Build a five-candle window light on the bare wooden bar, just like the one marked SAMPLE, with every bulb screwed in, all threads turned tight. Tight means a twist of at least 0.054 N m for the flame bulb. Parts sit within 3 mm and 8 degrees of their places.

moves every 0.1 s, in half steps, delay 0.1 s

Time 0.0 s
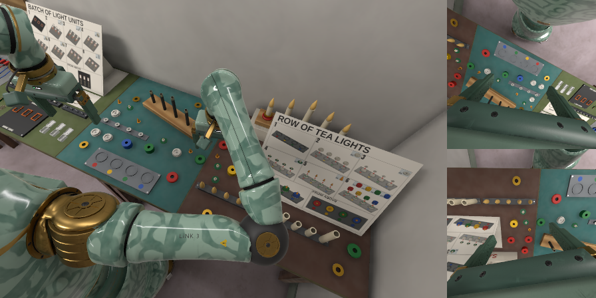C557 R503623329500600500401500517110e522597266 L409603339500600500401500517110e338545347

hold
R499492498 L499492498e499488491
R498476497e498480497 L498478497e497466479
R498462497e498466497 L500462496502500499500e498452476
R499458498502500499500e498460497 L500458496e499454482
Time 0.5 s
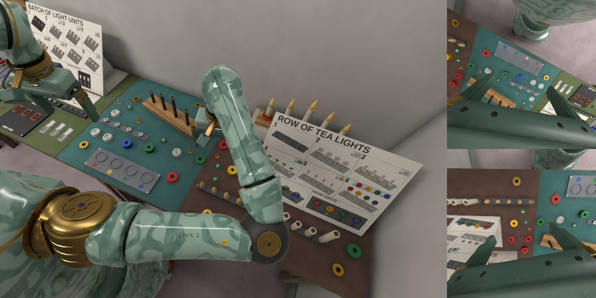C557 R503620329500600500401500517110e522595266 L409600338500600500401500517110e338542345

R500468500e497466499 L500468500e500466488
R501484502e498480501 L500484504498500501500e500484496
R499496503498500501500e501494502 L500496504
hold
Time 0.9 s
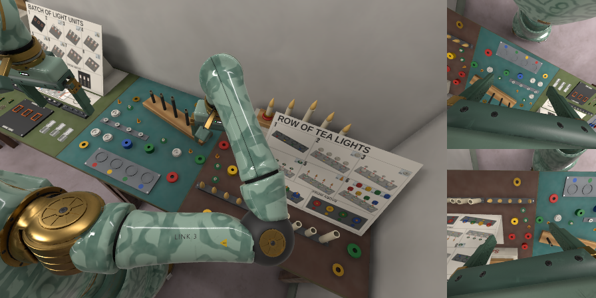C557 R503615329500600500401500517110e522588265 L409594338500600500402500517110e338535342

hold
hold
B501500499
B504500494
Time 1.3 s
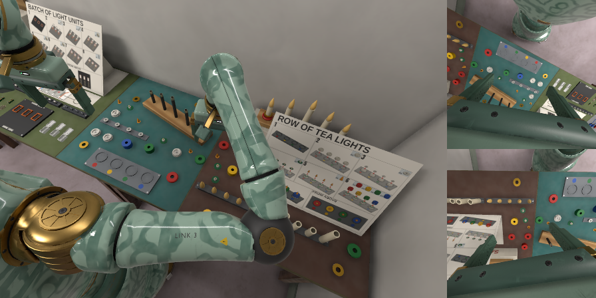C557 R503615329500600500401500517110e522588266 L409594338500600500402500517110e338535342

B509501486
B514502478
B518502471
B522502465
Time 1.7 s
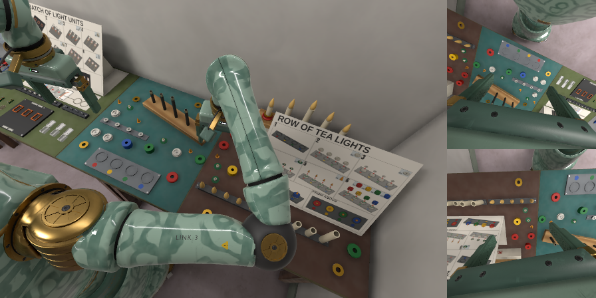C557 R507614328500600500402500522110e522588264 L414594342500600500402500522110e341535347

B524503462
B524503462
B524502463
B522502466
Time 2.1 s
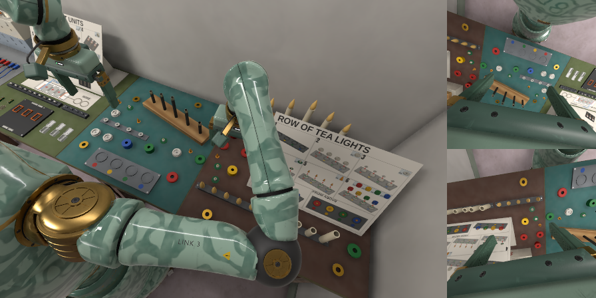C557 R515615324500600500405500533110e523588258 L424594348500600500406500533110e352535361

R502500499 B518502472
B513502479
B508501487
hold
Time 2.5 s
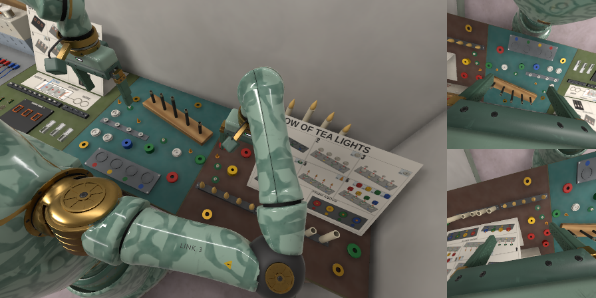C557 R520615320500600499408500540110e523588254 L432594351500600500408500540110e362535371

hold
hold
hold
hold
hold
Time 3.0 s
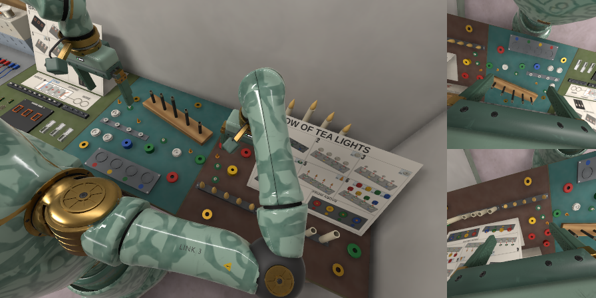C557 R521615320500600499408500540110e524588253 L432594351500600500409500540110e363535372

hold
R499498498500454500500 L489508504498504501500
R500498500500408500500 L477520509497508502495
R498500501500390500500 L461536516494514501500
R500500500499388498500 L449548520492520502496
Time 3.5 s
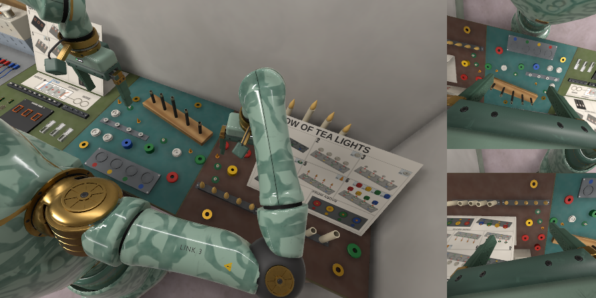C557 R521614320500600499400500508110e524588253 L430597352499600499410500543105e362536374

R500498500501388497500 L442552524491522505500
R497498499500388500500e501496497 L441554525491522508497
R499500498500388500500 L440554523491522508500
R501500502499396498495 L440554523492522507496
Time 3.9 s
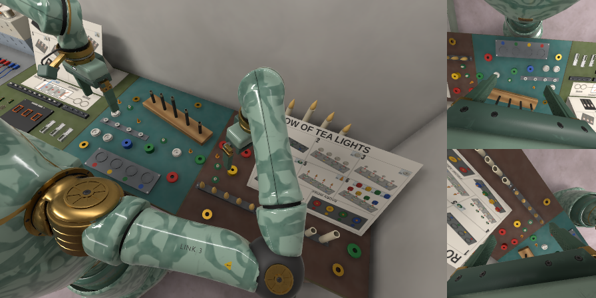C557 R521615320500600499427500431110e524589254 L418608357496600493417501556098e353545384

R504510514498432492500 L441554525492522507500
R510520529496468486490e507512533 L441556525493522508496
R516540548495482480500e509514548 L441556525493522508500
R520558562494482473490e509520559 L441554525493522508497
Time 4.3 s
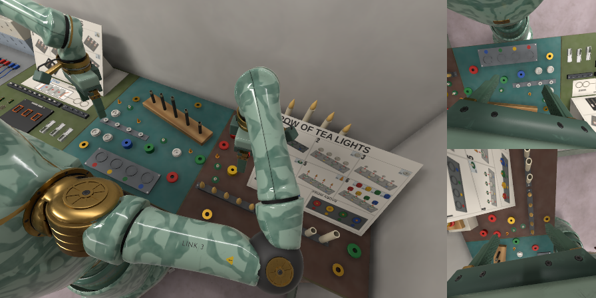C557 R522617323506600499473500404096e524590257 L405620362489599488428500569090e344555392

R522570570494480469500e507524563 L440554528493522508500
R525572571495478468491 L440554528493522508496
R523572572499478466500 L441554525494522510500
R522576570500480468491 L442552524496522509497
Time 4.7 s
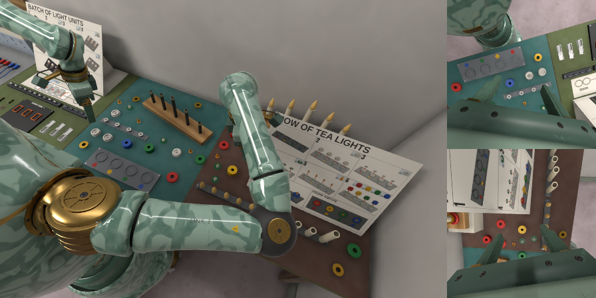C557 R527631337527596496488499401077e526596270 L392632368481597485441501580083e335565396

R521578569501480469500 L447548524496520509500
R519578565502480471494 L454542520497516506500
R518576559503482473500 L467530515499512505500
R517578553504484475496 L477518509499508503500
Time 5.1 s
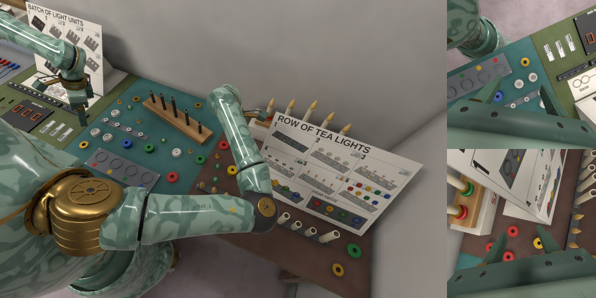C557 R531647352547588501503499400062e523610282 L381643372473595485453501588080e327574398

R513578543505488481500 L489508504499504503500
R509576532505490485500
R507564519504494491500
R502550508501498495500
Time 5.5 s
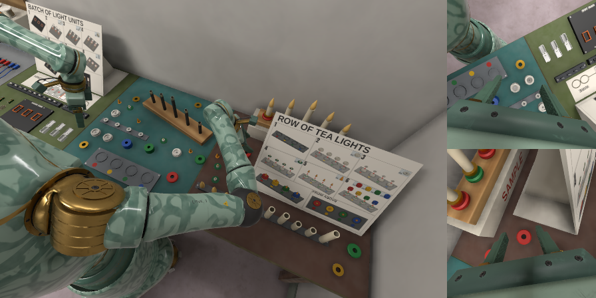C557 R534664362559580507513499401058e518621287 L378646374471595486456500590080e326576398

R499530503 L499500498
R500512500
hold
hold
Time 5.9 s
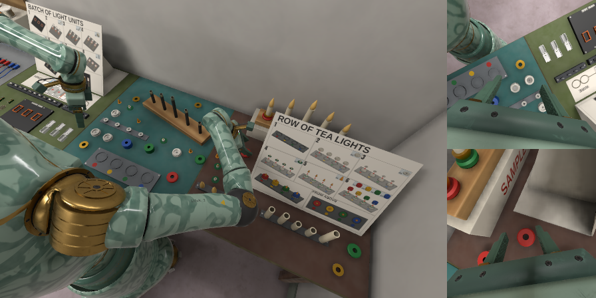C557 R534671363561579508514499401058e516624288 L378646374471595486456500590080e326576398

R499500498
hold
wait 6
R501500495
R502504492
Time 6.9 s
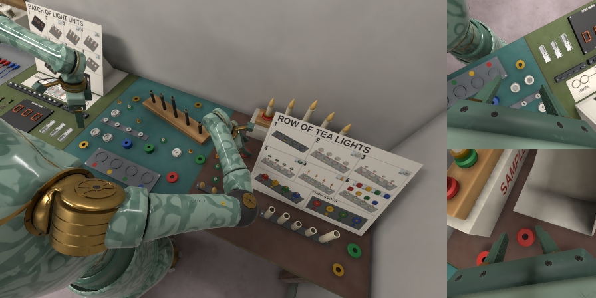C557 R534672363561579508514500401058e516624287 L378646374471595486456500590080e326576398

R500514493
R501522497
R500524500502498499500
R499522498
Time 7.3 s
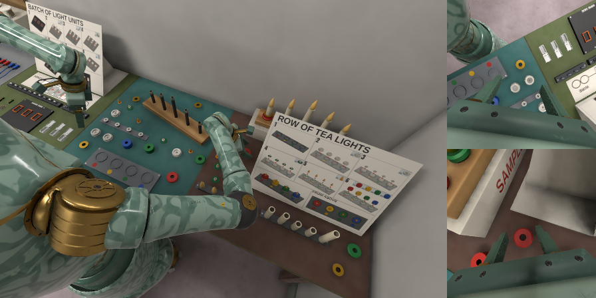C557 R535675362561579508514500401058e516625286 L378646374471595486456500590080e326576398

R499516498500500500500
hold
R500502500
R500500500500500500460
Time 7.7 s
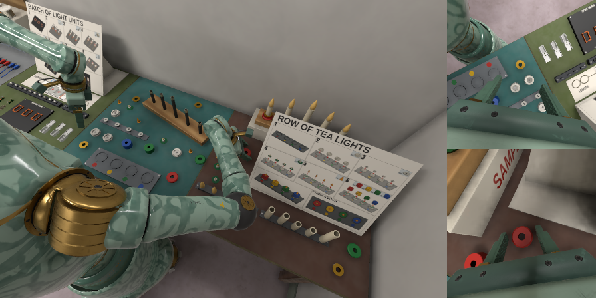C557 R534678362561579508514500401058e515626286 L378646374471595486456500590080e326576398

R499498498500500500460
R498498501500500500460
R500498500500500500490
R500496500500500500490
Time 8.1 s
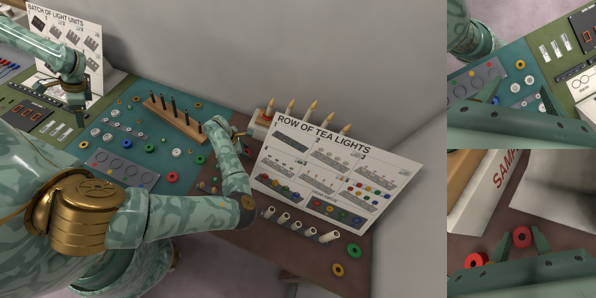C557 R534678362561579508514500401043e515626286 L378646374471595486456500590080e326576398

R499476498502500499490
R494454501502498499500
R471438514500492500500
R444434530498484501500
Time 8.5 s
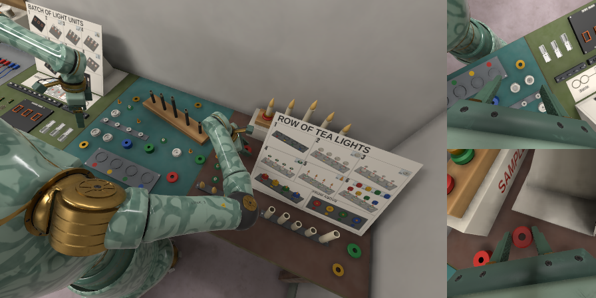C557 R533672362561578510515501401043e516625286 L378646374471595486456500590080e326576398

R426438543498478501500
R415448549500476500500
R412456551500474500500
R410460552500474500500
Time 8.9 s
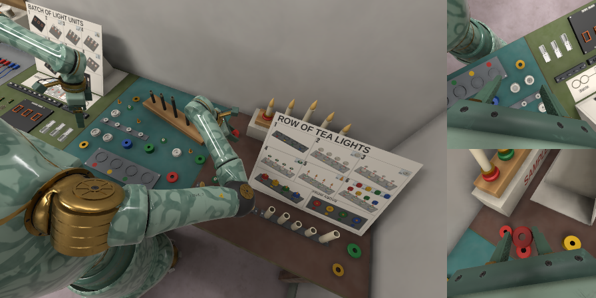C557 R517659372559579520531500405043e515624293 L378646374471595486456500590080e326576398

R409464550500474500500
R407464551500472500500
R409464550500472500500
R409466550500474500500
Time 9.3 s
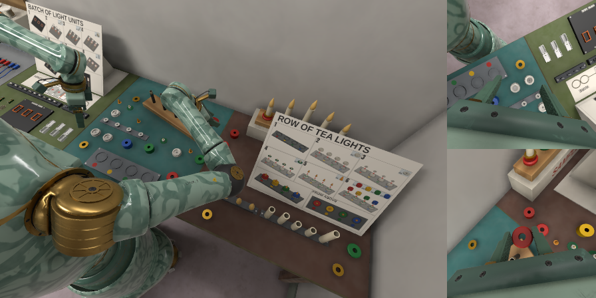C557 R497651383554579531550500413043e509625306 L378646374471595486456500590080e326576398

R411468549501474502500
R411468549501474502500
R413470548500474500500
R416470546502474499500
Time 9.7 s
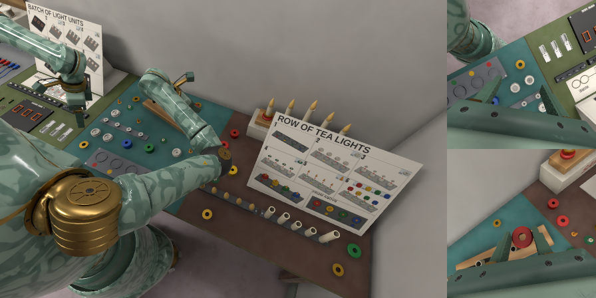C557 R478645394547579540566500425043e501623319 L378646374471595486456500590080e326576398

R419474544503476501500
R426478540501478502500e456496539
R442488531501482502500
R460500519501488502500
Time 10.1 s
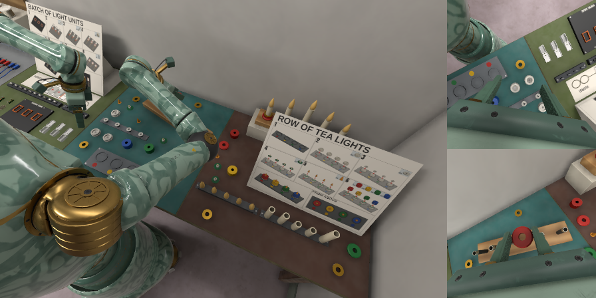C557 R461640403539579547577500437043e491621329 L377646374471595486456500590080e326576398

R482504508502494499500
R496504500
hold
R500500500
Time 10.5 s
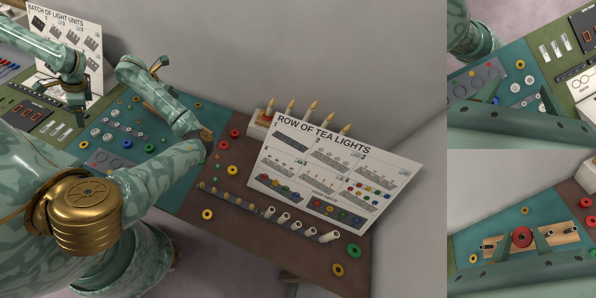C557 R458641405537578550580500440043e488621331 L378646374471595486456500590080e326576398

R500500500
hold
hold
R498500501 L493512495499506503494e504518502
R498502504 L485526490499512505485
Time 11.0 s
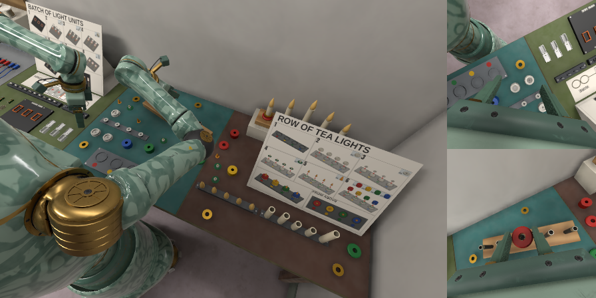C557 R458641405537578550580500440043e488621331 L377646374471595486456500590080e326576398

R498506504 L478544485496518509500
R498508501 L471556482495522515490
R500512500 L467562480495524515500
R500516500 L467564480496524514493
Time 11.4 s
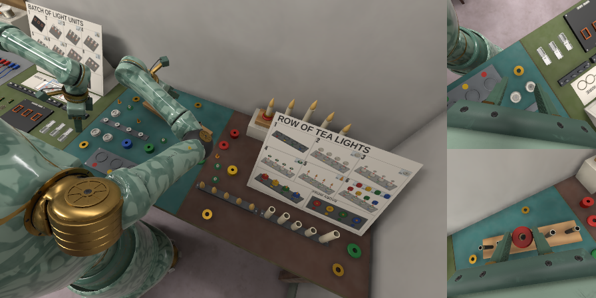C557 R457642406537578549580500440043e487622331 L373655371462592487468500595055e328583399

R499528498 L471560482498524513500
R499544498 L478554485500520512500
R500566500 L487540489500512507500
R500582500 L493526495
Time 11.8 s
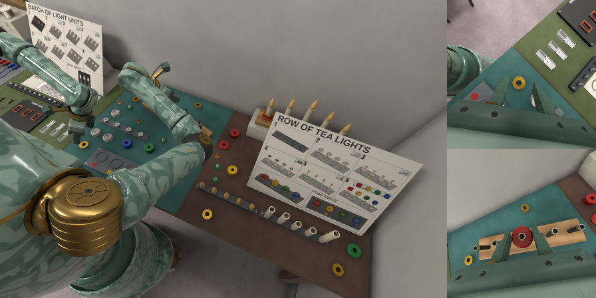C557 R457649406537579549580500440043e487625330 L367668367452587493484500599048e334592400

R499586498 L497514499
R499580498 L500506500500500500500
R499560498
R499540498 L499500498
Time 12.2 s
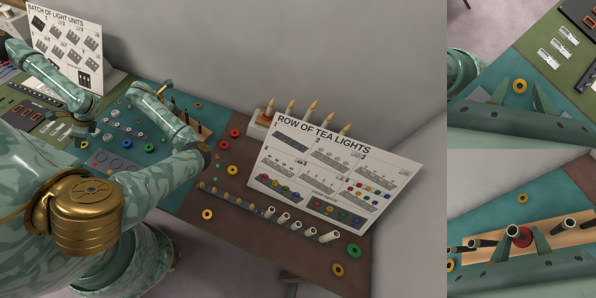C557 R457666406538579549580500440043e487631326 L366672367451587493486500599048e334595399

R499522498 L499500498
R500510500501500502510
R500502500500500500509
hold
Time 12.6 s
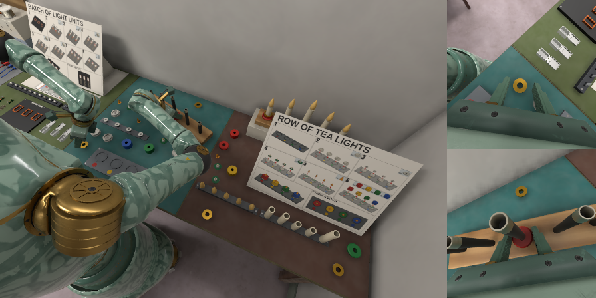C557 R457672406537578550580500440045e486633325 L366672366451587493486500599048e335595399

R499498498500500500500
R501496497
R501476497
R500452500
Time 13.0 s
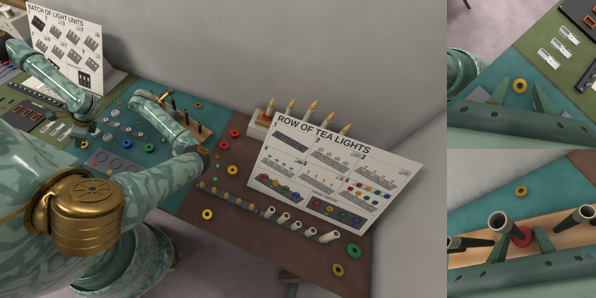C557 R457672406537578549580500440052e486633325 L366672366451587493486500599048e335595399

R501424497
R500404493
R504396486500502500500
R505400476500504500500
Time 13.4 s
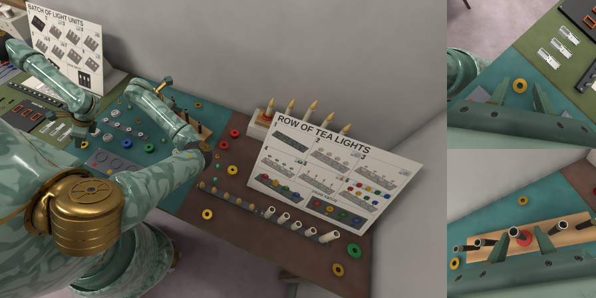C557 R458658405537578550580500440052e488629327 L366672366451587493486500599048e335595399

R510420453500506500500
R515446431497510499500e547450493
R538484422497514499500e573434474
R563514424497518499503e573458451
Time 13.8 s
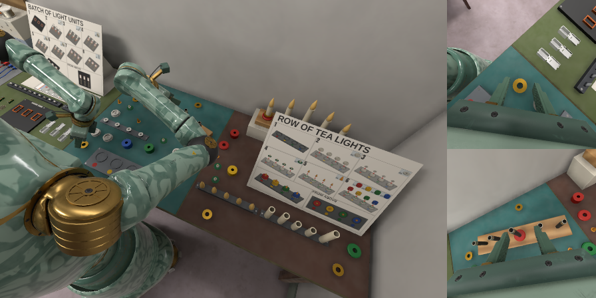C557 R459641396539578549578501437052e493621328 L366672366451587493486500599048e335595400

R580530435498520501500
R592534447498520501500
R598532457498520501500
R597532464497518499500
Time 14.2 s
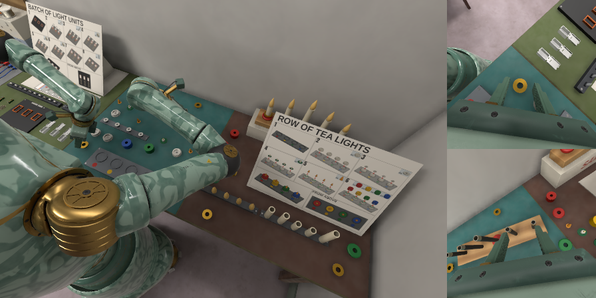C557 R476645382545579543568501427055e507618315 L366672366451587493486500599048e334595399

R596532470499516498500
R592536472499516498503
R584542474500516500500
R575548477500514500500
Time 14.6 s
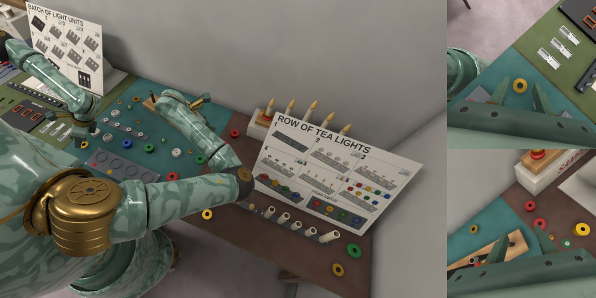C557 R496653376550579536559500419057e515619300 L366672366451587493486500599048e334595399

R559556482502510499500
R543562487502508499500
R524554490
R510540497500502500500
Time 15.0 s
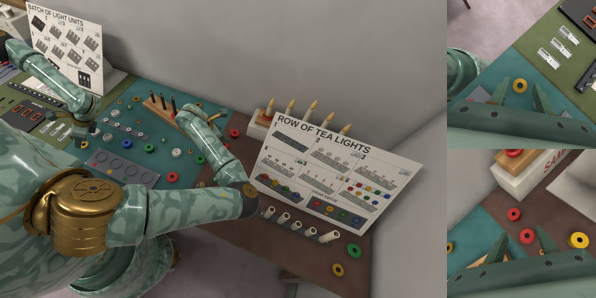C557 R510665372553579532551500414058e517621291 L366672366451587493486500599048e334595399

R502524499
R499510498
R497502499
hold
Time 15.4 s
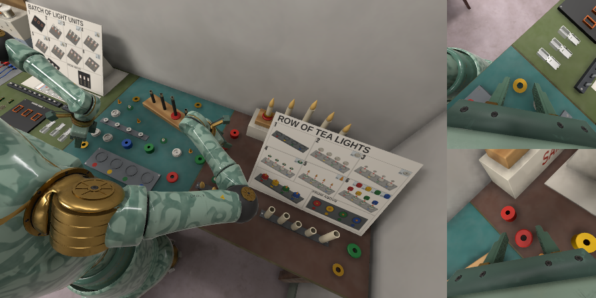C557 R511671371553579531551500414058e516623290 L366672366451587493486500599048e335595399

hold
hold
R499514498
R500528500
R500532500
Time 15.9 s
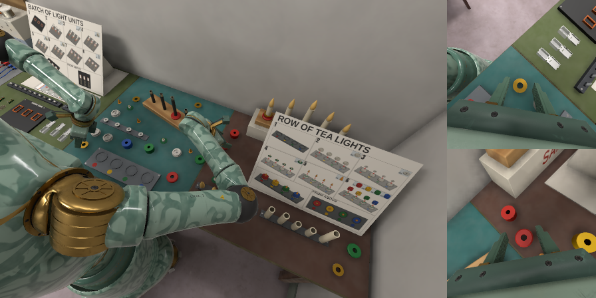C557 R511672371553579531551500414058e516624290 L366672366451587493486500599048e335595399

R500526500
R499518498
R499508498
R499502498
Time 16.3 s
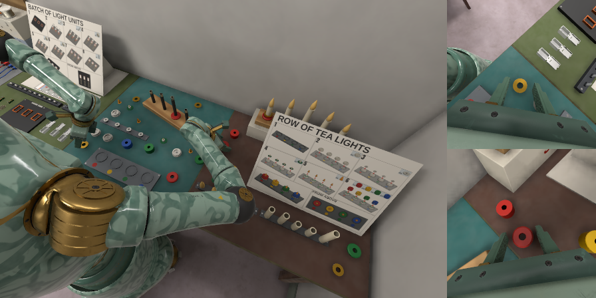C557 R511678372553579531551500414058e515626290 L366672366451587493486500599048e335595399

hold
R500500500500500500460
R500498500500500500460
R500498500500500500460
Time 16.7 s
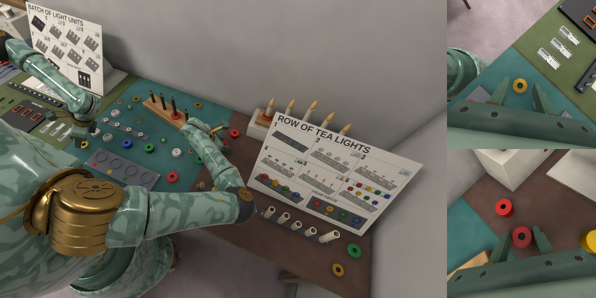C557 R511679372553579531551500414043e514626289 L366672366451587493486500599048e335595399

R500498500500500500490
R499488498500500500490
R499470498500500500490
R496446500500498500500
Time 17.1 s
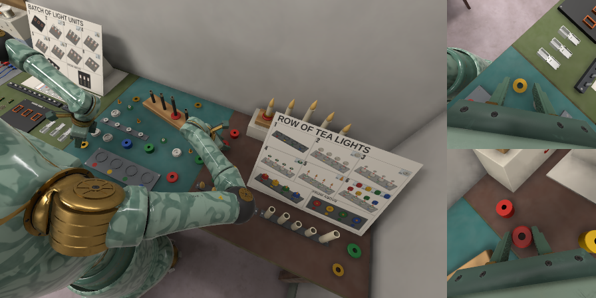C557 R511677371553579531551500414043e515626290 L366672366451587493486500599048e335595399

R487424505500494500500
R471416514500488500500
R452424525499480498500
R436438533499472498500
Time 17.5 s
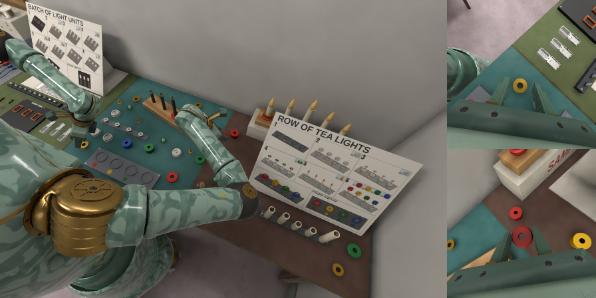C557 R507661374551579535556500417043e517621291 L366672366450587493486500599048e335595399

R427456538500468500500
R427470538500468500500
R431480533500470500500
R448492526501478502500
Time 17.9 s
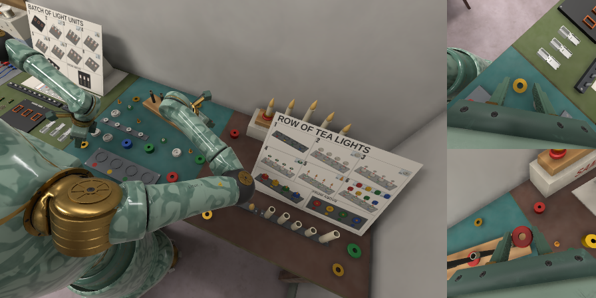C557 R492653382542579545574499432043e514620300 L366672366450587493486500599048e335595399

R468504516501486502500
R483508507502492499500
R492508502
hold
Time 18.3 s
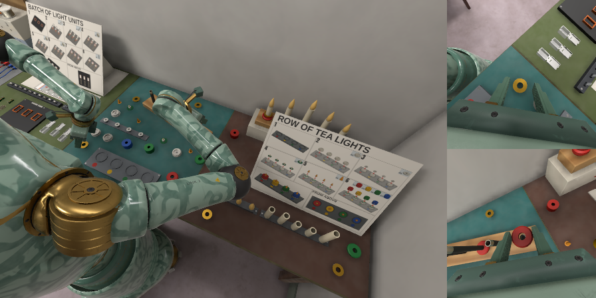C557 R485653385537579549580500440043e512621303 L366672366451587493486500599048e335595399

hold
R501500497
hold
hold
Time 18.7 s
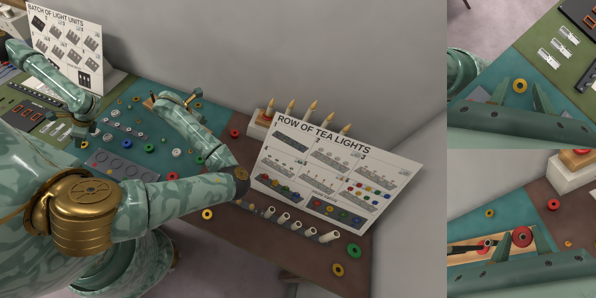C557 R485654385537579549580500440043e512621303 L366672366451587493486500599048e335595399

hold
R499504498 L500514500
R499510498 L497528499e496530498
R500514500 L497532499
R500516500 L498528501
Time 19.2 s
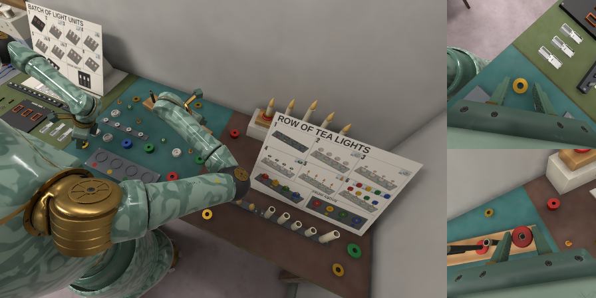C557 R485655384537579549580500440043e512622303 L366675366450587493486500599048e334598399

R499524498 L499518498
R499536498 L499508498500500500460
R500552500 L500502500500500500460
R500560500 L500500500500500500464
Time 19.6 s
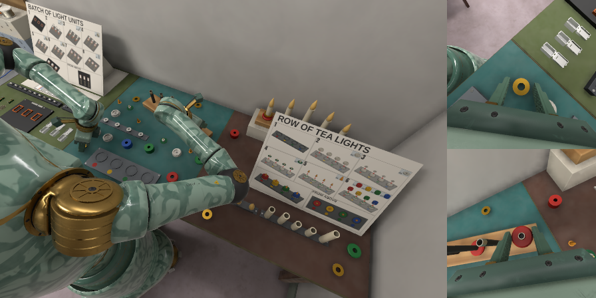C557 R485661385538578549580500440043e511624302 L366679366450586493486500599036e334601399

R499552498
R499534498 L500496500
R499520498 L500476500
R500508500501500502510 L503454501500504500500
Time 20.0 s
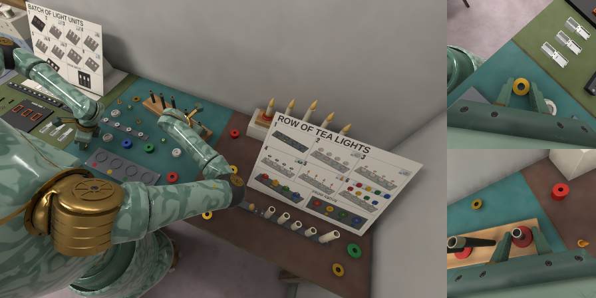C557 R485672385538579549580500440043e510629300 L366679367450586493486500599033e334601399

R501502497 L518446508500516500500
R501498497 L536450518500530500500
R502480499 L545460522500536500500
R501456497 L548468523500538500500
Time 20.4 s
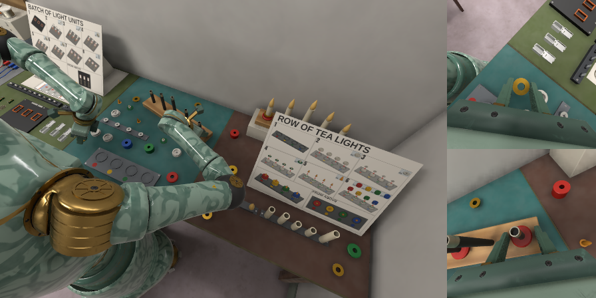C557 R485673384537579549580500440053e510629299 L370669369450587499498500600033e338593400

R504430486498504501500 L548472523500538500500e544488495
R509416472497508502500 L548476523500538500500
R519424450493514504500 L548478523500538500500
R530440427491520505500 L551478524502538499500
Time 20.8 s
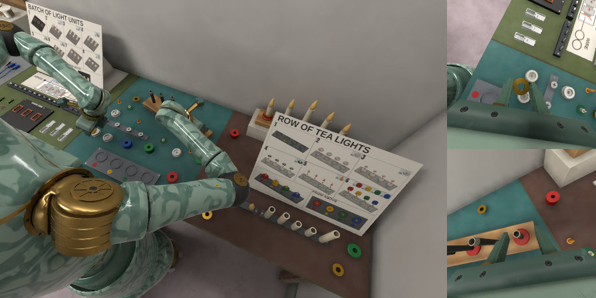C557 R486660382538579548578501438053e512624300 L380663374452587512526501597033e348589399

R539462412492526507500 L550480522502538499500
R543484406491528508500 L550480522502538499500
R551494405489530509500 L550480522500538500500
R559496410490532510497 L550482522500538500500e519510496
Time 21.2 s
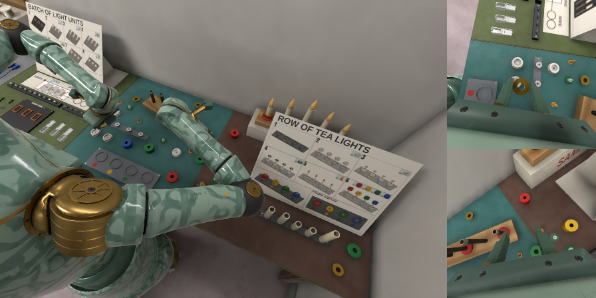C557 R494651364541584537566501425053e519616290 L391658379457587526552500585033e355587398

R566498415491532512500 L550482522502538499500
R568500419493532511500 L550482522502538499500
R572498421493532511500 L550482522500540500500
R574498425493532511497 L551484521499540498500
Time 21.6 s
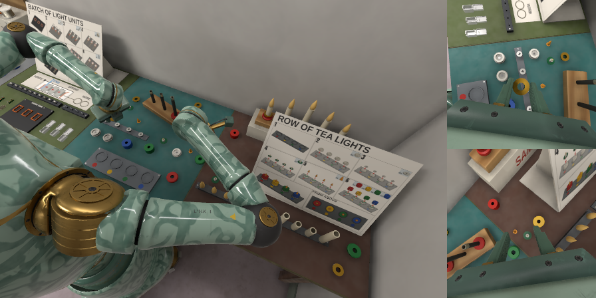C557 R508651346540589523547501412050e524607272 L402655385466587537574500567033e359589397

R574498429494532513500 L551484521501538497500
R575496431495530512500 L551484521502538499500
R576496433495530512500 L551484521502538499500
R576496433498530513496 L551484521501538497500e507522496
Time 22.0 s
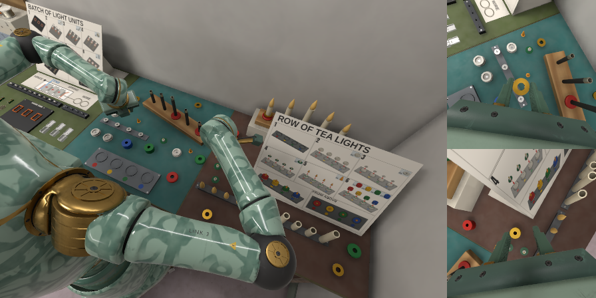C557 R524650331536593510526500403047e524596255 L413651389478587545590501543033e362593396

R577496434498532513500 L550484519499536498500
R578496436498532513500 L551484517499536498500
R579496438500530512500 L549486518501536497500
R578496439500530512496 L549486518501536497500
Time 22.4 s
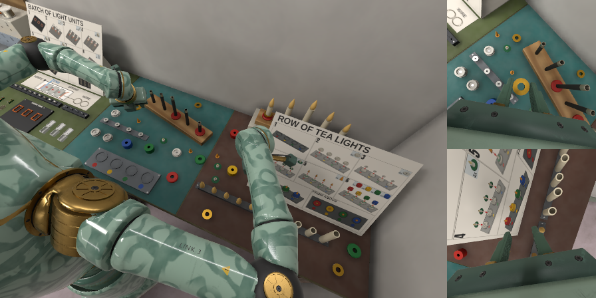C557 R541650317528596501502500400043e521587244 L424648394491587549598501517033e363599395

R576496440500530512500 L549484518502536499500
R576496440503530512500 L548486516502536499500
R574498441504528511500 L547486517501536497500
R574498443503528510496 L546486515501534497500
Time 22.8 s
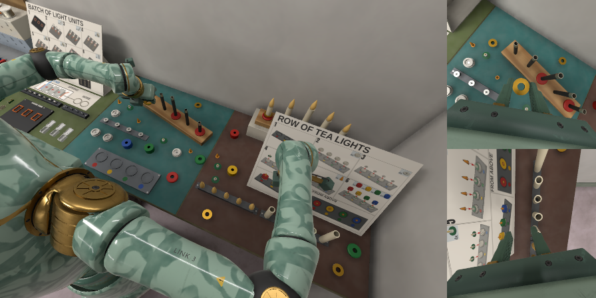C557 R558650303518598496480500402039e519583240 L435645398504587549600501491033e365606393

R572498444503528510500 L546486515501534497500
R571498447503528510500 L547488514501534497500
R569498448503526510500 L545488513501532497500
R568500449505526509497 L544488512501532497500
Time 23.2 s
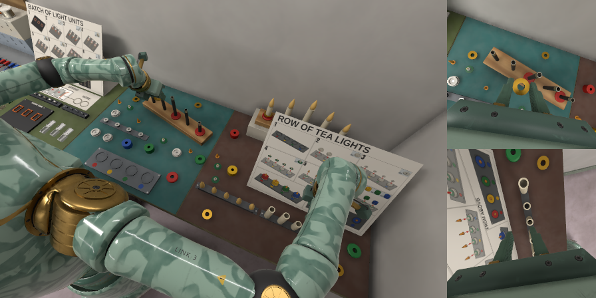C557 R574649291508600497460500408035e519584241 L445642402516587547594500466033e368611390

R567500452504526507500 L542488513501532497500
R562502455503522505500 L539490512501530497500
R544510468502516503500 L531498510501522497500
R526512480501510502500 L522504506501514497500
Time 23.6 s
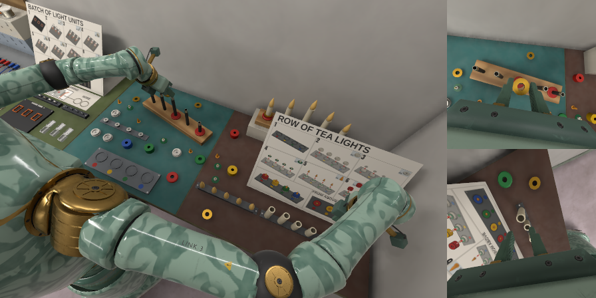C557 R588650281501600499444500417032e522591249 L454640405527587542584500445033e370612389

R511508491 L510506501500508500500
R503504498 L502506499
R500502500
hold
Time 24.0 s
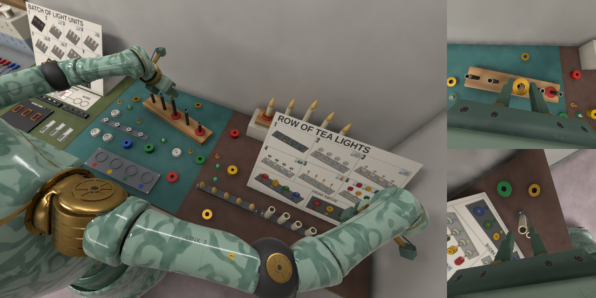C557 R591652278500600500440500420032e523594253 L457641406530587540580500440033e371612388

hold
hold
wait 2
R496502498 L495500503
R494508497 L491504505
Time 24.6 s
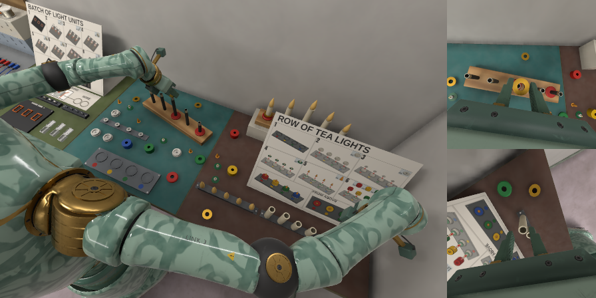C557 R591652279500600500440500420032e523594253 L457642406530587540580500440033e371612388

R495520499 L493508504
R497534499 L498512501
R499538498 L500514500
R499534498 L500516500
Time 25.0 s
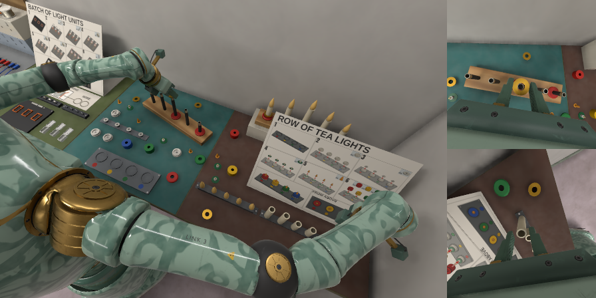C557 R591658278500600499440500420032e523594252 L456644406530587540580500440033e370613388

R500520500 L498524501499500498500
R500510500500500500469 L498538501
L500560500
L500576500
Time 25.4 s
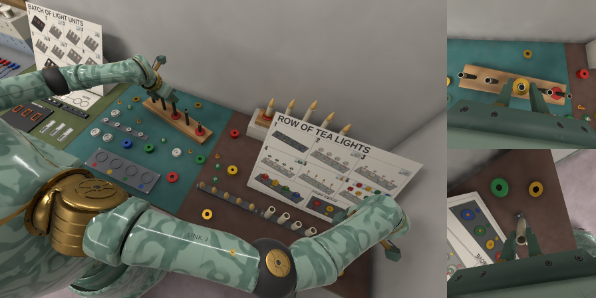C557 R591662278500600500440500420020e523596253 L456651407530587539580500440033e369617387

L500580500502500499500
R500496500 L500570500
R498476501 L500554500
R493452504502502499500 L500536500
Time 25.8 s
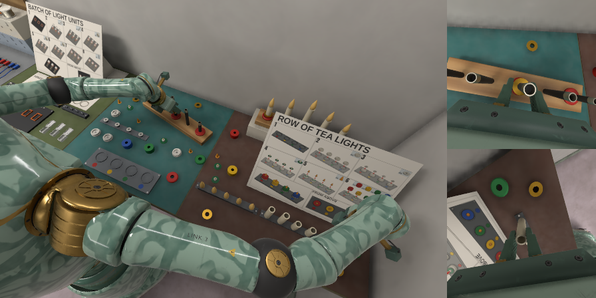C557 R591661278500600500440500420019e523596253 L456667407530587540580500440033e368624385

R475432521503508501500 L500520500
R456424539501514502500 L499508498500500500510
R437436555499520503500
R427454565499524503500
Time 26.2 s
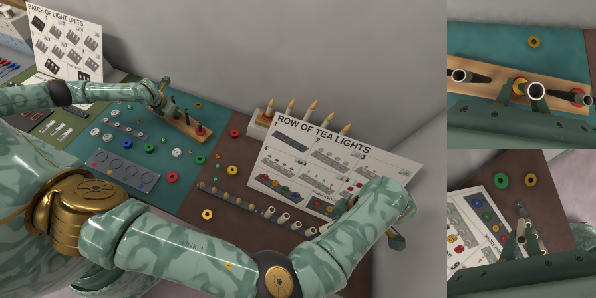C557 R585647284501600500434500425019e522590248 L456671406530587540580500440043e368626383

R421466571501526502500 L497486499
R419474575501526502500 L493472495500502500500
R419480575501526502500 L475462485501506497500
R419484575502528503500 L458460471502512496500
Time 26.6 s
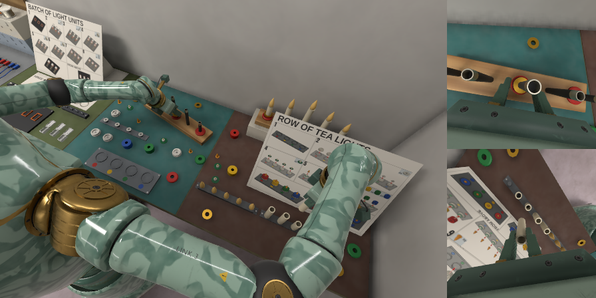C557 R568640299501600500421501439019e520585244 L455667406531587540579500439043e367625384

R417486576500528504500 L445464465505514497500e440510516
R417486576499526503500 L439466463505516497503
R419486575501526502500 L437466474505518497500
R419486575501526502500e514522545 L433464488502520496504
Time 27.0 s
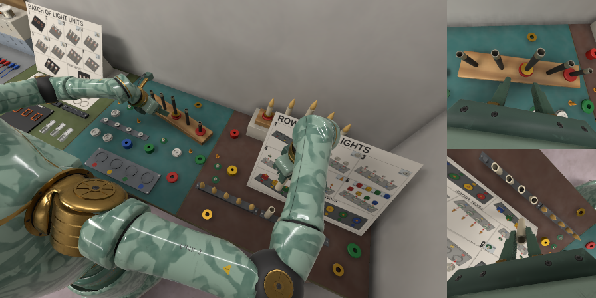C557 R551637316500600500410500456019e522589248 L443659398538584539572500430046e355627388

R419486575501528502500e513524555 L430464503502520496500
R420486577500528500500e513524566 L433464516504518495504
R419490575499526503500 L437466527504518495500
R420486574501526502500 L440466532504518495503
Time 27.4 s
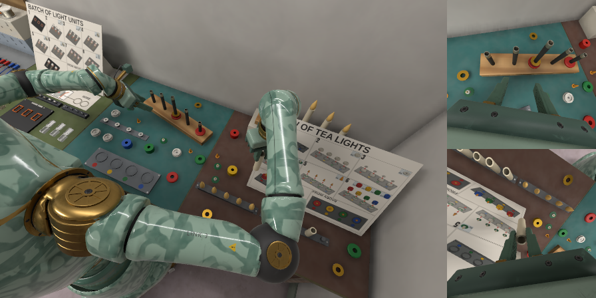C557 R534634332501600500403501475019e525594259 L429651400546581536561500421052e337624391

R420486574501528502500 L447470533502516496500
R420486574501528502500 L457474530502512496500
R420486574499528503500 L469480523501510497500
R420486574499526503500 L479488515501506497500
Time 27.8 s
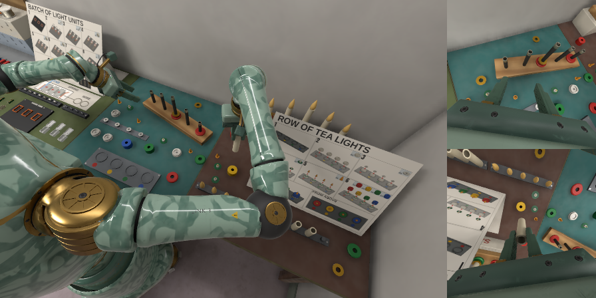C557 R516631348500600500400500495019e526596276 L418646406552579532552500415055e322620392

R420486574500526500500 L489494509
R420486574502528499500
R422486573501528502500 L498498501500500500500
R420486574501526502500e467486586
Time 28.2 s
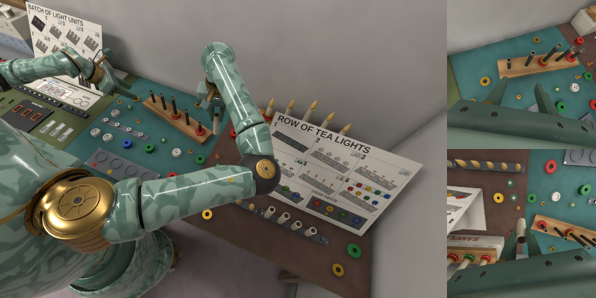C557 R499629364501600499401501515019e522593296 L416645408553579531551500414055e318619391

R421484576501526502500e459486589
R421484576501526502500e454484584
R420486574503526501500e449482580
R422488573503526501500e443482577
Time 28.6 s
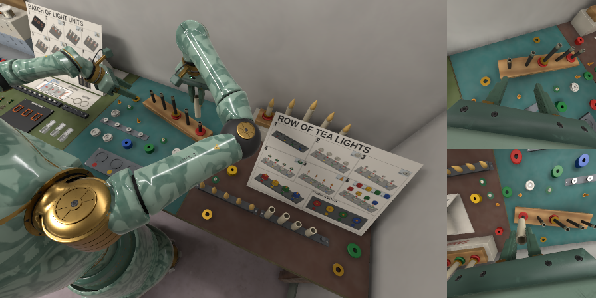C557 R482626381500600499406500534019e513589315 L416645408553579531551500414055e318619391

R426488571501526502500e436482574
R427488570501526502500
R431492565503524501500
R436496560503520501500
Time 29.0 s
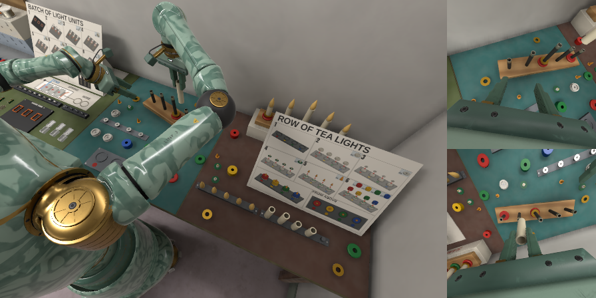C557 R466623396500600499414501552019e500585331 L416644408553579531551500414055e318619391

R453504546503516501500
R469508530503512501500
R485510513
R496508505
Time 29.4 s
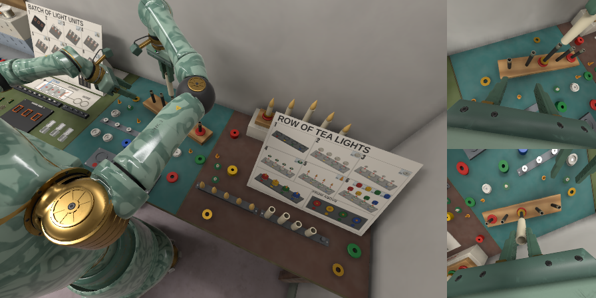C557 R456624404500600500420500560019e488583340 L416644408553579531551500414055e318619391

hold
hold
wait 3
R505502497
R507504496
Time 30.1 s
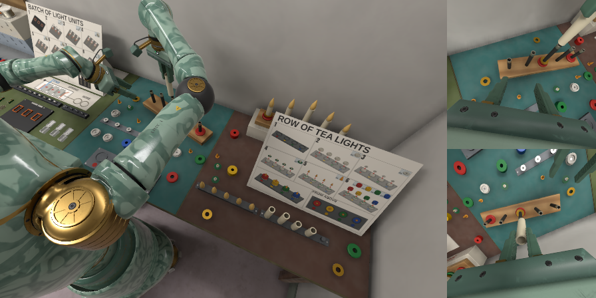C557 R456625405500600500420500560019e487584340 L416644408553579531551500414055e317619391

R504506495
R501508497
R500512500
R500516500
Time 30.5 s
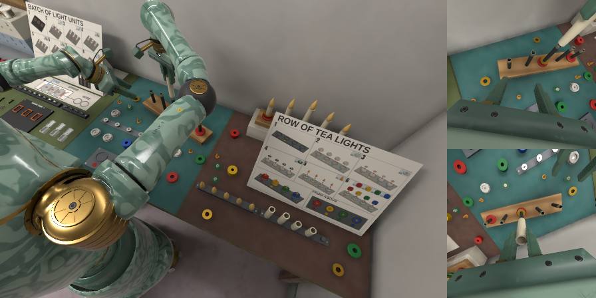C557 R457626404500600500420500560019e488585339 L416644408553579531551500414055e317619391

R499524498
R499534498
R499554498
R500570500e499552498
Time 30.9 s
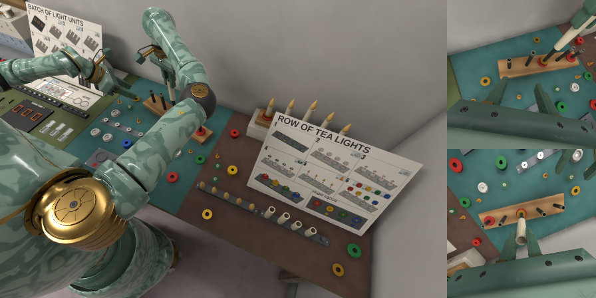C557 R457632404500600500420500560019e489588339 L416644408553579531551500414055e317619391

R502572499
R501564497
R501548497
R500532500 L501500497
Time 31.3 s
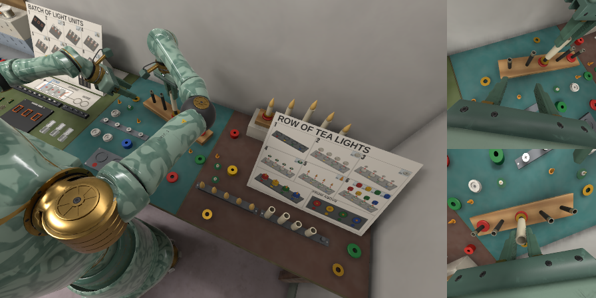C557 R457647404500600500420500560019e488598339 L416644408553579531551500414055e317619391

R500518500
R500510500500500500511
hold
R499500498
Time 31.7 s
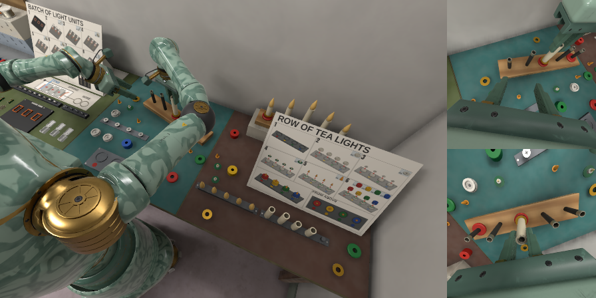C557 R457652404500600500420500560031e488601338 L416645408553579531551500414055e318619391

hold
R499494498 L502500499
R499476498 L511502491
R499454491500502500500 L525506479
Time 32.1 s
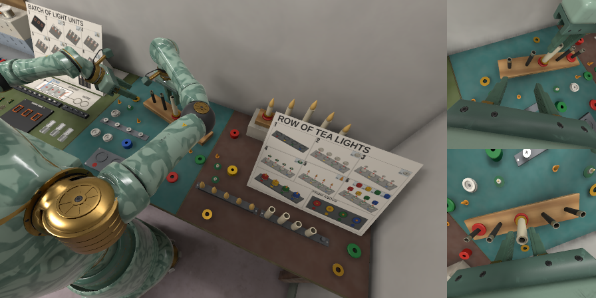C557 R457652404500600500420500560030e488601338 L416645408553579531551500414055e318619391

R493438465497504502500 L542512464
R488436435495506503500 L556518453
R486462411494506506500 L563520449
R488494396491508508500 L565520448e574528492
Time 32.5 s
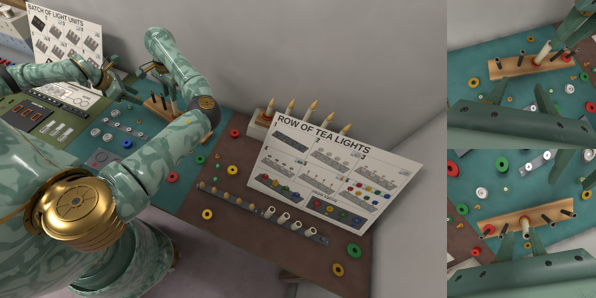C557 R456640397499600499422500562030e494594336 L425648401553579531551500414055e327622392

R499512390489510509500 L564522447
R512518389489512509503e561512434 L566522446
R525520391487510510500e559516426 L567520447
R534520395487510510503e557514419 L564522447
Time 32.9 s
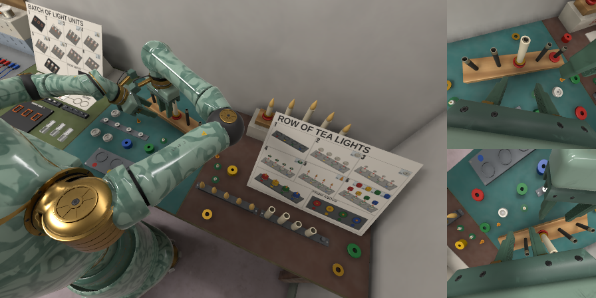C557 R456641375493600494426499568032e507594323 L439652391553579531551500414055e343627390

R539518396489512509500e554512411 L564520447
R542520397489512509500 L564520447500500500500
R544520400489510509500 L565520448
R547520401490510510505 L561520450
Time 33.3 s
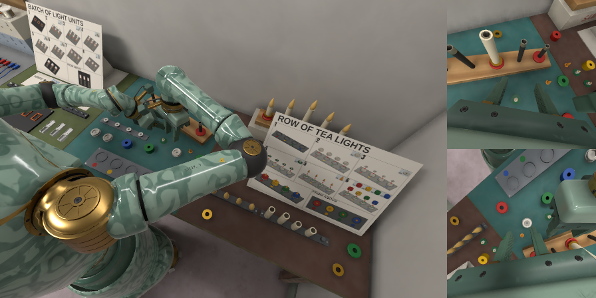C557 R464646353486598488432499574035e519597304 L454657379553579531551500414055e359631384

R547520401492510509500 L560522449
R548520403492510509500 L560520451
R548520407491510508500 L558520452
R547522410491510508504 L556520453
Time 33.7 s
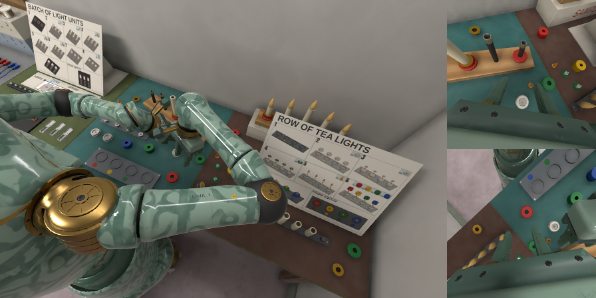C557 R475650333478596484438499578040e525597280 L468662369553579531551500414055e373632377

R547526413492510509500 L556520456
R544528417493510508500 L554522457
R543534422493510508500 L547522461
R538538427495508507503 L539520468
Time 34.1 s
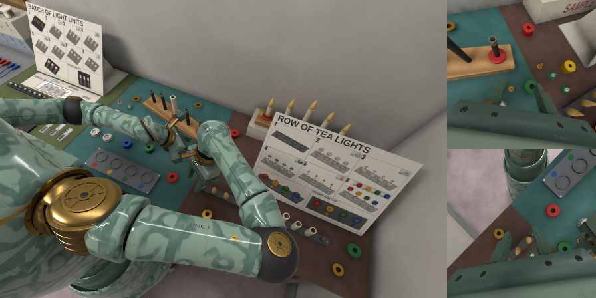C557 R485656314470593480444499583044e524594257 L480667360553579531551500414055e384631368

R535546436494506506500 L524518481
R528552449496506505500 L511514491
R517550469 L503510498
R507540484 L500506500
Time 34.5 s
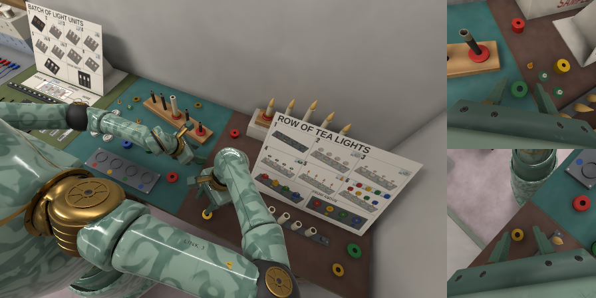C557 R492666300464591479449500586047e521590244 L486671355553579531551500414055e389631362

R501524495
R499510498
R500502500
R500500500
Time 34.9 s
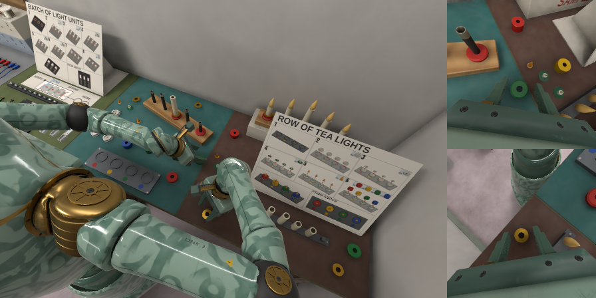C557 R493672298464591479449500586047e521591244 L486672355553579531551500414055e389631362

hold
hold
R505502497 L499514498
R509506495 L499530498
R507516496 L500532500
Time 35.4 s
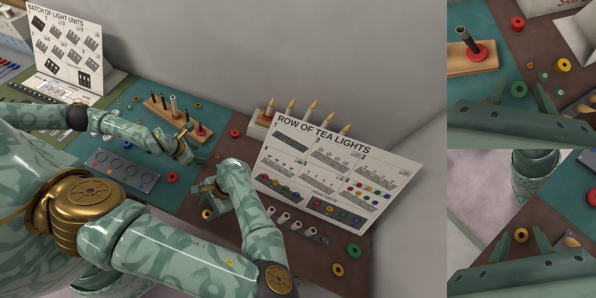C557 R494672298464591479449500586047e521591244 L486673355553579531551500414055e389631362

R502524499 L498528501
R498526501 L497518499
R499524498500500500500 L498510501500500500460
R499516498 L500502500500500500460
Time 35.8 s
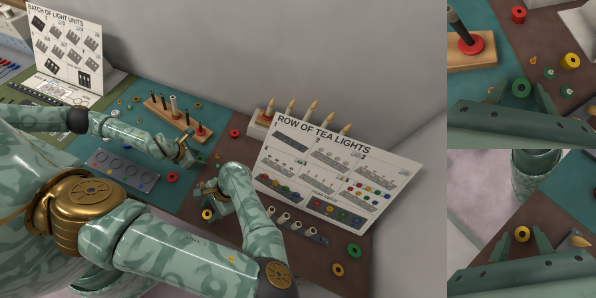C557 R495677298464591479449500586047e521592246 L486679355553579531551500414055e389633361

R500508500 L499500498500500500460
L499500498500500500490
L499500498500500500490
R499500498500500500460 L500500500500500500490
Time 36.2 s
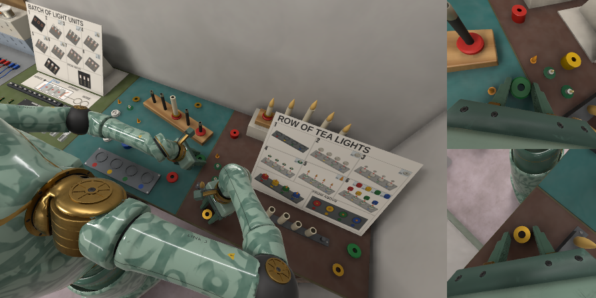C557 R495679298464591479449500586047e521593247 L486680355553579531551500414042e389633361

R499500498500500500460
R500498500500500500467
hold
L500496500
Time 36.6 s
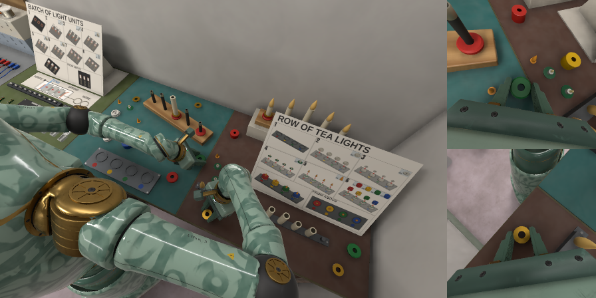C557 R495679298464591479449500586033e521593246 L486680355553579531551500414042e389633361

L500482500
R500496500 L497464502
R499476498 L484448512500498500500
R498454504 L468438525500494500500
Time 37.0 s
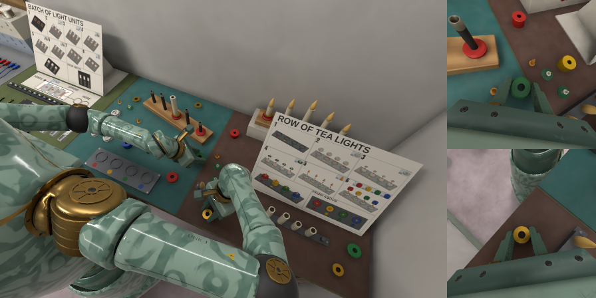C557 R495679298463591479449500586033e521593246 L485674355553579531551500414042e389632362

R495434524500498500500 L452442541501490502500
R492426551498494501500 L441454553501488502500
R490436575498490501500 L435466559500488500500e449510536
R489452592498486501500 L434470561500486500500
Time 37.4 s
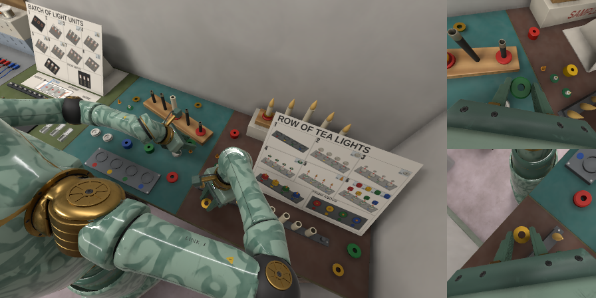C557 R494665305464591478447500585033e522592247 L475663365551578535557500418042e382632370

R487466600500486500500 L433472560501486502500
R488474602500486500500 L431474561501486502500
R487478605500486500500e505516613 L432474562499486503500
R487482605502486499500 L433474564498486501500
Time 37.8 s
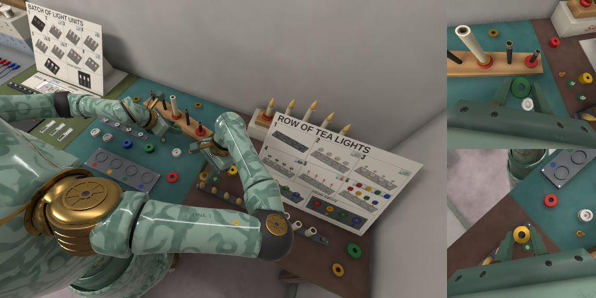C557 R491657327466590473438500579033e525599267 L460657377548578540564500423042e370633377

R487486605502486499500 L437474567500486500500
R489490604502486499500 L441476569500486500500
R489490604502486499500 L445474573501486502500
R489490601502488499500 L453474578501486502500
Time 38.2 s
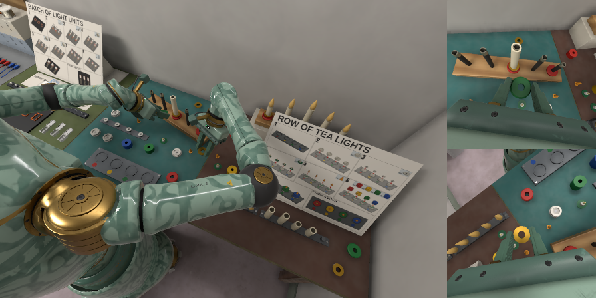C557 R489654350469590470430500572033e523600292 L447652391543579544572499430042e359631384

R489492597502488499500 L471476582500488500500
R490494594502488499500 L488478583500488500500e489482513
R490496591502488499500 L500484579500490500500
R491500584502488499500 L506492566502492499500
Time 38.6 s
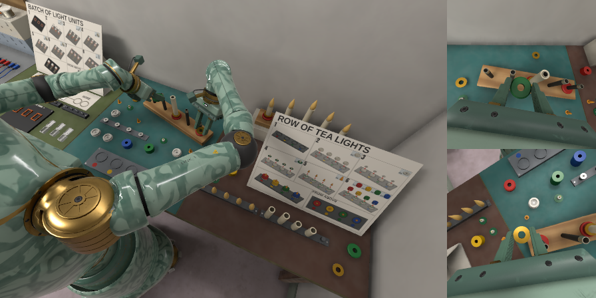C557 R486653371472590467424500565033e513599314 L441647409538579548578500437042e353627388

R493506564502492499500 L506502543
R495512540502494499500 L502510520502498499500
R498512517 L500510504
R500508504 L500506500
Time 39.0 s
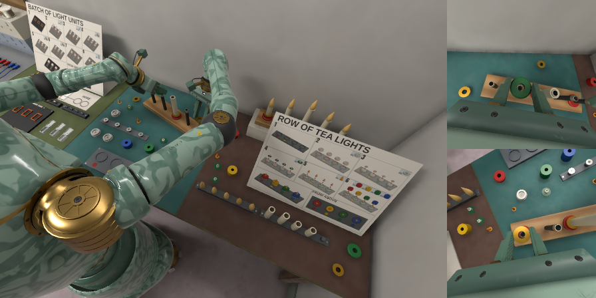C557 R485654383474590465420500560033e502599328 L442648417537579549580500439042e353625389

hold
hold
R502500499
hold
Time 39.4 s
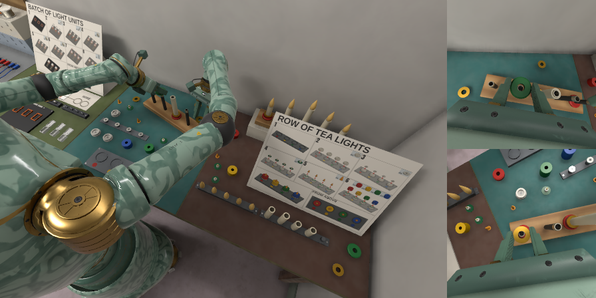C557 R485655383474590466420500560033e501600329 L442649417537579549580500439042e353625389

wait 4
L501498497
hold
L499498498
hold
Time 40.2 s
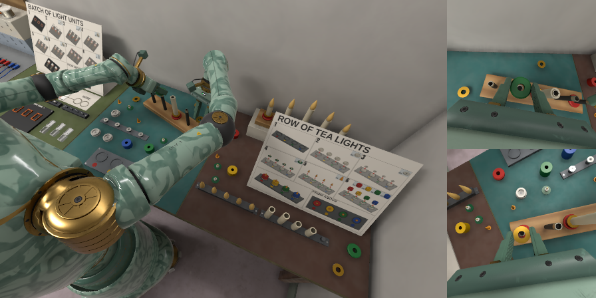C557 R485655383474590466420500560033e501600329 L442649417537579549580500439042e353625389

hold
R498502497 L499502498
R498504497 L499506498
R499510498 L500510500
R499516498 L500516500
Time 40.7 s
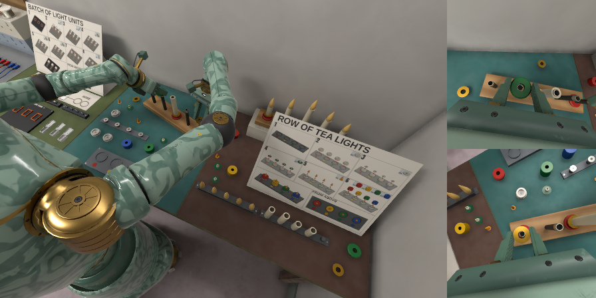C557 R485656383474590466420500560033e501600329 L442650417537579549580500439042e353626389

R499522498 L500534500
R499530498502500499500 L500552500
R500542500 L500572500
R500548500 L499584498
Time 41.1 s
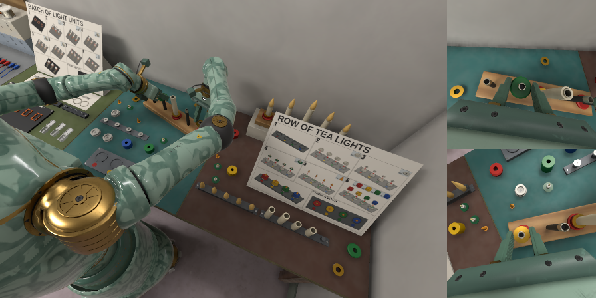C557 R485661383475591466420500560033e500603329 L442658417537579549580500439042e352629387

R500542500 L499572498499500498500
R499530498 L499550498
R499516498 L499526498
R500508500500500500510 L499512498500500500510
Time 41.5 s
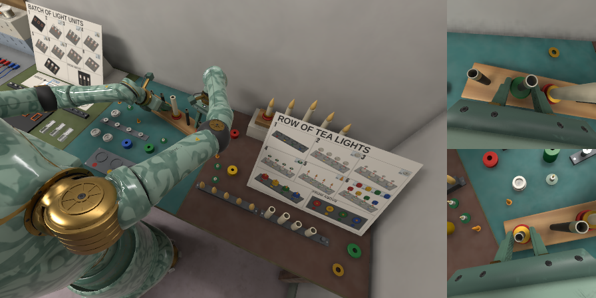C557 R485670382475591466420500560033e498608329 L442673417537579549580500439042e351634384

R500502500
R499496498 L500498500
R501476497 L499484498
R502450496 L497470495
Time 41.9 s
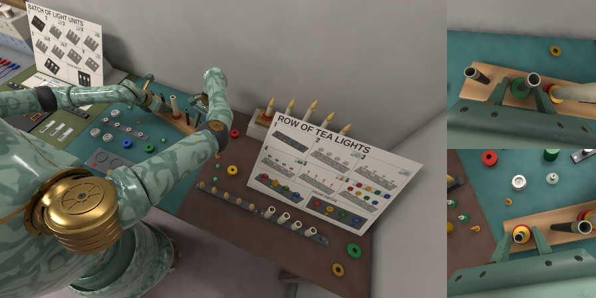C557 R485670382475591466420500560043e498609329 L442673417537579549579500439052e350634384

R507424489500496500500 L489458477500502500500
R513406479498492501500 L479456456499504503500
R526404462497486502500 L470470441499506503500
R540414445497480502500 L470486428497508502500
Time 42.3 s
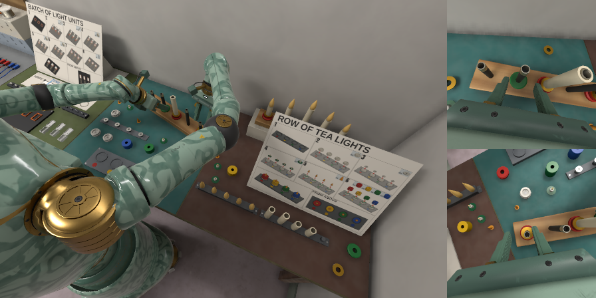C557 R487653379476591465418500557043e503600327 L439664411538579548578500438052e349633385

R550432431495472503500 L479496420497510502500
R558450420493468504500e542450448 L493500416498512504500e504522484
R564468414493466504500e537434444 L506502415496512505500
R568482410492464502500e533436437 L517500414496510505503
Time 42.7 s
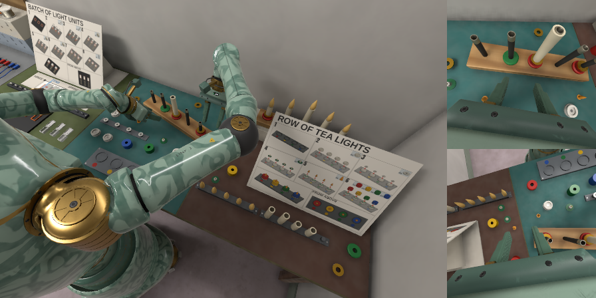C557 R498640365482589458408500539043e512590317 L436664394541581543573500432052e345637383

R570494409492464502500e530462436 L521498416498510504500
R571502408492464502500e529482435 L525500419498512504500
R573506411493464500500e525484435 L530500420498512504500
R572508412493462500500e522492434 L532500419498512504500
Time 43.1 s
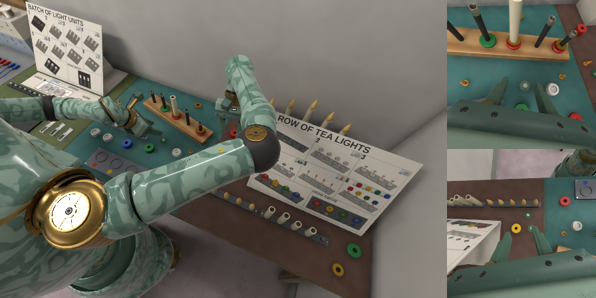C557 R514639346493587451401500514043e520581303 L442664376542583538567500426055e353640379

R574510413493462500500e518494436 L533498421498510504500
R578512415493464500500 L532500424498510504500
R580510419493464500500 L533500425497510502500
R581510421494462497503 L533502425497512502500
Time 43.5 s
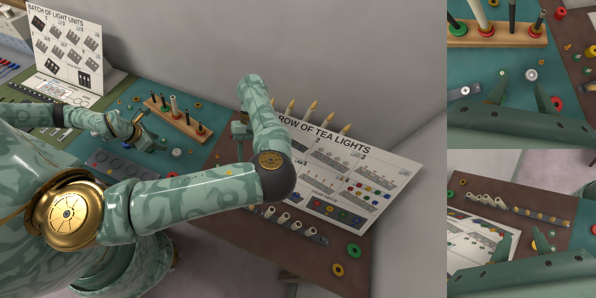C557 R530641328507584447401499487043e524580288 L449664360542584533561500421055e365642373

R583508424494462497500 L532502428498512504500
R586508425494464497500 L532506431498510504503
R590510427493464495500 L529510435498508501500
R591510429494462494500 L527514438498508501500
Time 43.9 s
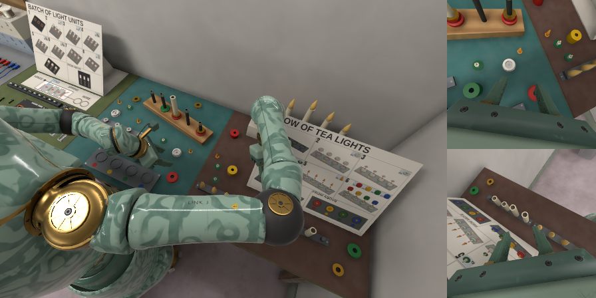C557 R548643312522582447408499461046e526585272 L457665345543586528555500417058e375642365

R591508433494462494500 L521522449498508501500
R593508437494462494504 L516526463498506501500
R597508439494462494500 L509522479
R597508439496462493504 L502516492500502500500
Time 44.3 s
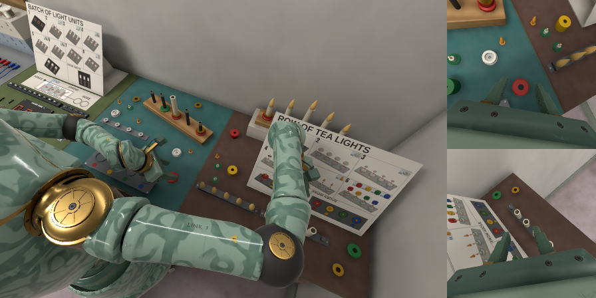C557 R568646298538579451422499438050e525590258 L461670335543587525551500414058e380642360

R596508442498462492500 L499510498
R595510445498462492500 L498506501
R593514449495464491500
R591516450495464491504
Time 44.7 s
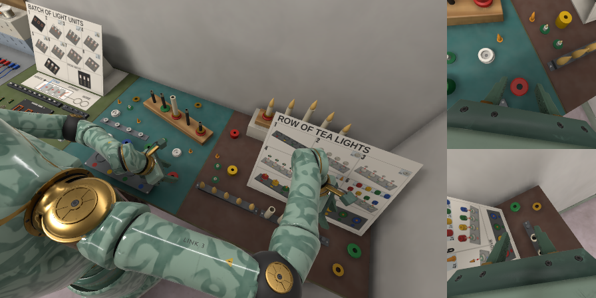C557 R588648286552576461441500420052e522590248 L461672334543587525551500414058e380642359

R586522453498466492500
R581530453499468494500
R575538459499470494500
R567546464499474494500
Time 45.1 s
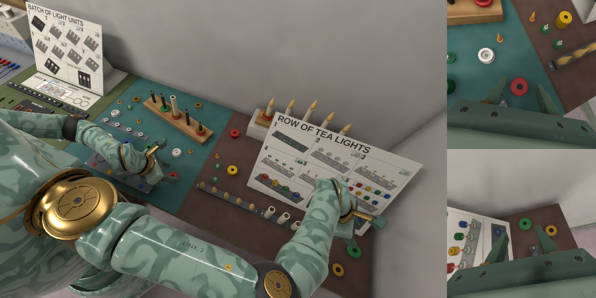C557 R606654276562573473461499408056e521591244 L461672334543587525551500414058e380642359

R550558471499480494500
R536564479500484496500
R521556488501490497500
R509542495
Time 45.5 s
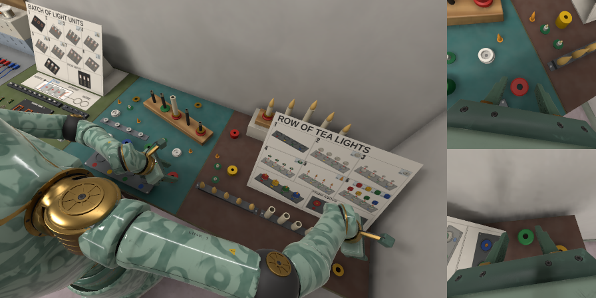C557 R616667271568571481473500404056e522593249 L461672335543587525551500414058e380642359

R502524496
R500512500
R499504498500498500500
hold
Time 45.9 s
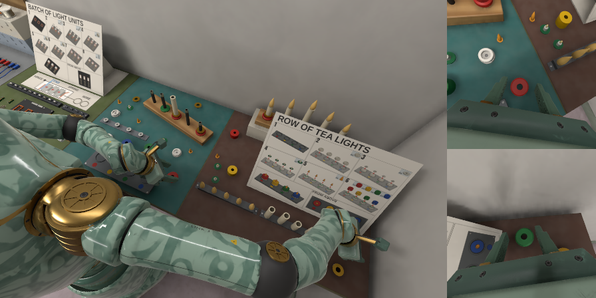C557 R617672270568571482474500403056e523596252 L461672335543587525551500414058e380642359

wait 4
R498498501
hold
hold
R500498500
hold
R500500500 L499502498
R501510497 L499514498
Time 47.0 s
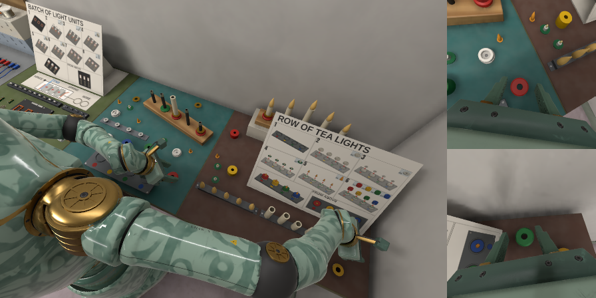C557 R617672270568571482475500403056e523596252 L461672335543587525551500414058e380642359

R504520495 L500528500
R504524495 L500532500
R504520495 L498528501
R501514497 L498518501
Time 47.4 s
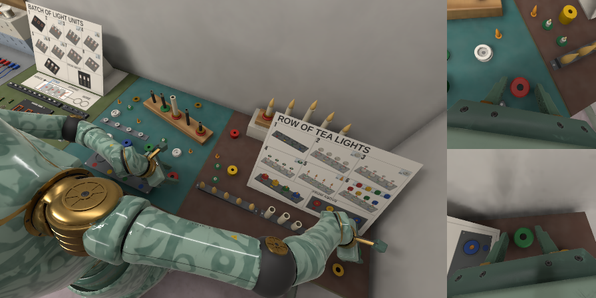C557 R618676270568571482475500403056e523598255 L461677334543587525551500414058e379643359

R499508498e503498512 L498508501
Re502496508
hold
L500500500
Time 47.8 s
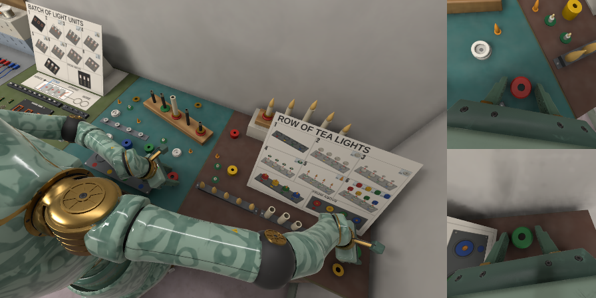C557 R618678270568571483475500403056e524598257 L461680334543587525550500414058e378644359

R499498498500500500460 L500500500500500500460
R499498498500500500460 L499500498500500500460
R500498500500500500460 L499498498500500500460
R500498500500500500490 L499498498500500500490
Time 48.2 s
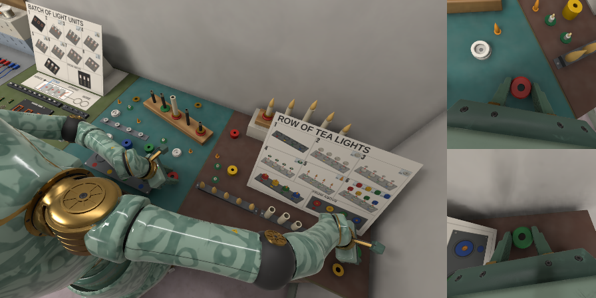C557 R618678269568571482475500403042e524598257 L461680334543587525551500414043e378644359

R500500500500500500490 L500500500500500500490
R500500500500500500490 L498500501500500500490
R498494501 L498496501
R498474501 L500486500
R493452504 L498472501
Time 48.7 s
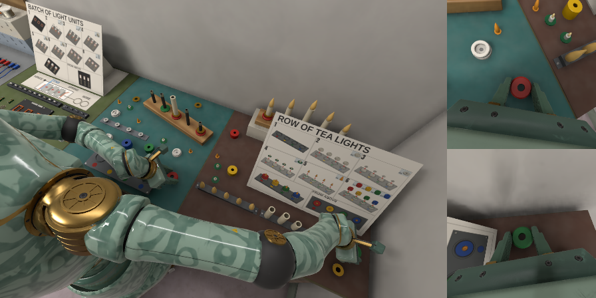C557 R618677270568571482475500403041e524598257 L461680335543587525550500414043e378644359

R465444520500494500500 L494456513500498500500
R435446540500486500500 L488446528500496500500e497494511
R416454554502482499500 L481450548500494500500e486494520
R410466559502480499500 L479462563500492500500e478494529
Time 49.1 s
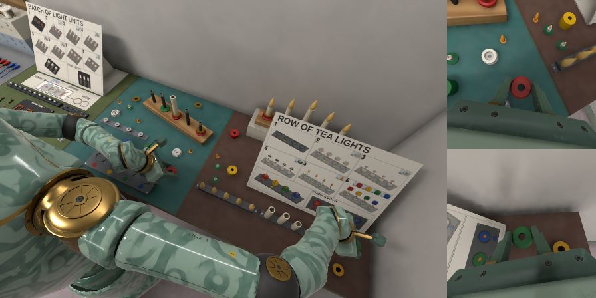C557 R611667274569571485480500402041e521593245 L460671338543587526552500414043e378643361

R406476561500480500500 L477470571500492500500
R404482562500480500500 L475474572500490500500
R403484561500480500500 L473476573500490500500
R402486559500480500500 L474476575500490500500
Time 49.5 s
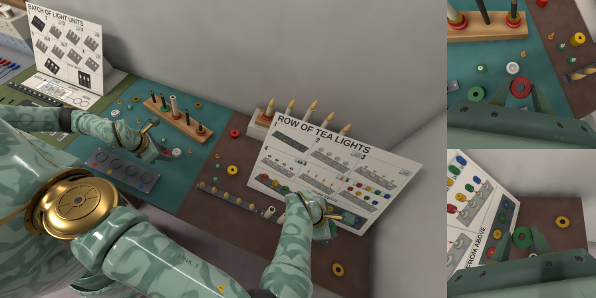C557 R591661287571570496494500400041e516590234 L455664352541587528557499418043e373641368

R403488561499480503500 L474478575500492500500
R404490562499480503500e500504500 L474480575503492501500
R404490565500480500500e505508509 L474480575503490501500
R405488567500480500500e509506516 L475482572500490500500
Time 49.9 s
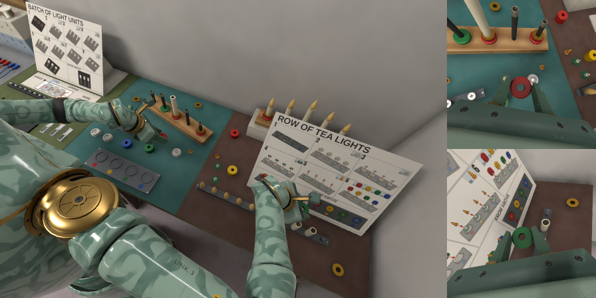C557 R571658300570571506509500400041e515589232 L449659368539587531562500422043e365638376

R406490566501480502500 L474482575500490500500
R408490569499480503500 L474484575500490500500
R409490571498480501500 L474484575500490500500
R410490573500480500500 L473484573500492500500
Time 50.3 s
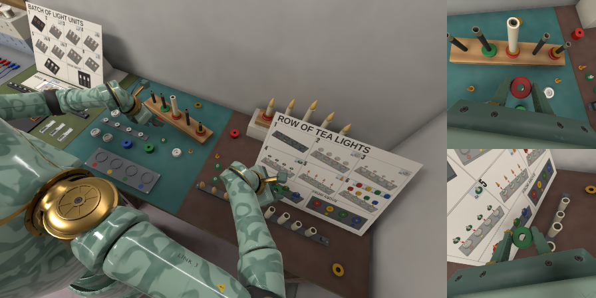C557 R551655314569571517523500403041e517591237 L443656384537587534568500426043e359635382

R411490575501480502500 L474484571500492500500
R414488575501480502500 L477484571502490499500e477490511
R417488576500480500500 L477488571502490499500
R417488576498480501500e519506597 L475490568500492500500
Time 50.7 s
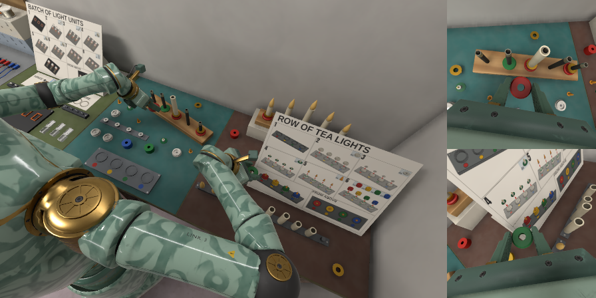C557 R532653330566571527538500407041e523593251 L438652400534587536572500431043e353631386

R418488578498480501500e514504603 L475490568500492500500
R421486583500480500500e507504607 L476492567502492499500
R421488583501480502500e499502607 L477496564502492499500
R424488584501480502500e491500604 L480500560500492500500
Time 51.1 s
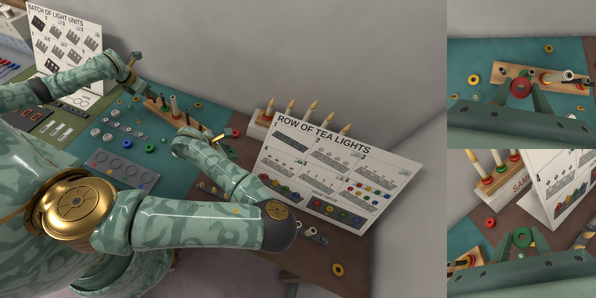C557 R514650347561571536551499414041e526594273 L432651415532587538576500435043e348629388

R426488584500480500500e483500602 L482508552500494500500
R428488583500480500500e477498596 L485514539502494499500
R427488582501480502500 L491516521
R429488581501480502500 L497514506
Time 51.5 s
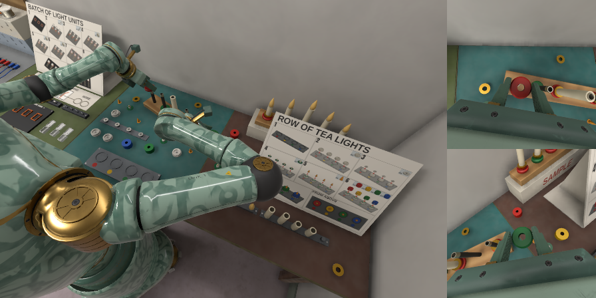C557 R498648366555571544563499422041e522594296 L428653426530587540580500439043e346628389

R431490577502480499500 L500508500
R435490575503482501500 L499504498
R435492572501482502500
R440496567501482502500
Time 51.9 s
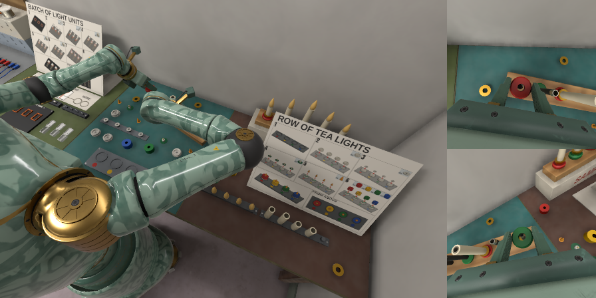C557 R483646383549571551573500431041e515594313 L428655427530586540580500440043e345629388

R454502552502486499500
R471508533502492499500
R486510515501496502500
hold
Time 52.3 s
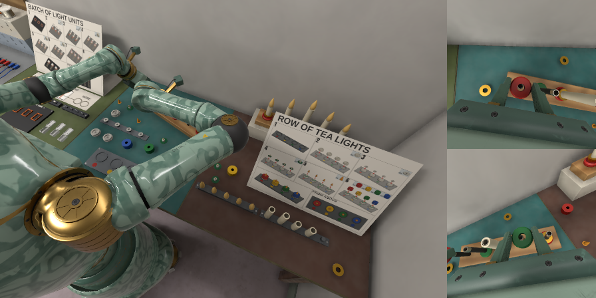C557 R473646394544571556579499439041e508596322 L428655427530586540580500440043e345629388

R502502499
hold
R499500498
hold
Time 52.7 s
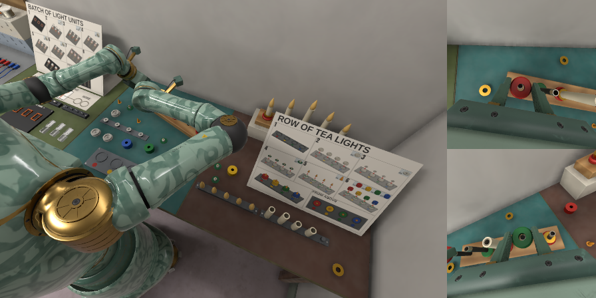C557 R472647395543571556580500439041e508596323 L428655427530586540580500440043e345629388

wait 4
R501500497
hold
hold
hold
R501500502 L501502502
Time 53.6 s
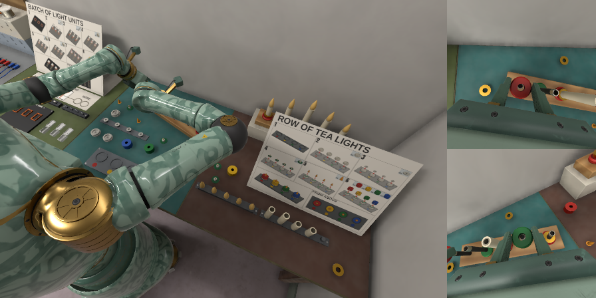C557 R472648395543571556580500439041e508596322 L428655427530586540580500440043e345629388

R503500505 L502504503
R502502503 L503504501
R501504502 L502506499
R500508500 L500510500
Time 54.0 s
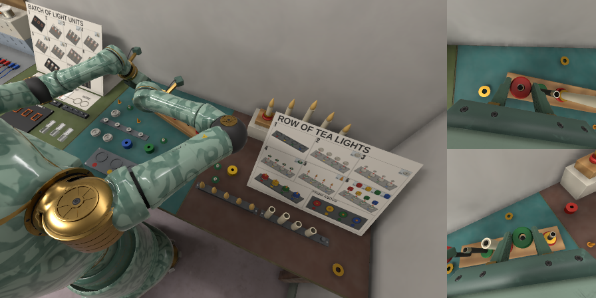C557 R473648396543571556580500439041e507597322 L428656428530586540580500440043e345629388

R499516498 L500516500
R499532498 L499526498
R500552500 L499536498
R499574498 L500550500
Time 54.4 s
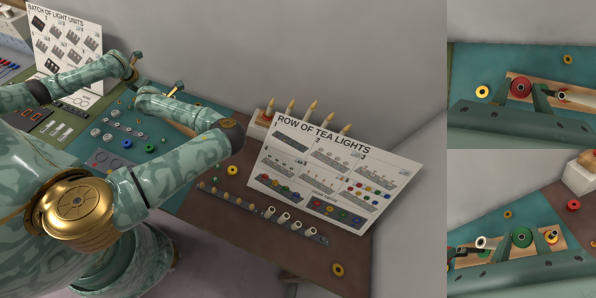C557 R473654396543571556579500439041e507599323 L428661428530587540580500440043e345631387

R499586498 L500560500
R499572498e489534502 L500550500
R499548498 L499534498
R499526498 L499518498
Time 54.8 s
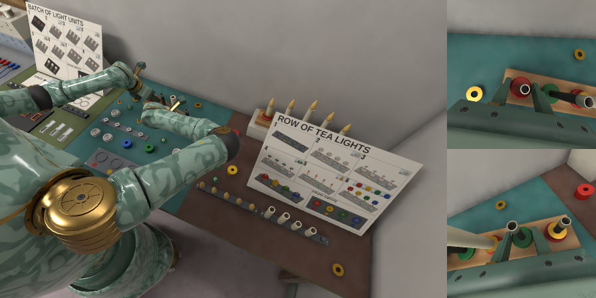C557 R473669396543571556580500439041e505608323 L428672428530587540580500440043e344635385

R499514498500500500511 L499510498500500500510
hold
hold
hold
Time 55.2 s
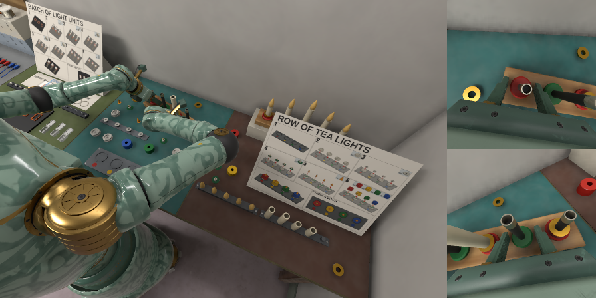C557 R473672396543571556579500439052e504610323 L428674428530587540580500440053e344636384

R500494500 L500496500
R500474500 L500484500
R501450497 L495470496
R502422492 L478458485498500501500
R505402485500502500500 L459454477497500502500
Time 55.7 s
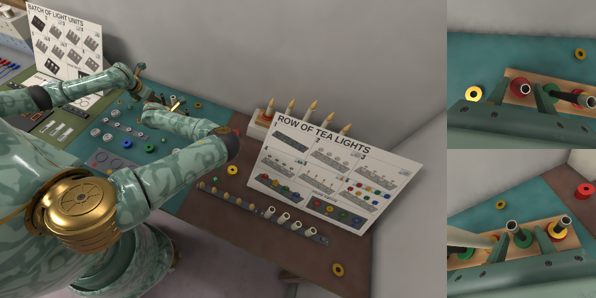C557 R473667396543571556580500439052e505607323 L428671427530587540580500440053e344635385

R511396475498504501500 L441468470497500502500
R516402460497508502500 L429486469495500503497
R523418440495512503500 L428496496494500506500
R533438421495514503500 L435498528494500506500e454492501
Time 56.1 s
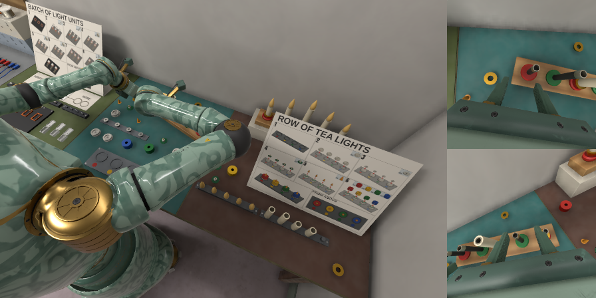C557 R475646390543572555578501437052e510596319 L416664422529588538580500440049e333634386

R543466406493518504500 L450504554493500504500
R548488400491520505500 L464512562495500503500
R554502402491522505500 L478526550
R562506404492522507500 L487534529499500503497
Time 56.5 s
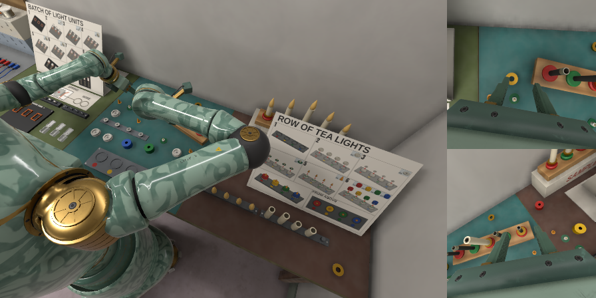C557 R483638372547575546570501429052e518588306 L405665431526590534580499440050e326632386

R568506405492522507500 L494530513
R571504408494522506500 L498520504
R574504413494522506500 L499512498
R574506416493522508500 L499506498
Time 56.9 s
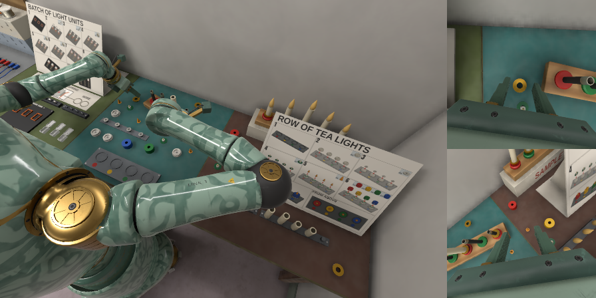C557 R497639352549579536558501419052e525588285 L404672435525591533580500440047e326633385

R576506416495522507500
R577504418495522507497
R577504418495520507500
R578504420495520507500
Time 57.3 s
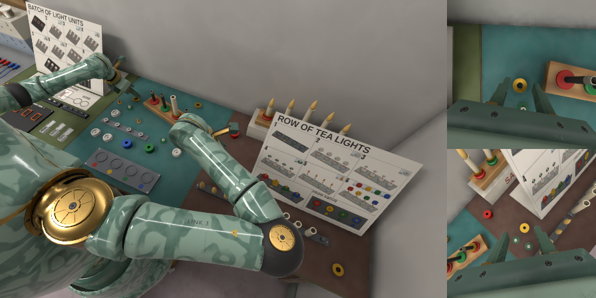C557 R514640334549584525545501411049e525589258 L403673435525591534580500440047e326633385

R579502422497520506500
R579502424497520506500e465506416
R579502424497520506500e463510429
R579504424498520508500e463512440
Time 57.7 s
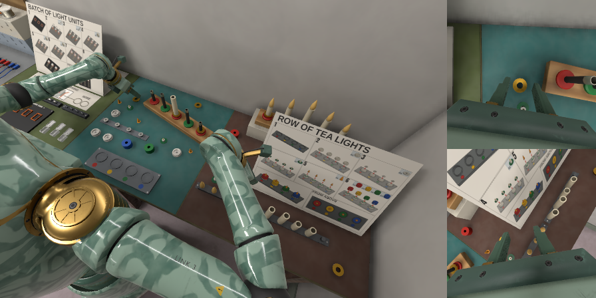C557 R531641317546587516531500405049e517590237 L403673435525591534580500440047e326633385

R580504423498522508500e467510452
R580504426497522506500e474508464
R579504429500520507500e477506469
R578508427500518507500e481502476
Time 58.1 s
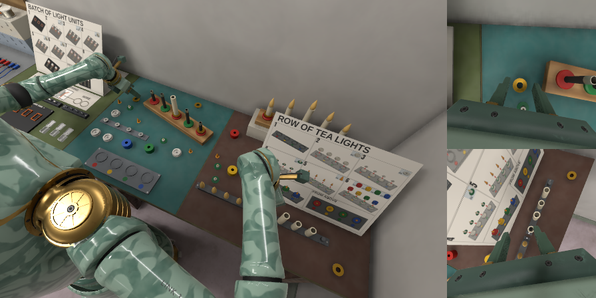C557 R548642301542590507516500401049e510592226 L403672435525591534580500440047e326633385

R576510428500518507500e488504486
R575512431497520506500e494508494
R575514434499520505500
R573514435500518507500
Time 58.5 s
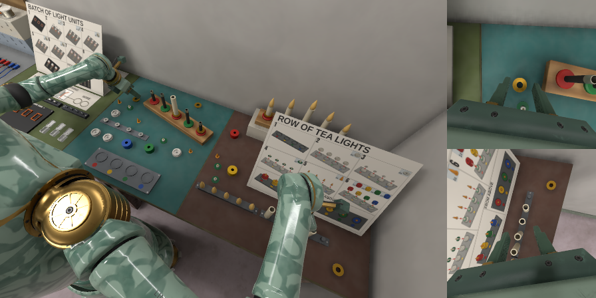C557 R565645286537593501502500400049e508594222 L403673435525591534580500440047e326634385

R569520435501518506500
R568524438500516504497
R565530444500516504500
R561536446501516506500e522504526 L500500500
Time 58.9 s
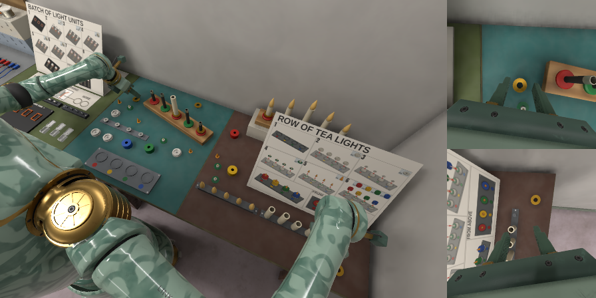C557 R580649272531595497489501401048e509593224 L403672435525591534580500440047e326634385

R556544449500514504500e525504532
R551552456500512504500e527502538 Le502500499
R540562465499510503500
R530564476499508503500
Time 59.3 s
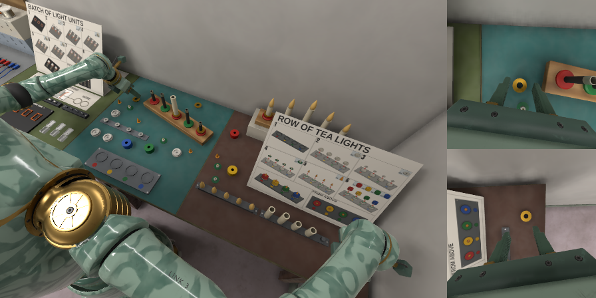C557 R592659260526596495478500402046e514594231 L404673435525591534580500440047e326634385

R517556485
R507544496
R500526500
R500512500
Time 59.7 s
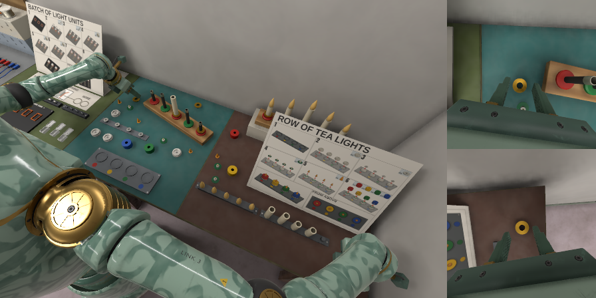C557 R597671257524597493475500403046e518593239 L404673435525591534580500440047e326634385

hold
hold
hold
R502514499 L499514498
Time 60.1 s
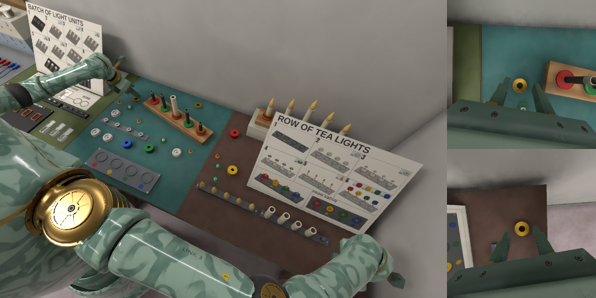C557 R597672257525597493475500403046e519593239 L404673435525591534580500440047e326634385

R503528498 L497528499
R504532500 L496534498
R505526497 L498528497
R503516498 L499518498
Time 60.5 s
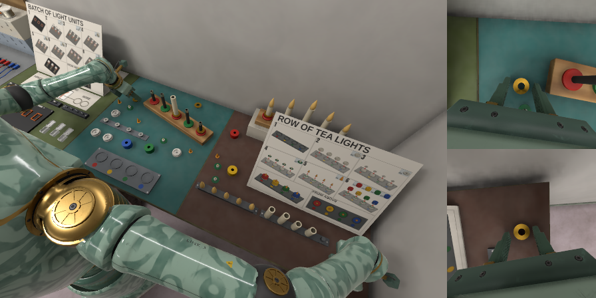C557 R598678257525597493475500403046e520594243 L403678435525591533580500440047e326635384

R502508499 L500508500
R499502498500502500500
L499500498
hold
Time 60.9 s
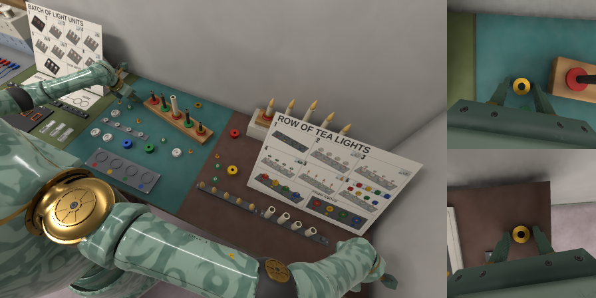C557 R598679256525597493474500403046e521594246 L403680435525591534580500440047e326636383

R500500500500500500460 L500500500499500498460
R500500500500500500460 L500500500499500498460
R500498500500500500465 L499500498500500500465
hold
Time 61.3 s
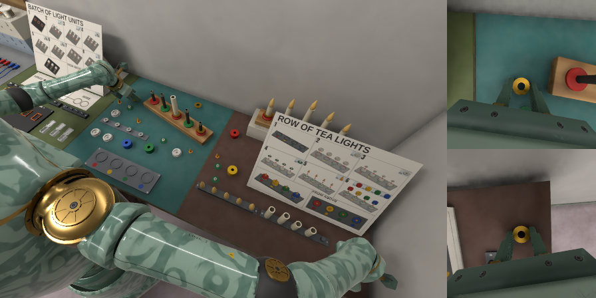C557 R598679256525597493474500403033e521594246 L403680435526591533580500440033e326636383

hold
hold
R498496501 L500496500
R498476501 L500484500
R495452503 L500468500
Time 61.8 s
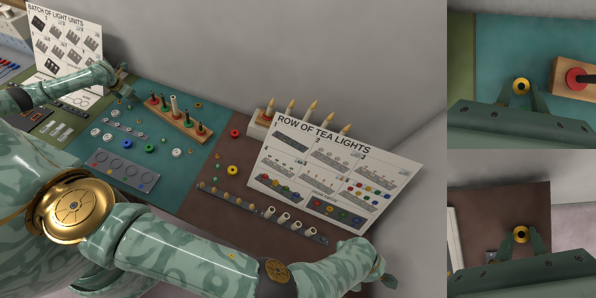C557 R598679256525597493474500403033e521594246 L403680434525591533580500440033e326636383

R481432518500506500500e481488451 L500448500
R466424536500516500500 L505432497
R450430554500524500500 L517428493
R439446566500528500500 L532432488
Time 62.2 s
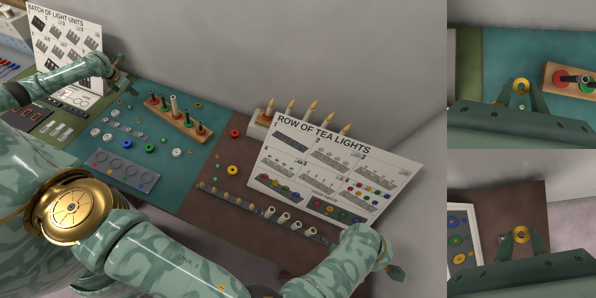C557 R593665262525597492467500406033e517592237 L404668434526591534580500440033e326632386

R431460572499530503500 L551442484
R427470577499532503500 L562452480
R425478578499532503500 L566464478
R426480580502532503500 L566472478e565492504
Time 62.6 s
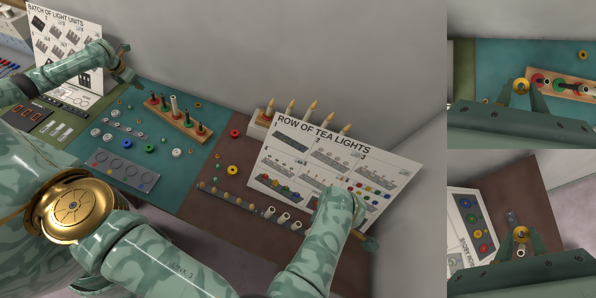C557 R579656277523596486447500415033e516591233 L416656431526591533580500440033e335627390

R424482581502534503500 L558482480
R422486580499534503500 L547492485
R422488580499534503500 L527502491
R422490580500534504500 L511510496
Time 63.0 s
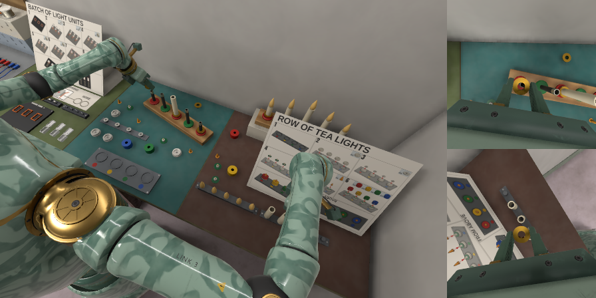C557 R563653294519596481428501431033e518590239 L427654427525591533580500440033e347625390

R422490580500532504500 L501508497
R422492580499532503500 L499504498
R422494580499534503500e523496575
R423494582499534503500
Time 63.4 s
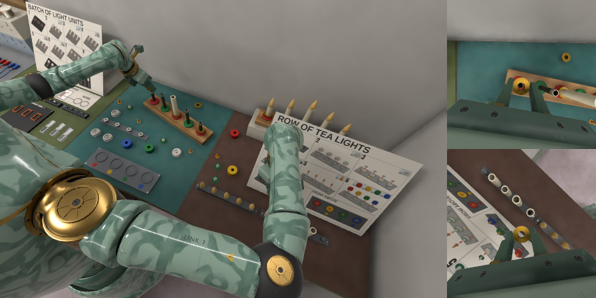C557 R547651311513597478413501451033e523590251 L428655427526591534580500440033e348626390

R424492581499534503500 L498500501
R423496579499532503500
R425496578501532502500
R425494578501532502500
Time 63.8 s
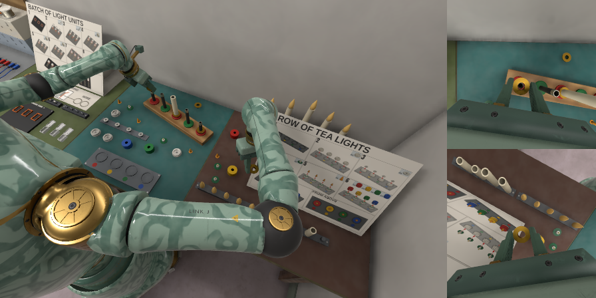C557 R531649329507597475404500473033e526589268 L428655427526591534580500440033e348626390

R427494577499532503500
R427494577499532503500
R429496576500532500500
R430494575502532499500e480482581
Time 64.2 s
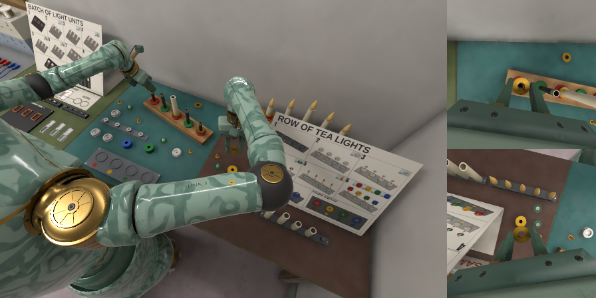C557 R515648346501596473400500497033e525587286 L428655427526591534580500440033e348626390

R430494575501530502500
R432494574501530502500
R433496571501530502500
R433496571503528501500
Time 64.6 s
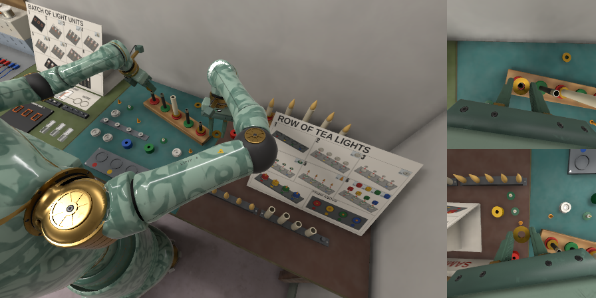C557 R500647362495596474402500520033e519584304 L428655427526591534580500440033e348626390

R434496570502528499500
R436496569500528500500
R439498570501528502500
R440498567503528501500
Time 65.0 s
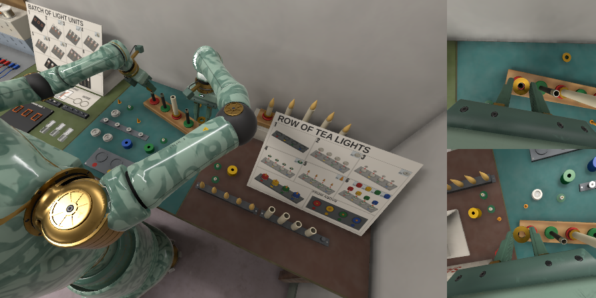C557 R486647377490596475409500540033e510583319 L428655427526591534580500440033e348626390

R440500565502526499500
R446502562500524500500
R458506547500518500500
R473510529503512501500
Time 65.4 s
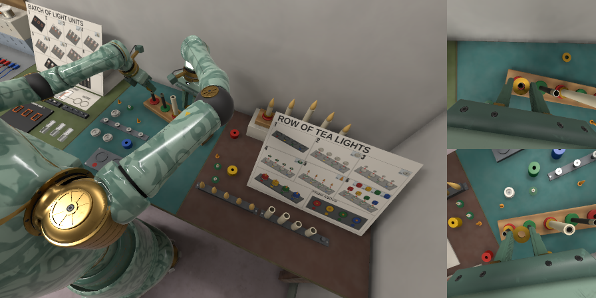C557 R474647391485596478418501557033e499583332 L428655427526591534580500440033e348626390

R489510513503506501500
R498506504
R500502500
hold
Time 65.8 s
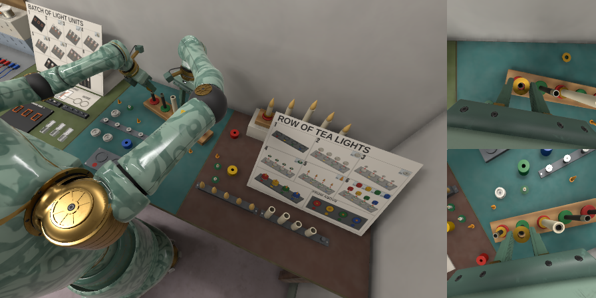C557 R471649394484597479420500560033e495585335 L428655427526591534580500440033e348626390

hold
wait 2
R501502497 L499502498
R501506497 L501508497
R501512497 L501512497
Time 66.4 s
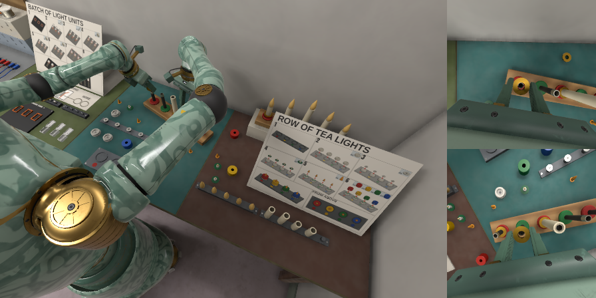C557 R471649394484597479420500560033e495585335 L428656427526591534580500440033e348626389

R500518500 L499516498
R500530500 L500522500
R500544500 L500530500
R499562498 L499542498
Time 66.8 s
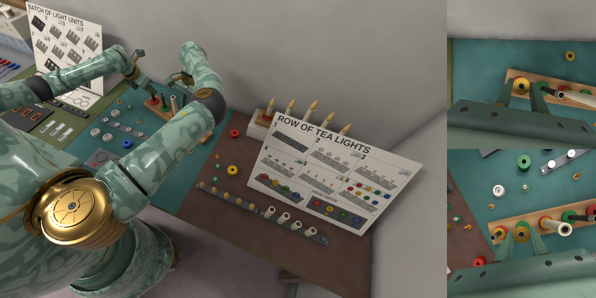C557 R471655394484596479420500560033e495588335 L428660427526591533580500440033e348628389

R500574500502502499500 L500550500
R500564500 L500542500
R500542500 L499528498
R499522498 L499516498
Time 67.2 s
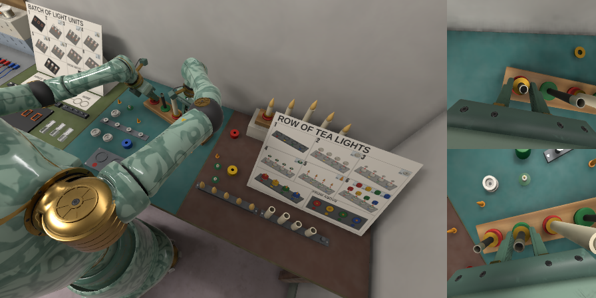C557 R471669394484597479420500561033e493596336 L428670427526591533580500440033e347631386

R499510498500500500511 L499508498500500500510
R500504500
L500500500
hold
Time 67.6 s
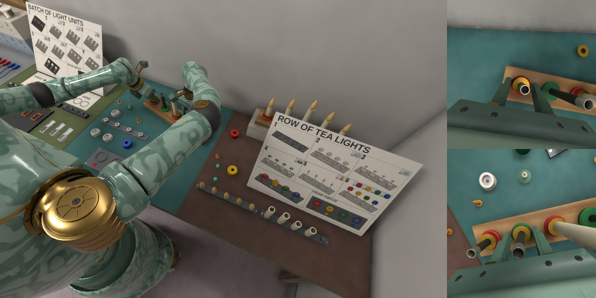C557 R471671394484597479420500561044e492598336 L428672427526591533580500440043e347632386

R499494498 L499496498
R501472497 L499486498
R501446497 L499472498
R500418493500498500500 L496452500
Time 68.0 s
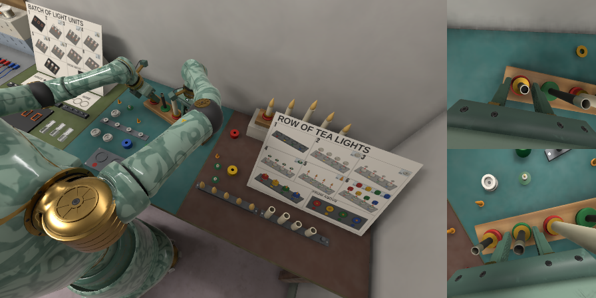C557 R472667394484597480420500561044e493597336 L428670427526591533580500440043e347632386

R504398486 L491438501
R509392472500494500500e530430476 L482430501
R514400457498490501500e534430464 L473432502
R524424433498486501500 L463434508
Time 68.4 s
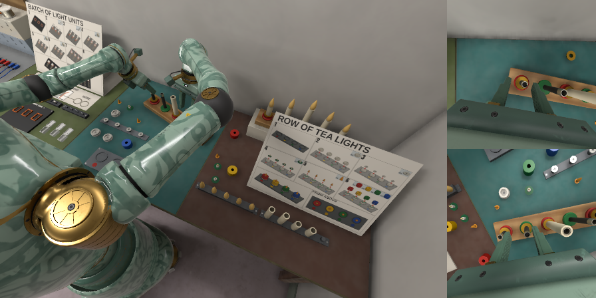C557 R473647390485597480418500558044e498585332 L425657428526591534580500440043e346627389

R532450412497482502500 L453440511
R543480399497478502500 L443450510
R552502398496476500500 L437458511e451484508
R559512403496476500500 L434466513e448488502
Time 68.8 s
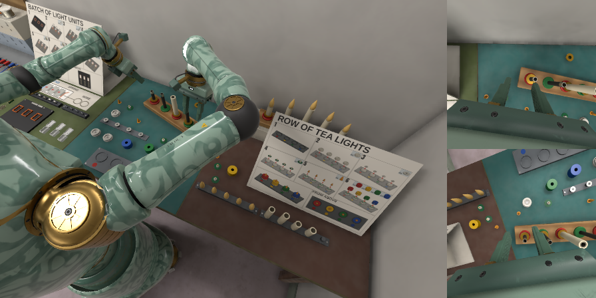C557 R481638371488597477411500546044e510577318 L415645430526590534580500440043e338622393

R569514407496476500497 L430470515
R575516410497476502500 L429472513
R580516414498474501500 L433474511
R582516418497474499500 L440476512
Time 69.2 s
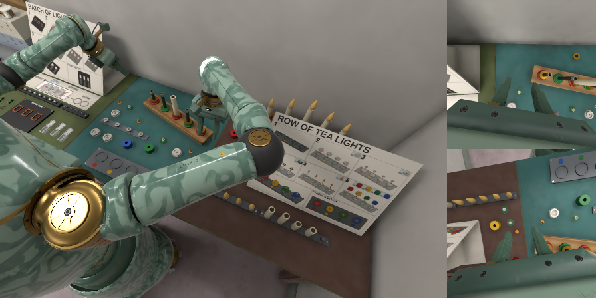C557 R496642352491596474404499530041e520579300 L400638432526591534580500440043e326619393

R583516420497476499500 L450480510
R584516421497476499500 L465484507
R587516422497474499497 L477490504
R587516422496474498500 L486494504
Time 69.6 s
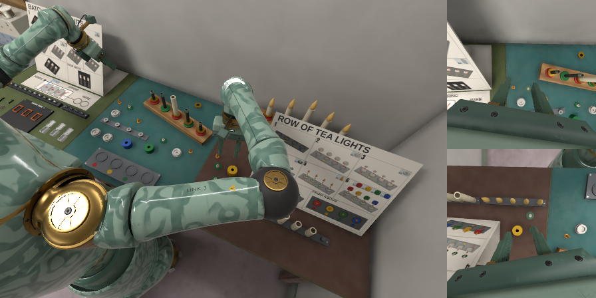C557 R514645336496596471401499512041e525583282 L390634434526591534580500440043e317616392

R588516424496476498500 L496498500
R589516425497476499500
R590516427497476499500
R588516428498474497500
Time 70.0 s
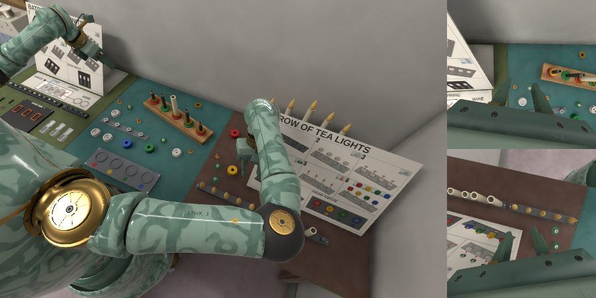C557 R533648320501595470400499494038e526587266 L389634434526591533580500440043e315615392

R588516428498476497497
R586516429498476497500
R585518432498476497500
R583518436499478498500
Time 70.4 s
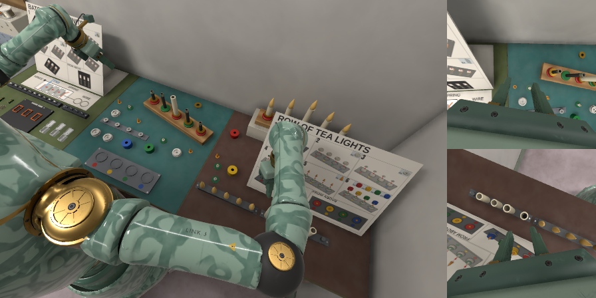C557 R551652305507595469403500476035e524589255 L389634434526591533580500440043e316615392

R580518435499478498500
R578520436498478497500
R576524440498478497497
R573528442498480497500
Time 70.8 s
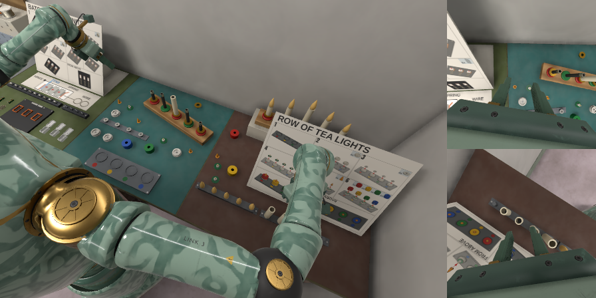C557 R568656292512594469408499461035e522590249 L389634434526591533580500440043e316615392

R567530447499482498500
R549532460499486498500
R530532476501492497500
R514522488501496497500
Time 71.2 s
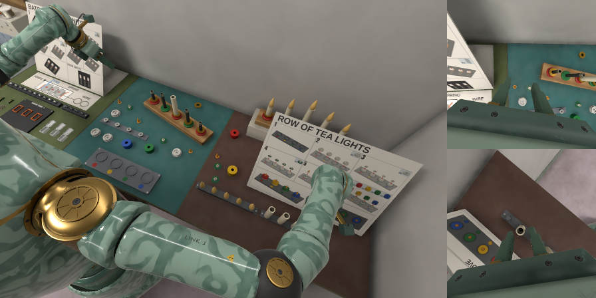C557 R580663282516594470413499451032e522591248 L390634434526591533580500440043e316615392

R504512495
hold
hold
hold
R498516501
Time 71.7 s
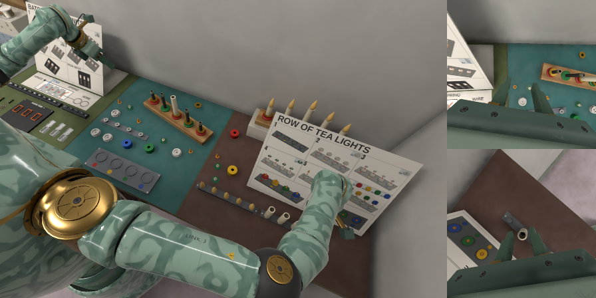C557 R581665282517594471414500450032e522591249 L389634434525591533580500440043e316615392

R498532501
R499536503
R499530503
R497518499
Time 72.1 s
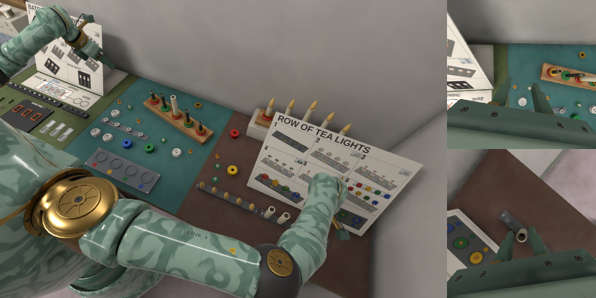C557 R581671282517594471414500450032e523592251 L390634434525591533580500440043e316615392

R499508498
R500502500
hold
hold
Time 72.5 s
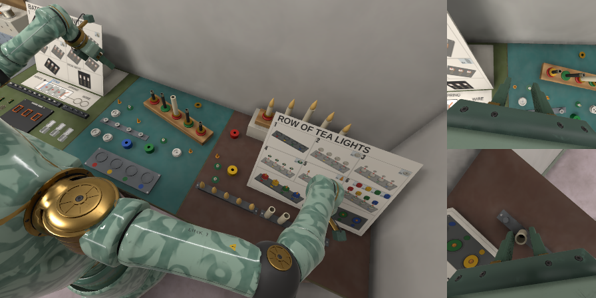C557 R581674282517594471414500450032e523593252 L389634434526591533580500440043e316615392

R499500498500500500469
hold
hold
hold
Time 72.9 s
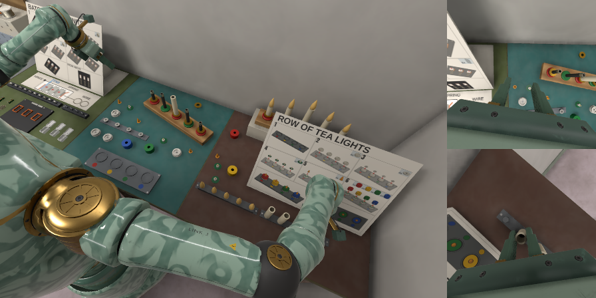C557 R581674282517594471414500450020e523593252 L389634434525591533580500440043e316615392

R500494500
R500474500
R495450503500498500500
R478428513500492500500
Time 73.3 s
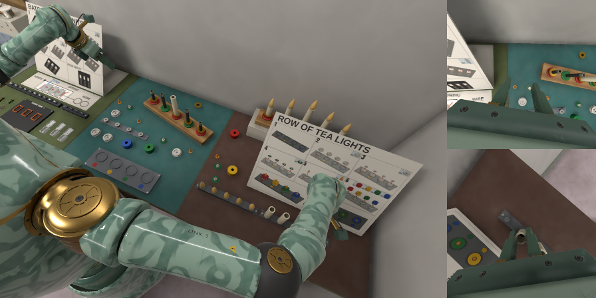C557 R581670282517594471414500449020e523593251 L390634434525591533580500440043e316615392

R458418527500484500500
R439428542500476500500
R426444552498470501500
R418460557498466501500
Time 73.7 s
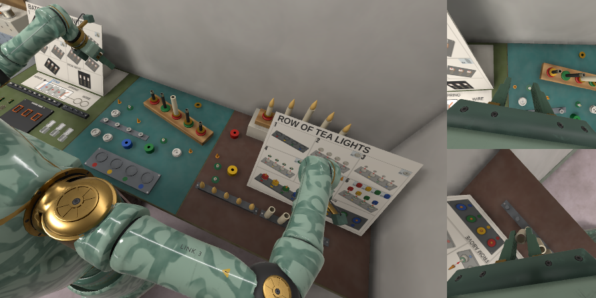C557 R571655289522594474422501438020e520590244 L389634434525591533580500440043e316615392

R411470561498464501500
R409478562498464501500
R409484562499464503500
R407490563499464503500
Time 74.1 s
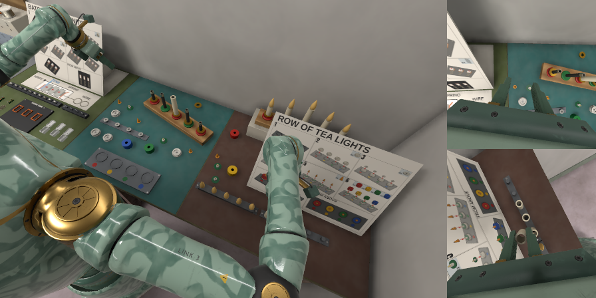C557 R552649302528594480441501419020e520589242 L389634434525591533580500440043e316615392

R406494566501464502500
R406496566501464502500
R407496568499462503500e519500556
R409496567498462501500e519494565
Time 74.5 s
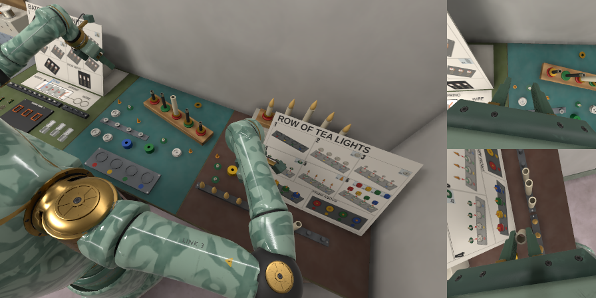C557 R533647316532594488464500407020e522590249 L389634434525591533580500440043e316615392

R410496568500464500500
R411496570501464502500
R414494571501462502500
R415494573501462502500
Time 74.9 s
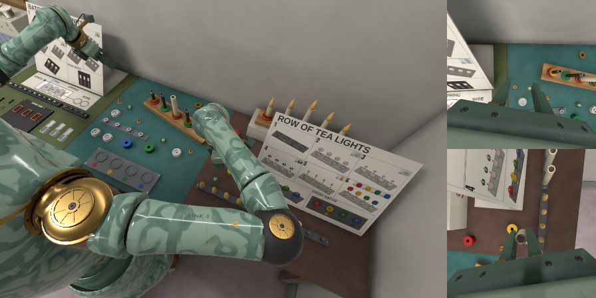C557 R514646331535594497491500400020e526589265 L389634434525591533580500440043e316615392

R414496575501464502500
R415496577501464502500
R418496578500462500500e480492604
R419496579500462500500
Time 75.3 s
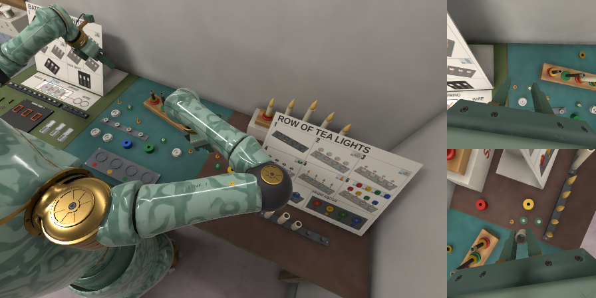C557 R496645348534594506519500402020e525588286 L389634434525591533580500440043e316615392

R420494581501462502500
R421494583502464503500
R422494585501464502500
R424496584503462501500
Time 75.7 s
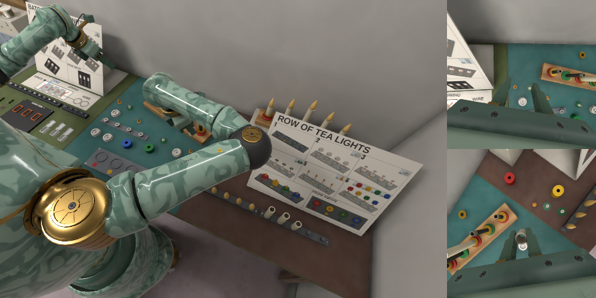C557 R478644365531594515545499410020e518587307 L389634434525591533580500440043e316615392

R425494585503462501500
R426494587503464501500
R427496589501464502500
R428496588502464503500
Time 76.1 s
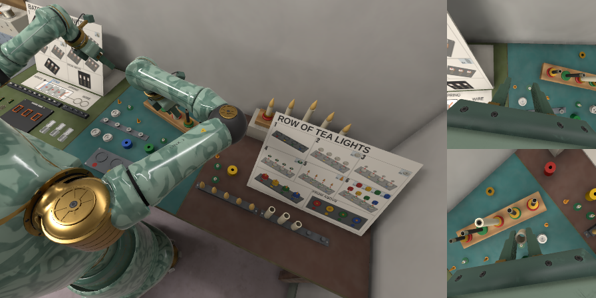C557 R462643384526594522567499426020e506590324 L389634434525591533580500440043e316615392

R430496587504464502500
R434498585504464500500
R433500580503466501500
R435502579503466501500
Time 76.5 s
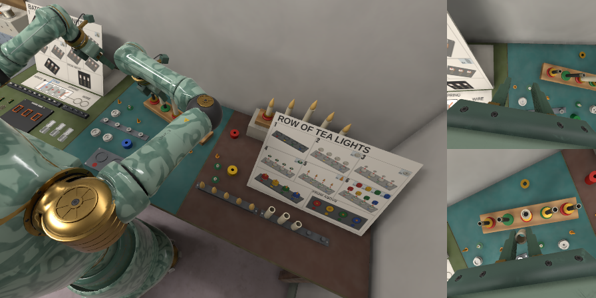C557 R447643402519594528584499446020e493594336 L389634434525591533580500440043e316615392

R437506578503468501500
R441512574504470502500
R446518566504472502500
R461524548503480501500
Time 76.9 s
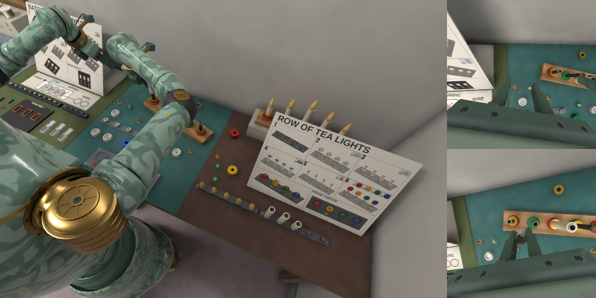C557 R433645418511594531594499467020e476598345 L389634434525591533580500440043e316615392

R478528529503488501500
R493520511
R501512502
hold
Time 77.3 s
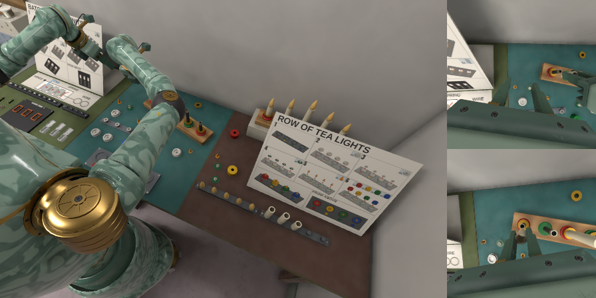C557 R429649423509594533597500475020e468602347 L389634434525591533580500440043e316615392

hold
hold
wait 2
R502500508
R505500516
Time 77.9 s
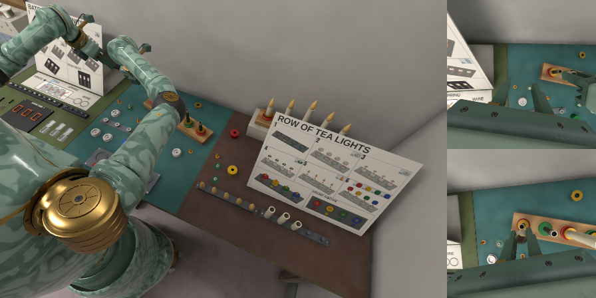C557 R429650423509594533597500474020e468602347 L389634434526591533580500440043e316615392

R505502516
R504502514
R502504508
R501508502
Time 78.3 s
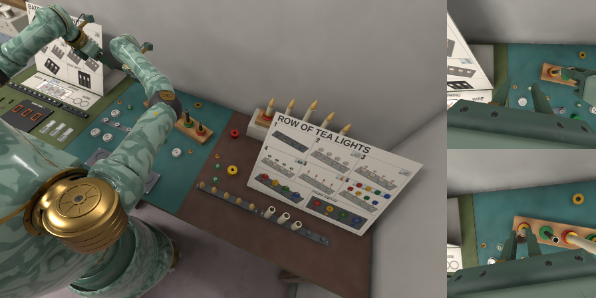C557 R430651427509594533597500474020e465602348 L389634434525591533580500440043e316615392

R500512500
R500518500
R499532498
R499544498
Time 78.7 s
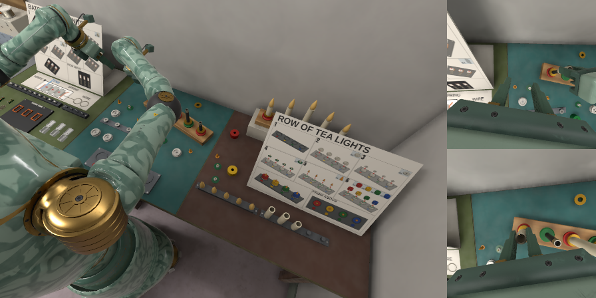C557 R430653427509594533597500474020e465603348 L389634434526591533580500440043e316615392

R500546500
R500540500
R499526498
R499512498500500500510
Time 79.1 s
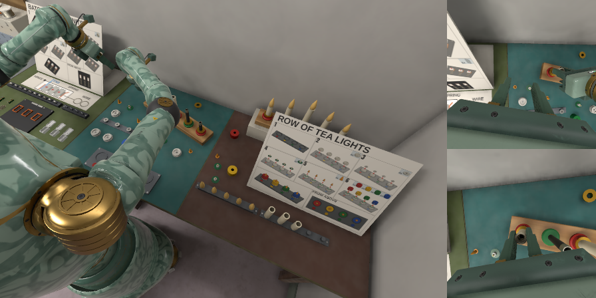C557 R430663427509594533597500474020e463608347 L389634434525591533580500440043e316615392

hold
R502500499
hold
R500496500
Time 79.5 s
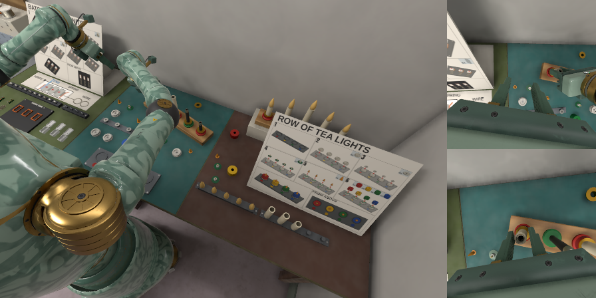C557 R430665427509594533597500475030e463609347 L389634434526591533580500440043e316615392

R499478498
R501454497
R511426498502500499500
R523414500503500498505
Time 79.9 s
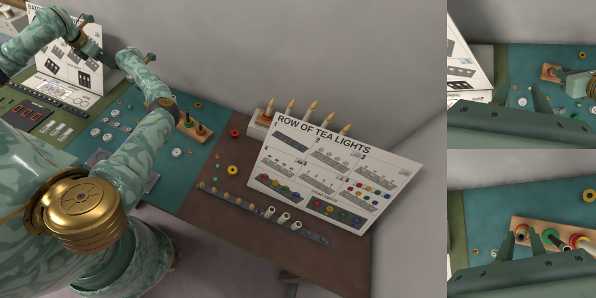C557 R430660427509594533597500474030e464607347 L389634435526591533580500440043e316615392

R551440500506500499500
R579476500506500499503
R593510501508500498500
R596530502510500497504
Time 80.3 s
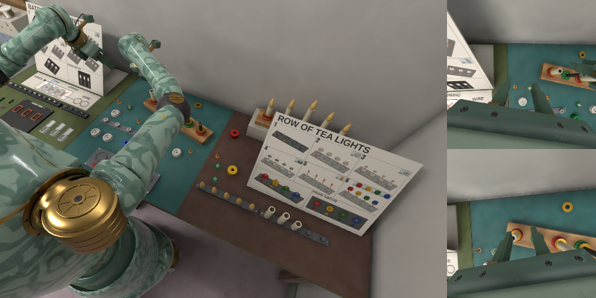C557 R441648427510593536597500474038e473602345 L389634434526591533580500440043e316615392

R596538502510500497500
R596538502510500497503
R596538502511500498500
R593540501510500497500
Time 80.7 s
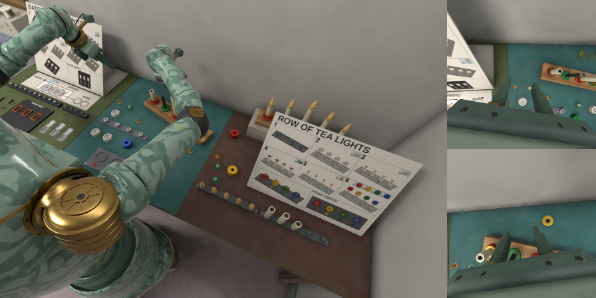C557 R461655428511590542597500475045e485608338 L389634434526591533580500440043e316615392

R579548500508500498500
R557554499506500499500
R534548499
R513538499503500498503
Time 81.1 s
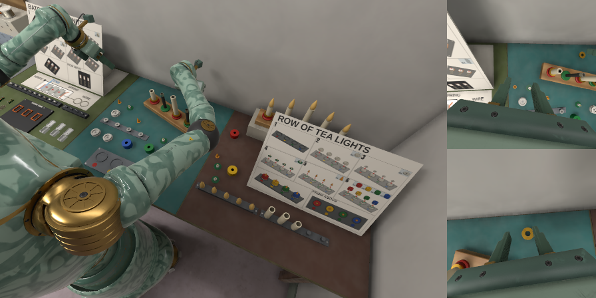C557 R478666429512587547597500475045e491614332 L389634434526591533580500440043e316615392

R502522499
R500508500
R500502500
Re504494502
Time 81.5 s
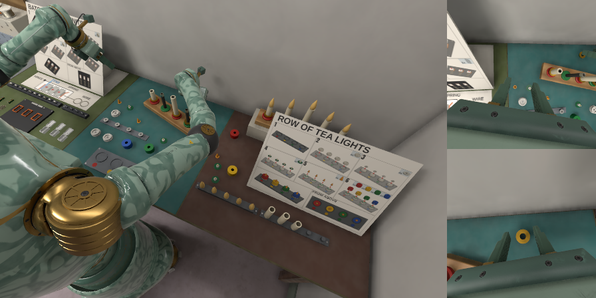C557 R480671429513587549597500475048e491616332 L389634434526591533580500440043e316615392

hold
hold
hold
R498512497
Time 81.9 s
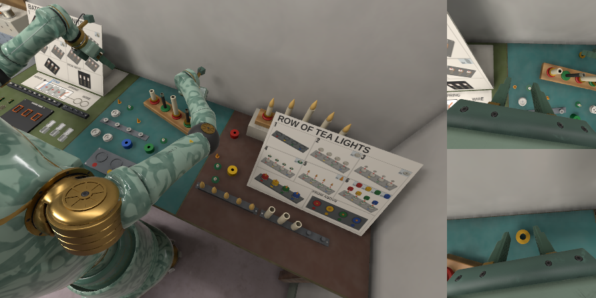C557 R480672429513586549597500475048e492615332 L389634434526591533580500440043e316615392

R498526497
R496532498
R496526498
R498516497
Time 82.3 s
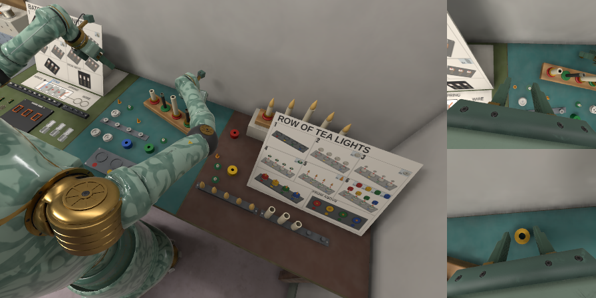C557 R480676428513587548597500475048e490618332 L389634434525591533580500440043e316615392

R499508498
hold
hold
R499498498500500500460
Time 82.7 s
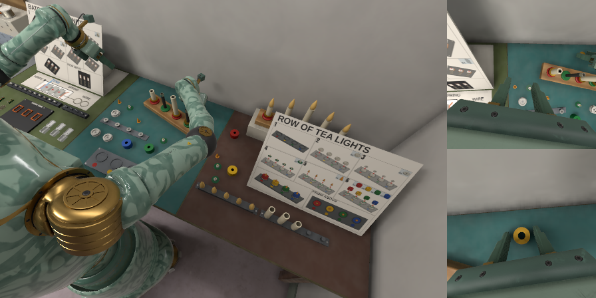C557 R479679428513587549597500475048e490619332 L389634434526591533580500440043e316615392

R499498498500500500460
R500498500500500500467
hold
R500494500
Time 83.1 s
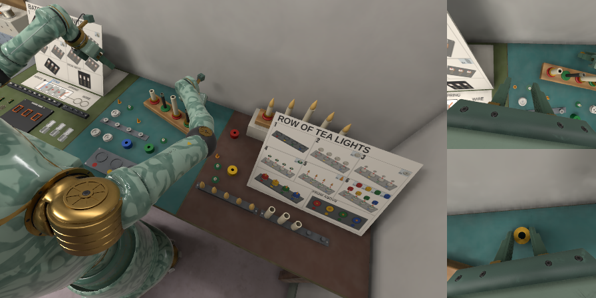C557 R479679428513587548597500475032e490619332 L389634434526591533580500440043e316615392

R499478498
R499458498
R494432497500502500500
R487414494500504500500
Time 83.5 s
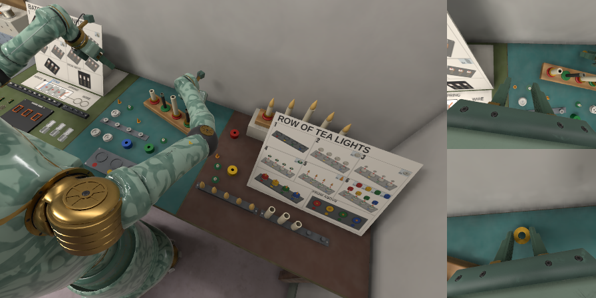C557 R479674428513586549597500475032e491617332 L389634434526591533580500440043e316615392

R472408488498510501500
R456414484498514501500
R437432479498520501500
R422450473498524501500
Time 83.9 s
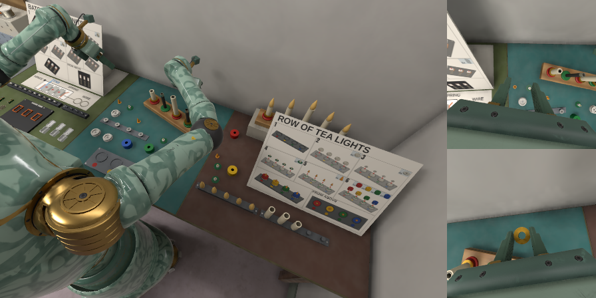C557 R474656426516586548595500469032e494610333 L389634434526591533580500440043e316615392

R414464471497528499500
R413474470497528499500
R416482470497526499500
R425488474498524501500
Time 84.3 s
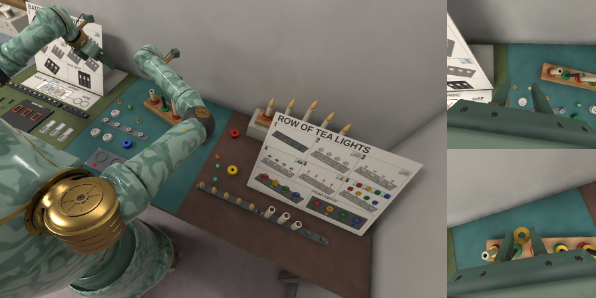C557 R457648420525586544587500451032e487605338 L389634434525591533580500440043e316615392

R448500482498518501500
R469510490500510500500
R485510495500504500500
R496506498
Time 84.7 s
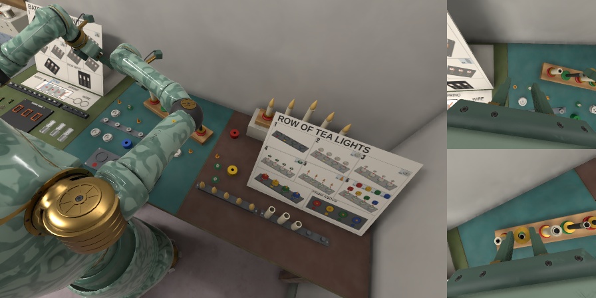C557 R445647416530587540580500440032e480604343 L389634434526591533580500440043e316615392

hold
hold
hold
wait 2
R499502498
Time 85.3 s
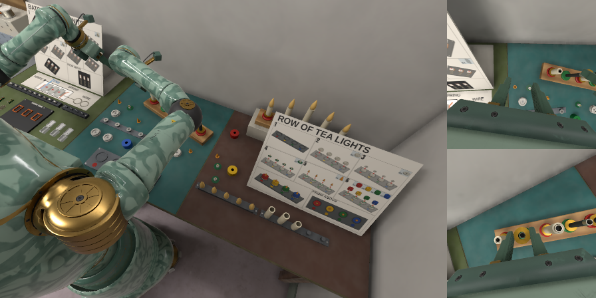C557 R444648416530587540580500440032e479604343 L389634434526591533580500440043e316615392

R497506499
R497512499
R499518498
R500530500
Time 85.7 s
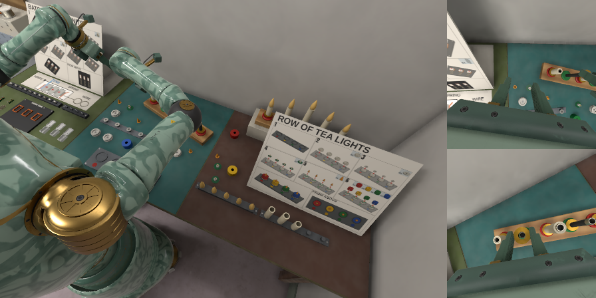C557 R444650416530587540580500440032e479605343 L389634434526591533580500440043e316615392

R500544500
R499562498
R499574498
R499564498
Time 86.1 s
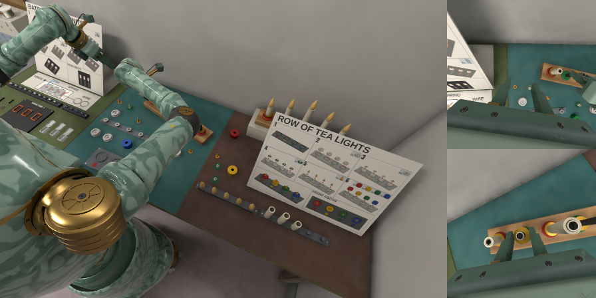C557 R444661416530587540580500440032e478610342 L389634434526591533580500440043e316615392

R499544498
R501522497
R501510497500500500511
R500504500
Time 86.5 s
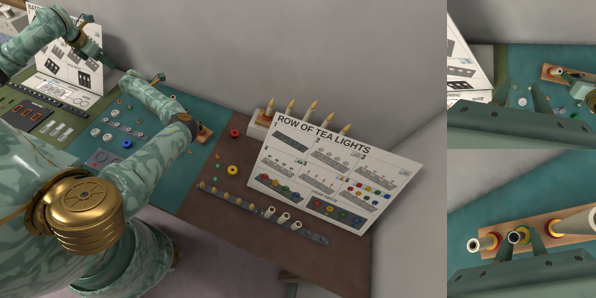C557 R444670416530586540580500440034e476616340 L389634434526591533580500440043e316615392

hold
hold
R499494498
R501474497
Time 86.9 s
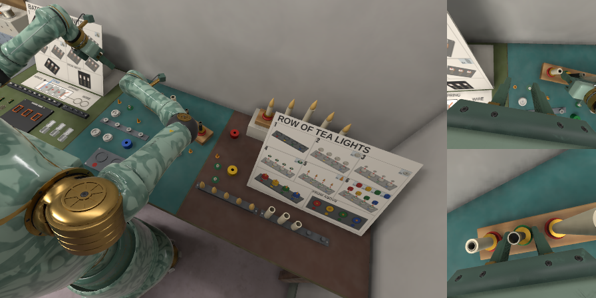C557 R444670416530587540580500440043e476616340 L389634434526591533580500440043e316615392

R501448497e510468506
R503418494500502500500
R505398485498506501500
R511394471497510502500
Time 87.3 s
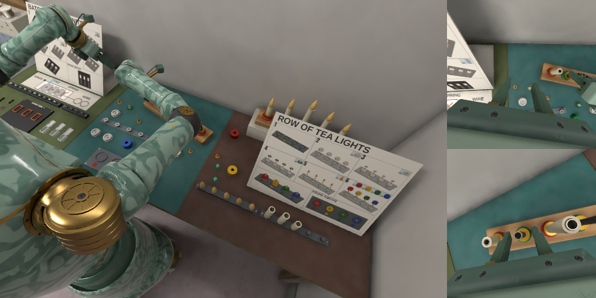C557 R445657415530587540579500439043e478610341 L389634434525591533580500440043e316615392

R518402455497514502500
R525424432495522503500
R537448412493528504500
R546480399491534505500
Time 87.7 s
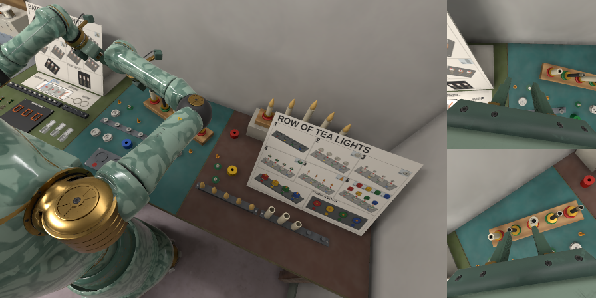C557 R449639404533588534571501429043e486598340 L389634434526591533580500440043e316615392

R551502396491536508500
R559512399491538508500
R566514402492538509500
R570514406492540509500
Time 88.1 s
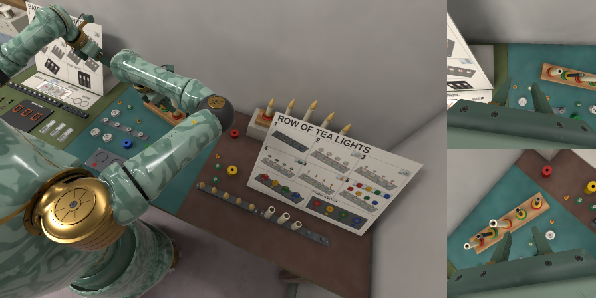C557 R461639383535591522550501414043e500589331 L389634434526591533580500440043e316615392

R573516411492540509497
R575514415493538508500
R578514415496538509500
R578514415496538509500
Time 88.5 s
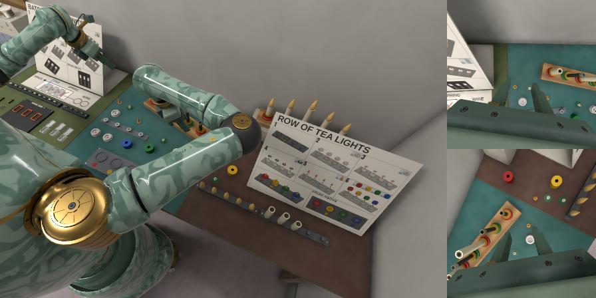C557 R477642365533594509525501403043e513586315 L389634435526591533580500440043e316615392

R579514417496538509500
R579514422499540510500
R580514423499538510497
R582514422499538510500
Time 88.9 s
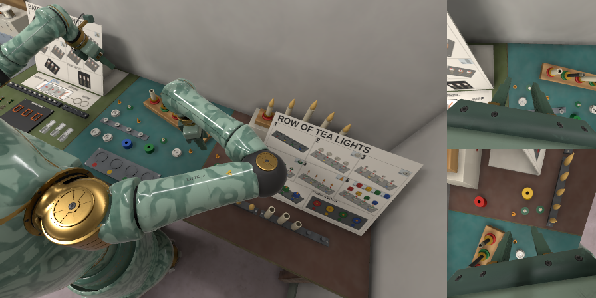C557 R494645348526596500496501400037e523587293 L389634434526591533580500440043e316615392

R582514422501538509500
R581512425501538509500
R581512428501538509500
R580512431502536508500
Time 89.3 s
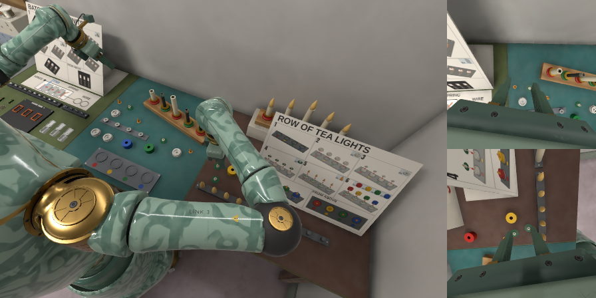C557 R512648331518598494469500405037e526589269 L389634434526591533580500440043e316615392

R580512431504536507497
R579512433504536507500
R577512434504534507500
R576512435506532506500
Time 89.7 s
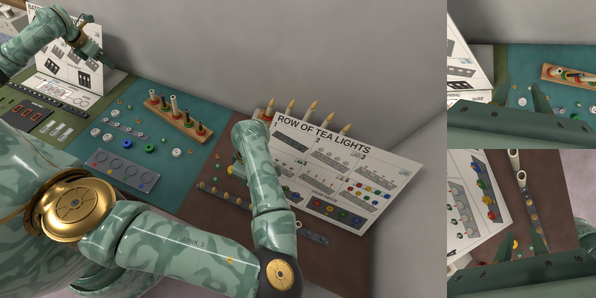C557 R529651317510599493444500417034e523590250 L389634434526591533580500440043e316615392

R574512436506532506500
R573512439506532506500
R571514443506532503497
R568514442506532503500
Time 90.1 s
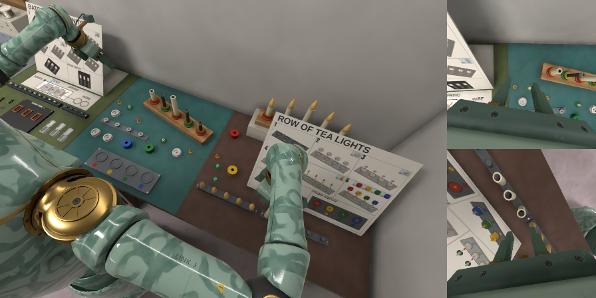C557 R545654303503600496426500433031e518589239 L389634434526591533580500440043e316615392

R563514445506528503500
R550516459504522502500e496506489
R533518474503514501500
R516512488502508499500
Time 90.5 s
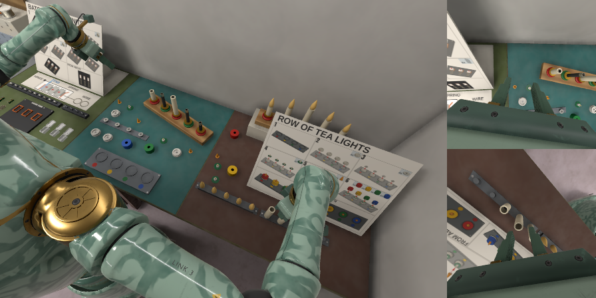C557 R557658293500600500415500448031e516589235 L389634434526591533580500440043e316615392

R503508494
R499502498500500500500
hold
hold
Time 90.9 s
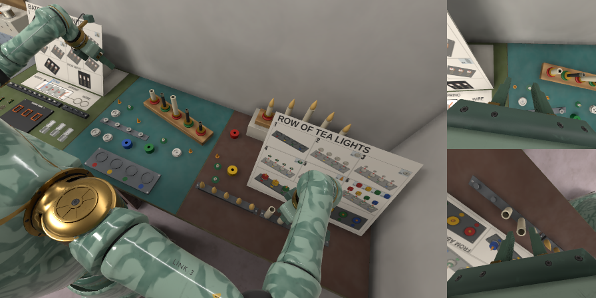C557 R559659292500600500414500450031e516589235 L389634434526591533580500440043e316615392

hold
R498516501
R499532503
R499536503
R498530501
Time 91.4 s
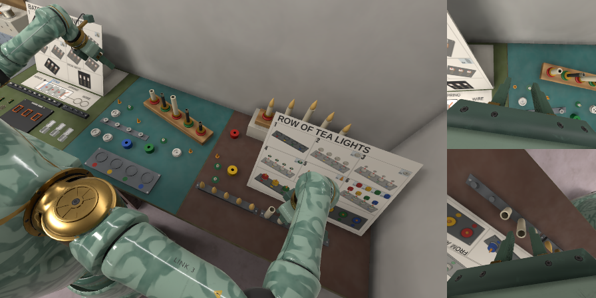C557 R559663292500600500414500449031e517589236 L389634434526591533580500440043e316615392

R499520498
R500508500
R500502500
hold
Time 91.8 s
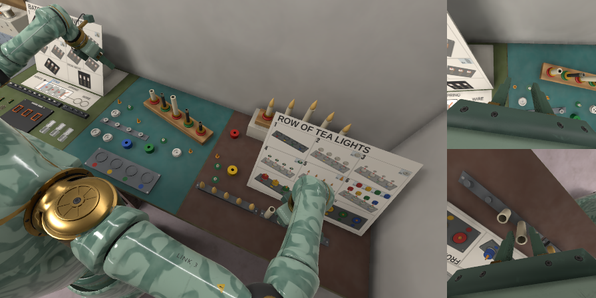C557 R559667293500600500414500449031e517590237 L389634434526591533580500440043e316615392

hold
R500498500500500500469
hold
hold
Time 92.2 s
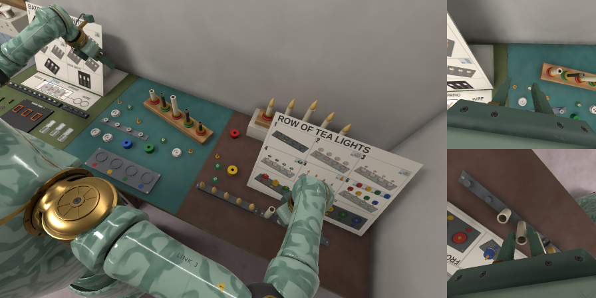C557 R559667293500600500414500449020e517590237 L389634434526591533580500440043e316615392

hold
R497496499
R497474499
R498448501
R492420507500502500500
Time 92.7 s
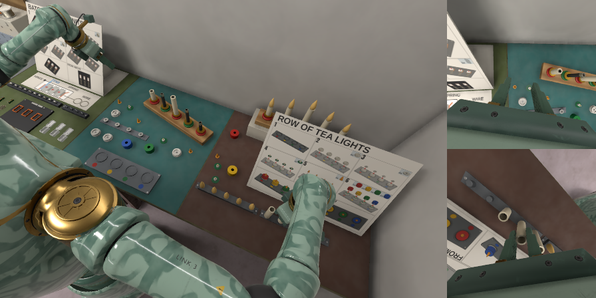C557 R558664293500600500414500449020e517589236 L390634434525591533580500440043e316615392

R484402516500506500500
R471404533498512501500
R456416551498518501500
R441438566498522501500
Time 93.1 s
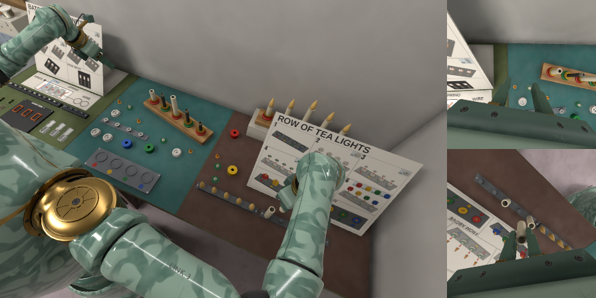C557 R554644298501600500411501455020e516588235 L389634434525591534580500440043e316615392

R433458576499526503500
R428478583499528503500
R426490587501528502500
R425496585501528502500
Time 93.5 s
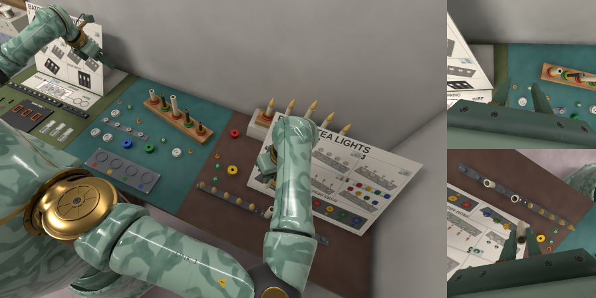C557 R540637315500600500404500473020e520588243 L389634434525591533580500440043e316615392

R426496584501528502500
R426498584501528502500e520498579
R426496584501528502500e514494589
R427494586500528500500
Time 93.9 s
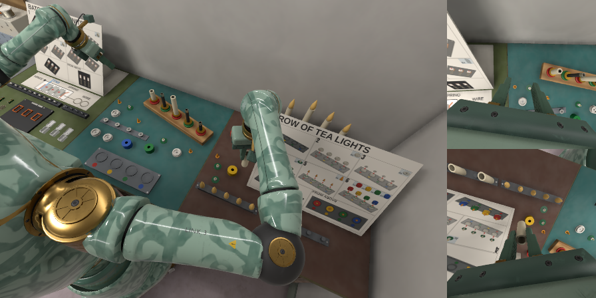C557 R524636333501600500400501494020e525589259 L390634434525591533580500440043e316615392

R426498584501528502500
R426496584501530502500
R426496584501530502500
R427496586501528502500
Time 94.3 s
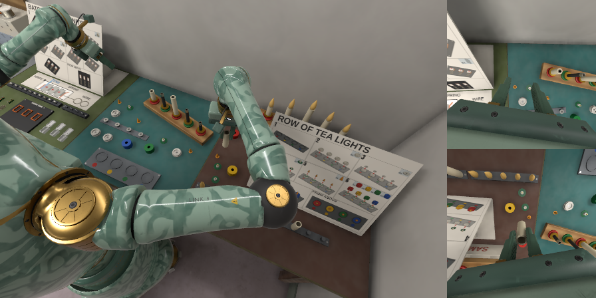C557 R508635352500600499401500516020e526588279 L390634434525591533580500440043e316615392

R427496586501528502500
R427496586502528499500
R426496584502528499500
R428496583503528501500
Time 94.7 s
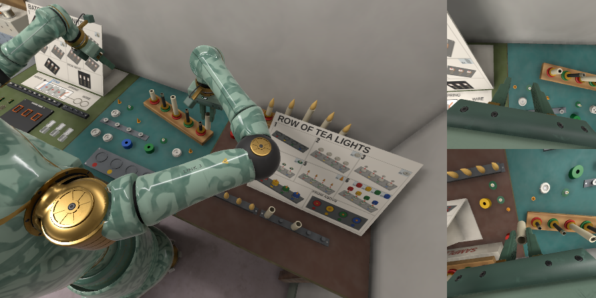C557 R492635371501600499407501536020e521585301 L389634434525591533580500440043e316615392

R432498581501528502500
R435500579501526502500
R440502572503524501500
R453508555503518501500
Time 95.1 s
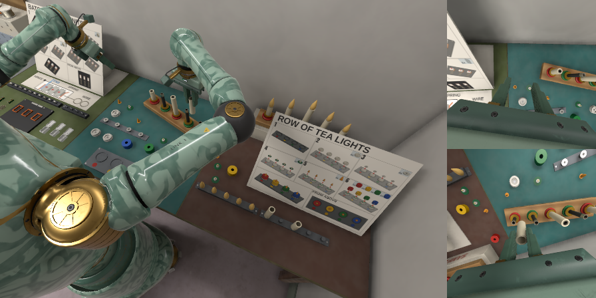C557 R477635388500600499416501554020e509582320 L389634434525591533580500440043e316615392

R470514536502512499500
R488514516
R498508504
R502502499501502502500
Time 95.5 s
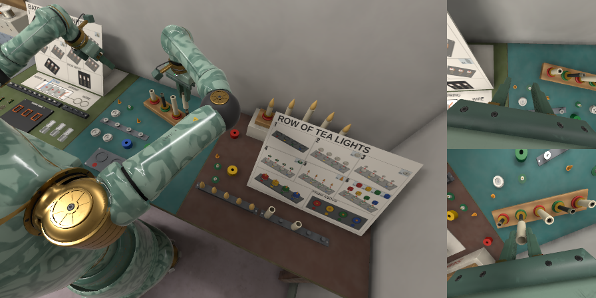C557 R471637394501600500420501560020e502583329 L389634435525591533580500440043e316615392

hold
R501500497500500500500
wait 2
R500498500
hold
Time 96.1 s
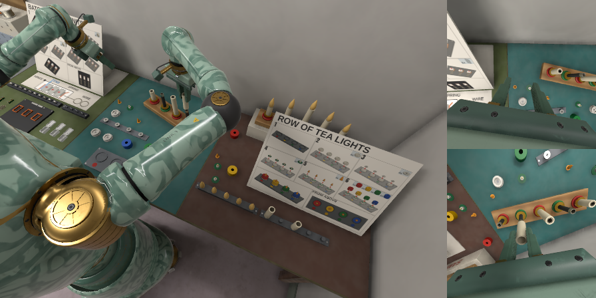C557 R471638394500600500420500560020e502583328 L389634434526591533580500440043e316615392

hold
R501504497
R501510497
R501514497
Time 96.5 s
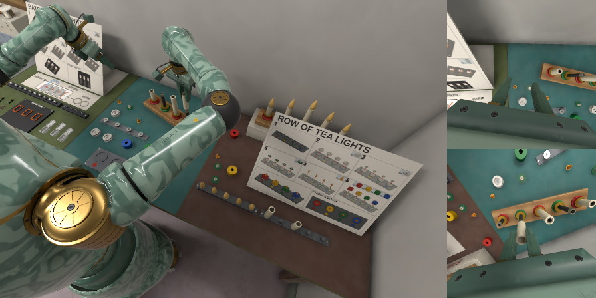C557 R471638394500600500420500560020e502583328 L389634434526591533580500440043e316615392

R499518498
R499528498
R500540500
R500556500
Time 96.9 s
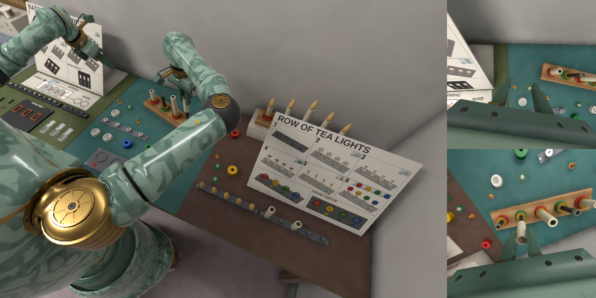C557 R472642394500600500420500561020e503586328 L389634434526591533580500440043e316615392

R500564500
R500554500
R500538500
R499522498
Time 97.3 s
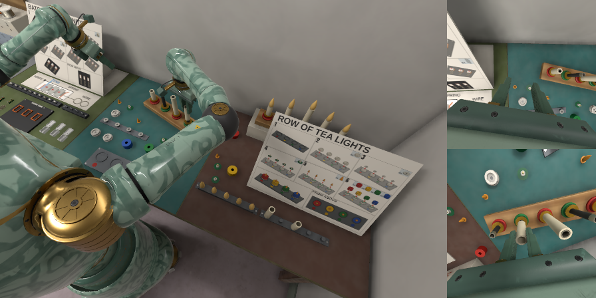C557 R472655394500600500420501560020e502593329 L389634434525591533580500440043e316615392

R502510499501500502510
R502504499
R500502500500500500500
hold
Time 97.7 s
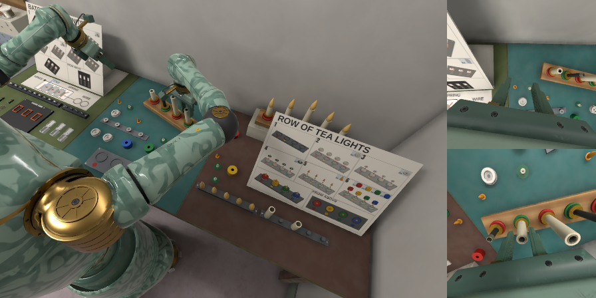C557 R472658394500600500420500560030e502595328 L389634434526591533580500440043e316615392

R499494498
R500474496
R499450491500498500500
R496434465500490500500
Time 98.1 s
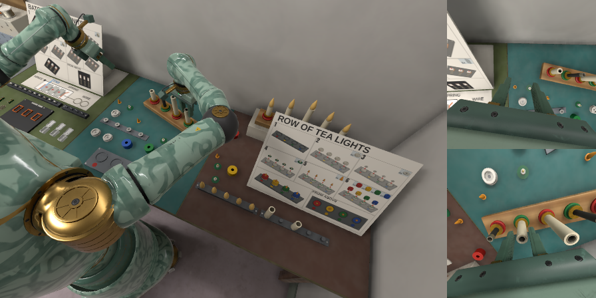C557 R472656394500600500420500560030e502594328 L389634435525591533580500440043e316615392

R494436434500482500500
R500464408500474500500
R508496394500468500500
R526514393498466501500
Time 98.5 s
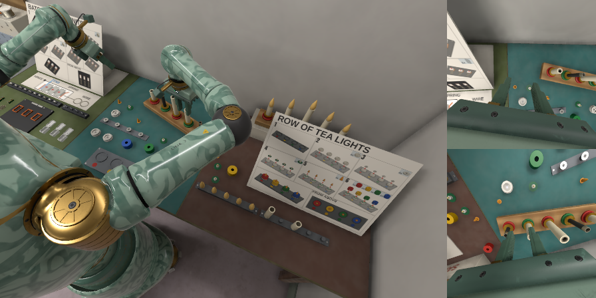C557 R471645382500600501414500550030e510587320 L389634434526591533580500440043e316615392

R541520395497464499500
R553522400497462499500
R558522404497462499500
R564522407499462498500
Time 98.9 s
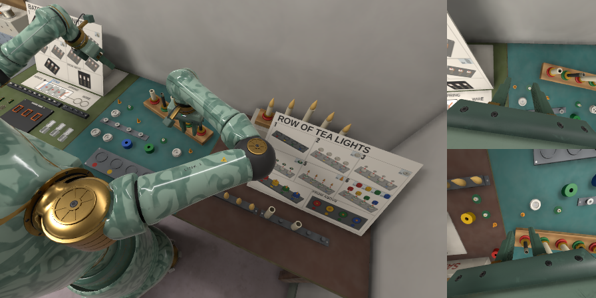C557 R479648360500600501403500526030e521590300 L389634434526591533580500440043e316615392

R568520410500462500500
R572520412500462500500
R571520415499462498500
R570522418499464498500
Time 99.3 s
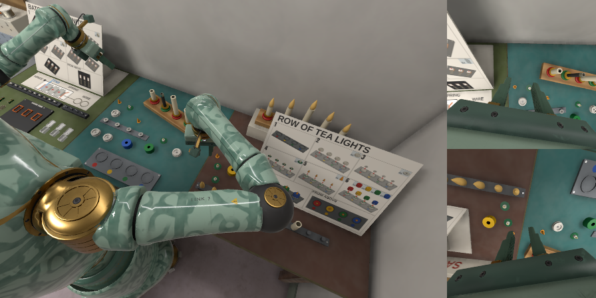C557 R494653341499600501400500498030e526593275 L389634434526591533580500440043e316615392

R569520420499466498500
R568520421499466498500
R567520424499466498500
R563522429499468498500
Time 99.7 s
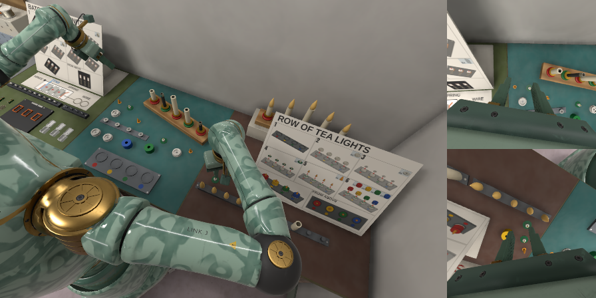C557 R509657324500600501404500472030e523592253 L389634434526591533580500440043e316615392

R557522435499470498500
R544522449499478498500
R529520467500486500500
R514514485
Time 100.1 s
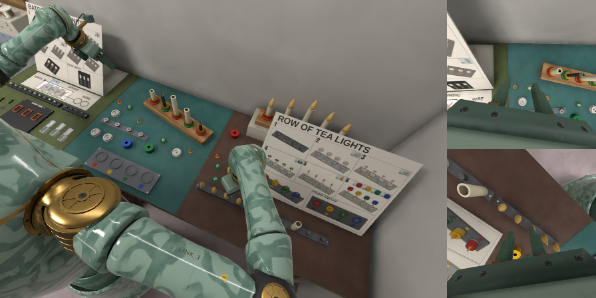C557 R521663310500600500412500452030e519588240 L389634434526591533580500440043e316615392

R504508495
hold
hold
R498500501
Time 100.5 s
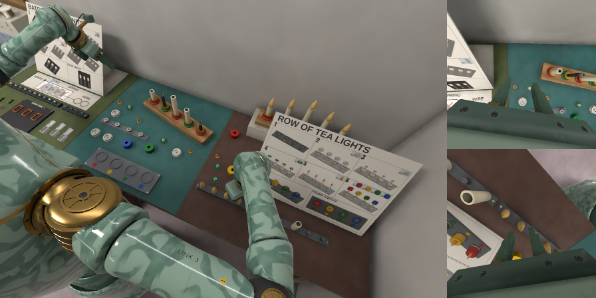C557 R523665308500600500414500450030e518588239 L389634434526591533580500440043e316615392

hold
hold
hold
R500512500
R500526500
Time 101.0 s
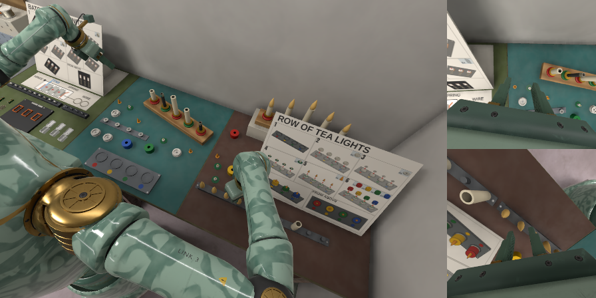C557 R523665309500600500413500450030e518588239 L389634434526591533580500440043e316615392

R502536499
R501540502
R500536500
R500526500
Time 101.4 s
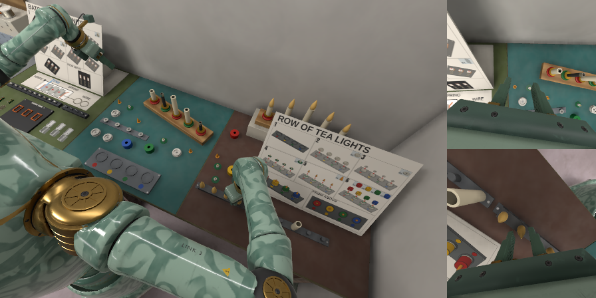C557 R523673309500600500414499450030e520589241 L389634434525591533580500440043e316615392

R500514500
R500506500
R500502500
hold
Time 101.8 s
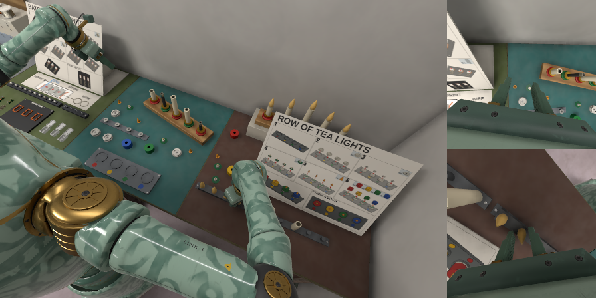C557 R523676309500600500414500450030e520590243 L389634434526591533580500440043e316615392

hold
R500498500500500500470
hold
hold
R499500498
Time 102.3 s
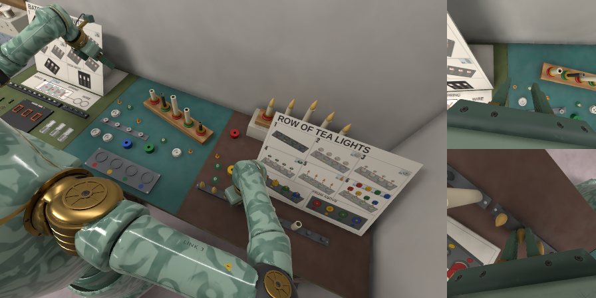C557 R523676309500600500414500450016e520590243 L389634434526591533580500440043e316615392

R499496498
R497478499
R496456505
R482438524500508500500
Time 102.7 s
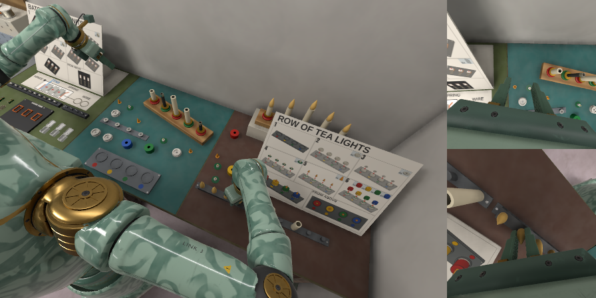C557 R523673309500600500413500450015e520590242 L390634434525591533580500440043e316615392

R467430547500516500500
R457438565500522500500
R448450574498526501500
R445458580498530501500
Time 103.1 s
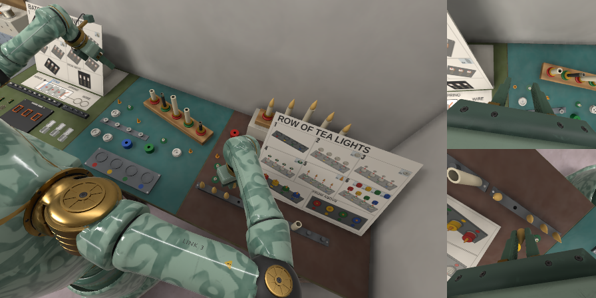C557 R516660320500600500408500462015e521590246 L389634434525591533580500440043e316615392

R443464581498530501500e520510595
R443468584500530500500
R443470584500530500500
R442474582501530502500
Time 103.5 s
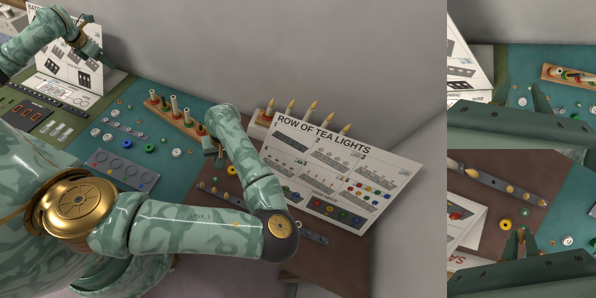C557 R503652338501600499401501483015e526593266 L389634434525591533580500440043e316615392

R443474584501530502500
R441476585501530502500
R441478585501530502500
R443478584500530500500
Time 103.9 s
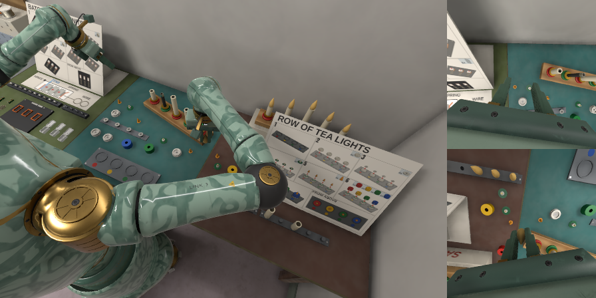C557 R491647356500600499400500505015e524592289 L389634434525591533580500440043e316615392

R443478584502530499500
R444478583503528501500
R445480580501528502500
R446482578501528502500
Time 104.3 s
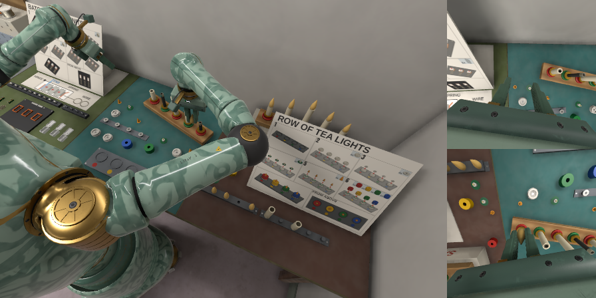C557 R478642374500600499404500527015e517588310 L389634434525591533580500440043e316615392

R448482578502528499500
R449482576502526499500
R451484575503526501500
R452488572503526501500
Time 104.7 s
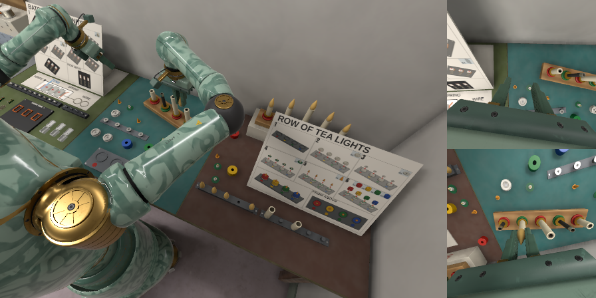C557 R467638391500600499411501546015e504584326 L389634434525591533580500440043e316615392

R456490567503524501500
R467496551503518501500
R480504533500512500500
R492508514
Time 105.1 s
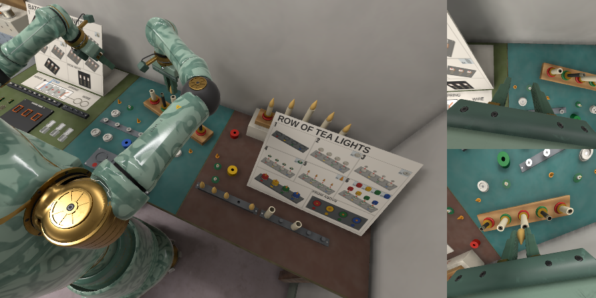C557 R458637404500600500420500559015e491582338 L389634435525591533580500440043e316615392

R499508503
R502504499503500501500
hold
hold
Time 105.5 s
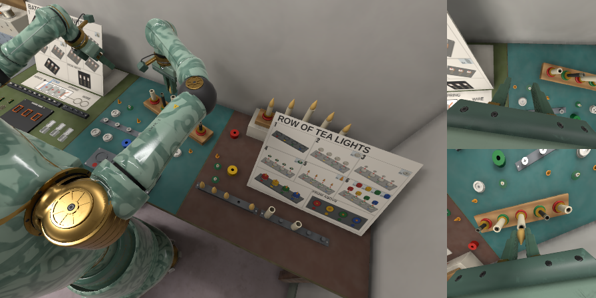C557 R458638405500600500420500561015e489583339 L389634434526591533580500440043e316615392

hold
hold
R502510499
R502520499
R499522498
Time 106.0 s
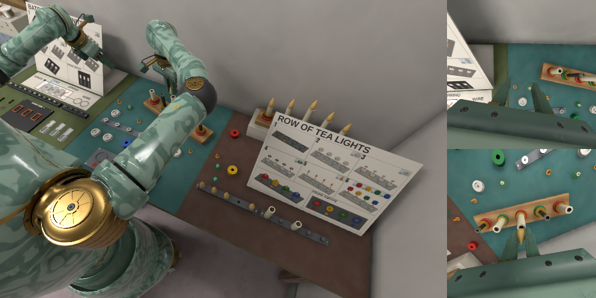C557 R458640405500600500420500560015e489583339 L389634434526591533580500440043e316615392

R499518498
R500512500
R502508499500508500500
R501508497500546500500
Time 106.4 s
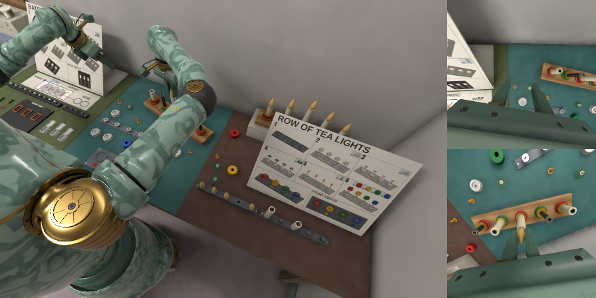C557 R458643405500600500421500561015e489586339 L389634434526591533580500440043e316615392

R501508497498588501500
R501508497498608501500
R501508497498604501500
R501508497498566501500
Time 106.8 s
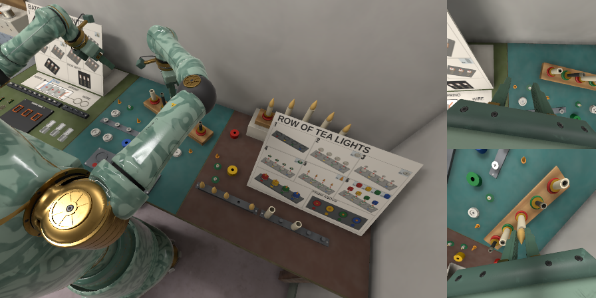C557 R458643405500600500472500596015e488582339 L389634434526591533580500440043e316615392

R501508497498518501511
R501508497500458500500
R501506497500412500500
R498498501502392499500
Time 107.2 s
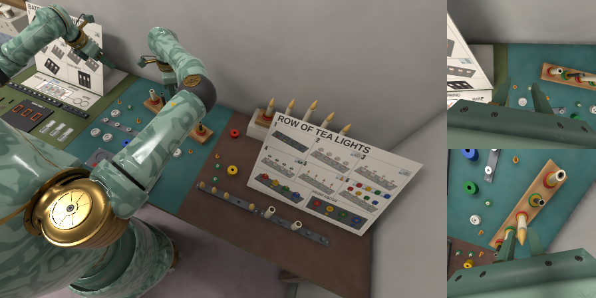C557 R458644405500600500468500595026e489582339 L390634435526591533580500440043e316615392

R498498501502390499500
R500498500503388501500
R500498500503388501500
R499498498502388499500
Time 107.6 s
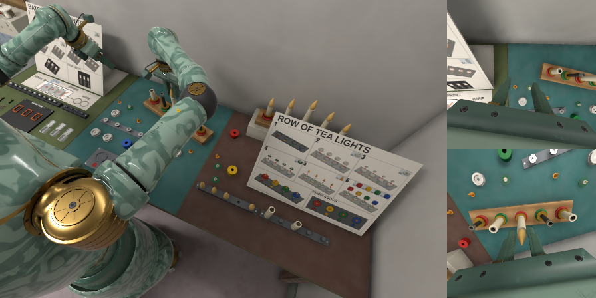C557 R458644405500600500409500541026e489588339 L389634434526591533580500440043e316615392

R497498499502388499500
R497498499502390499500
R499498498502390499500
R499498498502388499500
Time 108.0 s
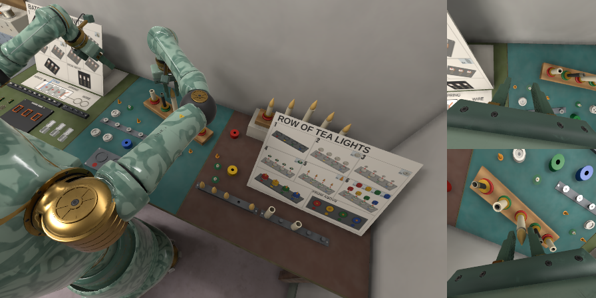C557 R457644405500600500409500460026e489593339 L389634434526591533580500440043e316615392

R499498498502388499500
R500500500502388499500
R500500500502390499500
R499498498502390499500
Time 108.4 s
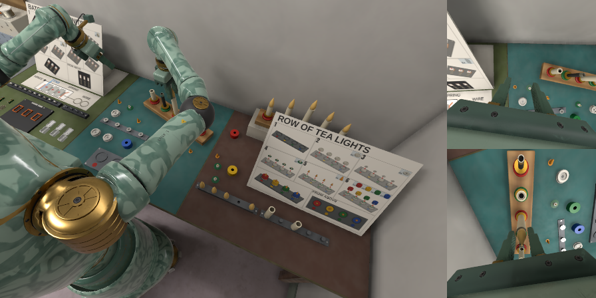C557 R457644405500600500469500405026e488598339 L389634434526591533580500440043e316615392

R501498497502388499500
R502498499502388499500
R501500497502390499500
R501498497503390501500
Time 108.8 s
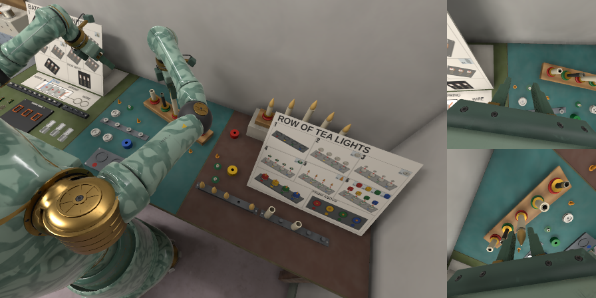C557 R458644405500600499549499413026e486602339 L389634434526591533580500440043e316615392

R500498500503388501500
R500498500502388499500
R500500500503388498500
R501500497502390499500
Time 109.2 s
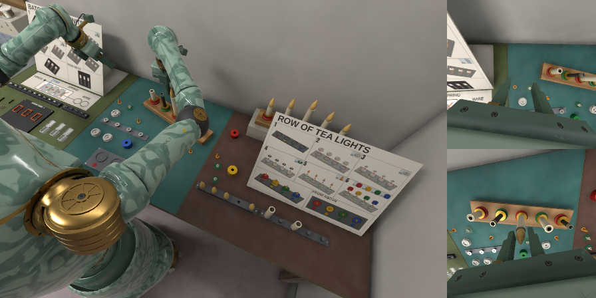C557 R458643405500600500598500478026e484607339 L389634434526591533580500440043e316615392

R501498497502388499500
R500498500502388499500e496504500
R500498500502396499500
R500498500502436499500
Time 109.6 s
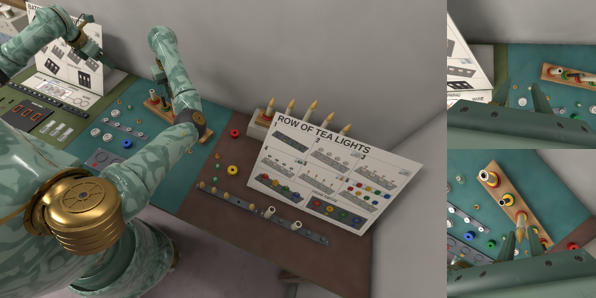C557 R458643405500600500582500557026e482610340 L389634434526591533580500440043e316615392

R499500498500484500474
R499500498500542500500
R499500498500588500500
R499500498498610501500
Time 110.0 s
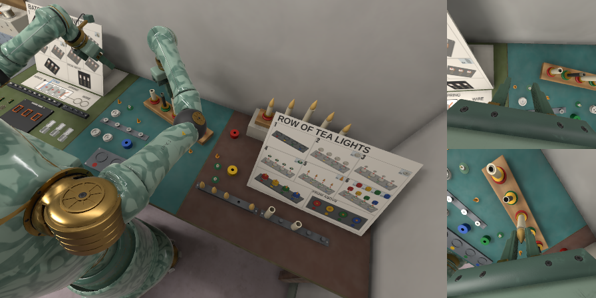C557 R457643405501600500584499554016e482610339 L389634434526591533580500440043e316615392

R500500500497612502500
R500500500498612501500
R499500498499612503500
R499500498499612503500
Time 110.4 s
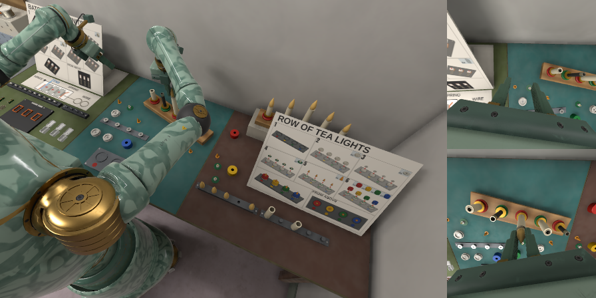C557 R457643405501600500597499474016e485604339 L389634434526591533580500440043e316615392

R502500499498612501500
R502500499498612501500
R502500499499612503500
R502500499498612501500
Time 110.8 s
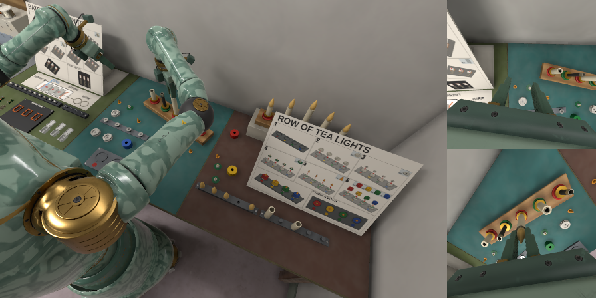C557 R457643405500600500545500411016e487599339 L389634434526591533580500440043e316615392

R502500499498610501500
R502500499498610501500
R502500499498610501500
R501500497497612499500
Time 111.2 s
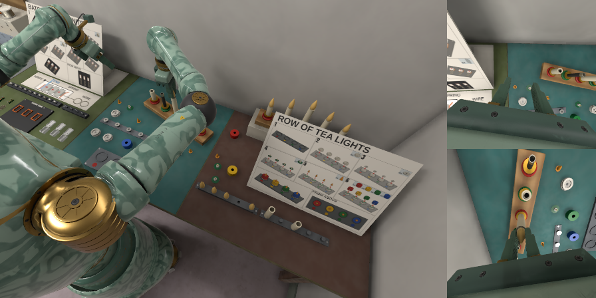C557 R457643405500600500465500406016e489594339 L389634434526591533580500440043e316615392

R501500497496612500500
R500500496497610502500
R500502496498612501500
R500502496497612502500
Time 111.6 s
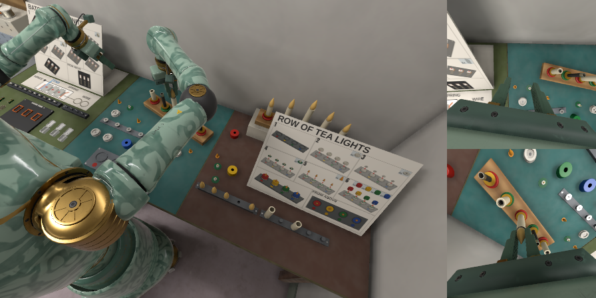C557 R458643405501600501407501464016e489589339 L389634435526591533580500440043e316615392

R500502496497610502500
R498502497497610502500
R497502495497612502500
R497502495497612502500
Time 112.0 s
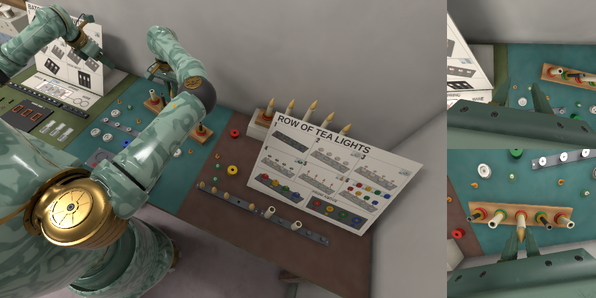C557 R458643405501600500410501544016e489583339 L389634434526591533580500440043e316615392

R496502498498610501500
R496502498498610501500
R495502496498604501500
R495502496498564501500
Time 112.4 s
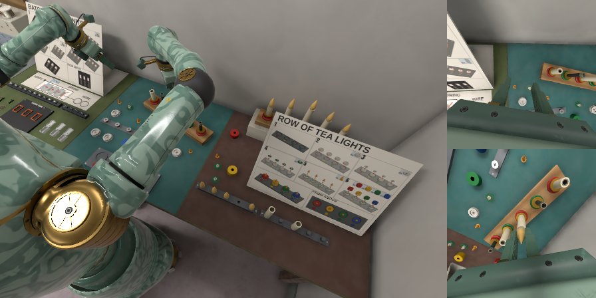C557 R458643405501600500472500596016e487578339 L390634434525591533580500440043e316615392

R495502499498514501510
R495502499501456502500
R496500498501412502500
R501498497502392499500
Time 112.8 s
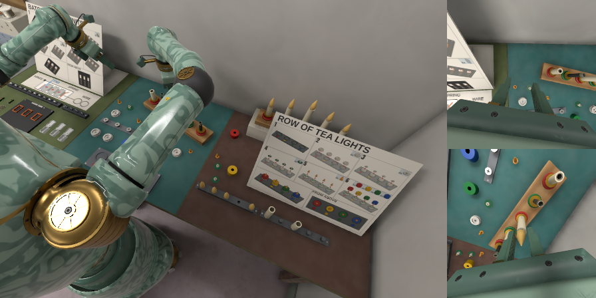C557 R458644405500600500468500595026e487577339 L389634434526591533580500440043e316615392

R500500500502388499500e504522500
R500500500502388499500
R500498500502388499500
R499498498502388499500
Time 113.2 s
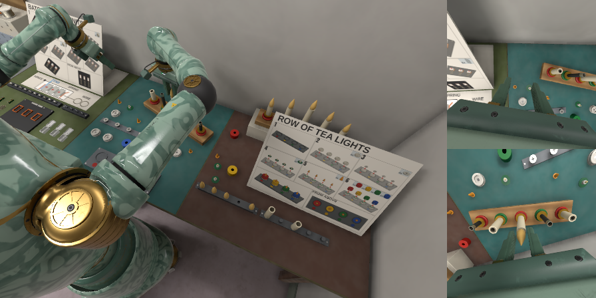C557 R458644405501600500409500540026e489582339 L389634434526591533580500440043e316615392

R499498498502390499500
R500500500500390500500
R502500499500388500500
R500498500503388501500
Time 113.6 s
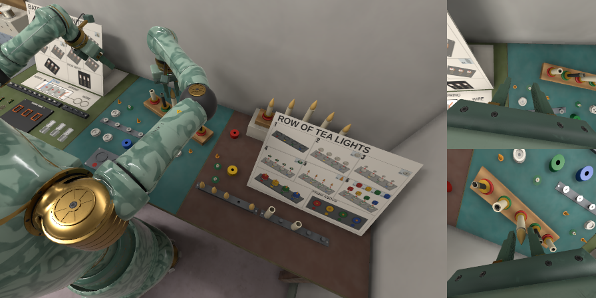C557 R458644405500600500408500460026e489588339 L389634434526591533580500440043e316615392

R500498500503396501500
R499500498502436499500
R499500498502478499500
hold
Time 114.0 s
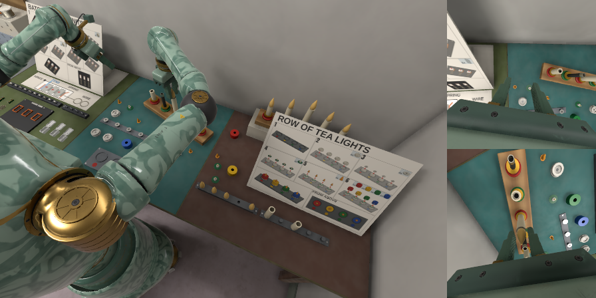C557 R457644405500600500447500415026e489593339 L389634434526591533580500440043e316615392

R502498499500500500500
hold
hold
R499500498502454499500
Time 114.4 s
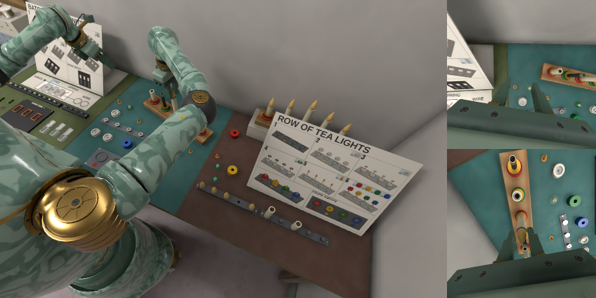C557 R458644405500600500448500415026e489593339 L389634434526591533580500440043e316615392

R499500498502408499500
R499498498502390499500
R500498500502388499500
R500500500502388499500
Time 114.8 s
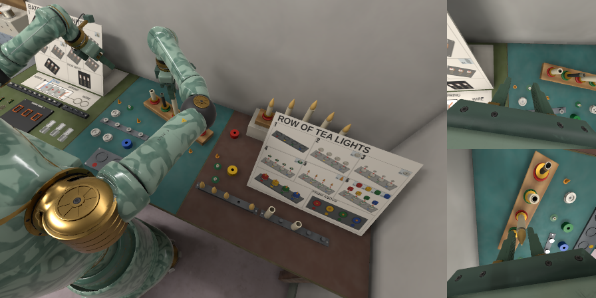C557 R458644405500600500510500400026e489597339 L389634434526591533580500440043e316615392

R499500498502390499500
R499500498502390499500
R500498500502388499500
R500498500502388499500
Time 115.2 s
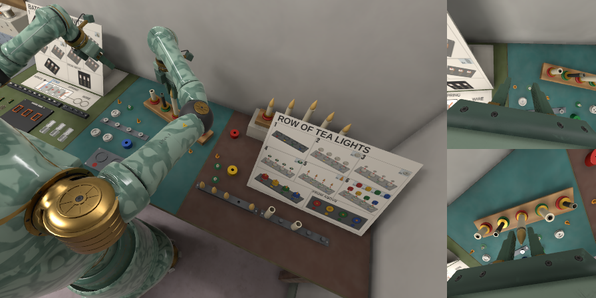C557 R458644405500600500580500440026e487602339 L389634434526591533580500440043e316615392

R500500500502390499500
R501500497502388499500
R501500497502396499500
R500498500502436499500
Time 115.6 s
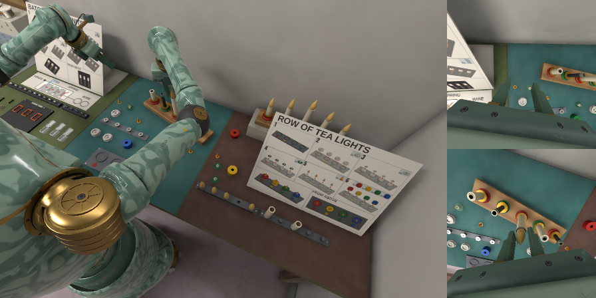C557 R458644405500600500598500519026e485606339 L389634434526591533580500440043e316615392

R500498500500484500474
R499498498500542500500
R499500498500588500500
R500500500498610501500
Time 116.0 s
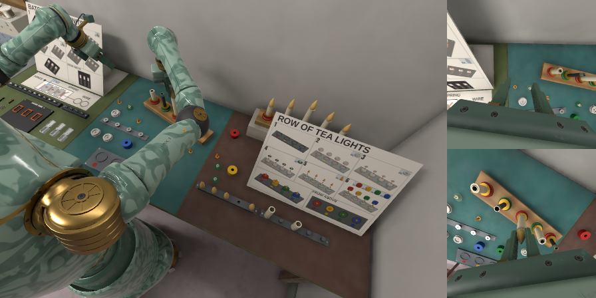C557 R457644405500600500599500516016e484607339 L389634434526591533580500440043e316615392

R500500500498612501500
R499500498498612501500
R499500498498612501500
R500500500498612501500
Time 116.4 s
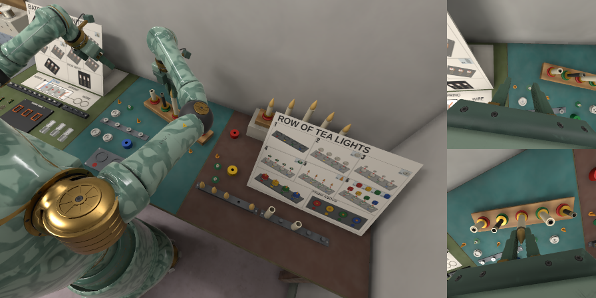C557 R458644405501600500578500437016e487602339 L389634434526591533580500440043e316615392

R500500500498612501500
R500500500498612501500
R499500498498610501500
R499500498498610501500
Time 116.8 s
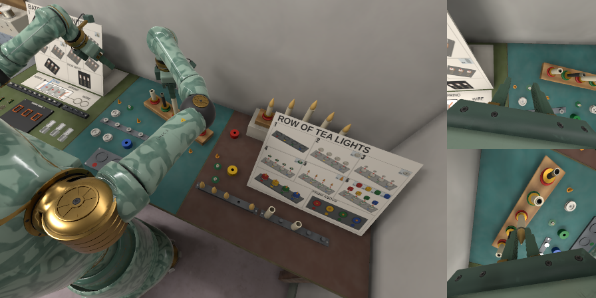C557 R458644405501600500505500400016e488596339 L389634434526591533580500440043e316615392

R499500498498612501500
R499500498499612503500
R499500498499610503500
R499500498497610502500
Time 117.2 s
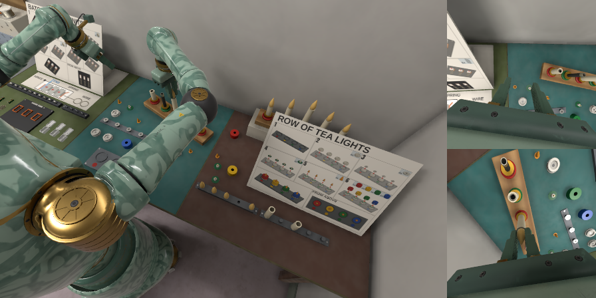C557 R458644405501600501430501429016e489591339 L389634434526591533580500440043e316615392

R499502498497612502500
R497502499497612502500
R497502499497612502500
R497502499499612503500
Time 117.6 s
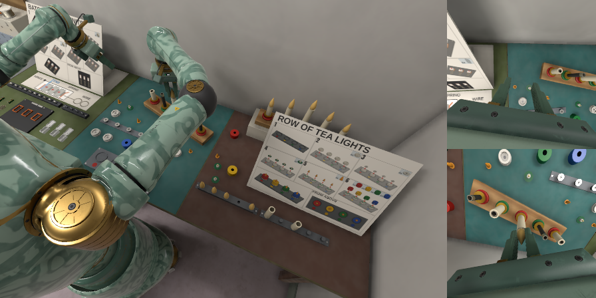C557 R458644405501600500400501504016e489586339 L389634434526591533580500440043e316615392

R496502498499610503500
R496502498498610501500
R496502498498610501500
R496502498499610503500
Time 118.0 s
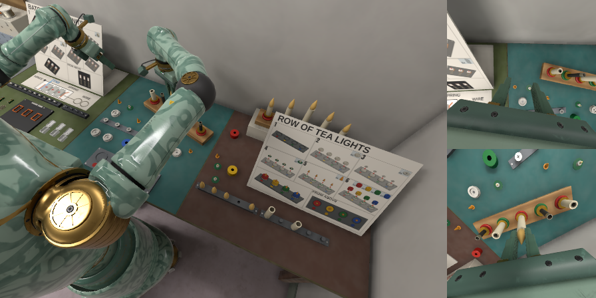C557 R458644405501600500436501577016e488580339 L389634434525591533580500440043e316615392

R496502498499604503500
R496502498498566501500
R496502498498516501510
R496502498501456502500
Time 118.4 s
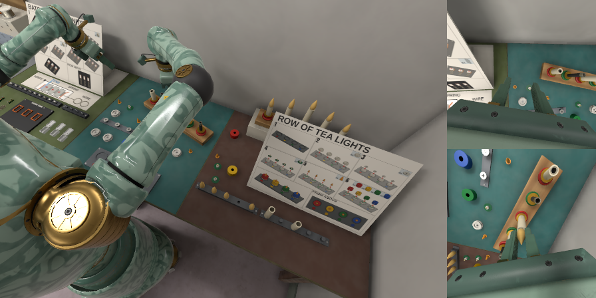C557 R458644405501600500491500600016e487576339 L389634434525591533580500440043e316615392

R497502499501410502500
R500498500502392499500
R502498499502388499500
R499498498502388499500
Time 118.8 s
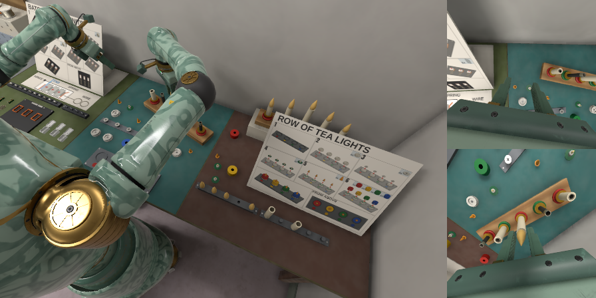C557 R458644405500600500433500574026e488580339 L389634434526591533580500440043e316615392

R500498500502388499500
R500500500502388499500
R502500499502390499500
R501498497502390499500
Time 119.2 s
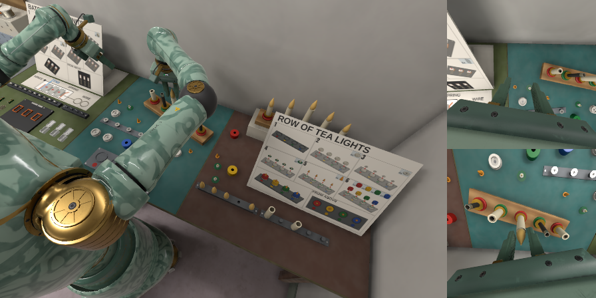C557 R458644405500600500400500500026e489586339 L389634434526591533580500440043e316615392

R499498498500388500500
R500500500500388500500
R500500500502388499500
R500498500503390501500
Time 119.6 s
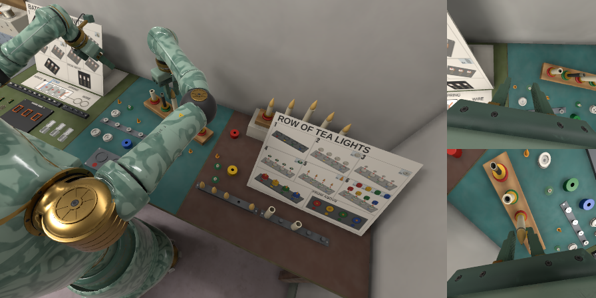C557 R458644405500600499433500426026e489592339 L389634434526591533580500440043e316615392

R499498498503388501500
R499500498502388499500
R500500500503388498500
R500500500503390498500
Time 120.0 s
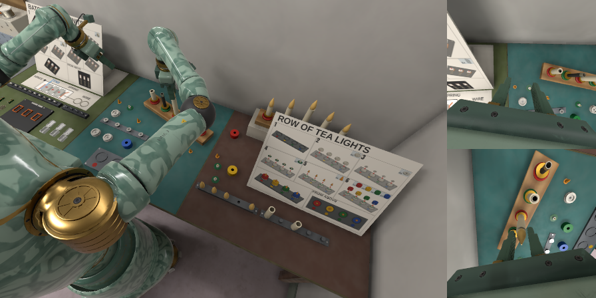C557 R458644405500600500510500400026e488597339 L389634434526591533580500440043e316615392

R499498498502390499500
R501498497502388499500
R502500499502388499500
R500500500502388499500
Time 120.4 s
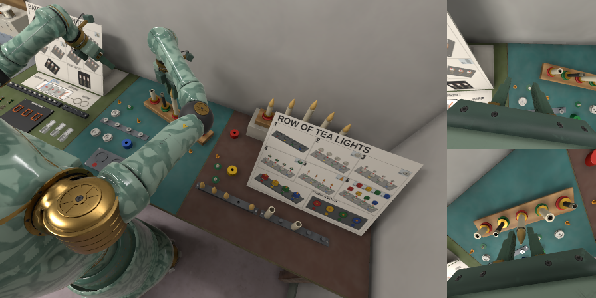C557 R458644405500600500580500441026e487602339 L389634434526591533580500440043e316615392

R500500500502390499500
R500498500502390499500
R501498497502396499500
R501498497502434499500
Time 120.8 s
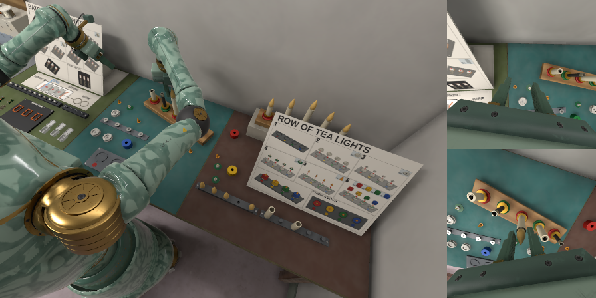C557 R458644405500600500598500519026e484607339 L389634434526591533580500440043e316615392

R500500500500484500474
R500500500500542500500
R497500499500588500500
R499500498498610501500
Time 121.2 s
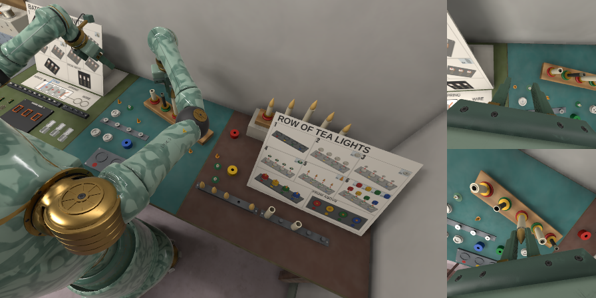C557 R458644405500600500599500516016e484607339 L389634434526591533580500440043e316615392

R500500500498612501500
R500500500498612501500
R500500500498612501500
R500500500498612501500
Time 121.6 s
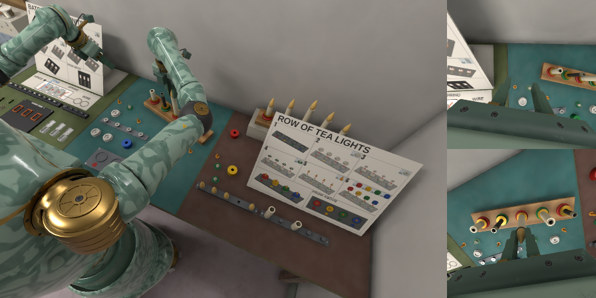C557 R457644405500600500578500437016e487602339 L389634434526591533580500440043e316615392

R500500500498612501500
R499500498498610501500
R499500498498612501500
R499500498498612501500
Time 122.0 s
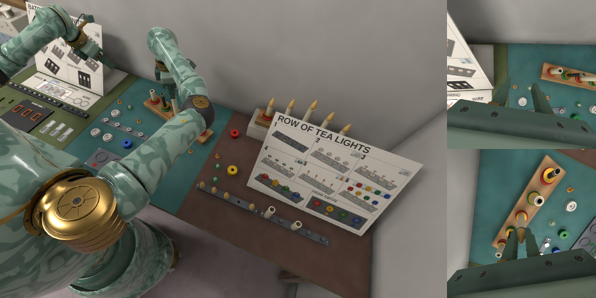C557 R457644405501600500505500400016e488597339 L389634434526591533580500440043e316615392

R499500498498610501500
R499500498497610502500
R499500498497604502500
R499500498498566501500
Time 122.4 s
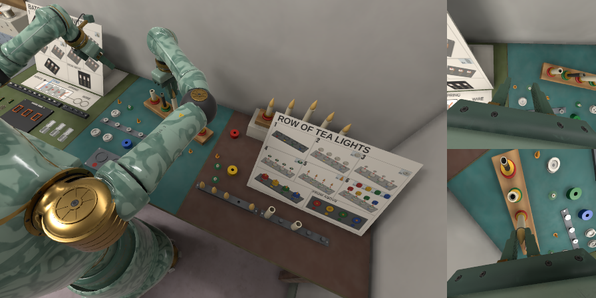C557 R458644405501600500430501428016e489592339 L389634434526591533580500440043e316615392

hold
hold
hold
R498500497498546501500
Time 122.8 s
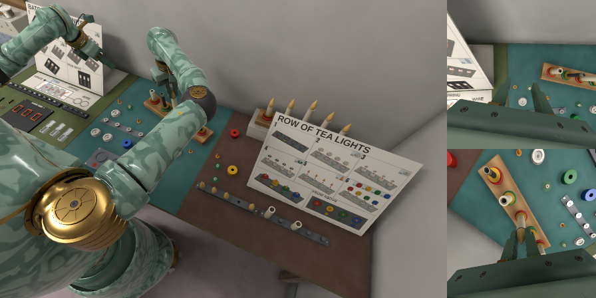C557 R458644405501600500418501443016e489590339 L389634434526591533580500440043e316615392

R498500497498592501500
R498500497498610504500
R498500497498612504500
R498502497497612502500
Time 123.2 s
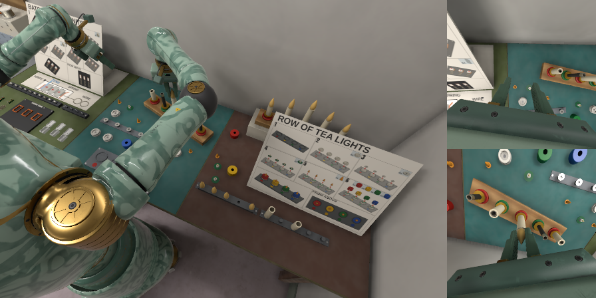C557 R458644405501600501400501504016e489586339 L389634434526591533580500440043e316615392

R498502497497612502500
R496502498498612501500
R496502498498612501500
R495502496498612501500
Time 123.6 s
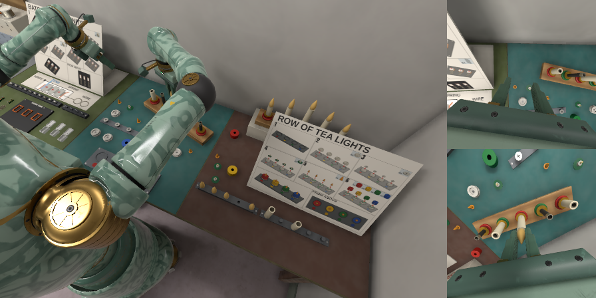C557 R458644405501600500436501577016e488581339 L389634434525591533580500440043e316615392

R496502498498604501500
R496502498499566503500
R496502498499518503510
R496502498500458500500
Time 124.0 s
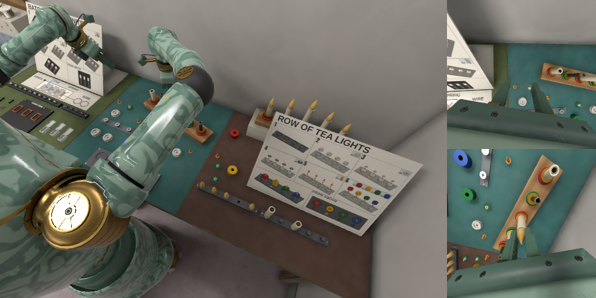C557 R458644405501600500490500600016e487576339 L389634434525591533580500440043e316615392

R496502498500412500500
R500498500501392502500
R502498499503388501500
R502498499502388499500
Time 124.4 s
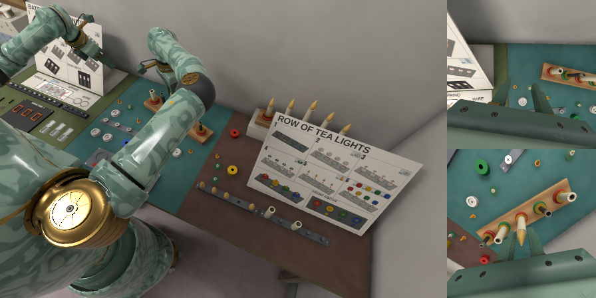C557 R458644405500600500433500574026e488581339 L389634434526591533580500440043e316615392

R500498500502388499500
R500498500502388499500e502520499
R499500498502388499500
R499500498502390499500
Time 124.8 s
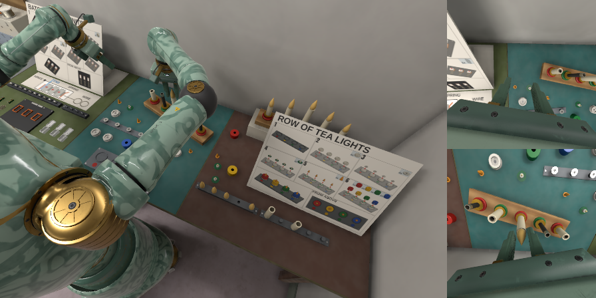C557 R458644405500600500400500500026e489586339 L389634435525591533580500440043e316615392

R500500500502390499500
R500498500502388499500
R500498500502388499500
R499500498502388499500
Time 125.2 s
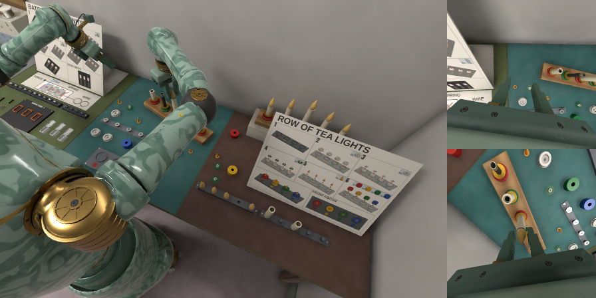C557 R458644405500600500433500426026e489592339 L389634434525591533580500440043e316615392

R501500497502390499500
R500498500502390499500
R500498500502388499500
R499500498502388499500
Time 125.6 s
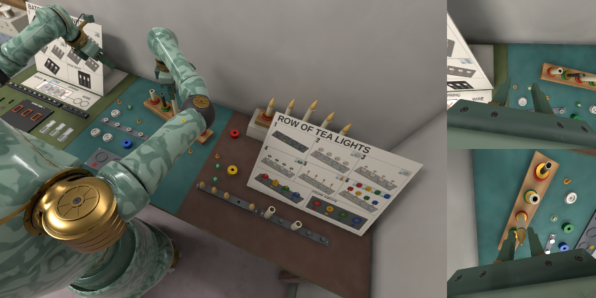C557 R458644405500600500510500400026e488597339 L389634434526591533580500440043e316615392

R500500500502390499500
R500500500502390499500
R499498498502388499500
R501498497502388499500
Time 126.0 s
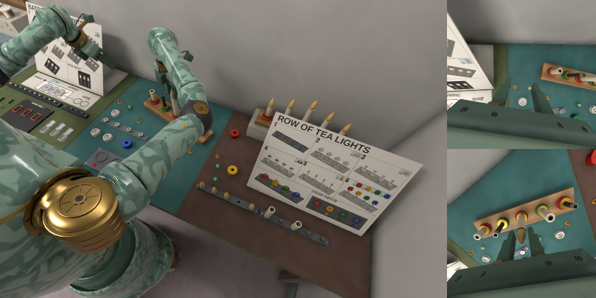C557 R458645405500600500580500440026e487602339 L389634434526591533580500440043e316615392

R502500499502388499500
R500500500502390499500
R499500498502390499500
R500498500502388499500
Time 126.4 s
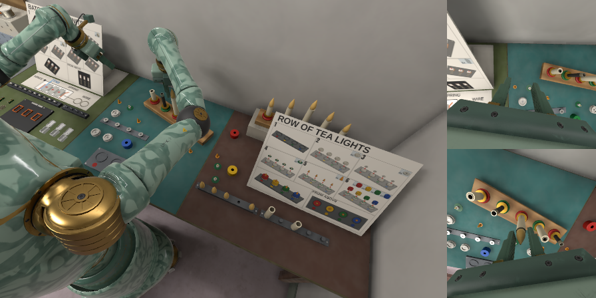C557 R458644405500600500598500519026e485606339 L389634434525591533580500440043e316615392

R500498500502388499500
R499500498502390499500
R501500497502396499500
R502500499500436500500
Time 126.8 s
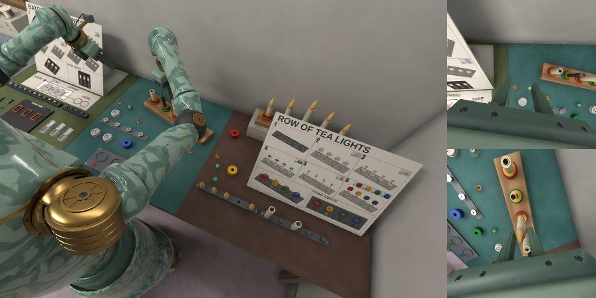C557 R458644405500600500552500585026e482611339 L389634434526591533580500440043e316615392

R500498500500484500489
R497498499500542500500
R499498498498588501500e509488499
R500498500498610501500
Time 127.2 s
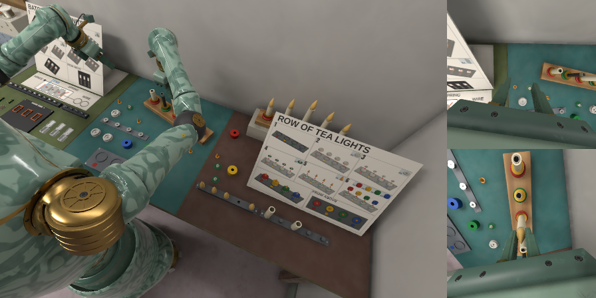C557 R458645405500600500555500584017e482611339 L389634434526591533580500440043e316615392

R500498500498612501500
R499498498498612501500
R499500498498612501500
R500500500497612499500
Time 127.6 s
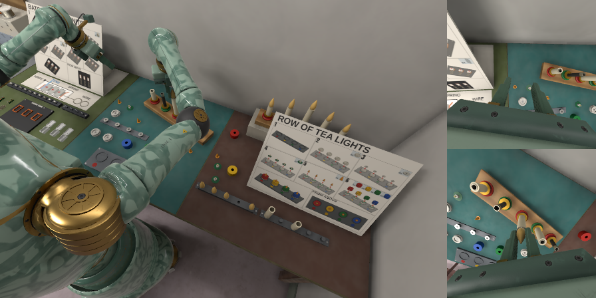C557 R458645405500600500599500515017e485607339 L389634434526591533580500440043e316615392

R500500500497612499500
R500500500498610501500
R500500500498610501500
R500500500497612499500
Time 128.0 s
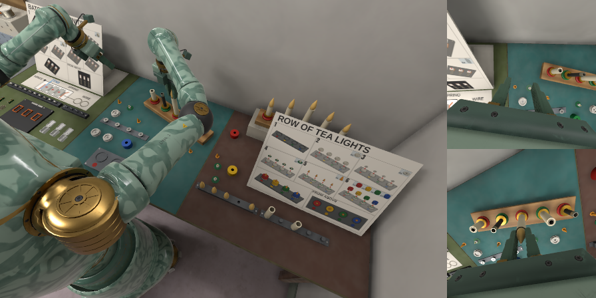C557 R457645405500600500578500437017e487602339 L389634434526591533580500440043e316615392

R502500499497604499500
R502500499500564500500
R502498499500524500500
hold
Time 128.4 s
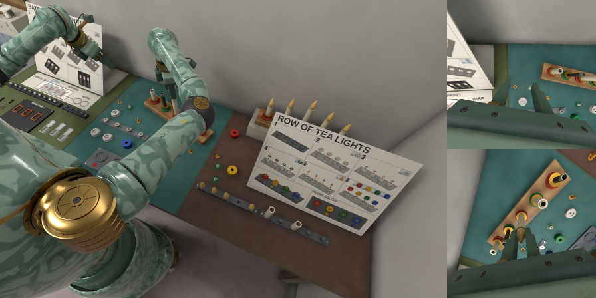C557 R457645405500600500528500404017e488598339 L389634434526591533580500440043e316615392

hold
R501498497499544498500
R501500497499592498500
R499500498498610501500
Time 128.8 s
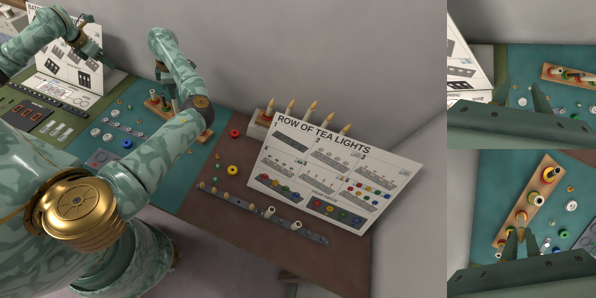C557 R458645405500600500505500400017e488597339 L389634435526591533580500440043e316615392

R499500498498612501500
R501500497498612501500
R500500496498612501500
R498500497497612502500
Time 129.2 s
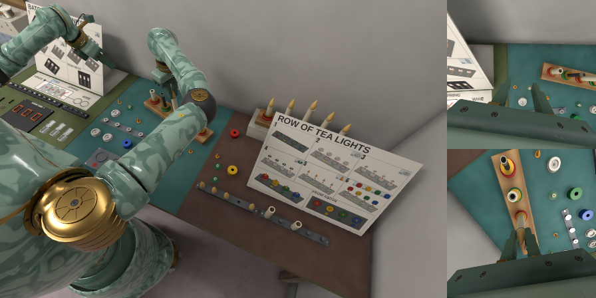C557 R458645405500600501430501429017e489592339 L389634435526591533580500440043e316615392

R499500498497612502500
R499500498498612501500
R498500497498604501500
R496498498498566501500
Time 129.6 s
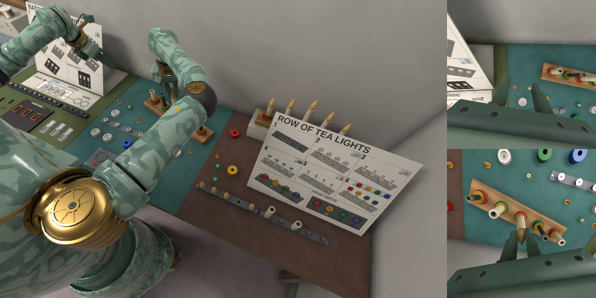C557 R458645405500600500400500504017e489587339 L390634434525591533580500440043e316615392

R497498499498524501509
hold
hold
hold
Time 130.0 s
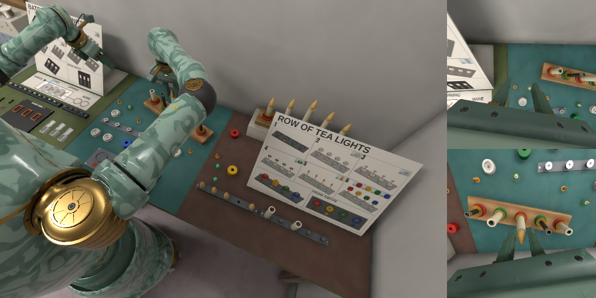C557 R458645405500600500403500523026e489585339 L389634434526591533580500440043e316615392

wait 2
R499494498
R501474497
R501452495
R503428482500498500500
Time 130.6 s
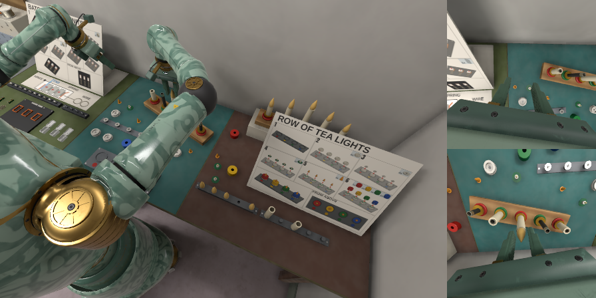C557 R458641405500600500403500523026e489584339 L389634435526591533580500440043e316615392

R508414465500494500500
R514428436500490500500
R522456411500488500500
R532486400499486498500
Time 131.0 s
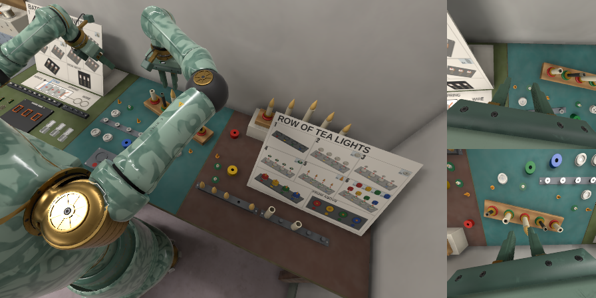C557 R460626395500600501402500518026e495574333 L389634435526591533580500440043e316615392

R539506399497484499500
R546514404498484501500
R555516408498484501500
R564516412497482499500
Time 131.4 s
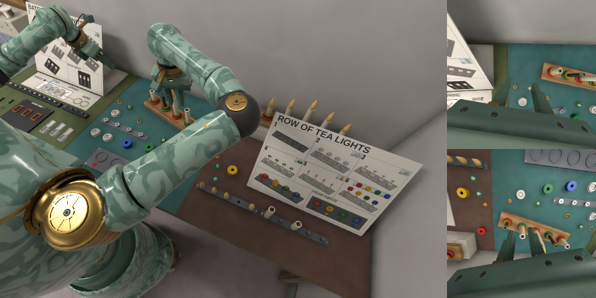C557 R469627374500600501400500507026e510573317 L389634435526591533580500440043e316615392

R568516414497482499500
R570518418497484499500
R571518419497484499500
R574518420499482498500
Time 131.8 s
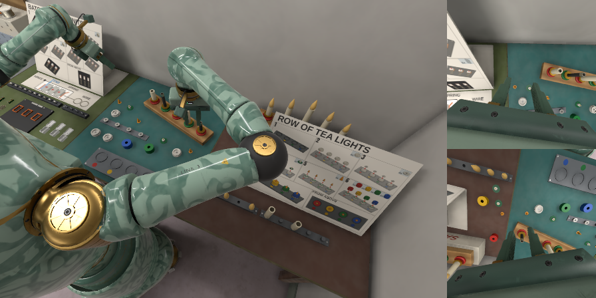C557 R484631357500600501400500494026e521578297 L389634434526591533580500440043e316615392

R575516422499482498503
R578516423497484499500
R577516425497484499500
R580518426499484498500
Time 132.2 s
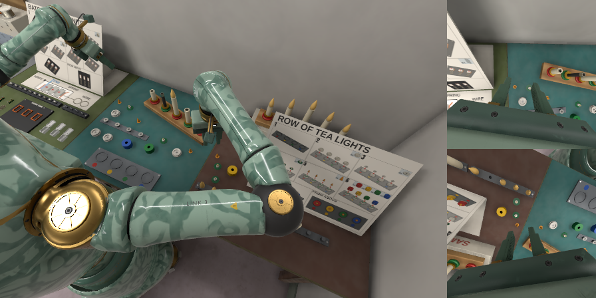C557 R500634341500600500402500482029e526583275 L389634434526591533580500440043e316615392

R578518427500484500500
R578518427500484500500
R575518431499484498500
R574520432499484498500
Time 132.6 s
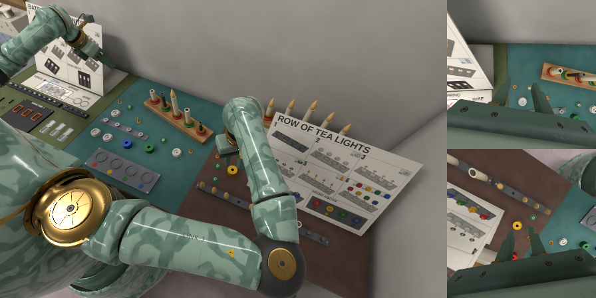C557 R517638325499600501405499470029e524587254 L389634434526591533580500440043e316615392

R572522433499484498500
R570524437499486498500
R567526440501488497500
R564530442501488497500
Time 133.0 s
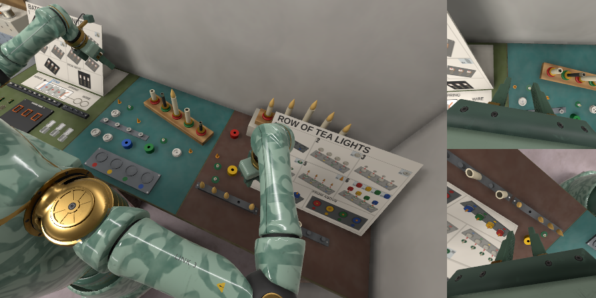C557 R533643311499600500409500459029e519589241 L389634434526591533580500440043e316615392

R560534444499488498500
R554542450499488498500e490510478
R545550458499490498500e493512483
R529546474
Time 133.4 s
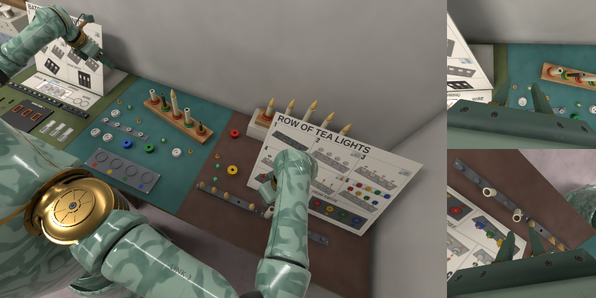C557 R545652300500600500413500451029e516590234 L389634434526591533580500440043e316615392

R514536488502498499500
R502524496502498499500
R500510500
R500502500
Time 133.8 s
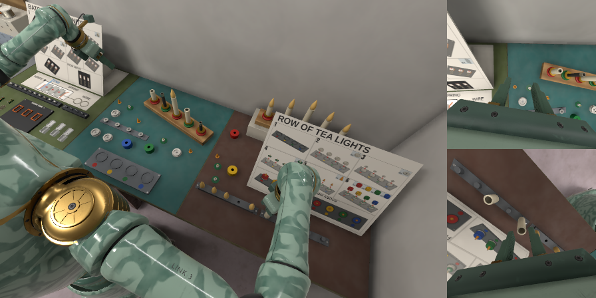C557 R548659297500600500414500449029e515591233 L389634434525591533580500440043e316615392

hold
R499500498
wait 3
R498516501
R498532501
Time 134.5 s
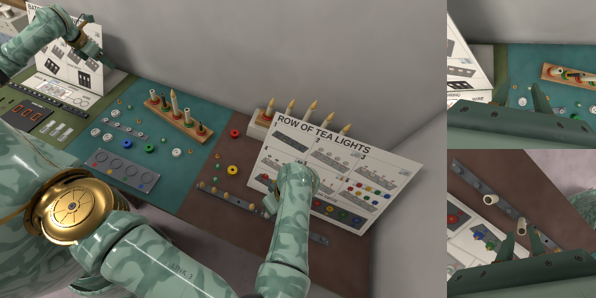C557 R548659297500600500414500449029e515591233 L389634434526591533580500440043e316615392

R498536501
R500530500
R500518500
R499508498
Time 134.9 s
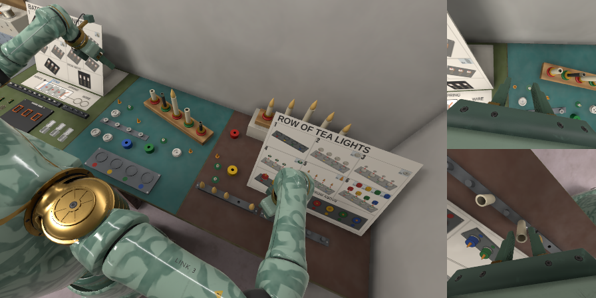C557 R548667298500600500414500449029e516591235 L389634434525591533580500440043e316615392

hold
hold
R500500500500500500471
hold
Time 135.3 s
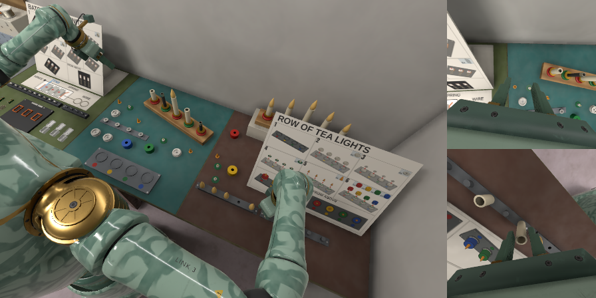C557 R548667297500600500414500449029e516591235 L389634434526591533580500440043e316615392

hold
hold
R498496501
R498476501
R493454504500502500500
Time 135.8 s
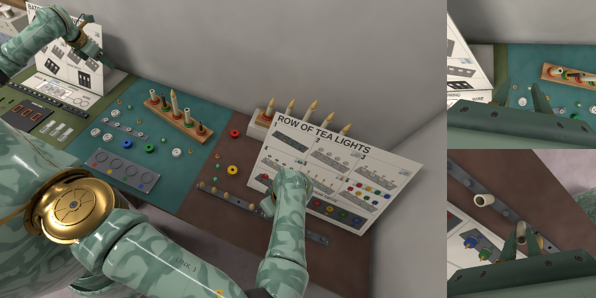C557 R548667298500600500414500449020e516591235 L389634434525591533580500440043e316615392

R474440522500508500500
R451436542500514500500
R434446557498518501500
R426458564499520503500
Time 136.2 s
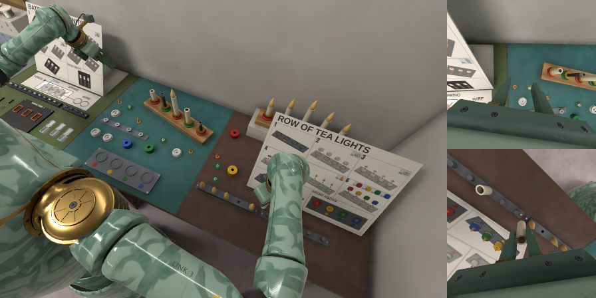C557 R541654304501600500410501456020e516590235 L389634434525591533580500440043e316615392

R424468567499522503500
R420474569499522503500
R418480570501522502500
R420482569501522502500
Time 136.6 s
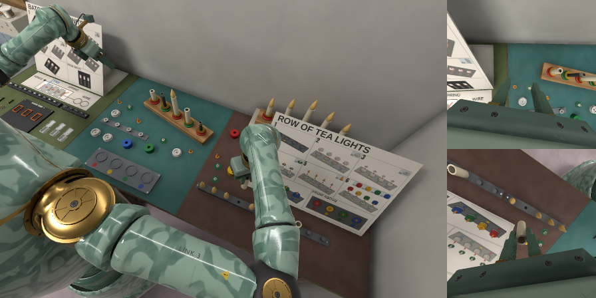C557 R524648319500600500404500471020e521589244 L389634434525591533580500440043e316615392

R420482569501522502500e523492579
R421484571501524502500
R421486571500524500500
R420488569498522501500
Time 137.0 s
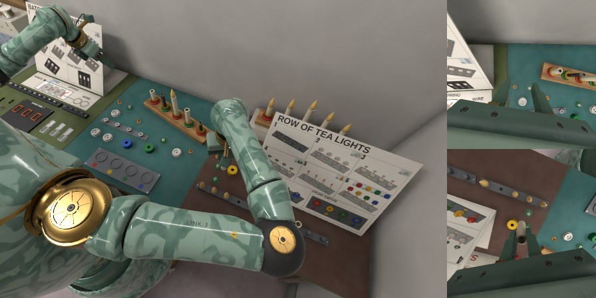C557 R507644334501600500401501488020e525588261 L389634434525591533580500440043e316615392

R420488569501522502500
R420488569501522502500
R421488571501524502500
R423488575501524502500
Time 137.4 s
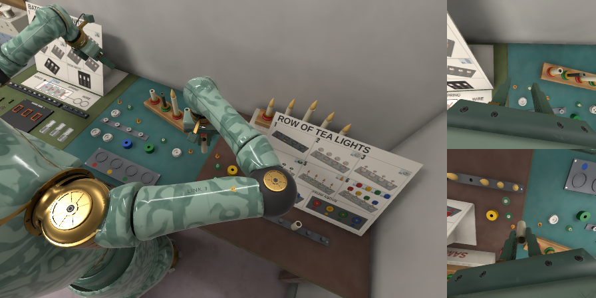C557 R489642349501600499400501505020e525585283 L389634434525591534580500440043e316615392

R423488575501522502500
R424488576501522502500
R425488578501524502500
R428490579501524502500
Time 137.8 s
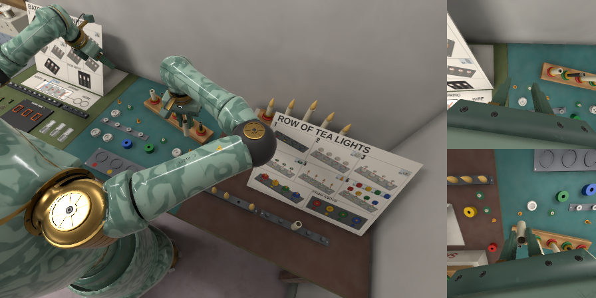C557 R473639366500600499402501522020e518581306 L389634434525591533580500440043e316615392

R431488580503522501500
R433488583503522501500
R437488587503524501500
R441488590501524502500
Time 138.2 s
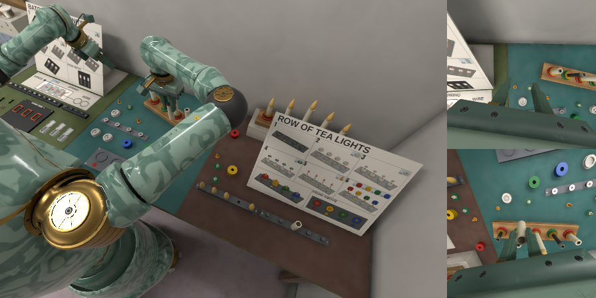C557 R458637383500600499408501538020e505577325 L389634434525591533580500440043e316615392

R451490595503522501500
R462492598502520499500
R469494594502520499500
R474498587503518501500
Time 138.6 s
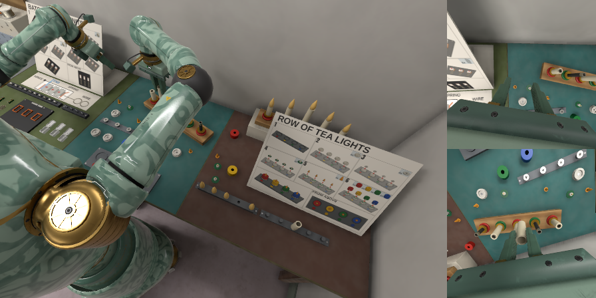C557 R447635403500600498415501553020e486576339 L389634434525591533580500440043e316615392

R483506566503514501500
R491514540503508501500
R499512519
R503508505
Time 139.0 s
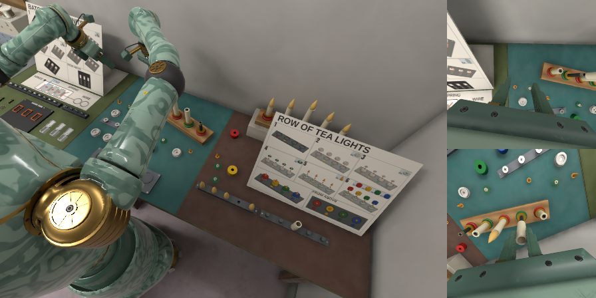C557 R443637415500600499420500560020e470580347 L389634435525591533580500440043e316615392

hold
R502500499
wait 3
R503504498
R503510498
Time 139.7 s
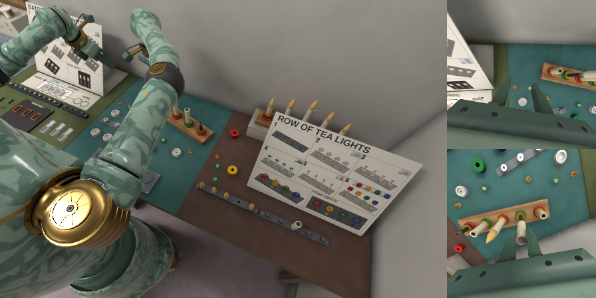C557 R444637416500600500420500560020e469581347 L389634434526591533580500440043e316615392

R503514498
R502516499
R499526498
R499540498
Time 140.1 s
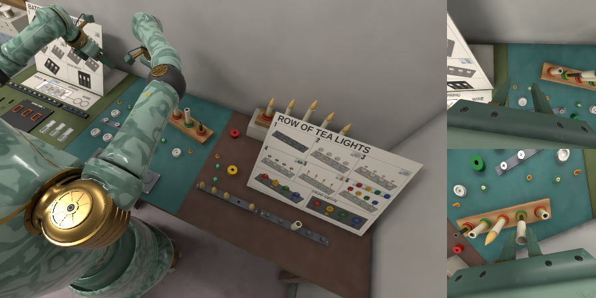C557 R444640415500600500420500560020e470583347 L389634434526591533580500440043e316615392

R499556498
R500566500502502499500
R500556500
R502538499
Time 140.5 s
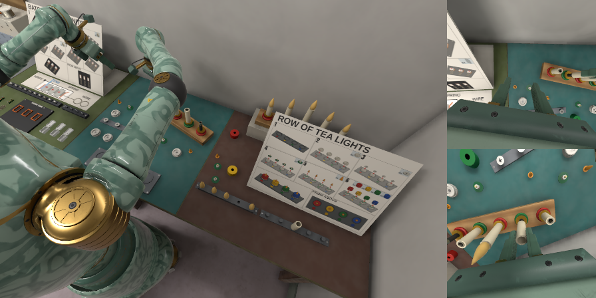C557 R444652415500600500420500560020e470589348 L389634434526591533580500440043e316615392

R502520499
R502510499500500500510
R502504499
hold
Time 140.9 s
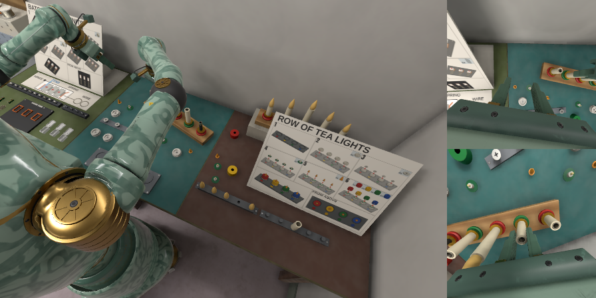C557 R444658415500600500420500560030e469592348 L389634434526591533580500440043e316615392

hold
R499494498
R499478498
R496456493
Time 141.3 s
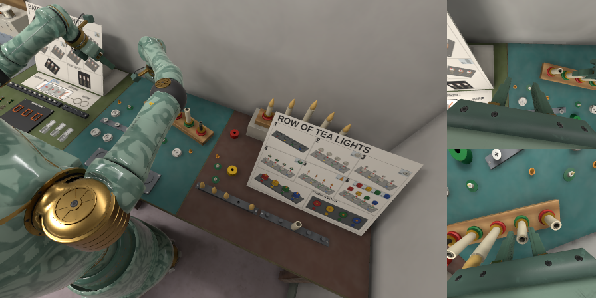C557 R444657415500600500420500560030e469592348 L389634434526591533580500440043e316615392

R488434475e527450491
R481422455e539436484
R477426440
R473440437
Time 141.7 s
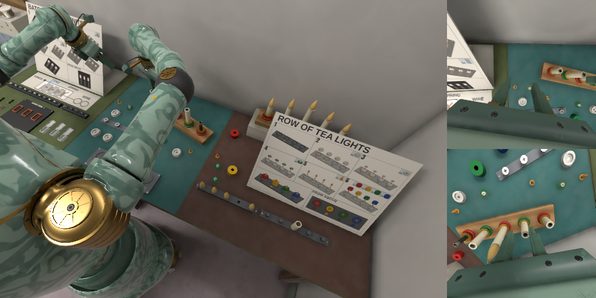C557 R442643409500600501420500561030e475583346 L389634434526591533580500440043e316615392

R477458449
R484472465
R493484481
hold
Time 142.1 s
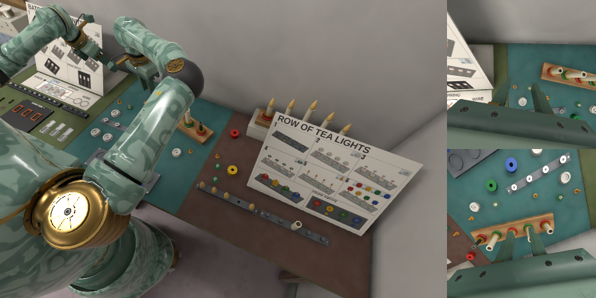C557 R438635400500600501420500561030e481574342 L389634434526591533580500440043e316615392

hold
hold
B500497500
B499486500
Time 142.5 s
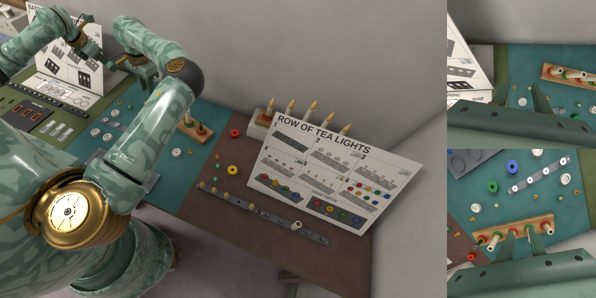C557 R437635399500600500420500561030e481574341 L389634434526591533580500440043e316615392

B498472500
B497460500
B497452500
B497447500
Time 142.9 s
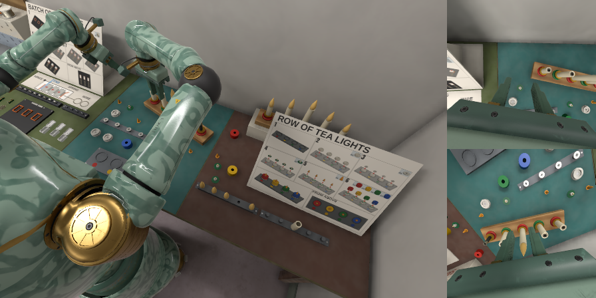C557 R449635393500600500421500561030e491574336 L401634428526591533580500440043e325615387

B497447500
B497452500
B497461500
B498473500
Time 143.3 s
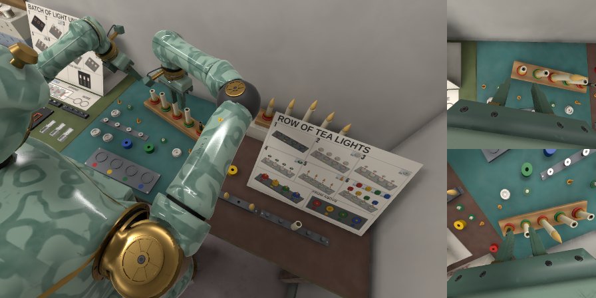C557 R469635383500600500421500561030e510574326 L421634418525591534580500440043e345615377

B499487500
hold
hold
hold
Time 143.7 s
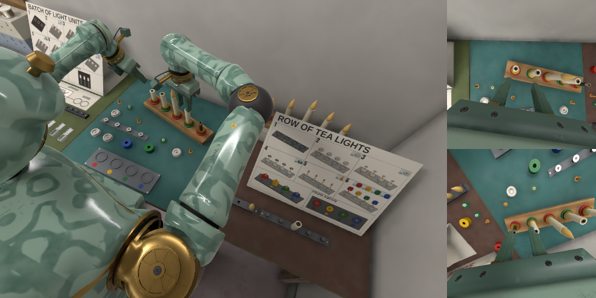C557 R473635381500600500420500561030e517574323 L425634416525591533580500440043e351615373

hold
hold
hold
R511504482500494500500 L511506480498492501500
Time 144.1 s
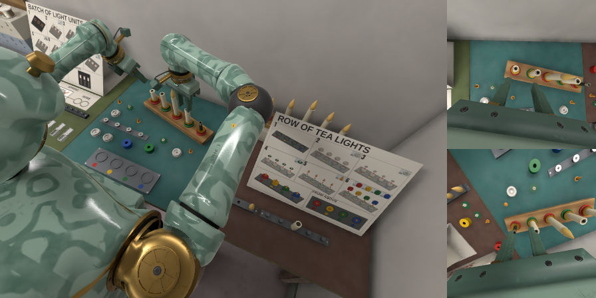C557 R473635381500600500420500561030e517574323 L425634416526591533580500440043e351615373

R527510463500484500500 L528512456496484505497
R546518443500476500500 L544518433492476507500
R556522428500470500500 L554522418491470508500
R561524421500466500500 L558526409488468507500
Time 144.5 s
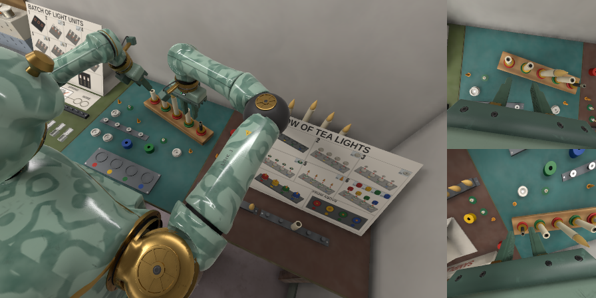C557 R480638372500600500413500550030e525575319 L432637406518593533588500452040e355614375

R561526418500466500500 L560526408487468505500
R560526419500466500500 L560528408487466505500
R561526421499466498500 L559528406487466505496e583478507
R562526420499464498500 L557526407486466504500e586482501
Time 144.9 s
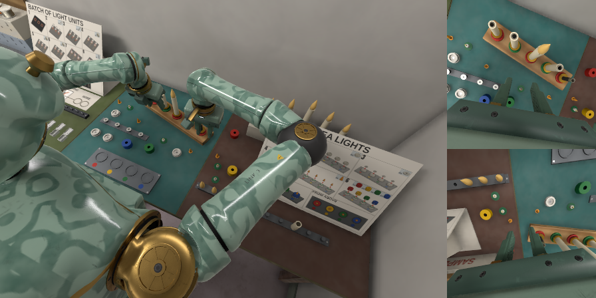C557 R493644355500600501403499526030e542579305 L445644386507596528597500474035e370609379

R561524421499464498500 L558526409488466503500e585484495
R561524421499466498500 L560526408487466501500e585486488
R561526421499466498500 L560524408487466501497e584490481
R559528422498466501500 L561526409487468501500e583498475
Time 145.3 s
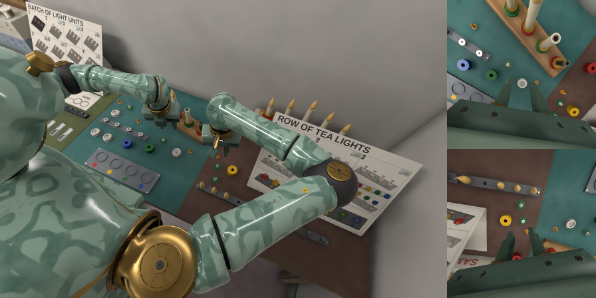C557 R506649339500600501400500500030e554585287 L458650367500598520600500499033e389605378

R558526425498468501500 L560526412487468498500e578504471
R556524426499468498500 L558526413489468497500e571508468
R556524428501470497500 L556524414489470497497e567512464
R552524430499470498500 L556524417488472495500e562516459
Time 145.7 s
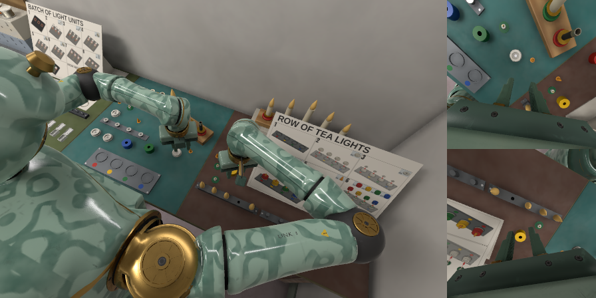C557 R519655323500600500403500476030e560590266 L472655348497599511597501523030e406605372

R551524433499470498500 L555524420488472495500e557520458
R549526437500472500500 L553526423490472494500
R543526443500476500500 L549526430492474493500
R531522459499482498500 L538524446493480495500
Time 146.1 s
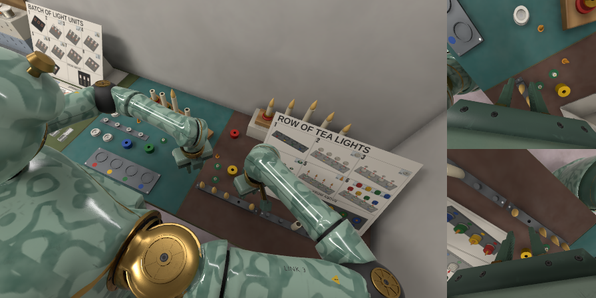C557 R530661309499600500410499456030e561592246 L484661331498600503590501543030e419608362

R518520476499490498500 L525522463495488496500
R508514491500496500500 L513516483498494497500
R502508496 L504508495
L500502500
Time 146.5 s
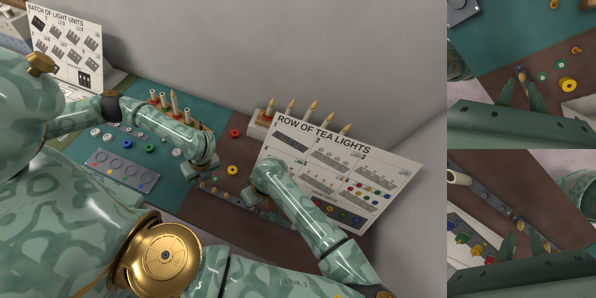C557 R534665304500600500414500449030e559593238 L489665324499600500586500551030e425612357

hold
R498498501
hold
hold
R500522500 L500522500
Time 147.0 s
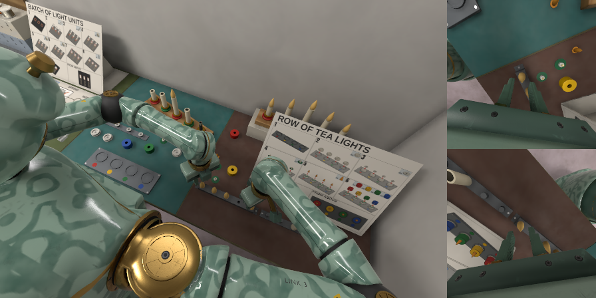C557 R534665304500600500414500450030e560593238 L489666325500600500586500551030e425612357

R501544502 L500542500
R503550501 L500548500
R501540502 L501540502
R500526500502500499500 L500526500
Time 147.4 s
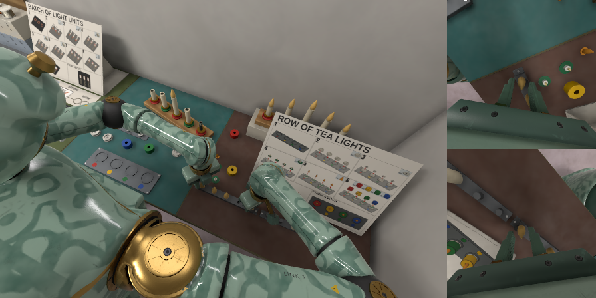C557 R534674304500600500414499450030e560595240 L489674325499600500586500551030e424617355

R499512498 L499512498
L500502500
L500500500
hold
R500498500500500500470 L499498498500500500470
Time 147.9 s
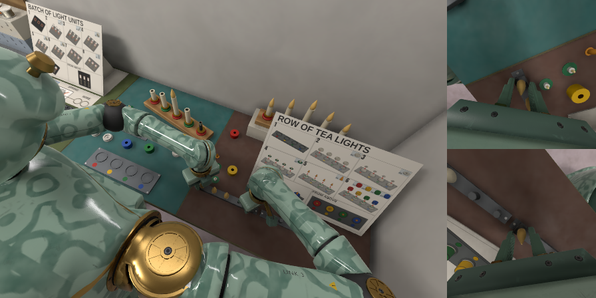C557 R534676304500600500414500449030e560596241 L489677325500600500586500551030e424619354

hold
hold
L500500500
hold
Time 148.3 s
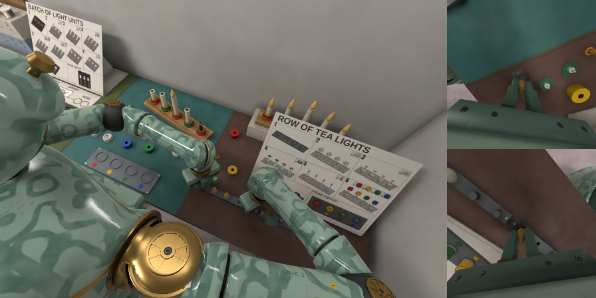C557 R534676304500600500414500449015e560596241 L489677325500600500586500551015e424619354

hold
R500496500 L499496498
R498480501 L497476499
R495460503500498500500 L496452505500498500500
R484442521500492500500 L485432522500492500500e489462529
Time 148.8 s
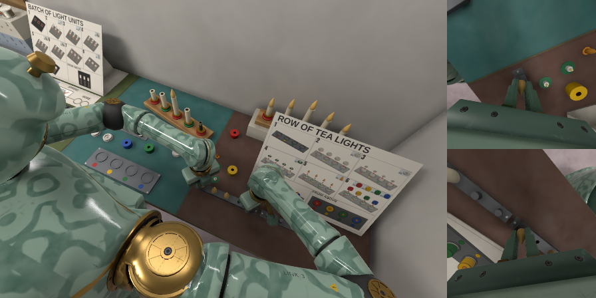C557 R534673305500600501414500449015e560595240 L489673325500600500586500551015e424618355

R471434542499484498500 L474422543500486500500
R456440560499476498500 L461432564498480501500
R449452571500472500500e506488594 L453448578498474501500
R447462577500472500500 L449460587499472503500
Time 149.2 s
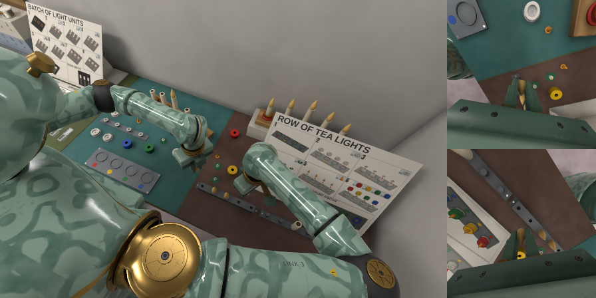C557 R527661314500600500421501438015e561594248 L482658335501600500580499560015e419608363

R446468578500472500500 L447470591499470503500
R446472578500470500500 L446476594500468500500
R445474580501470502500 L446482594500470500500
R445478580501470502500 L447486591501470502500e433492527
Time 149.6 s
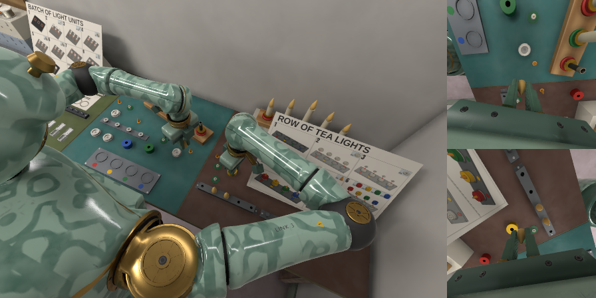C557 R516654332501600500437500423015e559591271 L471652355501600500564500577015e404602374

R445480580502470499500 L447488591501470502500
R445482580502470499500 L445492592500470500500
R443482581503468501500 L446492594500468500500
R445484580503468501500 L447494591500468500500
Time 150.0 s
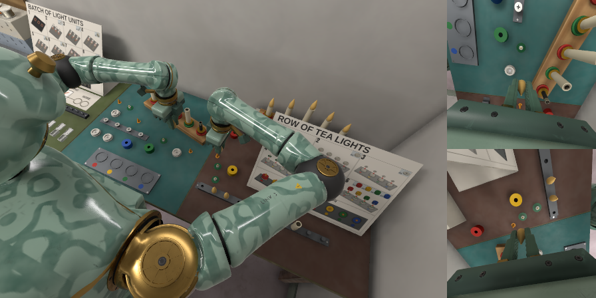C557 R503650349501600499456500410015e552590292 L459650374500600500545500589015e389600379

R447484579503470501500 L448494590501470502500
R446484578503472501500 L448496590501472502500
R447486577502472499500 L449496587502472499500
R449488576502472499500 L450496585502472499500
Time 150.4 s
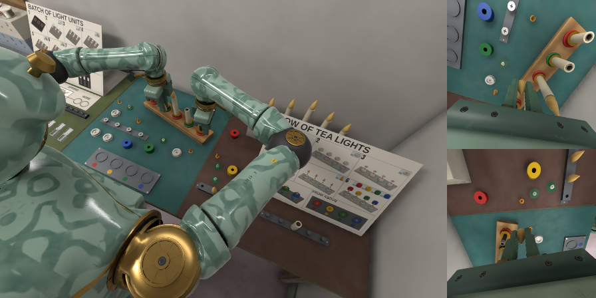C557 R491646366500600500477500403015e539589308 L447649394500600499524501597015e378598381

R451488575503472501500 L451498584500472500500
R453488574503474501500 L455498582500472500500
R454490573503474501500 L454498580503472501500
R456492567503474501500 L455498577503474501500
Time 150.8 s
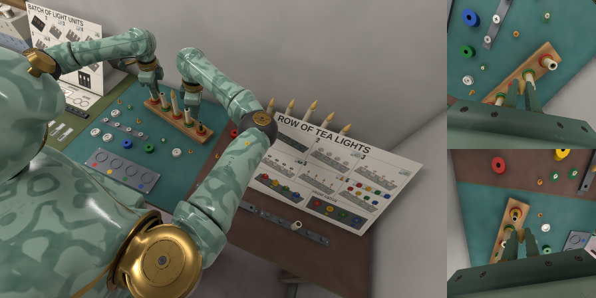C557 R480644382500600499498499400015e524590321 L437649412500600499503501600015e372598381

R460494563502478499500 L460500570502476499500
R473502546503484498500 L471506554502482499500
R484508528503490498500 L481510534503488501500
R495510512503496501500 L493510516
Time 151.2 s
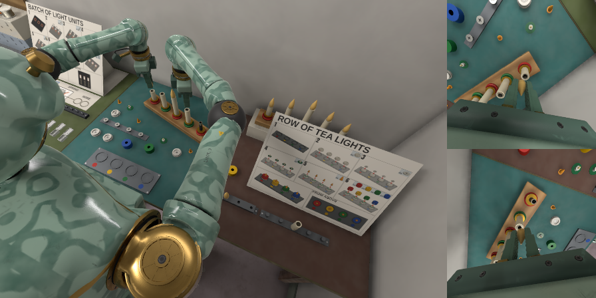C557 R472643394500600499513499401015e506591329 L428650426500600499487501599015e372598381

R499506503 L499506503
hold
hold
hold
hold
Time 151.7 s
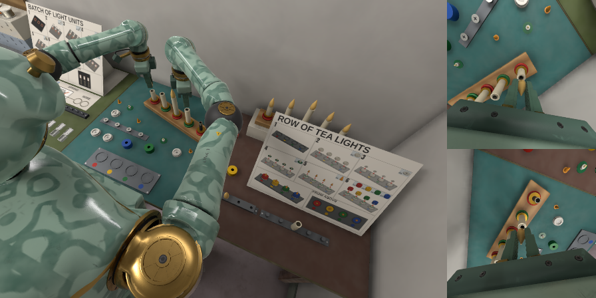C557 R472645395500600500514500401015e504592329 L428652427500600500486500599015e372598381

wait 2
R498512497 L499512498
R498522497 L498522497499500498500
R498524497 L499524498
R499518498 L500516500
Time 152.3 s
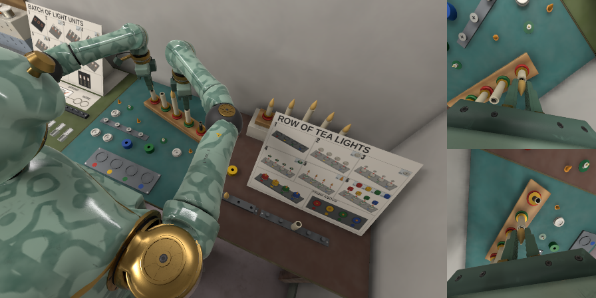C557 R472648394500600500514500401015e505594329 L427655426500600500486500599015e372600381

R499512498 L499512498
R500508500500508500500 L499508498500508500500
R500510500497546499500 L499508498500546500500
R500510500497588499500 L499508498501588502500
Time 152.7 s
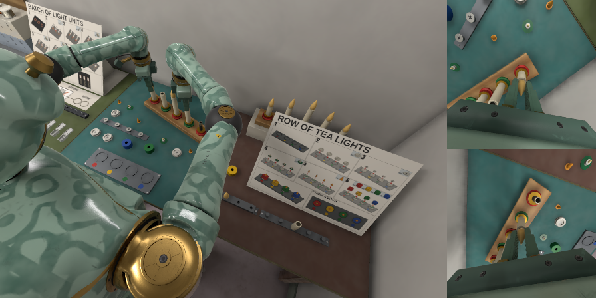C557 R472649394500600501507501400015e505595329 L427656426501600500493500600015e372601380

R500510500498608501500 L499508498503608501500
R500510500497612502500 L499510498502612499500
R500510500496612500500 L499508498500614500500
R502510499496612500500e496482500 L498508497500614500500
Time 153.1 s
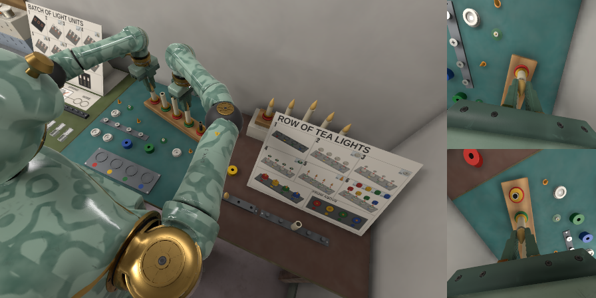C557 R472649394500600501435501424015e505592329 L427657427500600500565500576015e373604380

R502510499497614502500e498482501 L498508497502612499500
R502512499498614501500e498486501 L498510497502612499500
R502512499498614501500e498486501 L498510497502614499500
R502512499497614502500 L498510497500614500500
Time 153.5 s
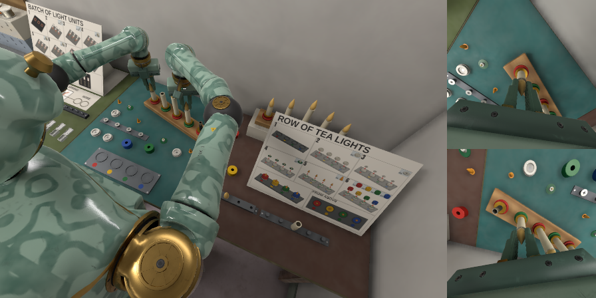C557 R472649394501600501400501498015e504588329 L428657427500600501600500503015e374607379

R502512499497612502500 L498510497500612500500
R503512498497612499500 L496510498500614500500
R503512498497612499500 L496510498500614500500
R502512496498614501500 L496510498501606502500
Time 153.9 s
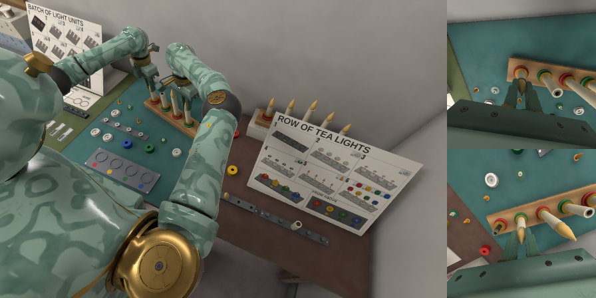C557 R472649394500600501431500572015e503584330 L428657427501600501569500428015e374610378

R502512496497614499500e493480500 L496508498499566503500
R502512496496606500500e489482502 L496508498498518501511
R502512496497566499500 L496508498498458501500
R502512496497516499511 L499504498498412501500
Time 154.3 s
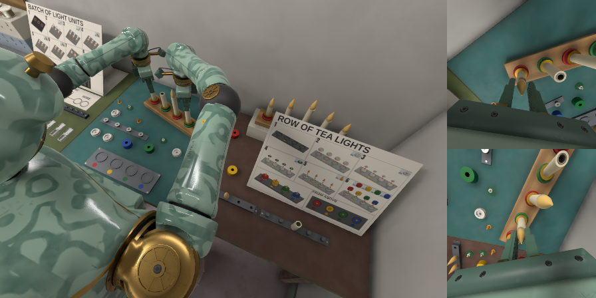C557 R472649394500600501501499600015e502579329 L427658426501600500541500409026e375611378

R502512496497458499500 L501498502498392501500
R501510497500412500500 L501498502498390501500
R498498501502392499500 L499496498498388501500
R497496499502390499500 L498498497498388501500
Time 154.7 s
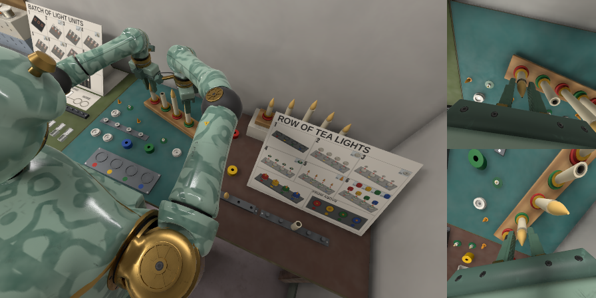C557 R473651394500600500463500593026e503582329 L427658426500600500594500465026e374610379

R498498501503388501500e503516501 L499498498498388501500
R500500500503388501500 L500498500498388501500
R500498500502390499500 L502498499498388501500
R499498498502388499500 L499498498497388499500
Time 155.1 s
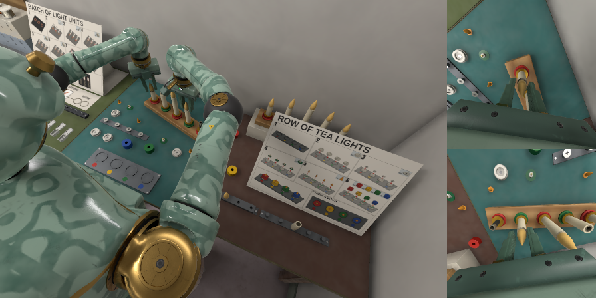C557 R472651394500600500406500535026e504586329 L427658426500600500589500546026e373607379

R499498498502388499500 L500498500497388499500
R499500498502390499500 L500500500498390501500
R500500500502390499500e500514500 L500498500498390501500
R500498500502388499500 L499498498498388501500e496480505
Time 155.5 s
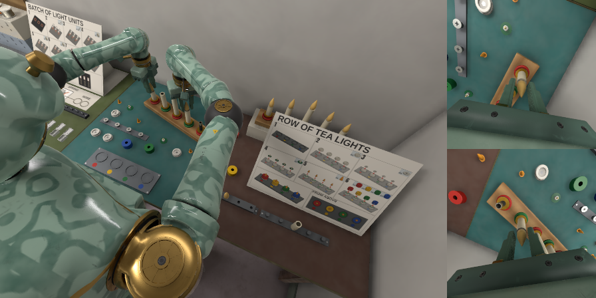C557 R472650394500600500411500454026e504590329 L428658426500600500526500597026e373605380

R499498498502388499500 L499498498498388501500
R499498498503390501500 L500498500498388501500
R501498497503390501500 L500498500497390499500
R501500497502388499500 L499498498497390499500
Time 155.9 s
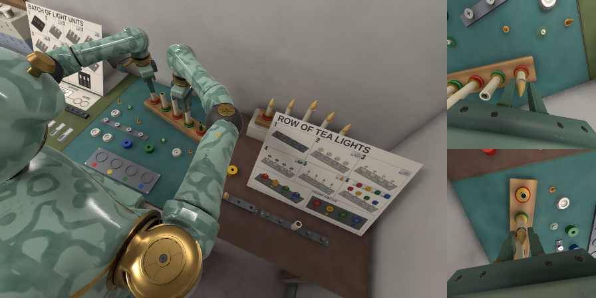C557 R472650394500600500474500403026e505594329 L427657427500600500445500584026e372601380

R500500500502388499500 L499498498498388501500
R498500501502388499500e493510500 L499498498500388500500
R500498500502388499500 L499498498498388501500
R501498497502390499500 L499498498497388499500
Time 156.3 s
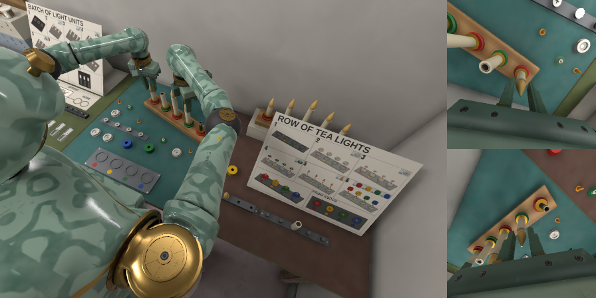C557 R472650394500600500555500416026e504597329 L427657426500600500401500516026e372598381

R502498499502390499500 L500498500498388501500
R500498500502388499500 L500498500500396500500
R499498498503388501500 L500498500500436500500
R499500498503396501500 L499500498500484500474
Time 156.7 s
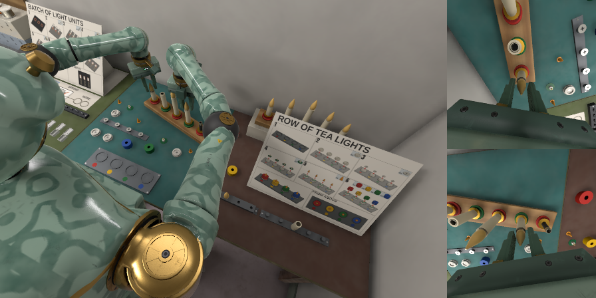C557 R472650394500600499599500484026e503600329 L427657427500600500418500443026e372595381

R502500499502434499500 L501500497500542500500
R500498500502484499474 L501500497502588499500
R497498499500544500500 L499500498502610499500
R501500497498588501500e505484501 L499500498502612499500
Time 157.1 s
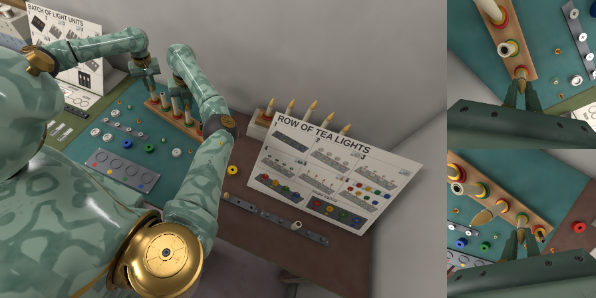C557 R472650394500600500598500518016e503602329 L427657426500600500402500478015e372596381

R501500497498608501500 L499500498502612499500
R501500497497612499500 L499500498503612501500
R501500497497614499500 L497500499502612499500
R501500497498612501500 L497500499502612499500e501508502
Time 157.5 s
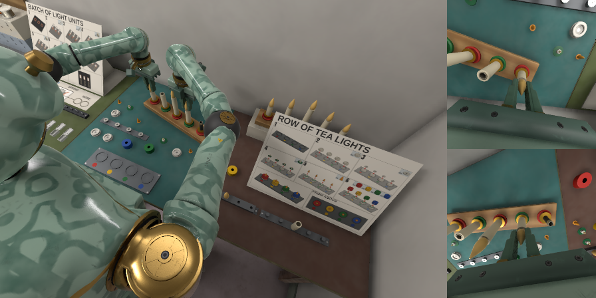C557 R472650394500600500582500442016e504599329 L428657426500600500419500558015e372599380

R501500497498610501500 L497500499503612501500
R501500497497612502500 L497500499503612501500
R499500498497612502500 L497500502502612499500
R499500498496612500500e498478501 L497500502502610499500
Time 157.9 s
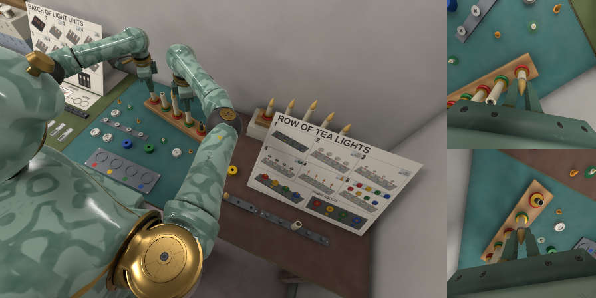C557 R472650394500600501512501401016e505597329 L428657426500600499489501599015e372602380

R499500498497612499500 L497500502504610500500
R499500498497612499500 L497500502504612500500
R501500497497612502500 L497500502504612500500
R501502497497612502500 L498500504504612500500
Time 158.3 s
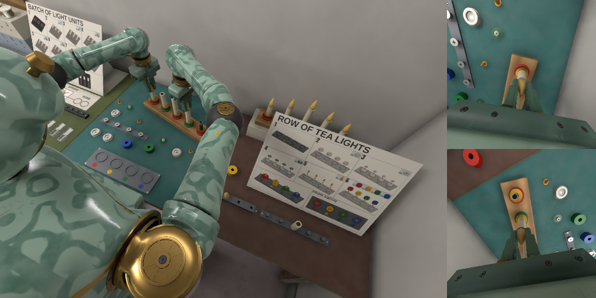C557 R472650394501600501434501425016e505592329 L428657426500600499566501575015e373605380

R498502497497612502500 L498500504503612498500
R498502497497610502500e495478503 L498500504503610498500
R498502497497610502500 L498500504505610497500
R500502496497612502500 L499500503505612497500
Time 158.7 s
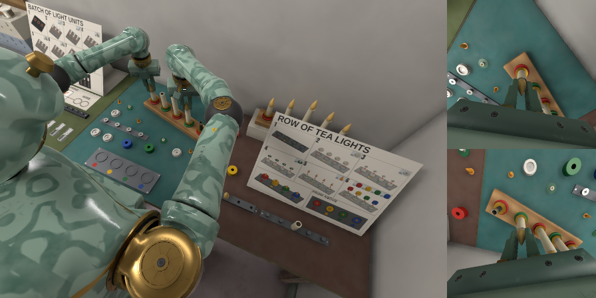C557 R472650394501600501400501498016e504588329 L427657426500600499600500502015e374608379

R500502496497612502500 L499500503503612498500
R500502496497612502500 L499500503503612498500
R498502497497610502500 L498500501503610498500
R498504497497610502500e491478501 L500500500503604498500
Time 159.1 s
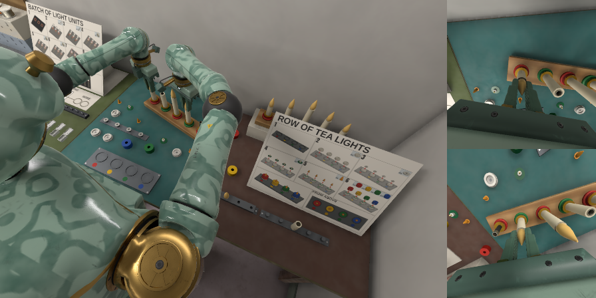C557 R472650395501600501432500573016e503584330 L427657426500600500568500427015e375610378

R500504496498612501500 L500500500502566499500
R500504496497604499500 L502500499500516500511
R500504496497564499500 L502500499500456500500e495488503
R500504496498516501510 L502498499500412500500
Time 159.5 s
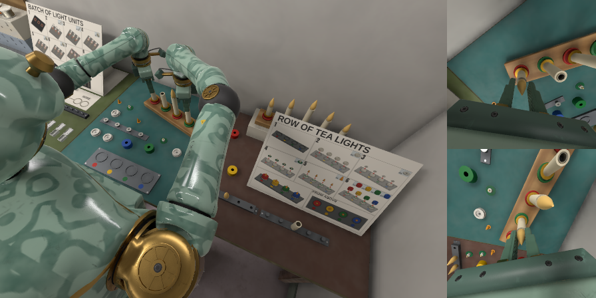C557 R472650395500600500502499600016e502580330 L427658426500600500541500409026e375612378

R500502496500458500500 L500498500497392499500
R499500498500412500500 L500498500497388499500
R499498498502390499500 L497498499498388501500
R499498498502396499500 L499498498498396501500
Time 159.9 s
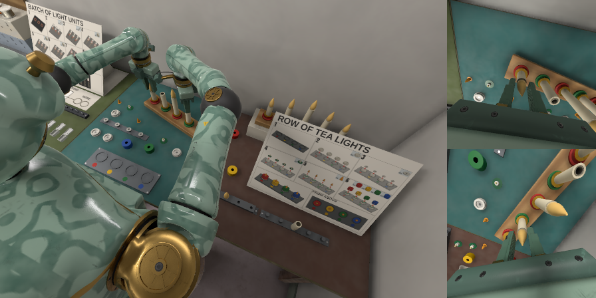C557 R472650394500600500463500593026e502582330 L427658426500600500594500465026e374609379

R500498500500434500500 L499498498500434500500
R500500500500476500500
hold
hold
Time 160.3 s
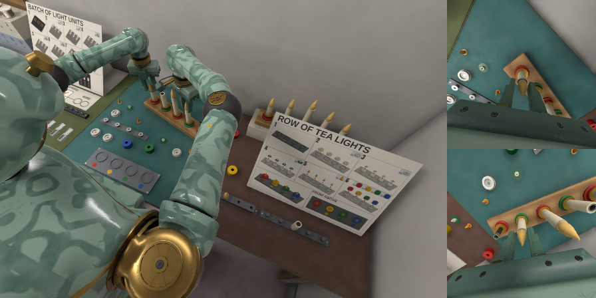C557 R472651394501600500430500571026e503585330 L427657426500600500600500504026e373608379

hold
hold
R499498498500454500500e502500496 L502500499498454501500
R499498498501408502500 L502498499498406501500
R500498500503390501500 L500498500498390501500
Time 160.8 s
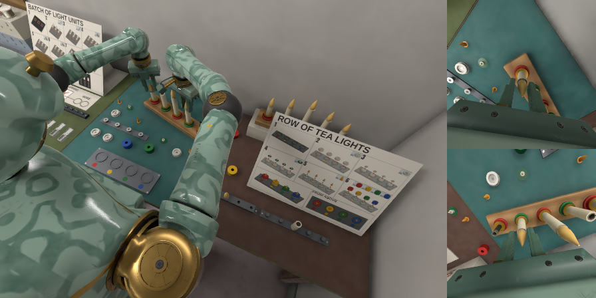C557 R472650394500600500415500553026e503585329 L427658426500600500596500527026e374607379

R502500499502388499500 L499498498498390501500
R502498499502388499500 L499498498498388501500
R499500498502388499500 L499498498498388501500
R499500498502388499500e502514499 L500498500498388501500
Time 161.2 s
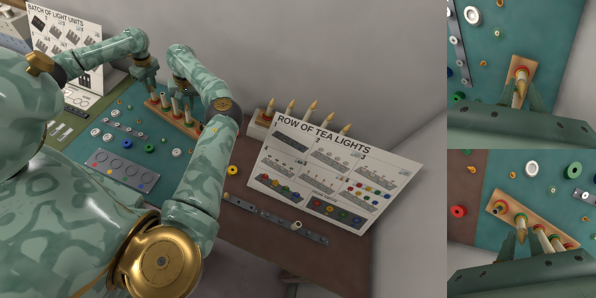C557 R472650394500600500404500473026e505589329 L427658426500600500545500589026e373605380

R500498500502390499500 L498498501498388501500
R500498500502388499500 L497498499500388500500
R500500500503388501500 L499498498500388500500
R499498498503390501500 L501500497497388499500
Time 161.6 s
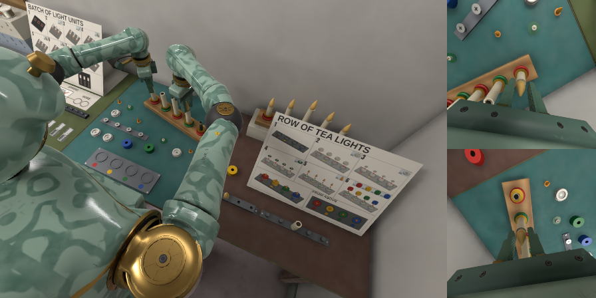C557 R472650394500600500455500411026e505593329 L427657426500600500464500593026e372602380

R501498497502390499500 L502498499497388499500
R500500500502388499500e496510500 L500498500498388501500
R500500500502388499500 L499498498498388501500
R500498500502390499500 L499498498500390500500
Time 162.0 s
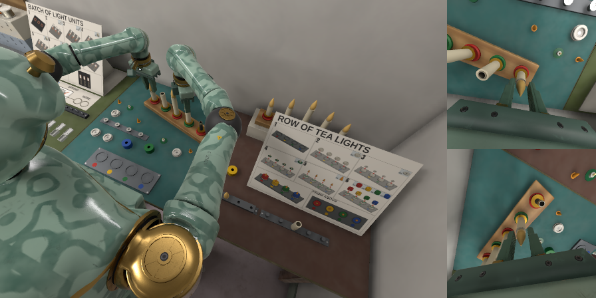C557 R472650394500600500536500407026e504597329 L427658427500600500407500536026e372599381

R499498498502388499500 L499498498499390498500
R499498498503388501500 L500498500497388499500e501478502
R500500500503396501500 L500498500498396501500
R502500499502436499500 L499498498500434500500
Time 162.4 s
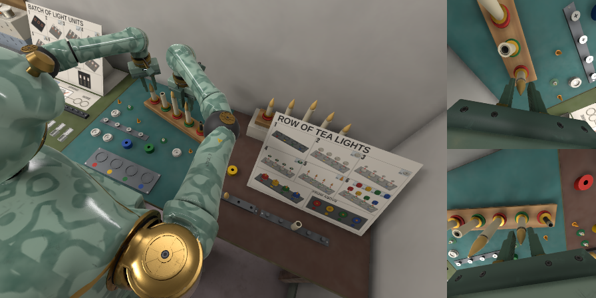C557 R472650394500600500593500463026e504600329 L427658427500600500410500456026e372596381

R499500498502484499474 L499500498500484500474
R499498498500542500500 L499498498500544500500
R502500499498588501500 L501498497502590499500
R500500500498610501500 L501498497502608499500
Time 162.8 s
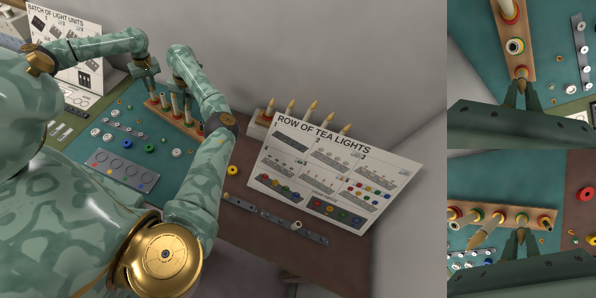C557 R472650394500600500592500460016e504601329 L427658426500600500409500459016e372595381

R500500500498614501500e503478501 L499498498502612499500
R502500499498614501500 L500498500502612499500
R501500497497612499500 L500498500502612499500
R501500497497612499500 L500498500502612499500
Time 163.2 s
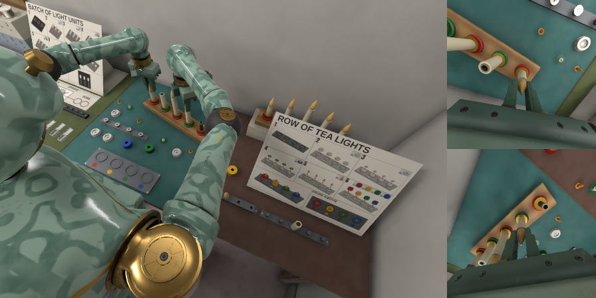C557 R472650394500600500532501405016e504597329 L427658426500600500408500540016e372598381

R501500497497612499500 L497498499502612499500
R501500497498612501500 L497498499502612499500
R501500497497612502500 L497498502503612501500
R501500497497612502500 L497498502503610501500
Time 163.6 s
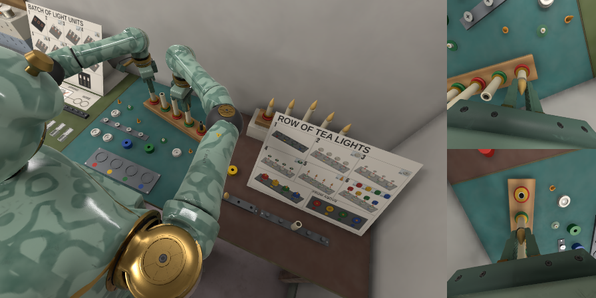C557 R472650394500600501451501413016e505594329 L428658426500600499468501595016e373602380

R500500496496612500500e497476502 L497498502503610498500
R500500496496612500500 L497498502503612498500
R500502496497612502500 L495498503504612500500
R500502496497612502500 L497500502504612500500e500506500
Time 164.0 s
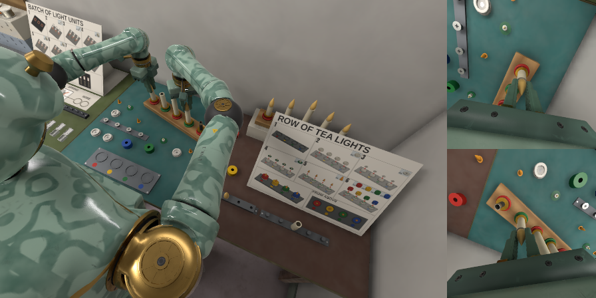C557 R472650395501600501403501477016e505590329 L428658426501600499549501587016e373605380

R501502495497612502500 L497500502504612500500
R500502496497612502500 L498500504504612500500
R500502496497612502500 L498500504505610497500
R500502496497612502500e494476501 L498500504505610497500
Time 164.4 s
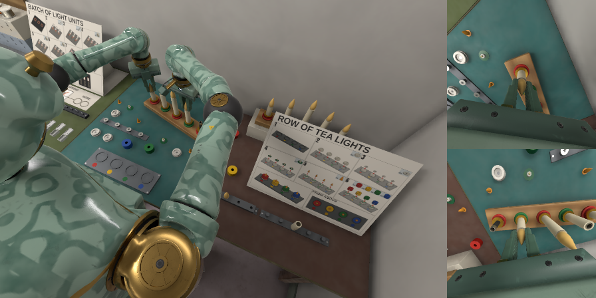C557 R472650395501600501418500557016e504586329 L428658426500600498597501523016e374607379

R500502496497612502500 L498500504503612498500
R500502496496612500500 L499500503503612498500
R500504496497604499500 L499500503503612498500
R500502496497566499500 L500500500503612498500
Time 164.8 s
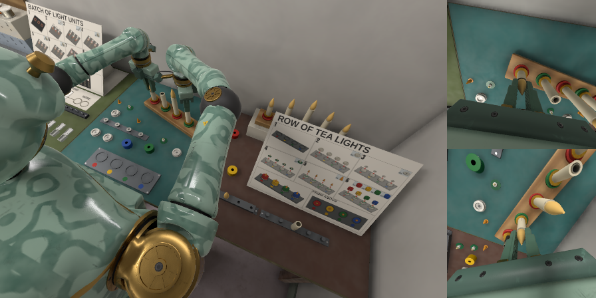C557 R472650395500600500487500599016e502582330 L427658426500600499582500443016e375610379

R500502496498516501510 L500500500503604498500
R501502497500456500500 L502500499502566499500
R501500497500412500500 L502500499500516500510
R500498500500392500500e502516499 L502498499499458498500
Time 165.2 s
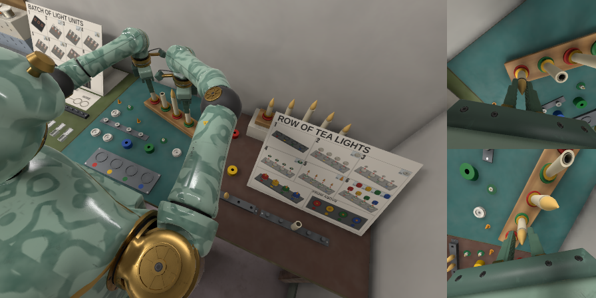C557 R472651394500600501483499598026e503581329 L427658426499600500536500407016e375612378

R500500500502388499500 L502498499499412498500
R499498498502388499500 L499498498498390501500
R499500498502388499500 L499500498498388501500
R500498500503388501500 L500498500498388501500
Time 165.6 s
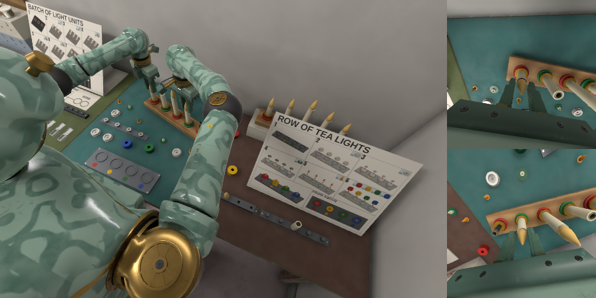C557 R472651394500600500415500553026e504585329 L427658426500600499585500447026e375610378

R500498500502388499500 L499498498498388501500
R501500497502390499500e501514502 L499498498498388501500
R499500498502390499500 L500498500498388501500
R500498500502388499500 L500498500498388501500
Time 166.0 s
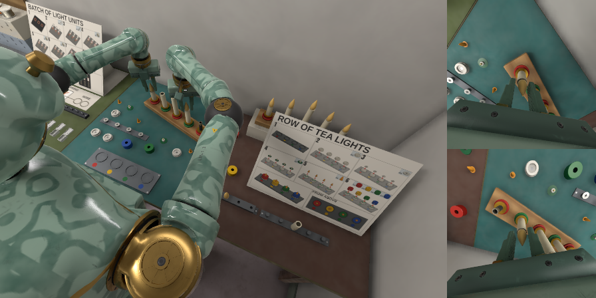C557 R472651394500600500404500474026e505589329 L427658426500600500596500527026e374608379

R502498499502388499500 L501500497498388501500
R499500498502388499500 L499498498498390501500
R500498500502388499500 L499498498498388501500e495480503
R500498500502390499500 L499498498498388501500
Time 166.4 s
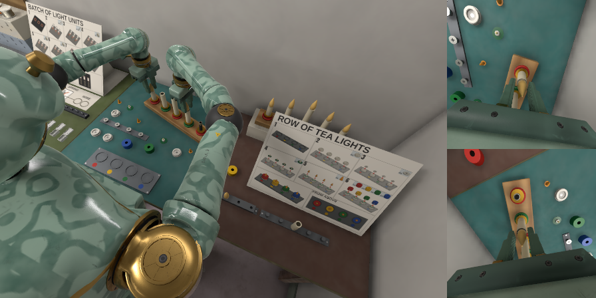C557 R472651394500600500455500410026e505594329 L427658426500600500545500589026e373606379

R499498498502390499500 L500498500498390501500
R499500498502388499500e500512500 L500500500498388501500
R500500500502388499500 L500498500500388500500
R500500500502390499500 L499498498500390500500
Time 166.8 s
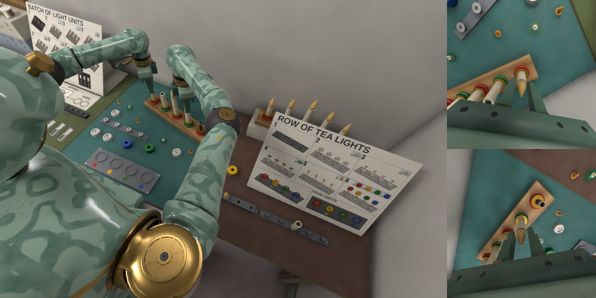C557 R472651394501600500536500407026e504597329 L427658426500600500464500593026e373602380

R499498498503390501500 L499498498497390499500
R502498499503388501500 L499498498497388499500
R502500499502396499500 L499498498498388501500
R499498498502436499500 L500498500498388501500
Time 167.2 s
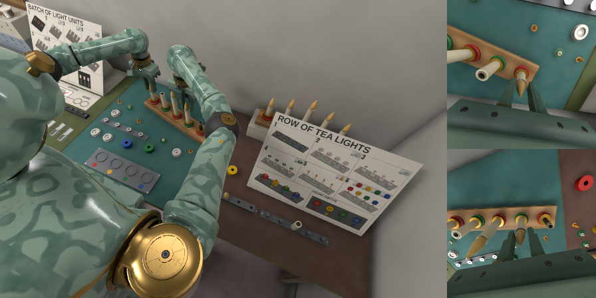C557 R472651394500600500593500464026e504600329 L427658426500600500407500536026e372599381

R499498498500484500489 L500498500499396498500
R500500500500542500500 L501498497500436500500
R500500500498588501500e503482501 L499498498500484500488
R500500500498610501500 L500500500500542500500
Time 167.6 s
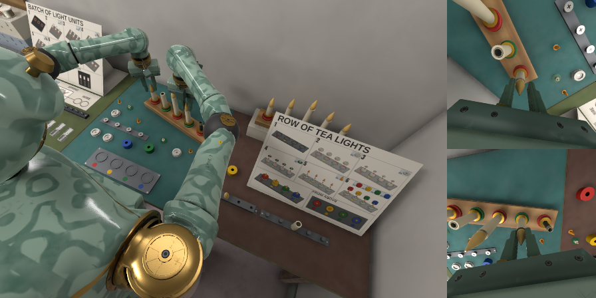C557 R472651394500600500592500460017e504601329 L427658426500600500403500478026e372597381

R500500500497614499500 L500500500500588500500
R502500499497612499500 L498502501502610499500
R502500499498612501500 L497502499502614499500
R502500499497612499500 L497502499503612501500
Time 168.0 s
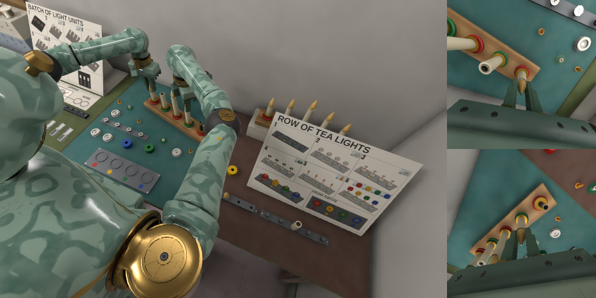C557 R472651394500600500532500405017e504597329 L428658426501600499408501540016e372599380

R502500499497612499500 L497500499503612501500e500508500
R501500497497610499500 L497502499502612499500
R501500497497610499500e501478502 L498502501502612499500
R499500498497612499500 L498502501503612501500
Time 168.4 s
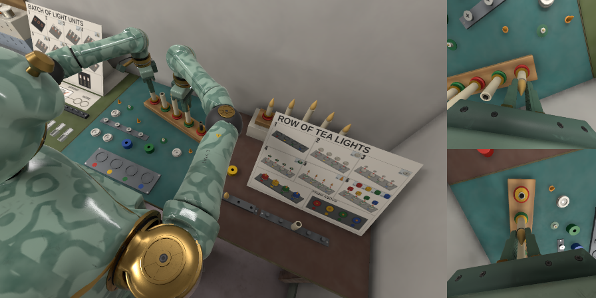C557 R472651394500600500452500412017e505595329 L428658426501600499468501595016e372602380

R499500498497604499500 L497502502503604501500
R499500498498566501500 L497500502503566501500
R499500498500524500500 L497500502503524501500
hold
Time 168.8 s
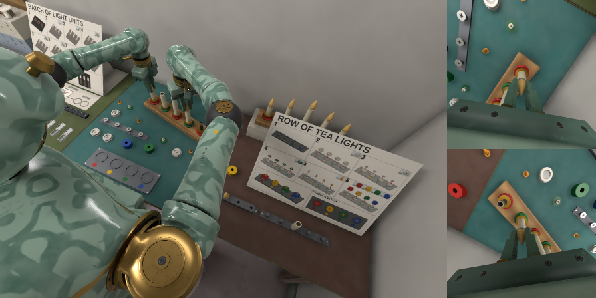C557 R472651394500600500410500456017e505591329 L428658426500600499527501596016e373604380

hold
R499500498498546501500 L497500502503546501500
R499502498497592499500 L497502502503592501500
R499502498497610499500 L498502501503610501500
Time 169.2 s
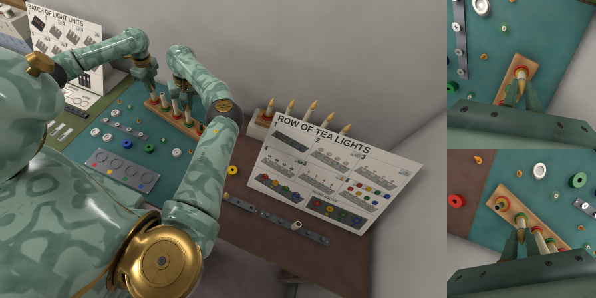C557 R472651394500600500402500478017e505590329 L428658426500600499549500587016e373605380

R499502498498612501500e498478501 L498502501502612499500
R499502498498612501500 L498502501503612498500
R499502498497610499500 L498502501503612498500
R499502498497610499500 L499502503504612500500
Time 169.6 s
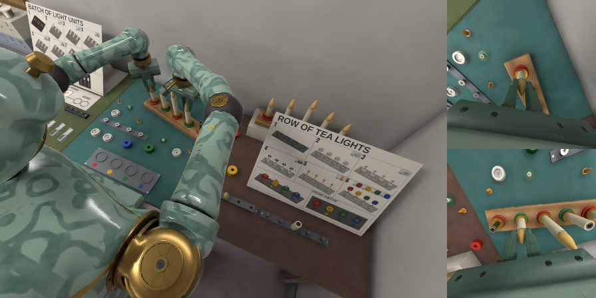C557 R472651394500600501418500557017e504586329 L427658426500600499597500523016e374608379

R499502498498612501500 L499502503504612500500
R499502498498612501500e493478500 L499502503502612499500e501506497
R501502497497604499500 L498502501502612499500
R500502496497566499500 L498502501503612498500
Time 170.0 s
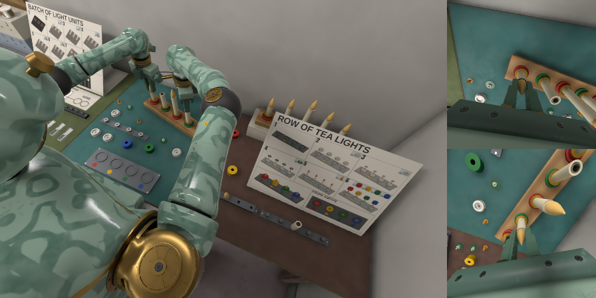C557 R472651394500600501486499599017e502582330 L427658426500600499582499443016e375610378

R501502497498516501509 L498502501503606498500
R501502497500456500500 L500502500503566501500
R499500498502410499500 L500500500501516502510
R499498498502392499500 L500500500500458500500
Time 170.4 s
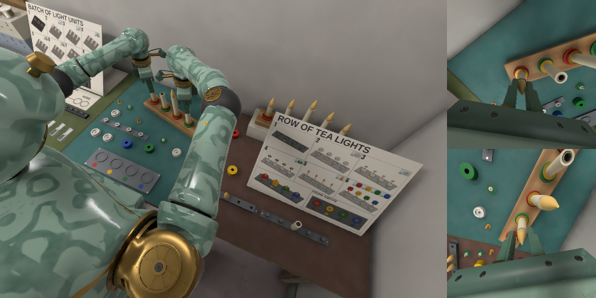C557 R472651394500600500483500598026e502581330 L427658426500600500536500407016e375612378

R500498500502388499500e504516500 L500500500500412500500
R500498500502388499500 L500500500498392501500
R500498500500388500500 L500498500498388501500
R500500500500388500500 L500498500500388500500
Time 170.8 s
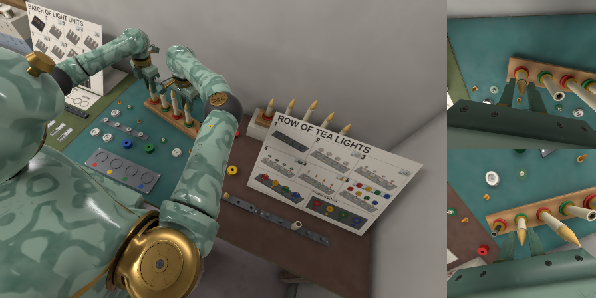C557 R472651394501600500415500553026e504585329 L427658426500600499584500446026e375610378

R500500500503390501500 L499498498500388500500
R499498498503390501500e505512497 L499498498497388499500
R501498497502388499500 L501498497497388499500
R500498500502388499500 L499500498498388501500
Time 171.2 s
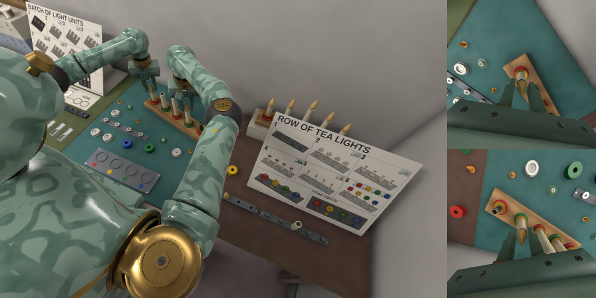C557 R472651394500600500404500473026e505590329 L427658426500600500596500527026e374608379

R500500500502388499500 L499500498498388501500
R500500500502390499500 L500498500498390501500
R499498498503390501500 L500498500498390501500
R501498497503390501500 L499498498498388501500
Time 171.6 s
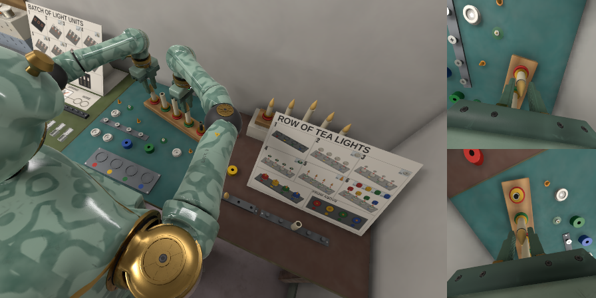C557 R472651394500600500455500411026e504594329 L427658426500600500545500589026e373606379

R502500499502388499500e500510500 L499498498497388499500
R500500500502388499500 L499498498497388499500
R498498501502390499500 L497500499498390501500
R500498500503388498500 L500498500498388501500e499478503
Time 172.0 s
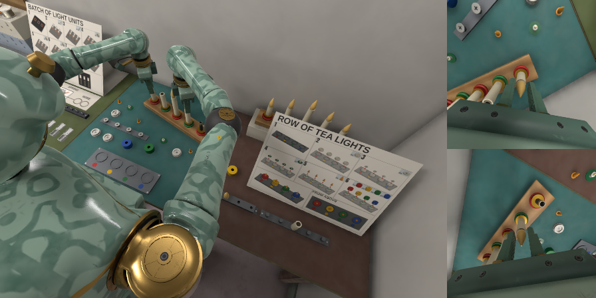C557 R472651394500600500536500407026e504597329 L427658426500600500464500593026e372603380

R501500497503388501500 L502498499498388501500
R502498499503388501500 L500496500498388501500
R500500500502388499500 L501498497497390499500
R497498499502388499500 L499498498500388500500
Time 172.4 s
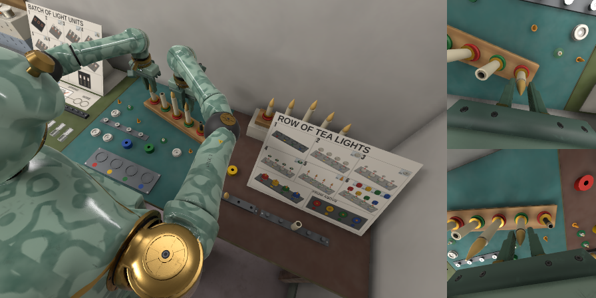C557 R472651394500600500593500464026e504600329 L427658427500600500407500536026e372599381

R499500498502390499500 L499500498500388500500
R500498500503390501500 L500498500498388501500
R500498500502396499500e498506497 L500498500497390499500
R499500498502434499500 L499498498499390498500
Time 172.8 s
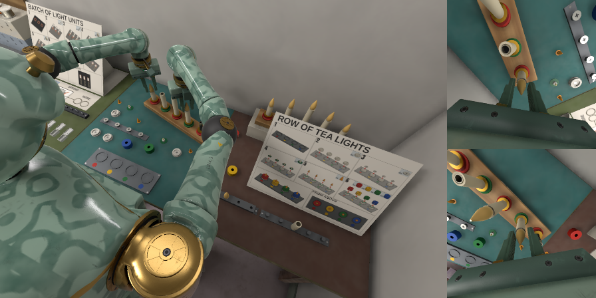C557 R472651394500600500590500544026e502604329 L427658427500600500411499455026e372596381

R499498498502484499489 L499498498500396500500
R501498497500544500500 L499498498498434501500
R502498499498588501500 L500498500500484500488
R500498500498608501500 L499498498502542499500
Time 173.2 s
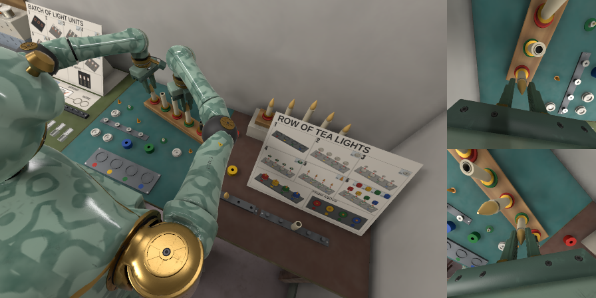C557 R472651394500600500591500541017e503604328 L427658426500600499451500413026e372594381

R499498498498612501500 L501500497502588499500
R499498498498612501500 L501500497500608500500
R499498498498612501500 L501500497502612499500
R499498498498612501500e505480501 L501500497502612499500
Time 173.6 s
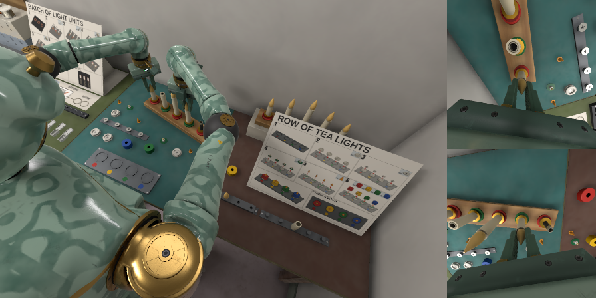C557 R472651394500600500592500460017e503601329 L427658427500600500409500458017e372596381

R499498498497612499500 L499500498502614499500
R501500497497612499500 L499500498502612499500
R501500497498612501500 L499500498503612501500e502508499
R502500499500612500500 L499500498503612501500
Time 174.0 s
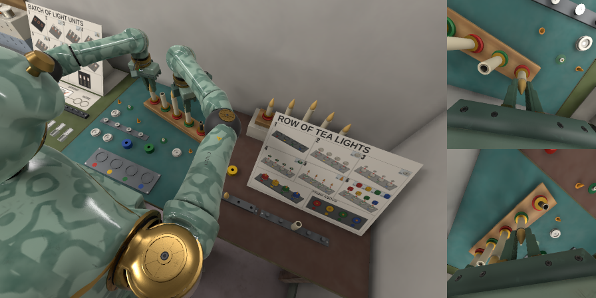C557 R472651394500600500532500405017e504598329 L428658426501600500408501540017e372600380

R501500497497612499500 L497500499501612502500
R501500497497612499500 L497500499501612502500
R499500498497612499500 L496500500503612501500
R499500498498612501500 L496500500503612501500
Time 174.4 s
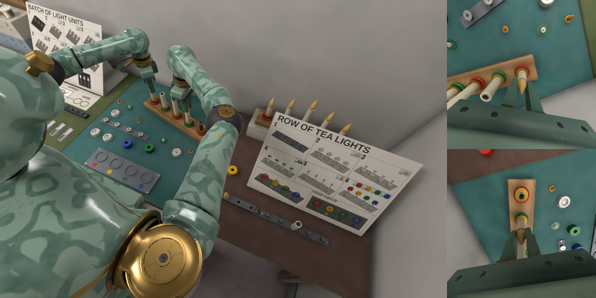C557 R472651394500600501452501413018e505595329 L428658426500600499468501595017e373602380

R499500498498604501500e499478503 L496500500503612501500
R499500498498566501500 L498500501503612501500
R500500500498524501508 L498500501502604499500
L500500500502566499500
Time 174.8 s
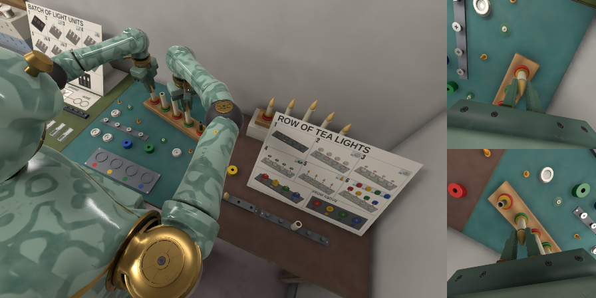C557 R472651394500600500410501456017e505591329 L427658426500600499548501588017e373605379

R500500500500500500500 L500502500502526499500
hold
hold
hold
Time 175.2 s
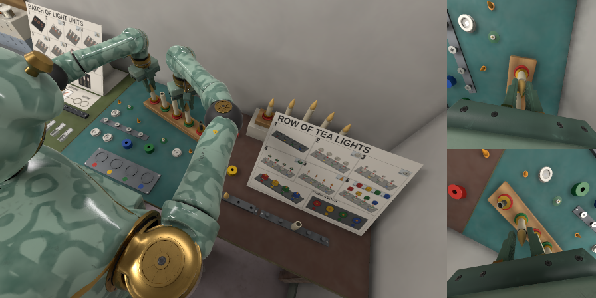C557 R472651394500600500410500456026e504591329 L427658426500600500565500576016e373606379

L500502500500498500509
R499498498
R501494497
R505478493 L500496500
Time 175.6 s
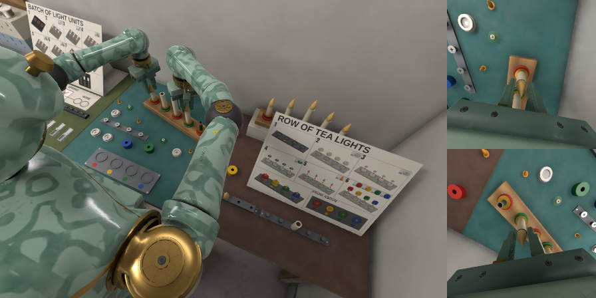C557 R472651394500600500410500456026e505591329 L427659426500600499564500577025e373606379

R510462481500496500500 L501490497
R526464453500490500500 L501472497
R544478424500486500500 L503452494
R553492409500484500500 L515428478500498500500
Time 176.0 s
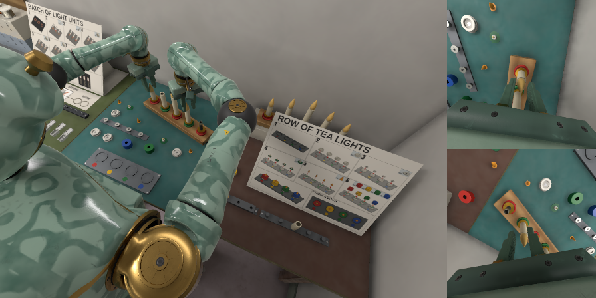C557 R476645387500600501412501452026e512587327 L427655426500600500564500577025e373605380

R554500406498482501500 L526416457500496500500
R552506407497482499500 L539432436500492500500
R552510407497482499500 L550458418498490501500
R554514406497482499500 L558482409498490501500
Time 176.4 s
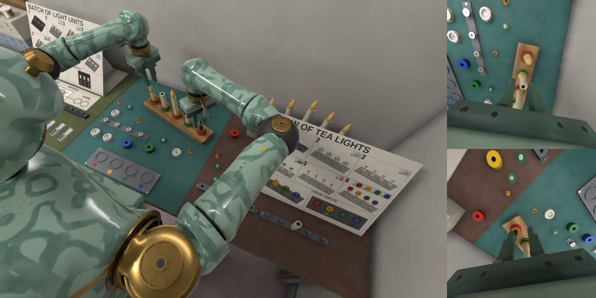C557 R488645368500600501419501441026e533586314 L434640416501600501561499580025e372597381

R557516407497482499500 L560498405498490501500
R559514410499482498500 L560508405498488501500
R560514412500482500500 L560512405498488501500
R562514415498482501500 L560512405498490501500
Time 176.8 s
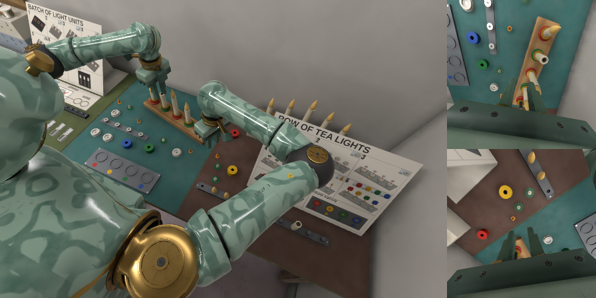C557 R500648349501600501428501431026e548588298 L447640397500600501554499584025e377594381

R565516416497482499500 L560512405498490501500
R568514419499482498500 L560512405497490499500
R570514422499482498503 L560512405497488499500
R572514426497482499500 L559510406500488500500
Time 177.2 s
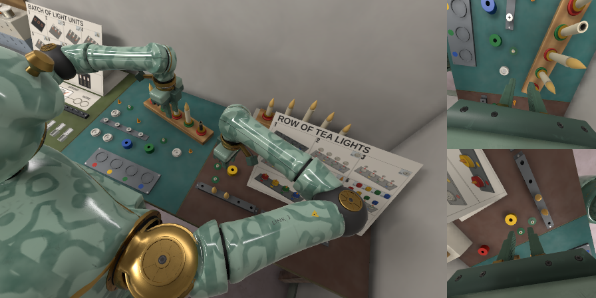C557 R514652332500600501438501422026e558591277 L461643377500600500547500588025e388593380

R571514431497484499500 L555510415500490500500
R544508456499490498500 L533506446
R513502483 L511502480
hold
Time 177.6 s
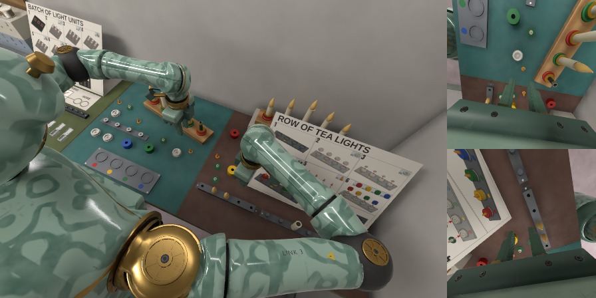C557 R526654320500600500445500416029e561592257 L471644362500600500542500591025e400592376

R498500501
R502500499500500500500 L500498500
hold
hold
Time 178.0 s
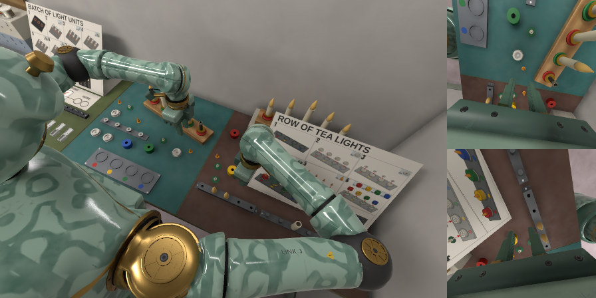C557 R526654320500600500446500416029e561592257 L471644363500600500542500591025e400592376

hold
R532506472500492500500 L524504461500494500500
R567510445500484500500 L550510423500490500503
R584512433500482500500 L562510404501490502500
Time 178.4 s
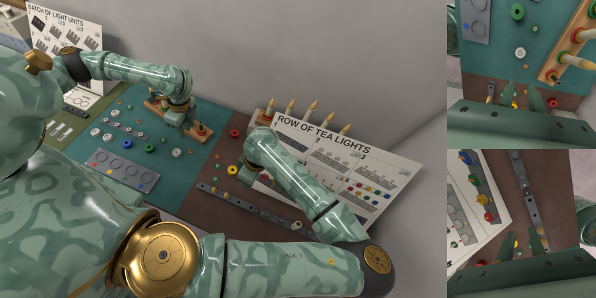C557 R531655317500600500449500414029e561593253 L474645358500600499540500592027e403592375

R581514437502484499500 L560510405500490500500
R579514440502484499500 L557512411499490498500
R580512442499484498500 L555516412500490500500e570510445
R578514443499484498500 L555524415500490500500
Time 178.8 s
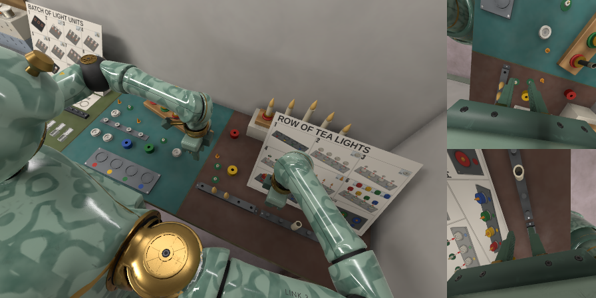C557 R548658303500600500460500408029e559591233 L488648338500600500533500595028e419591366

R575516445500484500503 L552534422499490498500
R572514449501484497500 L542546434501492497500
R563516454501486497500 L531556450501494497500
R545518467499490498500 L518554471
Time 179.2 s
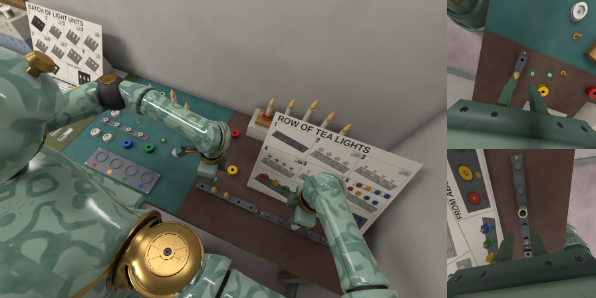C557 R565662292500600500471500404032e555589223 L498656322499600500526500596028e432595353

R527518479500494500500 L509544488
R513512490 L502528499
R502506496 L500512500
hold
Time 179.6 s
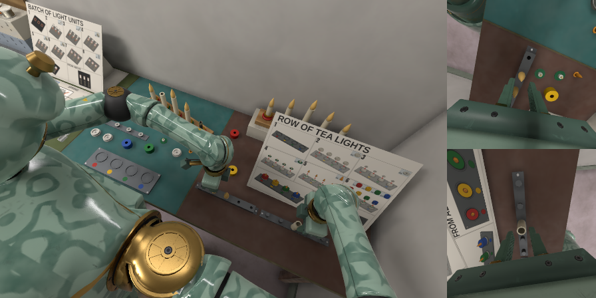C557 R570665288500600500475500403032e553588220 L500665320500600500525500597028e435601349

R498500501
hold
L497500499
hold
hold
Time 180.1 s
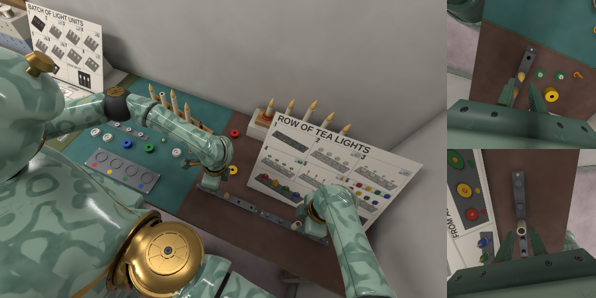C557 R570665288500600500475500403032e554588220 L500665320500600500526500597028e434601349

R498516501 L500512500
R498532501 L500524500
R500536500 L500536500
R499530498 L500542500
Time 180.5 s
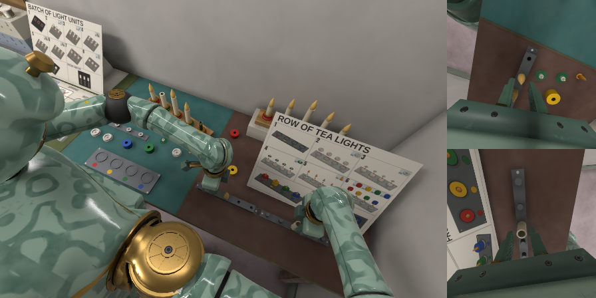C557 R570670288500600500475500403032e554589221 L500669320500600500525500597028e434603349

R497520499 L499536498e498534492
R497510499500500500468 L499524498e496528493
L498514501e495518496
L498506501
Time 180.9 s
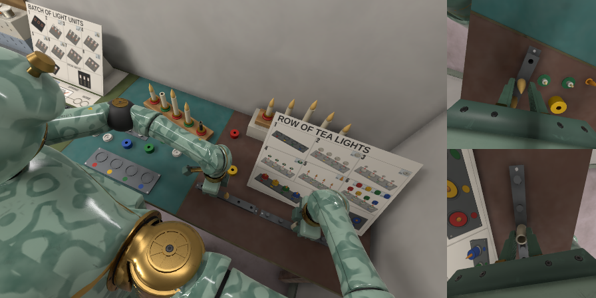C557 R570674288500600500475500403020e555590223 L500676320500600500526500597028e434609347

hold
L500500500
L500500500500500500471
hold
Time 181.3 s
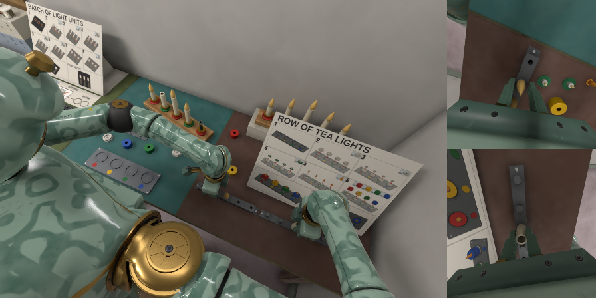C557 R570674288500600500475500403020e555589223 L500676320500600500526500597028e434610347

hold
hold
R500494500
R498474501
R490454503500498500500 L500494500
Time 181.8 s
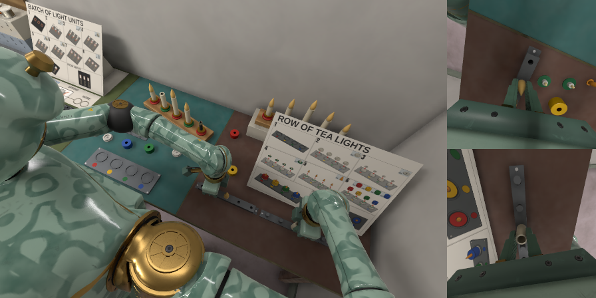C557 R570673288500600500475500403020e555589223 L500676320500600500526500597016e434611346

R459444512500490500500e497498488 L498476501
R427444526500482500500e500504500 L491456505500496500500
R408460537500476500500 L469444527500488500500
R402476546498474501500 L446444550500478500500
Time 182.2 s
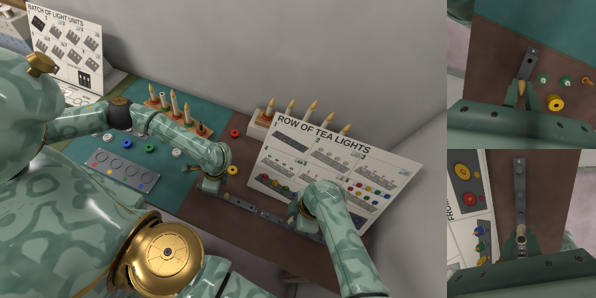C557 R562663291501600501482501402020e554589221 L499672320500600500524500597016e433608349

R405486560498472501500 L430454566498472501500
R412486572498470501500 L425464574499470503500
R419486579500470500500 L423472575499470503500
R424486581501470502500e519508609 L423476575499468503500
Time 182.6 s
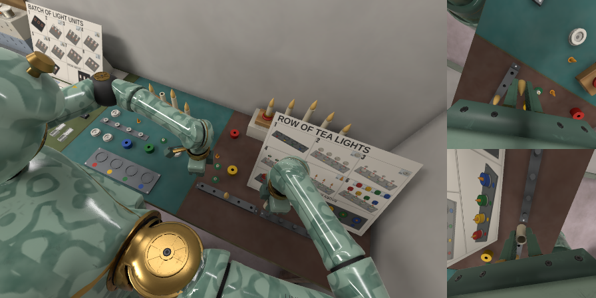C557 R542659303501600500502500400020e559592234 L486661333501600500506500600016e421600364

R429484585501470502500e512502613 L425478578499468503500
R433484588500472500500 L429478581499468503500
R434486589500472500500 L433478583499468503500
R435486591501470502500 L436478588501468502500
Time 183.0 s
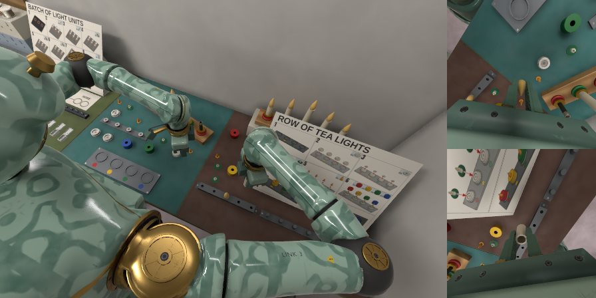C557 R527655322501600499524499403020e561593258 L470656349501600500483500599016e403594375

R438486592503470501500 L442478591500468500500
R440484592503470501500 L448478593500466500500e433490516
R442484591503472501500 L454478596500466500500
R442486591503472501500 L458476599500468500500
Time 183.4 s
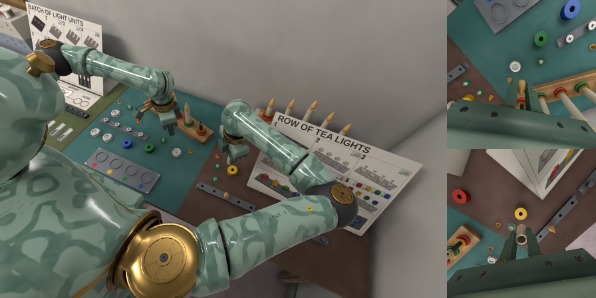C557 R513652342500600499545499411020e555594283 L457652369501600500459500591016e386590380

R444488590503472501500 L463476600501470502500
R446488589503472501500 L468478600501470502500
R448488586503474501500 L472480599500470500500
R449490583502474499500 L473480597502470499500
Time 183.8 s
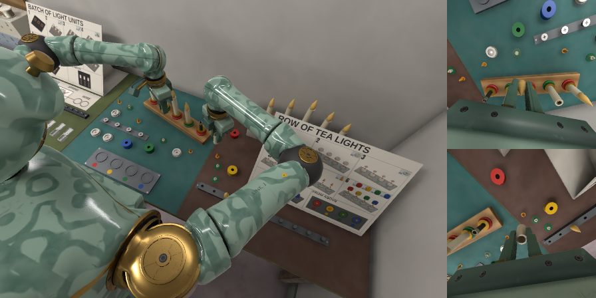C557 R500650361500600499563499422020e544594303 L449647390500600499439500579016e378587381

R452492581502476499500 L474484591503472501500
R455496577503478501500 L477488585503474501500
R465502560503482501500 L483498563502480499500
R476508539503488501500 L490506538502488499500
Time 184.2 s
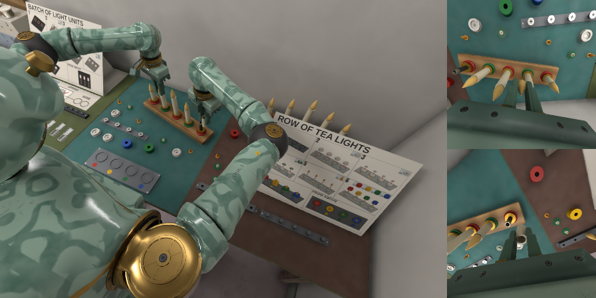C557 R489648379500600499576499435020e528595318 L443644410500600499424500565016e377586381

R490508519503494501500 L497508518
R500506504 L500506504
hold
R502500499
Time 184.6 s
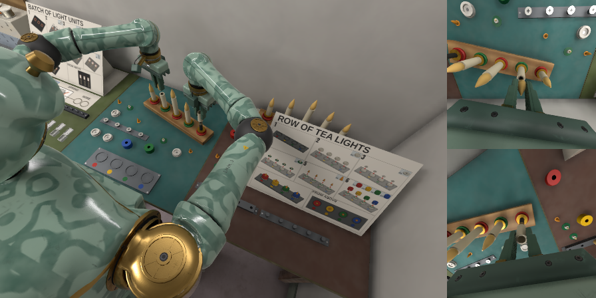C557 R486650384500600500580500440020e523596321 L441645416500600500420500561016e378587381

hold
hold
hold
hold
R499506498 L502510499
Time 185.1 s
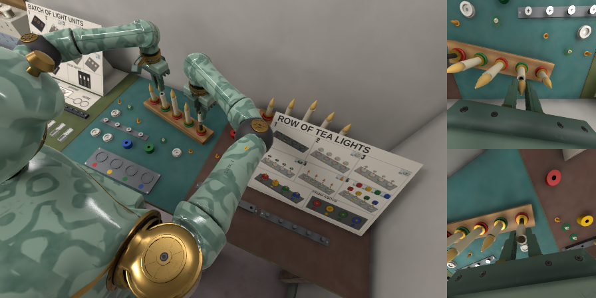C557 R486650384500600500580500439020e523596321 L441646416500600500420500561016e378587381

R499512498 L503522501
R500514500 L503524501
R500518500 L500518500
R499530498 L499512498500498500500
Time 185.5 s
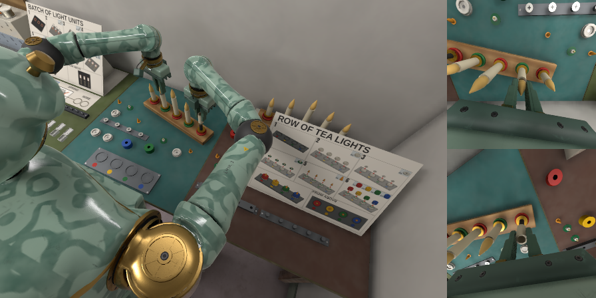C557 R486653384500600500580500440020e523598321 L442650416500600500421500561016e379590381

R499544498 L499510498500506500500
R500548500 L499510498500546500500
R500540500 L499510498500588500500
R500524500 L499510498500608500500
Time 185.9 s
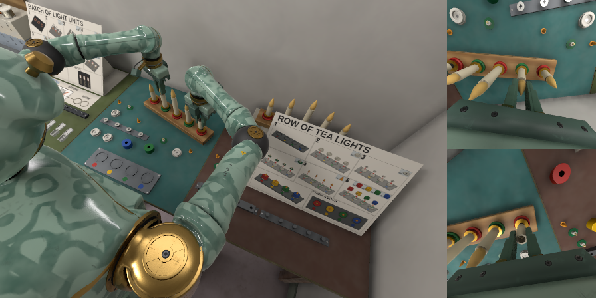C557 R486662384500600500580500439020e522603321 L442650416500600500436500577016e379591381

R500512500502500499511 L501510497502612499500
L501510497502612499500
R500496500500500500500 L501510497500614500500
R502478499 L500510496502614499500
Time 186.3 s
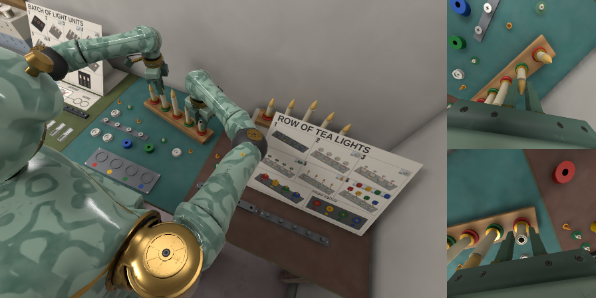C557 R486664384500600500580500440031e521605320 L441650416500600500513500599016e379595381

R503456494500502500500 L500510496502614499500
R509440472500508500500 L500510496502614499500
R519436445500516500500 L500510496502614499500
R528460421498524501500 L500510496502612499500
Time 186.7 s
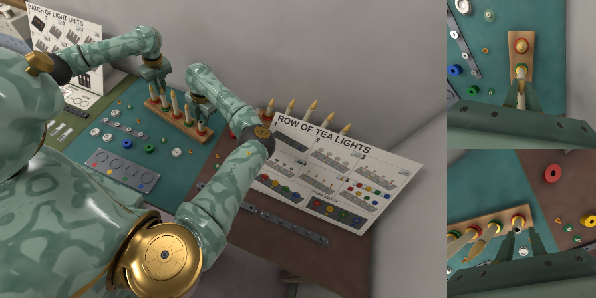C557 R487655380500600501577500436031e525600319 L441650416500600500583500556016e379600380

R532490408497530499500 L500510496500612500500
R535510401497532499500 L498510497500614500500
R537516400498532501500 L498510497502614499500
R535516401497532502500 L498510497502612499500
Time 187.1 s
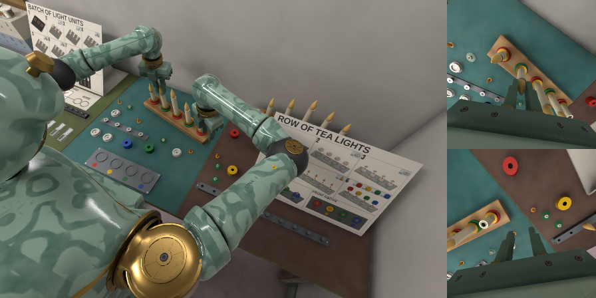C557 R495653361501600501562501421031e540596307 L441650416500600500597500477016e381604379

R535516401496532500500 L499510498500612500500
R535518401497530499500 L499510498500614500500
R534518399498530501497 L498510497500614500500
R535518401498532501500 L496510498500612500500
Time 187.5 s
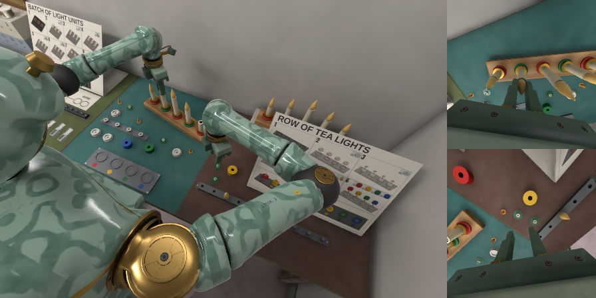C557 R503656340501600501542501409030e552596290 L442650416500600501548501412016e382608378

R533518402497532499500 L496510498500606500500
R532520408497530499500 L496510498500568500500
R529522418498526501500 L496510498498518501510
R520524442498518501500 L497510499498458501500
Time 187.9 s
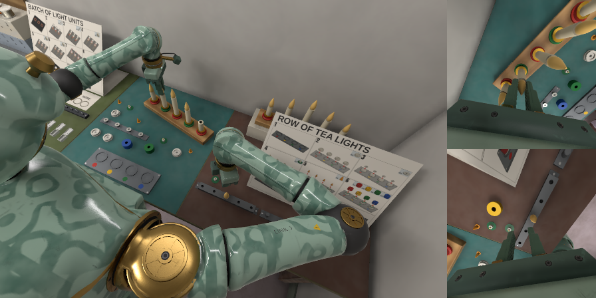C557 R510661320501600501520501402028e559596270 L442650416500600500490500400018e383611377

R511522468497510499500 L500504500498412501500
R504516486 L498498501498392501500
R500508496 L499498498500396500500
R499504498 L499498498500434500500
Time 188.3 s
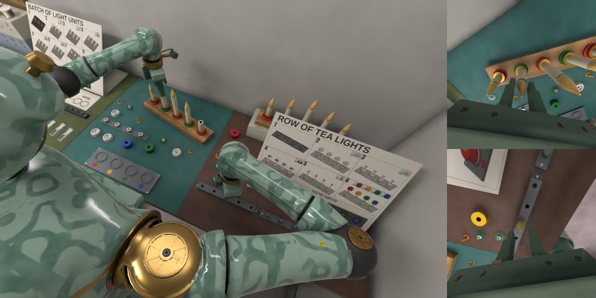C557 R512665314500600500514500401028e560598261 L441652416500600500551500414026e382609378

L499498498500476500500
hold
hold
R500522500 L499498498500456500500
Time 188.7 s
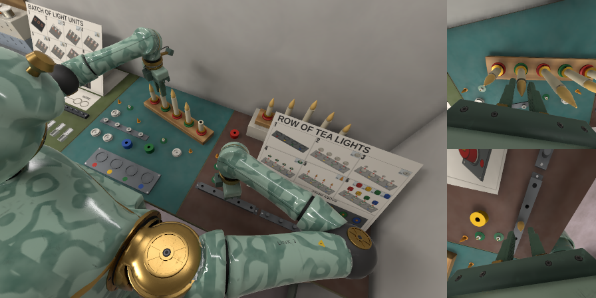C557 R512665314501600500514500401028e560598261 L441652416500600500567500426026e381608378

R501544502 L499498498498408501500
R503548501 L500498500498390501500
R503540501 L500498500498388501500
R500526500 L499498498498388501500
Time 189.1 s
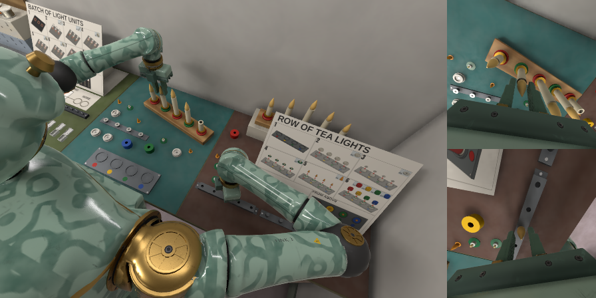C557 R513674314501600499514499401028e560601261 L441652416500600500598500480026e380605379

R497512499501500502473 L499498498500388500500
L500498500500390500500
L500498500498390501500
L500498500498388501500
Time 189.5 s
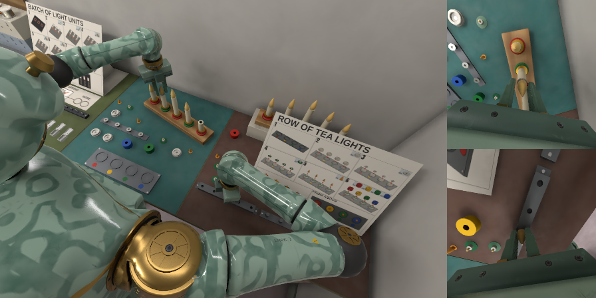C557 R512676314500600500514500401016e560603261 L441651416500600500580500559026e379601380

R500496500 L500498500497388499500
R500478500 L499498498499388498500
R497458506502498499500 L499498498498388501500
R487446533502488499500 L499498498498390501500
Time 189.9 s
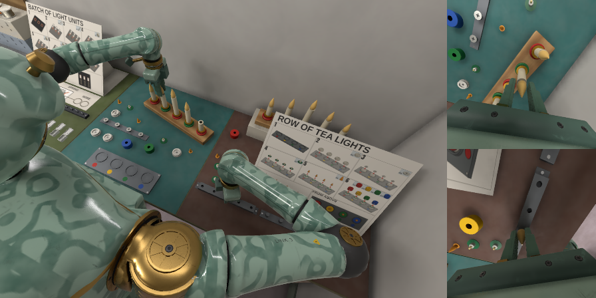C557 R513673314500600500514500401016e560602261 L441651416500600500509500600026e379597381

R476444562499480498500 L500498500498390501500e501474502
R468452584497474499500 L499500503498388501500
R465460592500470500500e476480597 L498500501498388501500
R465466592501470502500 L499498498500388500500
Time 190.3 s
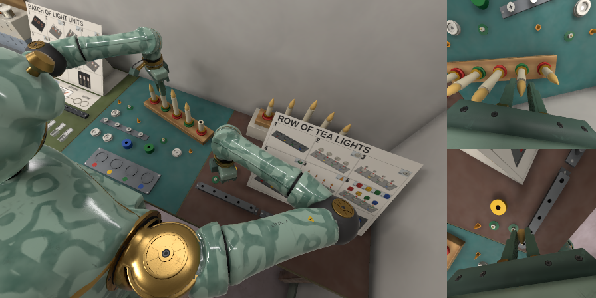C557 R507662329500600499530499404016e558599274 L442651416500600500433500574026e379592381

R465470595503470501500 L499496498500388500500
R465474595502470499500 L497498499497390499500
R465474595502470499500 L498498501497390499500
R465476595503470501500 L500498500500388500500
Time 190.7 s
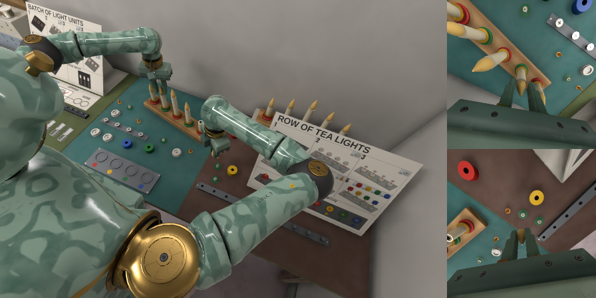C557 R499656349501600499550499414016e550596294 L441651416500600499400500500026e379588381

R465478592503470501500 L501496497500396500500
R466480589503470501500 L499498498500436500500
R468480588503472501500 L499500498500484500474
R470484584504474500500 L499500498500542500500
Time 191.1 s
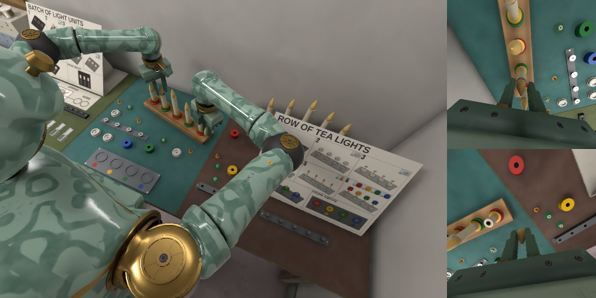C557 R492651369500600499568499427016e538595310 L441651416500600500417500444026e380584381

R472490576503476498500 L499498498500588500500
R479498556502482499500 L499498498500610500500
R488506535502488499500 L499498498502612499500e499516503
R497508515 L499498498502612499500
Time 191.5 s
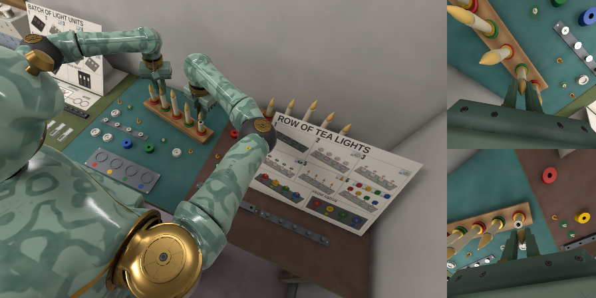C557 R486649383500600499579499439016e524595320 L441651416500600499400500504016e379588381

R500506504 L499498498502604499500
L500498500502564499500
L499498498500524500500
R501500497 L499498498
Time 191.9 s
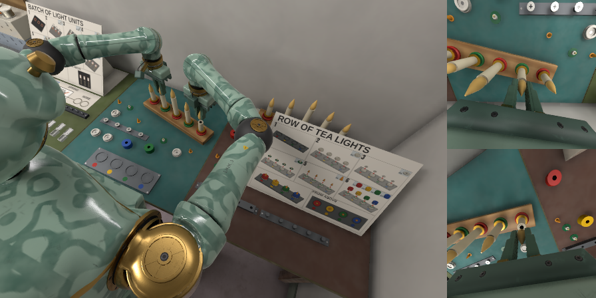C557 R486651384500600500580500440016e522596321 L442651416500600500420500560016e379591381

hold
hold
hold
R499512498
R499524498
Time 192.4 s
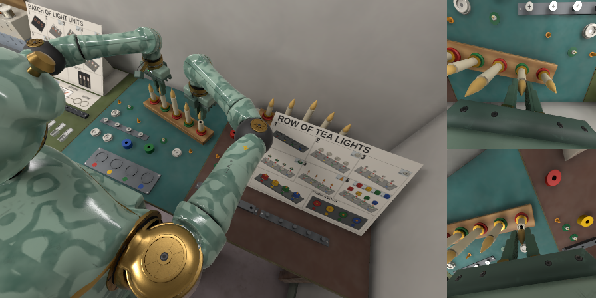C557 R486651384500600500580500440016e523597321 L441651416500600500420500560016e379591381

R499524498
R499518498
R499512498
R499510498500508500500 L500498500502508499500
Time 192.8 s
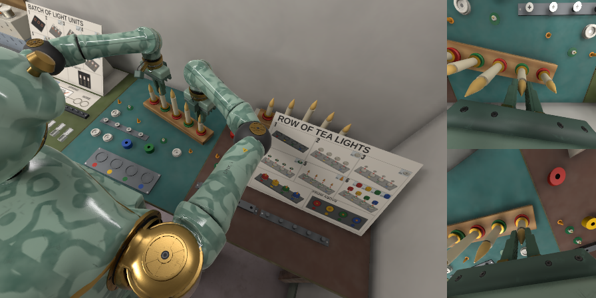C557 R486656384501600500580499440016e522599321 L441651416500600500420500560016e379591381

R499512498501546502500 L500498500502546499500
R499512498499588503500 L500498500500588500500
R499512498498608501500 L500498500500608500500
R498512497498612501500 L500498500502612499500
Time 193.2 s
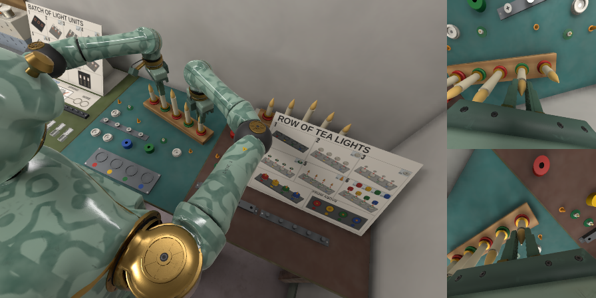C557 R486656384500600500547500412016e522598321 L441651416500600500453500588016e379593381

R498512497498614501500 L500498500502612499500
R497512499497614502500 L500498500502612499500
R497512499497612502500 L500498500502612499500
R497512499499612503500e498478504 L500498500502612499500
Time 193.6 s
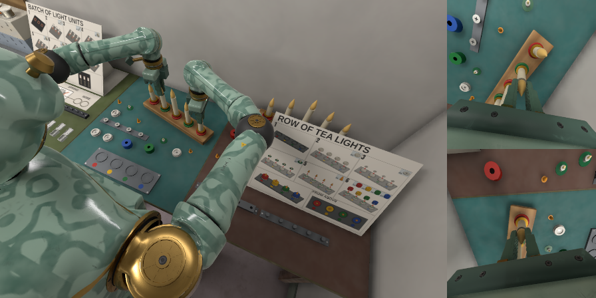C557 R486656384501600500466500406016e522594322 L441651416500600500535500594016e379598381

R497512499499614503500 L500498500502610499500
R497512499497614502500 L503498501501610497500
R497512499497612502500 L503498501501612497500
R497514499497612502500 L501498502502612499500e501510497
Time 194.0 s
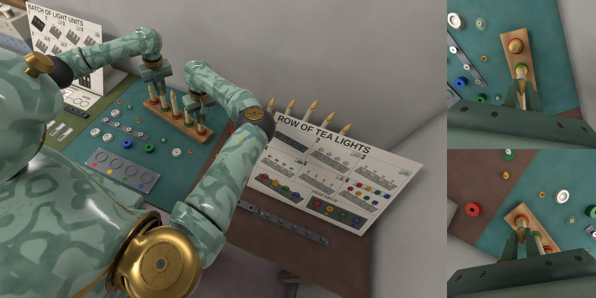C557 R486656384501600500408501462016e522588322 L441651416499600499592501538016e380602380

R497514499498614501500 L501498502502612499500
R498514501498614501500 L501498502501612497500
R498514501498612504500e489478504 L503498501501612497500
R497514499499612503500 L503498501501612497500
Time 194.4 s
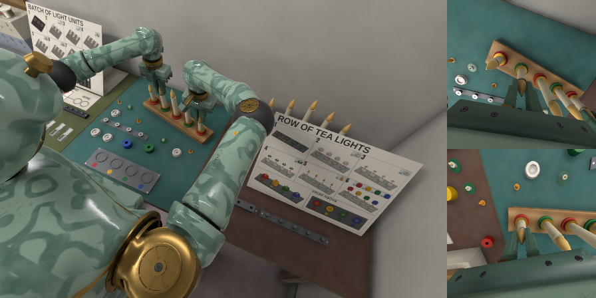C557 R486655384501600500410501543016e520583323 L441651416499600500590501457016e381605379

R499514498498614501500 L502498499501612497500
R499514498498614501500 L502498499501610497500
R499514498498612501500 L502498499501610497500
R499514498498604501500 L502498499501604497500
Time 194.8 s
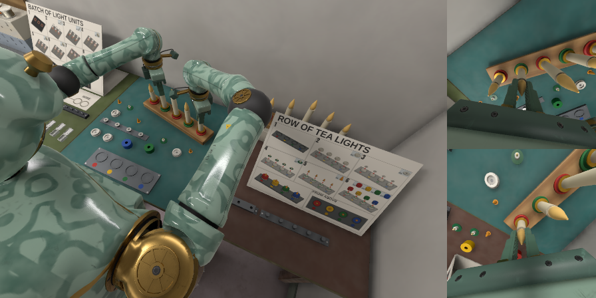C557 R486655384501600501471500596016e517576323 L441651416499600500529501404016e382609378

R501514497498566501500 L502498499499566498500
R501514497498518501510 L503498498499518498510
R501514497498460501500e503514501 L503498498500458500500
R501512497500414500500e508524502 L500500500498412501500
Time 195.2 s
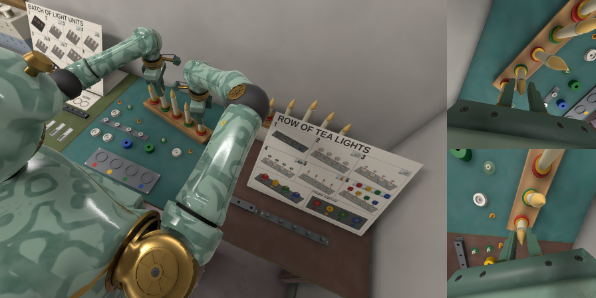C557 R486657384500600500504500600026e516574324 L441651416500600500495500400026e383611377

R500498500503392501500e516522495 L499500498497390499500
R499496498503388501500 L499500498498388501500
R499498498503388501500 L498498501498388501500
R500500500502388499500 L499500498498388501500
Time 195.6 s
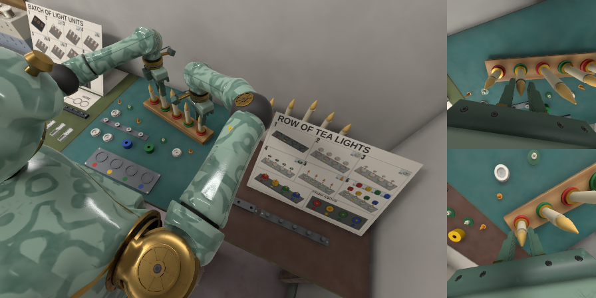C557 R486657384500600500432500573026e518579323 L442651416500600500568500427026e382608378

R500498500502388499500 L499498498498388501500
R499498498502390499500 L499498498498388501500
R499498498502390499500 L500498500500388500500
R500498500502388499500e507522496 L499500498500390500500
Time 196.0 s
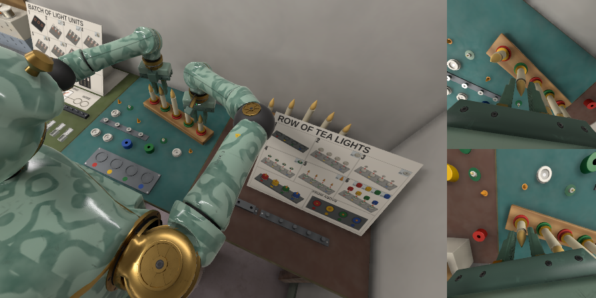C557 R486657384500600500400500499026e521585322 L441651416500600500600500502026e380604379

R500498500503388501500 L499500498498388501500
R499500498503388501500 L499498498498388501500
R500498500502390499500 L500498500498390501500
R500498500502390499500 L499498498498390501500
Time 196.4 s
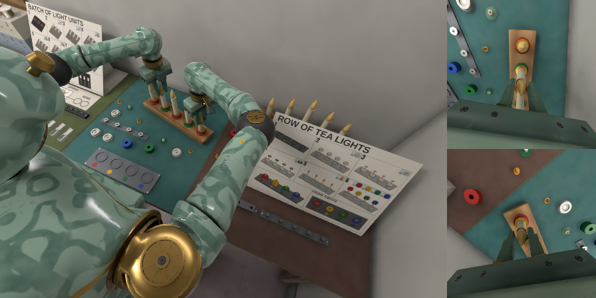C557 R486657384500600500434500425026e522591322 L441651416500600500566500575026e379600380

R500500500502388499500e501518497 L500498500498388501500
R502500499502388499500 L500500500498388501500
R501498497502388499500 L499498498500388500500
R499498498502390499500 L499498498500388500500
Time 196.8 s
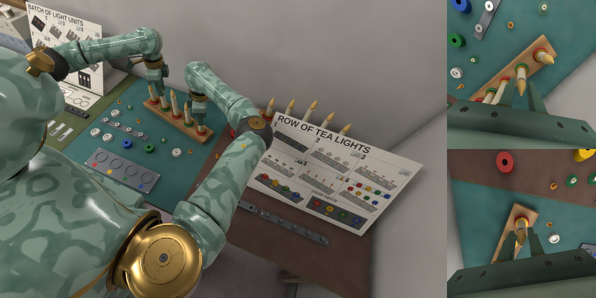C557 R486657384500600500511500401026e522595321 L442652416500600500489500599026e379596381

R500498500502390499500 L499498498499388498500
R500498500503388501500 L499500498497388499500
R500498500503388501500 L498498501498388501500
R502500499503388498500 L500498500498390501500
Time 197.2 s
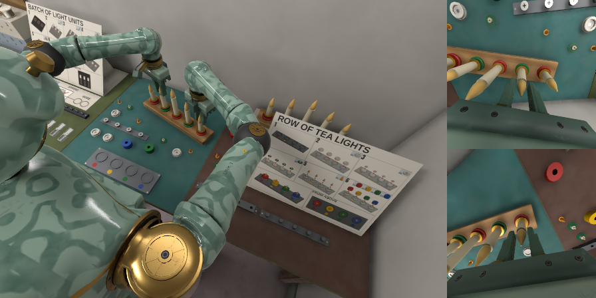C557 R486657384500600500581500441026e522600321 L441652416500600500419500558026e378592381

R500500500503388498500 L499498498500390500500
R499498498502390499500 L499500498500388500500
R499498498502390499500e497512499 L499498498497388499500e504472500
R499498498502396499500 L500498500497396499500
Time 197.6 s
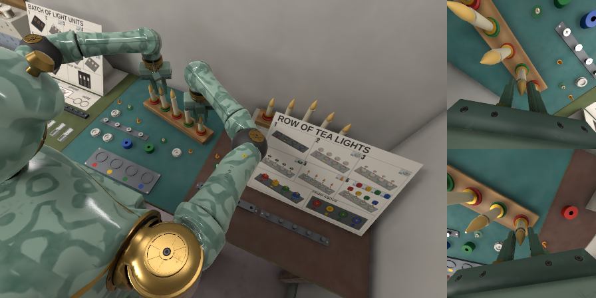C557 R486657384500600500598500520026e521605320 L441652416500600500402500479026e379588381

R499498498500434500500 L500498500500436500500
R500500500500484500474 L499500498500484500474
R500500500500542500500 L499498498500542500500
R500500500500588500500 L499498498502588499500
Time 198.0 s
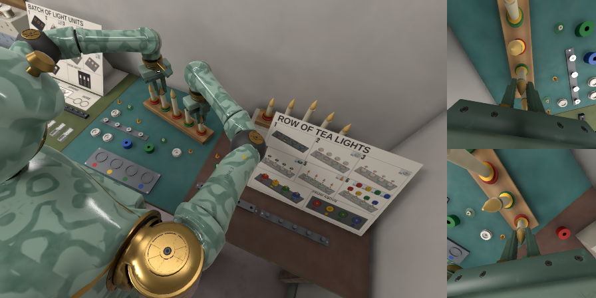C557 R486657384500600500586500552016e521607320 L441651416500600500415500448016e380584381

R499500498498610501500 L502498499502610499500
R499500498498614501500 L501498497502612499500
R499500498498612501500 L501498497502612499500
R499500498498612501500 L501498497502612499500
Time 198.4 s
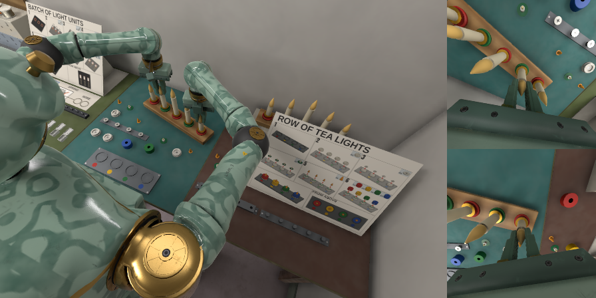C557 R486657384501600500597499475016e522603321 L441652416500600500403500524015e379589381

R499500498498612501500 L502498499500612500500
R499500498498612501500 L500498500500612500500
R501500497498612501500 L500498500502612499500
R501500497498612501500 L499498498502612499500e497514499
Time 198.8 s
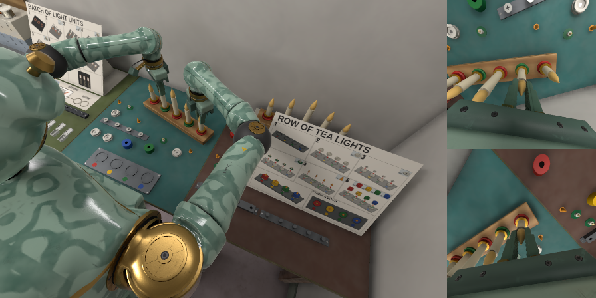C557 R486657384501600500546500411015e522599321 L441652416500600500454500589015e379594381

R501500497498610501500 L499498498502610499500
R501500497498610501500e499472503 L499498498502610499500
R500500496498612501500 L499498498502612499500
R500500496497612502500 L499498498502612499500
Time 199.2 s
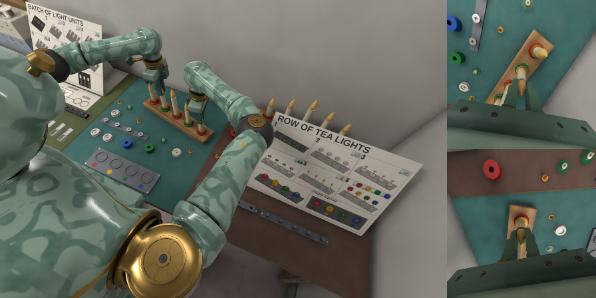C557 R486657384500600501466501406015e523594321 L441652416500600500534501594015e379597381

R500502496497612502500 L500498500502612499500
R499502498497610502500 L500498500502612499500
R498502497497610502500 L500498500503612498500
R498502497497612502500 L500498500502612496500
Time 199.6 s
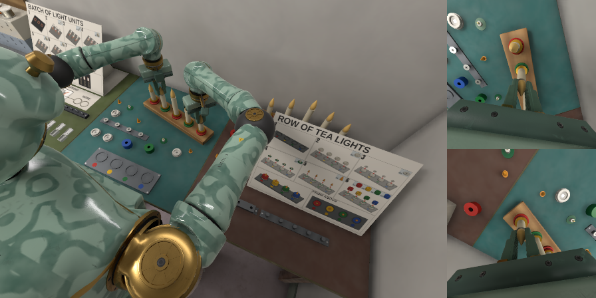C557 R486657384500600501408501462016e522589322 L441652416499600499593501538015e380602380

R498502497497612502500e492470502 L500498500501612497500
R498502497497610502500 L502498499502610499500
R497502495497610502500 L502498499502610496500
R497502495497612502500 L502498499502612496500
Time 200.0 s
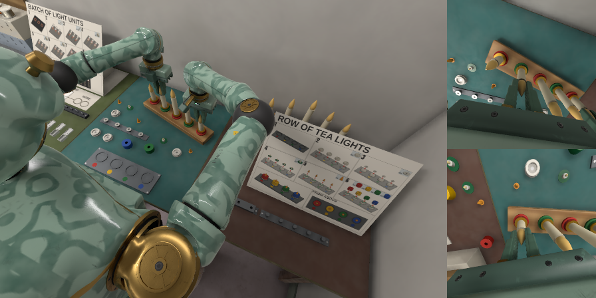C557 R486657384501600501410500543015e520583323 L441652416499600500590501457015e381605379

R495502496497612502500 L501498497501612497500
R495502496498604501500 L501498497501604497500
R496502498498564501500 L501498497501566497500
R496502498498522501500 L501498497499524498500
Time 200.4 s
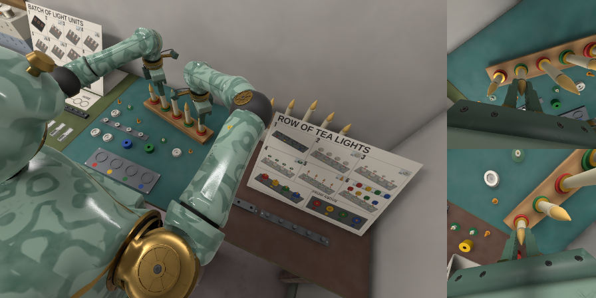C557 R486656384501600500466500594015e518578323 L441652416500600500535500406015e382609378

hold
hold
R496502498498546501500e489484502 L501498497500546500500
R496504498498584501500 L501498497500584500500
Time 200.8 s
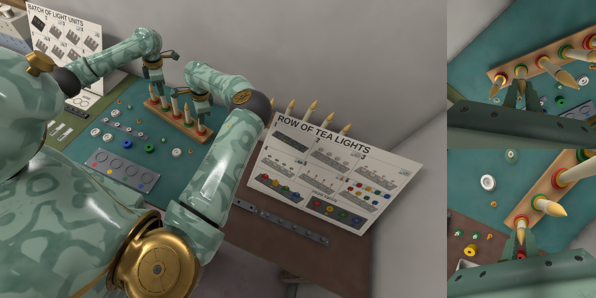C557 R486656384501600500474500596015e517577323 L441652416500600500527500404016e382610378

R496504498498562501500 L501498497499564498500
R496504498500514500511 L502498499499516498510
R496502498500458500500 L502498499500458500500
R496502498500412500500 L501498497498412501500
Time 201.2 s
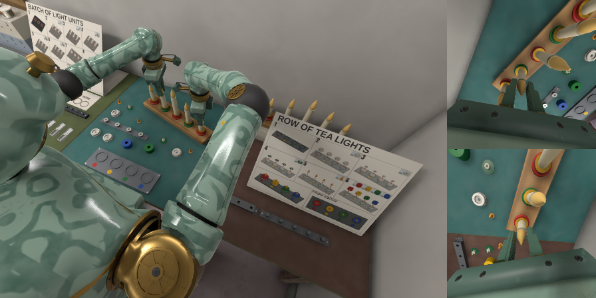C557 R486657384501600500505500600026e515573324 L442652416500600500496500400026e383612377

R500498500501390502500 L499498498498392501500
R500498500503386501500e514526496 L499500498498388501500
R500498500503388501500 L498500501500388500500
R499498498502388499500 L497498499500388500500
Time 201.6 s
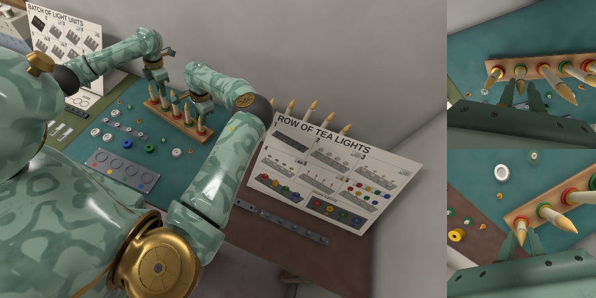C557 R486657384500600500432500573026e519579323 L442652416500600500568500427026e382608378

R499500498502390499500 L499498498498388501500
R500498500502390499500 L500498500498388501500
R502498499503388501500 L500500500498388501500
R500498500503388501500e508522498 L499498498500388500500
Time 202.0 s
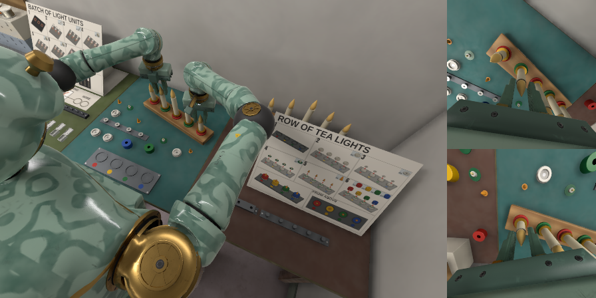C557 R486657384500600500400500499026e521585322 L441652416500600500600500501026e380604379

R500500500502388499500 L499498498498388501500
R499500498502390499500 L499498498497390499500
R500498500502390499500 L500498500498390501500
R499498498502388499500 L499498498498388501500
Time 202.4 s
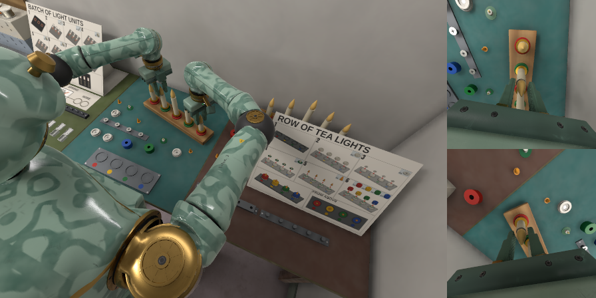C557 R486657384500600500434500425026e522591322 L441652416500600500566500575026e379601380

R499500498503388501500 L499498498498388501500
R502500499503388501500e502518496 L499500498500388500500
R502498499503390498500 L500498500500390500500
R500498500503390498500 L500498500498390501500
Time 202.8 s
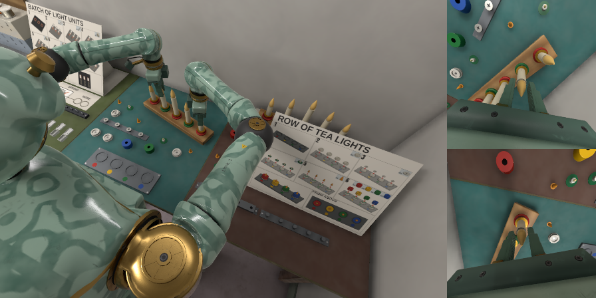C557 R486657384500600500511500401026e523596321 L442652416500600500489500599026e379597381

R499500498502388499500 L499498498498388501500
R500500500502388499500 L499498498498388501500
R500498500502388499500 L499498498497388499500
R499498498502388499500 L500498500499388498500e501474502
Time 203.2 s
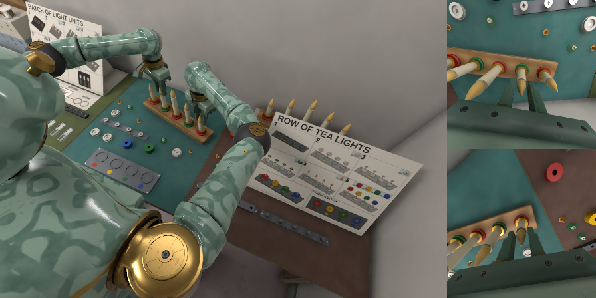C557 R486657384500600500581500441026e522601321 L441652416500600500419500559026e379593381

R499498498503390501500 L500498500500388500500
R500500500503390501500 L499498498498390501500
R500500500502388499500 L499498498498388501500
R499498498502396499500 L500498500500388500500
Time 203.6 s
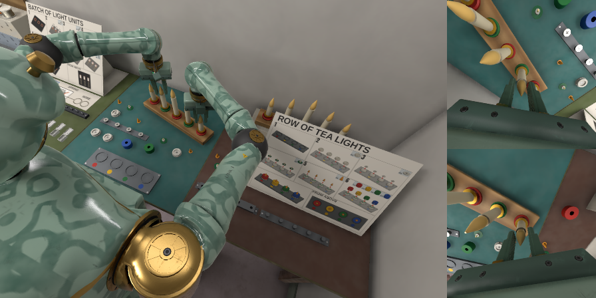C557 R486657384500600500598500521026e521605320 L441652416500600500402500479026e379587381

R499498498502436499500 L499500498500390500500
R500498500502484499474 L499498498500398500500
R499500498500542500500 L500498500500434500500
R499500498498588501500 L500498500500484500488
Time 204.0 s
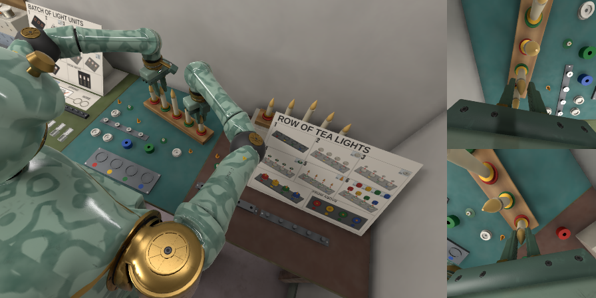C557 R486657384500600500585499552016e521608320 L441652416500600500444500417026e380583381

R499500498498610501500 L499500498500544500500
R499500498498612501500e506472503 L499500498500588500500
R499500498497612502500 L499500498500608500500
R499500498497612502500 L499500498500614500500
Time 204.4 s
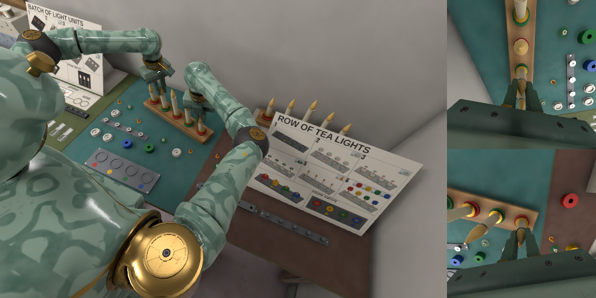C557 R486657384501600501597500475016e522604320 L441652416500600500417500444017e380585381

R499500498498612501500 L499500498502612499500e497516502
R499500498498612501500 L499500498502612499500
R499500498498612501500 L499500498500612500500
R499500498498612501500 L499500498500612500500
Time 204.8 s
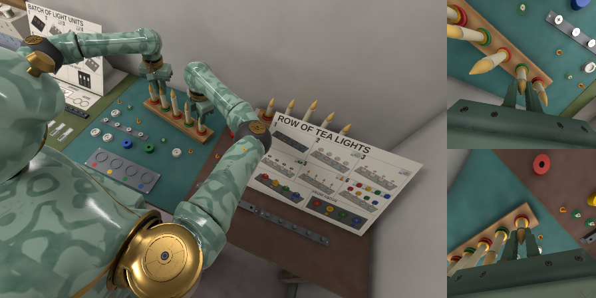C557 R486657384501600500546500411016e522599321 L442652416500600500403500525017e379589381

R499500498498610501500 L499500498500612500500
R499502498498610501500 L499500498500612500500
R498502497498612501500 L499500498502610499500
R498502497497612502500 L499500498502612499500
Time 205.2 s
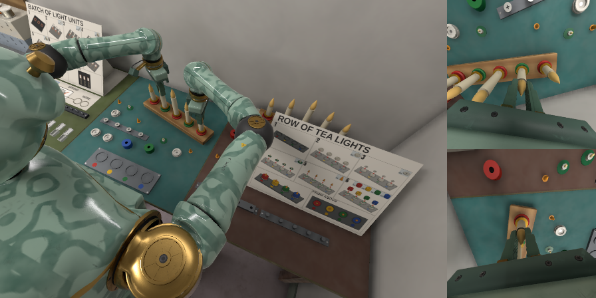C557 R486657384501600501466501406016e522594321 L442652416500600500454500589017e379594381

R498502497497610502500e495472503 L499500498502612499500
R498502497497612502500 L499500498502612499500
R498502497497612502500 L499500498502610499500
R498502497497612502500 L500500500503612501500
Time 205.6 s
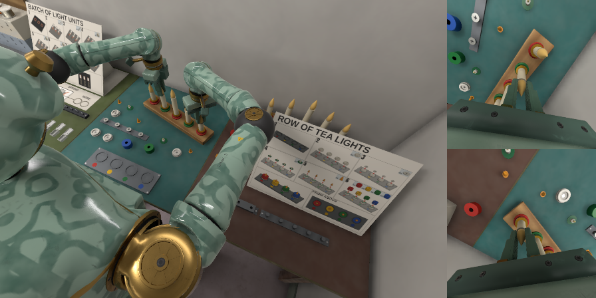C557 R486657384501600501407501462016e522589322 L442652416501600500534500594017e379598380

R498502497497610502500 L500500500503612501500
R498502497497602502500 L500500500502604499500
R496502498498566501500 L500500500502564499500
L500500500502524499500
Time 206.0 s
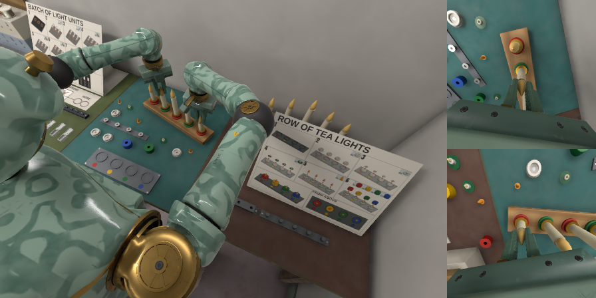C557 R486657384501600500407501537016e520584323 L441652416500600499590500544017e380602380

hold
hold
R498502497499546503500 L500500500502546499500
R497502495499592503500e491476505 L500500500502592499500
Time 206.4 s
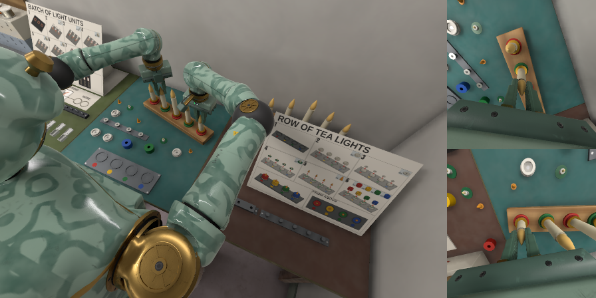C557 R486657384501600500411501545016e520583323 L441652416500600500593500536017e380603380

R495504496497608502500 L500500500502610499500
R495504496497610502500 L500500500502612499500
R495504496498612501500 L502500499502612499500
R495504496498604501500 L501500497502612499500
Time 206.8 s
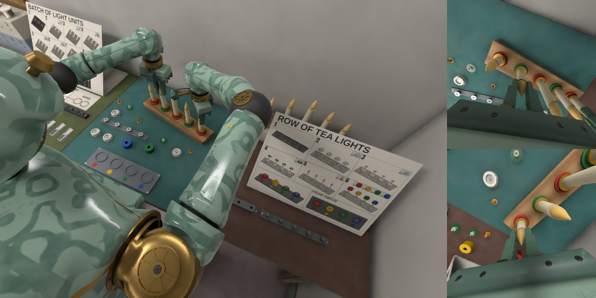C557 R486657384501600500472500596016e518578323 L441652416500600500590500457017e381606379

R498504497498564501500 L501500497502612499500e502510496
R496504498498516501510 L502500499502614499500
R496504498498456501500 L502500499502614499500
R496502498501410502500e512522500 L502500499501604497500
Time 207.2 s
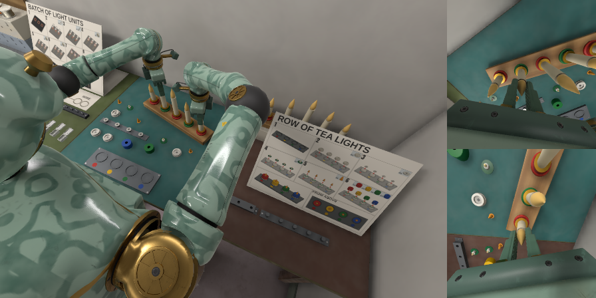C557 R486657384501600500505500600026e516575324 L441652416500600500529500404017e382609378

R502498499503392501500 L499500498499566498500
R501498497502388499500 L499500498500524500510
R499498498502388499500 L499500498501504502509
R498498501502388499500
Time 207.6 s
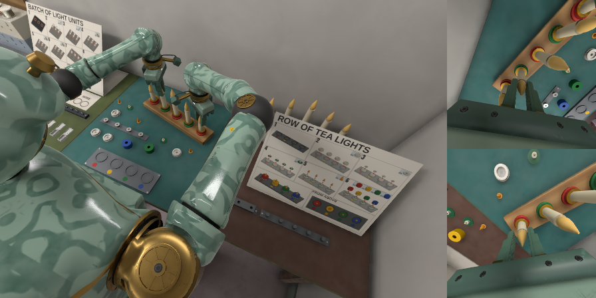C557 R486657384500600500432500573026e519580323 L441652416500600500489500401027e383611377

R500500500500388500500e504526500 L500498500500500500500
R500500500500388500500 L500494500
R500498500503388501500 L499474498
R502498499503388501500 L497452495500500500507
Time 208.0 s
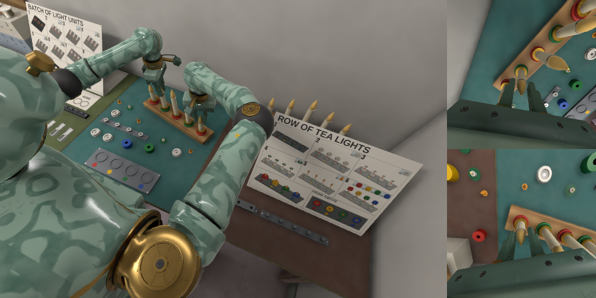C557 R486657384500600500400500498026e521586323 L441651416500600500489500401026e383611377

R501498497502390499500 L488430479
R499500498502390499500e504518495 L478420462500500500516
R497500499502388499500 L463442436
R500498500502388499500 L452476413498500501515
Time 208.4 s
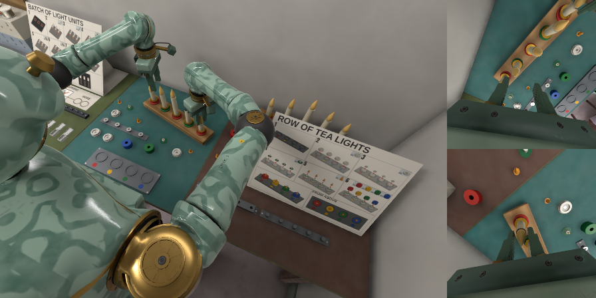C557 R486657384500600500434500425026e522591322 L439636410501600501489501401049e378603380

R500500500503388501500 L446496407
R500498500503390501500 L450498414497500502506
R502498499503390498500 L463498432
R499500498502396499500 L475498452
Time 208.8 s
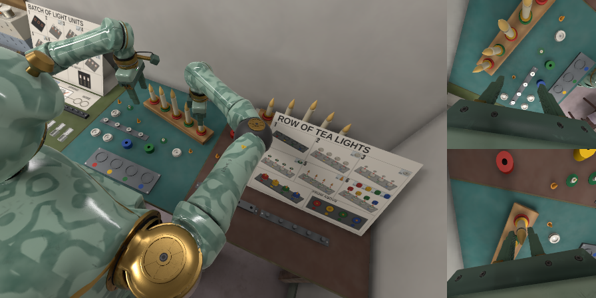C557 R486657384500600500511500401026e522597321 L429635392500600501489501401070e362600380

R500500500502434499500 L488500475
R500500500 L495500491
hold
hold
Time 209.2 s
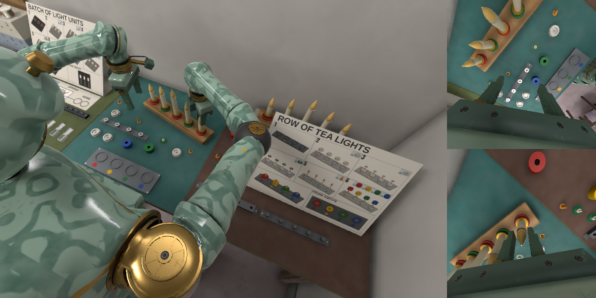C557 R486657384500600500549500413026e522600321 L426635387500600500489500401070e358599379

R499498498500454500500
R499498498500408500500e499512498
R500500500502390499500
R500500500503388501500
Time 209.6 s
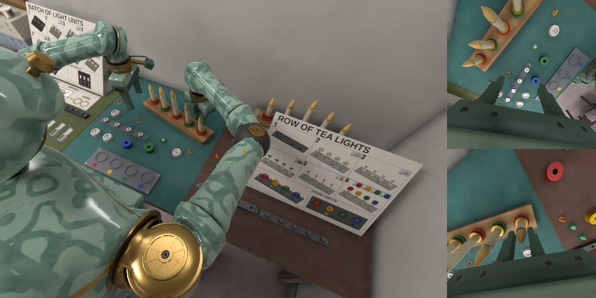C557 R486657384500600500581500441026e522601321 L426635387500600500489500401070e358599379

R499498498503388501500
R502498499502388499500
R502500499502390499500
R500500500502390499500
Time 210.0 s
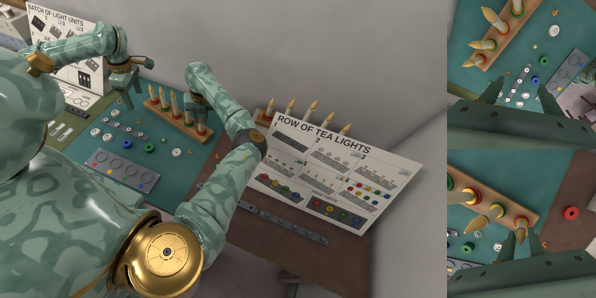C557 R486657384500600500598500521026e521606320 L426635387500600500489500401070e358599379

R499500498502388499500
R499498498502396499500
R499498498502436499500
R500498500500484500489
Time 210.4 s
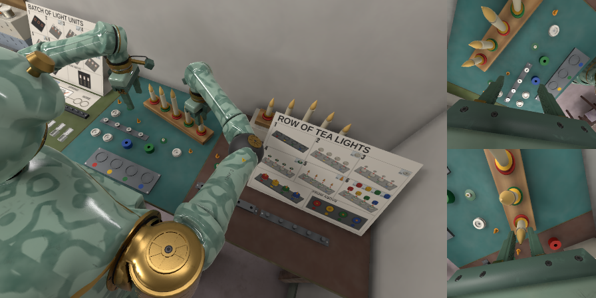C557 R486657384500600500556500583026e520610320 L426635387500600500489500401070e358599379

R500500500500542500500
R499500498498588501500
R499500498498610501500
R499500498498612501500
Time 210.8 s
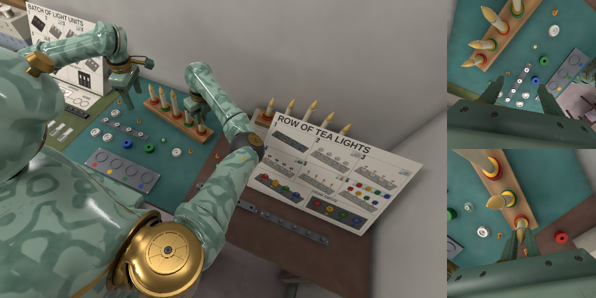C557 R486657384500600500583500555017e520609320 L426635387500600500489500401070e358599379

R499500498498612501500e508474502
R500500500498612501500
R500500500498610501500
R500500500497610499500
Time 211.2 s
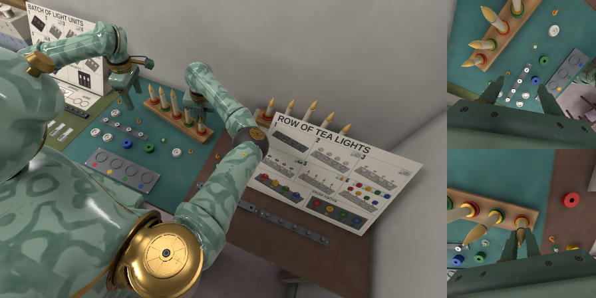C557 R486657384500600500597500475017e522604320 L426635387500600500489500401070e358599379

R499500498497612499500
R499500498498612501500
R499500498498612501500
R499500498497612499500
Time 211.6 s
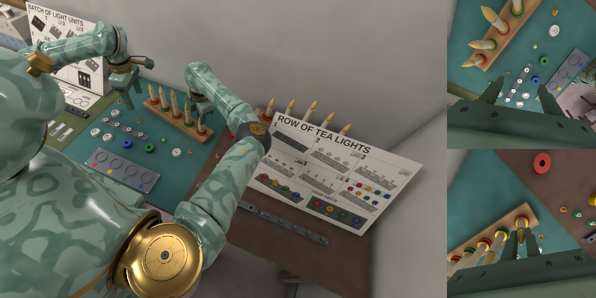C557 R486657384500600500547500412017e522600321 L426635387500600500489500401070e358599379

R499500498497610499500
R499500498498610501500
R501500497498612501500
R500502496496612500500e497472502
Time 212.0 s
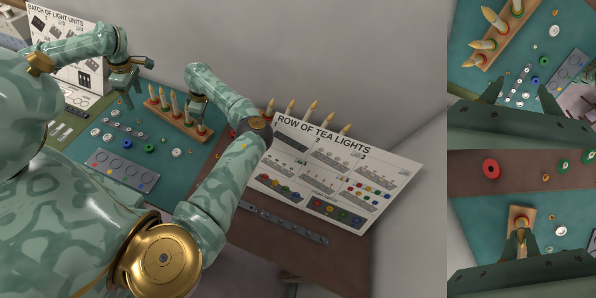C557 R486657384500600501466501406017e523595321 L426635387500600500489500401070e358599379

R498502497496612500500
R498502497498610501500
R498502497498610501500
R498502497497612502500
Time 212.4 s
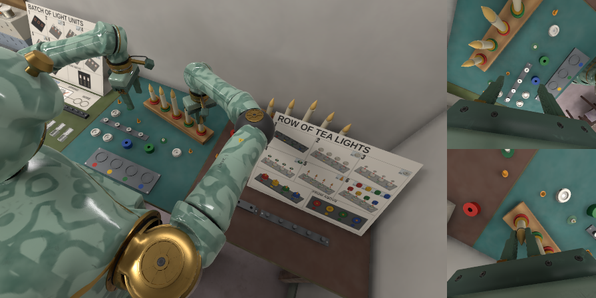C557 R486657384500600501408501462017e522590322 L426635387500600500489500401070e358599379

R498502497496612500500
R498500497497612499500e490470503
R496500498498612501500
R497500499498612501500
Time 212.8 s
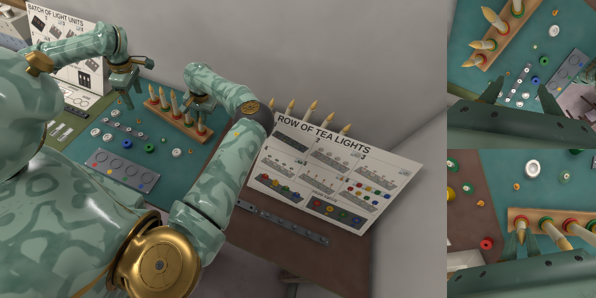C557 R486657384501600500410501543018e520584323 L426635387500600500489500401070e358599379

R497500499498612501500
R499500498498612501500e486468504
R499500498498612501500
R500500500497604499500
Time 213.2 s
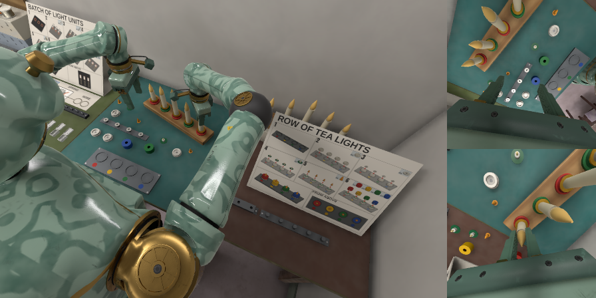C557 R486658384500600500471500596018e518578323 L426635387500600500489500401070e358599379

R502500499499566498500
R502498499500524500508
R501498497500504500500
hold
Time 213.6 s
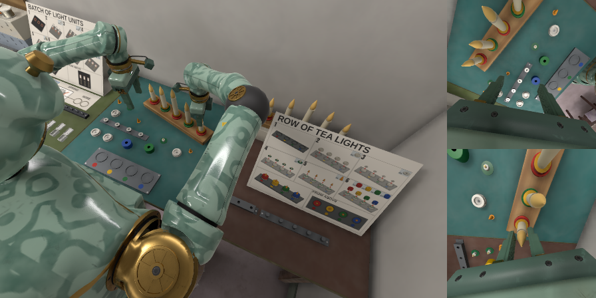C557 R486658384500600500511500599026e516575324 L426635388500600500489500401070e358599379

hold
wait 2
R499494498
R499476498
R500452496500500500505
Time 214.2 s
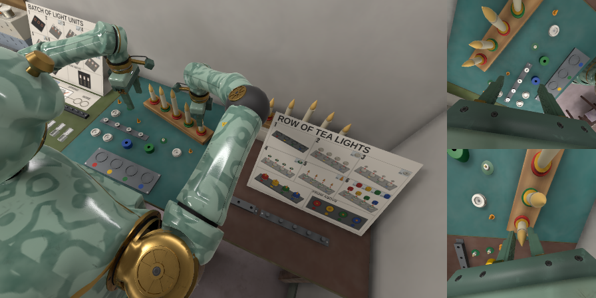C557 R486657384500600500511500599026e516575324 L426635387500600500489500401070e358599379

R501426481
R501414465500500500511
R502422439
R502442416498500501512
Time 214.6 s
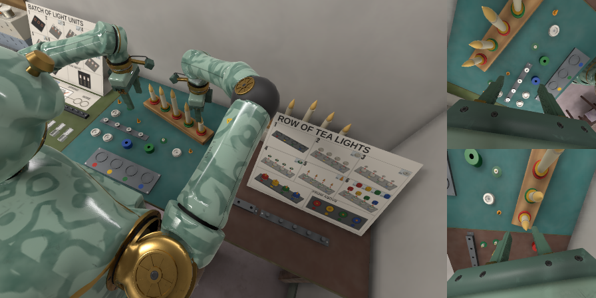C557 R486643380500600501511499599042e519565319 L426635388500600500489500401070e358599379

R502466400
R502484395497500499511
R502494395e532460444
R502498404498500501505
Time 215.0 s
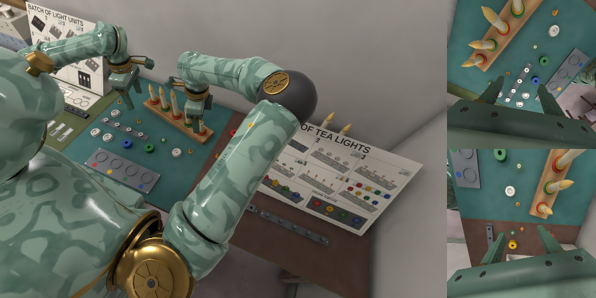C557 R486635361500600501511499599065e528553307 L426635387500600500489500401070e358599379

R501498426
R500500449
R500500472
hold
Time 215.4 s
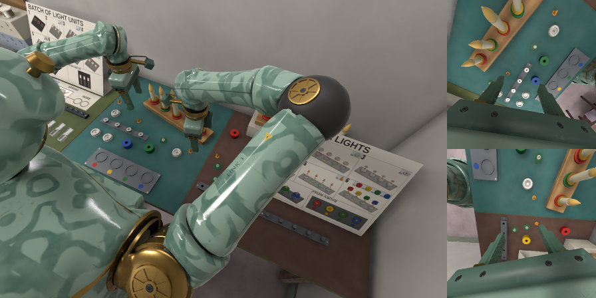C557 R487635345500600501511499599070e533548298 L426635387500600500489500401070e358599379

hold
hold
hold
hold
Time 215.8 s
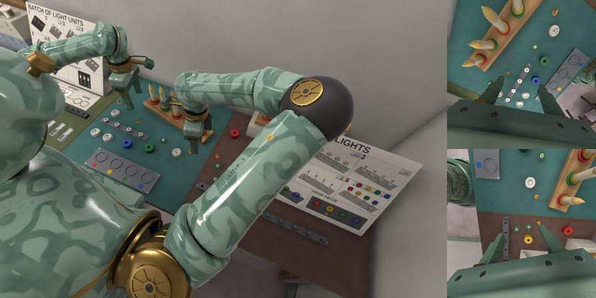C557 R487635344500600500511500599070e533548298 L426635387500600500489500401070e358599379

hold
hold
hold
hold
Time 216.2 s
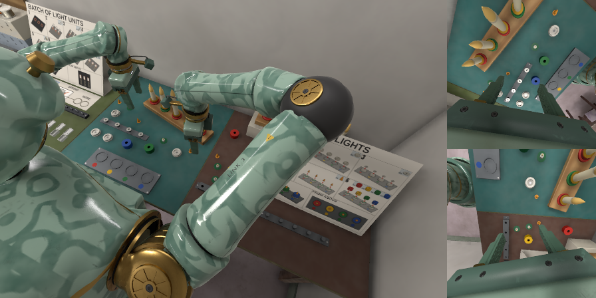C557 R487635344500600500511500599070e533548298 L426635387500600500489500401070e358599379

hold
hold
hold
hold
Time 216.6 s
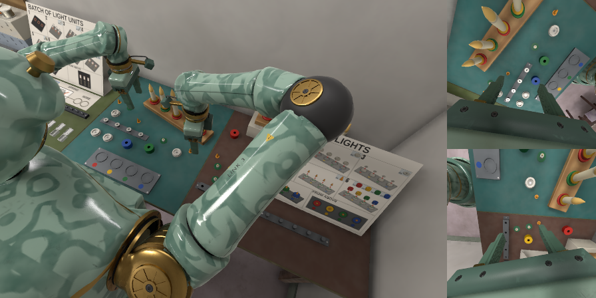C557 R487635344500600500511500599070e533548298 L426635387500600500489500401070e358599379

done
